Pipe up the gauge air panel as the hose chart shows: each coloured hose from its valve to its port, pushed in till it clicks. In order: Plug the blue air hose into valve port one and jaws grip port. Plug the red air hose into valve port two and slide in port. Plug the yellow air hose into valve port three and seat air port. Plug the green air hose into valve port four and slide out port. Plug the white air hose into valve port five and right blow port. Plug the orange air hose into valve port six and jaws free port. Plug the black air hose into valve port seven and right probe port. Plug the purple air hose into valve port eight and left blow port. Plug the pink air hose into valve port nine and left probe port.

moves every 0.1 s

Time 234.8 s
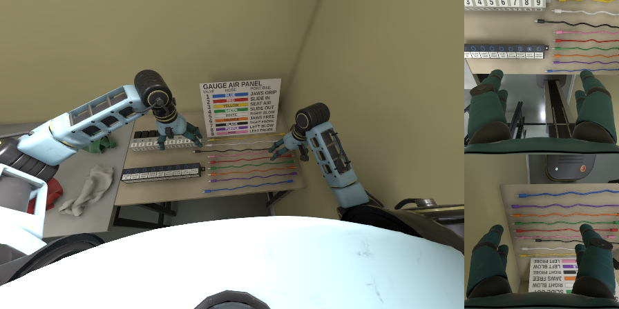C562 R555644325500600500400500491112t519434631i519566631m481566631r481434631e583612257 L452620324500600500600500509112t519566631i519434631m481434631r481566631e391572278

R500499499 L500499499
B501504503
B503515512
L498500499 B505529525
B506541536
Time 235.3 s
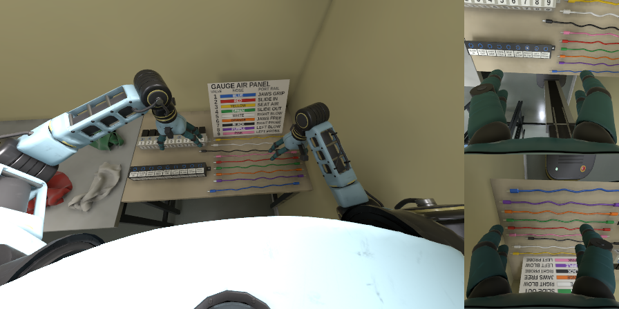C562 R553644325499600500400499491112t519434631i519566631m481566631r481434631e582612256 L450619324499600500600501509112t519566631i519434631m481434631r481566631e390572279

R491498499 B508550543
B509555546
B508555546
B507550542
B506540534
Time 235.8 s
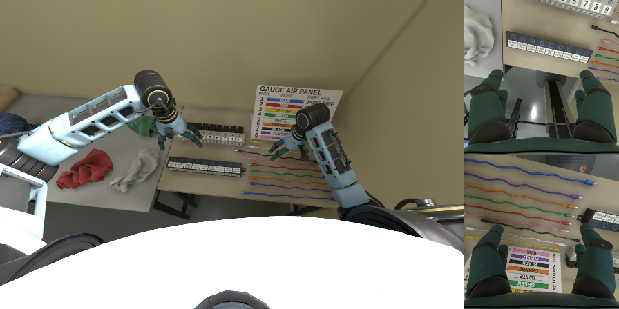C563 R556643324501600500400501491112t519434631i519566631m481566631r481434631e588612255 L453620324501600500600499509112t519566631i519434631m481434631r481566631e396572278

B505527523
B502512511
hold
hold
hold
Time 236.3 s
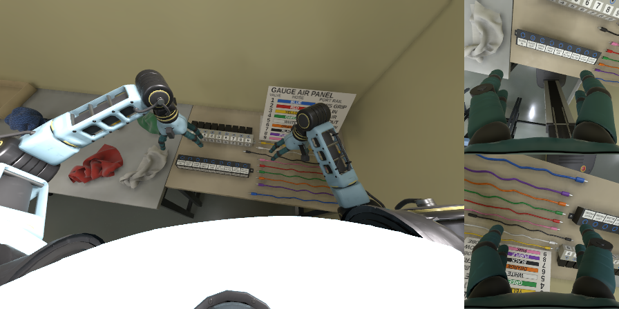C562 R555644325500600500400500491112t519434631i519566631m481566631r481434631e582612257 L452619324500600500600500509112t519566631i519434631m481434631r481566631e391572278

hold
hold
hold
hold
hold
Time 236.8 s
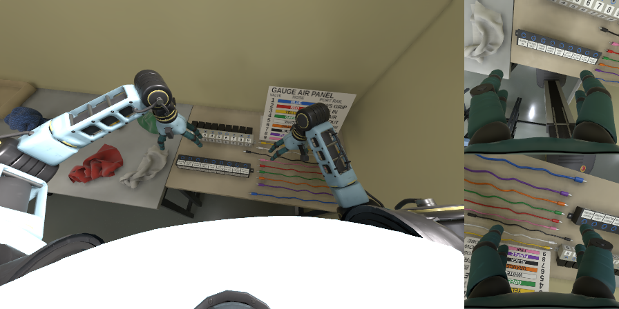C562 R555644325500600500400500491112t519434631i519566631m481566631r481434631e583612257 L452620324500600500600500509112t519566631i519434631m481434631r481566631e392572278

hold
hold
hold
hold
L501500498
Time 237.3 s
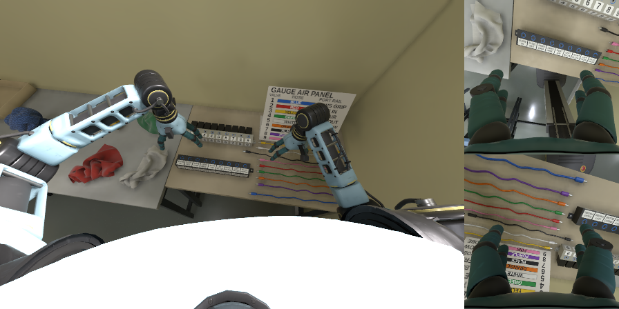C562 R555644325500600500400500491112t519434631i519566631m481566631r481434631e583612257 L452620324500600500600500509112t519566631i519434631m481434631r481566631e391572278

L508500496499499497500
L521500490497496491500e500499501
L538499482493491482500e500497501
L556495472488485474500e499496501
L573487462481479466500e499494502
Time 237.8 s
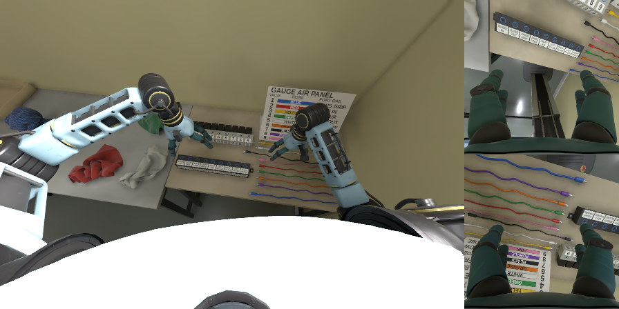C562 R555644325500600500400500491112t519434631i519566631m481566631r481434631e583612257 L464620318518598493597483519112t519566631i519434631m481434631r481566631e392572278

L586475453472471460500e499494502
L595460447460463456500e499493502
L596442447447454455500e498493501
L591427455433447457500e498492501
L580417471419442461500e498492501
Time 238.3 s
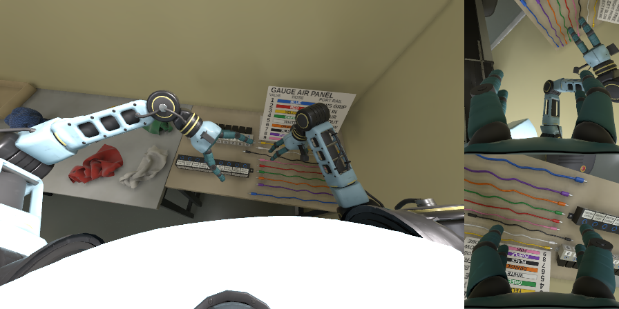C562 R555644325500600500400500491112t519434631i519566631m481566631r481434631e583612257 L501601299575559472553471580112t519566631i519434631m481434631r481566631e391568280

L565418494407439466500e498492501
L547431518397437473500e497493500
L528456540391437479500e498494500
L510487552389438485500
L493520554391438490500
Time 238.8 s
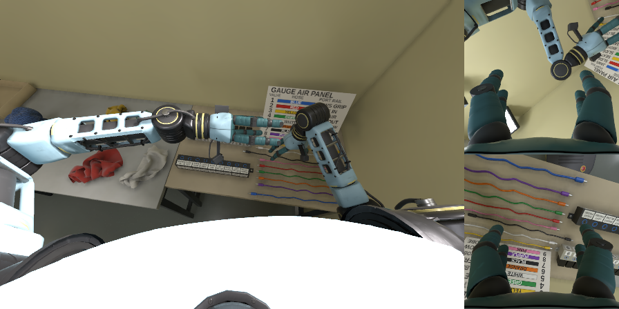C562 R555644325500600500400500491112t519434631i519566631m481566631r481434631e583612257 L518579309599510508487581557112t519566631i519434631m481434631r481566631e391564281

L479549545397440496500
L467569530405442501500e498495499
L459578513416446506500e499494500
L456577497429451509500e499493501
L457568486442459511500e500494501
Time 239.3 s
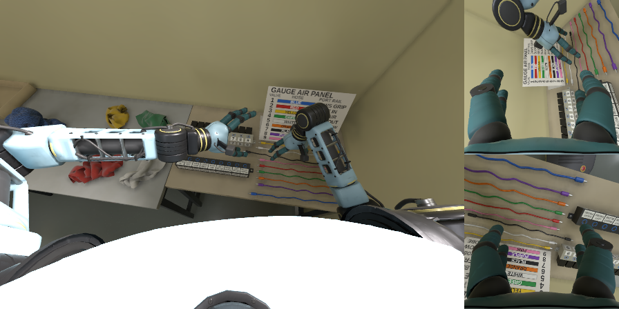C562 R555644325500600500400500491112t519434631i519566631m481566631r481434631e583612257 L505604319576548544489577437112t519566631i519434631m481434631r481566631e390562280

L463554482456467511500e500494502
L472537483469477510500
L482522488481486507500
hold
L496504496
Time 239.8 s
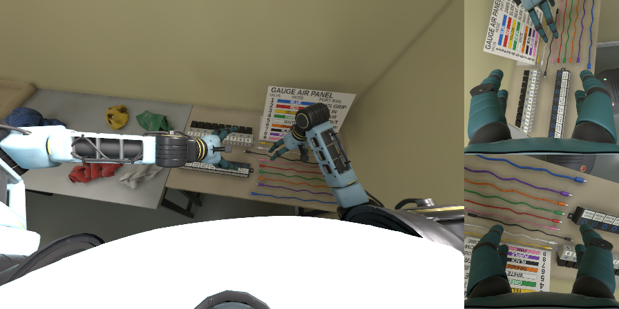C562 R555644325500600500400500491112t519434631i519566631m481566631r481434631e583612257 L496617315559569541502550413112t519566631i519434631m481434631r481566631e390561280

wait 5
L500500498
L500499498
hold
hold
hold
R504498496500504500500t500507500i500493500m500493500r500507500 L503500497499500501500t500493500i500507500m500507500r500493500
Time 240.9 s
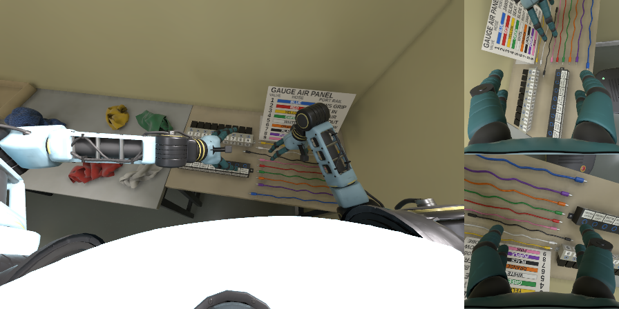C562 R555644325500600500400500491112t519434631i519566631m481566631r481434631e583612257 L496617314558570541502549413112t519566631i519434631m481434631r481566631e390561281

R510495492500508500500t500512500i500488500m500488500r500512500e509498494 L506500495498500503500t500488500i500512500m500512500r500488500
R516493487500513500500t500511500e516495490 L511499494497500505500t500488500i500512500m500512500r500488500
R522491484500517500500t500511499i500489499m500489499r500511499e522492487 L514499493496500506500t500489500i500511500m500511500r500489500
R526489481500520500500t500511500i500489500m500489500r500511500e525490484 L518498491495500508500t500489500i500511500m500511500r500489500
R529488479500522500500t500511500i500489500m500489500r500511500e526488481 L519498490494500509500t500489500i500511500m500511500r500489500
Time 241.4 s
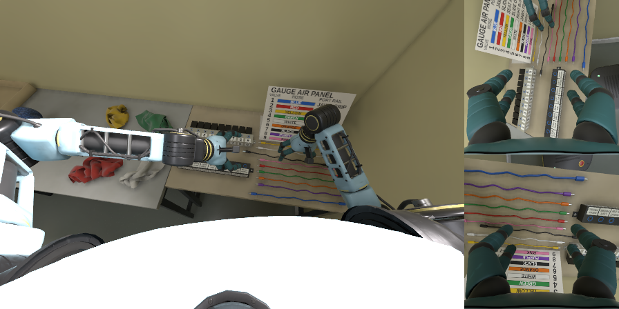C562 R561641321500600500400500508083t519451631i519550631m481550631r481450631e588610253 L499617313554575538499546411084t519549631i519449631m481449631r481551631e395559286

R530487478500524500500t500512500i500488500m500488500r500512500e526486479 L520499489494500509500t500489500i500511500m500511500r500489500
R530487477499525500500t500512500i500489500m500489500r500511500e525485478 L520499489494500509500t500489500i500511500m500511500r500489500
R530486477499525500500t500512500i500489500m500489500r500511500e524484478 L520499489493500509500t500489500i500511500m500511500r500489500
R530486478499525500500t500512500i500488500m500488500r500512500e522484477 L520499489493500509500t500488500i500511500m500511500r500489500
R531486478500525499500t500512500i500488500m500488500r500512500e521483476 L520498489493500509500t500488500i500512500m500512500r500488500
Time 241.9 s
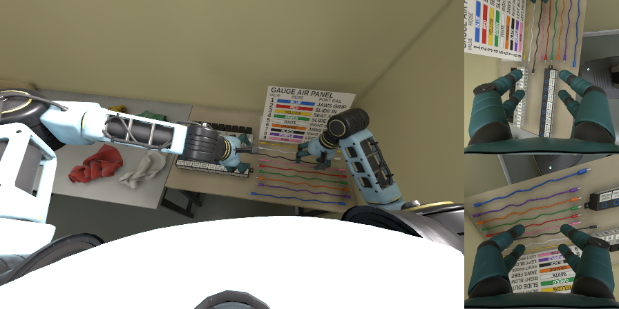C562 R572636312500600500408500540049t519469631i519535631m481535631r481465631e598604244 L507617309544584531494537407051t519532631i519465632m481465632r481535632e407556294

R531486479500525499500t500505500i500488500m500488500r500512500e519483476 L521498489494500509500t500494500i500512500m500512500r500488500
R531486479500525499500t500505500i500495500m500495500r500505500e517482476 L520499489494500510500t500494500i500506500m500506500r500494500
R530486479499525500500i500494500m500494500r500506500e514483476 L520499489494500510500i500506499m500506499r500494499
R531486479499525500500t500507499i500492498m500492498r500508498e512483476 L520499489493500510500t500492498i500509497m500509497r500491497
R531486479499525500500t500501499i500498499m500498499r500502499e510484476 L520499489493500509500t500498499i500502499m500502499r500498499
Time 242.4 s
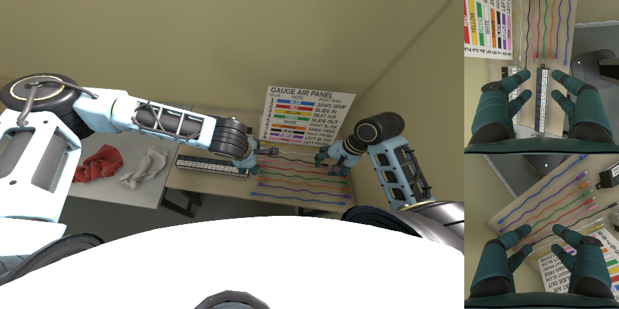C562 R585631305500600500426500568028t519478631i519523631m481523631r481477631e604598234 L515617305533592524490528405028t519522631i519477631m481477631r481523631e421554299

R531486480500525499500t500499500i500499500m500499500r500501500e509484476 L520499489493500509500i500501500m500501500r500499500
R532487480500525499500t500498501e508484476 L520499489494500509500t500503501
R532487480500525499500e508482476 L520499489494500509500
R532486479499525499500e509479477 L519499489494500509500
R532486479499525500500e509476477 L519500489493500509500
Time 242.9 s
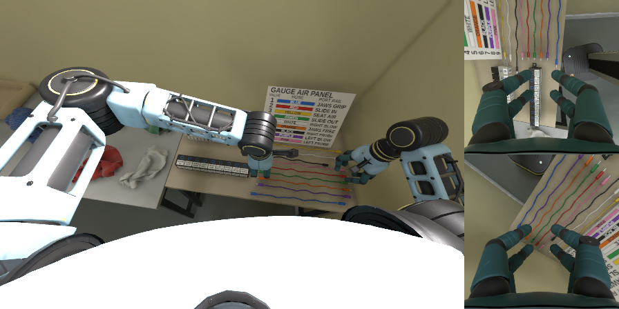C562 R597626297500600500453500588028t519478632i519522631m481522631r481478631e607592224 L522617301521597515487518402028t519522631i519478631m481478631r481522631e436553301

R532486480499525500500e509475478 L519500489493500509500
R532486481500525500500e506479479 L520500489493500509500
R532486481500525499500e501487482 L519499489494500509500
R530487482500523499500e497494486 L518499490495500508500
R528488483500521499500 L516499491495500507500
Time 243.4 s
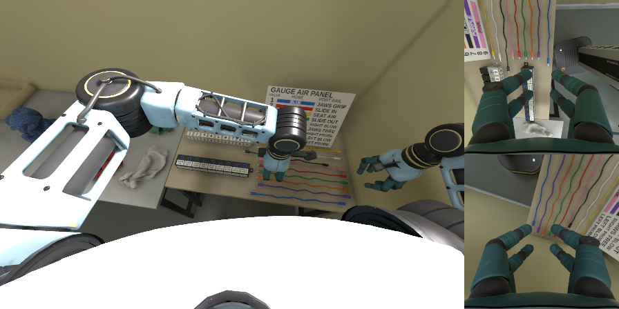C562 R610621290499600500485500599028t519478632i519522631m481522631r481478631e608585216 L530617298508599506486507401028t519522631i519478631m481478631r481522631e449553300

R523490486500518499500 L513500492496500506500
R519492488499515499500 L510500493496500505500
R515493490499512499500 L508500494497500504500
R512494492499510500500 L507499495498500503500
R508496494
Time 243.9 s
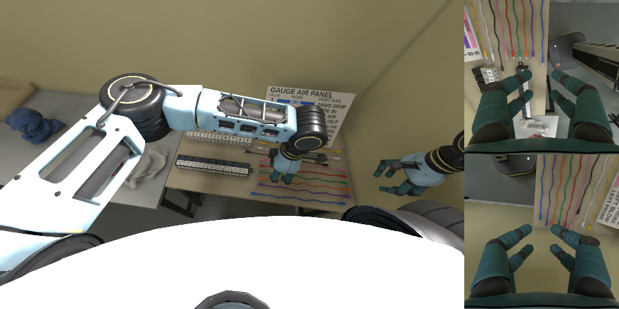C562 R618618286500600500505500600028t519478632i519522631m481522631r481478631e606585214 L534618295501600501485501401028t519522631i519478631m481478631r481522631e457554299

hold
hold
L499500499500500500500
hold
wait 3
R499499498 L498499498
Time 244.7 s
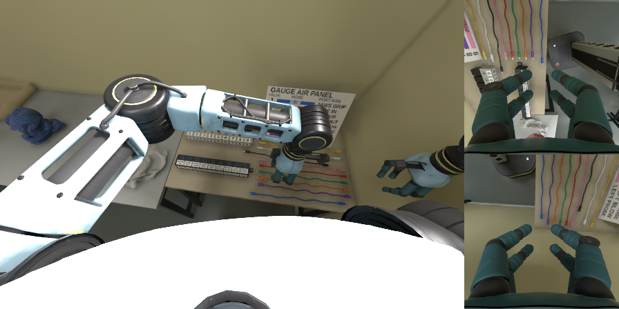C562 R619617286500600499508501600028t519478632i519522631m481522631r481478631e606586214 L535618295500600500485500401028t519522631i519478631m481478631r481522631e458554298

hold
hold
R498499498
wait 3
R499500499 L499501499
R499503499e500504500 L499504499e502503499
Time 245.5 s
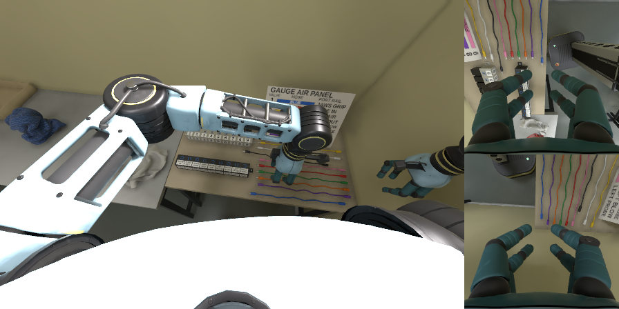C562 R619617285500600499508501600028t519478632i519522631m481522631r481478631e606586214 L535617295500600500485500401028t519522631i519478631m481478631r481522631e458554298

R499508499e500509500 L499509499e502508499
R499515498e500516500 L499515499e502515500
R499521498e500522500 L499521499e501521500
R499527499e500526499 L499527499e501526500
R499532499e499528499 L499532499e502530499
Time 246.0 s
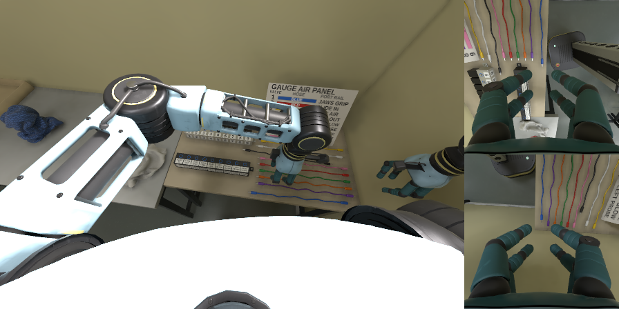C562 R619618285500600499508501600028t519478632i519522631m481522631r481478631e606586214 L535618295500600500485500401028t519522631i519478631m481478631r481522631e458554298

R499531499e499528499 L498532499e502530499
R499529499e499527499 L498530499e501529499
R499526499e500526499 L499526498e501527500
R499526499e500526499 L499526498e502527499
R499525498e500526499 L499526498e502526499
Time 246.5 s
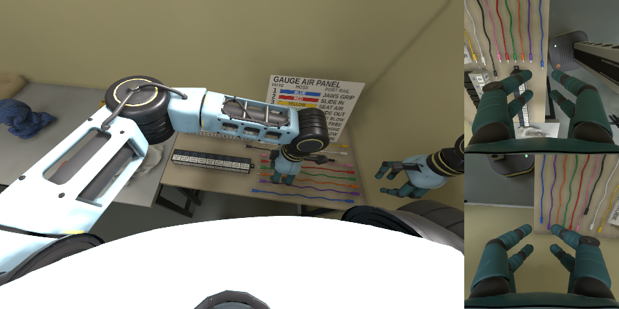C562 R619619285500600500508501600028t519478632i519522631m481522631r481478631e605586213 L535619295500600500485500401028t519522631i519478631m481478631r481522631e458555298

R499525499e500526500 L499526499e502526500
R499523499e501526500 L499524499e501525500
R499525499e501527500 L499525499e501527500
R499527499e500528500 L499527499e501529500
R499527499e500528500 L499527499e501528500
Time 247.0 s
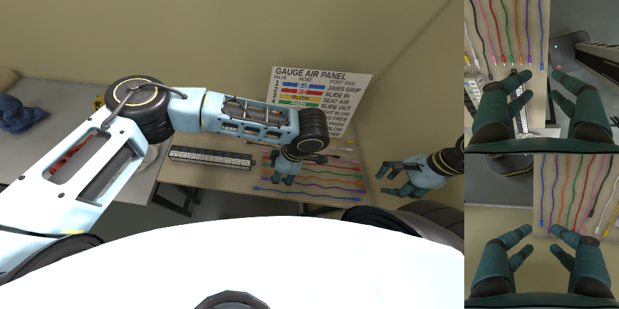C562 R619619285500600499508501600028t519478632i519522631m481522631r481478631e605586213 L535619295500600500485500401028t519522631i519478631m481478631r481522631e458555298

R499526499e500527500 L499526499e502527500
R499525499e500527500 L499525499e502526500
R499525499e500526500 L499525499e502526500
R499525499e500526499 L499526499e501526500
R499525499e500526499 L499526499e501526500
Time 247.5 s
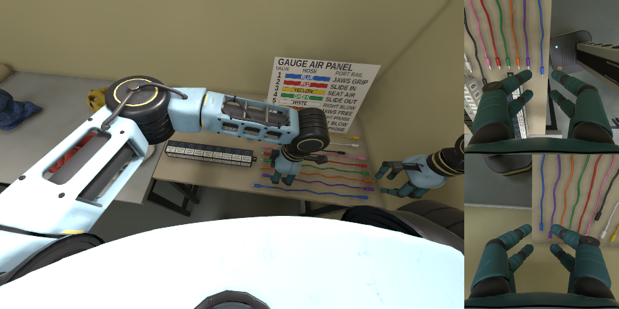C562 R619619285500600499508501600028t519478632i519522631m481522631r481478631e605586213 L535619295500600500485500401028t519522631i519478631m481478631r481522631e458555298

R499525499e500526499 L499525499e501526500
R499524499e501526500 L499524498e501526500
R499526499e500527499 L499526498e501527500
R499526499e500527499 L499527499e501527500
R499526499e500527499 L499527499e501527500
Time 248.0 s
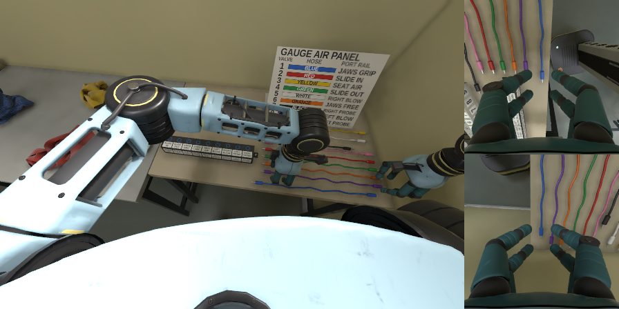C562 R619619285500600500508501600028t519478632i519522631m481522631r481478631e605586213 L535619295500600500485500401028t519522631i519478631m481478631r481522631e458555298

R499526499e500527500 L499526499e501527500
R499525499e500527500 L499525499e501526500
R499525499e500526500 L499525499e501526500
R499524499e500525500 L499524499e501525500
R499522499e501524500 L499522499e501524500
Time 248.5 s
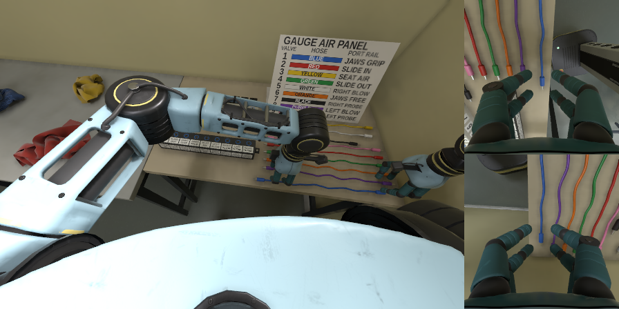C562 R619619285500600499508501600028t519478632i519522631m481522631r481478631e605586213 L535619295500600500485500401028t519522631i519478631m481478631r481522631e458555298

R499518499e502524501 L499518499e501523500
R499512499e502519501 L499513499
R499507499
hold
hold
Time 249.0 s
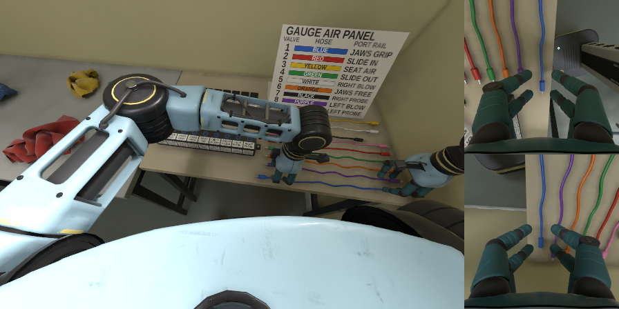C562 R619617285500600500508501600028t519478632i519522631m481522631r481478631e606586214 L535617295500600500485500401028t519522631i519478631m481478631r481522631e458554298

hold
R502510498501501499500t500504500i500497500m500497500r500503500 L498510499500498500500t500497499i500502500m500502500r500498500
R504519497501503499500t500505498i500494498m500494498r500506498 L498520499500497500500t500494499i500504500m500504500r500496500
R505527497t500514495i500480493m500480493r500520493 L498527499500496500500t500495500r500496500
R504529497t500505498i500494498m500494498r500506498 L498529498500497500500i500504500m500504500r500496500
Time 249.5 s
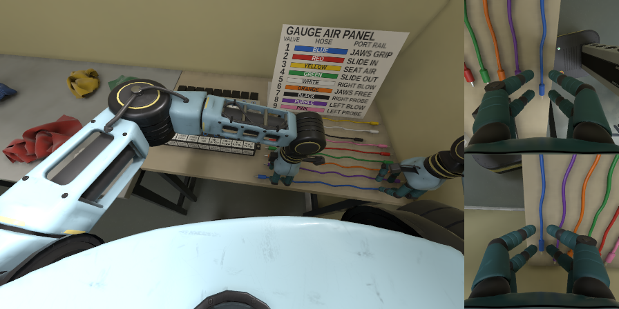C562 R620623285500600500510500599008t519487629i519511628m481511628r481489628e605586213 L534623295500600500488500401020t519517631i519481631m481481631r481519631e459556298

R503529497500502500500t500511496i500485494m500485494r500515494 L499528498t500495498i500510497m500510497r500490497
R502527498t500499501i500501501m500501501r500499501 L499527498500499500500t500499500i500502500m500502500r500498500
R500524498t500495503i500508504m500508504r500492504 L499524499t500494498i500509497m500509497r500491497
R499520499 L499520499t500502501i500498501m500498501r500502501
R499513499m500507503r500493503 L499514499i500497501m500497501r500503501
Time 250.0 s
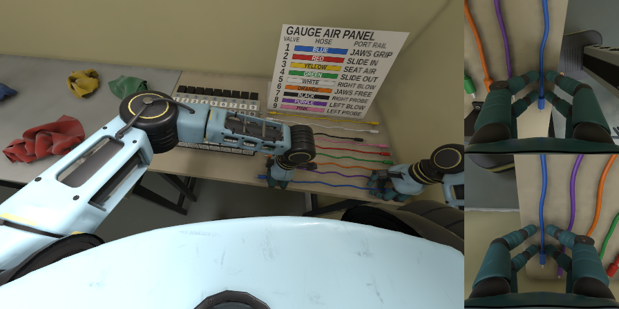C562 R621633285500600500511500599013t519485631i519515630m481515631r481485631e603588211 L534633295500600500489500401010t519514630i519488629m481488629r481512629e459561297

Ri500503501 Li500495502m500495502r500505502
hold
Rt500498501i500502501m500502501r500498501 Lr500503501
Rr500497501 Lt500503502i500496502m500497502r500504502
Rt500497501i500503501m500503501 Lt500504502m500496502r500505502
Rt500503501i500497501m500497501r500503501 Lt500498502i500502502m500502502r500499502
Rt500504501i500496501m500496501 Lt500497501i500503501m500503501r500497501
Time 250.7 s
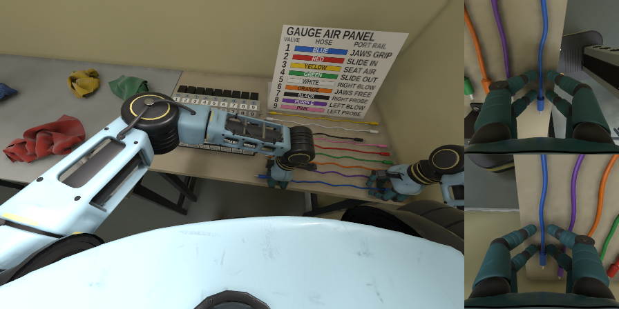C562 R621633285500600500511500599013t519485631i519515631m481515631r481486631e603588212 L535633295500600500489500401012t519514631i519486631m481486631r481514631e460562298

Rt500504500m500496500r500504500 Lt500496500i500504500m500504500
Rt500506500i500494500m500494500r500506500 Lt500494500i500506500m500506500r500495500
Rt500506500i500494500m500494500r500506500 Lt500494500i500506500m500506500r500495500
Rt500505500 Lt500495500i500505500m500505500r500495500
Rt500505500i500494500m500494500r500506500 Lt500495500i500505500m500505500r500495500
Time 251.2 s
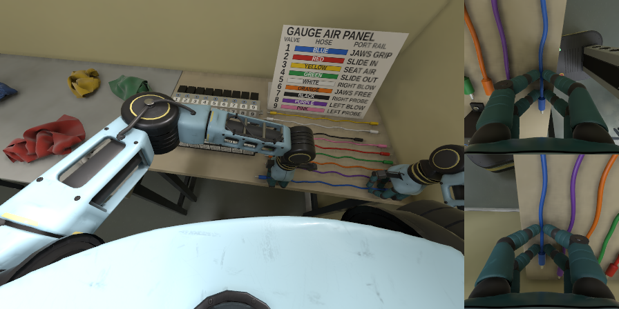C562 R622633285501600501511499599002t518492632i519510632m481510632r481490632e603588212 L535633295500600500489500401002t519508632i519490632m481490632r481511632e461562298

R500505499500500500500t500506499i500493499m500493499r500507499 Lt500494499i500506499m500506499r500494499
R500504499t500507499m500492499 L499504501t500493499i500507499m500507499r500493499
R500498500t500504498i500496498m500496498r500504498 L499498501t500496499i500508499m500508499r500492499
R500490500t500509496i500486494m500486494r500513494 L499490501i500504499m500504499r500496499e498491502
R500480500t500515492i500477488m500477488r500522488 L499480501t500490495i500514494m500513494r500486494
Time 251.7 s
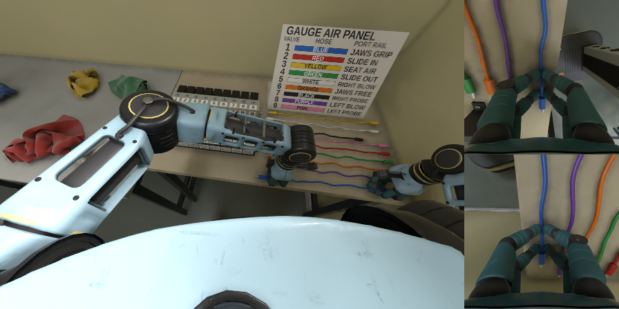C562 R621631285500600500511499599000t519493632i519509632m481510633r481491632e602588211 L534631295500600500490500401001t519507633i519491633m481491633r481510633e459561297

R499469500t500519490i500471484m500471484r500529484 L499470499t500483492i500522488m500523488r500477488
R498466498 L498467498t500479489i500528483m500529483r500471483
R498469498r500528484 L498469498
R499476499 L499476499
R500481499 L499481500
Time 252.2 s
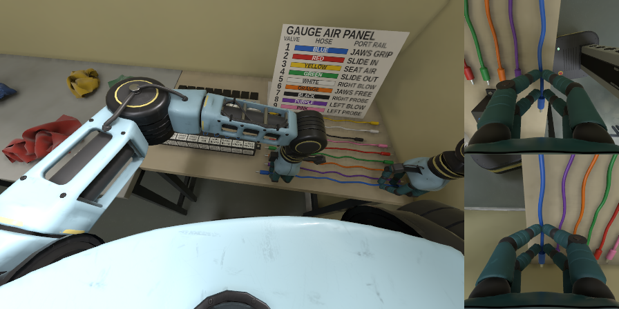C562 R621620285500600501511499599000t519493632i519508632m481510633r481491632e604587213 L534620295500600500489500401000t518507633i519492632m481491633r481510633e458555298

hold
R499493499 L499493499
hold
hold
L499500499
hold
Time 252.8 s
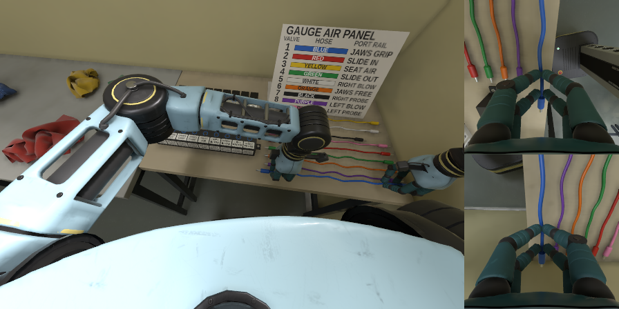C562 R621618285500600500511500599000t519493632i519508632m481510633r481491632e605587213 L534618295500600500489500401000t518507633i519492632m481491633r481510633e458554298

hold
hold
R490497504501501502500e503498502 L494497502501499496500
R480494511503501504500e506493503 L489494506501499493500
R466490519505502506500e509492507 L482490512502498488500
R456487526507503509500e509496512 L477487516503497484500
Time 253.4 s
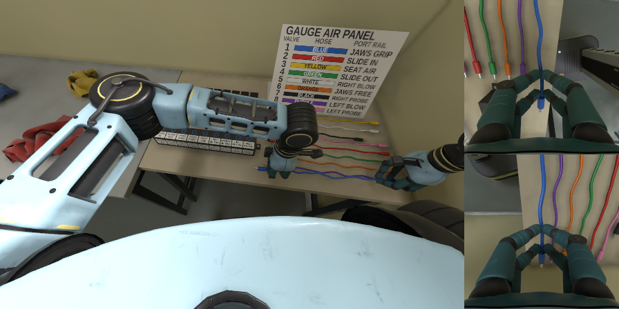C562 R615616289497600503513497599000t519493632i519508632m481510633r481491632e606585214 L531616297508600501491502400000t518507633i519492632m481491633r481510633e452554300

R447485531508503511500i500473484e509500517 L472484518504497481500
R442484534509503512500e513495520 L469483520504497478500
R438483536509504513500e514494522 L467482521504497477500
R436482536510504514500e513495525 L466482522504496477500
R435482537510504515500e512497529 L465482521504496477500
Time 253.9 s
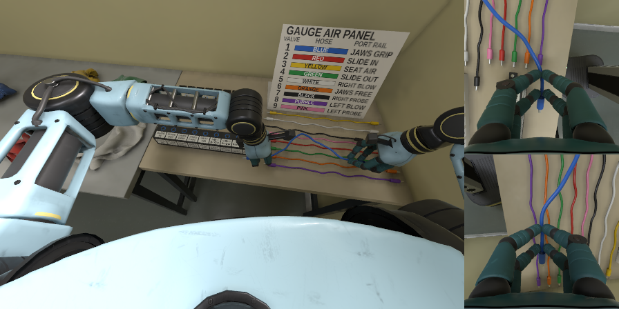C562 R592610303482597515519488597000t518493632i519508632m481510633r481491632e612583222 L520610306536593508497509400000t518507633i519492632m481491633r481510633e427555301

R435482537510504515500 L465482521505496477500
R435482537510504515500 L465483521505496477500
R435483537510504515500e508498536 L465484521505496478500
R435484536510504515500 L465485520505495479500
R434484536510504515500 L465487519505494480500
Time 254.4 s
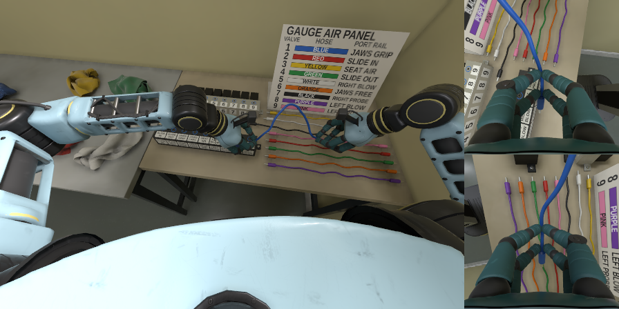C562 R568604318466590528527481594000t518493632i519508632m481510633r481491632e616582236 L508603314561577516507515401000t518507633i519492632m481491633r481510633e402560290

R434485536510504515500 L466488518506492481500
R434486536510504515500 L466489517506491482500
R435487534509504515500 L467490516506491483500
R439489532508504515500e504472546 L469491514505491484500
R441490532508505515500e488510544 L469492513505490485500
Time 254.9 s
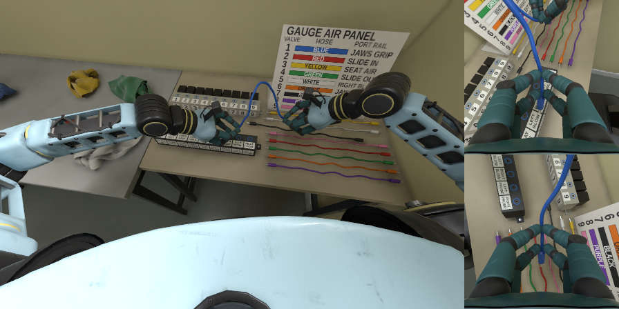C562 R543599332453579539536477590000t518493632i519508632m481510633r481491632e621570254 L496599321575560529522519404000t518506633i519492632m481491633r481510633e386563276

R440491533508505516500e471543544 L469492512505489486500
R434490534508504517500 L469493512505488487500
R430490534507503516500 L469493511506487487500
R428491533507503516500 L468494511505486487500
R428492533507503516500 L468495510505485488500
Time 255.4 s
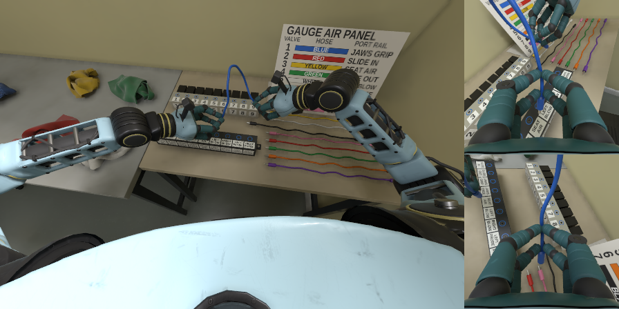C562 R518596345440564548546478586000t518493632i519508632m481510633r481491632e607587270 L484595327578544546541519411000t518506632i519492632m481491633r481510633e378564262

R428493532507504516500 L469496508505484489500
R429493532507504517500 L470496507505483489500
R430494532507504517500 L471497506505483490500
R430495532507504517500 L470498506505482490500
R430497532506504517500 L470498506505482491500
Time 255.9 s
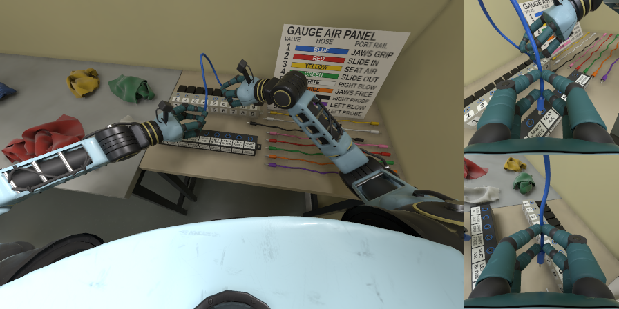C562 R492594359431546556555483582000t518493632i519508632m481509633r481491632e585599282 L472594330570530565563517424000t518506632i519492632m481491633r481509633e374568249

R429497532506504517500 L470499506505482490500
R430498531506504517500 L471499506505482490500
R430499531506505517500 L472500506505481490500e506526469
R434500529506505516500 L473500506505482490500e510530469
R438501527506504515500 L474501506505482491500e515535468
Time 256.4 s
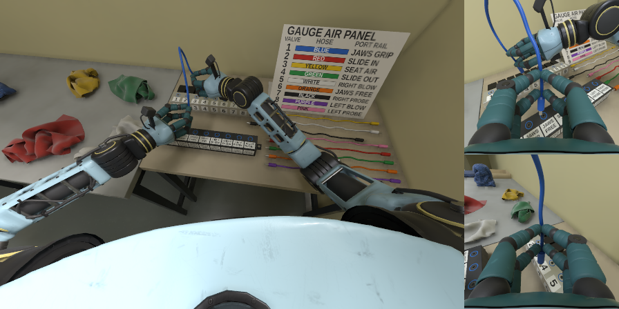C562 R465593372426527562562491578000t518493632i519507632m481509633r481491632e560603287 L461593333557517581580512441000t518505632i519492632m481491633r481509633e375576237

R445502524506504514500 L477502505505484492500e520539468
R451503521505503513500 L479504505504485492500e524541468
R455505519505503512500t500519490 L481506504504487493500e528540470
R458507519504503511500 L482507504504487493500e531539471
R463513517504503510500 L486513504504489493500e535539473
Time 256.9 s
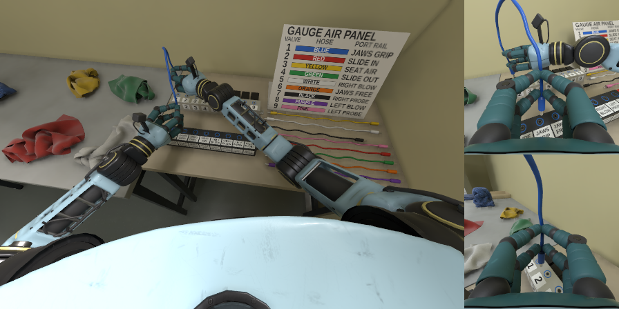C562 R446595381425510566566497575000t518494632i519507632m481509633r481491632e542599290 L453595335543507590590506457000t518505632i519493632m481491633r481509633e383591225

R470520515504503509500 L490519503504490493500i500526485e541539474
R479523511503503508500 L495523502504492493500e541535477
R488522508503503506500 L498522501504494495500e538529481
R495516505 L501517500e528519487
L501511500501498498500
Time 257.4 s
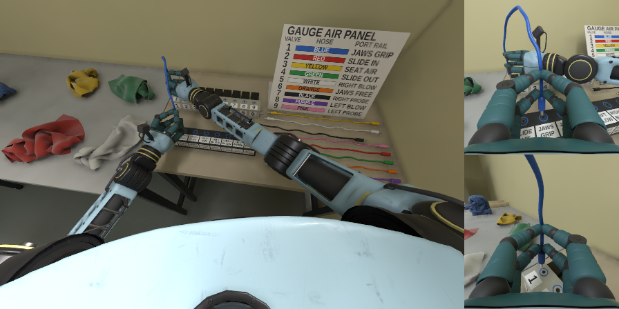C562 R439603386427501568568500573000t518495632i519507632m481509633r481491632e533591294 L451603337535500594594501465000t518505632i519493632m481491633r481509633e398603216

hold
L501501499
hold
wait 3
R503499499 L503499499
hold
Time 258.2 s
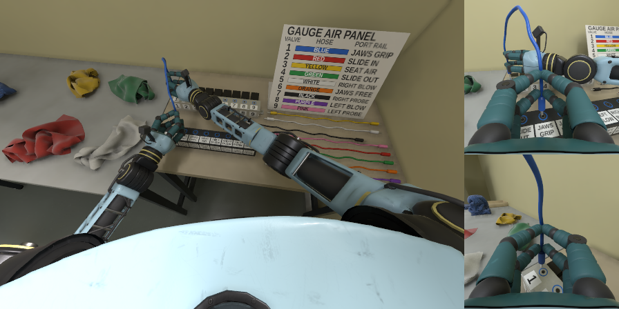C562 R439604386427501568568500573000t518495632i519507632m481509633r481491632e532590294 L451604337534500594594500466000t518505632i519493632m481491633r481509633e400604215

R504499499
hold
hold
hold
R504500497 L502501499503501500500
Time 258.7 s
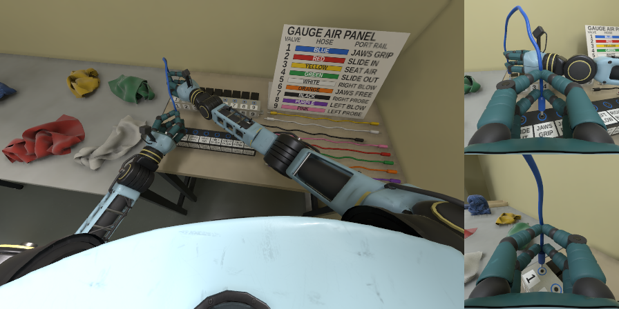C562 R440604386427501568568500573000t518495632i519507632m481509633r481491632e533591294 L451603337534500594594500466000t518505632i519493632m481491633r481509633e400605216

R506501496 L503502498505500500500
R506502497 L503504498505500500500
R505503497 L502505498
R503505498 L501506499502500500500
R502507499 L500507499
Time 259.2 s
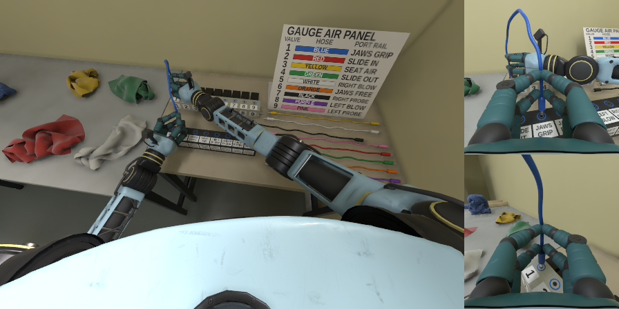C562 R441605385427501568568500573000t518495632i519507632m481509633r481491632e534592293 L452605336534495594594501466000t518505632i519493632m481491633r481509633e405607213

R501507499 L501508499
R501506499 L501507499
R501504499 L501505499
L501503499
hold
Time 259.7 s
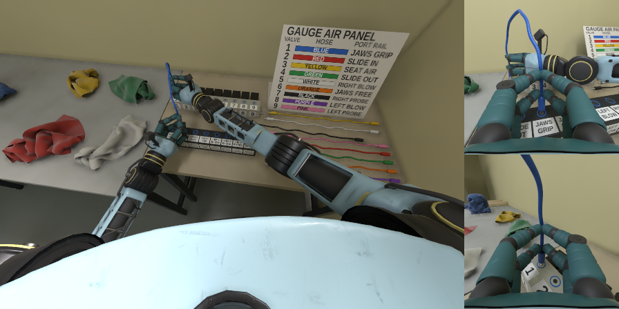C562 R441607386427501568568500573000t518495632i519507632m481509633r481491632e534591294 L452607337534495594594501466000t518505632i519493632m481491633r481509632e408608213

hold
hold
R501504499 L501503499
R501507499 L501507498
R500512499 L500512497
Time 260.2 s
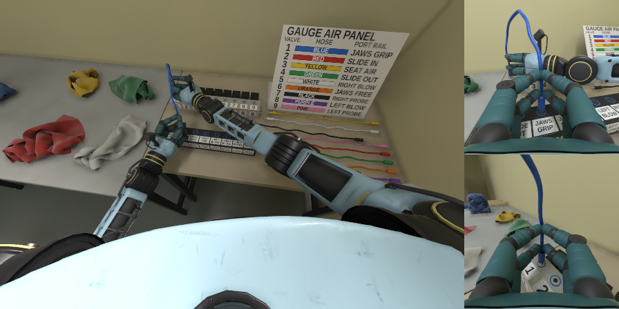C562 R441608386427500568568500573000t518495632i519507632m481509633r481491632e533591295 L452608336534495594594501466000t518505632i519493632m481491633r481509632e408609213

R500515499 L500515497
R500517499 L500516498
R501518500 L500518499
R501517501 L500516501
R501514502 L500512501
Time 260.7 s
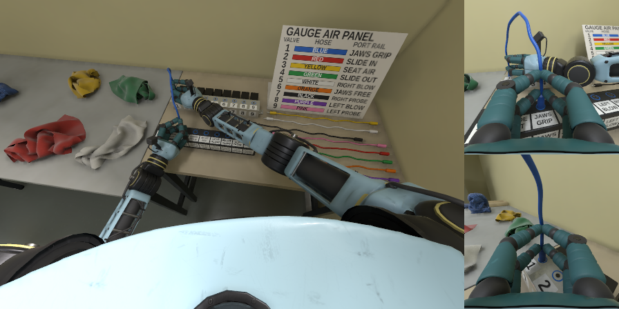C562 R440611386427499568568500573000t518495632i519507632m481509633r481491632e530589296 L451611337535493594594502465000t518505632i519493632m481491633r481509632e412610213

R501505502 L500506501
R501499502 L500499502
R501496502 L500496502
R501495502 L500495501
hold
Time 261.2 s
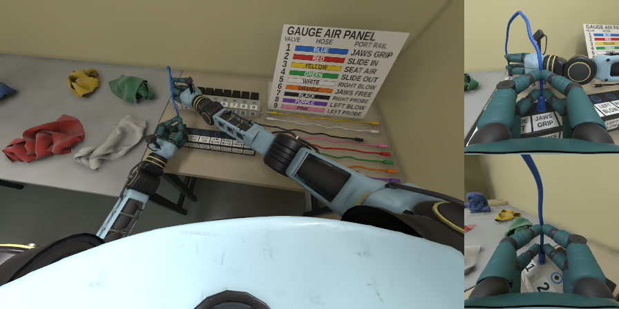C562 R441610386427501568568500573000t518495632i519507632m481509633r481491632e532590295 L452610336534495594594501466000t518505632i519493632m481491633r481509632e410609212

hold
hold
L501498499
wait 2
Rt500517491 Lt500482490m500528483r500473484
Rt500509494i500483490m500481489r500518489 Lt500490493i500517490m500519488r500482489
Rt500495498i500501497m500499496r500501496 Lt500505498i500499497m500501496r500499496
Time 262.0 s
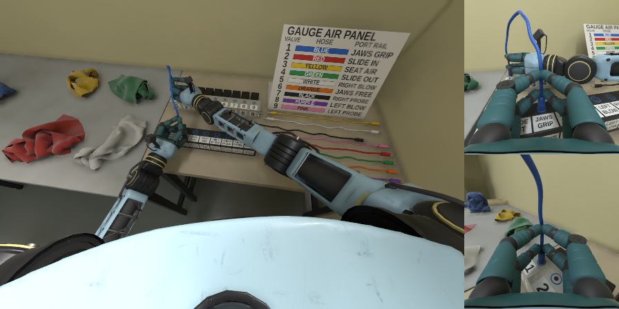C562 R441609385427501568568500573000t518495632i519507632m481509633r481491632e533590294 L452610336534495594594501466000t518505632i519493632m481491633r481509632e409609211

Rt500485499i500513499m500511498r500488498 Lt500516499i500487499m500489498r500511498
R502498498t500483500i500516500m500514499r500486499 Lt500517500i500484500m500487499r500514499
Rt500486501m500513500 Lt500514501m500487500r500513501
Rt500495501i500507501m500507501r500494501 Lt500505500i500493500m500493500r500507500
Rm500502500 Li500498500m500498500r500502500
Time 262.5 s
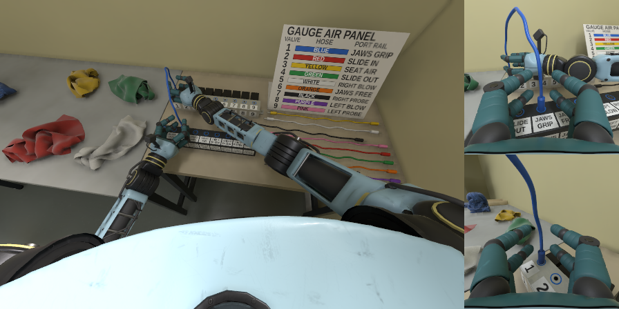C562 R441609385427501568568500573028t518477631i519522631m481522631r481478631e533591294 L452609336534495594594501466029t518523631i519478631m481478631r481522631e409609211

R501499498t500501500 L500499498
R507496492500499499500 L497496490499501501500
R515492485499499498500 L495492481498501502500
R527489482499498495500 L498490479497502504500
R535487481499497493500 L504488481496503505500
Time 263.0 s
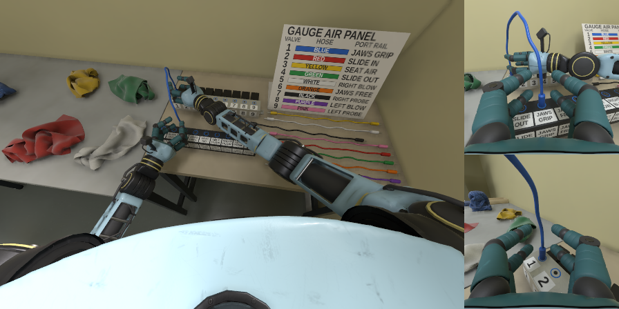C562 R444608382426503568568500574028t518478631i519522631m481522631r481478631e538597291 L450608332535497593594502465028t518522631i519478631m481478631r481523631e406605208

R541488484498496492500 L511489488495505506500
R544489487498495491500 L516490495494505507500
R550490488497494489500 L523491501493506508500e457478537
R556489489496494487500 L528491504492507510500e457476550
R563489488495493484500 L533491506491508511500
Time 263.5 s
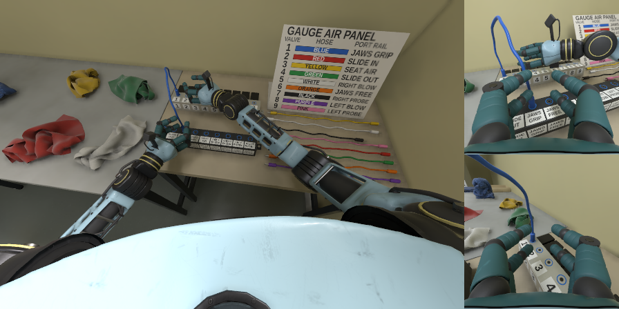C562 R461604377424516563563493577028t518478631i519522631m481522631r481478631e557602289 L457604330541508591590507458028t518522631i519478631m481478631r481523631e392598217

R569489488494492483500 L536491508490509513500
R572489488494491482500e574467510 L538492510488509514500
R574489488494491481500 L540492511488510515500
R575490489494491481500 L541493512487510515500
R575490490494490480500 L541493511487511515500
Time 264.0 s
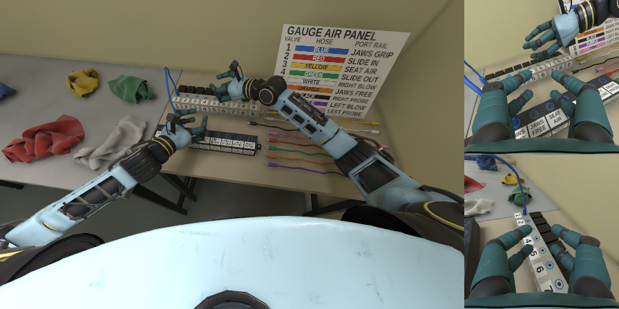C562 R488600373425538554553485584028t518478631i519522631m481522631r481478631e584592290 L471601334547528583583516447028t518522631i519478631m481478631r481523631e384592242

R575491490493490480500 L541494510487511515500
R575492490493490480500 L541494509486511516500
R575493491493489480500 L540495509486511516500e529492563
R576496491493489479500 L539495508485511517500
R576497492494489479500 L537496507485511517500
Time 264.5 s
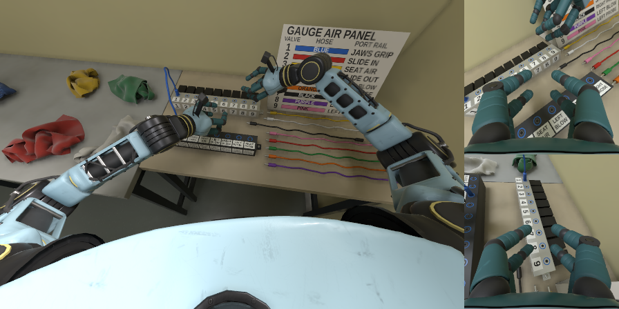C562 R517599369432561540536480591028t518478631i519522631m481522631r481478631e600580287 L486600338549552570572521434028t518522631i519478631m481478631r481523631e394591266

R575498492494489479500 L534497506485511517500
R574499492494489479500 L533498505484511518500
R574500492493488479500 L531499504484510518500
R573502492493488478500 L529500503484510518500
R572503492493488478500 L527502502484510518500
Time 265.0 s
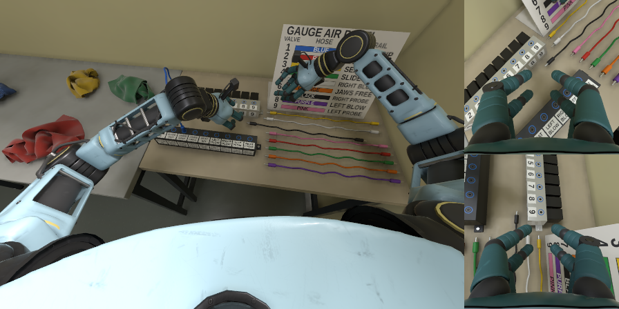C562 R545600366447580526517480597028t518478631i519522631m481522631r481478631e607571284 L499601341542576550557521420028t518522631i519478631m481478631r481523631e409585285

R570505492494489478500 L526503501484510518500
R569505492494489479500 L524503501484510518500
R568506492494489479500 L523504500484509519500
R566507492494489479500 L522504500484509518500
R562507493494489480500 L521506500485509517500
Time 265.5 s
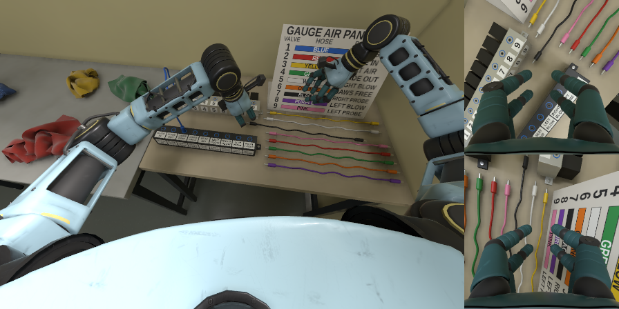C562 R572602363468594513496485599028t518478631i519522631m481522631r481478631e609566283 L508603341526593527541514410028t518522631i519478631m481478631r481523631e428576295

R557508493494490481500 L519506500486508516500
R550507494495491482500 L517507499488507515500
R544508494496492483500e500493503 L515507499489507514500
R534510495496493485500e499494503 L512509499490506512500
R525512496497494486500 L508511499491506510500
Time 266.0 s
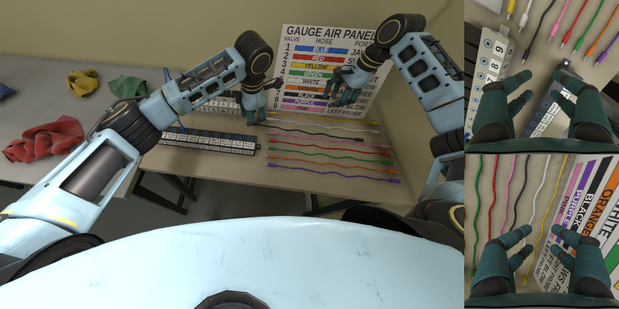C562 R592606360489599504482494598028t518478631i519522631m481522631r481478631e609563283 L514606341508599508529505405028t518522631i519478631m481478631r481523631e445568298

R514512497497495489500 L504512498493505508500
R506511498498496491500 L501511498495504506500
R502507499499497494500 L500507499
L500503499499501502500
L499501499
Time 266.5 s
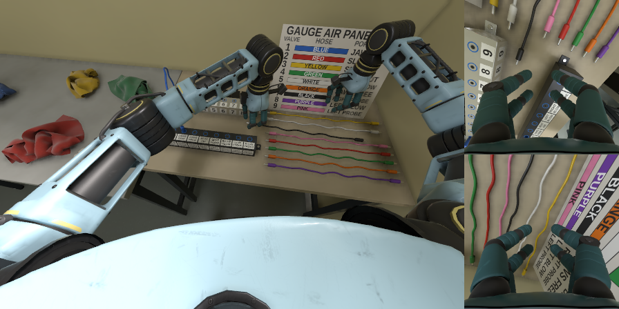C563 R596610360500600501476499597028t518478631i519522631m481522631r481478631e609563284 L516610341500600500525500403028t518522631i519478631m481478631r481523631e453566297

hold
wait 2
R498499498
R497499498 L498500499
R497499498 L497500499
R497499499
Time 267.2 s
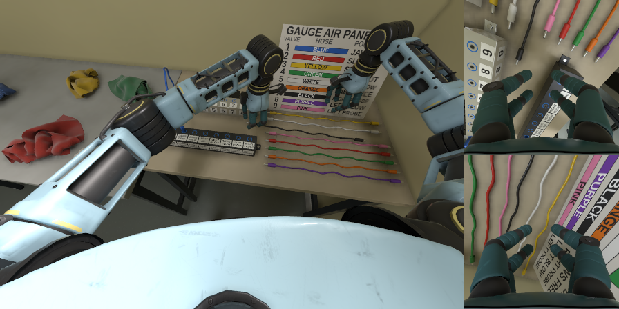C562 R596610360500600501476499597028t518478631i519522631m481522631r481478631e609563284 L515611341500600500525500403028t518522631i519478631m481478631r481523631e453566297

hold
hold
hold
hold
B501502493
B503505479
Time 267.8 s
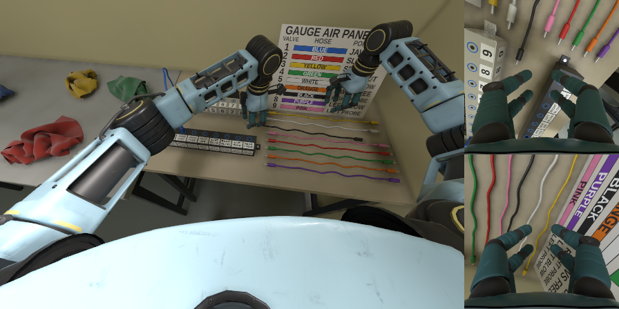C562 R595610360500600501476500597028t518478631i519522631m481522631r481478631e608564285 L515611341500600500525500403028t518522631i519478631m481478631r481523631e452566297

B505508462
B506511448
B508514437
B509516431
B510516429
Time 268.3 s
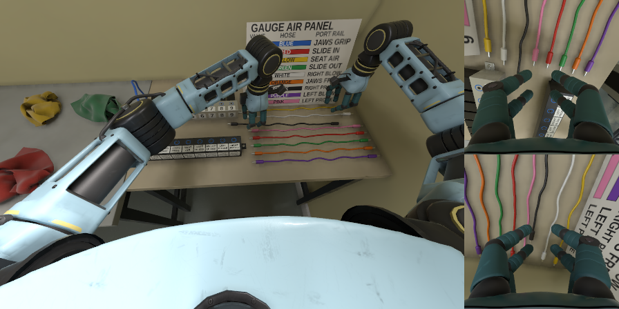C562 R595610360500600501476499597028t518478631i519522631m481522631r481478631e608564287 L515611341500600500525500403028t518522631i519478631m481478631r481523631e451566296

B509515433
B508513441
B506510453
B504507469
B501503487
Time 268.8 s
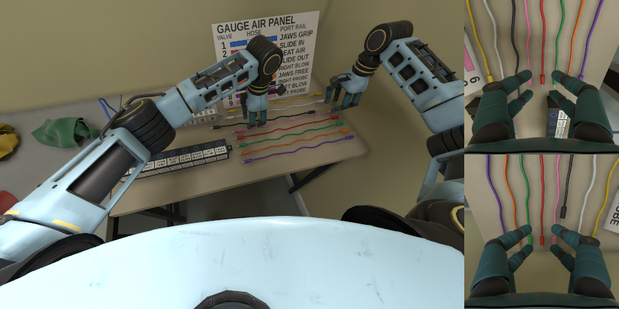C563 R595610360500600501476499597028t518478631i519522631m481522631r481478631e608563284 L515611341500600500525500403028t518522631i519478631m481478631r481523631e452566297

hold
hold
hold
hold
hold
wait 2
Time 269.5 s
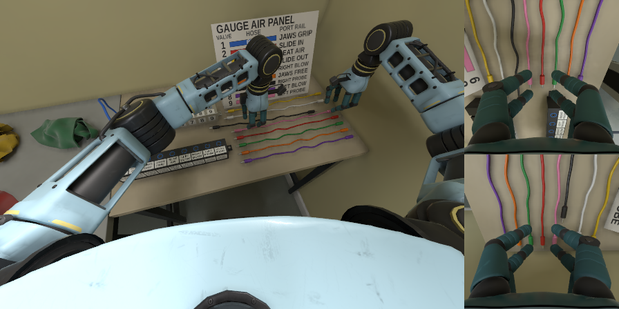C562 R595610360500600501476499597028t518478631i519522631m481522631r481478631e609564284 L515611341500600500525500403028t518522631i519478631m481478631r481523631e452566298

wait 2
R502507500t500505500i500494500m500496500r500506500 L499507498t500496500i500504500m500504500r500496500
R505516501500499500500 L499516498
R508525502500498500500m500496500r500505500 L499525498500499500500t500496500i500504500m500504500
R510530503500497500500i500496499r500504499 L500530498t501500500i500501500m500501500r500500501
R510531503t500506498i500490496m500491497r500510496 L500530498t500496499i500507498m500507498r500494498
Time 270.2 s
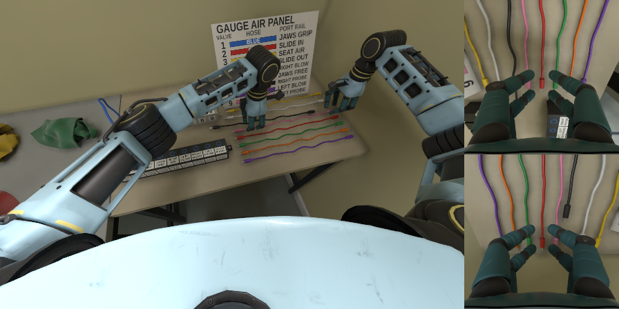C562 R597617361500600500474500597017t518483631i519517631m481518631r481484631e608565284 L515617341500600500525500403020t519518631i519482631m481482631r481519631e452569297

R508529502500498500500t500501500i500500499m500498500r500500499 L500528498t500498500i500502500m500502500r500497500
R505526500i500502501r500498501 L499526498t500495499i500508498m500508498r500492498
R503523500r500495502 L499524498t500501501i500498501m500498501r500501501
R502522499 L499523498t500496499i500507498m500507498r500493498
R501522499t500499500i500501500 L499522498t500502501i500497501m500497501r500503501
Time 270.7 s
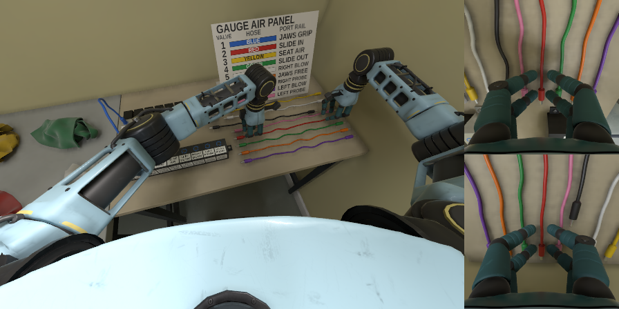C562 R600627361500600500473500596016t518484631i519516631m481516631r481484631e606569285 L515627340500600500525500403013t519515631i519486630m481486630r481514630e453574295

R500519499 L499519498i500497501m500497501
R499516499 L499516499
R499510499 L499510499r500502501
hold
hold
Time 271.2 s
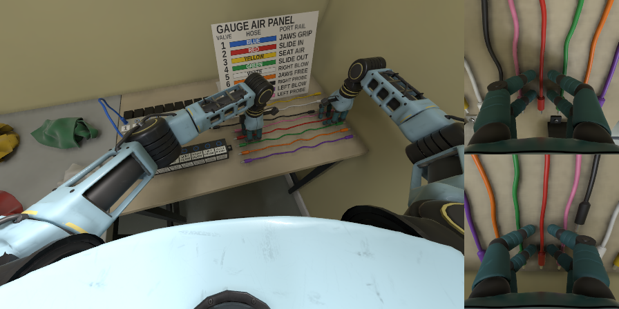C562 R600633362500600500473500596017t518484631i519517631m481516631r481484631e606571286 L516633341500600500525500403016t519516631i519484631m481484631r481516631e454576294

L499503499500499500500
hold
hold
hold
Rt500504500i500496500m500496500r500504500 Lt500496500i500504500m500504500r500496500
hold
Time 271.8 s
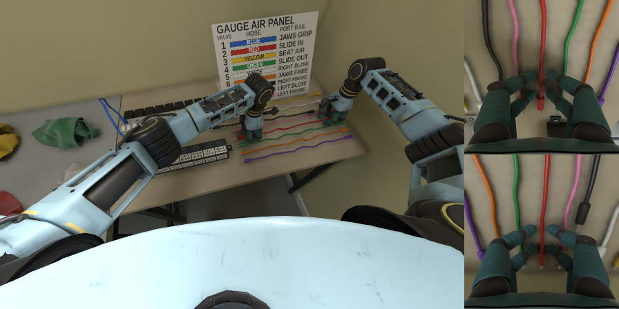C562 R600633362500600500473500596016t518484631i519516631m481516631r481484631e606571286 L516633341500600500526500403015t519516631i519484631m481484631r481515631e455576295

Ri500496500 Lt500496500i500504500r500496500
Rt500504500i500496500m500496500r500504500 Lt500496500i500504500m500504500r500496500
Rt500504500i500496500m500496500r500504500 Lt500496500i500504500m500504500r500496500
Ri500496500m500496500r500504500 Lt500496500i500504500m500504500r500496500
Rt500504500i500496500m500496500r500504500 Lt500496500i500504500m500504500r500496500
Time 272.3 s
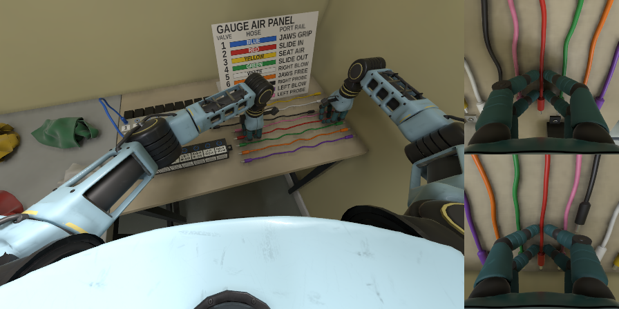C562 R600633362500600500473500596004t518490631i519511631m481510631r481489631e606571286 L516633341500600500526500403003t519509631i519490631m481489631r481510631e455576295

Rt500504500i500496500m500496500r500504500 Lt500496500i500504500m500504500r500496500
R499501499t500504500i500496500m500495500 L498502500t500495500i500505500m500505500r500495500
R498495499t500505500i500495500m500495500r500500499 L497496499t500495500i500506500m500501500r500499500
R497486498t500506500i500494500m500494500r500500499 L496487499t500494499
R496474497t500506499i500493499m500493499 L494474497t500497499i500504499m500503499r500497499
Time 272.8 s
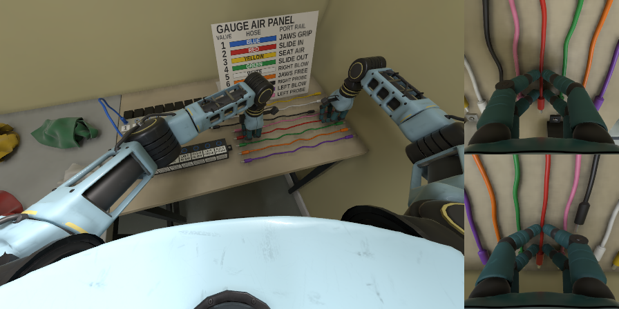C562 R600632362500600500472500596001t518492632i519509632m481508632r481488632e606570285 L515632340500600500526500403001t519507633i519490633m481489632r481510632e453576294

R494462495t500502499i500497499m500493499 L494462495t500491496i500513494m500513495r500487495
R493456493t500508496i500490495m500491496r500508497 L493457494t500485492i500522488m500522489r500478489e490483508
R494456493t500514493i500481490m500483491r500518493 L493457494t500481489i500527484m500527485r500473485
R494460495t500520490i500473485m500476485r500526487 L494461495
R495465496t500520489i500472484m500474484r500527486 L494466496
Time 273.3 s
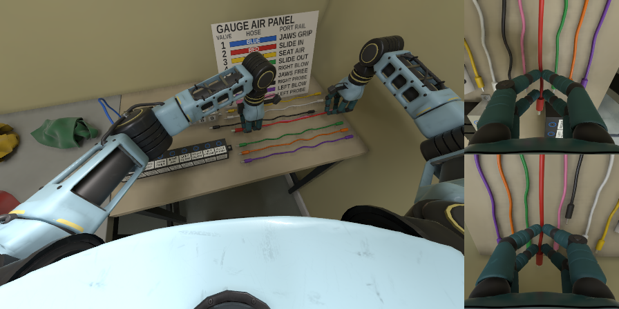C562 R598617360500600501472499596000t518493632i519508632m481506632r481488632e608566284 L513617339500600501526500404000t519507632i519492632m481490632r481509632e449571297

R496472497 L495473496
R497479497 L496479497t500484492i500523488m500524488r500477488
R497486497 L497487497t500488494i500516492m500517492r500484492
R498492498 L498493498t500490496i500514494m500514494r500486494
hold
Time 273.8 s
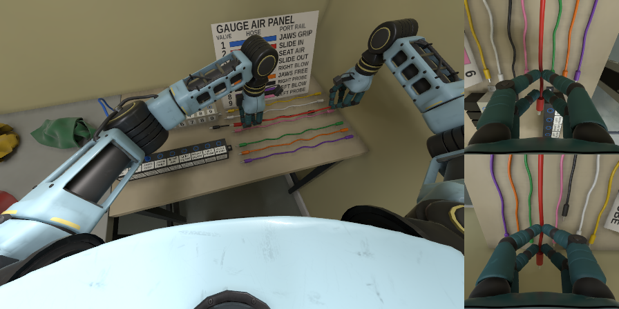C562 R597609359500600500473500596000t518493632i519508632m481506632r481488631e609564284 L512609338500600500526500403000t519507632i519491632m481490632r481509632e448568298

hold
Lt500490495
hold
hold
B500500501
B499499503
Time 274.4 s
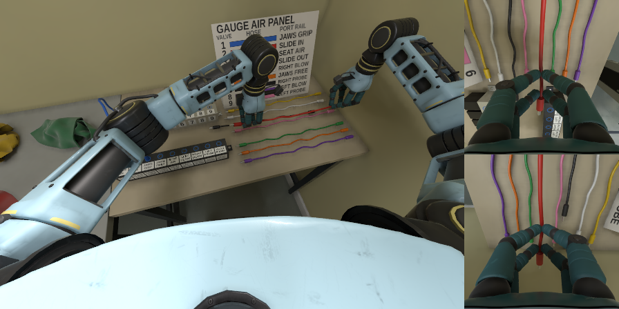C562 R597609359500600500473500596000t518493632i519508632m481506632r481488631e609564284 L512609338500600500526500403000t519507632i519491632m481490632r481509632e448568298

B499498506
B498498509
B498497512
B498497514
R499499499 B498496515
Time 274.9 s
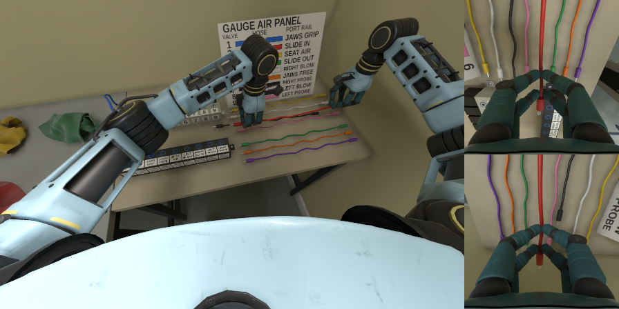C562 R597609359500600500473500596000t518493632i519508632m481506632r481488631e609564283 L512609338500600500526500403000t519507632i519491632m481490632r481509632e448568298

B497496516
B497496517
B497496518
B497496517
B497496517
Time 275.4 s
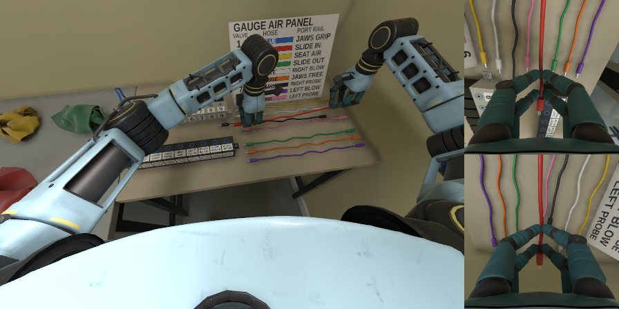C562 R597609359500600500473500596000t518493632i519508632m481506632r481488631e609564283 L512609338500600500526500403000t519507632i519491632m481490632r481509632e448568298

B497496516
B498497515
B498497512
B498497510
B498498508
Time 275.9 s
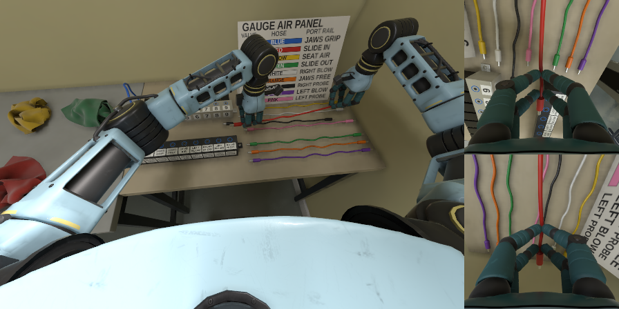C563 R597609359500600500473500596000t518493632i519508632m481506632r481488631e609564284 L512609338500600500526500403000t519507632i519491632m481490632r481509632e448568298

B499499506
hold
B500500502
B500499503
B499498505
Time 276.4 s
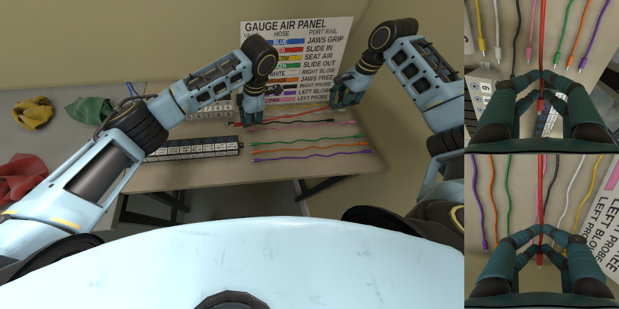C563 R597609359500600500473500596000t518493632i519508632m481506632r481488631e609564284 L512609338500600500526500403000t519507632i519491632m481490632r481509632e448568298

B498498508
B498498511
B498497513
B498496514
B497496516
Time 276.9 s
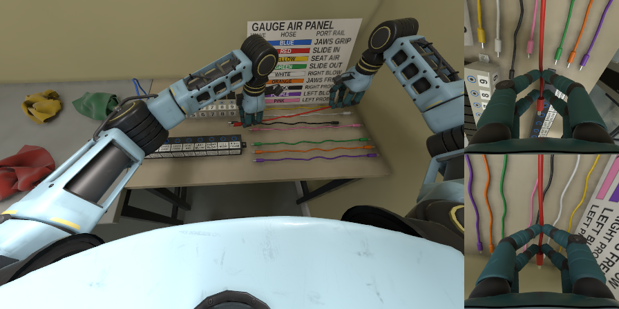C562 R597609359500600500473500596000t518493632i519508632m481506632r481488631e609564283 L512609338500600500526500403000t519507632i519491632m481490632r481509632e448568298

B497496517
B497496518
B497496517
B497496517
B497496516
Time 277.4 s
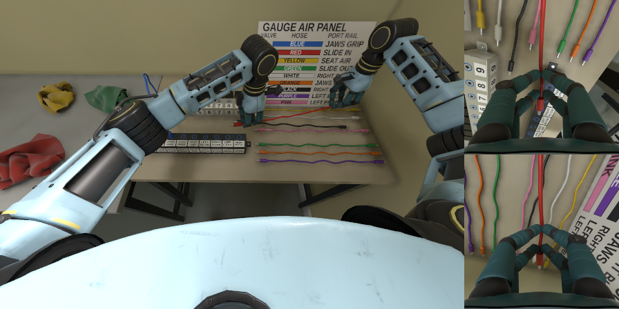C562 R597609359500600500473500596000t518493632i519508632m481506632r481488631e609564283 L512609338500600500526500403000t519507632i519491632m481490632r481509632e448568298

L499499499 B498496515
B498497513
B498498511
B498498509
B499498506
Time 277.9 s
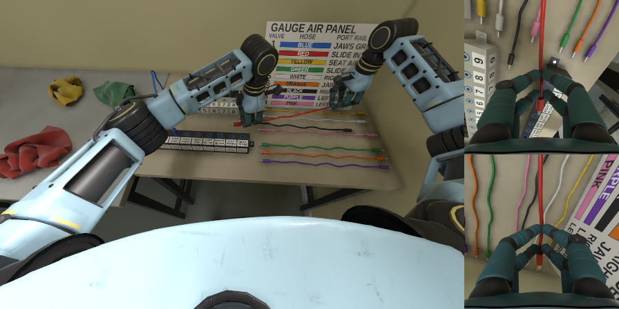C562 R597609359500600500473500596000t518493632i519508632m481506632r481488631e609564284 L512609338500600500526500403000t519507632i519491632m481490632r481509632e448568298

hold
B500500501
B499500503
B499499505
B499498508
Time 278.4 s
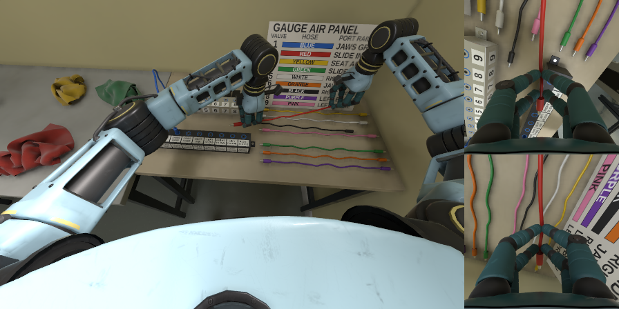C562 R597609359500600500473500596000t518493632i519508632m481506632r481488631e609564284 L512609338500600500526500403000t519507632i519491632m481490632r481509632e448568298

B498497510
B498497512
B498497514
B497496516
B497496517
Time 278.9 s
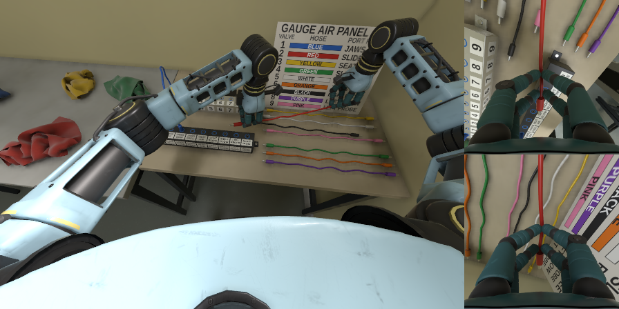C563 R597609359500600500473500596000t518493632i519508632m481506632r481488631e609564283 L512609338500600500526500403000t519507632i519491632m481490632r481509632e448568298

B497496517
B497496517
B497496517
B497496517
B497496516
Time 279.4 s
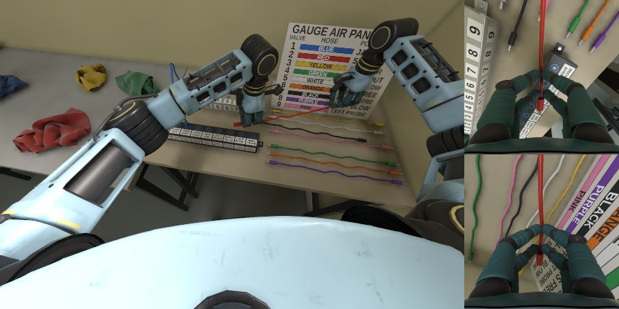C563 R597609359500600500473500596000t518493632i519508632m481506632r481488631e609564283 L512609338500600500526500403000t519507632i519491632m481490632r481509632e448568298

B498496514
B498497511
B498498509
B499499507
B500499505
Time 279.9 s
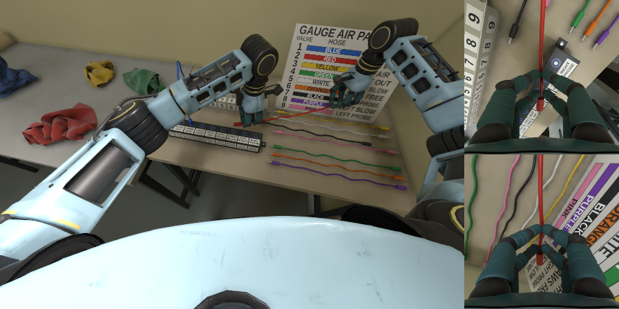C562 R597609359500600500473500596000t518493632i519508632m481506632r481488631e609564284 L512609338500600500526500403000t519507632i519491632m481490632r481509632e448568298

hold
B499499504
B498498508
B498497512
B498497513
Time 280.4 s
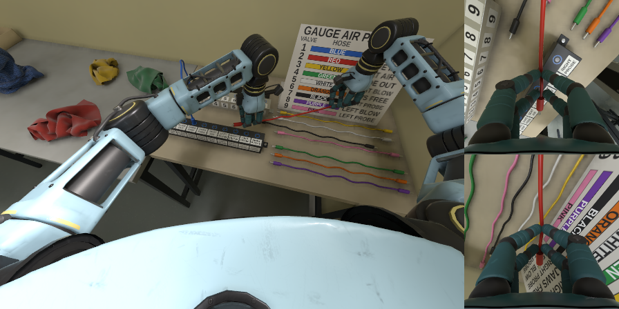C562 R597609359500600500473500596000t518493632i519508632m481506632r481488631e609564284 L512609338500600500526500403000t519507632i519491632m481490632r481509632e448568298

B498497512
B498498508
hold
hold
hold
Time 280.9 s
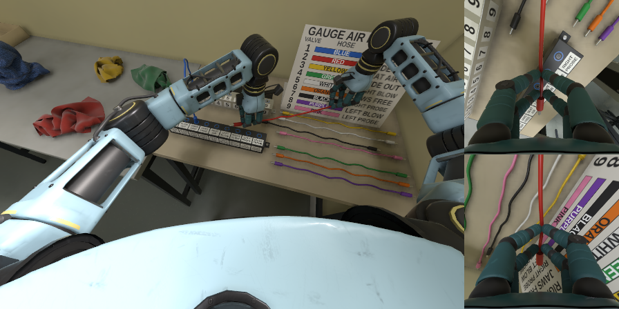C562 R597609359500600500473500596000t518493632i519508632m481506632r481488631e609564284 L512609338500600500526500403000t519507632i519491632m481490632r481509632e448568298

hold
R490496501501502503500 L494497498502499498500
R480493503502504506500 L488493497504497495500
R466489507503506511500 L479489495507495491500
R455485510504508514500 L472486494509493489500
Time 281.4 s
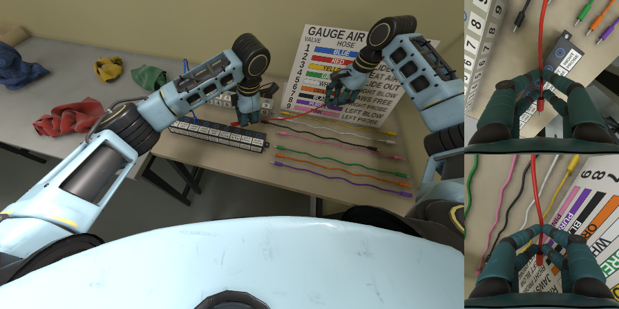C562 R590607361493600502477496597000t518493632i519508632m481506632r481488631e608564285 L509607338506600505529503404000t519507632i519491632m481490632r481509632e442570298

R446482512505510517500 L466484493511492486500t500488494i500517492m500517492r500483492
R441481513505511520500 L463482492512491485500t500487494i500519491m500519491r500481491
R438480514506512521500 L461481492512491484500t500485493i500521489m500521490r500478489
R436480514506512522500 L460481491513490484500t500484492i500523487m500523488r500476487
R436481514506513522500 L460481492513490484500t500482491i500525486m500525486r500474486
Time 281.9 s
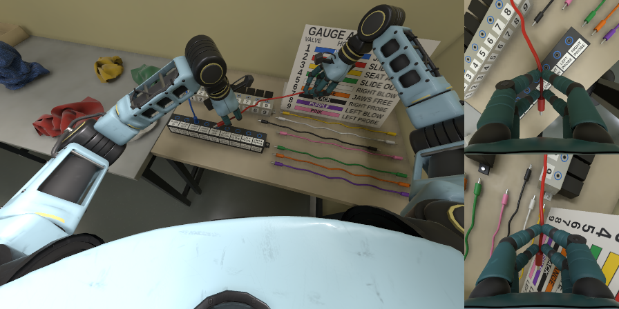C562 R568600367469594512494485599000t518494632i519507632m481506632r481488631e604567288 L495600336524594523542511410000t518507632i519491632m481490632r481509632e420577293

R436482514506513522500 L460483493513490484500t500482490i500526484m500526485r500473484
R436484514506513522500e489511507 L460485495514490484500
R436485514506512523500t500517491e489512506 L461487497514490484500e448510462
R436487514507512523500 L461488498515490484500
R437489514507512523500 L462489499515490484500i500526485r500473485
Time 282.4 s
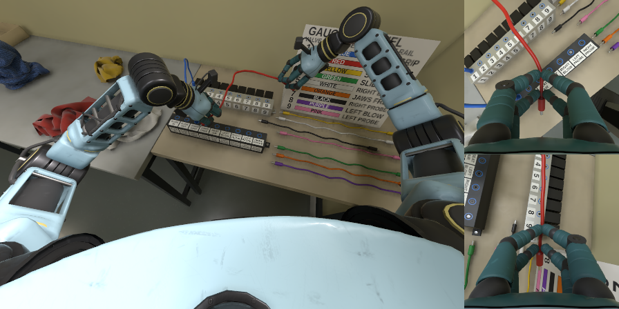C562 R543594374447581526516479597000t518496631i519507632m481506632r481488631e600571291 L481594335539581544557517420000t518506631i519491632m481490632r481509632e400582280

R437491514508513522500 L462491500515489484500
R437493514507513522500 L462493501515489484500
R437494514508513522500 L463495503516489484500
R437495513508512522500 L463497504516489484500
R438497513508512522500 L464498505517489484500
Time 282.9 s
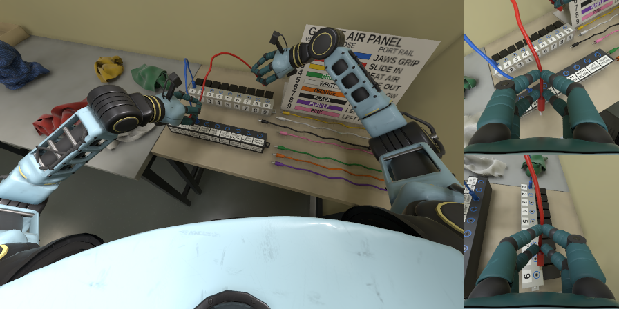C562 R519592380433560542537478590000t518496631i519507632m481506632r481488631e594579293 L467592337546560565572517433000t518506631i519491632m481490632r481509632e384583260

R438498513508512522500 L464499506517488484500
R439500513508512522500 L465500507517488485500
R439501513508512522500 L466502507517488485500
R440502513508512522500e461525502 L468503508517489485500
R440503512508512521500 L469504508516489485500
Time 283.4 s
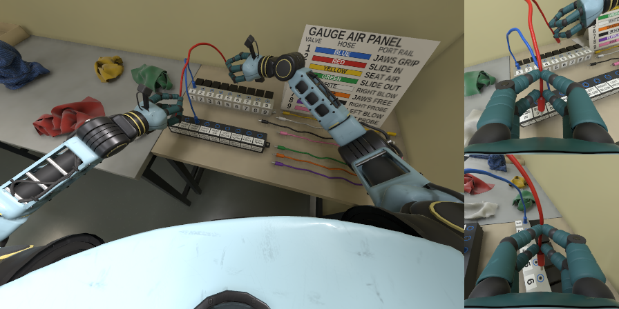C562 R495591386427535558556484581000t518496631i519506632m481506632r481488631e582588294 L454591341544534583585514449000t518505631i519492632m481490632r481509632e377580241

R443505511508512520500 L471505509516490486500
R447506510508511519500 L473507509514490487500
R454507509507510517500 L476508509513490488500
R460507509506509515500 L479510509512491489500
R464510509505509514500 L482511510511491490500
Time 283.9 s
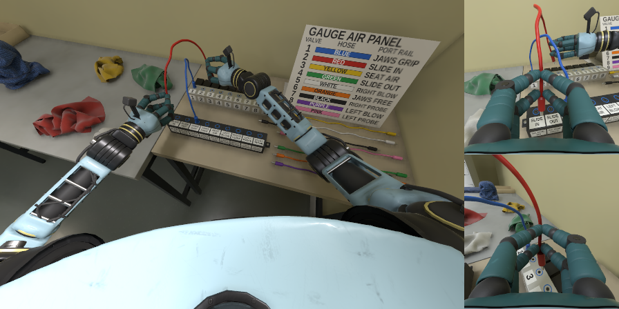C562 R476593391429513570569493572000t518496631i519506632m481506632r481489631e564597293 L444593345538511592592507461000t518505631i519492632m481490632r481509632e383591229

R467513509505508513500 L485514512510492490500
R473520509504507511500 L491519515509493492500
R480524508504506509500 L498524517507495493500
R488524507503505506500 L503523517505496495500
R494520505502503504500 L506519514503497497500
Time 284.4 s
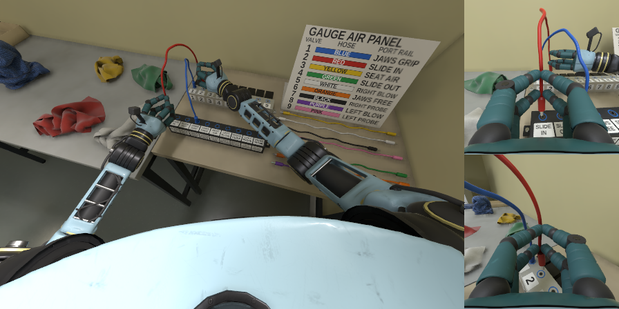C562 R467601395434500575575499566000t518496631i519506632m481506632r481489631e551598293 L441601351531498595595501469000t518505631i519492632m481491632r481509632e397605227

R498513503501502502500 L505512508502498498500
R500506501
hold
hold
hold
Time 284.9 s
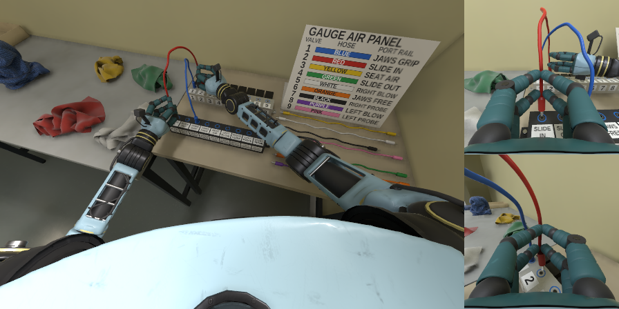C562 R467603396435499576576500565000t518496631i519506632m481506632r481489631e549597293 L442603353530496595595500470000t518505631i519492632m481491632r481509632e402608228

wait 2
R502499498 L502499499
L503498499
R503499498
R502499499
hold
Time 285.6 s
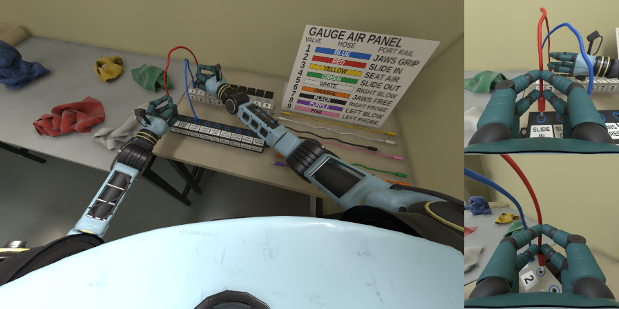C562 R467603396435499576576500565000t518496631i519506632m481506632r481489631e549597293 L442603353530496595595500470000t518505631i519492632m481491632r481509632e402609228

hold
hold
hold
hold
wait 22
R501500497500500504500 L500501499501500500500
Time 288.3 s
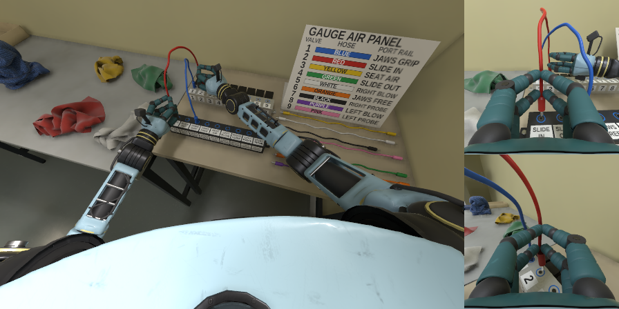C562 R467603396435499576576500565000t518496631i519506632m481506632r481489631e549597293 L442603353530496595595500470000t518505631i519492632m481491632r481509632e402609228

R501502495501500507500 L500503499
R502504495501500507500 L500505499
R502505497 L500506499
R502506498 L500506499
R501506499 L500507499
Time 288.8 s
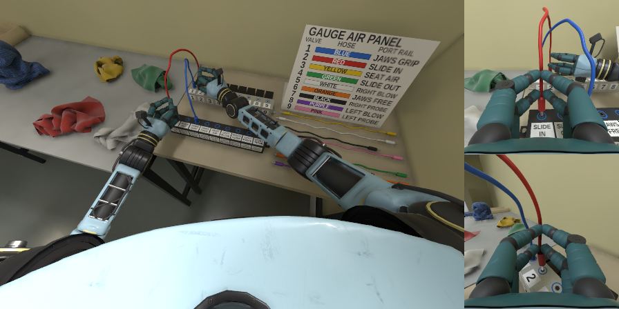C562 R467605395436494576576504565000t518496631i519506632m481506632r481489631e550597294 L442605353530496595595500470000t518505631i519492632m481491632r481509632e403609227

R501507499 L501507499
R501506499 L501507499
R501504498
hold
R500502499
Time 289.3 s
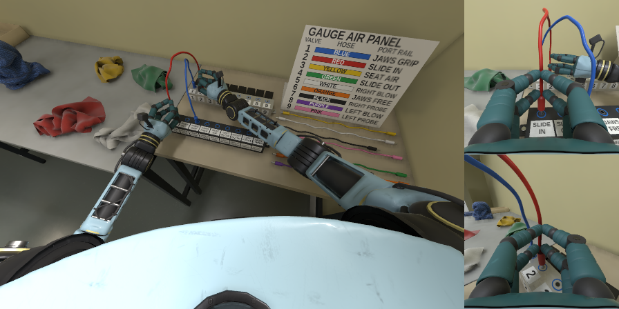C562 R467607395436494576576504565000t518496631i519506632m481506632r481489631e550596295 L442607353530495595595500470000t518505631i519492632m481491632r481509632e404610228

hold
hold
hold
L500497499
L500492499
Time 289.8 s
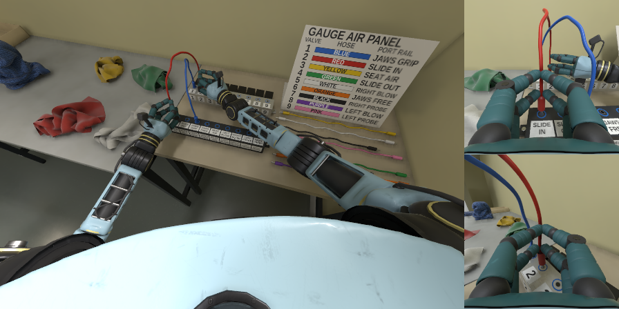C562 R467607395436494576576504565000t518496631i519506632m481506632r481489631e550596295 L442606353530495595595500470000t518505631i519492632m481491632r481509632e404610228

L500489499
R501500499 L501488500t500485493i500523488m500523488r500476487
L501490499t500488494i500519490m500520490r500480489
Lt500487494i500520490r500479489
L501497499
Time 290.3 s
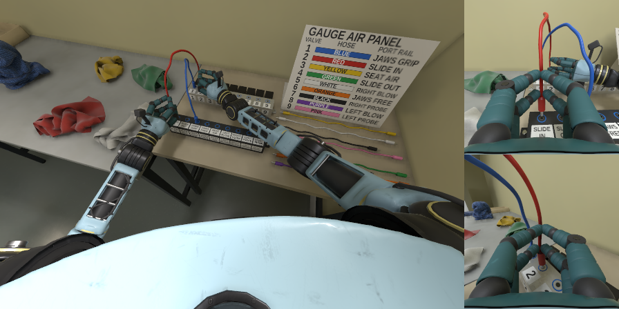C562 R467607395436494576576504565000t518496631i519506632m481506632r481489631e550596295 L442603353530496595595500470000t518505631i519492632m481490632r481510632e402609228

Li500521489m500521489r500478488
Lt500486493
Li500522488m500522489r500477488
hold
Lm500523488r500476487
Lt500485492i500523487
L501501500501500500500i500524487m500524487r500475486
L501503501502500500500
L501505501t500484492m500525487r500474486
L501506500i500525485m500525486r500474485
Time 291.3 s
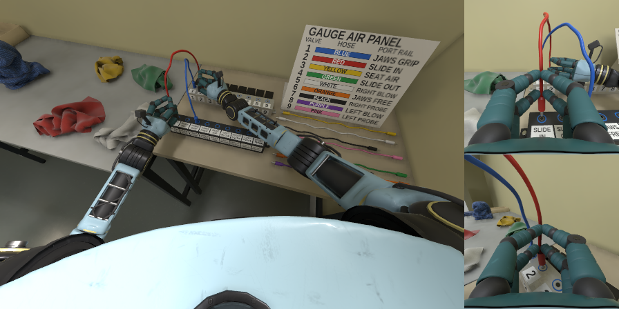C562 R467607395436494576576504565000t518496631i519506632m481506632r481489631e550596295 L442604354530494595595500470000t518505631i519492632m481491632r481509632e403609228

L501506499t500484491
L501507499i500526485m500526486r500473485
L501507499t500483491m500526485r500473484
L501507499
L501505499
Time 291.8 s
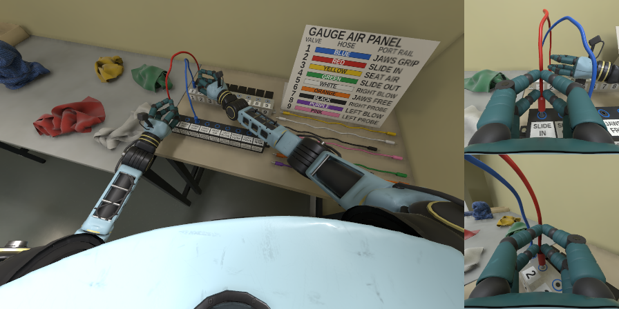C562 R467607395436494576576504565000t518496631i519506632m481506632r481489631e550596295 L442607354530494595595501470000t518505631i519492632m481491632r481509632e405610227

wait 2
Lt500488494i500519490m500519490r500479489
Lt500489495i500517492m500517492r500482491
Lt500488494i500519490m500520490r500479489
Lt500486493i500522488m500523489r500476488
R501502499 L501502499t500484492i500525486m500525487r500474486
R502505499 L501505498t500483491i500526485m500526485r500473484
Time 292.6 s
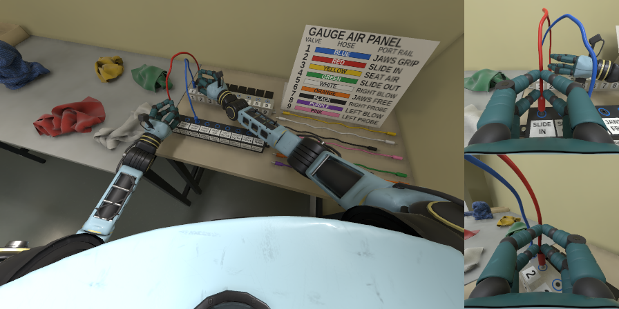C562 R467607395436494576576504565000t518496631i519506632m481506632r481489631e550596295 L442607354530494595595501470000t518505631i519492632m481491632r481510632e405610227

R503510499 L501510498
R503514499 L501514498
R503516499 L501516498
R502517499 L500517499
R501516500 L500517500
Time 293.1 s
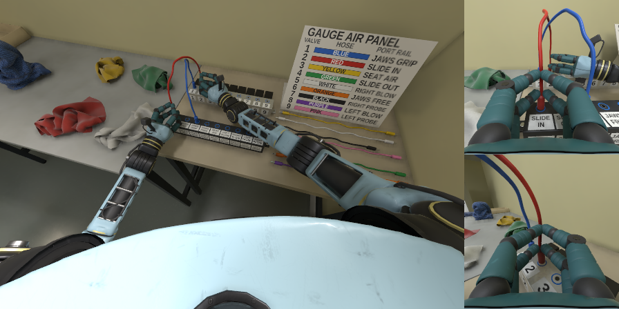C562 R468610396436492576576504565000t518496631i519506632m481506632r481489631e549595297 L442611354530493595595501470000t518505631i519492632m481491632r481509632e407611228

R501515501 L500514501
R500507501 L500507501
R501501501 L500500501
R500497501 L500496502
R501494501 L500494501
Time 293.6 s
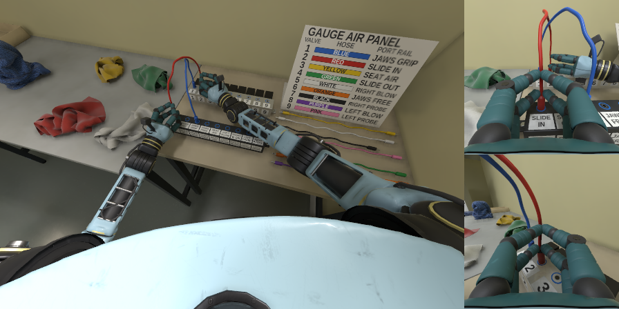C562 R468610396436493576576504565000t518496631i519506632m481506632r481489631e549595296 L442610353530493595595501470000t518505631i519492632m481491632r481509632e407611227

R501494500
hold
L501496499
Rt500513493i500479488m500479487r500521490 Lt500486493i500523488m500523488r500476487
Rt500509496i500486493m500486492r500514494 Lt500485492i500524487m500524487r500475486
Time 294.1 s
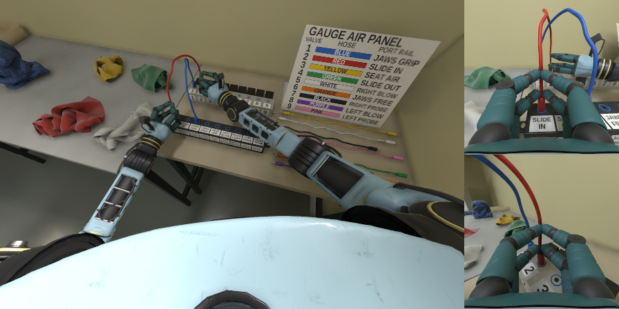C562 R468609395436494576576504565000t518496631i519506632m481506632r481489631e551596294 L442609353530494595595500470000t518505631i519492632m481491632r481510632e406611226

Rm500485492 Lt500483491i500526485m500526485r500473484
Rt500511495i500482491m500482490r500517492
hold
Rt500512494i500481490m500481489r500518491 L501499498
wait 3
Rm500481490r500518492 Lt500484491
Rt500505497i500489494m500489494r500511495 Lt500491494i500517490m500517490r500482489
Rt500492500i500504498m500504498r500499499 Lt500506499i500500497m500501497r500499497
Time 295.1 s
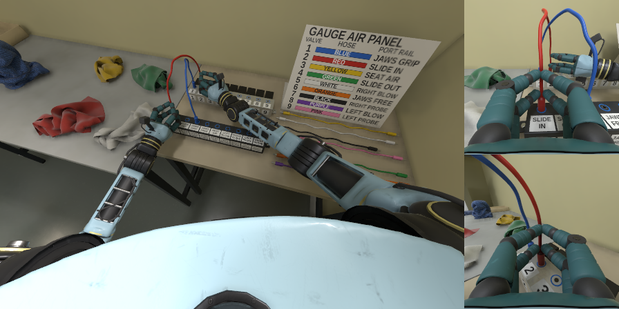C563 R468609395436494576576504565000t518495631i519507632m481507632r481489631e551596294 L442610352530494595595500470000t518506631i519492631m481491631r481510632e406611226

Rt500483500i500514499m500514499r500490500 Lt500515500i500488499m500489499r500511499
Rt500482500i500515500m500516499r500488500 Lt500517501i500485500m500487500r500513500
Rt500488500 L501499499m500487501r500513500
Rt500496500m500506500r500495500 Lt500505500i500493500m500493500r500506500
Li500498500m500498500
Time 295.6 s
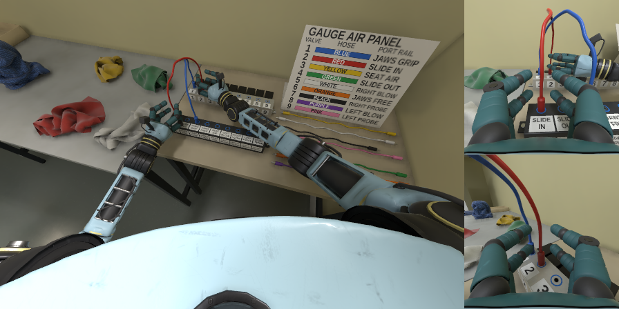C562 R468609395436494576576504565027t518478631i519521631m481522631r481478631e551596294 L442609353530494595595501470029t518523631i519478631m481477631r481522631e406611226

R501499498 L500499498
R506496491500499499500 L498495489499501501500
R514492484499499497500 L496491481498501503500
R524489479498498495500 L499488476496503505500
R532486477498497492500 L505487477494504507500
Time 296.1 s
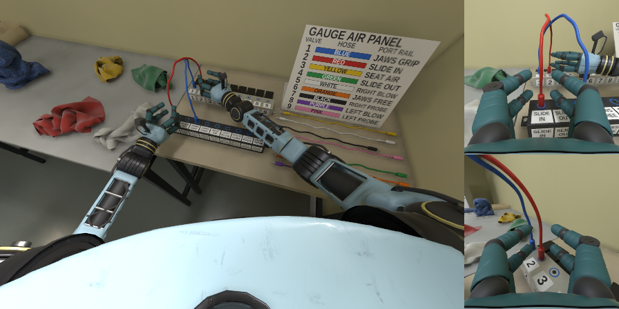C562 R472607391434498575575503566027t518478631i519522631m481522631r481478631e555600291 L441607348532498595595503468028t518522631i519478631m481478631r481522631e402608223

R537487479498496489500 L513487481492505509500
R540488482497495487500 L519488486490505511500
R544489484496494485500 L526489489488506513500
R549488483495493483500 L531489490487507514500
R554488482495492480500 L536488491485508516500
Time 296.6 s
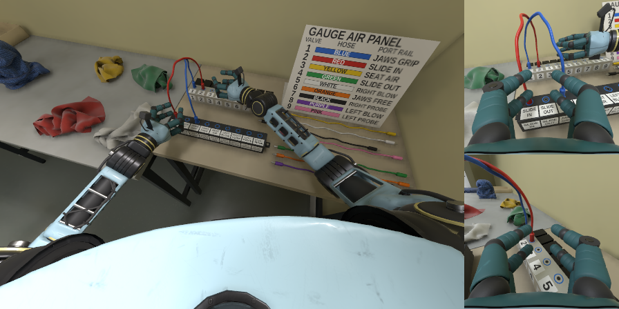C562 R488603384431514571570492571027t518478631i519522631m481522631r481478631e570603285 L450603343537516591591512461028t518522631i519478631m481478631r481522631e391600226

R557488481494492479500 L539488491484509517500
R559489482494492478500 L540489492483509518500e484479555
R560490482493492477500 L541490492483510519500
R561490483493491477500 L542491493482510519500
R562490483493491477500 L544491494482511519500
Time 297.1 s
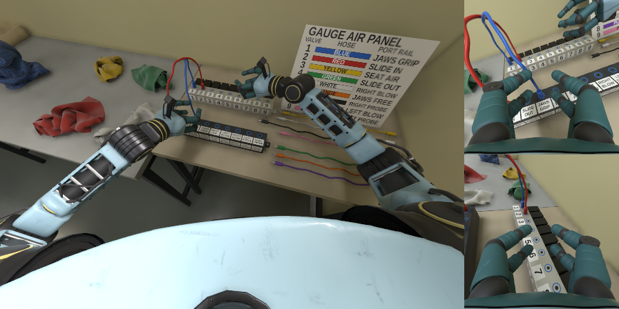C562 R511600377432540561558479578027t518478631i519522631m481522631r481478631e593592284 L465600340540544580582522447028t518522631i519478631m481478631r481522631e386594245

R563491483493490477500e540459495 L545492494482511518500
R565493484492490477500 L546493495482512518500
R567495484492489477500 L545494495482512518500
R569496484492489477500 L545495496483512518500
R570497484492489477500 L545497496483512517500
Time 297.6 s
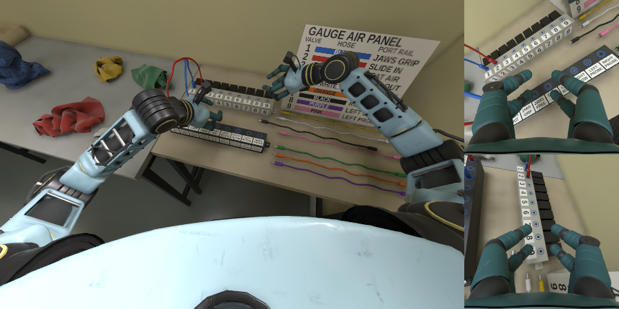C562 R536599371441565548540472587028t518478631i519522631m481522631r481478631e607578280 L482599339536570561567526430028t518522631i519478631m481478631r481522631e400594270

R571498484492489477500 L544498497483512517500
R573500485491488477500 L543500497483512516500
R574501485491488477500 L542501498484512516500
R574503486491487478500 L541504499484512515500
R574505485491487478500 L540505500485512514500
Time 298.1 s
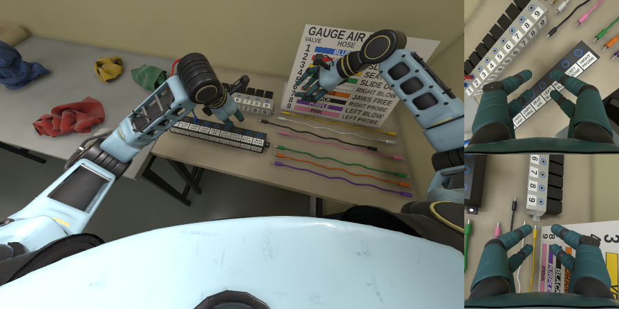C562 R564600365457584532516473595028t518478631i519522631m481522631r481478631e613569277 L499600338527589538549521416028t518522631i519478631m481478631r481522631e420587288

R574507486491487478500 L540506500485512513500
R573507486491488478500 L539507500485512513500
R570508486491488479500 L537508500486511513500
R566508487492489480500 L534509500487511512500
R559509488492490481500 L530509499488510511500e548473509
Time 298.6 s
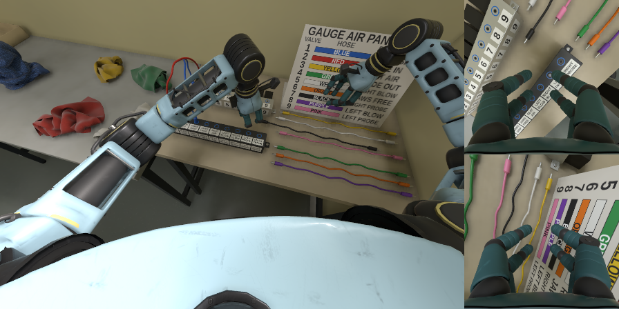C562 R591603359477596517494482598028t518478631i519522631m481522631r481478631e614564275 L513604338514598516533511406028t518522631i519478631m481478631r481522631e440578295

R551510489493491482500 L526509499489509510500e542472506
R539511491494492484500 L520511499490508510500e535471504
R528513494495493485500 L514512499491507509500e531474502
R516513496496494488500 L508512499493505507500e523479501
R507512498497496491500 L503511499495504505500e516485500
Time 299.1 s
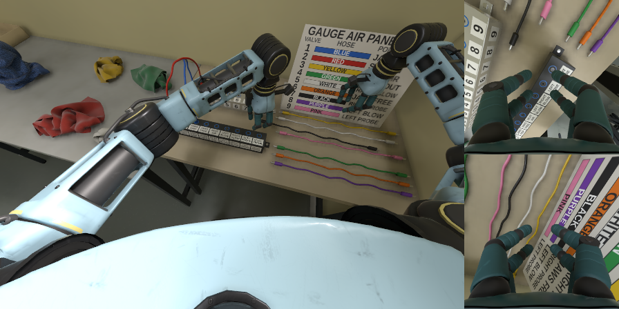C562 R604608357495600508481491598028t518478631i519522631m481522631r481478631e614564276 L520608338502600502522501403028t518522631i519478631m481478631r481522631e453568297

R502507498499497494500
L499504499
hold
L499500499500500500500
hold
hold
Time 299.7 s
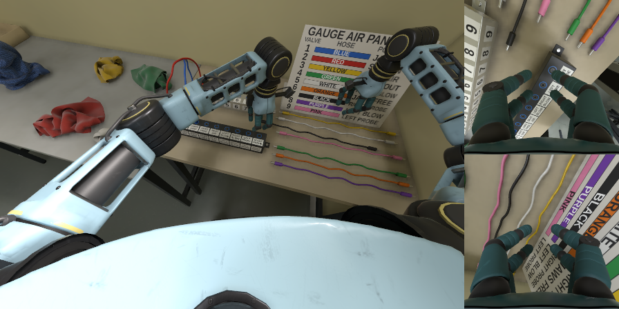C562 R605610357498600507479493597028t518478631i519522631m481522631r481478631e613564277 L520610338500600500521500402028t518522631i519478631m481478631r481522631e455566297

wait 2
R498499499 L498499498
R497499499
hold
L498500499
hold
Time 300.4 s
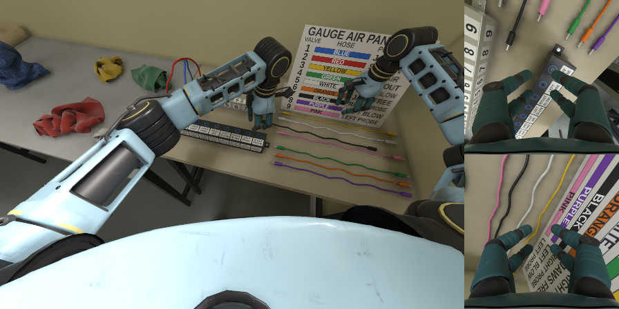C562 R604610357498600507479493597028t518478631i519522631m481522631r481478631e613564277 L520610338500600500521500402028t518522631i519478631m481478631r481522631e455566297

hold
B502501497
B509502488
B520504474
B531506461
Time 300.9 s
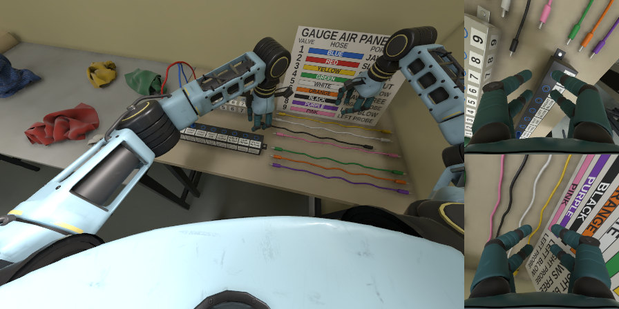C562 R604610358498600508479492597028t518478631i519522631m481522631r481478631e613564279 L519610339500600500521500402028t518522631i519478631m481478631r481522631e454567296

B540508450
B546508441
B551509435
B553509432
B553509431
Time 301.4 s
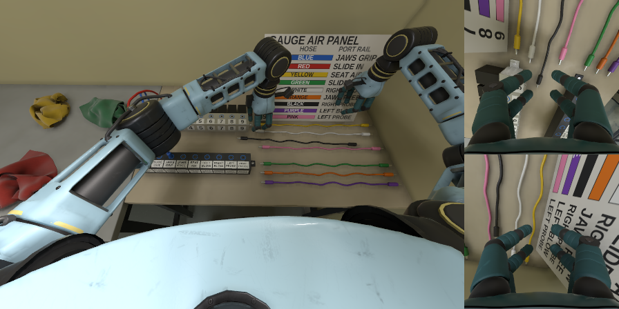C562 R605610357498600507479493597028t518478631i519522631m481522631r481478631e613564277 L520610338500600500521500402028t518522631i519478631m481478631r481522631e455566293

B551509434
B546509441
B539507450
B531506461
B521504473
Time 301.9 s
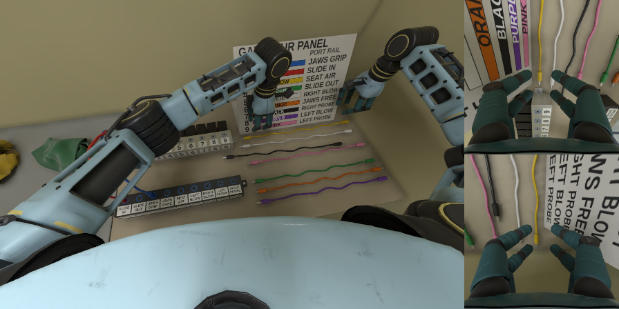C563 R605610356498600507479493597028t518478631i519522631m481522631r481478631e613564276 L520610337500600500521500402028t518522631i519478631m481478631r481522631e455566294

B510502487
hold
hold
hold
hold
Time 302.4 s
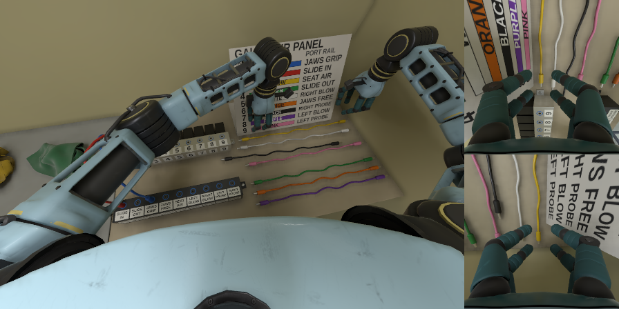C562 R604610357498600507479492597028t518478631i519522631m481522631r481478631e613564277 L520610338500600500521500402028t518522631i519478631m481478631r481522631e455567297

hold
hold
hold
hold
hold
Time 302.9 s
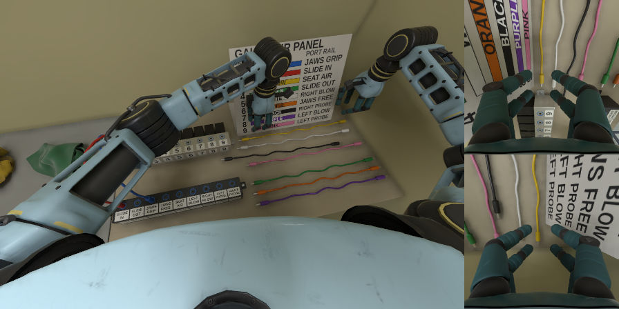C562 R604610357498600507479493597028t518478631i519522631m481522631r481478631e613564277 L520610338500600500521500402028t518522631i519478631m481478631r481522631e455566297

hold
hold
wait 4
R500507498t500505500i500495500m500495500r500505500 L500508498501500500500t500495500i500505500m500505500r500495500
R501516497499500500500 L501516498
R502526496498500499500t500505500i500495500 L502526498502500500500t500495500r500495500
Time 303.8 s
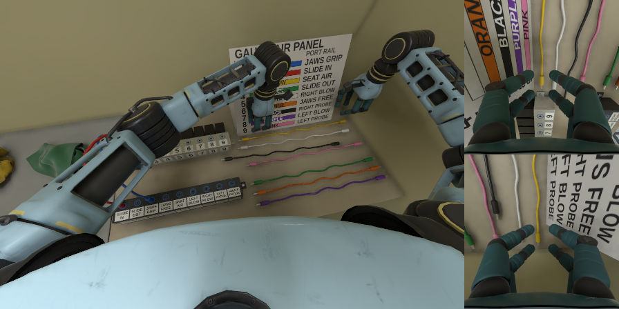C562 R605613356498600507479493598020t518482631i519518631m481518631r481481631e613565277 L520613338500600501521500402021t518518631i519482631m481481631r481519631e455567297

R503531496497500499500t500502499i500497499m500497499r500503499 L502531498502500501500t500497499i500504499m500504499r500495499
R502531496t500507498i500489497m500490497r500510497 L502532498t500493497i500511496m500511496r500488496
R502530496t500503500i500495499m500496499r500504499 L501529498502500500500t500498499i500504499m500504499r500496499
R501526497499499500500t500506498i500490496m500490497r500510497 L500526498502500500500t500495498i500508497m500508497r500492497
R500524498t500497502i500505502m500504502r500497502 L499524498t500503502i500495502m500495502r500506502
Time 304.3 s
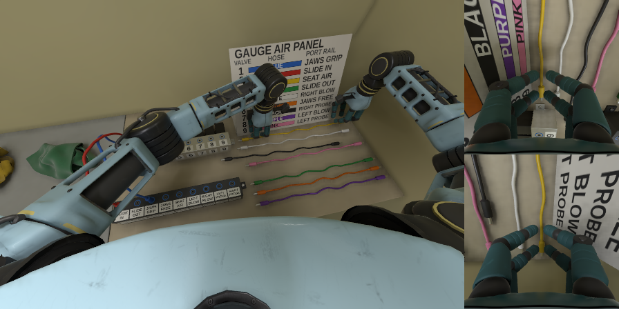C562 R606625355499600504478496598005t518488629i519509629m481510629r481489629e612568277 L521625337499600503521503402007t518513629i519489628m481489628r481510629e456572295

R500522499t500496501 L499523499
R499522499 L499521500
R499519499t500498500i500503501 L499519499r500503501
R499516499 L499516499
L499510499
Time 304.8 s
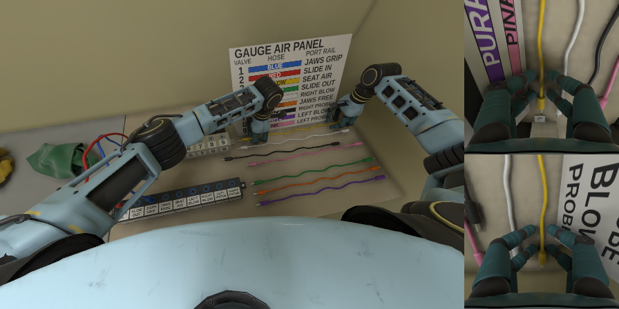C562 R606633356499600503478496598015t518484631i519516631m481516631r481485631e611571277 L521633338499600503521503402016t518516631i519484631m481484631r481516631e457575293

R499505499
Rr500499500
hold
Rr500498501 L499503500t500502501
Rt500499501r500497501 Lr500502501
Rt500503501i500494500m500495500r500503501 Lt500497501i500504501m500504501r500497501
Li500504500m500504500
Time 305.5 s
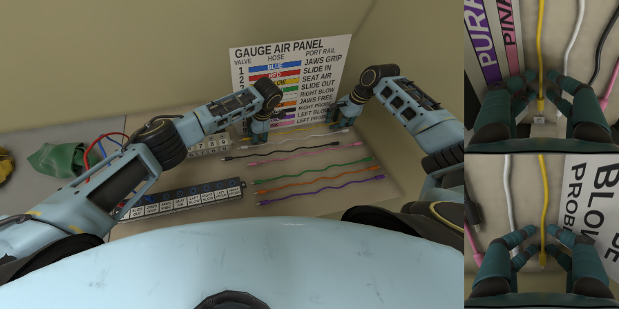C562 R606633356499600503478496597014t518485631i519515631m481515631r481486631e611571278 L521633338500600503521503402015t518515631i519484631m481484631r481515631e458576294

Rt500504501m500495500r500504501 Lt500496500i500505500m500505500r500496500
Rt500505500i500494500m500494500r500505500 Lt500495500i500505500m500505500r500495500
Rt500506500i500494500m500495500r500505500 Lt500495500i500505500m500505500r500495500
Rt500506500i500494500m500494500r500505500 Lt500495500i500505500m500505500
Rt500505500i500494500m500494500r500505500 Lt500495500i500505500m500505500r500495500
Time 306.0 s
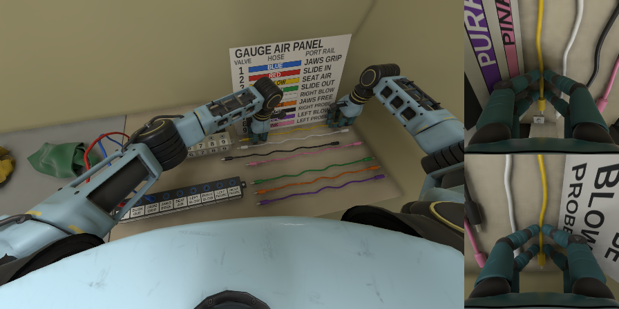C562 R606633356499600503478497598001t518491632i519508632m481509632r481489632e611571279 L521633338500600503521503402002t518509631i519491631m481490631r481511631e458576294

R499504500500500500500t500507499i500493499m500493499r500506499 Lt500495500i500506500m500506500
R499502501t500508499m500497499r500502499 L499502501t500494500m500506500r500494500
R499494501t500506497i500492496m500492496r500507497 L498493501t500493499i500508499m500502499r500498499
R499482501t500512494i500482491m500482491r500517492 L498482501t500494498i500508497m500508497r500493498
R498466501t500517491i500473485m500474486r500526487 L498466501t500488494i500518491m500518491r500483492
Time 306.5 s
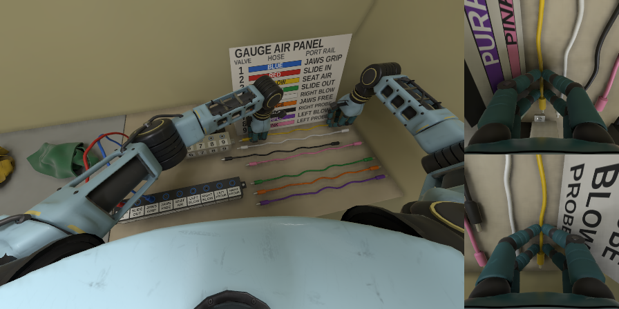C562 R606632356499600503478497597000t518492632i519507633m481508632r481489632e611571278 L521631338499600503521503402000t518507633i519491633m481491633r481510632e457575294

R498451499t500520489i500471482m500471483r500528484 L498453499t500482490i500527485m500527486r500475487e495480508
R498448498t500519490 L497449498t500480489i500529482m500529483r500472484
R498452498i500472483 L497453498
R499462499 L498462499i500528483
R499471500 L499471500
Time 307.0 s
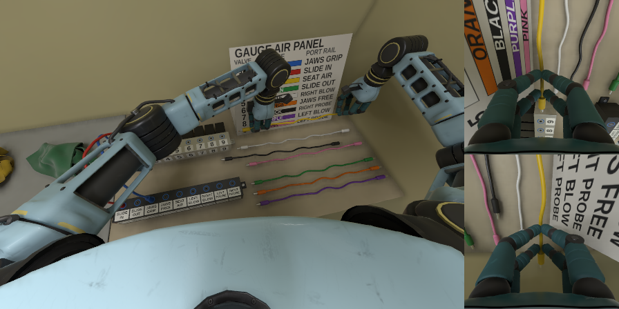C562 R606614356499600504478496597000t518493632i519506633m481508632r481490632e612566278 L520614338499600504521504402000t518506632i519493633m481492633r481510632e455568297

R499482499 L499482499
hold
hold
hold
hold
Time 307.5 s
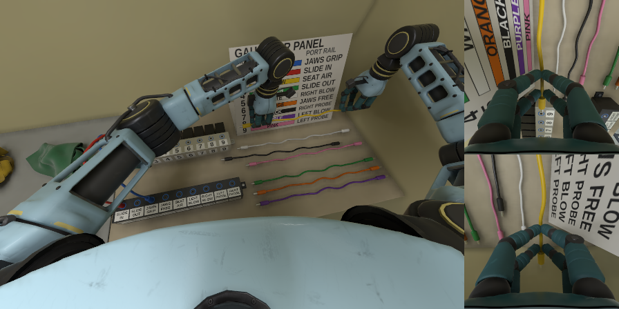C562 R606610356499600503478497598000t518493632i519505632m481508632r481490632e612565278 L520610338499600503521503402000t518506632i519493633m481492633r481510632e456566297

R499499499
B499500501
B493499506
B481497516
B467494528
B455491538
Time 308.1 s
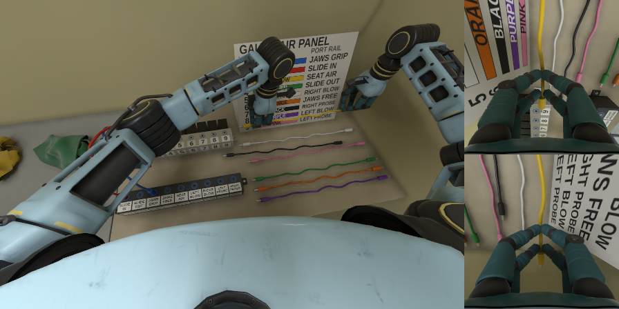C563 R606610355499600503478497598000t518493632i519505632m481508632r481490632e613564276 L520610337499600503521503402000t518506632i519493633m481492633r481510632e456566295

B446488546
B440487552
B437486555
B438487554
B442488550
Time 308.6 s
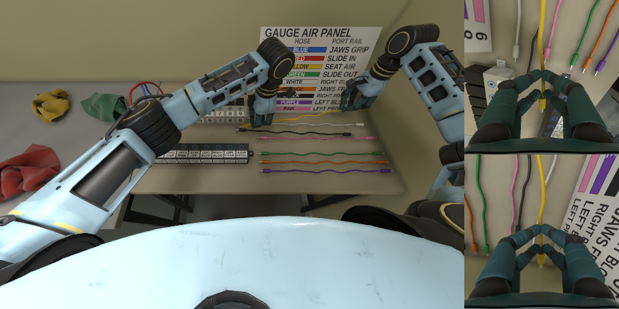C562 R606610356499600503478497598000t518493632i519505632m481508632r481490632e613565278 L520610338499600503521503402000t518506632i519493633m481492633r481510632e456566297

B449489544
B459491535
B472495524
B486498512
hold
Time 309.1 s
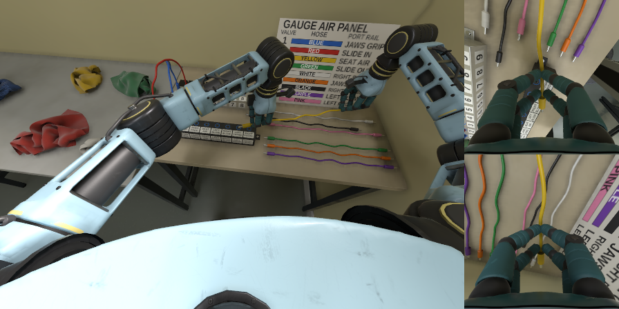C562 R605610357499600504478496598000t518493632i519505632m481508632r481490632e612565280 L520609339499600504521504402000t518506632i519493633m481492633r481510632e455566298

hold
hold
hold
hold
hold
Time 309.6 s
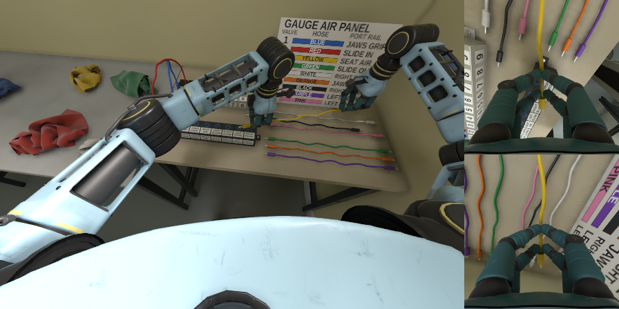C562 R606610356499600503478497598000t518493632i519505632m481508632r481490632e612565278 L520610338499600503521503402000t518506632i519493633m481492633r481510632e455566297

hold
hold
hold
hold
hold
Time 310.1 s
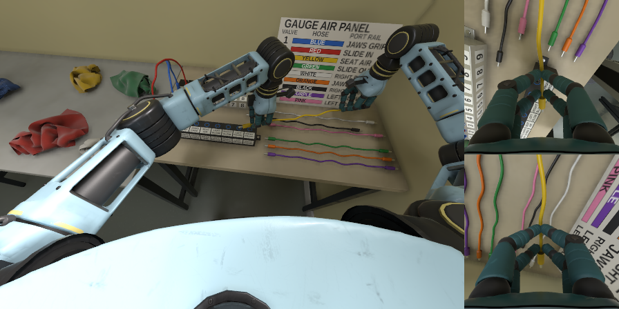C562 R606610356499600503478497598000t518493632i519505632m481508632r481490632e612565278 L520610338499600503521503402000t518506632i519493633m481492633r481510632e456566297

hold
hold
R489496501501501503500 L495497499502499497500
R479493504502503506500 L492493500504498494500
R464489507503505510500 L486489500506497490500
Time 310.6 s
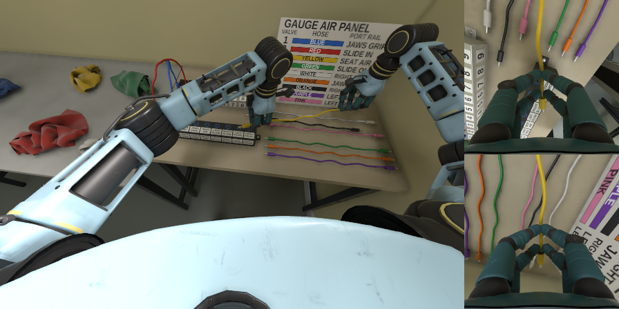C562 R603609356497600504479495598000t518493632i519505632m481508632r481490632e612565278 L519609338501600505522504402000t518506632i519493633m481492633r481510632e453567297

R453486510503506513500 L481486501507495487500
R443483512504507517500 L477483501509494484500
R437481514505508519500 L475481501510494481500
R433480514505509521500 L474481501511493480500
R432480514505509521500 L474480501511493480500
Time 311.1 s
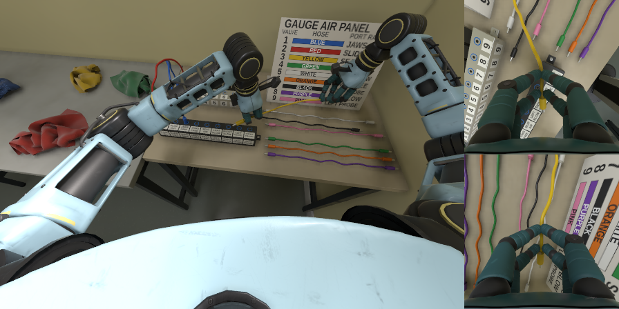C563 R582603362477597511491487599000t518494631i519505632m481508632r481490632e609568282 L512603339521596518530511405000t518506632i519493633m481492633r481510632e435574297

R431480514505509522500 L473481500511493480500
R431482515505509522500 L473482500512492481500
R430483515505509522500t500517491 L473484499512491481500
R430485515506509522500e484514511 L473486499513490482500
R429487515506510522500e484514510 L473488498513490482500
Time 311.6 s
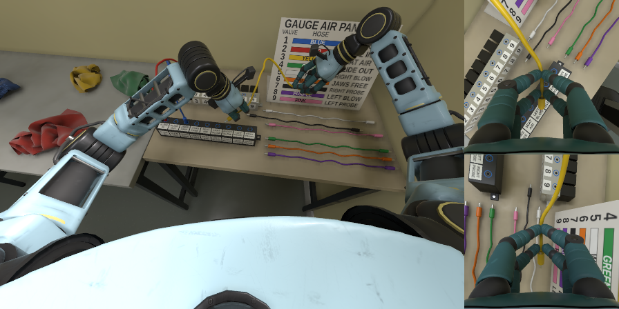C562 R556596368453586521507481598000t518494631i519505632m481508632r481490632e603572287 L503596340542583536544516412000t518506632i519493633m481492633r481510632e417581290

R429488515506510522500 L473489498513489483500
R429490514506510523500 L473491497514488483500
R428491514506510523500 L473493497514487483500e465516465
R429493514506510523500 L474494496514486484500
R429494514506510522500 L474496495514486484500
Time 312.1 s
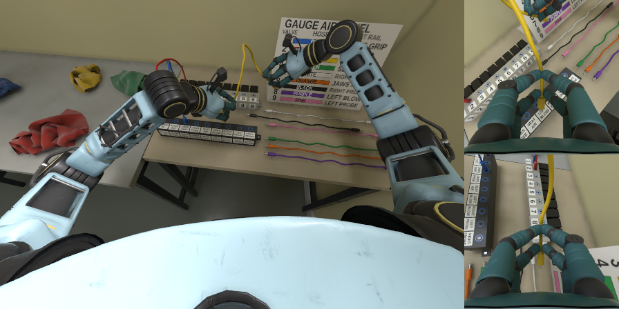C562 R528592375434567534526479594000t518494631i519505632m481508632r481490632e596579291 L493592340551564557562519424000t518506632i519493632m481492633r481510632e403589277

R429497514506510522500 L475497495514485485500
R430498514506510522500 L475499494514485485500
R431500514506510522500 L476500494514484486500
R432501514506510522500 L477501494514484486500
R432502513506510521500 L478502495515483486500
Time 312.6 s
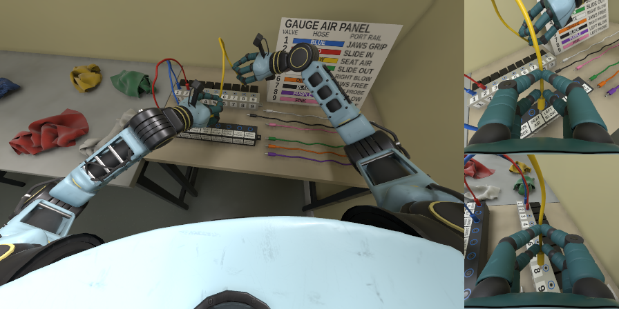C562 R501591382423544547544483588000t518494631i519504632m481507632r481490632e583588294 L484591339548541577579517441000t518506632i519494632m481492633r481510632e395596261

R432503513506510521500 L478504495515483486500
R435505512505510520500 L479505496514484486500
R440506511505510519500 L481506496513485487500
R447507510505509517500 L484507497512487489500e514520462
R453508509504508515500 L486508499510488490500
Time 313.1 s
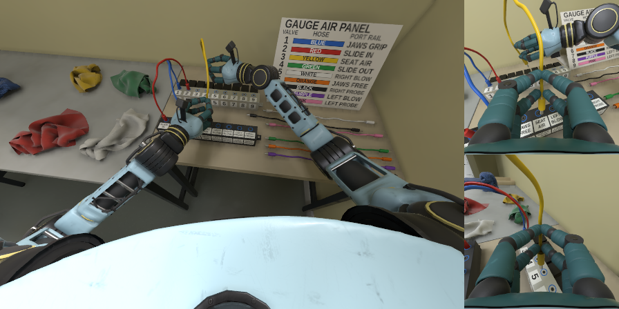C562 R477592387421520558557491581000t518494631i519504632m481507632r481490632e564596294 L476592339537518591592510461000t518506632i519494632m481492633r481509632e397604244

R458510509504507514500 L489510501509489491500
R461513508504506513500 L491513503509490491500
R469519509504506511500 L495519507508491492500
R477524509503506509500 L498523511507493493500
R486525508502505506500 L501524512505495495500
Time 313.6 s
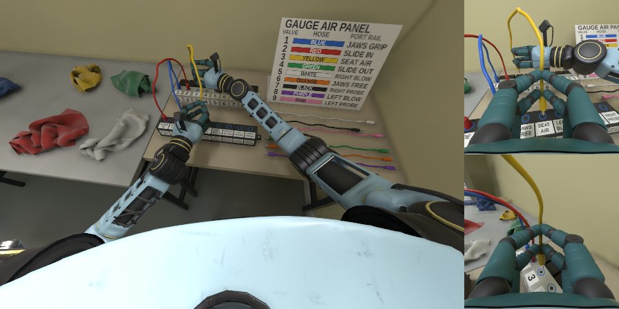C562 R463597392423504564564498577000t518494631i519504632m481507632r481490632e550596294 L472597341526504597597502474000t518506632i519494632m481492633r481509632e407612233

R492523506501504504500 L503521510504497496500
R496516503 L503515506
Lt500487494i500520490m500522489r500479490
R499504499 L501503500t500490496i500514494m500516493r500485494
hold
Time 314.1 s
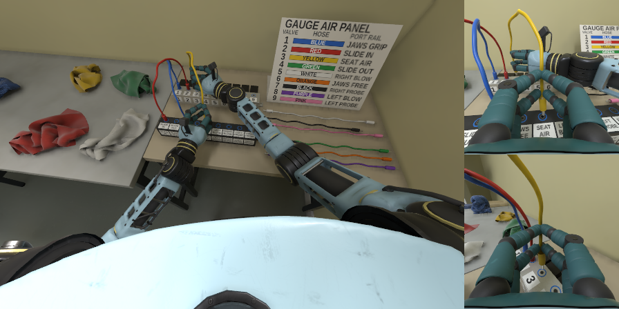C562 R460603393425500567567500575000t518494631i519504632m481507632r481490632e541597291 L473603344523500597597500477000t518505632i519494632m481492633r481510632e414615230

Li500515493
Lt500490495i500517492m500519491r500483492
Lt500488494i500519490m500521489r500480490
Lt500486493i500522488m500524488r500478489
Lt500485492i500524486m500526486r500476487
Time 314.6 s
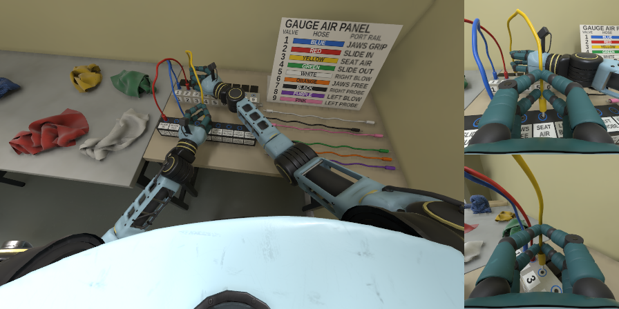C562 R460603393426500567567500574000t518494631i519504632m481507632r481490632e541597291 L472603344523500597597500477000t518505632i519494632m481492633r481509632e414615230

Lt500484491i500526484m500528484r500474485
Lt500483490i500527483m500529482r500473484
Lm500528483
R502499499 L502500499
R503499499
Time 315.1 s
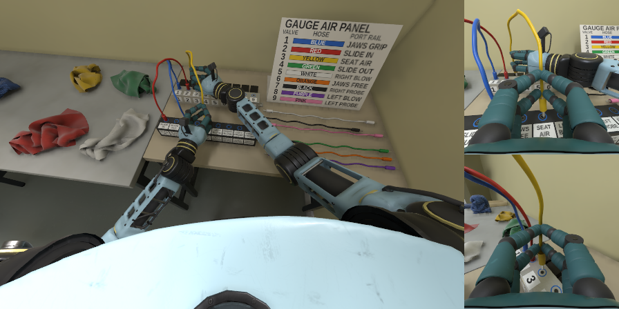C562 R460603393426500567567500574000t518494631i519504632m481507632r481490632e541597291 L472603344523500597597500477000t518504631i519494632m481492633r481509632e414615230

hold
hold
L501499499
hold
hold
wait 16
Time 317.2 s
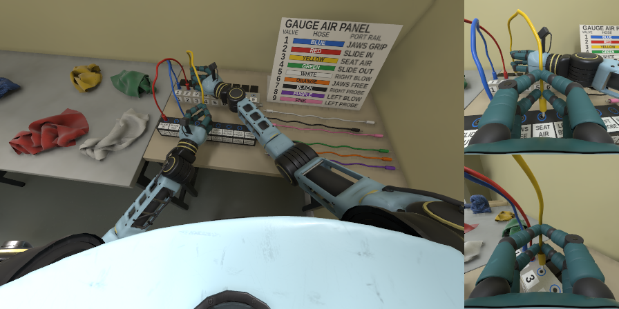C562 R461603394426500567567500574000t518494631i519504632m481507632r481490632e541598291 L473603344523500597597500477000t518504631i519494632m481492633r481509632e415615230

hold
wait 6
R501500497500500501500 L501501499507500501500e525506484
R501502496500500502500 L501504499512500503500m500529483e551510469
R501503496 L500508498511499503500
R501504497 L500510497
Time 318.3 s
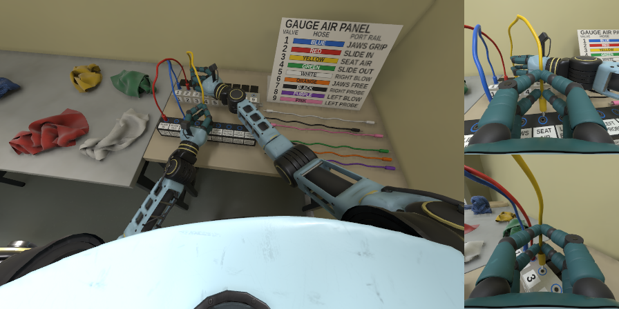C562 R461604393425499567567501575000t518494631i519504632m481507632r481490632e541598290 L473603344524492597597503477000t518504631i519494632m481492633r481509632e425617223

R501506498 L500510498
R500507499 L500509499501500501500e524500490
R500507499 L500507499e521500492
R500507498 L500507499e518500493
L500505498e512500496
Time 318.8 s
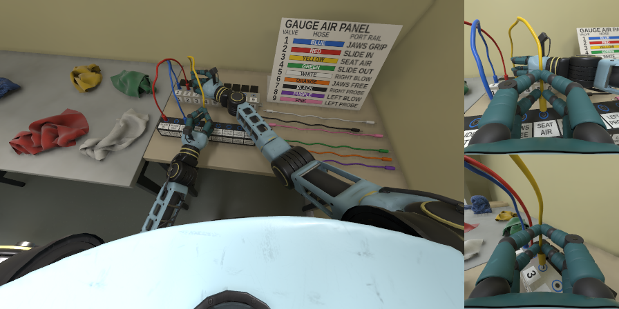C562 R461606393425499567567501575000t518494631i519504632m481507632r481490632e539599289 L473607344524490597597505477000t518504631i519494632m481492633r481509632e435617218

Le506500499
L501502499
R501501500
hold
hold
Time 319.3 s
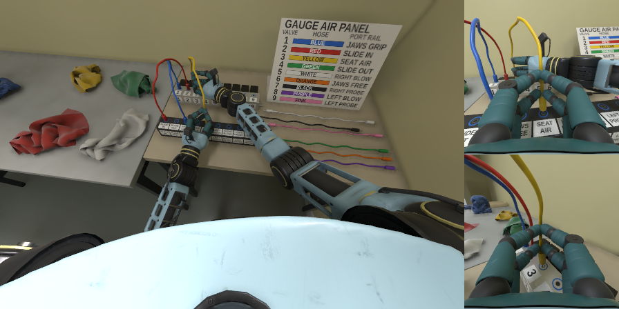C562 R461607393426499567567501574000t518494631i519504632m481507632r481490632e538599289 L473607344523489597597505477000t518504631i519494632m481492633r481509632e437617218

R501503499 L500503499
R502506500 L500507498
R502511500 L500511497
R503515500 L500515496
R502516500 L500517497
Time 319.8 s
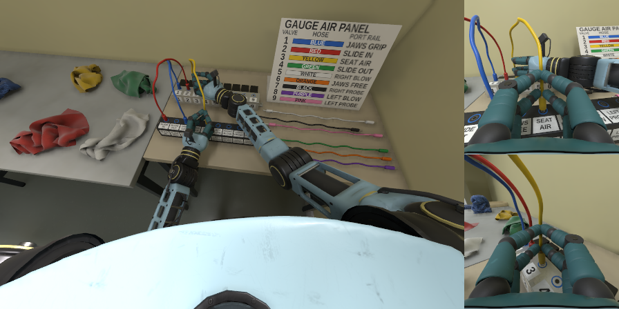C562 R461609393425499567567501575000t518494631i519504632m481507632r481490632e537598289 L473609343524489597597505477000t518504631i519494632m481492633r481509632e441617216

R502517500 L500518498
R500516501 L500516500
R500512501t500516492i500475485m500474485r500526486 L500512501
R500505501t500512495i500481490m500480490r500520491 L499506501
R500499501t500507497i500487494m500486494r500514495 L499500501
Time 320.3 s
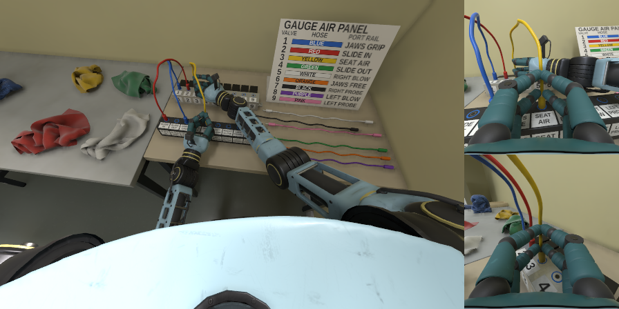C562 R461611394426498567567500574000t518494631i519504632m481507632r481490632e534598291 L473611344524487596597506477000t518504631i519494632m481492633r481509632e447616216

R500496502i500489494m500487494r500512495 L499496501
R500494501i500488494 L500495501
Ri500486493m500485493r500514493 L500496500
Rt500509496i500485493m500484493r500516493
Rt500510496i500484492m500483492
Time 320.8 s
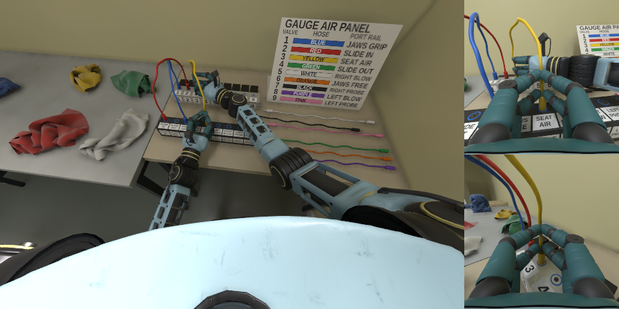C562 R461609393426499567567501574000t518494631i519505632m481508633r481490632e537599289 L473610343523490597597505477000t518504631i519494632m481492633r481509632e440617215

Rt500511495i500482491m500482491r500518492
Ri500481490m500480490r500519491
Rt500512494i500480489m500479489r500521490
Ri500479488m500478488r500522489
Rt500513493i500478487m500477487r500523488
Rt500514492i500477486m500476486r500524487
Rt500515492i500476485m500474485r500525486
Ri500474485m500473485r500526486
Rt500516492i500473484m500472484r500527485
Ri500473483m500472483r500528484
Rt500516491
hold
hold
hold
hold
hold
hold
hold
hold
hold
hold
hold
hold
hold
hold
hold
hold
hold
hold
hold
hold
Lm500528483
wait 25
Lr500472484
hold
hold
hold
hold
hold
hold
hold
hold
hold
hold
hold
hold
hold
hold
hold
Rr500528484 Lr500472484
Rt500511494i500480488m500479488r500522488 Lt500489494i500520488m500521488r500478488
Rt500497498i500498495m500496495r500506495 Lt500503498i500502495m500503495r500495495
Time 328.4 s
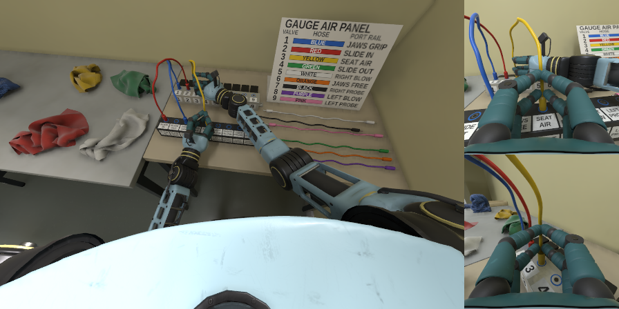C562 R461609393426499567567501574000t518494631i519505632m481507632r481489633e538599288 L473610342523490597597505477000t518505631i519494632m481493632r481510633e440617215

Rt500486500i500514498m500512498r500491498 Lt500515500i500487499m500488498r500509498
Rt500484501i500517500m500515499r500488499 Lt500517500i500483500m500485499r500512499
Rt500484501m500516500r500487499 Li500484501m500484500r500513500
R501499499t500493500m500508500r500493500 L500499499i500491500m500492500r500507500
Rt500499500i500504500m500503500 Li500497500m500497500
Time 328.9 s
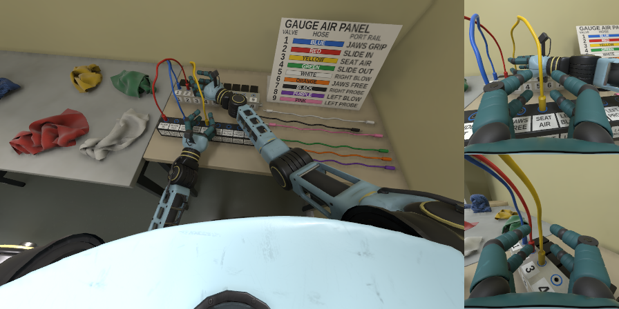C562 R461609393426499567567501574028t518477631i519521631m481522631r481478631e537599289 L473609343523490597597505477028t518522631i519478631m481478631r481522631e440617215

L500499499
R507496495500500499500e517504501 L498496492
R514492488499499498500e536509501 L496493482499501502500
R520490484498500496500e554507505 L496490479498502503500
R522491481498501495500e560501508 L498490481496503504500
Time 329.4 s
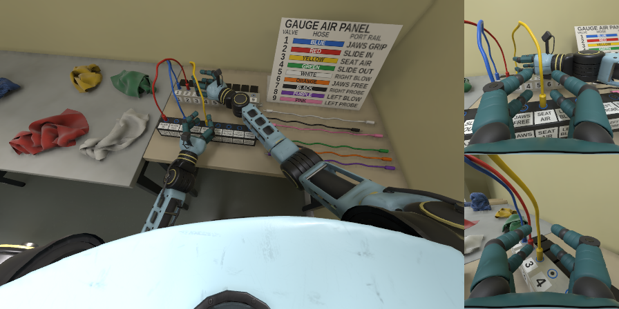C562 R466607391426502567567500574028t518478631i519522631m481523631r481478631e546601289 L472607338525492597597507476028t518522631i519478631m481478631r481522631e434616213

R521492481498501495500e549501502 L499491485496503504500
R522492480498501494500e528513486 L501491489495503504500e448492516
R527490480497503491500e510523472 L503491492494504505500
R536490481495507488500e501527464 L505490494493505507500
R545490482494511485500 L506490497491506509500
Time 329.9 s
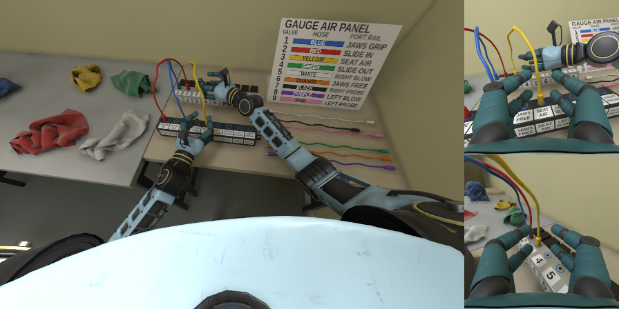C562 R475604383429513569569495572028t518478631i519522631m481523631r481478631e557606284 L473604335530500596595511471028t518522631i519478631m481478631r481522631e414613219

R552492483493514482500 L508489499489507510500
R556492482493515480500 L510489501488507511500
R559492481493516479500 L511489502487508511500
R560492481492516479500 L512490503487508512500
R561492480492514479500 L513489504486509513500
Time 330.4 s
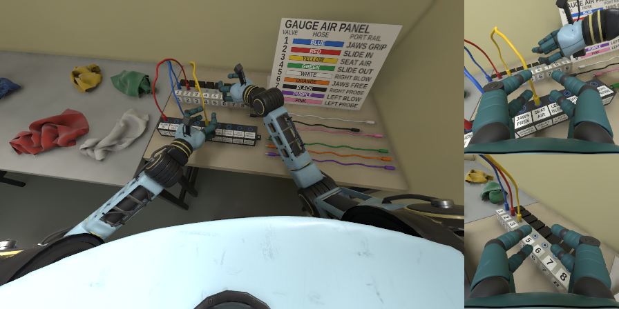C562 R496602376449536578578482559028t518478631i519522631m481522631r481478631e559613273 L477601336537520591590519460028t518522631i519478631m481478631r481522631e400607237

R564493480491512478500 L516490505486510514500
R567494479490509477500e531496501 L518491505485511515500
R571496479489506477500 L521492505484512516500
R573497480488502478500 L523493505483512516500
R573498481487498480500 L525494505483513517500e515481557
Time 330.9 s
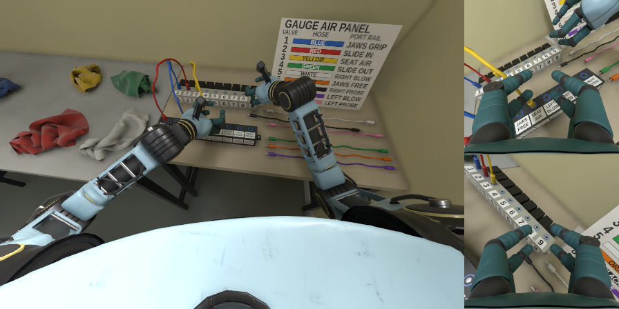C562 R522600368470557576576466555028t518478631i519522631m481523631r481478631e571611272 L484598338542545579578526444028t518522631i519478631m481478631r481522631e398601257

R573498482486494481500 L527496504484513517500e521481555
R572499482486491482500 L528498504484514517500
R571499483486488484500 L529499504484514517500
R570500484485486485500 L530500503484514517500
R569501485484484486500 L530501503484514517500
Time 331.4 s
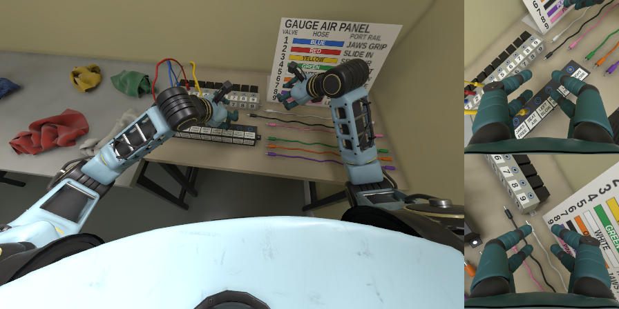C562 R549601361476575561560462571028t518478631i519522631m481523631r481478631e587605271 L495599340541569559560528425028t518522631i519478631m481478631r481522631e408594277

R567501485484482487500 L530503503485513517500
R566502486484481488500 L529503503485513517500
R564502486484481489500 L529504503486513516500
R563502487484481489500e531468503 L528504503486513516500
R561502487484481489500e534461502 L528505502486512516500
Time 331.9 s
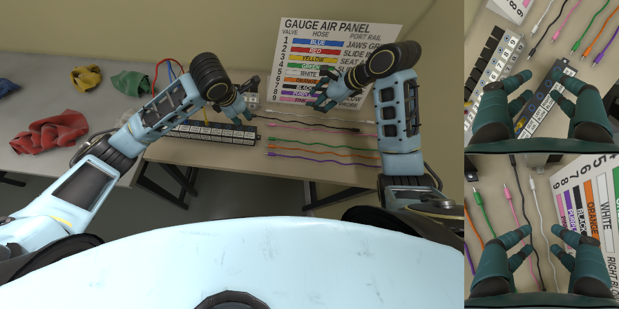C562 R574603356477590538535471589028t518478631i519522631m481523631r481478631e600595271 L506601341532587537540523411028t518522631i519478631m481478631r481522631e424585290

R560502487484481489500e536454500 L527506502487512516500
R559503487485482489500e533453500 L527506502487512515500
R556503487486483489500e526457500 L526506501487512515500
R551503488487485489500e519462502 L523506501488511513500
R546503489488486489500e511472504 L521507500489510513500
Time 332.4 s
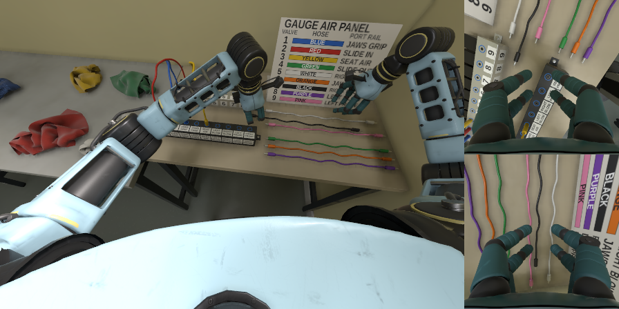C562 R596605351484598515509487599028t518478631i519522631m481523631r481478631e611578271 L516604342517597516522513403028t518522631i519478631m481478631r481522631e441575296

R541504490489487490500e505481506 L518507500490509512500
R534507491491489490500 L516508500491509511500
R526509493492491490500 L512510500492508510500e535475499
R516511495494493490500 L508512499493507508500e529478499
R508511496496495492500 L503511499494505507500
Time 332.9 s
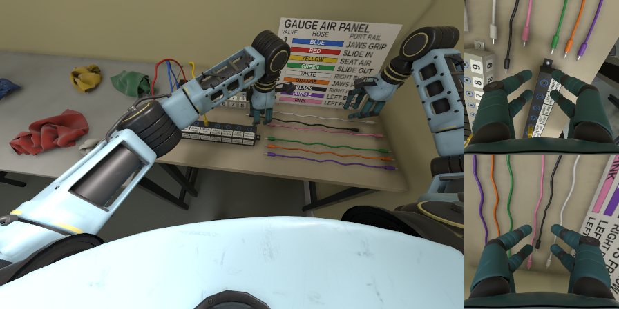C562 R608608348496600502495498600028t518478631i519522631m481523631r481478631e612573273 L521609342503600503510502400028t518522631i519478631m481478631r481522631e456567297

R502509498497497494500 L500509499
R500505498499498496500
R499502499 L499502499499501501500
hold
hold
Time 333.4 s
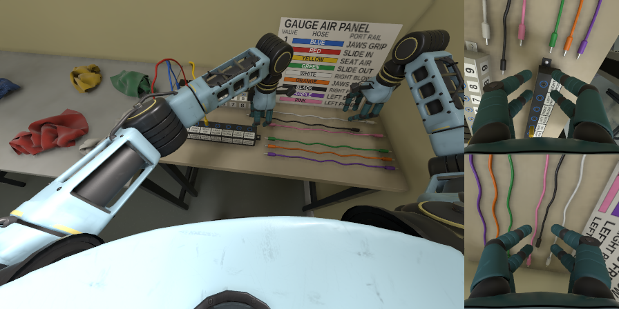C562 R608610348500600500492500600028t518478631i519522631m481523631r481478631e612573274 L521610342500600500507500400028t518522631i519478631m481478631r481522631e460564296

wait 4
R497499498 L498499498
hold
hold
hold
L498500499
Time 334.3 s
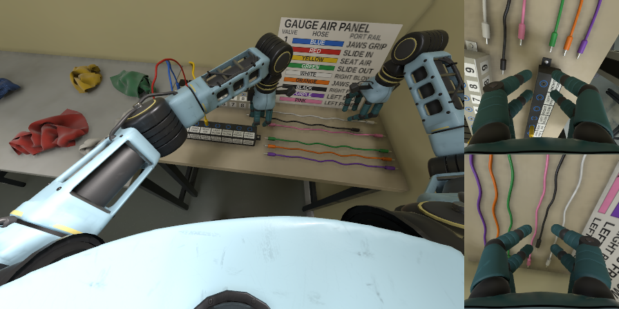C562 R608610348500600500492500600028t518478631i519522631m481523631r481478631e612573274 L521610342500600500507500400028t518522631i519478631m481478631r481522631e460564296

hold
hold
B500500495
L499499498 B500499481
B501498462
B501497448
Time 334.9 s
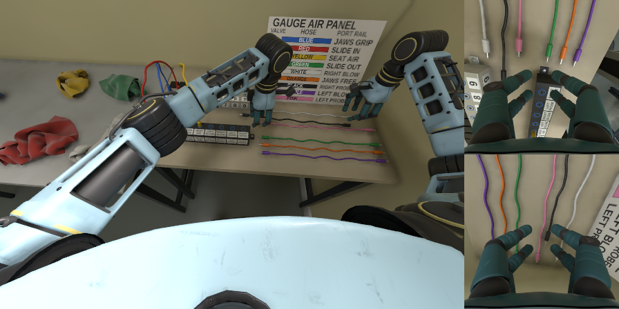C562 R608610348500600500492500600028t518478631i519522631m481523631r481478631e612573276 L521610342500600500507500400028t518522631i519478631m481478631r481522631e458564295

B501497443
B501497447
B501498460
B501499479
hold
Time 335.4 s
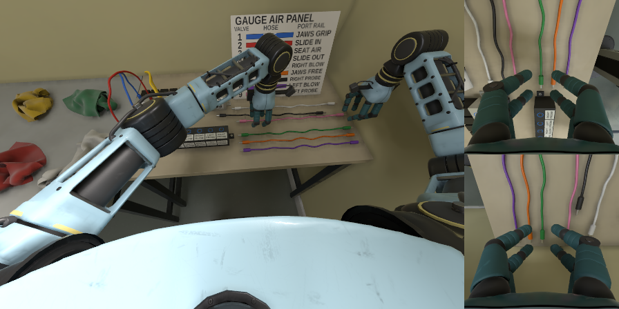C562 R607610348500600500492500600028t518478631i519522631m481523631r481478631e612573274 L520610342500600500507500400028t518522631i519478631m481478631r481522631e459564296

hold
hold
hold
hold
hold
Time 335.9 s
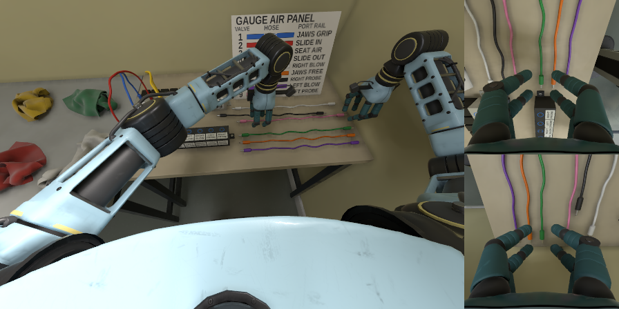C562 R608610348500600500492500600028t518478631i519522631m481523631r481478631e612573274 L521610342500600500507500400028t518522631i519478631m481478631r481522631e459564296

hold
hold
hold
R499507499t500502500i500498500m500498500r500502500 L499508498t500498500i500503500m500502500r500498500
R500517499500499500500t500505500i500495500m500495500r500504500 L499516498t500495500i500505500m500505500r500496500
R500526499r500504500 L499526499500499500500i500505500r500496500
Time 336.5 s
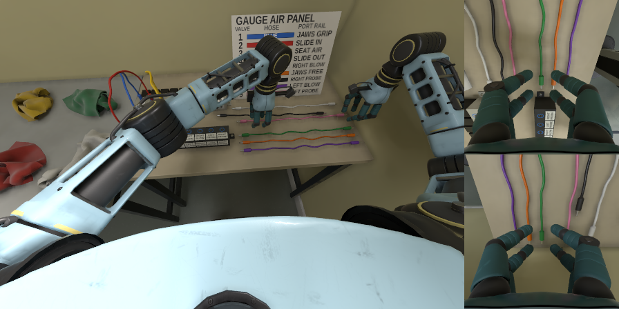C562 R608612348500600500492500600024t518480631i519521631m481521631r481479631e612574273 L521612342500600500507500400024t518521631i519480631m481479631r481521631e459565296

R500531498i500496500m500496500r500504500 L500531499t500498500i500501500m500502500r500498500
R500532498500499500500t500503499i500496499m500496499r500504499 L500531499t500496499i500507498m500506498r500493498
R500529498t500507497i500489496m500489496r500511496 L500529498501499500500t500499500i500501500m500502500r500498500
R500526498t500502499i500497499m500497499r500502499 L499526498t500495499i500509498m500508498r500493498
R500524499t500504499i500493498m500493498r500506498 L499524498t500501501i500499501m500498501r500502501
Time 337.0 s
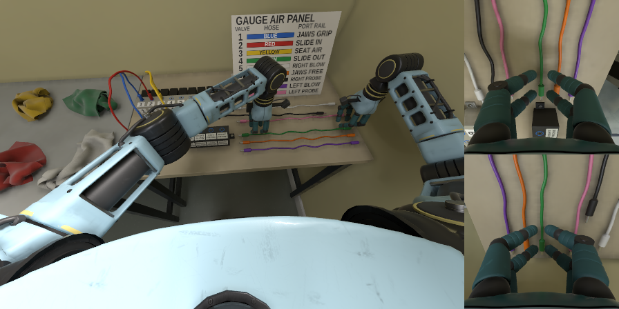C562 R608624348500600500491500600008t518487629i519511629m481512629r481488629e611577272 L521624342500600500509500400014t518516630i519485630m481485630r481515630e461570294

R499523499t500496502i500505502m500505502r500496502 L499522499t500501501i500498501m500498501r500501501
R499522499 L499522499i500496501m500497501
R499519499 L499519498
R500515498 L499516498
R500510499r500499501
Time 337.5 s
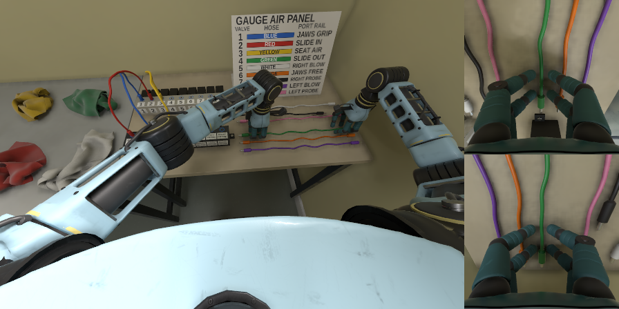C562 R608632348500600500491500600016t518484631i519516631m481516631r481484630e610580271 L521632342500600500509500400017t518517631i519484631m481484631r481516631e462573293

hold
R499503499
L499503500
Ri500501500 Lr500501500
Rr500499501 Lt501501500
Rt500504500i500496500m500496500r500504500 Lt501495500i500505500m500504500r500496500
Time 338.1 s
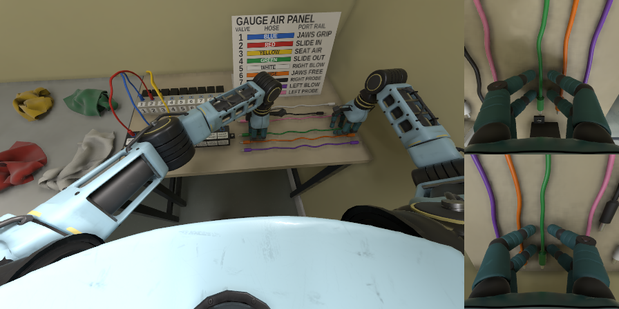C562 R609633349500600500491500600016t518484631i519516631m481517631r481485631e610580272 L522633342500600500509500400016t518516631i519484631m481484631r481516631e463573293

hold
Rt500504500r500504500 Lt500495500m500504500
Rt500504500i500496500m500496500r500504500 Lt500495500i500505500m500504500r500496500
Rt500504500i500496500m500496500r500504500 Lt500495500i500505500m500504500r500496500
Rt500504500i500496500r500504500 Lm500504500r500496500
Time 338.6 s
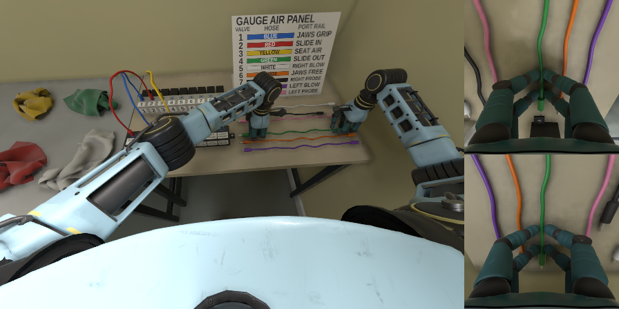C562 R609633349500600500491500600005t518490631i519511631m481511631r481489631e610580273 L522633342500600500509500400003t519509631i519490631m481489631r481511631e463573293

Rt500504500i500496500m500496500r500504500 Lt500495500i500505500m500504500r500496500
Rt500504500i500496500m500496500r500504500 Lt500495500i500505500m500505500r500496500
R499502500t500504500i500496500r500505500 L498502499t500494500i500506500r500495500
R499496500t500505500i500495500m500495500r500500499 L498496500t500493499i500507499m500506499r500494499
R499488500t500506500i500494500m500494500r500500499 L498488500t500497499i500508499m500507499r500493499
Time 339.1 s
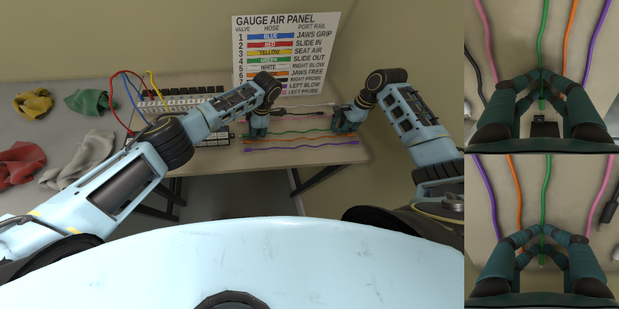C562 R609632349500600500491500600001t518492632i519510632m481510632r481489632e610580272 L521632342500600500509500400000t519507633i519490633m481490632r481510632e462573293

R499478500t500507499i500493499m500493499r500500499 L498478500i500503498m500506499r500492499
R499468498t500502499i500497499m500493499 L499469498t500492496i500510495m500509496r500491496
R499465497m500492499r500502499 L498466497t500485494i500519491m500518491r500482491
R499468497t500511495i500486494m500489495r500511496 L498469497t500480490i500527485m500526485r500475485
R499475499t500517492i500478489m500481489r500520491 L499475499t500479489i500529484m500528484r500473484
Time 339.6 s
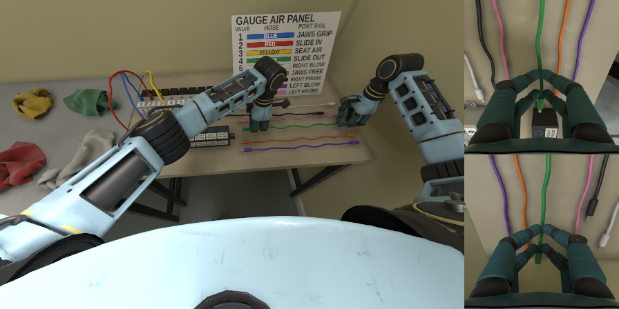C562 R608621348500600500491500600000t518493633i519509633m481506633r481487632e612577272 L521621342500600500509500400000t519506633i519491632m481490633r481509633e460570294

R499481500t500521489i500471484m500475484r500527486 L499481499t500480489
R499487499
L499493498
hold
hold
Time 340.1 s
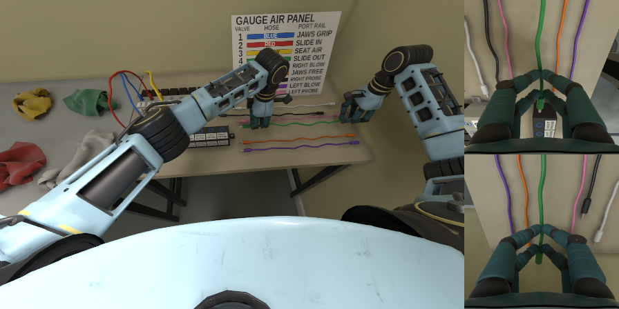C562 R608618348500600500491500600000t518493632i519508632m481506632r481488632e612576273 L521618342500600500509500400000t519506633i519491632m481490633r481509633e460568295

hold
hold
R490496500501501502500 L491496496500500497500e484503504
R478493502502503505500 L482493493501499493500e465511507
R463489504504505508500 L469489490501499489500e444519507
R451485506505506511500 L459486486501498485500e432524503
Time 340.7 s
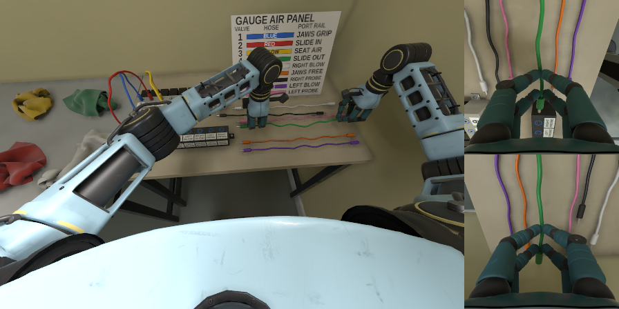C562 R603616349496600502493498600000t518493632i519508632m481506632r481488632e611576273 L517616340505600501509501400000t519506633i519491632m481490633r481509633e451571296

R441482508506507513500 L451482483501498482500
R435480509507508515500 L446481481501497480500i500528484
R431479509508509516500 L443480480501497480500
R430479509508510517500i500473484 L442480479501497479500
R429479508508510517500t501520489 L441480479502497479500
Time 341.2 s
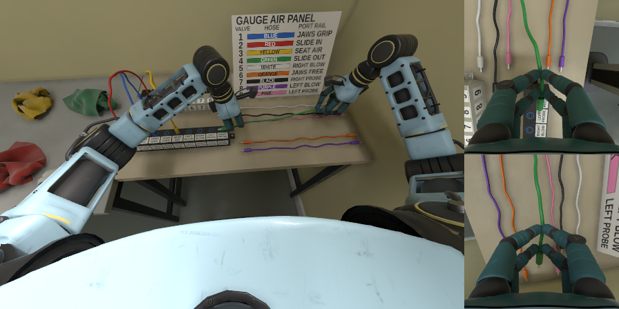C562 R579609353479597512505488599000t518494632i519507632m481506632r481488632e607581276 L499609334530595504513500401000t519506632i519491632m481490633r481509633e422581292

R429480508508509517500 L441480480502497479500
R429480509508509517500 L442481481503496480500
R429481509507509518500 L443482483504494481500
R428482510507508518500 L445484484505493482500
R428483510507508518500 L447485486506491483500
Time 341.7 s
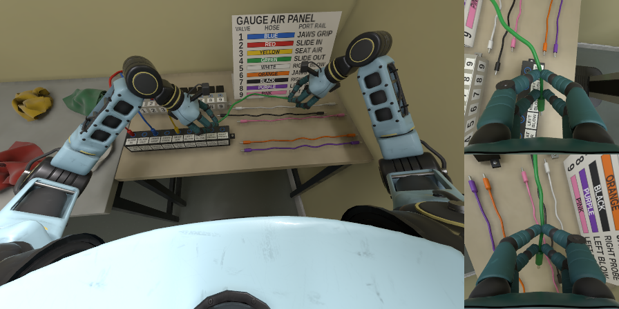C562 R552602358460588525521482596000t518494632i519507632m481506632r481488632e599588281 L478601328554583512520501402000t519505632i519491632m481490633r481509633e397587274

R428485510507507518500 L448487488507490484500
R428486510507507518500 L450488489508488485500
R427488510507507519500 L451489491509486485500e459481433
R427489510507507519500 L453490492510485486500
R427491510507506519500 L454491494511483486500
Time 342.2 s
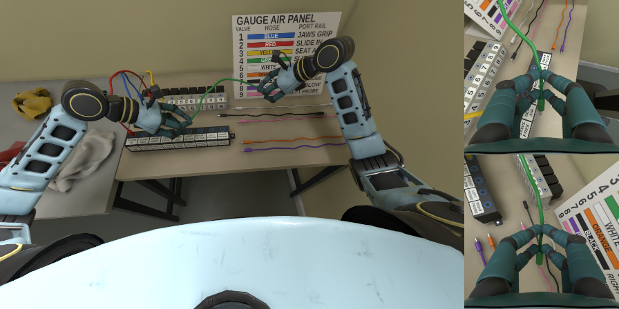C562 R524597363444574537535481592000t518494632i519507632m481506632r481488632e587595285 L459596325567568530537505407000t519505632i519491632m481490633r481509633e380583249

R428492510507506519500 L457492495511482488500e475466434
R429493510507506519500 L461493496512481489500e487477439
R431495510507505518500 L464494498512480490500
R434496510507505518500 L465496499512479490500
R436497510507504517500 L465497500512478491500
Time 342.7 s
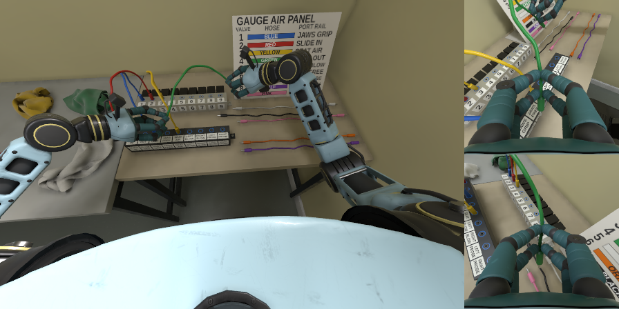C562 R496594367431556547546483587000t518494632i519507632m481506632r481488632e571601287 L444594325566550556559511420000t519505632i519491632m481490633r481509632e376578225

R437498509506504517500 L466499501512478491500
R438499509506504516500 L467499501512477492500
R438500509506504516500 L468500501512477492500
R439501510506505516500t500517491 L469501501511477491500
R440501509506504516500 L470501502511478491500
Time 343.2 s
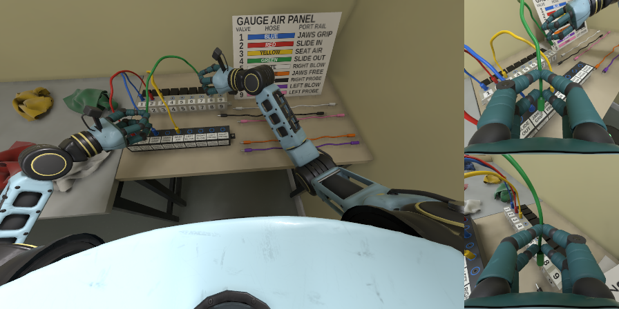C562 R471593372424536554553488584000t519497631i519507632m481506632r481488632e555604286 L431593326551533580581513443000t519505632i519491632m481490633r481509632e387589209

R442502509506504516500 L471502502511479491500
R447503508505504514500 L474502502511480492500
R452504508505504513500m500475484 L478503502510482492500
R457505507504504512500 L481504502509484493500
R461506507504503511500 L483504503508486493500
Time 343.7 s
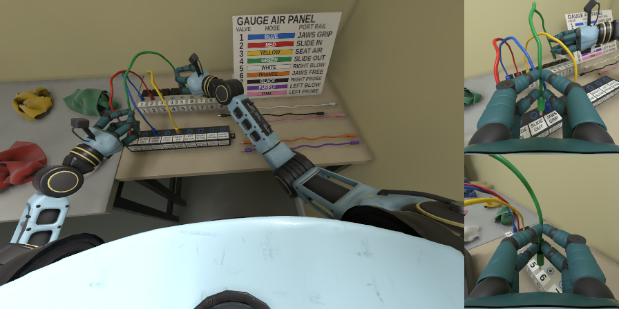C562 R451593376421517559559494581000t519497631i519507632m481506632r481488632e540603285 L421593328531516594594509467000t519505632i519492632m481490633r481509632e400597201

R463508506504503510500 L485506503508487493500
R465511507504503509500 L487509504508488493500
R469516506503503509500 L491515506507489494500
R474522506503503508500 L494521509506491494500
R482525506502503506500 L498522509505493495500
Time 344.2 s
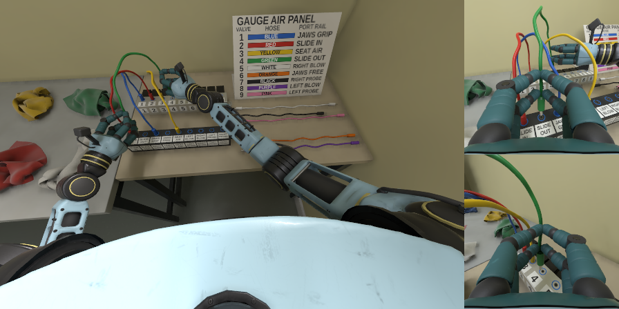C562 R435596378421504561561499579000t519497631i519507632m481506632r481488632e533596289 L415598330517504598598503483000t519505632i519492632m481490633r481508632e408602200

R496525510501504504500 L500521508504496496500
R507519513501504501500
hold
L501502499500499500500
L501501499
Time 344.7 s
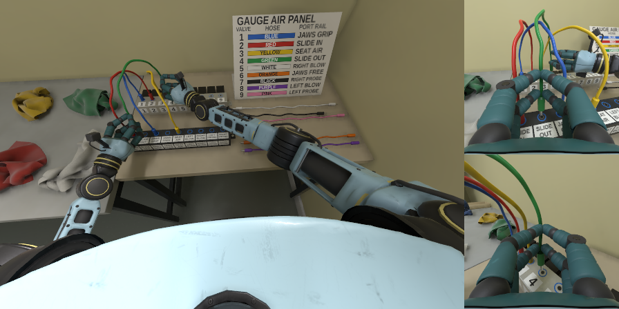C562 R434603381423500564564500577000t519497631i519507632m481506632r481488631e534586298 L415603332514500599599500486000t519505632i519492632m481491633r481508632e405601201

R502500499
hold
hold
hold
hold
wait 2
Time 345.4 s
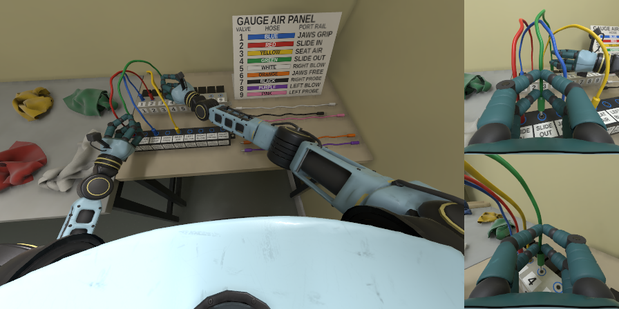C562 R434603381423500564564500577000t519497631i519507632m481506632r481488631e534586298 L415603332513500599599500487000t519505632i519492632m481491633r481508632e406602201

R503499499 L503499499
R504499499
hold
hold
hold
hold
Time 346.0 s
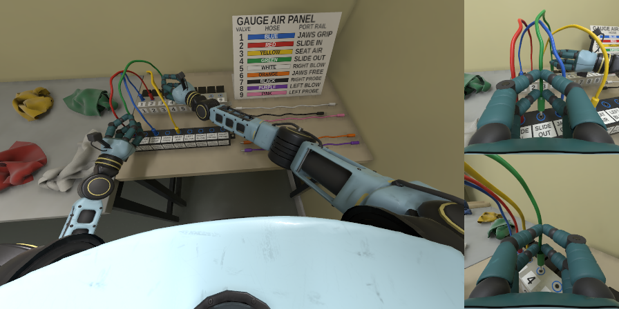C562 R435603381423500564564500577000t519497631i519507632m481506632r481488631e535587298 L415603332513500599599500487000t519505632i519492632m481490633r481508632e407603201

R501500498502505503500 L503500499504501500500
R501503497503509505500 L503502498507500500500
R501505497503509505500 L502505497
R501506498 L500507498
R502506499 L500507498
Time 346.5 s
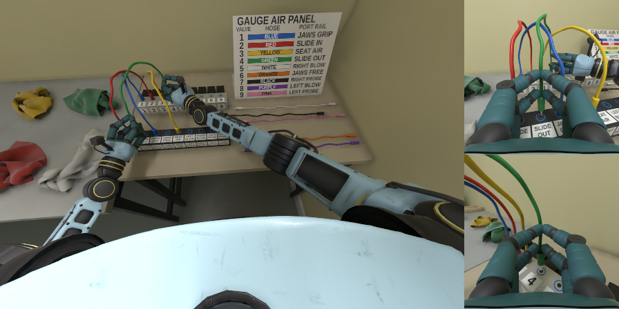C562 R435605381428496570570501572000t519497631i519507632m481506632r481488631e532589294 L416604332513495599599500487000t519505632i519492632m481491633r481508632e396595203

R503507499 L502507499
R502506499 L502506499
R501506498 L501507499
hold
R501504499
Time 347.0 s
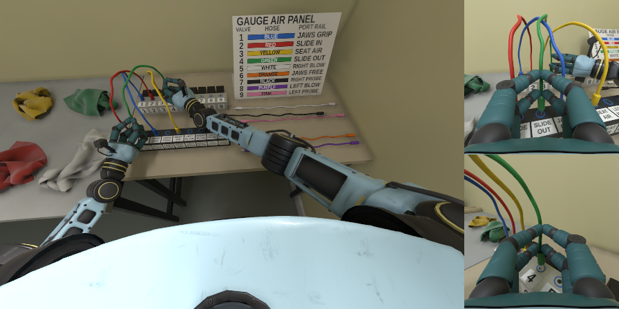C562 R435607381429494570570501571000t519497631i519507632m481506632r481488631e530589295 L416607332513494599599501487000t519505632i519492632m481490633r481508632e393593205

hold
hold
hold
hold
R501498500 L501497500
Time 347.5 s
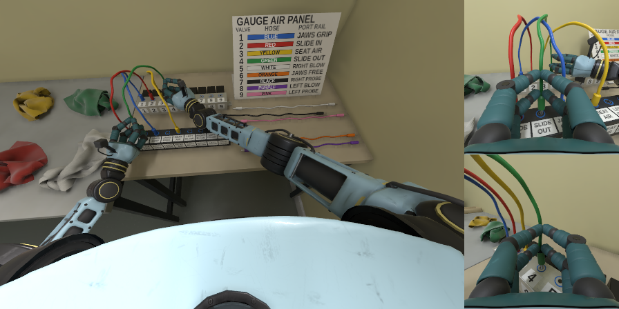C562 R435607381429494570570501571000t519497631i519507632m481506632r481489631e529588295 L415607333513493599599501487000t519505632i519492632m481491633r481508632e392593206

R501493500e506503501 L501492499
R502490500e507504501 L501489499
R502488499 L501487499
R502488498t500512494i500480489m500481489r500518491 Lt500484491i500524486m500524486r500477487
Rr500519491 Lt500483491i500525486m500525486
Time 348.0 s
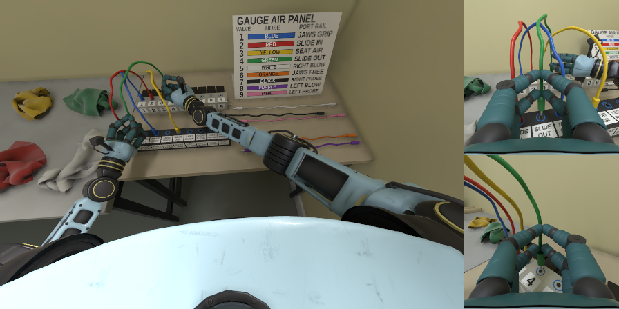C562 R435604381429495570570501571000t519497631i519507632m481507632r481489631e532590294 L416603332513495599599501487000t519505632i519492632m481491633r481508632e396595203

Rt500513494m500480489 L501497499r500476486
Ri500479488
Rt500514493m500479488r500520490 Li500526485m500526485
Ri500478488 Lt500482490r500475485
Rm500478488r500521490 Li500527484m500527484r500474485
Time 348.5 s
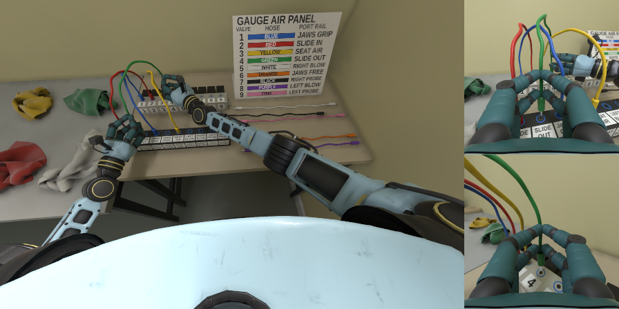C562 R435603381429495570570501571000t519497631i519507632m481507632r481489631e532590294 L416603332513494599599500487000t519505632i519492632m481491633r481508632e396595203

Ri500477487m500478487r500521489
R501499499499500500500t500515492m500477487r500522489
R498501501497501497500i500476486m500477486 L500501500
R495503502494500495500m500476486r500523488 L499503500
R495504502495500495500 L499505500
R496505500t500516491i500475485m500475485 L500506499
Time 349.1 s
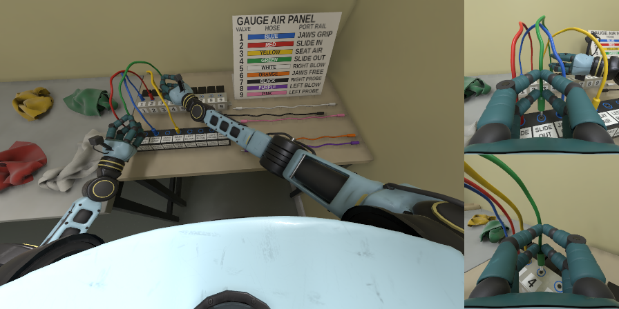C562 R434604382429501571571501571000t519497631i519507632m481507632r481489631e529590293 L415604332513494599599501487000t519505632i519492632m481491633r481508632e394594203

R499506499t500517490i500474484m500474484r500525486 L501506499
R501506499 L502506499
R502507499r500525487 L501507499
R502506499t500516491 L501507499
hold
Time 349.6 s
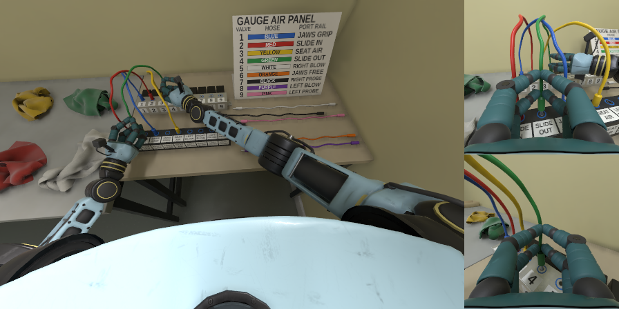C562 R433607382429502571571501571000t519497631i519507632m481507632r481489631e528588294 L415607332513494599599501487000t519505632i519492632m481491633r481508632e393593205

hold
hold
hold
hold
R502504499 L500503499
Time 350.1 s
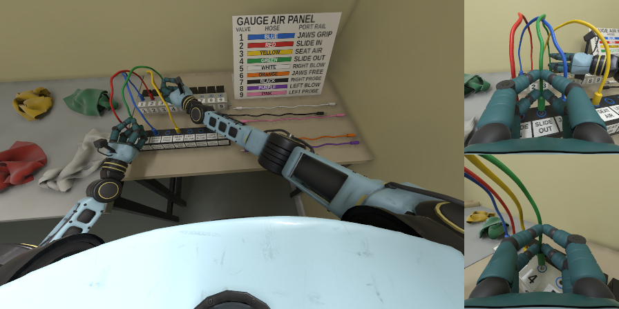C562 R433607382429502571571501571000t519497631i519507632m481507632r481489631e528588294 L415607332513494599599501487000t519505632i519492632m481491633r481508632e392593205

R502507499 L500507498
R503513498 L501511498
R503517498499500499500 L501515497
R503519499 L501516498
R502519500 L500517499
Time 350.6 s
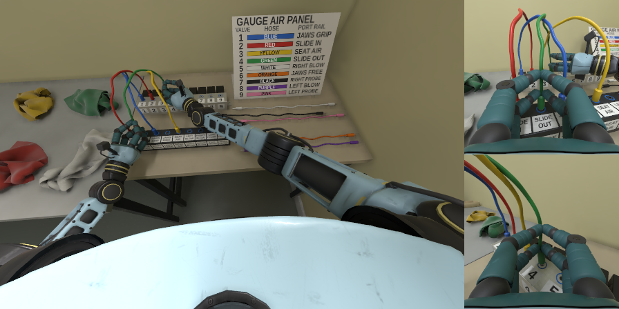C562 R433609382429501571571501571000t519497631i519507632m481507632r481489631e527587296 L415610332513493599599501487000t519505632i519492632m481491633r481508632e390592208

L499516501
L499512502
R499507502 L499505501
R499501502 L499499501
R499497502 L499495502
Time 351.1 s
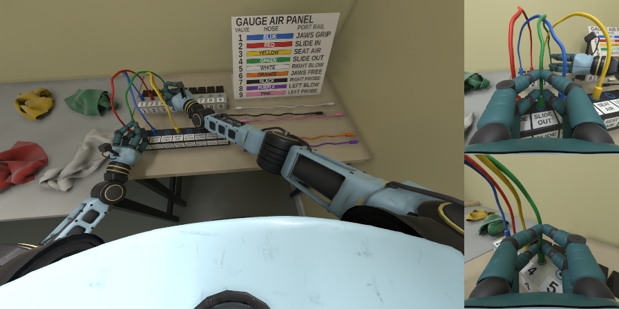C562 R433611383429501571571501571000t519497631i519507632m481507632r481489631e526586296 L414611333513493599599501487000t519505632i519492632m481491633r481508632e389592208

R500495502 L499494501e500498496
R500495501 L500495501
hold
L501497499t500486493i500521489m500521489r500480490
L501497499t500490495i500515493m500515493r500486493
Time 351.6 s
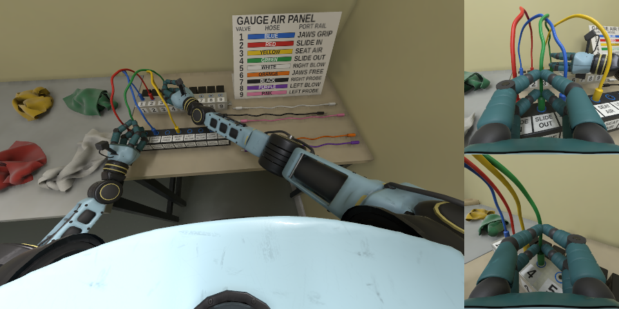C562 R434609382429503571571501571000t519497631i519507632m481507632r481489631e529589294 L415609332513495599599500487000t519505632i519492632m481491633r481509632e390591206

Lt500488495i500517492m500517492r500484492
Lt500487493i500520490m500520490r500481490
R501499499500500500500 L501499499t500485492i500522488m500522488r500479488
Lr500479489
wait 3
Rt500510493i500480488m500481488r500519490 Lt500491494i500516491m500516491r500485491
Rt500496499i500497496m500497496r500504497 Lt500504498i500502497m500502496r500499497
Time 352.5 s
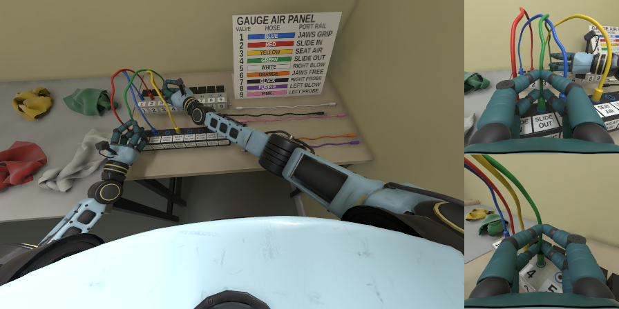C562 R434609382429504570571501571000t519497631i519507632m481507632r481489631e529589294 L415609332513494599599501487000t519505632i519492632m481491632r481509632e390591206

Rt500484500i500512499m500512499r500492500 Lt500515499i500489499m500490498r500511499
Rt500482501i500516500m500515500r500488501 Lt500517500i500486499m500487499r500513499
Rt500482501i500514501m500516500r500487501 Li500486500m500487500r500513500
Rm500508500r500492500 Lt500506500i500492500m500493500r500507500
Rt500498500r500497500 Lt500501500i500497500m500498500
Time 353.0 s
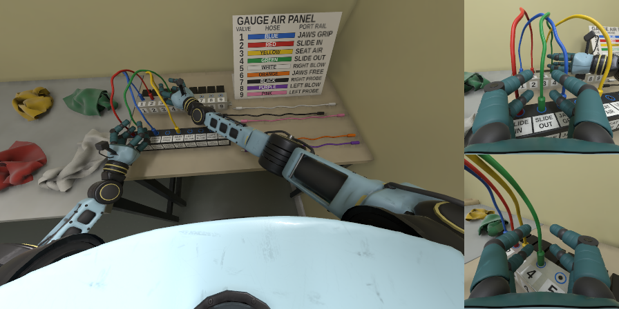C562 R434610382429504571571501571029t519476631i519521631m481522631r481478631e529589294 L415609332513494599599501487028t519522631i519478631m481478631r481522631e391591205

Rt500502500
R501498498501500501500r500501500
Re503493506
Re504490510
Re505486512
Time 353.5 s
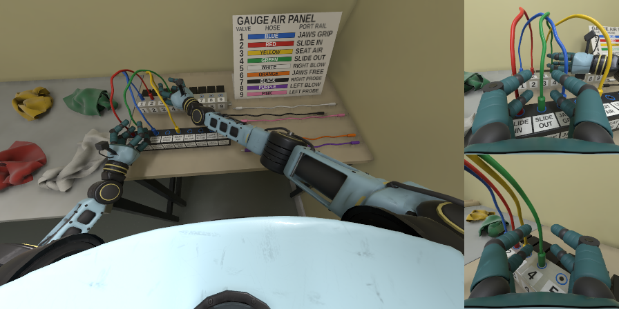C562 R434609382429502570571501571028t519478631i519522631m481522631r481478631e529587295 L415609332513494599599500487028t519522631i519478631m481478631r481522631e391591205

Re504485512
Re502483511
Re500482510
R505499497499500499500 L500498495
R512495491499499498500e525495513 L499494486499501501500
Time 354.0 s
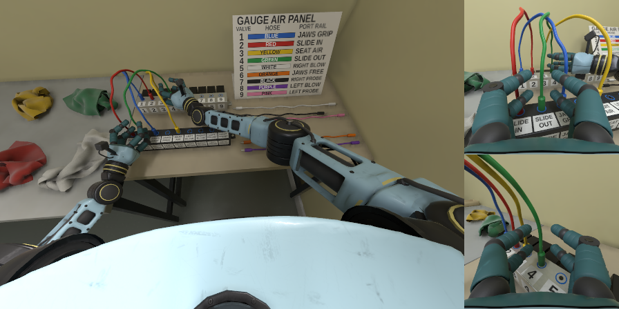C562 R434609381429503571571501571028t519478631i519522631m481522631r481478631e531582299 L415609331513494599599500487028t519522631i519478631m481478631r481522631e391591205

R520491484499498497500 L500490479498503502500
R530488481500495495500 L506488477497505504500
R538488481500492494500 L513488481496507505500
R543489484500489494500 L520489487496509506500
R547490487501486494500 L525490492496511507500
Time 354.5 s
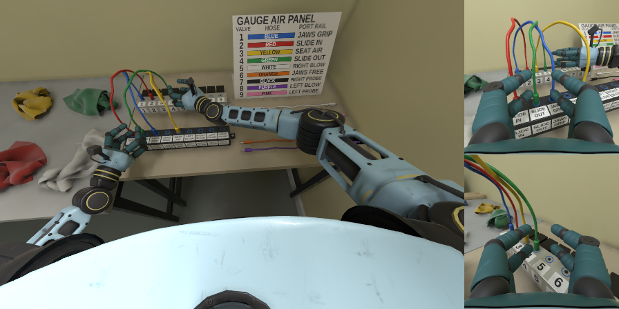C562 R446606375424508565565497576028t519478631i519522631m481522631r481478631e551580305 L418605324521500598598505479028t519522631i519478631m481478631r481522631e387582200

R552490489501484493500 L530490496496513508500
R558490489502481493500 L535490498495515509500
R565489489502478492500 L541490500494516510500
R573491491502477490500 L545489502493518511500
R581492493503476489500 L548489503493519511500
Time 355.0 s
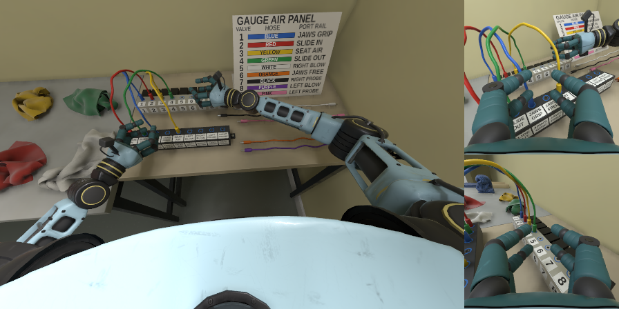C562 R468603371412516544543491590028t519478631i519522631m481522631r481478631e574584301 L433602324539511591590515459028t519522631i519478631m481478631r481522631e386583202

R583492492504476489500 L550489504493520511500
R582492492503476489500 L551490505492520512500
R580491491503476489500 L551491506492519513500
R579492492502478488500 L550491507491519513500
R579493492501480486500 L549492509490518514500
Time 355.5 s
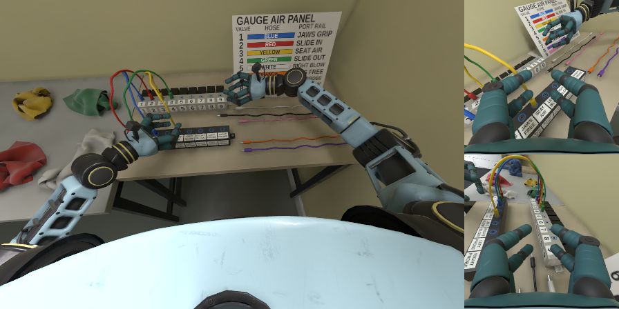C562 R498601368406530517513483598028t519478631i519522631m481522631r481478631e589585293 L452599326558527577574522436028t519522631i519478631m481478631r481522631e388593213

R578493492500482484500e525473499 L549493509489516515500
R578494492500484482500e523470500 L548494510488515517500
R578495492500487480500 L548496511488514518500
R578496493499489479500 L548497513487513519500
R577498493499492477500 L547498513486513520500
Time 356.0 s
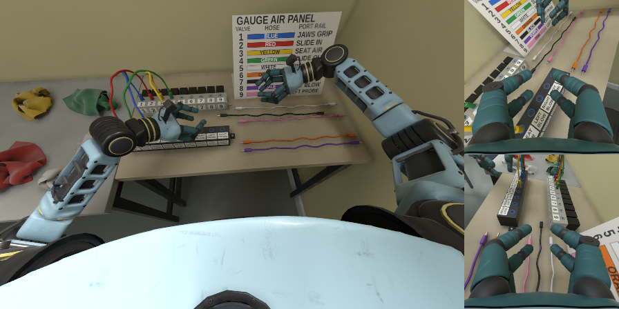C562 R528600364414551501490483598028t519478631i519522631m481522631r481478631e599574291 L471598330562552559555525420028t519522631i519478631m481478631r481522631e389598241

R575499494499495476500 L546498514486511521500
R572500494499497475500 L544499514486510521500
R569500494500499474500 L542501514486509522500
R566501494500502473500 L540502515486508522500
R564502495500503472500 L538503515487507523500
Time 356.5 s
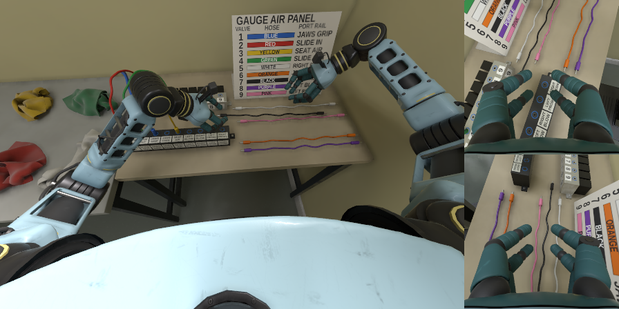C562 R555600362435576499483487598028t519478631i519522631m481522631r481478631e605566288 L487600336550577539537522410028t519522631i519478631m481478631r481522631e405596272

R562504495500504472500e512481491 L536504515487506523500
R560504496500504472500 L534505514487506522500
R559505496501504472500 L533506514487505522500
R556505496501504473500 L532507514487505521500
R552506496500504474500 L530507513488505520500
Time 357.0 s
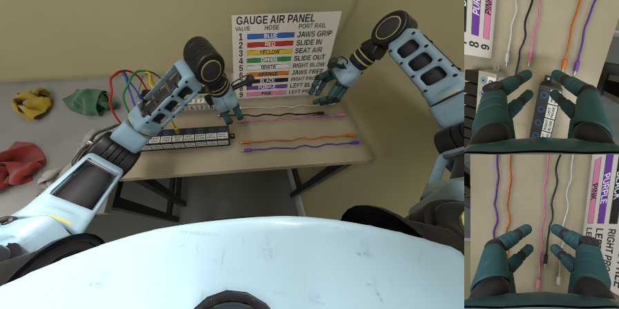C562 R578603361465594502485492598028t519478631i519522631m481522631r481478631e609560285 L500603342526594520525514404028t519522631i519478631m481478631r481522631e426585291

R548506496500503476500 L527508511489506518500
R543506497500502478500 L524508509490506516500
R536507497500501479500 L520509508491506515500
R528510497499500482500 L515511505492505513500
R519512498499499484500 L510513503493505511500e533478504
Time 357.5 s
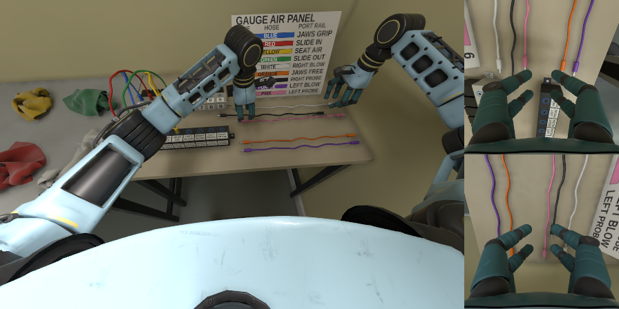C562 R593607360491600502485497599028t519478631i519522631m481522631r481478631e610558283 L508607345506600505515504401028t519522631i519478631m481478631r481522631e445573297

R510512498498498488500 L505512501494505507500e521482503
R504509499499498492500 L502510500496504505500e514486502
R500505499499498495500
L499503499
hold
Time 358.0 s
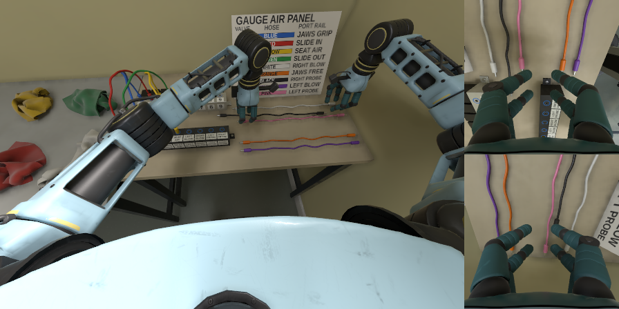C563 R595610360500600500482500598028t519478631i519522631m481522631r481478631e609559284 L509610346500600500511500401028t519522631i519478631m481478631r481522631e450568297

hold
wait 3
R498499498 L497500499
R497500498
hold
R498499499
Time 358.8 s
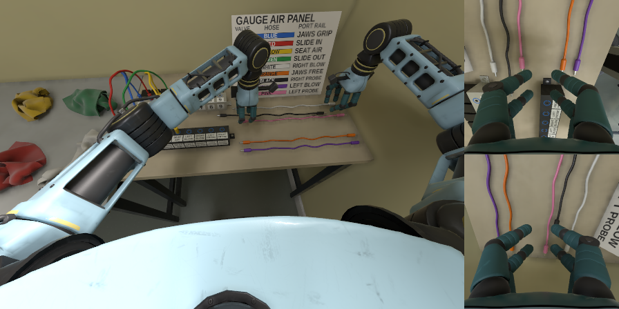C562 R594610360500600500482500598028t519478631i519522631m481522631r481478631e609559284 L509610346500600501511501401028t519522631i519478631m481478631r481522631e450569297

hold
hold
B501500500
B507501497
B518503492
B531505487
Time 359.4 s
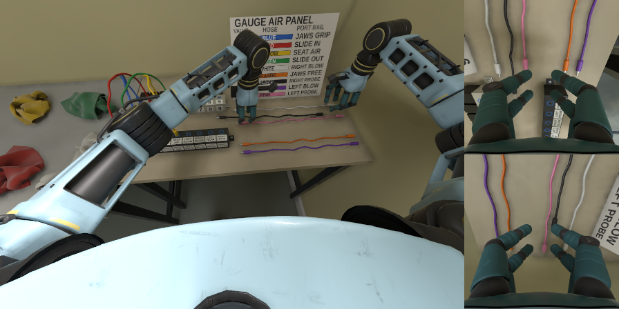C562 R594610361500600500482500598028t519478631i519522631m481522631r481478631e609559286 L508610347500600501511501401028t519522631i519478631m481478631r481522631e450569298

L498501502 B541506483
B546506481
B548506480
L500498497500500500500 B545506481
R500498496 L500498496 B539506483
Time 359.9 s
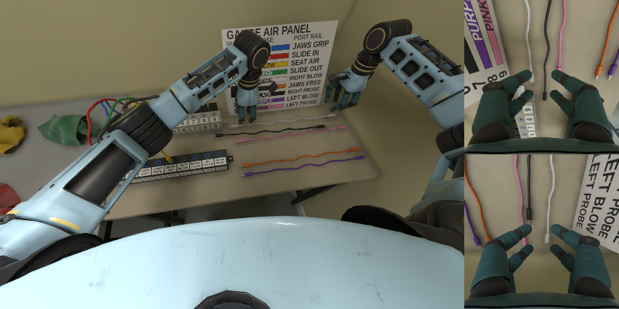C563 R595610359500600500482500598028t519478631i519522631m481522631r481478631e609559282 L509610345500600500511500401028t519522631i519478631m481478631r481522631e450569294

B530504487
B519503492
hold
hold
hold
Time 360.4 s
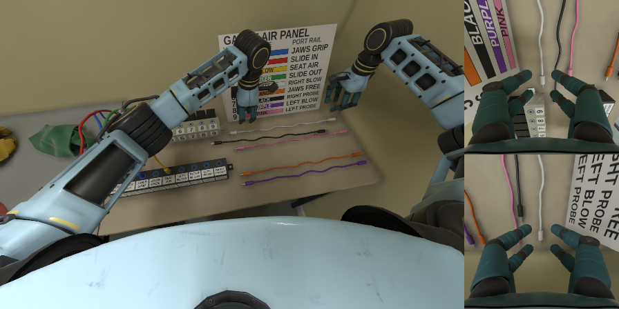C562 R595610359500600500482500598028t519478631i519522631m481522631r481478631e610559284 L509610345500600500511500401028t519522631i519478631m481478631r481522631e450569297

hold
hold
hold
hold
hold
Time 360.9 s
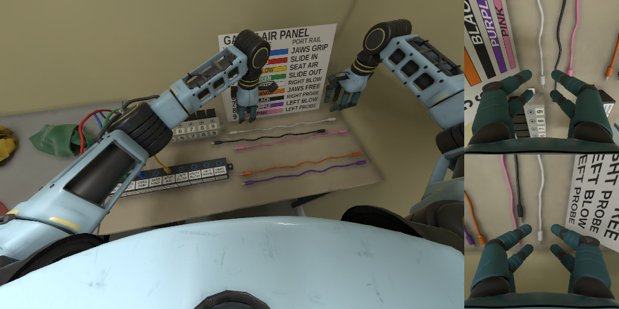C563 R594610360500600500482500598028t519478631i519522631m481522631r481478631e609559284 L509610345500600500511500401028t519522631i519478631m481478631r481522631e450569297

hold
hold
hold
hold
hold
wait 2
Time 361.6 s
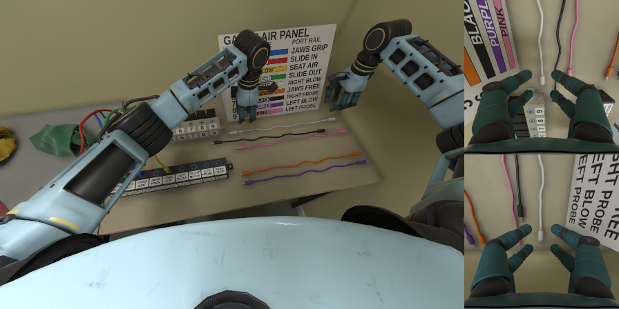C562 R594610360500600500482500598028t519478631i519522631m481522631r481478631e609559284 L509610346500600500511500401028t519522631i519478631m481478631r481522631e450569297

hold
R500510498t500505500i500495500m500495500r500505500 L499510499500498500500t500495500i500504500m500504500r500496500
R500521498 L500521498500497500500
R501532497500499500500t500505500r500505500 L500532498500495500500i500504500r500496500
R501536497t500503499i500495499m500496499r500504499 L500537498500495500500i500502500r500498500
R501535497t500507498i500489496m500490497r500511497 L500535499500495500500t500494498i500509497m500509497r500491497
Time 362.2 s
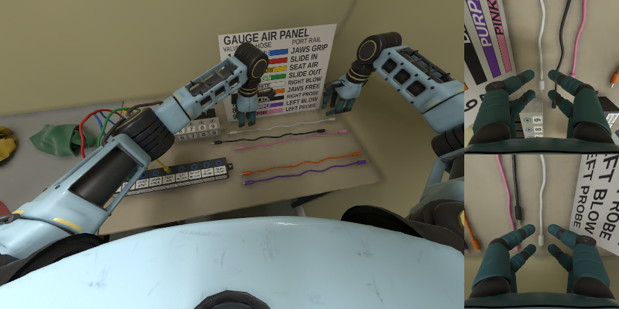C562 R595618359500600500482500598017t519483631i519517631m481518631r481483631e609561284 L509618346500600500515500401019t519517631i519482631m481482631r481518631e451572296

R500532498t499500500i500499500m500499500r500501500 L500532498t500497499i500504499m500503499r500497499
R500528498t500499501i500502501r500498501 L500529498t500493497i500511496m500510496r500489496
R500527498t500497501 L499527498t500503501i500497502m500497502r500502502
R499523498 L499524499501499499500i500496502r500503502
R499520498 L499520499
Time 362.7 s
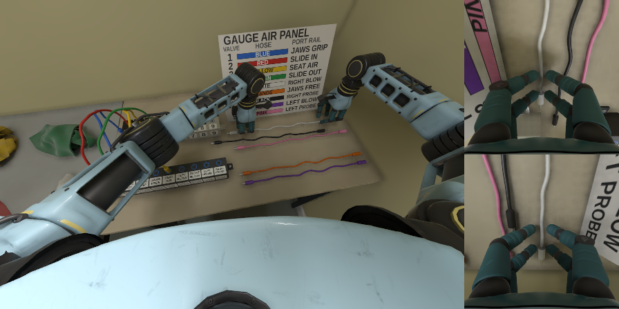C562 R595630359500600500481500598015t519484631i519516631m481516631r481484631e608565284 L509630345500600500518500402012t519515630i519486630m481486630r481513630e452577294

R499513499i500501500 L498514499
L498507499500500500500
L499503498
hold
Lr500502500
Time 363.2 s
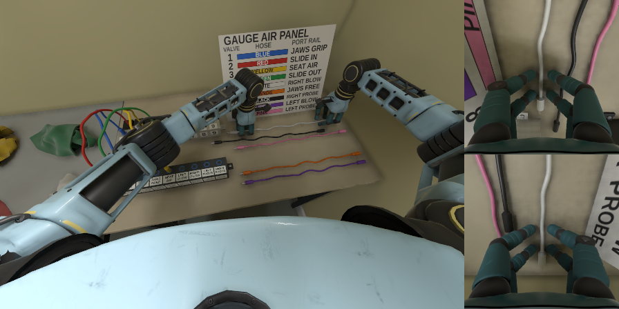C562 R595633360500600500481500598016t519484631i519516631m481516631r481484631e608566285 L509633346500600500518500402016t519516631i519484631m481484631r481516631e453578294

Lr500502501
Rt500504500i500496500m500496500r500504500 L499503499t500496500i500504500m500504500r500497500
hold
Rt500504500 Lr500496500
Rt500504500i500496500m500496500r500504500 Lt500496500i500504500m500504500r500496500
Rt500504500i500496500m500496500r500504500 Lt500496500i500504500m500504500r500496500
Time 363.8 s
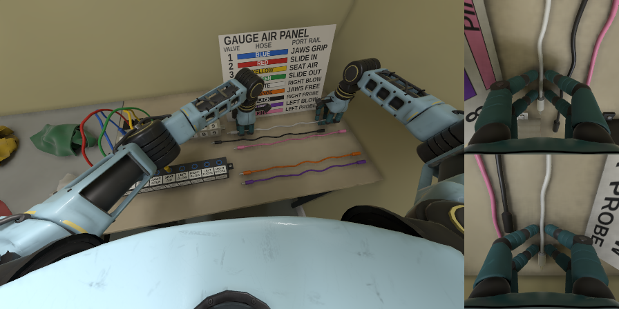C562 R595633360500600500481500598007t519489631i519512631m481512631r481488631e608566285 L509633346500600500518500402008t519511631i519488631m481487631r481512631e453577295

Rt500504500i500496500m500496500r500504500 Li500504500m500504500r500496500
Rt500504500i500496500m500496500r500504500 Lt500496500i500504500m500504500r500496500
Rt500504500i500496500m500496500r500504500 Lt500496500i500504500m500504500r500496500
R500502499t500504500i500496500r500504500 L499502499t500496500i500504500r500496500
R500495501t500505500i500495500m500495500r500501500 L499496501t500495500i500505500m500501500r500501500
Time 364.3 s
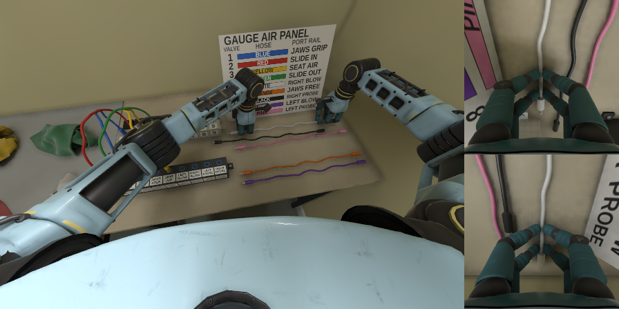C562 R595632360500600500481500598001t519492632i519510632m481510632r481490632e608566285 L509632346500600500518500402002t519508631i519490632m481489632r481509631e453577295

R499487503t500506500i500494500m500494500r500500499 L498487503t500494500i500506500r500501500
R499475506t500507499i500493499m500493499r500500499 L498475506t500494499i500507499m500500499
R498463507t500502498i500497498m500492499 L498463506t500494497i500509496m500508497r500492497
R497457506t500507497i500491496m500493497r500506498 L497458506t500488493i500518490m500518492r500482492
R497456507t500513493i500482491m500485492r500516493 L497457506t500482490i500526485m500524488r500475487
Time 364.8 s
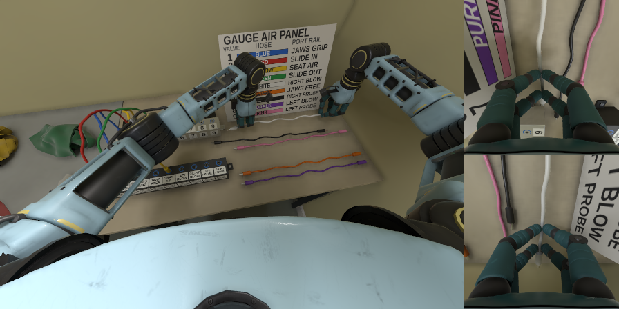C562 R595622362500600500481500598000t518493632i519509632m481506632r481487632e607564286 L509622348500600500518500402000t519507632i519491632m481494630r481505630e452573295

R498461507t500519491i500474486m500477486r500525488 L498461507t500481490i500527484m500522488r500478488
R498466506t500521489i500471484m500474484r500527486 L498467506
R498473504e495490509 L498474505
R498479503e496491506 L498480503
R499486501 L498486501
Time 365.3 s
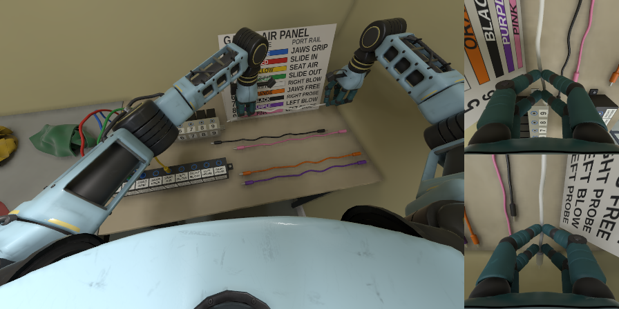C563 R594611364500600500481500598000t518493632i519508632m481506632r481488632e606560288 L508611351500600500518500402000t519507632i519491632m481495630r481505630e454567297

R499493500
hold
hold
hold
Lt500482490i500526485
Lt500490494i500517490m500512493r500487493
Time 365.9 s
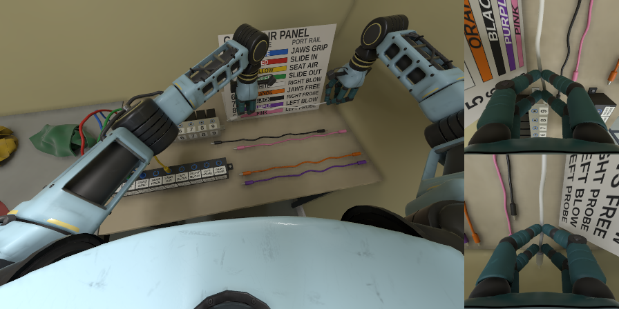C563 R594610364500600500481500598000t518493632i519508632m481506632r481488632e606559288 L508610351500600500518500402000t519507632i519491632m481495630r481505630e454566297

Lt500504498i500500497m500496499r500504499
Lt500514499i500488499m500485501r500516501
Lt500516500i500486500m500484501r500517501
Li500487501
Lt500505500i500493500
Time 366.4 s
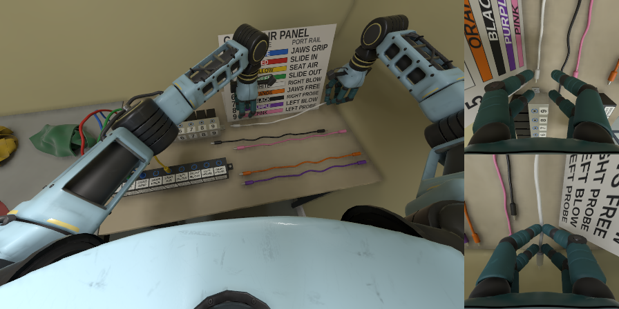C563 R594610364500600500481500598000t518493632i519508632m481506632r481488632e606559289 L508610351500600500518500402028t519523631i519479631m481479631r481521631e454566297

Li500498500r500502500
L499501498t500499500
L500505494
L500511491e495507499
L500516487e493511499
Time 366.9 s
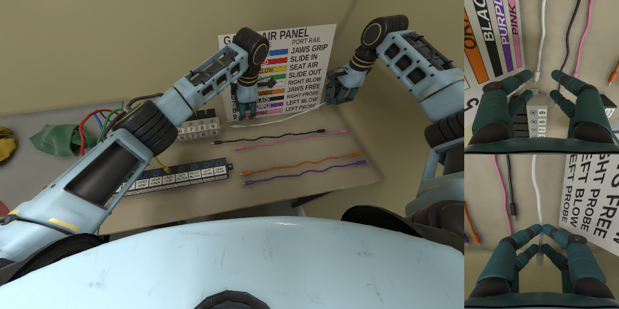C563 R594610364500600500481500598000t519493632i519508632m481506632r481488632e606559289 L509611349500600500518500402028t519522631i519478631m481478631r481522631e453567297

L500518486
L501516487
L501513489
hold
hold
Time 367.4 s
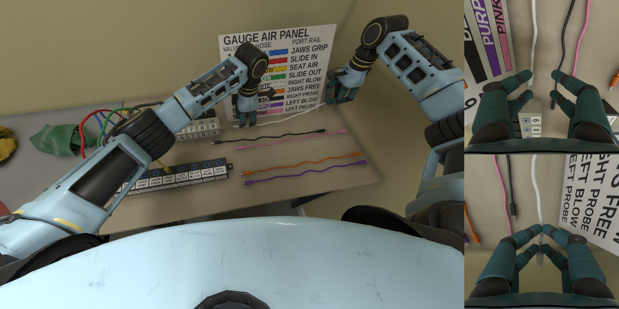C563 R594610364500600500481500598000t519493632i519508632m481506632r481488632e606559289 L509617346500600500518500402028t519522631i519478631m481478631r481522631e451571296

L499501497
hold
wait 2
L501499503500503500500
L503499508500507500500
L505499512500510500500
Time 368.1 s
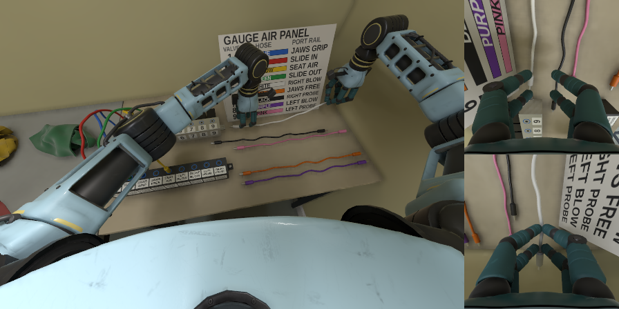C563 R594610364500600500481500598000t519493632i519508632m481506632r481488632e606559289 L510617346500600500516500401028t519522631i519478631m481478631r481522631e452571296

L505499513500512500500
L505499512501511500500
L504499509501509500500
L502499506
hold
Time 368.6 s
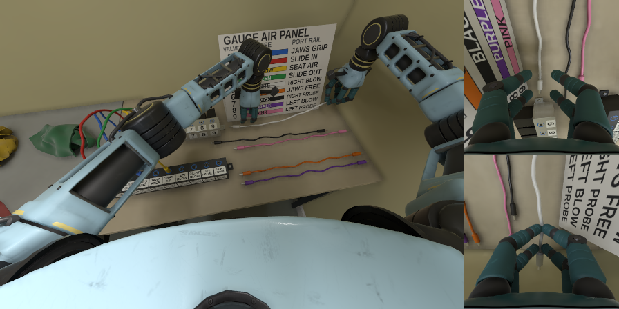C563 R594610364500600500481500598000t519493632i519508632m481506632r481488632e606559289 L512617351500600499503499400028t519522631i519478631m481478631r481522631e459566296

hold
hold
hold
L499509499t500495500i500505500m500504500r500495500
L499519499500498499500
L499527499i500505500m500504500
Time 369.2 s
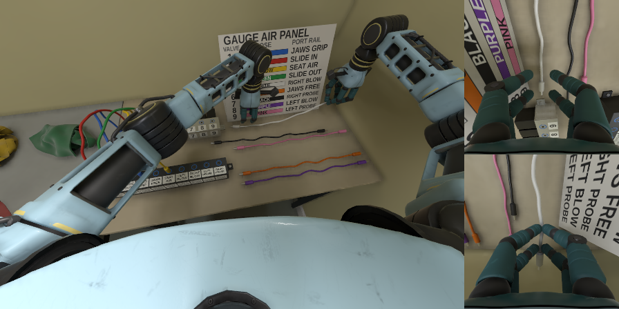C562 R594610364500600500481500598000t519493632i519508632m481506632r481488632e606559289 L512619352500600500502500400022t519519631i519481631m481480631r481519631e460566295

L499529499500497500500t500499500i500501500m500501500r500499500
L499528499t500495498i500507498m500507498r500493498
L499526499t500499500i500501500m500502500r500499500
L499523498t500497499i500506498m500505499r500494498
L498519498t500502501i500498501m500499501r500502501
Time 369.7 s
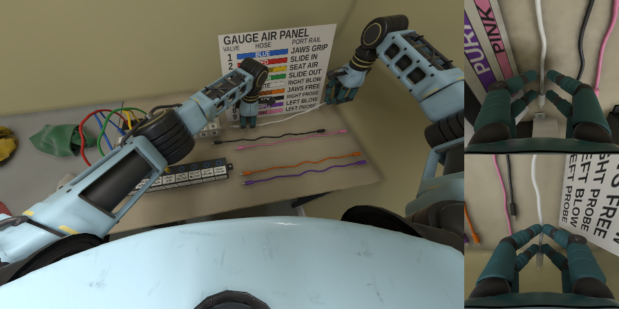C563 R594610364500600500481500598000t519493632i519508632m481506632r481488632e606559289 L512630352500600499505499400013t519515630i519485630m481485630r481514630e463569293

L499512498
hold
hold
Li500497501
Lr500502501
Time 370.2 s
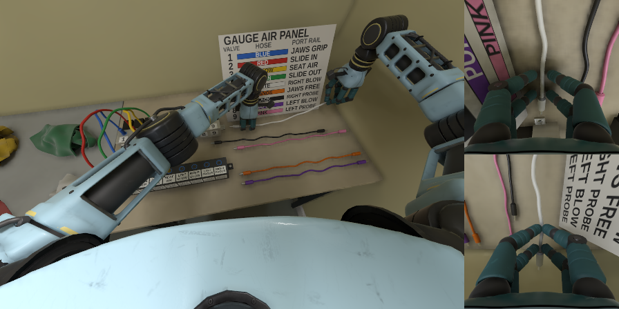C562 R594610365500600500481500598000t519493632i519508632m481506632r481488632e606559289 L512633353500600500505500400014t519516630i519485630m481484630r481515631e465569293

L498503498t500502501m500498501
Li500496501r500503501
hold
Li500496501
Lt500497501i500502501m500503501r500497501
Lt500496501i500503501m500504501
Li500504500r500496500
Lt500494500i500505500m500506500r500494500
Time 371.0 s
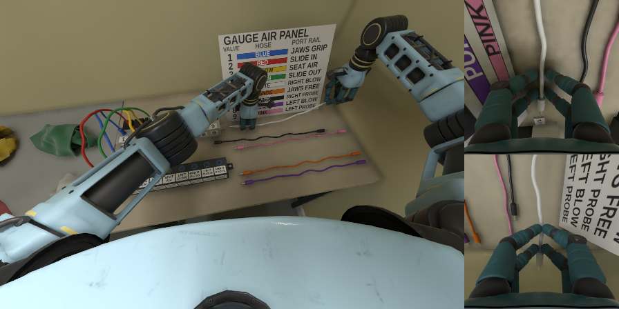C562 R594610365500600500481500598000t519493632i519508632m481506632r481488632e606559289 L512632353500600500504500400010t519513632i519487631m481487631r481513631e464569293

Lt500494500i500505500m500506500r500494500
L498504499t500494500i500505500m500506500r500495500
Lt500494500i500505500m500506500r500494500
Lt500493499i500506499m500507499r500493499
L498503499t500492499i500507499m500508499r500492499
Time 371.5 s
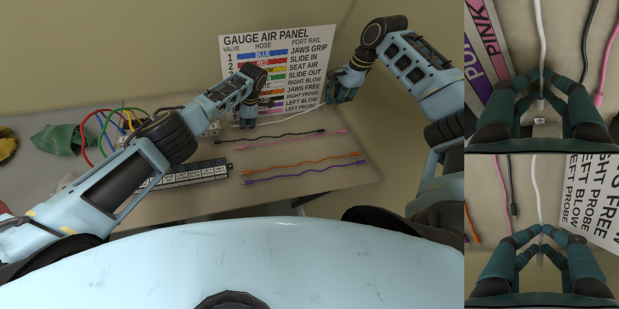C562 R594610365500600500481500598000t519493632i519508632m481506632r481488632e606559290 L512632353500600500504500400003t519509633i519489632m481490633r481509633e465569293

L498497501t500496498i500504498m500505498r500495498
L498489503t500489495i500514494m500515493r500486493
L497476505t500483491i500524488m500524487r500476487
L497464505t500479489i500529484m500529483r500471483
L497457505
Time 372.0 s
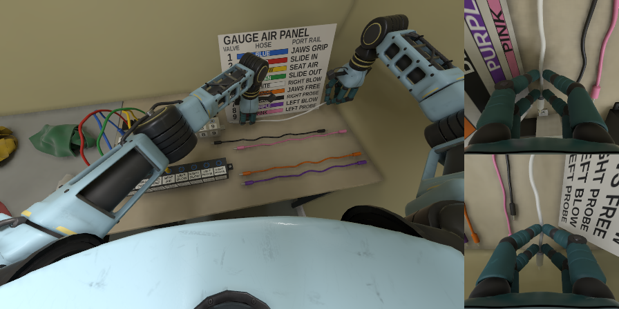C563 R594610364500600500481500598000t519493632i519508632m481506632r481488632e606559288 L512625354500600500505500400002t519508633i519490632m481491633r481509633e465566293

L497457505e504469503
L498461505e505463503
Re497500501 L497466505e503464502
L494472504
L494478502500499499500
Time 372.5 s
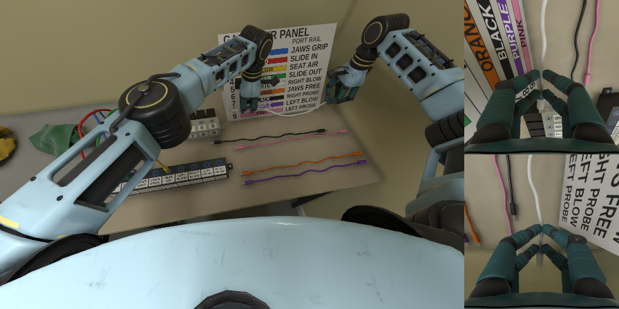C563 R594609364500600500481500598000t519493632i519508632m481506632r481488632e606559288 L511612357499600500505500400002t519508633i519490632m481491633r481508633e465554295

L496487500
L497493498
hold
hold
hold
hold
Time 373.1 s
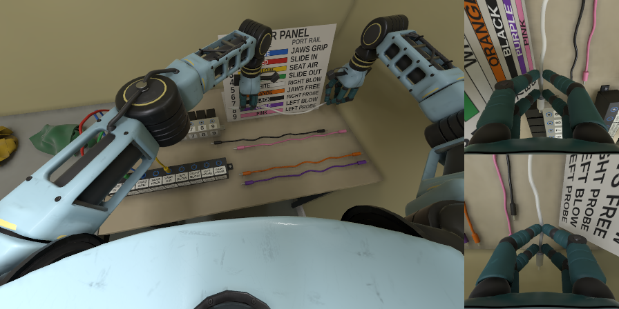C563 R594610364500600500481500598000t519493632i519508632m481506632r481488632e606559288 L511610357500600500505500400002t519508633i519490632m481491633r481508633e465552295

B499500500
B491500504
B477500511
B461500519
B450500524
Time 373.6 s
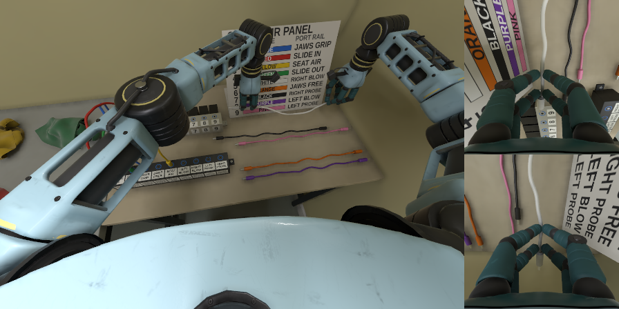C563 R594610363500600499481501598000t519493632i519508632m481506632r481488632e606559285 L511610356500600499505499400002t519508633i519490632m481491633r481508633e465552293

B445500526
B447500525
B455500522
B469499516
B485499508
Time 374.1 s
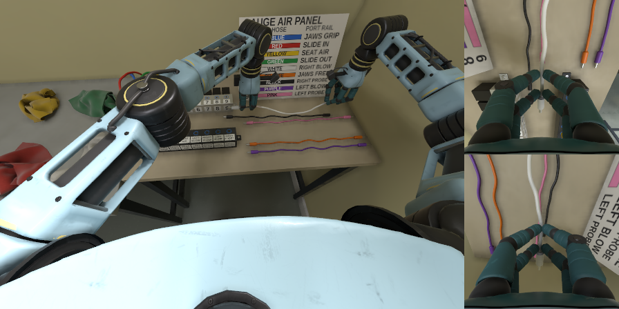C562 R594609365500600500481500598000t519493632i519508632m481506632r481488632e606559291 L511609358500600500505500400002t519508633i519490632m481491633r481508633e466553297

hold
hold
hold
hold
hold
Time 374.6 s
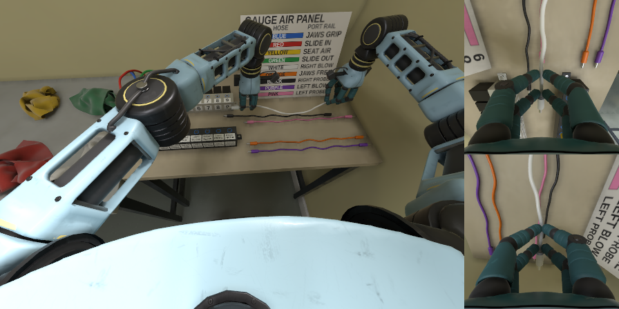C563 R594610364500600500481500598000t519493632i519508632m481506632r481488632e606559288 L511610357500600500505500400002t519508633i519490632m481491633r481508633e465552295

hold
hold
hold
hold
hold
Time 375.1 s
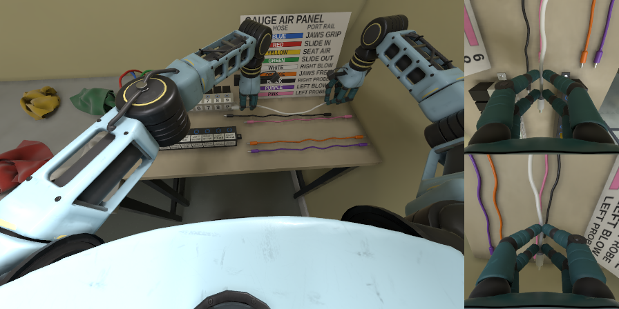C563 R594610364500600500481500598000t519493632i519508632m481506632r481488632e606559288 L511610357500600500505500400002t519508633i519490632m481491633r481508633e465552295

hold
hold
hold
R490496500501501503500 L497497497503498498500
R480493501501502506500 L494494494505495496500
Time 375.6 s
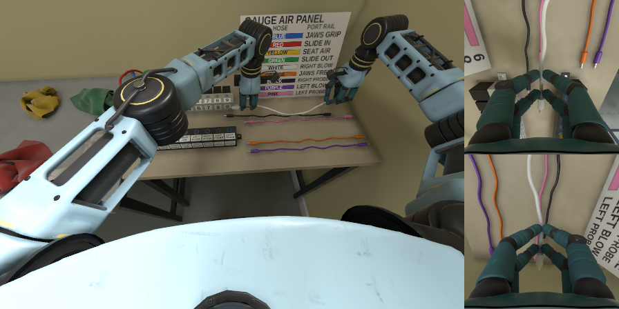C563 R593609365499600500482499598000t519493632i519508632m481506632r481488632e605559288 L511609357500600501506501400002t519508633i519490632m481491633r481508633e464552295

R466489502502504510500 L489490491509492493500
R455486503502505513500 L485486487511489490500
R446484504503506516500 L483484485513487488500
R441482505503506518500 L482482483514486486500
R439481506504507520500 L483482483515485485500
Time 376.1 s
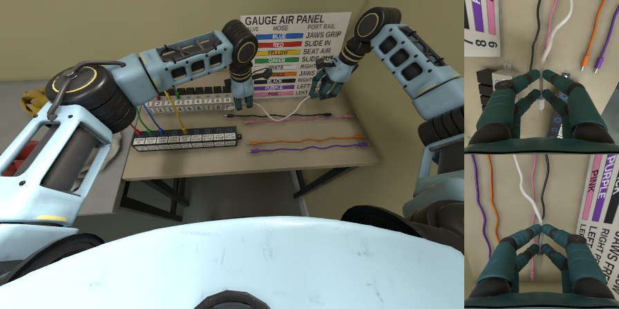C563 R575604367481598504489494599000t518494632i519507632m481507632r481488632e604560290 L506604354512597519522516404002t518508633i519490632m481491633r481508633e438552301

R437481506504507520500i500473484 L483481483516485485500
R436481505504507521500e492506507 L483482483516484485500
R436482505503507521500e492505506 L483483483516484485500
R436484505503507521500 L483484483515485485500
R437485505504507521500 L483486483515485485500
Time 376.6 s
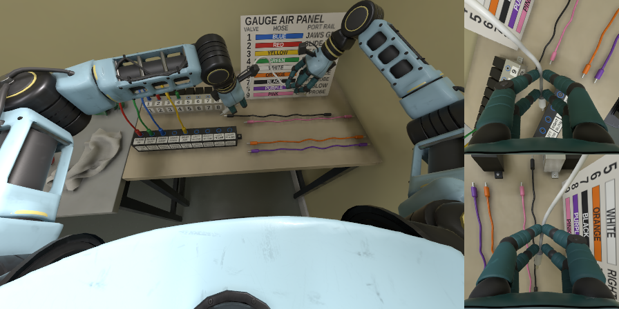C562 R550597370456589511501488599000t518494632i519507632m481507632r481488632e602562293 L500597348524587543545529416002t518508632i519490632m481491633r481509633e417551298

R437487505504507520500 L483487483516485486500
R437488505504507521500 L483489483516484486500e469505486
R437490505504507521500 L483490483516484486500e471505486
R437491505504507521500 L483492483516485486500e474509486
R437493505504507520500 L483493483516485486500
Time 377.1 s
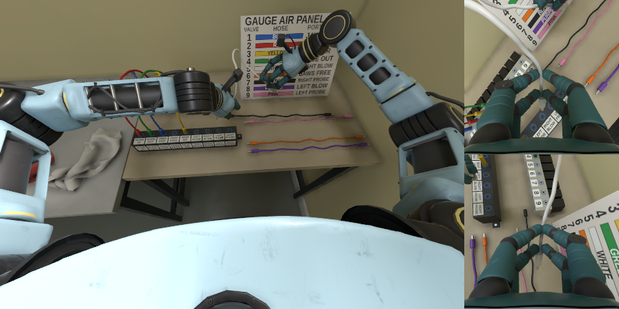C562 R526593373436574520514485598000t519496632i519507632m481507632r481488632e597567295 L494593343527570566567535435002t518508632i519490632m481491632r481509633e405554292

R437494505504507520500 L483495483516485486500
R437495504504507521500 L483496483516484486500
R437496504504507521500 L483497483517484486500
R437498504504507521500e478520506 L483498483517484486500
R437499504504508520500 L484499482517484486500e495535488
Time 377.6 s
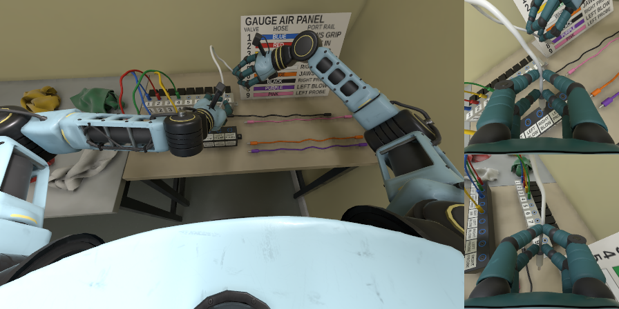C562 R502591375421554530527487595000t519496631i519507632m481507632r481489632e590574297 L487592337523549584585532458002t518508632i519490632m481491632r481509633e399561288

R437500504504508520500 L484500483517484486500e498545485
R437502504504508520500 L484501483517484486500e500553480
R438503504504507520500 L484502484517484486500e502556476
R439504504504507520500 L484504485516484486500e504554473
R443505504504507519500 L485505487516485487500e506549473
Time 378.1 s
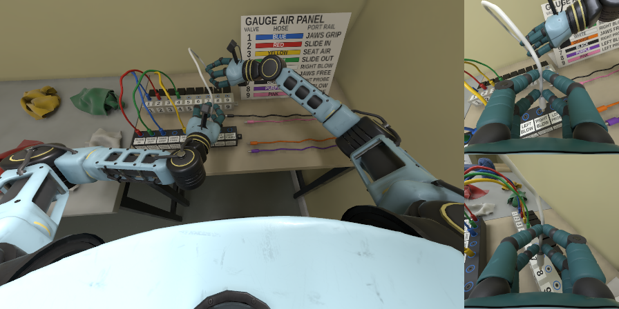C562 R478592378413530539538492592000t519496631i519507632m481506632r481489632e578582300 L481592332512526596596521483002t518508632i519490632m481491632r481509633e399580280

R447506504504507518500 L486506489515486488500e507542474
R453506503504507516500 L488507491513487490500e508537475
R458508503503506514500 L490508494512489491500e508532476
R462510503503506513500 L491510497511489492500e509530476
R466513504503505512500 L492513500510490492500e509527476
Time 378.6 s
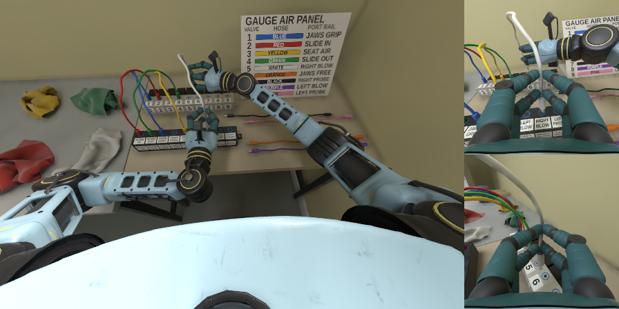C562 R460594380412511546546497589000t519497631i519507632m481506632r481489632e562590299 L477594330498509600600508501002t518508632i519490632m481491632r481509633e401594271

R472519505502505510500 L493519507509491493500e511526477
R478524505502504508500 L495523514508493494500e513527474
R485525504501504506500 L497523516506495495500e514527471
R490522502501503505500 L498520514504496497500e514525471
R495515500 L499514508e511517478
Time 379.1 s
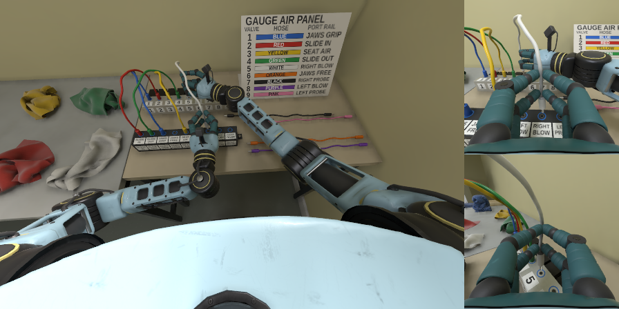C562 R453601382414501550550500586000t519497631i519507632m481506632r481489632e546597293 L475601335490501599600500510002t518508632i519490632m481491632r481509633e406604261

Le506510487
R500503499 L500503501501500500500
hold
hold
hold
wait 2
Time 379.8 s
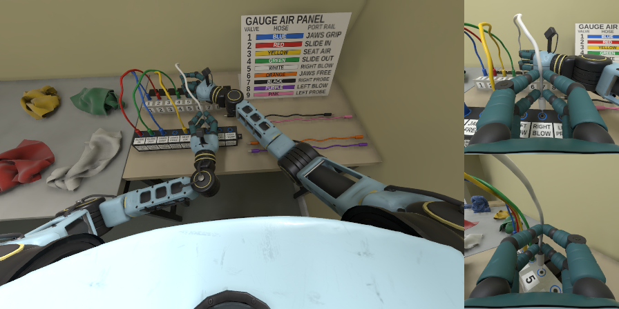C562 R452603382414500551551500586000t519497631i519507632m481506632r481489632e544598291 L474603336490500599599500510002t518508632i519490632m481491632r481509633e408607257

L501499499
R502499499 L502499500
hold
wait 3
R502500499 L500500497
R502502499501500501500 L499502496
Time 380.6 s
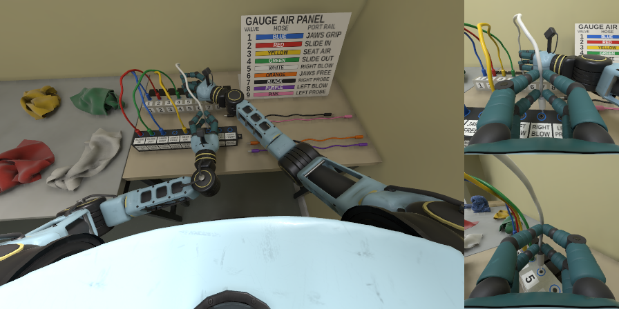C562 R453603382414500551551500586000t519497631i519507632m481506632r481489632e544598291 L475603336490500599599500510002t518508632i519490632m481491632r481509633e408607258

R502504499 L499504495
R501505499 L500505497e501503493
R501506499 L500506498e503505490
R501506499 L501507499e505507488
R501507499 L500507499e505507487
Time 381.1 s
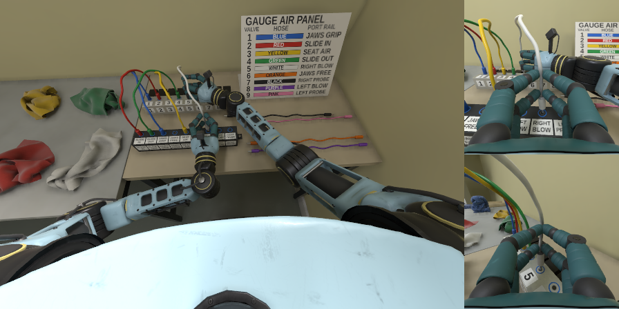C562 R453605383414499551551500586000t519497631i519507632m481506632r481489632e542599290 L474605335490500599599500510002t518508632i519490632m481491632r481509633e408608255

R501507499 L500507499e505507488
hold
hold
L501502499
hold
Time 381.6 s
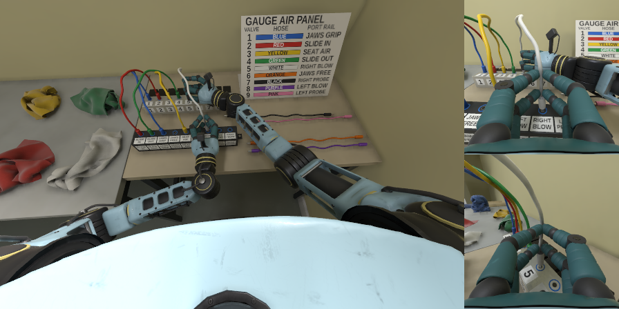C562 R453607383414498551551500586000t519497631i519507632m481506632r481489632e541599290 L474607335490500599599500510002t518508632i519490632m481491632r481509633e409610252

R500501499
hold
hold
R501504499 L501503499e503503495
R502507499 L502506500e506505490
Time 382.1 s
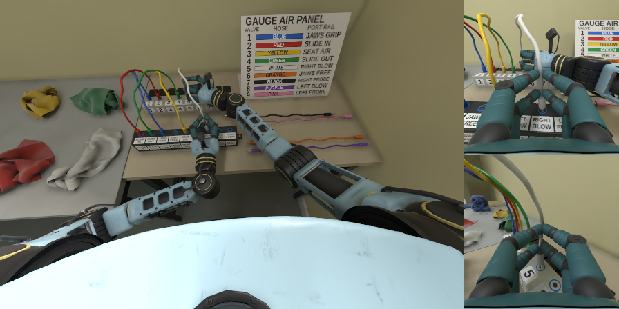C562 R453607383414498551551500586000t519497631i519507632m481506632r481489632e541599290 L474607335490500599599500510002t518508632i519490632m481491632r481509633e409610252

R503511498 L503511500e511509482
R503514498 L503514500e514512476
R502516498 L502516500e516513472
R501517499 L501517500e516512471
R501516500 L500516500e512509478
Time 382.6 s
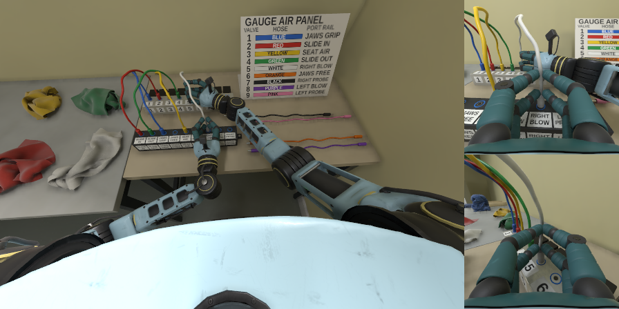C562 R453610383414497551551500586000t519497631i519507632m481506632r481489632e539599290 L475610336490499599599500510002t518508632i519490632m481491632r481509633e414614245

R500511501 L500511500e507505486
R501505501 L500504500
R501499502 L500498501
R501496502 L500495501
R501494501 L500493500
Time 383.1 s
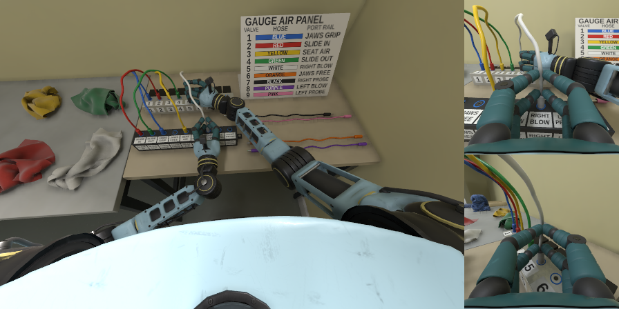C562 R453610383414498551551500586000t519497631i519507632m481506632r481489632e539599290 L475610336490499599599500510002t518508632i519490632m481491632r481509633e416615241

R501495500
R501496499
hold
Rt500515492i500477487m500477487r500522489
Rt500510495i500484492m500484492r500515493
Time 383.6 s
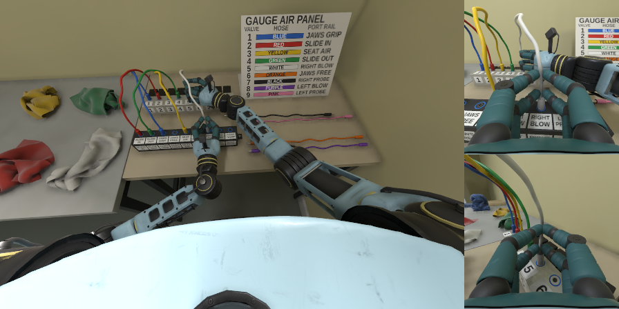C562 R454609382414499551551500586000t519496631i519507632m481507632r481489632e541599289 L475609335490500599599500510002t518508632i519490632m481491632r481509633e416615240

Rt500509496i500486493m500487493r500513494
Rt500508496 Lm500528484
Rt500502498i500493496m500493496r500508497 Lt500488493i500519490m500519490r500481489
Rt500491499i500505498m500506498r500497498 Lt500502497i500502496m500501496r500499496
Rt500483500i500514499m500514499r500490499 Lt500513499i500490499m500489499r500512499
Rt500483500i500515500m500515499r500489500 Lt500514500i500487500m500486499r500514499
Rt500487500 Lt500513500i500487500m500486500r500513500
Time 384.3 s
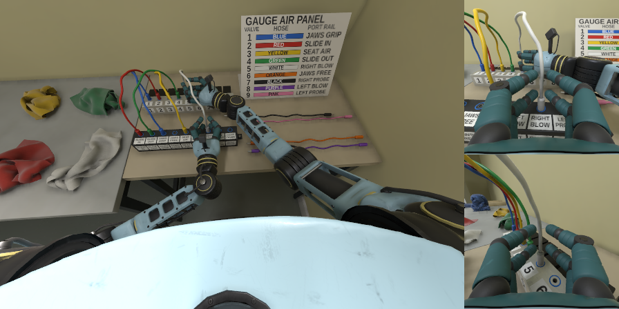C562 R454609382414499551551500586018t519482631i519516631m481517631r481482631e541599289 L475608335490500599599500510018t518518631i519484631m481484631r481516631e416615240

Rt500496500m500505500 Lt500505500i500493500m500493500r500507500
Lt500501500i500498500m500498500r500502500
R502499499 L500499498t500499500
R509495495500499498500 L501496490499501501500
R518492490500499497500 L503492481497502502500
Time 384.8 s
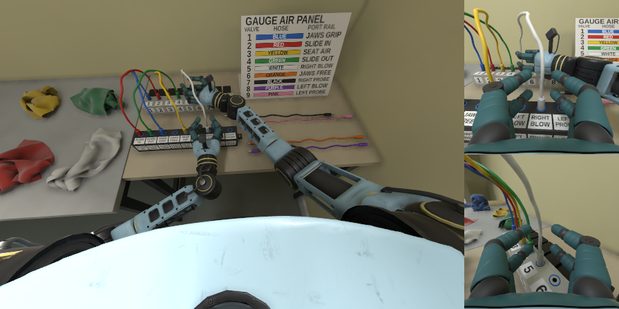C562 R454608382414499551551500586028t519478631i519522631m481522631r481478631e542600289 L475608334490500599599500510029t518523631i519478631m481477631r481522631e416615239

R527489486500499496500 L505490477496505504500
R533489483500498495500 L507489479495508505500
R535490484500498494500 L507490485494510506500
R535491485501498494500 L507491492493511506500
R536492487501498494500e548493501 L507492496493512506500
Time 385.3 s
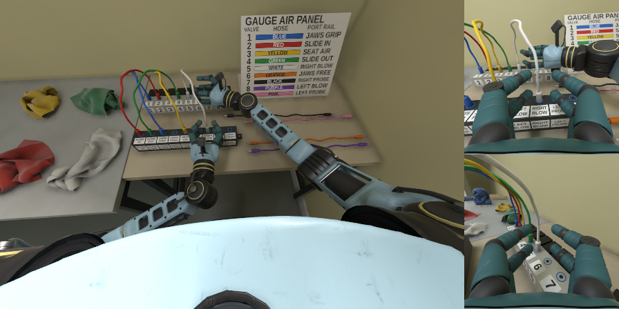C562 R466605377413505550550496587028t519478631i519522631m481522631r481478631e560602289 L477605328499507600600507500029t518522631i519478631m481478631r481522631e412614237

R538492487501497494500 L507491499492514506500
R542491487501497493500 L509491500491516507500e480488516
R546490486502497492500 L510490501490518509500
R550489486502497491500 L511490503490520509500
R552490485502497490500 L511490504489521510500
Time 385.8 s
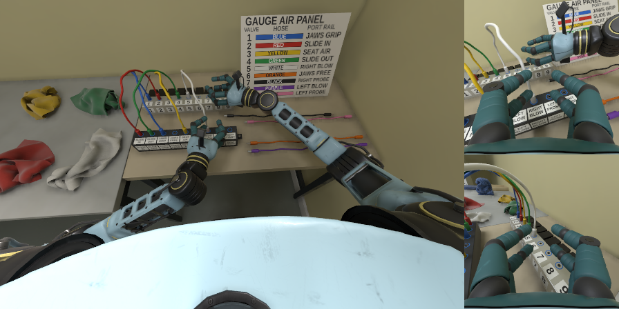C562 R482602372413513548547490588028t519478631i519522631m481522631r481478631e579597288 L481602328519520596596515478028t518522631i519478631m481478631r481522631e404610242

R552490485502497490500 L511490505489521510500
R552490486502497490500 L512490505488521510500
R552490486502497490500 L512490505488521510500
R553491487502496490500 L513491505488521510500
R554491486502496489500 L513491506488521510500e488471540
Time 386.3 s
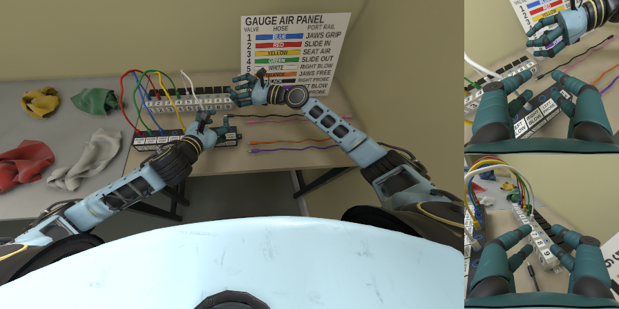C562 R502599367414523545542482589028t519478631i519522631m481522631r481478631e596591281 L486599330540538584584522450028t518522631i519478631m481478631r481522631e398602255

R555492487501496488500 L514492507487521511500
R558492487501496487500 L515493508487520511500
R559492488500496486500 L516493508486520512500
R562493488499495485500e530468482 L517494508486519512500
R564494488498495484500 L518495508486518513500
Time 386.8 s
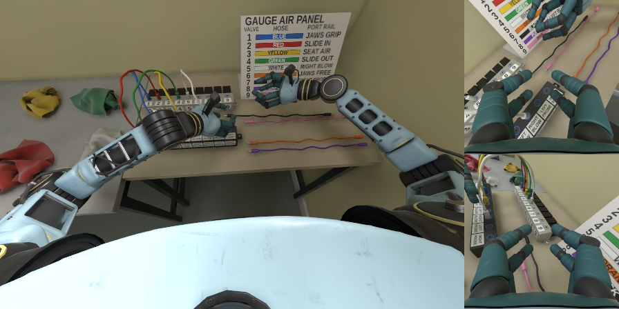C562 R524597362417538541534475591028t519478631i519522631m481522631r481478631e609581274 L492597333552557563564523427028t518522631i519478631m481478631r481522631e398591270

R567495488497495482500 L520496508486517514500
R569496489496495480500 L522497508486516515500
R570498490495494478500 L524499507487515516500
R570499491493494477500 L524501507487513517500
R569501493493494476500 L524502507488511517500
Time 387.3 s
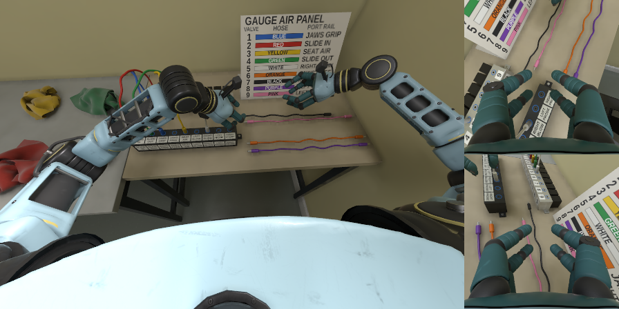C562 R550597358427560533521473594028t519478631i519522631m481522631r481478631e617568268 L501597336549577540543519412028t518522631i519478631m481478631r481522631e409583286

R567502494492495475500 L523504507489509517500
R564504495492495475500 L523505507490507516500
R562505495491495475500 L522506506491505516500
R560506496490495475500 L522506506492504516500
R558507496490495475500 L522507506493504516500
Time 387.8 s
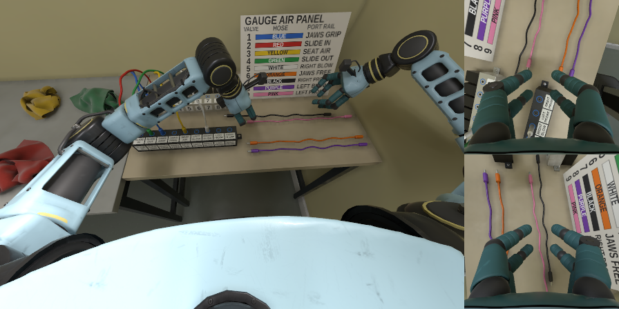C562 R575599356449583521507479598028t519478631i519522631m481522631r481478631e617564269 L510600339533591524530514406028t518522631i519478631m481478631r481522631e426575295

R556507496491495476500 L522508506493504515500
R554508496491495476500 L521509505493504515500
R550508496492495477500 L519509504493504514500
R545509496492496478500 L516508504494504513500
R540509497493496480500 L514508504494505512500
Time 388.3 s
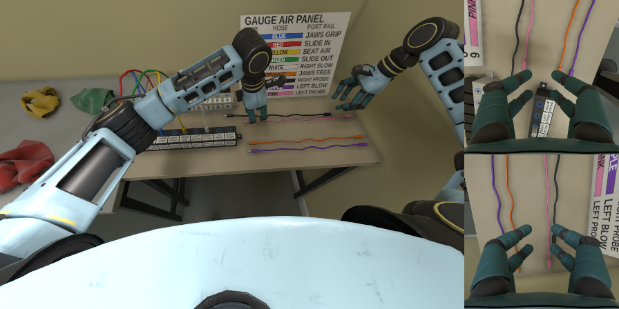C562 R597603354475596509496490599028t519478631i519522631m481522631r481478631e615563274 L517604341515598513522509403028t518522631i519478631m481478631r481522631e443568299

R535510497494496481500 L513509503494505511500
R528511497495496483500 L511511502493505510500
R519512498496496486500 L508512501494505508500
R510512498497497489500 L504512500494505506500
R504510498498498492500 L501511499496505505500
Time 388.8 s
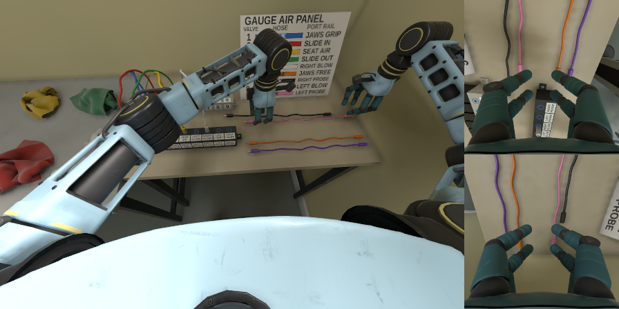C562 R608608353495600501490499599028t519478631i519522631m481522631r481478631e613564277 L521608343503600503515502401028t518522631i519478631m481478631r481522631e457563297

R500507499499498494500 L499507498497503503500
hold
R499501499
hold
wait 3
R498499498
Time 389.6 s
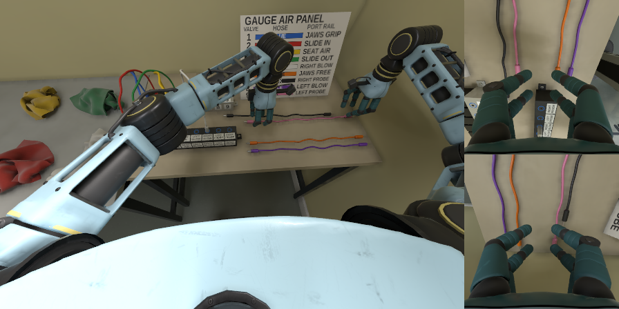C562 R608610353500600500488500599028t519478631i519522631m481522631r481478631e613564277 L521610342500600500512500401028t518522631i519478631m481478631r481522631e460562296

R497499498 L497499499
hold
R498499499
hold
L499500498
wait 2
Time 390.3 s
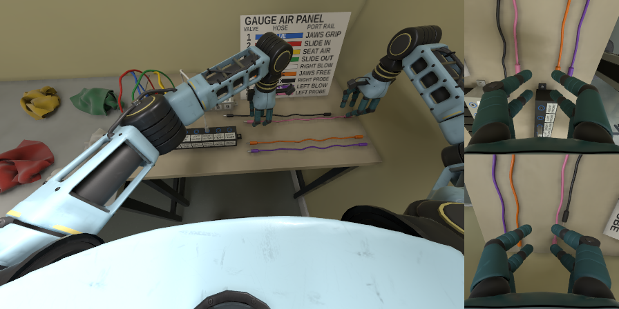C562 R608610353500600500488500599028t519478631i519522631m481522631r481478631e613565277 L521610342500600500512500401028t518522631i519478631m481478631r481522631e460563296

L499499498 B496500497
B485499488
B475499479
B474499478
B483500486
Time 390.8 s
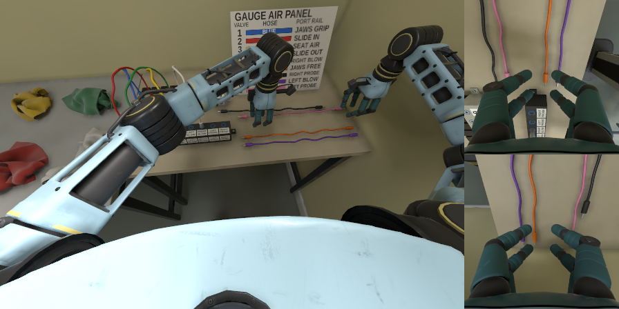C562 R608610353500600500488500599028t519478631i519522631m481522631r481478631e613564277 L521610342500600500512500401028t518522631i519478631m481478631r481522631e459563297

hold
hold
hold
hold
hold
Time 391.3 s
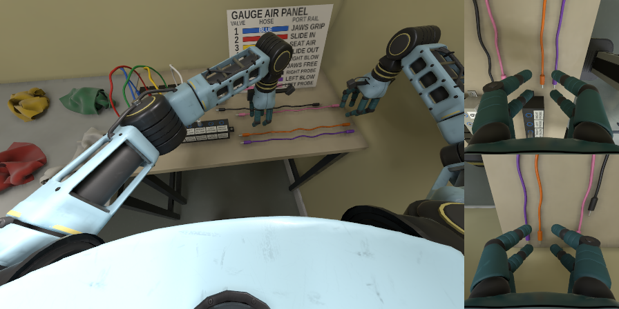C563 R608611353500600500488501599028t519478631i519522631m481522631r481478631e613564276 L521610342500600500512500401028t518522631i519478631m481478631r481522631e460562295

hold
hold
hold
hold
hold
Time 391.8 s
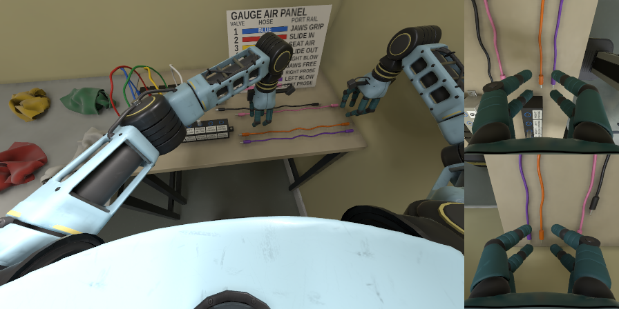C563 R608610353500600500488500599028t519478631i519522631m481522631r481478631e613565277 L521610342500600500512500401028t518522631i519478631m481478631r481522631e460563296

hold
hold
hold
hold
hold
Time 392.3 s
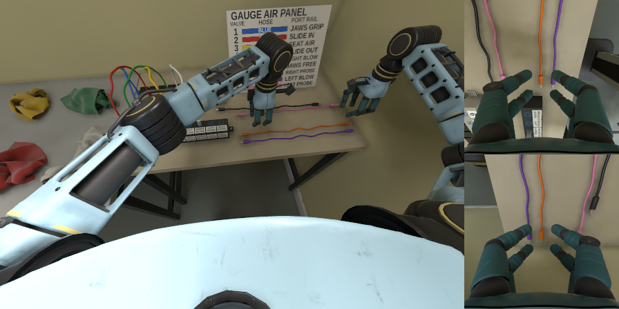C563 R608610353500600500488500599028t519478631i519522631m481522631r481478631e613565277 L521610342500600500512500401028t518522631i519478631m481478631r481522631e460563296

hold
R499509498t500505500i500495500m500495500r500505500 L499510499t500495500i500505500m500505500r500495500
R499520498 L499521499
R499531498t500505500i500495500r500505500 L500532499500501500500t500495500i500505500m500505500r500495500
R499536498500499500500t500504499i500494498m500494498r500506498 L500536500t500497499i500505499m500504499r500495499
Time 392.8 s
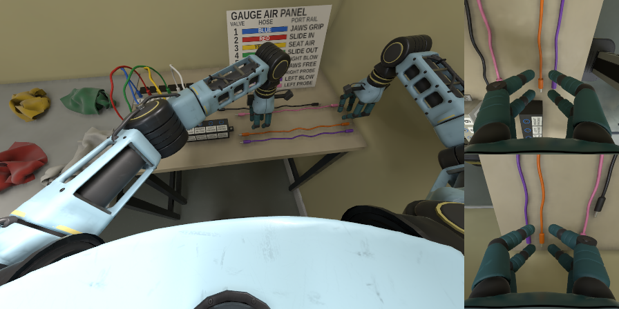C562 R608616353500600500488500599018t519483631i519518631m481518631r481482631e613566277 L521617342500600500512500401019t518517631i519483631m481482631r481517631e460565296

R499535498t500501500i500499500m500499500r500501500 L499535500t500493498i500512496m500512496r500488496
R499532498 L499532499t500500501i500501500m500501500r500499500
R499528498i500501501r500499501 L499528498t500501501i500498501r500502501
R499526498 L499526498m500495502
R499523498 L499523499
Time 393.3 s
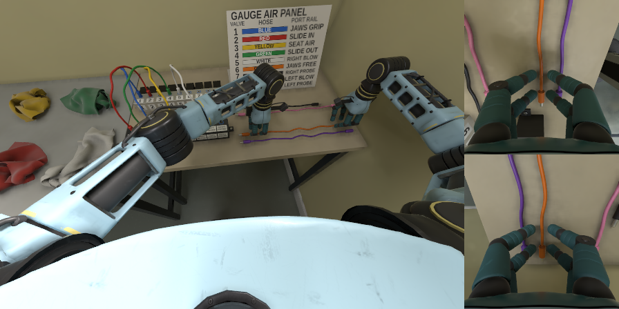C562 R608629353500600500487500599017t519483631i519517631m481517631r481483631e612570276 L521629343500600500511500401015t518516631i519485631m481484631r481515631e462570294

R499520498 L499520499
R499513498 L499513499
hold
L499503498
R500503499 Lr500501500
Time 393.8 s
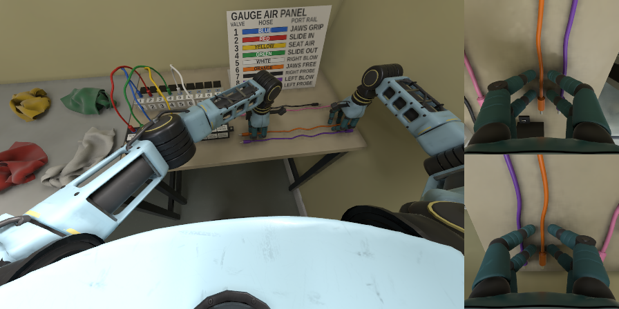C562 R608632353500600500487500599017t519484631i519517631m481517631r481484631e612571277 L521633343500600500511500401016t518516631i519484631m481483631r481516631e464571293

Lt500501500
Li500499500
R500503499500500500500t500505500i500495500m500496500r500505500 Lt500496500i500505500m500505500r500496500
hold
Rt500505500m500496500
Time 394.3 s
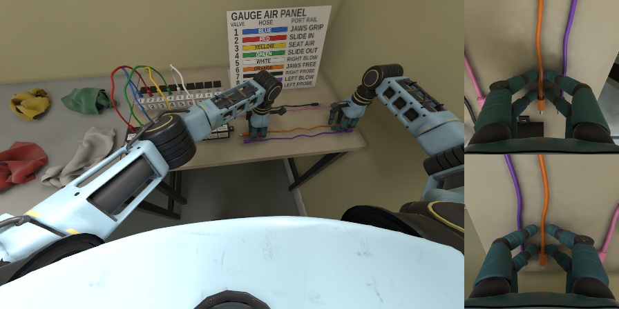C562 R608632353500600500487500599010t519487631i519514631m481514631r481487631e612571277 L522633343500600500511500401010t518513631i519487631m481486631r481513631e464571293

Rt500505500i500495500m500496500r500505500 Lt500496500i500505500m500505500r500496500
Rt500505500i500495500m500496500r500505500 Lt500496500i500505500m500505500r500496500
Rt500505500i500495500m500496500r500505500 Lt500496500r500496500
Rt500505500i500495500m500495500r500505500 Lt500496500i500505500m500505500r500496500
Rt500505500i500495500m500495500r500505500 Lt500495500i500505500r500495500
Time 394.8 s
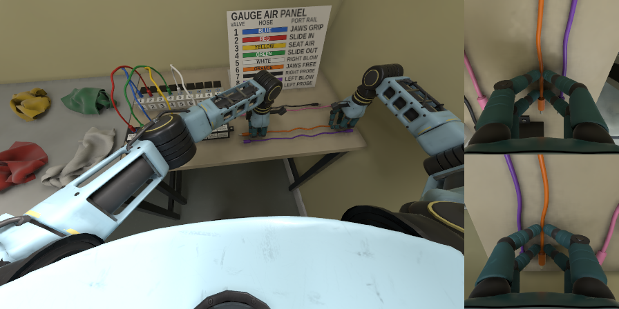C562 R608632354500600500487500599001t519493632i519510632m481510632r481490632e612571277 L522632343500600500511500401002t518509631i519491631m481490632r481510631e464571293

R499502500t500506500i500494500m500494500r500506500 L499502499t500495500m500506500r500495500
R499496500t500507499i500493499m500493499r500507499 L499496499t500494499i500506499m500506499r500494499
R499488500t500503499i500497499m500497499r500506499 L499488499t500493499i500508499m500508499r500493499
R499478500t500510495i500486494m500487494r500513494 L499478499t500495498i500507497m500507497r500493497
R499468499t500516491i500477488m500477488r500522488 L499468498t500488494i500517492m500517492r500483492
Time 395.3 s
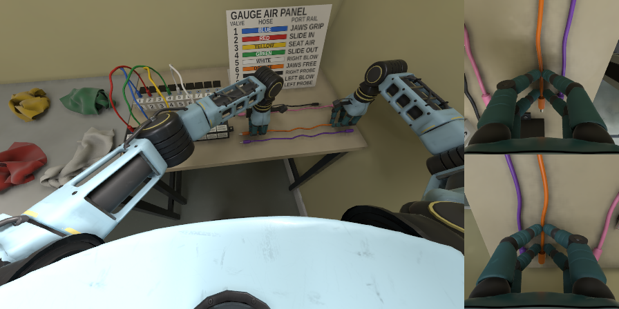C563 R608629353500600500487500599000t518494633i519510633m481511633r481491633e612570276 L521629342500600500511500401000t518508633i519491633m481490633r481510633e462570293

R499465497t500520489i500471483m500470483r500528483 L498466497t500482490i500526485m500526485r500474485
R499468497t500520489 L498468498t500479489i500529483m500529483r500471483
R500475498 L499475499
R499481500 L499481499t500480489
R499488499 L499488498
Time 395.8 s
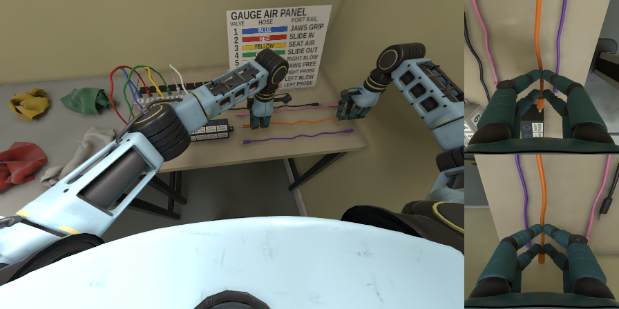C562 R608618353500600500487500599000t518494632i519509632m481510633r481492633e613567276 L521618343500600500511500401000t518507632i519492632m481490633r481509633e461567295

hold
hold
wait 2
R499499499
R498498499 L498499499
R492496500500501502500 L494497498502500496500e487502506
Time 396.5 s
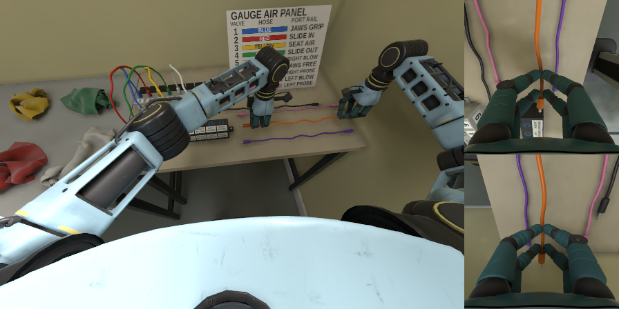C562 R608617353500600500487500599000t518494632i519509632m481510633r481492633e613567276 L521617343500600500511500401000t518507632i519492632m481490633r481509633e461566295

R483494502501501504500 L489494497504500493500
R472491504502502507500 L483491495506499488500
R463488506502503509500 L477488493507499484500
R457485507502504511500 L472486491508498480500
R452484508502505513500 L469484490509498478500
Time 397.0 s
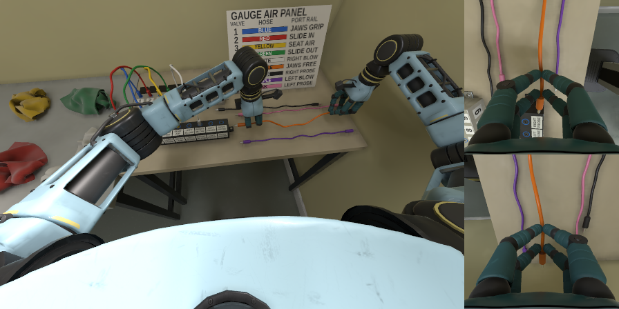C562 R596614355490599502491497600000t518494632i519509632m481510633r481492633e612568278 L515613341518598509513507401000t518507632i519492632m481490633r481509633e443572297

R450484509503505514500e492503511 L468483490510498477500
R449483509503505514500 L467483490510498476500
R448483509503505514500 L467483490510499476500
R448482509503505514500 L466484490510499476500i500527484
R447483509503505515500 L466484490511498476500
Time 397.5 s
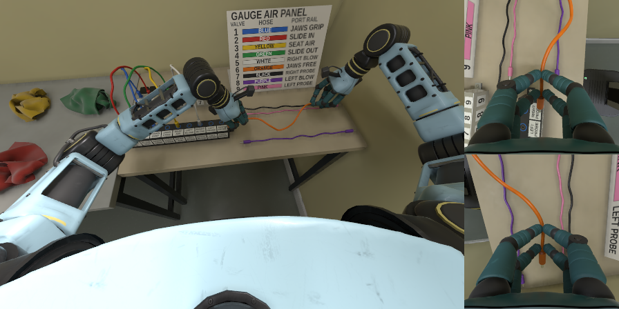C562 R576607360473596507499492600000t518494632i519509632m481510633r481492633e609569282 L503607338547585523519515403000t518506632i519492632m481490633r481509632e417582290

R446483509503505515500 L465484490511497476500e444517459
R444484510503505516500 L464485490511496477500
R442484510504505516500 L463485491511495477500
R439484511504506517500 L462486491512494477500
R436484512504506518500 L460487492512492478500
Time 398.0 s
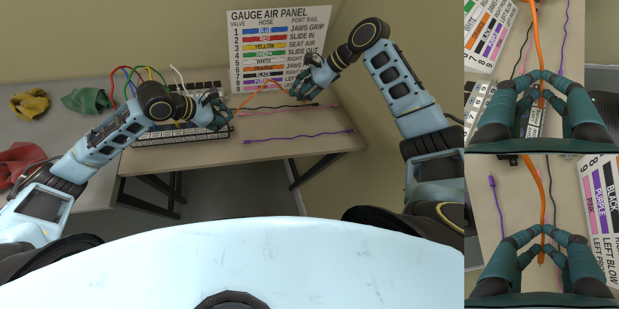C562 R554601364454588514508489599000t519494632i519509632m481510633r481492633e604573286 L491601335568563538530522407000t518506632i519493632m481490633r481509632e396588272

R433485512504506519500 L458488492512490479500
R431486513505507520500 L458489493511488480500
R429487513505507521500e477516512 L457490494510485481500
R428488514505507521500e475517511 L457491495510483483500
R428490514505507522500e473518511 L458492496509482484500
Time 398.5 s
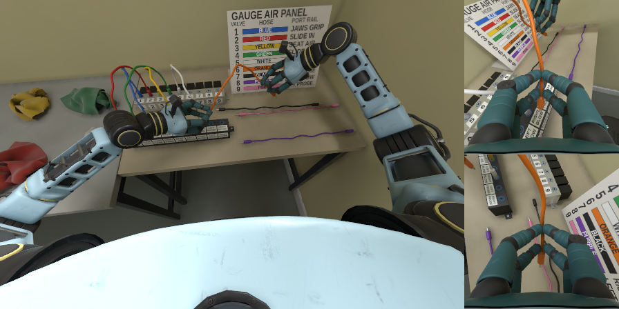C562 R527596370435572523520487597000t519496632i519508632m481510633r481492633e596579291 L475596334572538558553524418000t518506632i519493632m481490633r481509632e382586250

R428491514505508522500 L459492496508481486500
R428493514505508522500 L460494497507479487500
R428494514506508522500 L461494497506478489500
R429495514506508522500 L461496498506476490500
R430497514506508522500 L460497500505475491500
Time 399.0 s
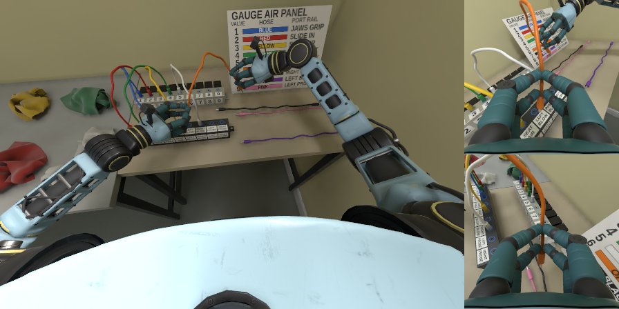C562 R499593377420549534533489594000t519496632i519508632m481510633r481492633e583586295 L460593333559522578576520438000t518506632i519494632m481490633r481509632e380587232

R431498514506508521500 L459498501504474491500
R431499514506508521500 L459500502504474491500
R434501513505508520500 L461501502504475491500r500472484
R438503512505508519500 L463503502504476491500
R445504511505507517500 L467504502503478492500
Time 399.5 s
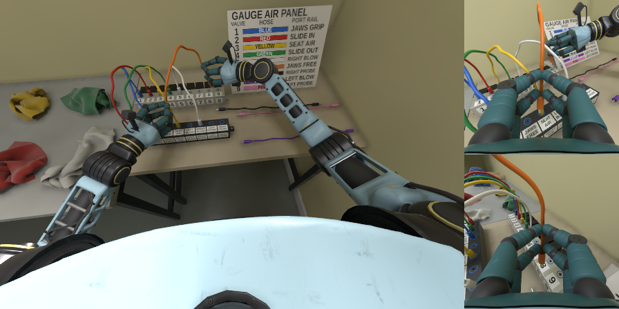C562 R473592383413524544544493590000t519496631i519508632m481510633r481492633e565593296 L445592335534511593593512465000t518506632i519494631m481490633r481509632e396601215

R451505510504507515500 L472505502503481493500
R456507510504506514500 L476508503503483493500
R460510510503506513500 L479511504504485493500
R467517510503505512500 L485517507505487493500
R473523509503505510500 L490522510505489494500
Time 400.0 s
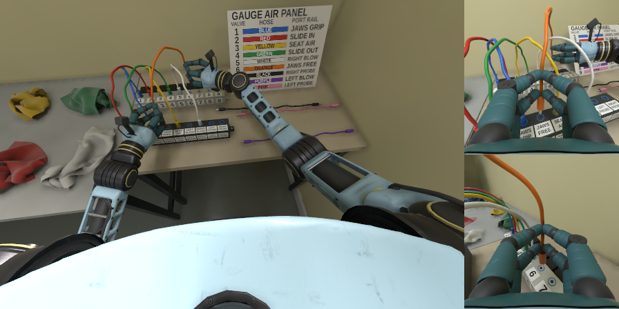C562 R457595387414506550550499587000t519496631i519508632m481510633r481492633e546595295 L436596337515504599599504485000t518505631i519494632m481490633r481509632e413610209

R481526507502504507500 L496523511504492495500
R487523504502503505500 L499520509503495496500
R493516501 L501514506
L502508502501499499500
R499503499
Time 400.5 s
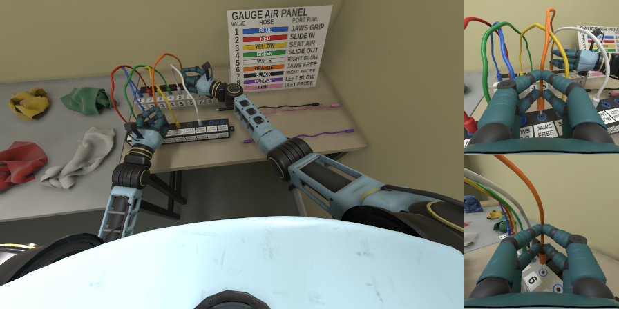C562 R452602389415500553553500585000t519496631i519508632m481510633r481492633e535593293 L435602340509500600600500491000t518505631i519494632m481490633r481508632e423613210

hold
hold
hold
hold
hold
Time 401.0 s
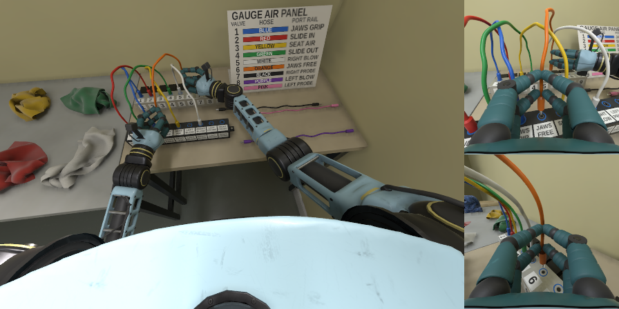C562 R452603389415500553553500585000t519496631i519508632m481510633r481492633e535593293 L435603340509500600600500491000t518505631i519494632m481490633r481508632e423613210

R502499499
R503499499 L502498499
R504499499
hold
L502499499
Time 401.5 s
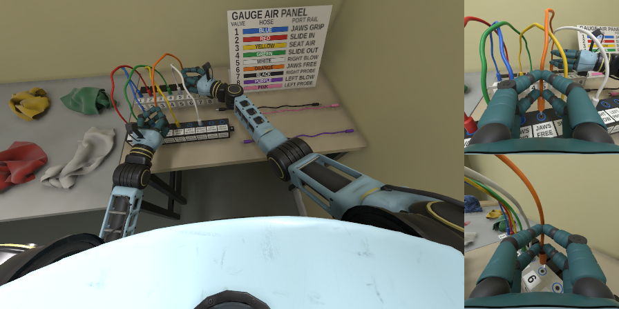C562 R453603389415500553553500585000t519496631i519508632m481510633r481492633e535593293 L435602340509500600600500491000t518505631i519494632m481490633r481508632e423613210

hold
hold
hold
hold
R501501497 L501502499502500500500
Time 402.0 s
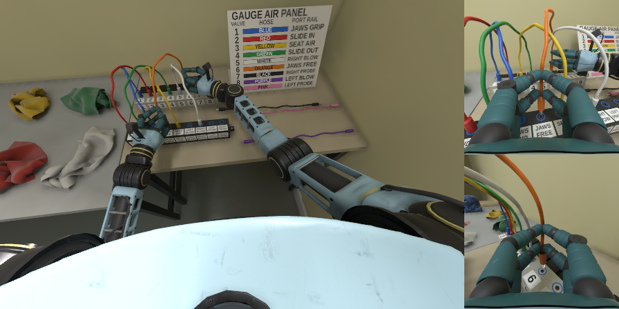C562 R453603389415500553553500585000t519496631i519508632m481510633r481492633e535593293 L436602340509500600600500491000t518505631i519494632m481490633r481508632e424613210

R501503496 L501504499503500500500
R501504496 L501505499
R501505497 L501505499
R501506498 L501506499
R501507498 L501507499
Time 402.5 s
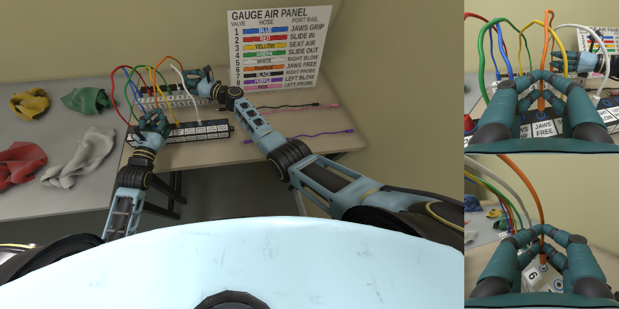C562 R453605389415500553553500585000t519496631i519508632m481510633r481492633e535594292 L436605340509498600600500491000t518505631i519494632m481490633r481508632e424613209

R501507498 L501507499
R501507498 L501507499
hold
hold
hold
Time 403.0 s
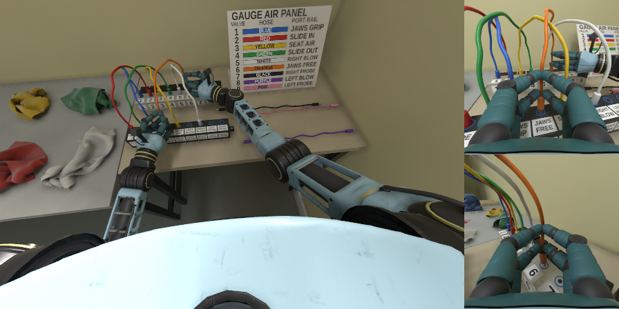C562 R453607389415500553553500585000t519496631i519508632m481510633r481492633e534594292 L436607340509497600600500491000t518505631i519494632m481490633r481508632e424613209

L500501500
hold
hold
R501504500 L501503499
R501507500 L501507498
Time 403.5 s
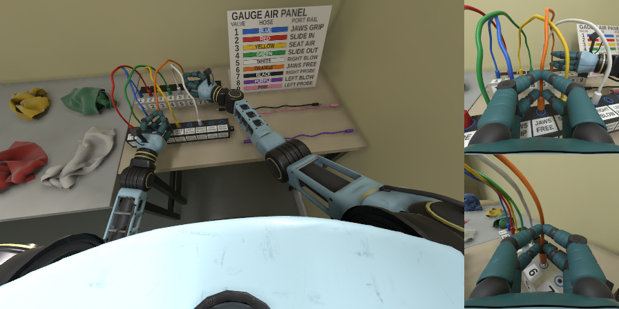C562 R453607389415500553553499585000t519496631i519508632m481510633r481492633e534594293 L435607340509497600600500491000t518505631i519494632m481490633r481508632e424613209

R501511501 L501511497
R501515501 L500515497
R501516501 L500516498
R501517501 L500518499
R500516501
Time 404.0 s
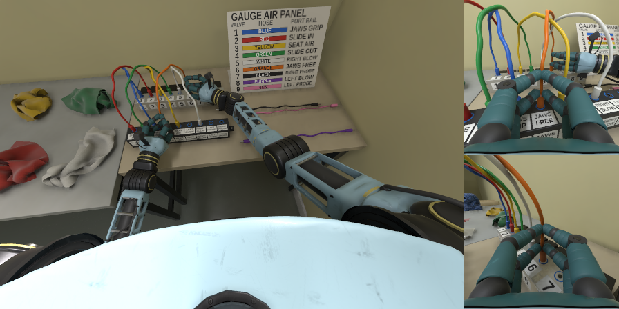C562 R453610390415498553553499585000t519496631i519508632m481510633r481492633e531591295 L435610340509496599600500491000t518505631i519494632m481490633r481508632e424613210

R500512501
R500505501 L500505501
R500499501 L500499501
R500496501 L500496501
R500494501 L500494501
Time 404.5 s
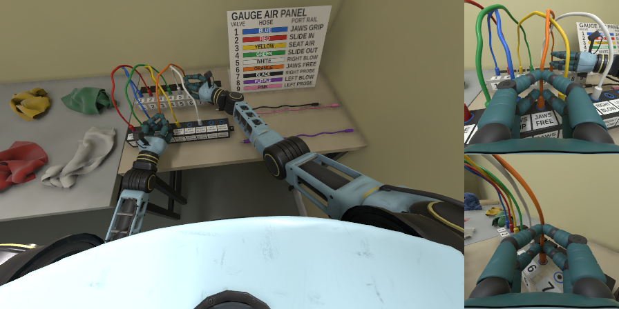C562 R453609389415499553553499585000t519496631i519508632m481509633r481492633e532591294 L435610340509497600600500491000t518505631i519494632m481490633r481508632e424613209

hold
hold
R501497498 Lt500484492i500522488m500526486r500476487
Lr500475486
Li500523487
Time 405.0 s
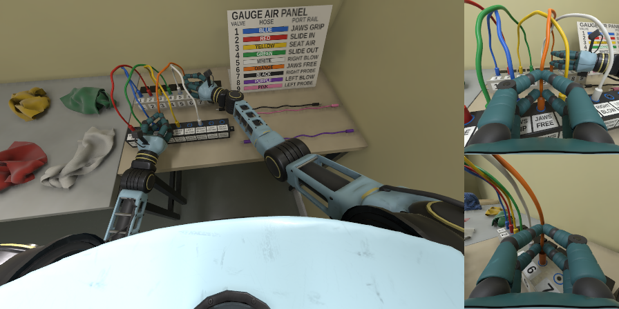C562 R453609389415500553553500585000t519496631i519508632m481509633r481492633e533593292 L436609339509498600600500491000t518505632i519494632m481490633r481508632e424613208

L501498498t500482490i500525485m500529483r500473484
Ri500474485m500472484r500527484
Rt500509494i500483490m500481489r500518489 Lt500490494i500516490m500520489r500482489
Rt500494498i500500497m500498496r500500496 Lt500505498i500498497m500502496r500499496
Rt500483500i500513499m500511498r500488498 Lt500515499i500486499m500489498r500512498
Rt500482500i500516500m500513499r500486499 Lt500517500i500484500m500487498r500514499
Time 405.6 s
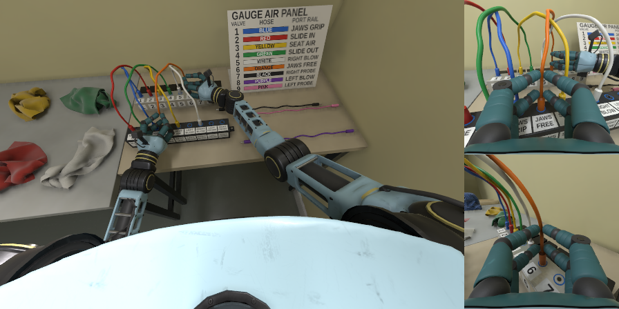C562 R453608389415500553553500585010t519486631i519512630m481513630r481487630e533593292 L436609339509498600600500491010t518514630i519488630m481487631r481513630e425613208

Rt500485501m500513500r500486500 Li500485501m500487500r500514501
Rt500495500i500507500m500507500r500493500 Lt500505501i500493501m500493501r500507501
Ri500502500m500502500r500498500 Lm500498500
R503499499 L500499498
R510495495500500499500 L500496490499501501500
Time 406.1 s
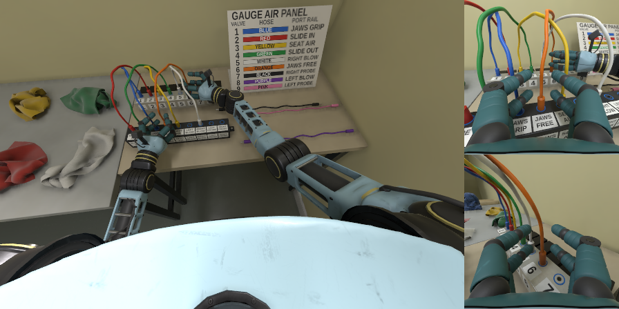C562 R453608389415500553553500585029t519477631i519522631m481522631r481478631e533593292 L435609339509498600600500491028t518522631i519478631m481478631r481523631e424613208

R519491490499499497500e529519493 L500492481498502502500r500499500
R528489486498498495500e544522494 L506489476498503505500
R535487484498497492500e554517497 L514488477498505507500
R540488485497496490500e558509501 L523488483498506509500
R544489487496496487500 L532489490498507511500
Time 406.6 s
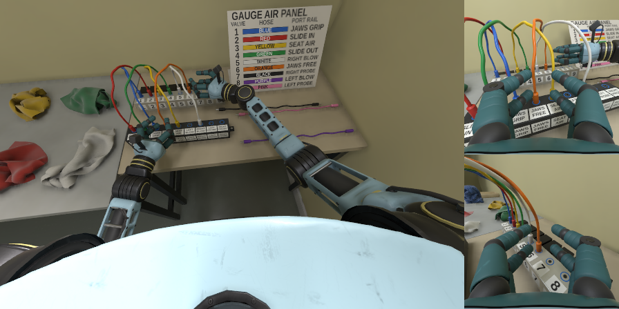C562 R465605385414509551551497586029t519478631i519522631m481522631r481478631e549600291 L439605332514502599599507485028t518522631i519478631m481478631r481522631e421609202

R550489489495495484500 L541489495499509514500
R557488490495494481500 L550488499499511517500e492505516
R564487491494494478500 L558487501499513519500e491508524
R568486492494493477500 L562488503499513520500e492511533
R569487493493493476500 L562489505497514520500e492513541
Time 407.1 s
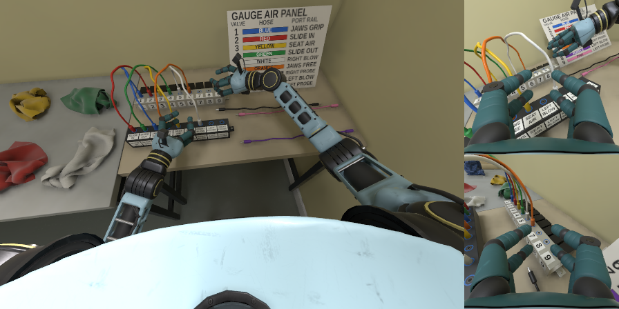C562 R487601381417535543543491590028t519478631i519522631m481522631r481478631e571595293 L460601332527508596591529472028t518522631i519478631m481478631r481522631e420611207

R568489494493493476500 L559490507495514521500e491513551
R566490494493493476500 L553491509493514521500
R564491494494493476500 L547492511491514520500
R561493494494492477500 L540494513488514519500
R557494494494492478500 L533496515486513519500
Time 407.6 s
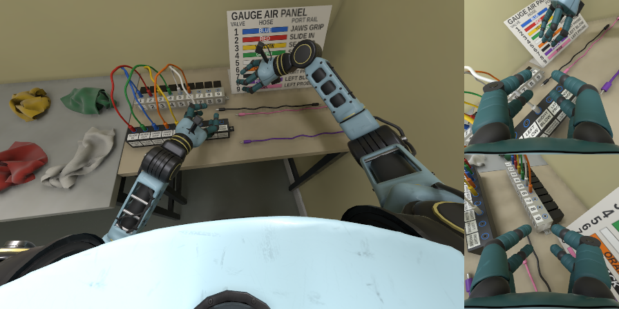C562 R511599378429562532531487594028t519478631i519522631m481522631r481478631e585584295 L479598336538527588575547453028t518522631i519478631m481478631r481522631e418616228

R554496494494493480500 L527497516484512518500
R551497494495493480500 L522498517483511518500
R548499494495494481500 L518498518482511517500
R545500494495494482500 L514499518481510517500
R543501494495494483500 L510499519481510516500
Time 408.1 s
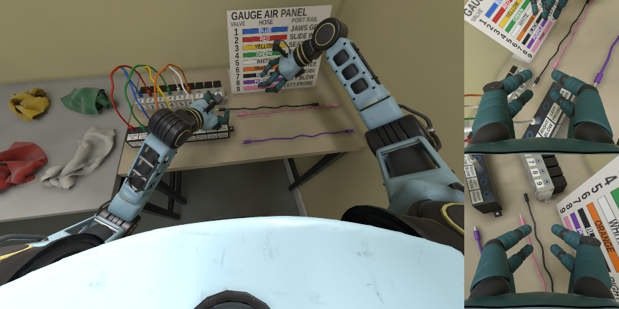C562 R531599376444580522520487597028t519478631i519522631m481522631r481478631e591576296 L487599343540555574556549433028t518522631i519478631m481478631r481522631e421613255

R541501494495494484500 L507500519480509516500
R539502494496494484500 L504501519480508515500
R538502494496494484500 L502502519480508515500
R536503494496494485500 L501502519480508515500
R536503494496494485500 L501503518480508515500
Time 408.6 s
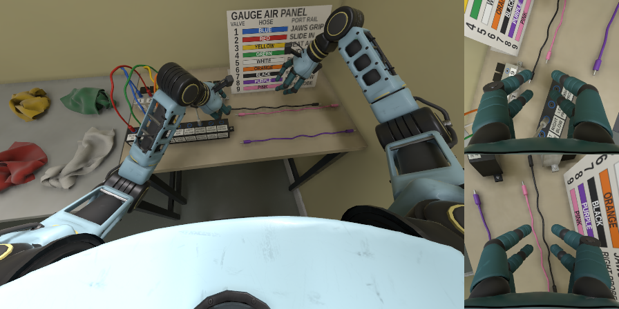C562 R546601374460591514510489599028t519478631i519522631m481522631r481478631e593571296 L489601351533579551538539416028t518522631i519478631m481478631r481522631e427603275

R535504494496494485500 L500503518480507515500
R534504494496495485500 L500504518481507515500
R533505494496495485500 L500504518481507515500
R532505494496495486500 L500505517482508514500
R529505494496495487500 L499505515484507513500
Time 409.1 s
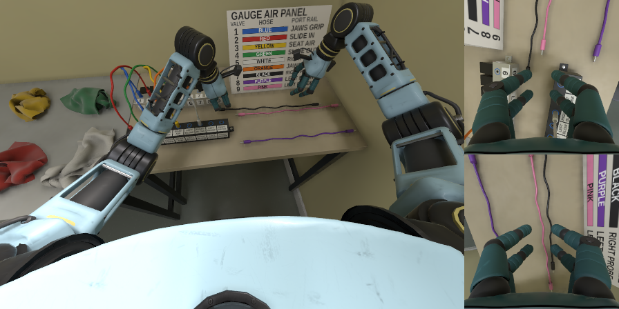C563 R560603372478597507501493600028t519478631i519522631m481522631r481478631e594568297 L489603357519595525523521405028t518522631i519478631m481478631r481522631e436589289

R526506494496496488500 L499505513485507512500
R523506495497496488500 L499506511487506511500
R520507495497496488500 L499506510488506511500
R516508496498497489500 L499508507489506510500
R511510497498497490500 L500510505490506509500
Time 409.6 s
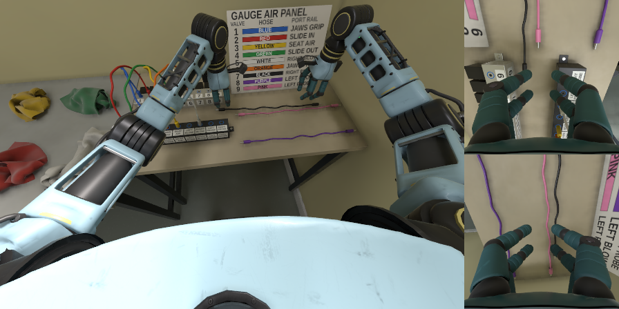C563 R569606370492600502496498600028t519478631i519522631m481522631r481478631e595567297 L488607362506600507512506401028t518522631i519478631m481478631r481522631e444576296

R506511498498497491500 L500511502493505507500
R501510498498498493500 L499510500495504506500
R499507498499498495500
hold
hold
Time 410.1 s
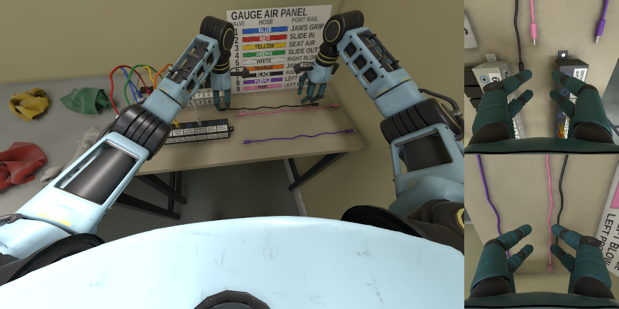C563 R570610370500600500493500600028t519478631i519522631m481522631r481478631e593567297 L488610362500600500508500400028t518522631i519478631m481478631r481522631e450570297

L499500498
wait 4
R498499499 L498500498
R497499499
hold
hold
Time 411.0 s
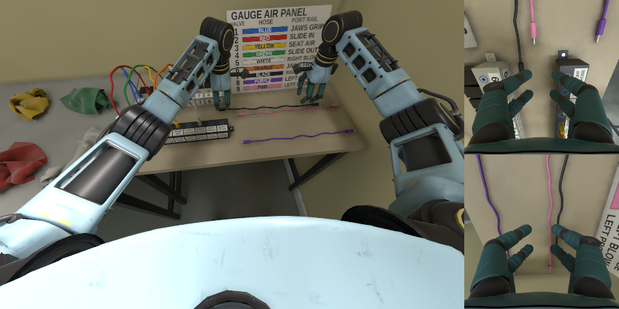C563 R569610370500600500493500600028t519478631i519522631m481522631r481478631e593567298 L488610362500600500508500400028t518522631i519478631m481478631r481522631e449570297

hold
hold
B503498499
B512490497
B523481494
B530475492
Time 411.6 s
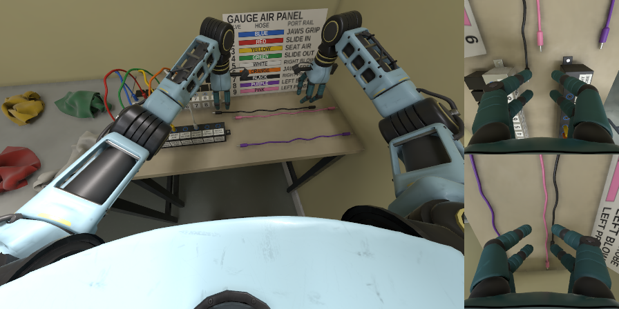C562 R570609371500600500493500600028t519478631i519522631m481522631r481478631e593567298 L488610363500600501507501400028t518522631i519478631m481478631r481522631e449570297

B530475492
R501500499 B522482495
Re502496500
hold
hold
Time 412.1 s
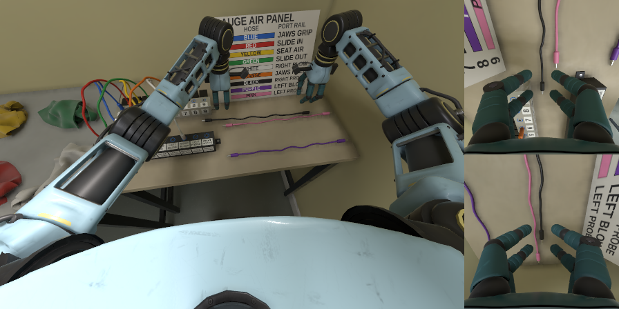C563 R569609369500600500492500600028t519478631i519522631m481522631r481478631e594566297 L488610361500600501508501400028t518522631i519478631m481478631r481522631e449571297

hold
hold
hold
hold
hold
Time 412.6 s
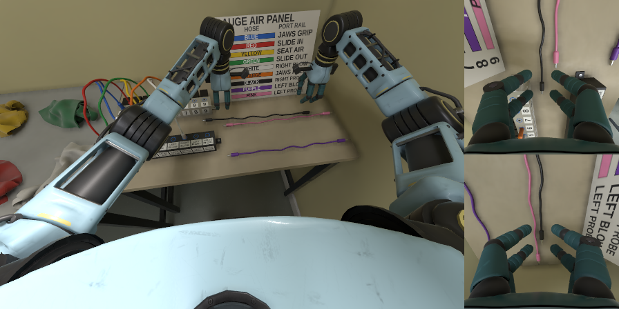C563 R569610370500600500493500600028t519478631i519522631m481522631r481478631e593566297 L488610362500600500508500400028t518522631i519478631m481478631r481522631e449570296

hold
hold
hold
hold
hold
hold
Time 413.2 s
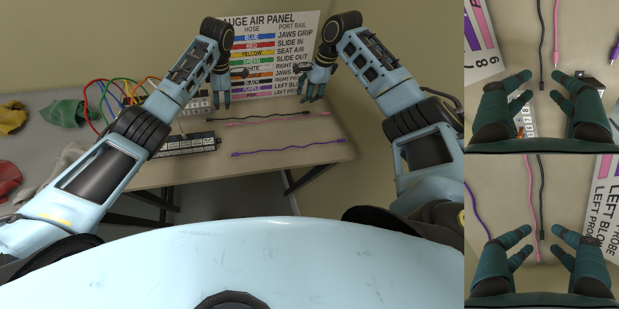C563 R569610370500600500493500600028t519478631i519522631m481522631r481478631e594566298 L488610362500600500508500400028t518522631i519478631m481478631r481522631e449570297

hold
hold
R500508499t500505500i500495500m500496500r500504500
R500516499500499500500
R500526499500498500500m500496500
R500531499500497500500t500504500i500495500m500496500r500504500
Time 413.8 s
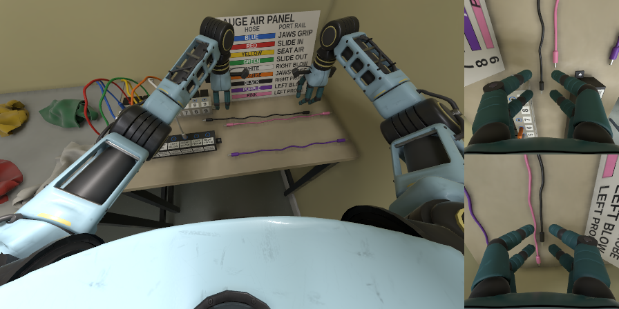C563 R569614370500600500492500600020t519482631i519518631m481519631r481481631e594567297 L488610362500600500508500400028t518522631i519478631m481478631r481522631e449570297

R500532500m500496500r500504500
R500530499i500497499m500497499
R500526499t500507497i500489496m500489496r500510496
R500524499501499500500t500502499i500496499m500497499r500503499
R500522499t500506498i500491497m500491497r500509497
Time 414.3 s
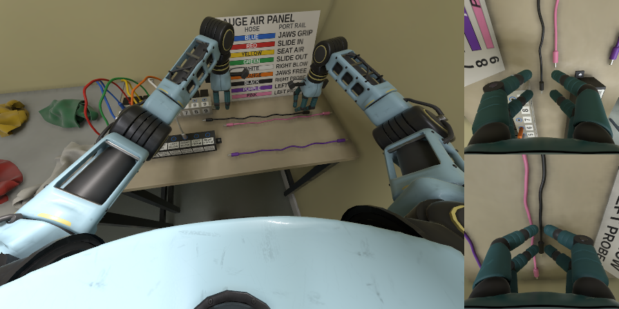C563 R570625370500600500490500599005t519488629i519510629m481511629r481489629e592572297 L488610362500600500508500400028t518522631i519478631m481478631r481522631e449570297

R500522499t500499501i500501501m500502501r500499501
R499519499t500497502i500506502m500504502r500496502
R499516498500500500500m500506503
R499510498i500505502r500496502
hold
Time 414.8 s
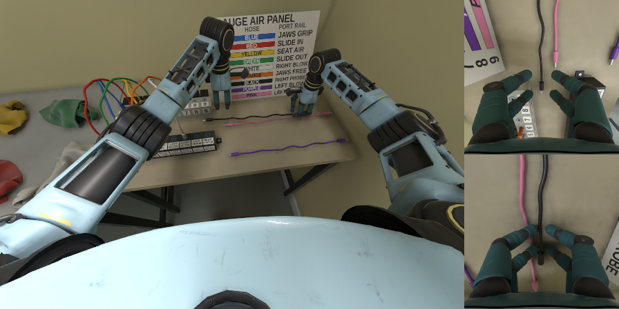C562 R570632370500600500489500599011t519486631i519514631m481514631r481487630e592574296 L488610362500600500508500400028t518522631i519478631m481478631r481522631e449571297

Rt500499500r500498501
Rt500498500
Rr500496502
hold
Rt500503501i500495500m500495500r500501502
Rr500502501
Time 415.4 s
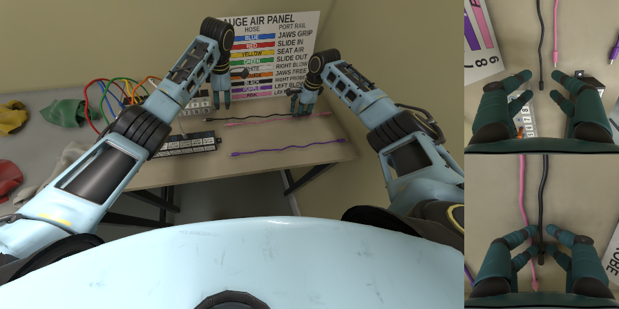C562 R570632370500600500489500599011t518486631i519514631m481514631r481487630e591574297 L488610362500600501508501400028t518522631i519478631m481478631r481522631e450570297

R499504499t500504501i500495500m500495500r500503501
Rt500505500i500495500m500495500r500503501
Rt500506500i500495500m500495500r500503501
Rt500506500i500495500m500494500r500499501
Rt500507499i500494499m500494499r500499500
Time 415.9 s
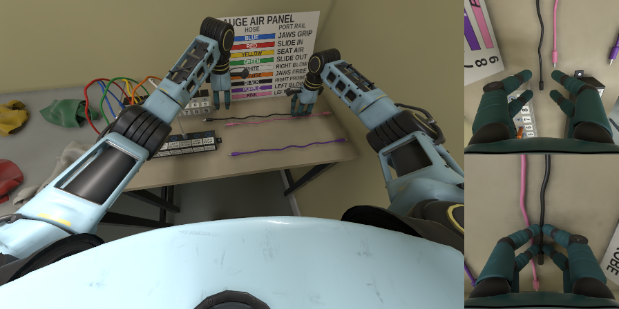C562 R570632371500600500489500599001t518491632i519509632m481509632r481489631e591574298 L488610362500600501508501400028t518522631i519478631m481478631r481522631e450570298

Rt500508499i500493499m500493499
R500504500t500506497i500493497m500494497r500505498
R500498500t500512494i500484492m500485492r500515494
R501491500t500518490i500475485m500476486r500524488
R506486500t500521489i500473484m500473484r500527486
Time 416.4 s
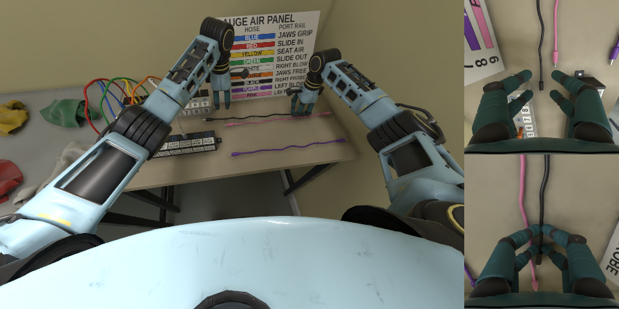C562 R570632370500600499489500599000t518492632i519508632m481507632r481488631e591574297 L488610362500600500508500400028t518522631i519478631m481478631r481522631e450570297

R510483500i500473484
R513486499
R512492499
R508496499
hold
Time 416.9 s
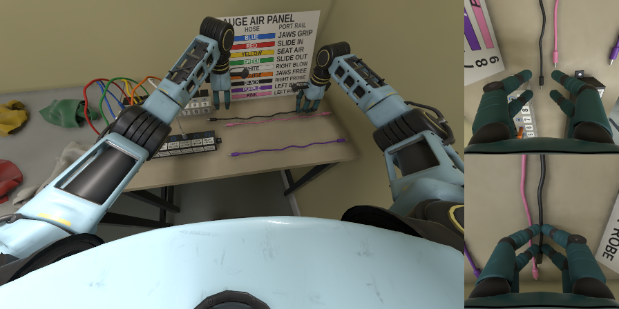C562 R574628371500600500489500599000t518492632i519507632m481507632r481489631e593572296 L488610362500600500508500400028t518522631i519478631m481478631r481522631e449570297

hold
R500499499
hold
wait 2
L499510499t500494500i500505500m500504501r500495500
L498521499500499500500
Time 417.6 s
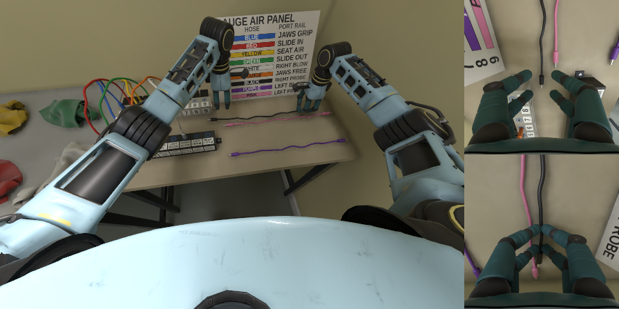C563 R575628371500600500489500599000t518492632i519507632m481507632r481489631e593572296 L488610362500600500508500400027t518521631i519478631m481478631r481521631e449571297

L498532499i500505500
L498537499500498500500t500497499i500504499m500504499r500496499
L499536499t501500500i500501500m500502500r500499500
L499533499
L499529498t500501500
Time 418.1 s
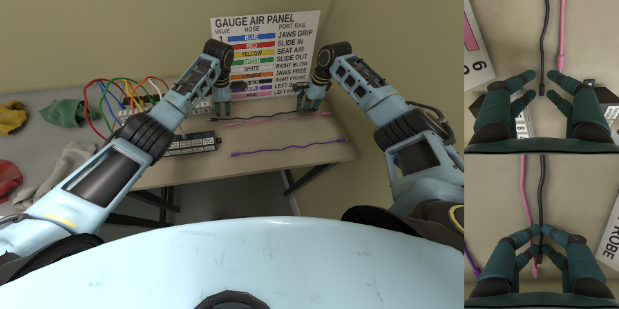C563 R575628371500600500489500599000t518492632i519507632m481507632r481489631e593572296 L488623362500600500509500400017t519516631i519483631m481483631r481516631e450575295

L498527498
L498524498
L498520498
L499513498
hold
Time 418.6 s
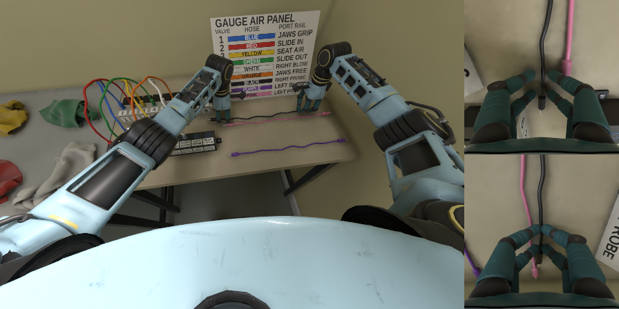C563 R575628371500600500489500599000t518492632i519507632m481507632r481489631e593572296 L488632362500600500510500400017t518517631i519483631m481483631r481517631e451577294

hold
hold
hold
Lt500496500i500505500m500506500r500495500
hold
Lt500496500i500505500
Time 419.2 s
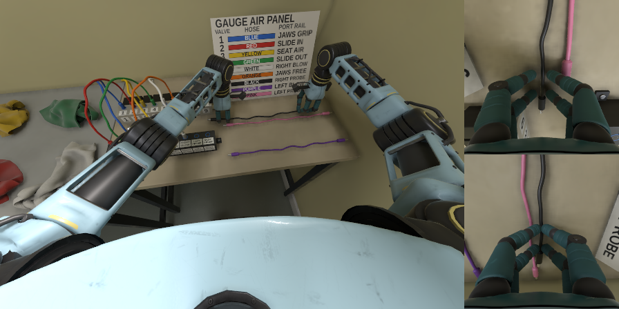C562 R575628371500600500489500599000t518492632i519507632m481507632r481489631e593572296 L488632363500600501509501400012t518514631i519485631m481486631r481514631e452577295

Lt500496500i500505500m500506500r500495500
Lt500496500i500505500m500505500r500495500
Lt500496500i500505500m500505500
Lt500496500i500505500m500505500r500495500
Lt500496500i500505500m500506500r500495500
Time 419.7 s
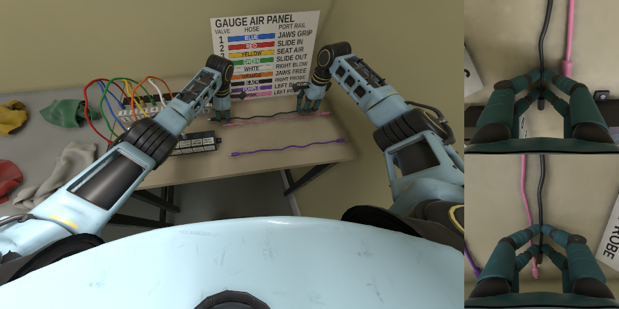C562 R575628371500600500489500599000t518492632i519507632m481507632r481489631e593572296 L488632363499600501509501400003t518509631i519491631m481490632r481510631e452577295

R499496499 L499500498499500499500t500495500i500506500m500507500r500494500
R499492499 L499493498t500494500i500507499m500508499r500493499
R499486499 L499484498t500493499i500508499m500504498r500497499
R499481499 L499474498t500493497i500509496m500510496r500490496
R500478498 L499467498t500487494i500519491m500520491r500480491
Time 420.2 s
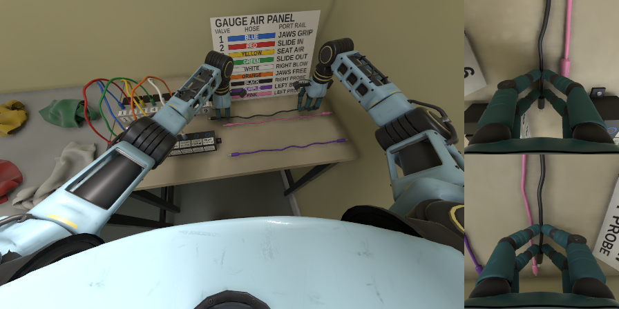C563 R575625370500600500489500599000t518492632i519507632m481507632r481489631e594571296 L488629362500600500509500400000t518508633i519491633m481490633r481510633e451576294

R500479498 L499467498t500481490i500527484m500529485r500472485
R500482498 L499472498t500480489i500529483m500531483r500470483
R499486499 L498478498
R499490499 L498484498m500530482
L498490498
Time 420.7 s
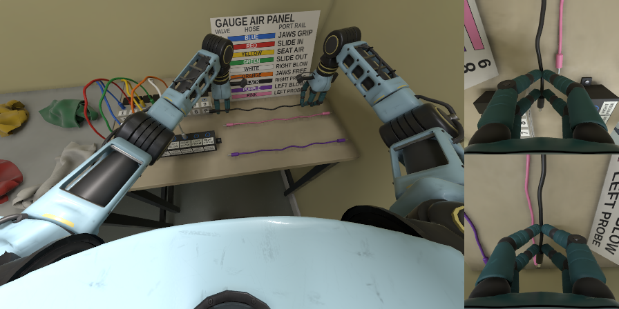C563 R575618371500600500489500599000t518492632i519507632m481507632r481489631e594569296 L488619362500600500509500400000t518508633i519492633m481491633r481510633e450574296

L499495498
hold
hold
hold
hold
R492496499501501502500 L499497498503498499500
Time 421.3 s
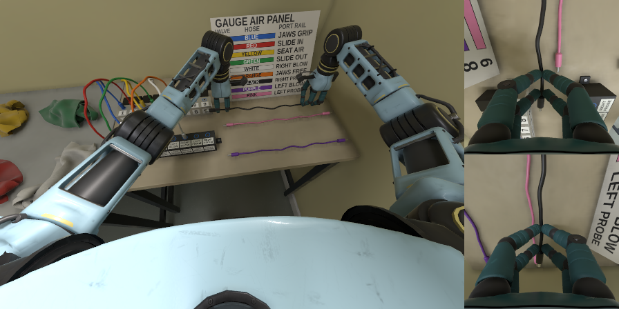C563 R575618370500600500489500599000t518492632i519507632m481507632r481489631e594569296 L488617362500600500509500400000t518508633i519492633m481491633r481510633e450573296

R485493499501501505500 L500494496506496497500
R475489499501502508500e497498502 L500490495511493494500
R467486499502503511500 L500486493514490492500
R461484499502504513500 L499484492517488491500
R457482499503504515500 L500482491518487490500e474530485
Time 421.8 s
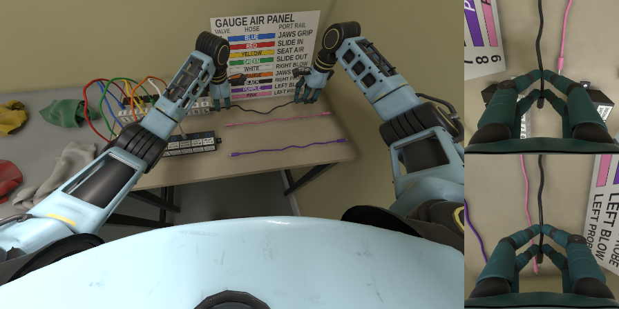C563 R566614371490599502492497600000t518493632i519507632m481507632r481489631e594569297 L488614361506599514519513403000t518508633i519492633m481491633r481510633e443582293

R455481499503504515500 L500481491519487489500
R454481499503504516500 L501481491520487489500
R453481499503504516500 L501481491520487489500
R453481499503504517500 L501482490520487489500
R452482499503505517500 L500482490520487488500
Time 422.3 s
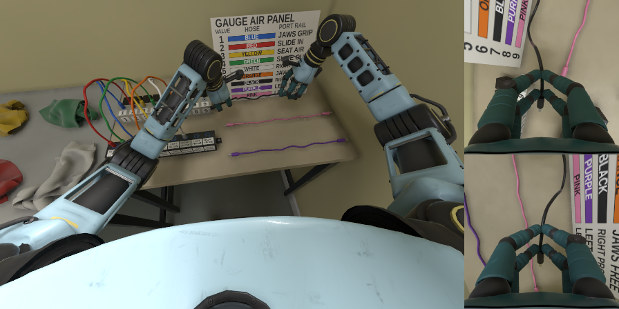C563 R548607371470595507499492600000t518493632i519507632m481507632r481489631e592571297 L489606359515590541539533414000t518506632i519493633m481491633r481510633e435593286

R451482499502505517500 L500482489520487488500
R450483499503505518500 L498483488520486487500
R448483499503505519500e491508502 L497484486519486487500
R447484499504505519500 L496485485519487486500
R445485499504505520500 L496486484518487485500
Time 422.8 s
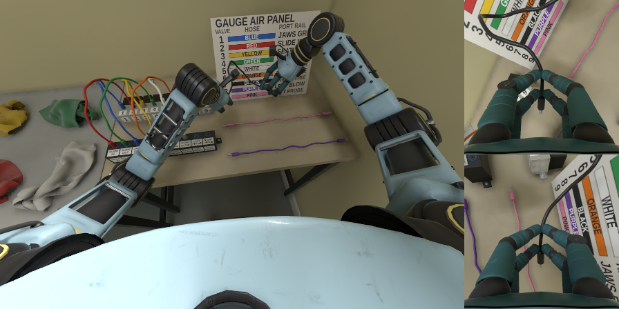C562 R528601372449585513508490599000t518493632i519507632m481507632r481489631e589574298 L489600355519573566560545433000t518506632i519493633m481491633r481510633e430602277

R443486499504505521500 L494487482518488484500
R440487499504506522500 L492488480518488484500
R439488500504506523500 L491490478517488483500
R437490500504506524500 L489491477517488482500
R435491500504506524500 L488492475516489481500
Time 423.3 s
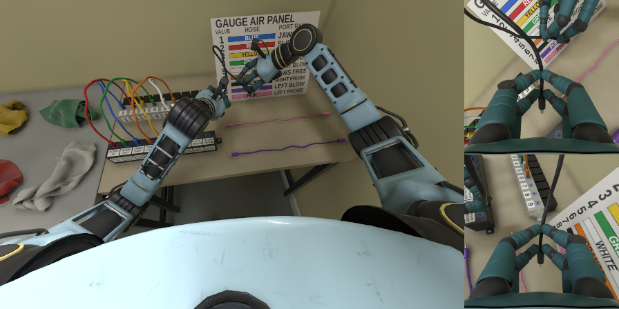C562 R505596373429567521519489598000t518493632i519507632m481507632r481489631e583581298 L486595349521550584579542455000t518506632i519493633m481491633r481509633e426611263

R433493500505507525500 L486494473515489481500e486516453
R431494500505508526500 L485496472515490481500
R431496499505508526500 L484498471514490480500
R432498499505508526500e463526492 L484500472514491480500
R435500500505507525500 L485501473514491481500
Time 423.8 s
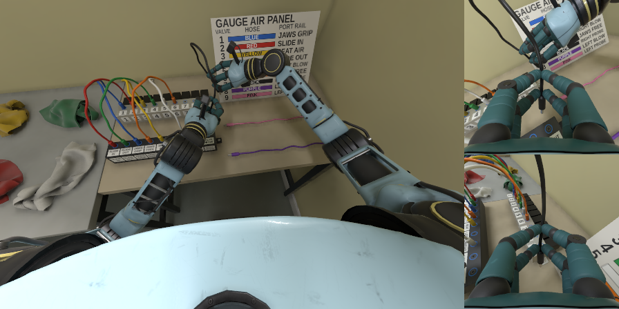C562 R479593374414539532531492595000t518493632i519507632m481507632r481489631e571591297 L481593339519528594593526474000t518506632i519493633m481491633r481509633e421616243

R440502500505507523500 L487502475513492483500
R446504501504506521500 L488504478512493485500
R452507501503506518500 L490507482510493486500
R458511501503506516500 L491510486510493487500
R465518502503505514500 L494517492509494489500e513498466
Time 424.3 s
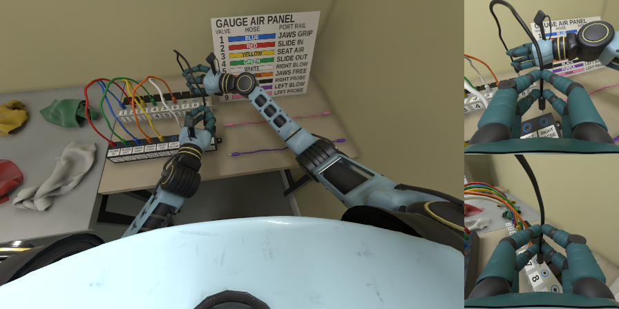C562 R458594375409513539539497592000t518493632i519507632m481507632r481489631e555598293 L476594331513510599599508486000t518506632i519493633m481491633r481509633e422616223

R472524503503504512500 L497524497508494491500e515498472
R480525504502503509500 L499525501506495494500e516499481
R487524503501503506500 L501523503504496496500
R493516501 L501515502503498498500
L501509501
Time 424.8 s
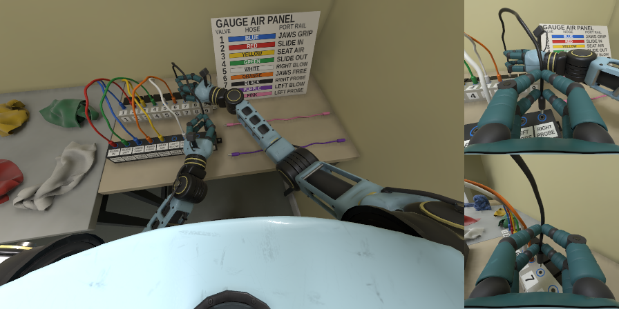C562 R450602376410501543543500590000t518493632i519507632m481507632r481489631e542600289 L475602331507501600600500493000t518506632i519493633m481491633r481509633e427616215

hold
L500501499500500500500
R500500499
L501499499
hold
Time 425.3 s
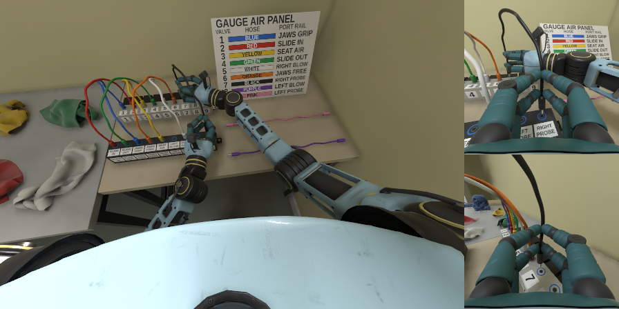C562 R450603376410501544544500590000t518493632i519507632m481507632r481489631e541600288 L475603332507500600600500493000t518506632i519493633m481491633r481509633e427616215

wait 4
R502499499
L501499500
R502499499
hold
L501500499
hold
hold
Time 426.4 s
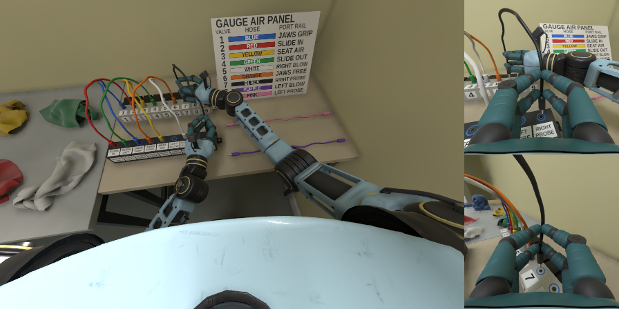C562 R450603376410501544544500590000t518493632i519507632m481507632r481489631e542601288 L475603332507500600600500493000t518506632i519493633m481491633r481509633e428616215

hold
R503500499 L500501499
R505502499 L499503498
R505504498 L499505498
R504505498 L499506498
R502506498 L500506499
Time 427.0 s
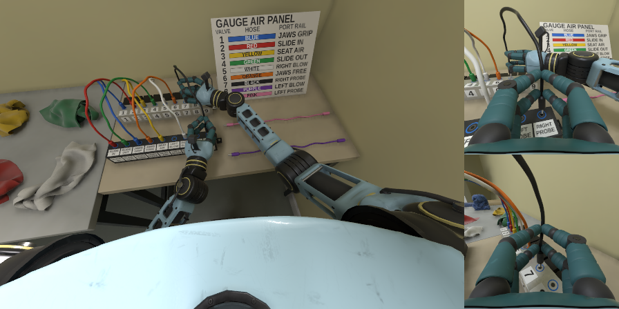C562 R451604376410500544544500590000t518493632i519507632m481507632r481489631e542601288 L475605332507500600600500493000t518506632i519493633m481491633r481509633e428616215

R501506499 L500507499
R500507499 L501508499
R500507499 L501508499
hold
Lt500484492i500525486m500527485r500473485
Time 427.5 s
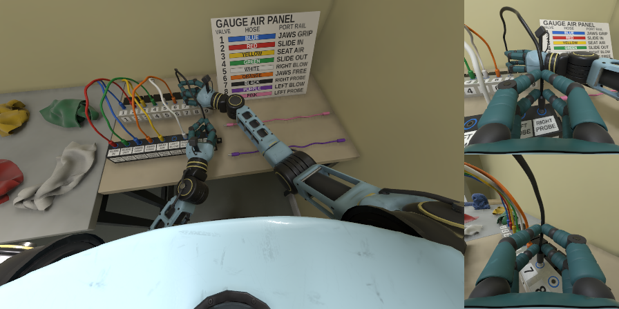C562 R451607376410500544544500590000t518493632i519507632m481507632r481489631e541601287 L475607332507500600600500493000t518506632i519493633m481491633r481509633e428616214

Lt500486493i500522488m500524487r500476487
R501501500500500500500 Lt500484492i500525486m500527485r500473485
Lt500482491i500527484m500529483r500471484
Lt500482490i500528483m500530482r500470482
R500500499
R500501499 L500501499
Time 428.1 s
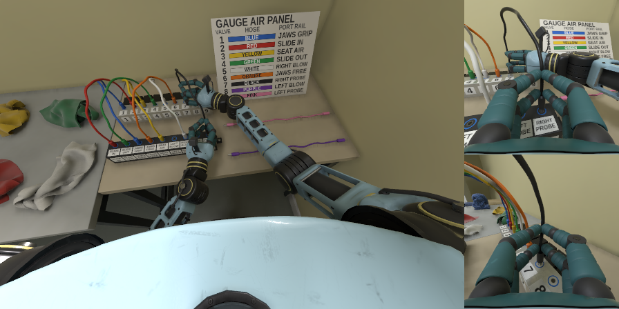C562 R451607376410500544544500590000t518493632i519507632m481507632r481489631e541601287 L475607332507500600600500493000t518506632i519493633m481491633r481509633e428616214

R499503499 L500504499
R499506499 L500507498
R498511499 L501511497
R498515499 L501515497
R499516499 L501516498
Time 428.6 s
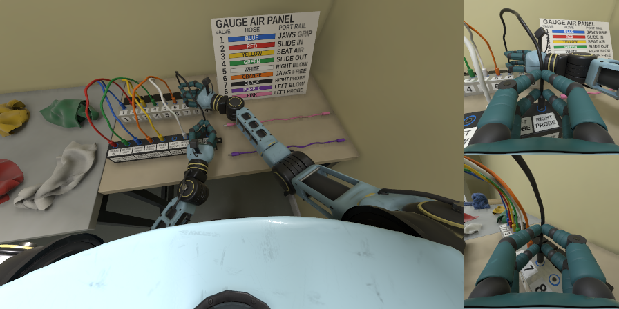C562 R451609377410500544544500590000t518493632i519507632m481507632r481489631e539601288 L475609332507499600600500493000t518506632i519493633m481491633r481509633e428616214

R500517499 L500517499
R500515500 L500515500
Rt500516492i500477487m500477487r500523489
R500505501i500478488m500478488r500522489 L500506501
R500499501t500512495i500484492m500484492r500515493 L500500501
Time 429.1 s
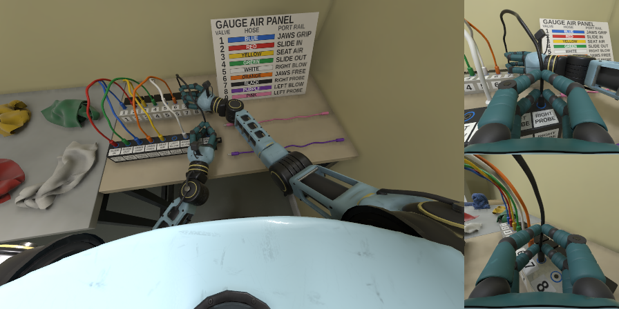C562 R450611377410499544544500590000t518493632i519507632m481507632r481489632e537601288 L474611332507498600600500493000t518506632i519493633m481491633r481509633e428616215

R500495502t500508496i500489495m500489495r500510496 L500496501
R500494501i500488495m500488495r500511496 L500494500
R501494501t500510496i500487494m500487494r500513495
Rt500511495i500486493m500485493r500514494
Ri500484492m500484492r500515493 Lt500484492i500525486m500527485r500473485
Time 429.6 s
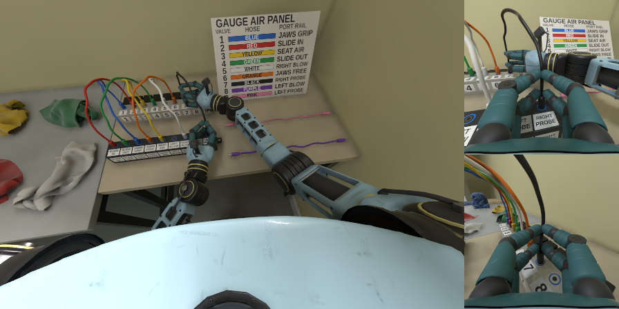C562 R451609376410501544544500590000t518494632i519507632m481507632r481488632e540601287 L475609331507500600600500493000t518506632i519493633m481491633r481509633e429615213

R500497498t500512495i500483492m500483492r500517493 Lt500486493i500521488m500523488r500477488
Rt500513494i500482491m500482491r500518492 Li500523488m500525487r500475487
Ri500480490m500481490r500519491 Lt500484492i500525486m500527485r500473485
Li500526485
Rt500506496i500488493m500488493r500512494 Lt500491494i500517490m500519489r500481489
Rt500493499i500503498m500503498r500500498 Lt500505498i500499496m500501496r500499496
Rt500484500i500514499m500514499r500490499 Lt500515499i500487498m500489498r500511498
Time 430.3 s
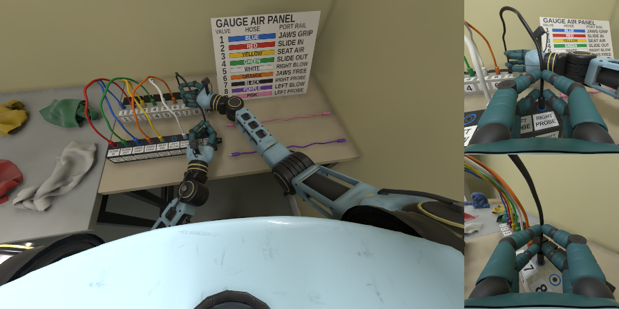C562 R450609376410501544544500590000t518493631i519507631m481508632r481489631e540601286 L475609331507500600600500493000t518507631i519493632m481491632r481510632e429615212

Rt500484500i500516500m500516500r500488500 Lt500516500i500484499m500486498r500513498
Rt500488500m500513500 Lr500513500
Rt500495500i500506500m500506500r500495500 Lt500504500i500493500m500493500r500506500
Rt500499500 Li500498500m500498500
R502499499 L500499498
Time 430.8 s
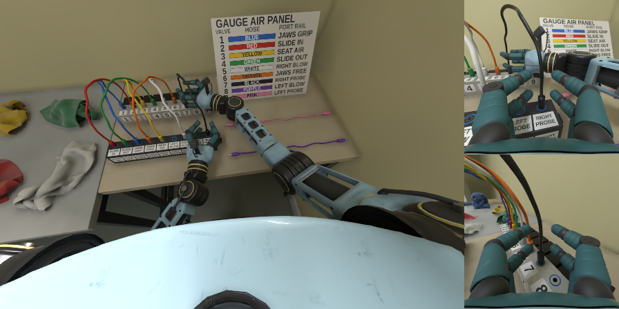C562 R450609376410500544544500590029t518477631i519522631m481522631r481478631e540601287 L475609331507500600600500493028t518522631i519478631m481478631r481522631e429615212

R510495495500500499500 L500496489499501501500
R520492491500499497500 L500492480498502502500
R530489488500498495500e542509499 L503489478496504504500
R538488488500498492500 L506487481495506505500
R542489489499497490500 L511487489494508506500
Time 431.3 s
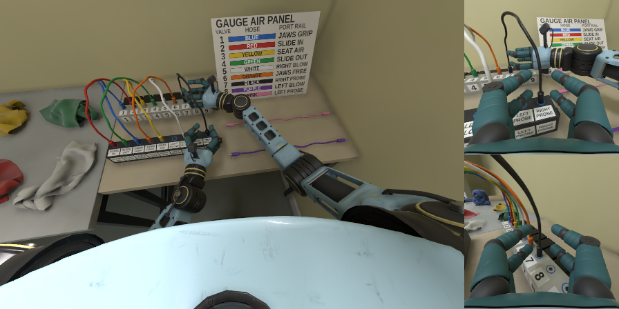C562 R458606374410505543543498590028t518477631i519522631m481522631r481478631e550604286 L475606325510504599599503490028t518522631i519478631m481478631r481522631e425614209

R546490491499497488500 L514488496493510507500
R551490493499497486500 L519488502491512509500
R558489494498497484500 L523487505490515510500
R564488495498496482500 L527486508488517512500
R568488495498496480500 L530486511487519513500e484503568
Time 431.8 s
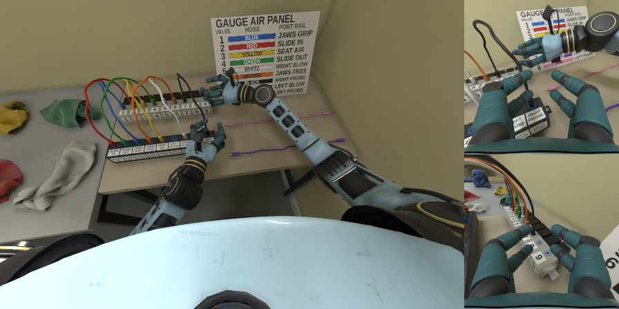C562 R478603371411522540539492592028t518478631i519522631m481522631r481478631e571601288 L482602326524517596596512474028t518522631i519478631m481478631r481522631e418615221

R571488496498496479500 L531486513487519514500e490500574
R572489496498496478500 L532486514486520514500
R572490497498495478500 L531487514486519514500
R572491497498494477500 L530488514485519514500
R572492497497494477500 L528489514485518515500
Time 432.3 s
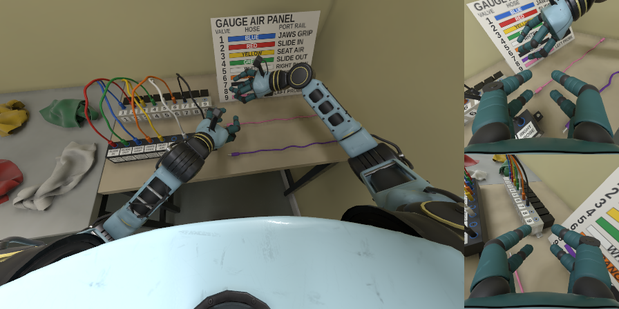C562 R505600369419547534531484594028t518478631i519522631m481522631r481478631e589591287 L495598331541539582583521449028t518522631i519478631m481478631r481522631e418614248

R573492497497493477500 L526491513484517515500
R573494497497493477500 L523493513483516515500
R572496497497492477500 L521495512483515516500
R572498498497491477500 L519497511483514516500
R571499498496491477500 L517499509483512517500
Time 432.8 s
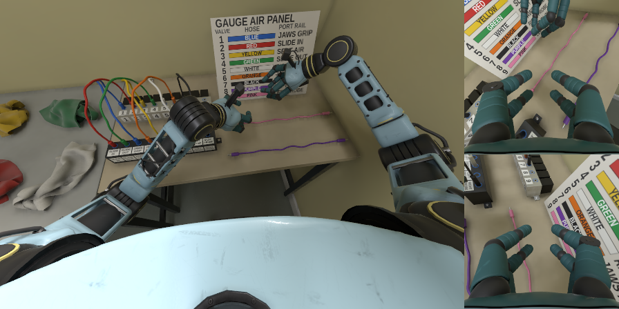C562 R533599368434571526517480597028t518478631i519522631m481522631r481478631e599580287 L504596336545564562565524428028t518522631i519478631m481478631r481522631e427607270

R571501498496490477500 L515501508483511517500
R570502498495490477500 L513503507482510518500
R570504498495489477500 L510505507482509518500
R568504498495489477500 L508507506482508518500
R567506498495489477500 L507509506483508518500
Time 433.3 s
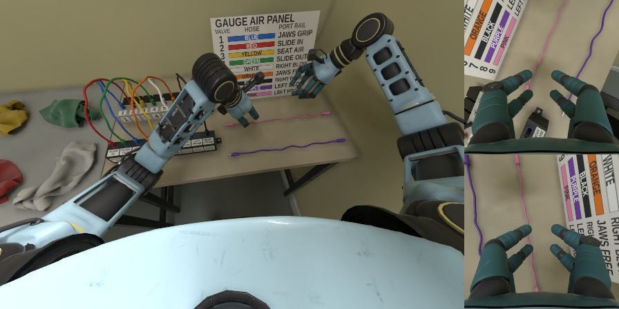C562 R560601368455588514498483599028t518478631i519522631m481522631r481478631e603572288 L509599339534586539550518415028t518522631i519478631m481478631r481522631e438596284

R565507498495489478500e500481508 L506510505483508519500
R562507498495489478500e499482507 L505511504484507518500e522465522
R558507498496490479500 L505511504485507517500e519463521
R552508498496491480500 L504511503486506515500e515463519
R545509498497492482500 L502511503487506513500e515465516
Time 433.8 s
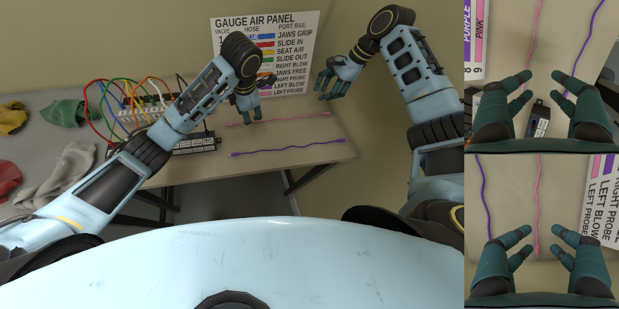C562 R584604367480598504481492598028t518478631i519522631m481522631r481478631e603566290 L511604341514598516537510408028t518522631i519478631m481478631r481522631e446583292

R534511498497493484500 L502512502488506512500e514468512
R524512498498494486500 L501513501490506510500e513472509
R514512498498495488500 L500513500492505508500e512479506
R506511498499496491500 L499511500494504505500e509485504
L499507499e506491502
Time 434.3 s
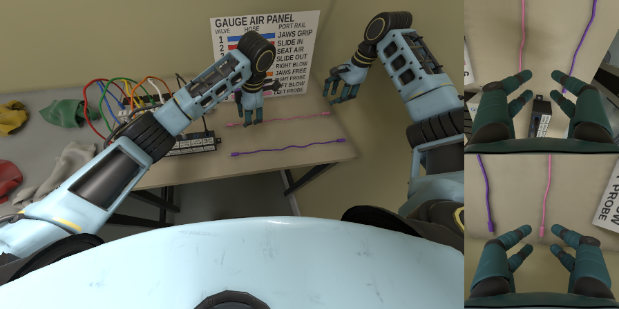C563 R595609367497600500473499596028t518478631i519522631m481522631r481478631e602565291 L511609341501600502530501404028t518522631i519478631m481478631r481522631e451573296

L499504499
hold
R499500498500500499500
hold
hold
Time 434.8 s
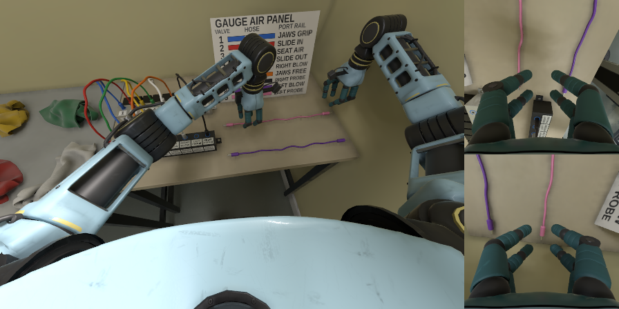C562 R595610367500600500472500596028t518478631i519522631m481522631r481478631e602565291 L512610341500600500529500404028t518522631i519478631m481478631r481522631e451572296

hold
hold
hold
R498499498 L498499498
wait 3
R499499499
hold
hold
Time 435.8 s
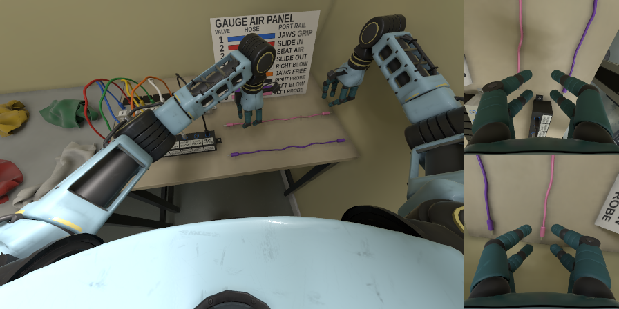C563 R595610367500600500472500596028t518478631i519522631m481522631r481478631e602565291 L511610341500600500529500404028t518522631i519478631m481478631r481522631e451572296

B497503496
B489512486
B478524473
B469533463
L496497494 B466537460
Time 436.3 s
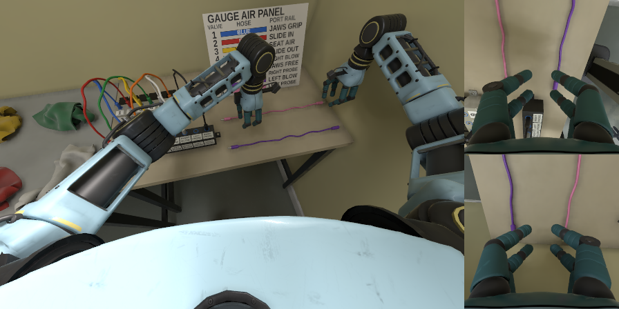C563 R594610366500600500472500596028t518478631i519522631m481522631r481478631e603565294 L511610340500600500528500404028t518522631i519478631m481478631r481522631e450573297

L498499497500500500500 B470534464
B478525473
B489511486
hold
hold
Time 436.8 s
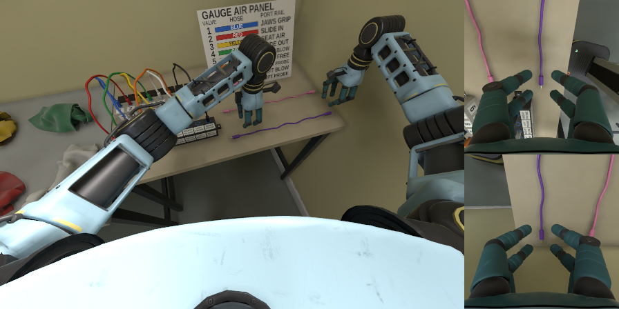C562 R595611367500600500472500596028t518478631i519522631m481522631r481478631e602565291 L512610342500600500528500404028t518522631i519478631m481478631r481522631e452572296

hold
hold
hold
hold
hold
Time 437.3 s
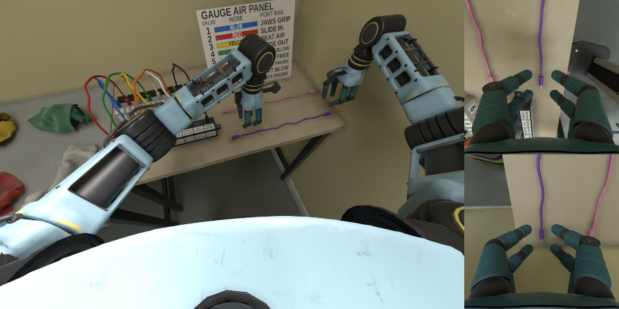C562 R595610367500600500472500596028t518478631i519522631m481522631r481478631e602565291 L511610341500600500528500404028t518522631i519478631m481478631r481522631e452572296

hold
hold
hold
hold
hold
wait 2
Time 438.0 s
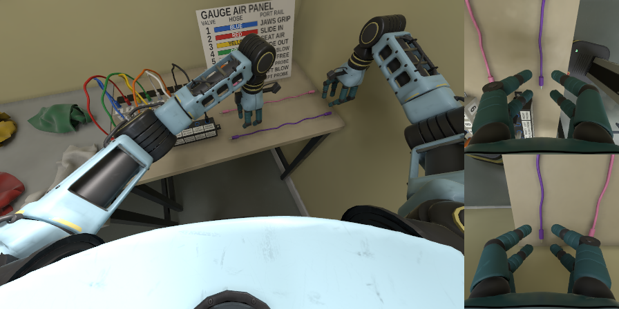C563 R595610367500600500472500596028t518478631i519522631m481522631r481478631e602565291 L511610341500600500528500404028t518522631i519478631m481478631r481522631e451572296

hold
R498509498t500503500i500496500m500496500r500503500 L498510498t500498500i500503500m500503500r500497500e498501500
R498520497t500505500i500495500m500495500r500504500 L498521498t500496500i500504500m500504500r500496500e496503500
R498531497500499500500i500495500m500495500r500504500 L497532498m500504500r500496500e495507499
R498536497t500501500i500499500m500499500r500501500 L497536499t500496500i500503500m500504500r500496500
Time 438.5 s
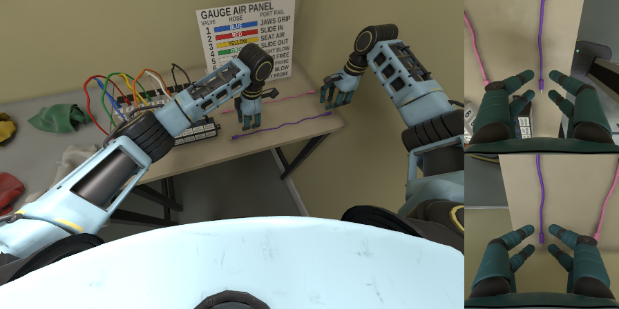C562 R594616366500600499471500596020t518482631i519518631m481518631r481481631e602567290 L511616341500600500528500404021t518518631i519481631m481481631r481519631e450573296

R498534497501499500500t500505499i500492498m500492498r500507498 L497535498i500505499m500505499r500495499
R498531497t500501500i500499500m500499500r500502500 L497532498i500502500m500502500r500498500
R498528497t500505499i500493498m500493498r500507499 L498528498t500495499i500508498m500508498r500492498
R499526498t500499501i500502501m500502501r500499501 L498527498t500501501i500499501m500499501r500501501
R499523498 L498524499t500501501
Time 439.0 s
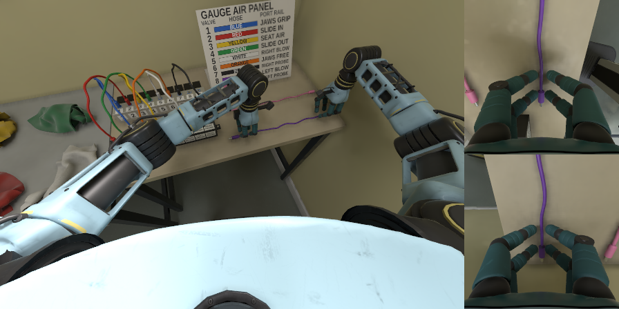C562 R594628366500600500471500596013t518485631i519514630m481514630r481485630e601571289 L510629341500600500528500404013t518515631i519486630m481486630r481514630e450578294

R499520498 L499520499
R499513498t500499500 L499513499
hold
hold
hold
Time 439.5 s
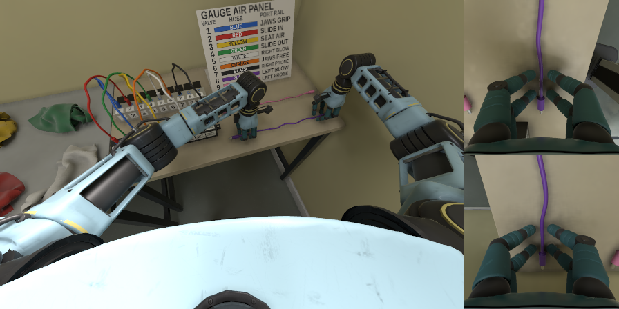C562 R594632366500600501471499596016t518484631i519516631m481516631r481484631e601573290 L511632341500600500528500404017t518516631i519483631m481484631r481516631e450579294

Rm500501500 L499503499
hold
Rt500505500i500495500m500495500r500504500 Lt500495500i500505500m500505500r500495500
hold
Ri500495500r500505500 Lt500495500i500505500
Rt500505500i500495500m500495500r500505500 Lt500495500i500505500m500505500r500495500
R500502499t500505500i500495500m500495500 Lt500495500i500505500m500505500r500495500
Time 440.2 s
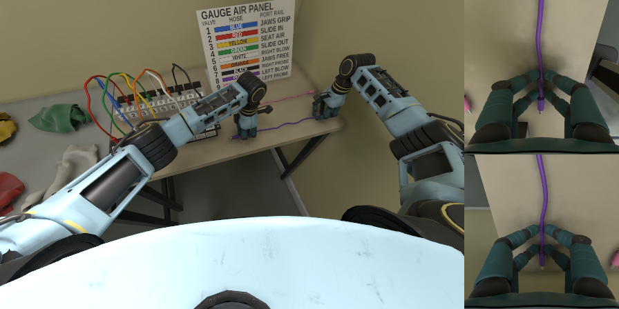C562 R594632366500600501471499596005t518490631i519511631m481511631r481489631e601573290 L511632341500600500528500404005t518510631i519489631m481489631r481511631e451579294

Rt500505500i500495500m500495500r500504500 Lt500495500i500505500m500505500r500495500
Rt500505500i500495500m500495500r500505500 Lt500495500i500505500m500505500r500495500
Rt500505500i500494500m500494500 Lt500494500i500506500m500506500r500494500
R500502499t500506499i500493499m500493499r500506499 L498502499t500493499i500507499m500507499r500494499
R500496499t500507499i500492499m500492499r500507499 L498497499t500492499i500508499m500508499r500492499
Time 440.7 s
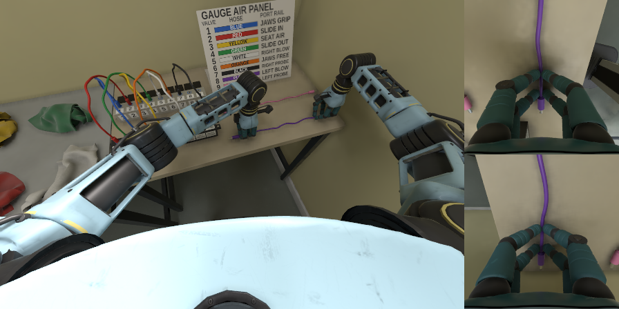C562 R594632367500600501471499596000t518493633i519509633m481509633r481490632e601573290 L511632342500600500528500404001t518507633i519490633m481489633r481509633e451579294

R500488499t500504498i500495498m500496498r500504498 L498489500t500493497i500510496m500510496r500491496
R500477499t500510495i500486493m500486493r500513494 L499478500t500486493i500519491m500519491r500481491
R499468499t500516491i500476487m500476487r500523488 L499469499t500480489i500529484m500528484r500472484
R499465498t500521489i500470483m500470483r500529484 L499466497t500478488i500530483m500530483r500470483
R499468498i500471483 L499469497
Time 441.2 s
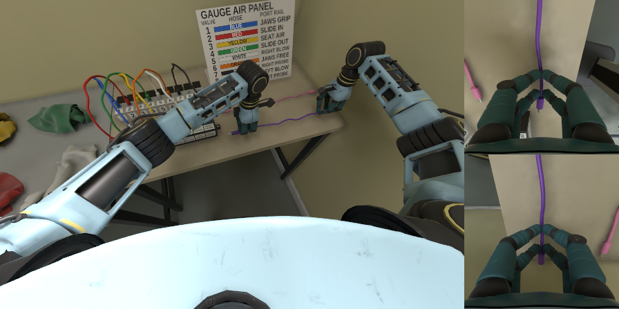C562 R594623366500600501471499596000t518493632i519508633m481509633r481490632e602571289 L511623341500600500529500404000t518507633i519492633m481490633r481509633e449577295

R499475499m500471483 L499475499
R500481499 L499481499
R499488499 L499488499
hold
R499496498
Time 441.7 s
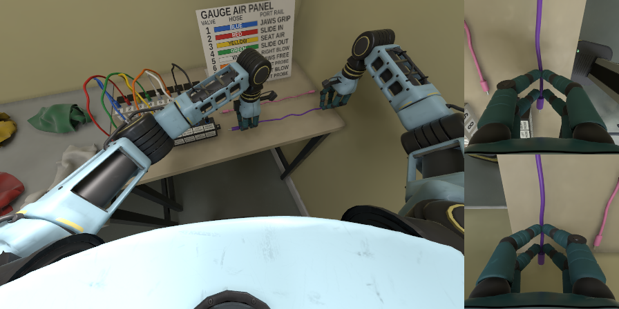C563 R594617366500600500471500596000t518493632i519508632m481509633r481491632e602568289 L511617341500600500528500404000t518507633i519492633m481490633r481509633e449574296

hold
hold
hold
R491496500500501502500 L497496499503497499500
R481492502501502505500 L495493500506495497500
R467487504502504509500 L492488500511492496500
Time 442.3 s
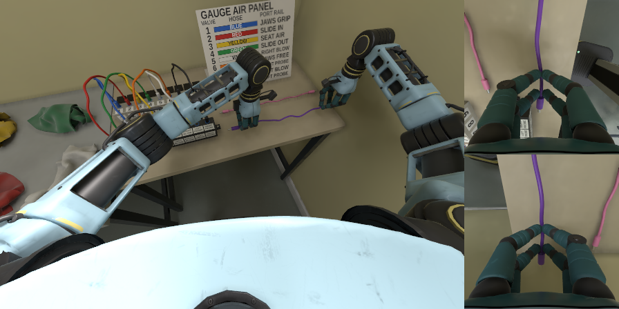C563 R592617366498600500472499596000t518493632i519508632m481509633r481491632e602568290 L510617341501600502530502405000t518507633i519492633m481490633r481509633e448575296

R457484505502505513500 L490485500514489494500e473507500
R449482506503506516500 L489482499516487493500
R444480506503507518500e492501507 L488481499518486492500
R441479507503508519500 L488480499519485491500
R440478507503508519500 L488480499520485491500
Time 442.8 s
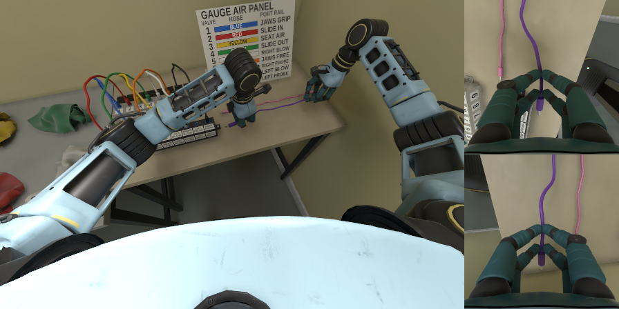C563 R573610369479598505481491598000t518496631i519507632m481509633r481491632e600569292 L507610342508597524546518413000t518507633i519491633m481490633r481509633e437578295

R439478507504508520500 L487480499520484491500
R439479507504508520500 L486480499520484491500
R439480507504509520500 L483481498519484491500
R439481507503509520500 L481482497519484492500
R438483507503508520500 L479484496519484492500
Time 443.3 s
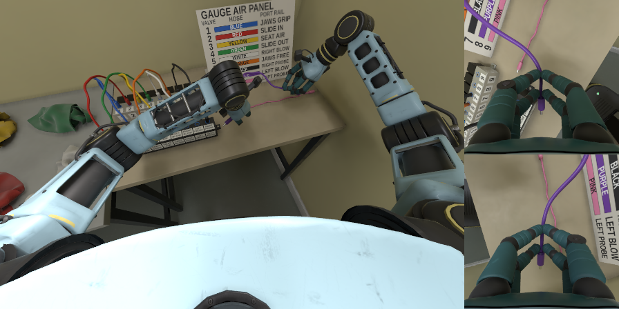C562 R550602373456589513495483598000t518496631i519507632m481509633r481491632e595572294 L501602343511586551566532432000t518506633i519491633m481490633r481508633e427582292

R438484507503508520500 L477485495520484491500
R437485507503508521500 L474486494520485491500
R438487507503508521500 L472488493520485491500e473508486
R437488507503508521500 L470489492520485491500e472507485
R437490507504509521500 L468491492519484491500
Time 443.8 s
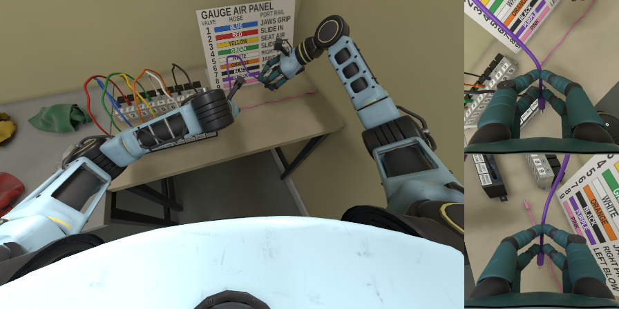C562 R526597376436574521511481598000t518496631i519507632m481509633r481491632e589578296 L492597341507568573582537457000t518505632i519491633m481490633r481508633e417586287

R436491507504509521500 L466492491519484491500
R436492507503509521500 L463493490519484490500
R435493507503509521500 L461494489520484490500
R435495507503509521500e470518502 L459495488520484491500e470507475
R435496508503509521500 L458496488520484491500e471505475
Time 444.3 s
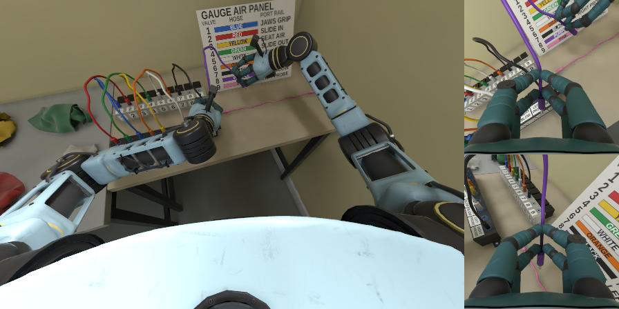C562 R501593380422553532527483595000t518496631i519507632m481509633r481491632e579586297 L477594338498546589593533485000t518505632i519491633m481490633r481508633e406590279

R435498508503509521500 L458497488520484491500e473509470
R436499508504509521500 L458498488519484490500e478516463
R437500507504509521500 L458500489519485490500e482521457
R440501506504508520500 L459501490519485491500e486521457
R444503506503508519500 L462503492518486492500e489518459
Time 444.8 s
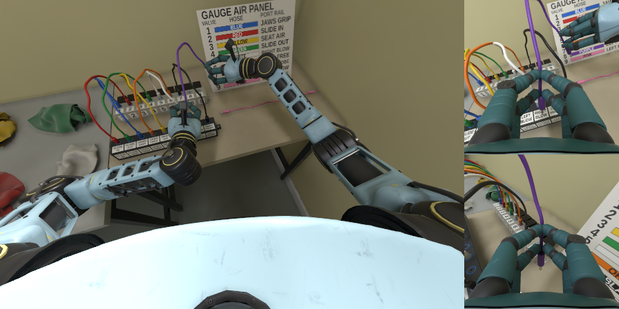C562 R476592384414529543541489590000t518497631i519507632m481509633r481491632e564592297 L461593335484524596597520511000t518505632i519492633m481490633r481508633e397595265

R450504506502507517500 L466504493516487493500e493516463
R456506506502507515500 L471505495514488494500e497514467
R461508506502507513500 L474508498513489495500e500513470
R465511506502506512500 L477511501512490495500e503513474
R471518506502506511500 L480517506511491496500e505511481
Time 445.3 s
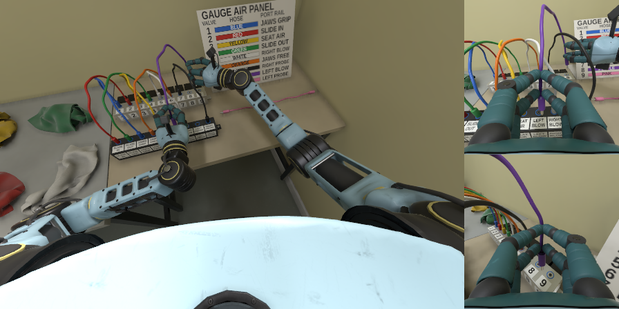C562 R459594387414510550550496587000t518497631i519507632m481509633r481491632e548594295 L449595334470508595595507529000t518505632i519492633m481490633r481508633e396601252

R478523506502505509500 L484522512509492496500e509513485
R485525505502504507500 L489523514507494497500e513515487
R490522503501503504500 L493520512505496498500e515516486
R494515501 L496513508e512512489
R497507499500501501500
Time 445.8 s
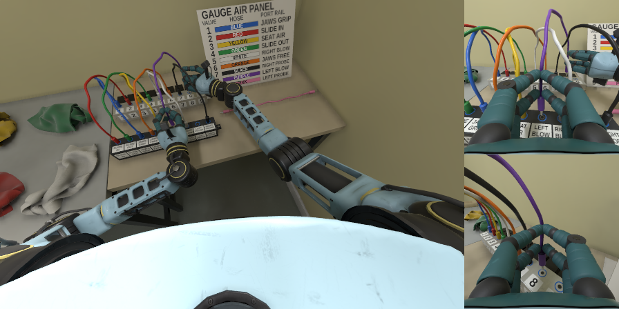C562 R452602390416501554554500584000t518497631i519507632m481509633r481491632e535593293 L444602338463500593593500537000t518505632i519492633m481490633r481508633e400606246

hold
hold
hold
hold
hold
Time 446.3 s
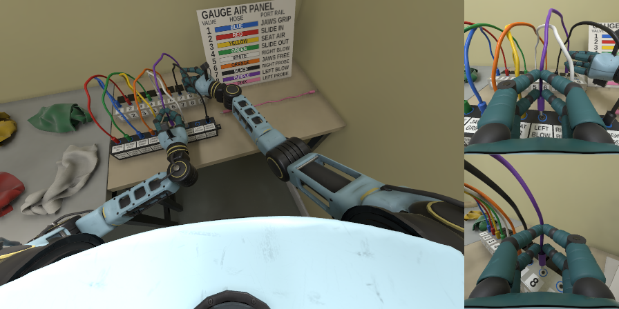C562 R452603390416500554554500584000t518497631i519507632m481509633r481491632e535593293 L444603339463500593593500537000t518505632i519492633m481490633r481508633e401606245

hold
R502499499 L502499499
R503499499 L503499499
hold
hold
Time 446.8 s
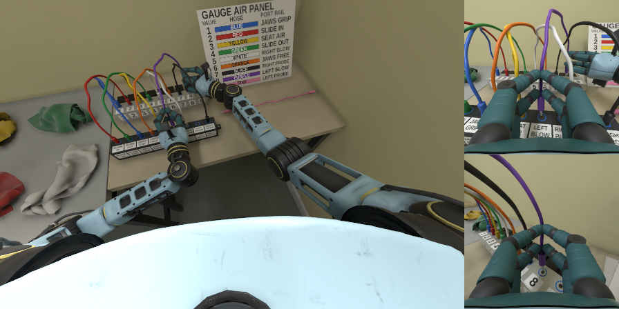C562 R452603390416501554554500584000t518497631i519507632m481509633r481491632e535593293 L444603339463500593593500537000t518505632i519492633m481490633r481508633e401606246

hold
hold
R502499498 L502500499502495501500
R502500498 L503501499503490502500
L505502499504486502500
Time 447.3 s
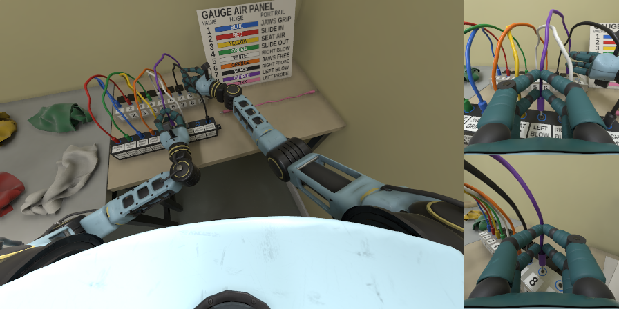C562 R452603390416501554554500584000t518497631i519507632m481509633r481491632e535593293 L444603339460499591591500540000t518505632i519492633m481490633r481508633e403608246

R502501499 L505503499504485502500
R501502499 L504504499503488502500
R501504499 L503505499502493501500
R501505498 L502506499t501481489
R501506498 L501507499e506503496
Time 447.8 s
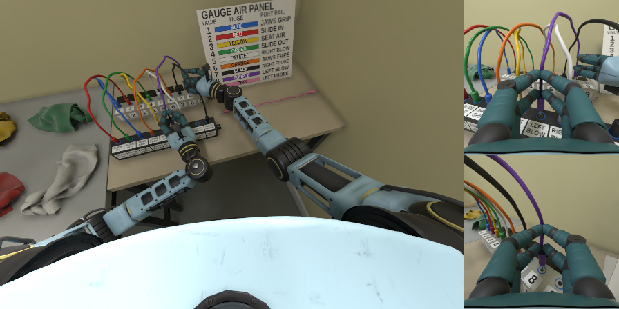C562 R452604390416500554554500584000t518497631i519507632m481509633r481491632e534593293 L445605338447494585585500553000t518505632i519492633m481490633r481507633e411611249

R500507498 L501507499e507505491
R501506498 L501507499e509506488
R501504499 Le508505490
L501503499
R501501499
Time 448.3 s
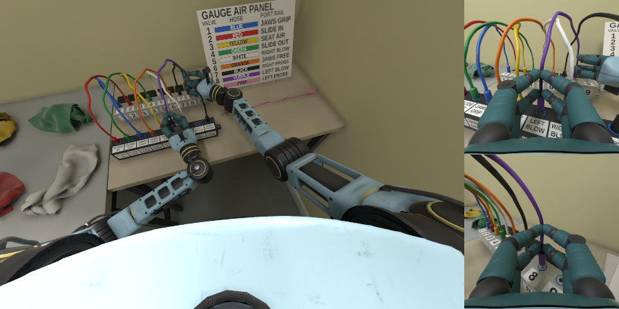C562 R452606390416500554554500584000t518497631i519507632m481509633r481491632e533593293 L445607339447494585585500553000t518505632i519492633m481490633r481507633e414613246

hold
hold
hold
R502504499 L501503498e505503494
R502507499 L502506498e512507485
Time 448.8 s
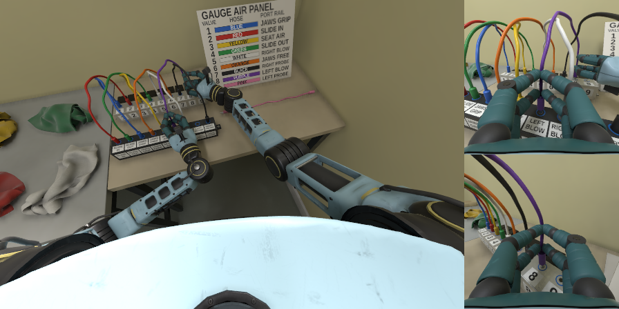C562 R452607390416500554554500584000t518497631i519507632m481509633r481491632e533592293 L445607339447494585585500553000t518505632i519492633m481490633r481507633e414614245

R503512499 L503510498e526513472
R503515499 L502514498e540515459
R503516499 L502513498500500500500e551514452
R502517499 L500514497e556509452
L499513498e544505464
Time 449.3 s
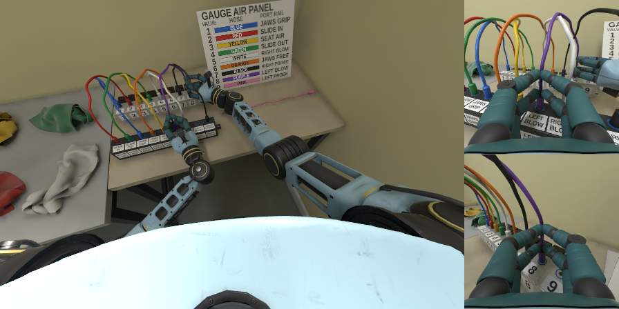C562 R453610390416499554554500584000t518497631i519507632m481509633r481491632e531591295 L446610339447493585585499553000t518505632i519492633m481489633r481507633e428619233

R500512501 L498512499498500500500
hold
hold
hold
hold
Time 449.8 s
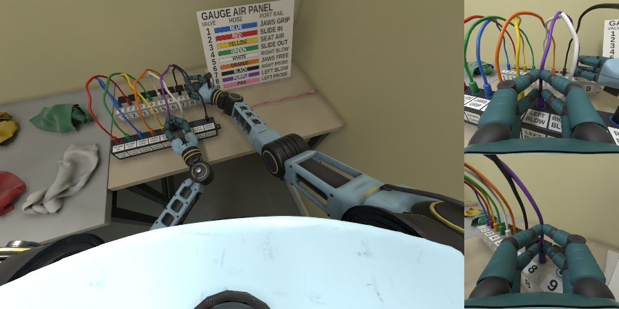C562 R452610391416498554554499584000t518497631i519507632m481509633r481491632e530590296 L445611339447492585585500553000t518505632i519492633m481490633r481507633e434619228

R500505503498501498500 L499502502497500499500
R500500504497501498500 L499497503496500499500
R500497503 L499494504
R500496502 L499493503
R500496500 L500494501
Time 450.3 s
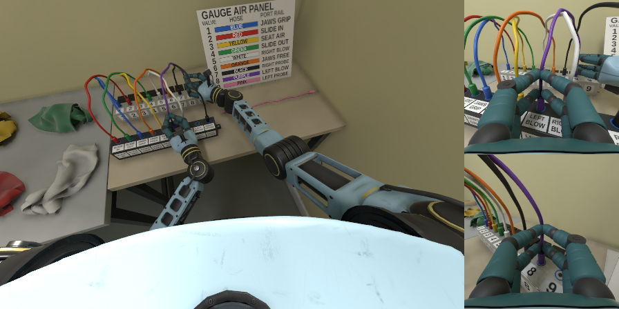C562 R453609390416501555555501584000t518497631i519507632m481508633r481491632e532591294 L445609339447496585585501553000t518505632i519492633m481490633r481507633e436619227

hold
Lt501482491i500527485m500528485r500474485
Lt501481489i500529483m500530482r500472483
hold
hold
L501499499500500500500
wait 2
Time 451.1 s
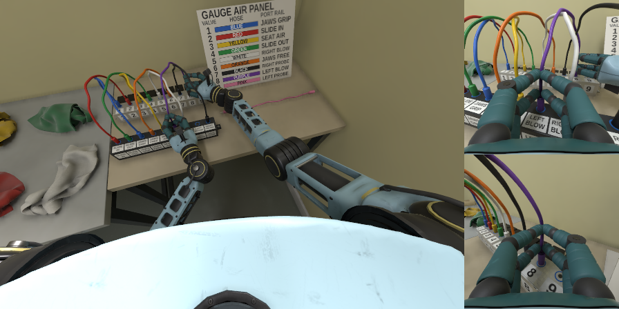C562 R453609390416501555555501584000t518497631i519507632m481509633r481491632e533592293 L445609338447497585585501553000t518505632i519492633m481490633r481507633e436619226

hold
Rt500515491i500475485m500473484r500526485 Lt501483490i500527484m500528484r500474484
Rt500504496i500487492m500485491r500514492 Lt501494495i500514491m500516491r500487492
Rt500489500i500506498m500504497r500496498 Lt501510498i500496497m500498496r500505497
Rt500482500i500515499m500513498r500487499 Lt501517500i500486499m500489498r500514499
Rt500482501m500514499r500486499 Lt501518500i500484499m500487498r500516499
Rt500486500 Lt500511500i500488500m500489500r500513500
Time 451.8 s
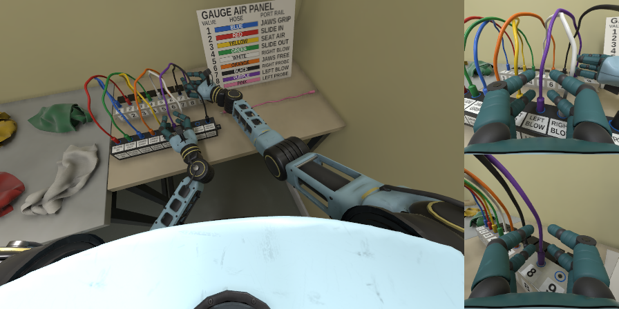C562 R453609390416501555555501584023t518479631i519519631m481520631r481480631e533592293 L445608339447496585585501553025t519521631i519481631m481480631r481519631e436619226

Rt500496500m500505500r500495500 Lt500503500i500495500m500495500r500505500
Rr500499500
R505498498t500502500 L502499496t500499500i500503500m500503500r500497500
R513494493500499498500 L507494488498502501500t500495499i500509498m500509498r500491498
R522491488500498496500 L513490482497504502500t499500500i500499500m500500501r500501500
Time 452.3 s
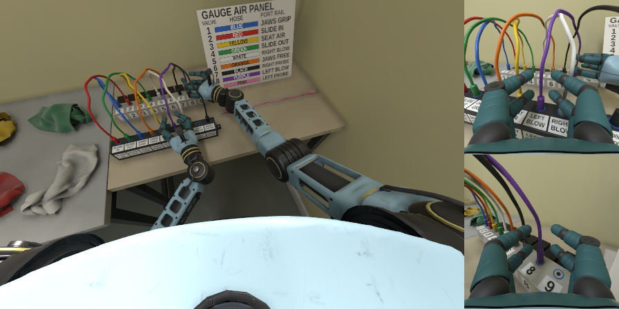C562 R455608390416502555555500584028t518478631i519522631m481522631r481478631e534593292 L446608337448497585585502552022t519520630i519482630m481482630r481518630e437619225

R531488485500497493500 L519487480495506503500t500501500i500497500
R536488484499495491500 L522486483493508504500m500496501r500505501
R539490486499494489500 L522487488492510505500
R542491489498493487500 L523487493491512506500m500499500
R547491491498491484500 L525487497490514507500
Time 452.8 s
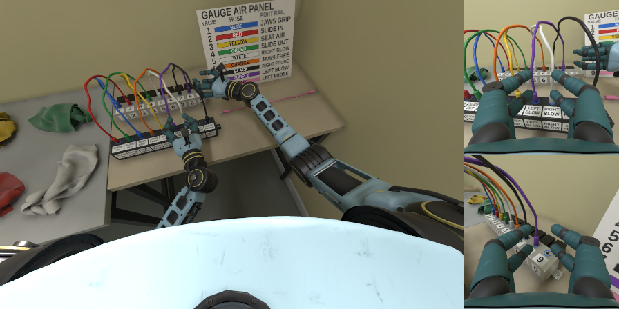C562 R468605385414515549549494587028t518478631i519522631m481522631r481478631e552600291 L455603332458503591590512541028t519522631i519478631m481479631r481522631e436618220

R552491493498490481500 L528486500489517508500
R558491494498489479500 L531485502488519508500
R561491494498488478500 L533485503487520509500
R562491495498488477500 L533485504486520509500
R562491495498488477500 L532486506485520509500e502504524
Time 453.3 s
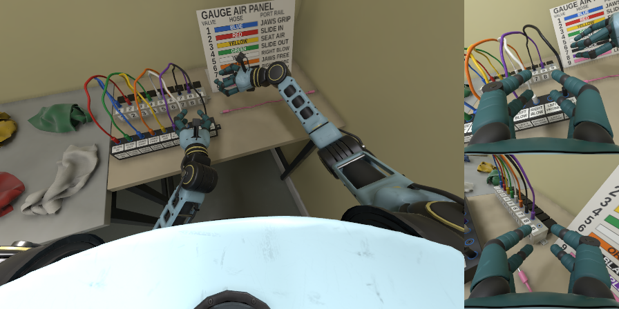C562 R490602382416539537533485593028t518478631i519522631m481522631r481478631e570594295 L467598334480517597595527515028t519522631i519478631m481478631r481522631e437618221

R561492496498488477500 L530487507485520509500
R559492496498489478500e528470511 L528489509484520509500
R557493497497490479500 L526491510484519510500
R556494497497491479500 L524492511483519510500
R554495497497491480500 L522494511482518510500
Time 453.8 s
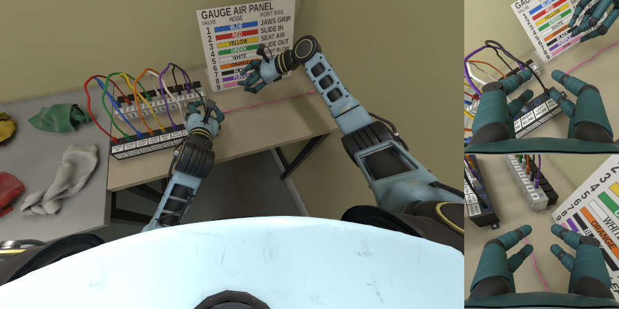C562 R513601381426563525516481597028t518478631i519522631m481522631r481478631e581584298 L478595338500536593591539484028t519522631i519478631m481478631r481522631e439619234

R553495498497492480500 L520495512481517510500
R551497498497492481500 L518497512481517510500
R549497498497493482500 L517498513481516509500
R548498498497494482500 L515499514480516509500e515485549
R547499498498494483500 L514500515480515510500e506481554
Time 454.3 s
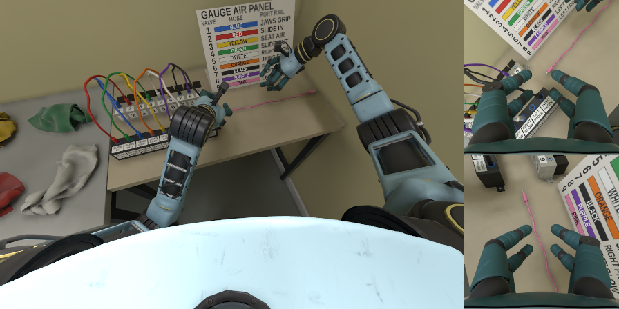C562 R532601380442580516503482598028t518478631i519522631m481522631r481478631e586575300 L485595343513559579579543455028t519522631i519478631m481478631r481522631e446616251

R546500498498495483500 L512502515480515510500e502478554
R545500499497495484500 L509503516480514511500
R543500499497496484500 L508505516479513510500
R543500499497496485500 L507505517479513511500
R542501499498496485500 L507506516479513510500
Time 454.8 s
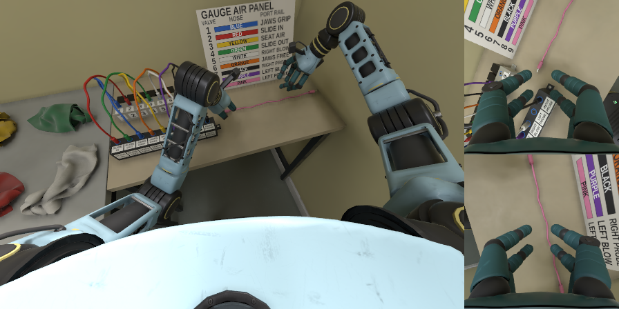C562 R550602379459591510494486599028t518478631i519522631m481522631r481478631e588569300 L489598349515581557562537431028t519522631i519478631m481478631r481522631e449607270

R541502499498496485500 L507507516480513510500e504467540
R540502499498496485500 L507508516480513510500e495463541
R539503499497497485500 L506508516480513510500e491459541
R538503498497497485500 L505508516481513510500e493457538
R536504498498497486500 L504508515482512510500e497457533
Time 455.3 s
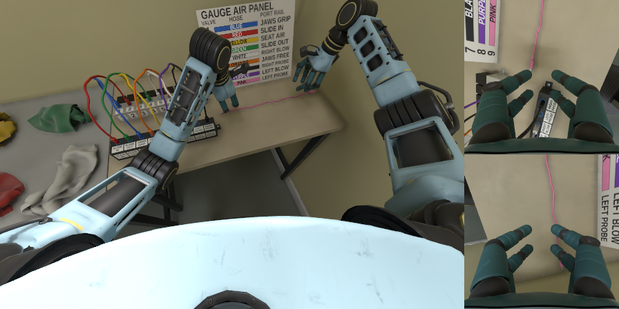C563 R566604379477597505487491599028t518478631i519522631m481522631r481478631e589565301 L492602355510595531544524413028t519522631i519478631m481478631r481522631e448593285

R532504498498497487500 L504508513483511509500e500458528
R529504499498497488500 L503508511484510508500e503459523
R525505499498497488500 L503508509485510507500e506459520
R521507498498497489500 L502509508487509506500e508461516
R515509498499497489500 L501511505488509505500e509464513
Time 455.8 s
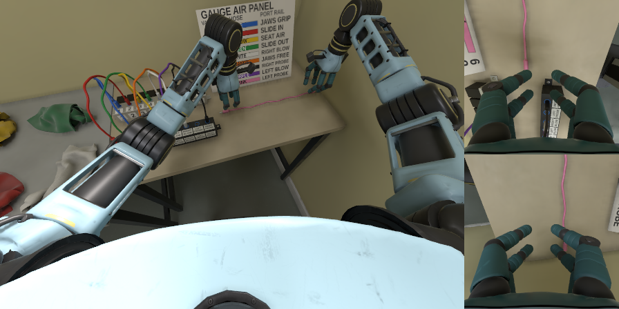C563 R577606379492600502482496598028t518478631i519522631m481522631r481478631e588562302 L494605359502600509529508405028t519522631i519478631m481478631r481522631e450577294

R509510498499497490500 L500511503490508504500e510469510
R504510498499497492500 L499511501492506503500e509476506
R501508498499498494500 L499508500494505502500e509482503
R500505498 L498505499e506489502
hold
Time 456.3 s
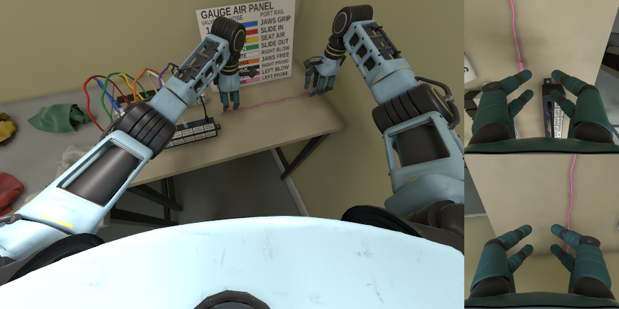C563 R579610379501600501479499598028t518478631i519522631m481522631r481478631e587563302 L494609359498600499521500402028t519522631i519478631m481478631r481522631e453568297

hold
hold
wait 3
R497499498 L498500498
R496499498
hold
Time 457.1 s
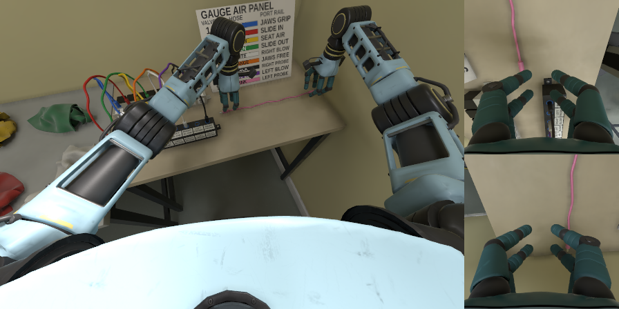C563 R579610379501600501478500598028t518478631i519522631m481522631r481478631e587563302 L494609359498600499521500402028t519522631i519478631m481478631r481522631e453568297

hold
hold
hold
B503496502
B512486507
B522474514
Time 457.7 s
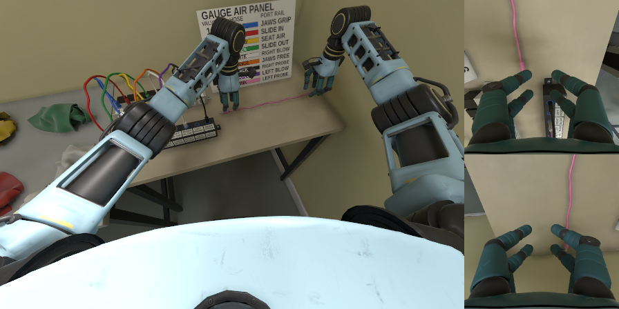C562 R579609380501600501478499598028t518478631i519522631m481522631r481478631e588563304 L494609360499600500521500402028t519522631i519478631m481478631r481522631e454568298

B529466518
B530465519
B526470516
B516481510
hold
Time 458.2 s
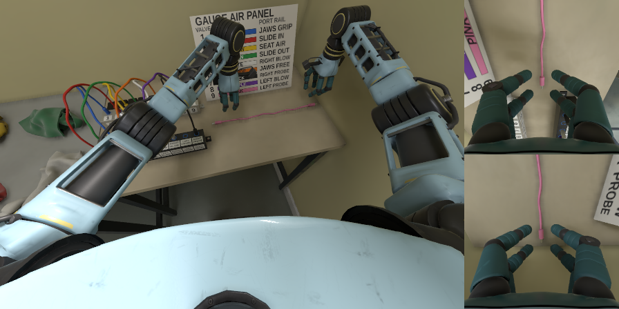C563 R578611378501600500479500598028t518478631i519522631m481522631r481478631e585563300 L493610359498600499521499402028t519522631i519478631m481478631r481522631e450568295

hold
hold
hold
hold
hold
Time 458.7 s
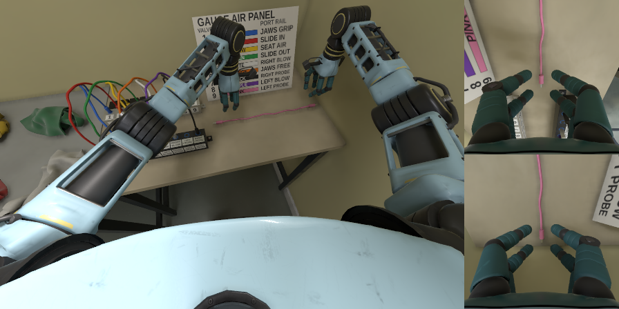C563 R579610379501600501478500598028t518478631i519522631m481522631r481478631e587563303 L494610359498600499521500402028t519522631i519478631m481478631r481522631e453568297

R499499498 L498499498
hold
hold
hold
hold
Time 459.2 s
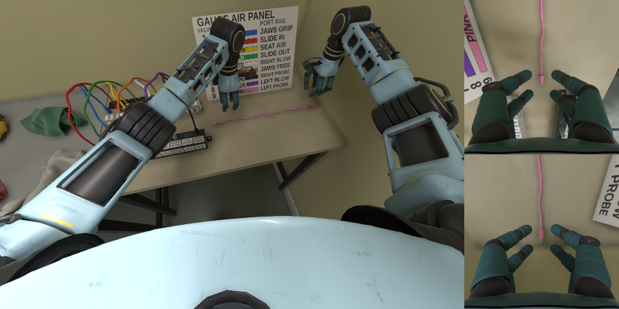C563 R579610379501600501478500598028t518478631i519522631m481522631r481478631e587563303 L494610359498600499521500402028t519522631i519478631m481478631r481522631e453568297

hold
hold
hold
hold
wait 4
R499507498t500504500i500495500m500496500r500504500 L499508498t500496500i500504500m500505500r500495500
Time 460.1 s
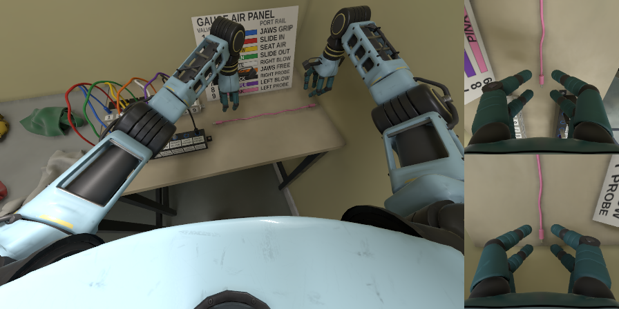C563 R579610379501600501478500598027t518478631i519522631m481522631r481478631e587563302 L494610359498600499521500402028t519522631i519478631m481478631r481522631e452568297

R499516497500499500500 L499517498500498499500
R498525497t500504500m500496500r500504500 L498527498t500496500r500495500
R498530497500498501500t500501500m500498500r500502500 L498532498501497499500t500499501m500501500r500499500
R498530497t500506498i500491497m500491497r500509497 L498532498501497499500t500496499i500506499m500507498r500494498
R499528497t500502499i500496499m500496499r500504499 L498530498t500498500i500502501m500501500r500499500
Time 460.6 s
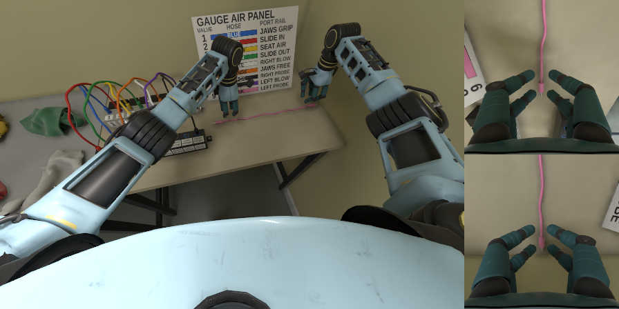C563 R578620379500600500477500597013t518484630i519514630m481515630r481485630e587567302 L494620359499600500524500403017t519517631i519483630m481485631r481516630e452573295

R499525497500499500500t500508498i500488496m500488496r500512496 L499526498501498499500t500495498i500507498m500508497r500492497
R499523497t500500501i500499500m500499500r500501500 L499524498t500500501i500499501m500498501r500502501
R499522498t500505499i500493498m500492498r500508498 L499522498t500501501r500502501
R499521498t500496502i500508503m500507503r500493503 L499522498
R499519498 L499520498
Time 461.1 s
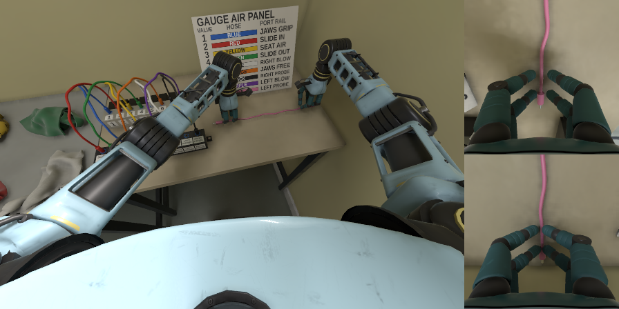C563 R578630378500600500476500597007t518487630i519510629m481511629r481489629e585570302 L494630359500600500526500403016t519516631i519484631m481485631r481516631e453576294

R499516498 L499516498
R499510498 L499510498m500499500
hold
hold
Rt500499500i500501500
Rt501498500 L498503499
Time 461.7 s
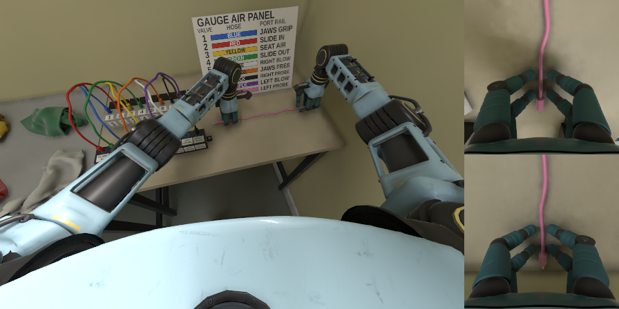C562 R578632379500600501476500597015t519484631i519516631m481516631r481484631e584571302 L494632360500600501526501403016t519516631i519483631m481484631r481516631e453577294

hold
Rt500504500i500496500m500495500r500504500 Lt500496500i500505500m500505500r500496500
Rt500504500 Lt500495500
Rr500505500 Li500505500m500505500r500495500
Rt500504500i500495500m500495500r500505500 Lt500495500i500505500m500505500r500495500
Rt500504500m500495500r500504500 Lt500495500i500505500m500505500r500495500
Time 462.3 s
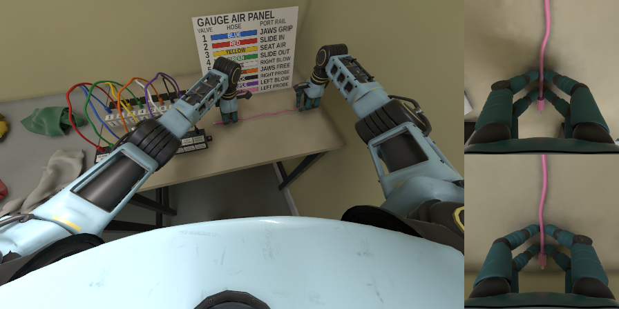C562 R578632379500600501476499597006t519489631i519511631m481511631r481489631e584571302 L494632360500600501526501403005t519510631i519488631m481489631r481511631e453577294

Rt500504500i500496500m500495500r500504500 Lt500495500i500505500m500505500r500495500
Rt500504500i500496500m500495500r500504500 Lt500495500i500505500m500505500r500495500
Rt500504500i500495500m500495500r500505500 Lt500494500i500506500m500506500r500495500
R500501498t500505500m500494500 L499503498t500494499i500507499m500507499r500494499
R500495499t500506499i500494499m500493499r500506499 L499497499t500493499i500508499m500508499r500493499
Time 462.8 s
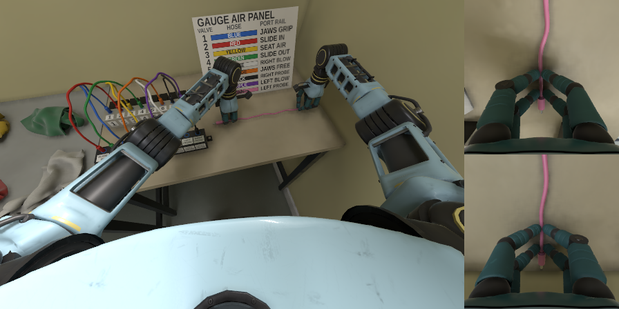C562 R578632379500600501476499597001t519492632i519509632m481510633r481490632e584571303 L494632360500600501526501403001t519507633i519490633m481490633r481509632e454577294

R500488499t500506499i500493499m500497499r500503499 L499489499t500496498i500506498m500506498r500495498
R500477499t500505498i500493497m500492497r500508497 L499478498t500489495i500515493m500515493r500486493
R499468498t500511495i500483492m500482492r500518492 L499469498t500483491i500524487m500524487r500476487
R499465497t500517491i500475486m500474486r500526486 L498466497t500479489i500529483m500529483r500471483
R499468497t500519490i500472484m500471484r500528484 L498469497
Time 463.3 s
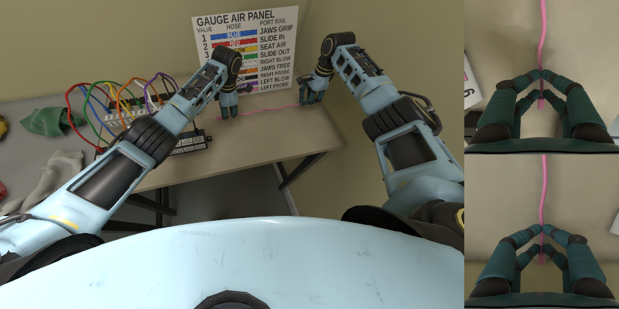C563 R578623378500600501476499597000t519493632i519509632m481509633r481491632e586569301 L494623359500600501526501403000t519506633i519491633m481491633r481509633e452576295

R499475498m500471483 L499475498
R500481499 L499481499
R499488498 L499488499
L499493498
R499496498
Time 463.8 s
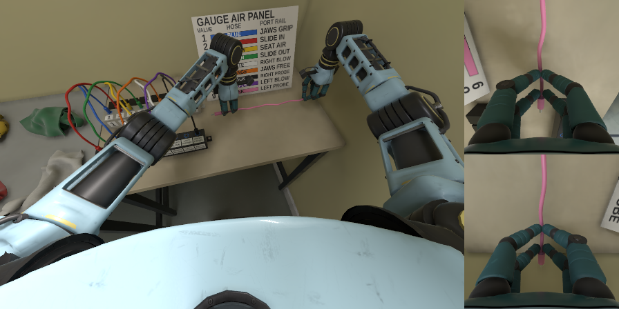C563 R578617378500600500476500597000t519493632i519508632m481509633r481491632e587567302 L494617359500600500526500403000t519506633i519491633m481491633r481509633e452574295

hold
hold
hold
R493496498500500502500 L499497495503498499500
R486493498500501505500 L499494491506496499500
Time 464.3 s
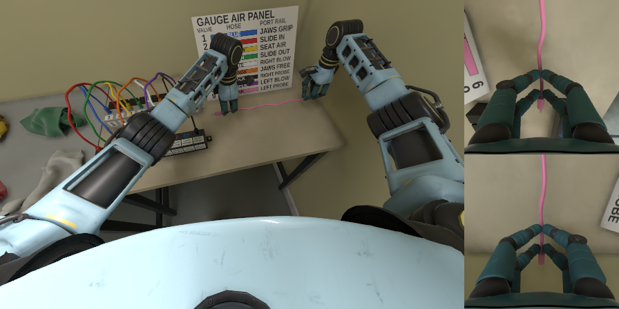C563 R578617378499600500476500597000t519493632i519508632m481509633r481491632e587567302 L494617359500600502527501404000t519506633i519491633m481491633r481509633e451574295

R477489498501502508500 L499490486510493498500
R469487498501503511500 L499488481514491497500e474529490
R464484497501504513500 L499486477517488496500
R459483497501504515500e498500500 L499485474518487496500
R457482497501504516500 L499484472519486496500
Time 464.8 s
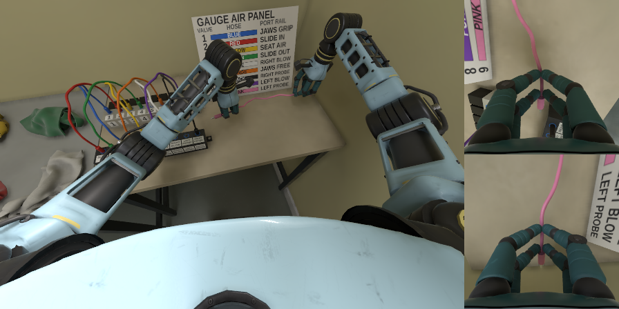C563 R565612378484599502481495598000t519493632i519508632m481509633r481491632e587567302 L494612352503598522540519410000t519506633i519491633m481491633r481509633e442585291

R457481497502504516500 L500483472520486495500
R457481497501504517500 L500483472520486495500
R456481498502504517500 L500483472520486495500
R455482498501504517500 L499483473520486495500
R455482498502505517500 L498483474520486495500
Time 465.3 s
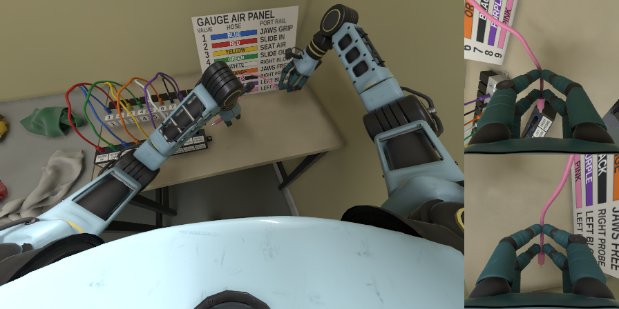C562 R548605378463593505488490599000t519493632i519508632m481509633r481491632e586569302 L494605343502588548557538427000t519506632i519491633m481491633r481509632e435595285

R454483497501505517500 L496484475520485495500
R454484497501505518500 L494485476520485494500
R453485497501505518500 L492486477520485493500
R451486498502505519500 L490487479520486492500
R451487498502505519500 L488488480520486492500e484509488
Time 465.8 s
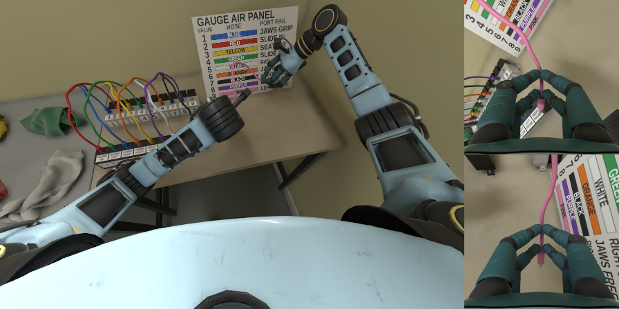C562 R530599378443582510498486599000t519495632i519508632m481509633r481491632e583573302 L491599335498572570573549452000t519505632i519491633m481491633r481509632e431600279

R450488498501505519500 L486488482520486491500
R449488498501505519500 L484489484520486491500
R448490497501505520500e488516498 L481490485519487490500
R447491497501506520500 L479492487519487490500
R447492497501506521500 L476493488519487489500
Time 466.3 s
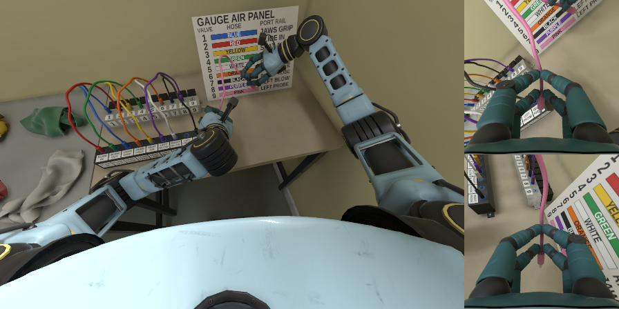C562 R510595378425565515508486599000t519495632i519508632m481509633r481491632e579579301 L485595329492552585585547479000t519505632i519491633m481491633r481509632e424603274

R446493497501506521500 L474494490519487488500
R446495498501506521500 L472494492519488488500
R445496498501507521500 L471496493519488487500e471502480
R445497498501507521500 L469497495519488487500e471501478
R445499498501507521500 L469498495519488487500e474503473
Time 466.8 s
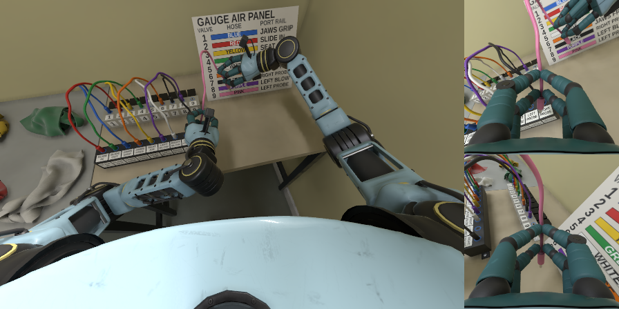C562 R488592378412542523520489597000t519495632i519507632m481509633r481491632e571587299 L474593327485532594594534504000t519505632i519491632m481491633r481509632e414605266

R446500498501507521500 L469499496518488487500e479506468
R448501498501506520500 L471500496517489488500e482505470
R452502498501506519500 L473501497516490489500e484503475
R457504498501505517500 L476503498515491490500e488504476
R462506499501505515500 L479505499514491492500e493505476
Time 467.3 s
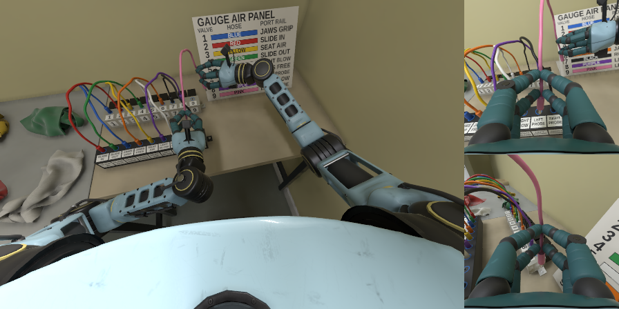C562 R469593378406519529529495596000t519495632i519507632m481509633r481491632e559594296 L463593327475514596596515523000t519505632i519491632m481491633r481509632e406607255

R466508499501505514500 L482507500513492492500e495505479
R469511500501505512500 L483510502512492493500
R474517501501504511500 L486516506510493494500
R479522502501503509500 L488521509509493495500
R485524502500503507500 L492523510507495496500
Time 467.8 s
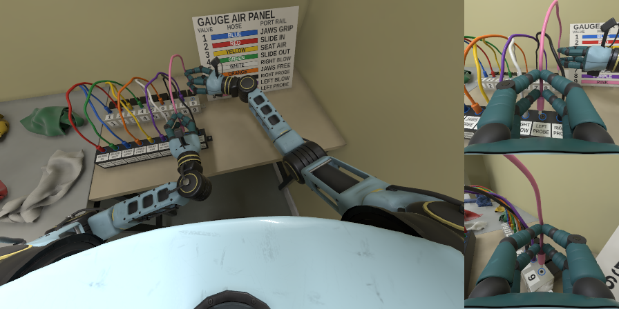C562 R459598379406504534534499594000t519495632i519507632m481509633r481491632e547598292 L457598329466503594594503533000t519505632i519491632m481491633r481509632e405608249

R490520501500502505500 L495520509505496498500
R495513500 L498513505
hold
L500502500
hold
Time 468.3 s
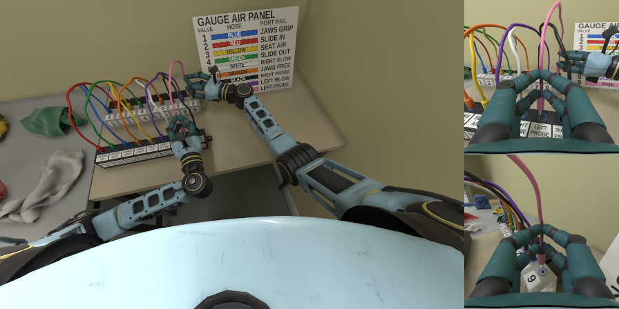C562 R457602379406501535535500594000t519495632i519507632m481509633r481491632e542598291 L455602331464500593593501536000t519505632i519491632m481491633r481509632e406609248

hold
hold
hold
R501499499 L502499499
R502499499 L502499500
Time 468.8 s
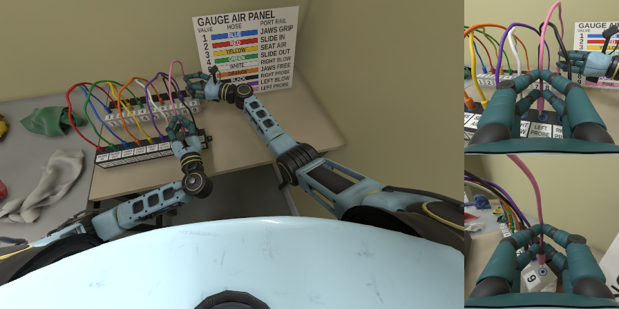C562 R457602379407501535535500594000t519495632i519507632m481509633r481491632e542598291 L455602331464500593593501536000t519505632i519491632m481491633r481509632e406609248

hold
hold
hold
L501500499501500499500
hold
hold
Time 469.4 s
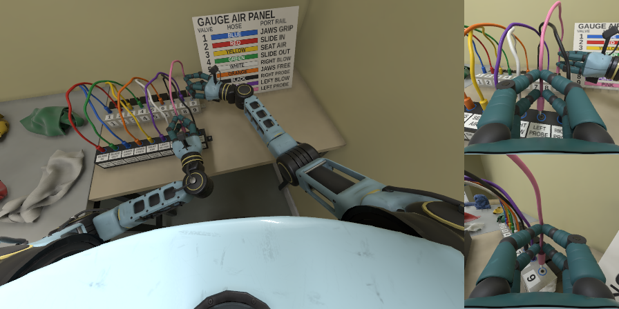C562 R457602379407501535535500593000t519495632i519507632m481509633r481491632e543598291 L456603331464500593593500536000t519505632i519491632m481491633r481509632e406609248

L501499499500500500500
R501500499 L501500499500498500500
R503501499 L503501500502493500500
R503502499 L504504500503491500500e523510501
R503504499 L504505499503492500500e521510497
R502505499 L503506499e515508493
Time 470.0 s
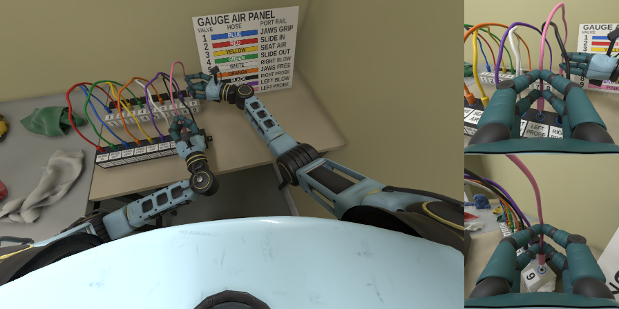C562 R458603380407501536536500593000t519495632i519507632m481509633r481491632e543598291 L456604331457498590590499543000t519505632i519491632m481491633r481509632e411612249

R501506498 L501506498
R500506498 L500507499
R500507498 L500507499
R501506499 L501506499
R501504499 L501504499
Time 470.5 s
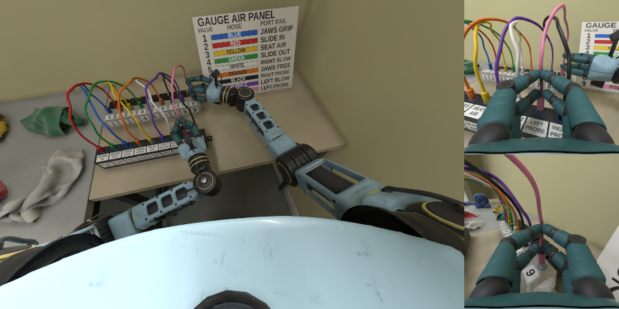C562 R458606379406501535535500594000t519495632i519507632m481509633r481491632e542598291 L456606331456497590590498544000t519505632i519491632m481491633r481509632e413613247

hold
hold
hold
R500504500 L500504499e503503494
R500507500 L500506498e508506485
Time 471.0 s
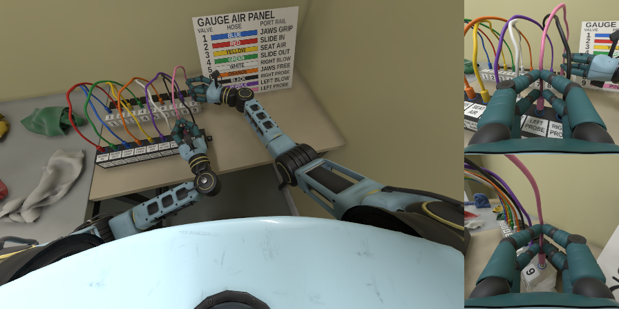C562 R458607380406501535535500594000t519495632i519507632m481509633r481491632e541598291 L457607331456497590590499544000t519505632i519491632m481491633r481509632e413613247

R500512499 L501510498e517511471
R500515499 L501514497e528514457
R500516499 L502514498500501499500e542514443
R500517500 L500517498499500500500e552511437
L498517499498500501500e542506450
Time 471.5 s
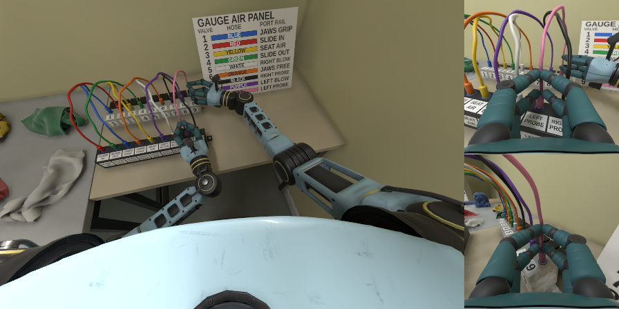C562 R457610380406500535535500594000t519495632i519507632m481509633r481491632e539597293 L457610332456496590590497544000t518505632i519491632m481490633r481508632e424618232

R500511501 Le525502470
R500505501 L498506500
R500499502 L499499501
R500496502 L499496501498500499500
R500494501 L500495500
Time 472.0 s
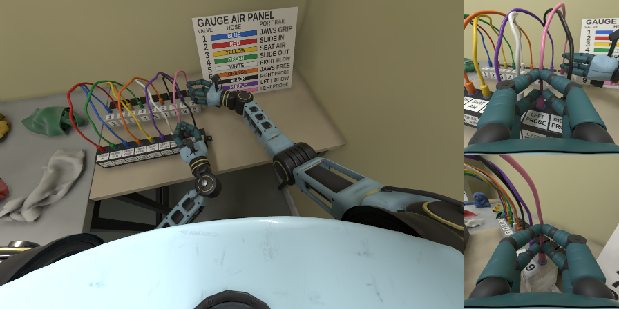C562 R457609380407500535535500593000t519495632i519507632m481509633r481491632e540597292 L456610331456496590590499544000t518504632i519491633m481490633r481508632e431618225

L500496500
R500496499500500500500 L500497499
hold
hold
hold
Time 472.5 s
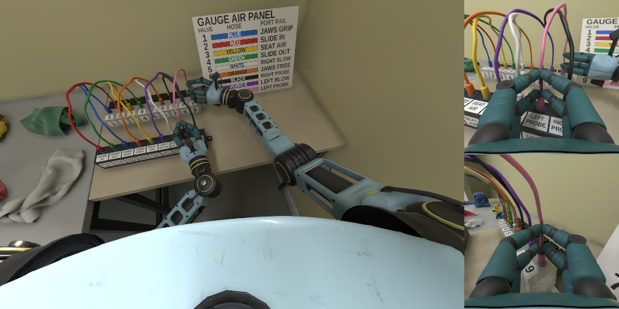C562 R457608380406501535535500594000t519495632i519507632m481509633r481491632e541598291 L456609330456498590590499544000t518504632i519491633m481490633r481508632e431618223

hold
hold
L500498498
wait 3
Rt500514492i500477487m500475486r500525486 Lt500484491i500525486m500526485r500475486
Rt500504496i500490493m500487492r500513493 Lt500495495i500513492m500514492r500488493
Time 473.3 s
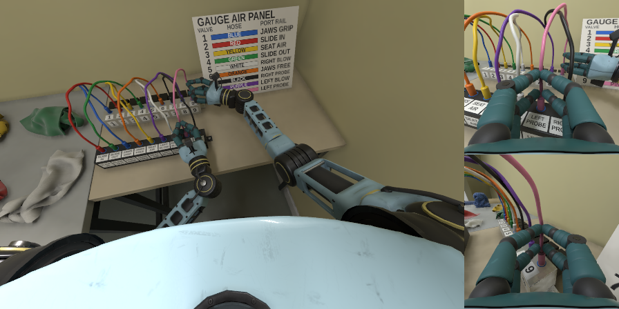C562 R457608379406501535535500594000t519495631i519507632m481509633r481491632e541598291 L456609330456498590590499544000t518505632i519491633m481490633r481508632e431618223

Rt500493499i500504498m500502498r500498498 Lt500507499i500498498m500499497r500503498
Rt500489500i500510500m500508499r500493499 Lt500512499i500492499m500494498r500508499
Rt500489501i500511500m500508499r500492499 Lt500512500i500491499m500493498r500509499
Rt500493501i500508501 Lt500508500m500493500
Rt500498500i500503500m500503500r500497500 Lt500502500i500497500m500497500r500503500
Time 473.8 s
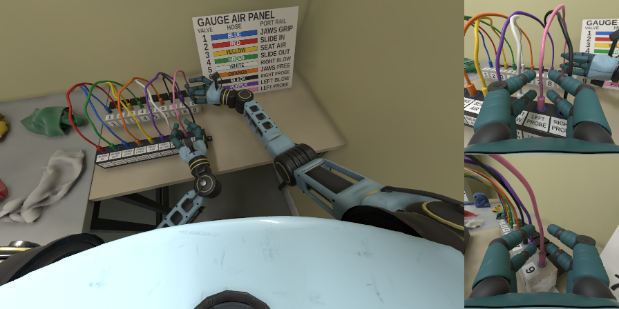C562 R457608380406500535535500594018t519483631i519517631m481517631r481483631e541598291 L456609330456497590590499544018t518517631i519483631m481484631r481517630e431618223

hold
R505498498 L503498495
R514495494 L507495486
R525490489r500501500 L510490477501501502500
R535485483500500501500 L510485469502503504500
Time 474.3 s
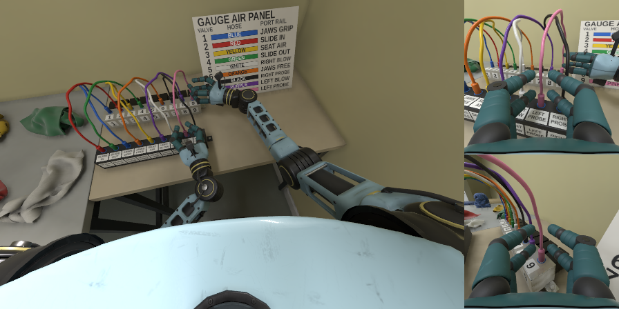C562 R462607378407501536536500593017t519483631i519517631m481517631r481483631e544600289 L458607326456497590590499544017t518517631i519483631m481483631r481517631e431618221

R539481478499500502500e542522480 L508481467504506508500
R539479475 L503479469505508511500
R536480473499500502500 L498479473506510514500
R533480474498500503500 L494479477506510515500
R531481475 L493481479507511515500
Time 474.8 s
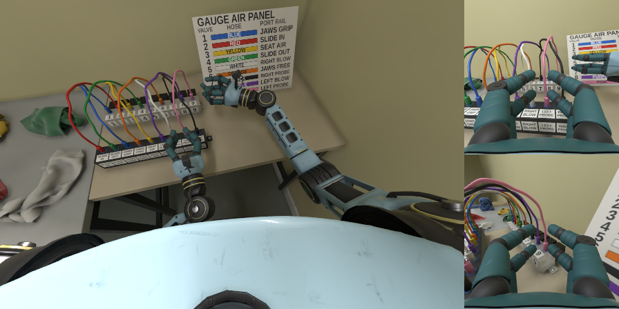C562 R476599369407499537537503593017t519483631i519517631m481517631r481484631e560607282 L459599316468486594594511533017t518517631i519483631m481483631r481517631e420614214

R530481476498500503500 L492481481507511515500
R527483478 L493483482506510514500
R524485480499500502500 L493484484506508513500
R519487484499500502500 L494487487505507510500
R516490487 L496490490504505508500
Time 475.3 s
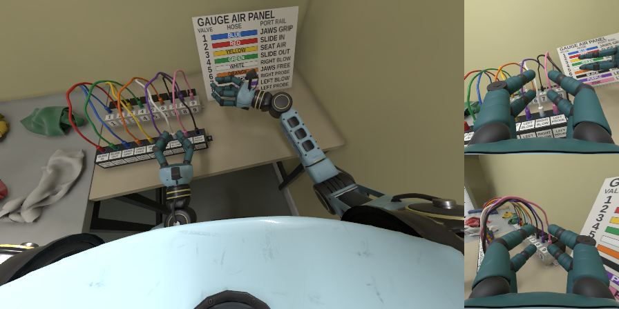C562 R486593362407498537537506593017t519483631i519517631m481517631r481484631e570610275 L456593310484474595594525523017t518517631i519483631m481483631r481517631e405607212

R511492491 L497493493503504506500
R507496494500499501500
hold
hold
R500499499
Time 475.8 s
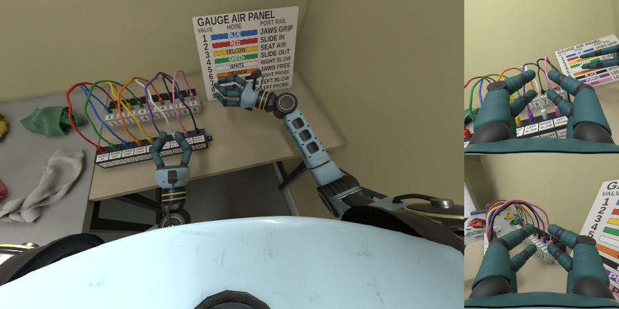C562 R488592360407497537536506593017t519483631i519517631m481517631r481484631e572610273 L456591309487472595594529521017t518517631i519483631m481483631r481517631e400604212

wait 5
L500500500
hold
hold
L500500499
hold
hold
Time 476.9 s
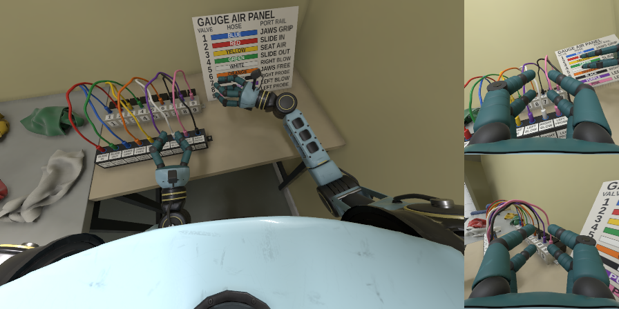C562 R488592360407497537536506593017t519483631i519517631m481517631r481484631e572610273 L456592309487472595594528521017t518517631i519483631m481483631r481517631e400604212

hold
hold
hold
hold
hold
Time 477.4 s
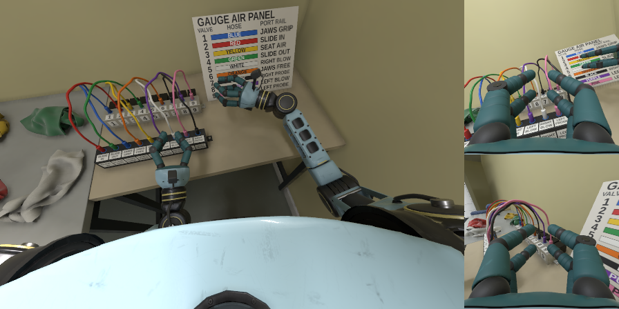C562 R488592360407497537536506593017t519483631i519517631m481517631r481484631e572610273 L456592309487472595594529521017t518517631i519483631m481483631r481517631e400604212

done
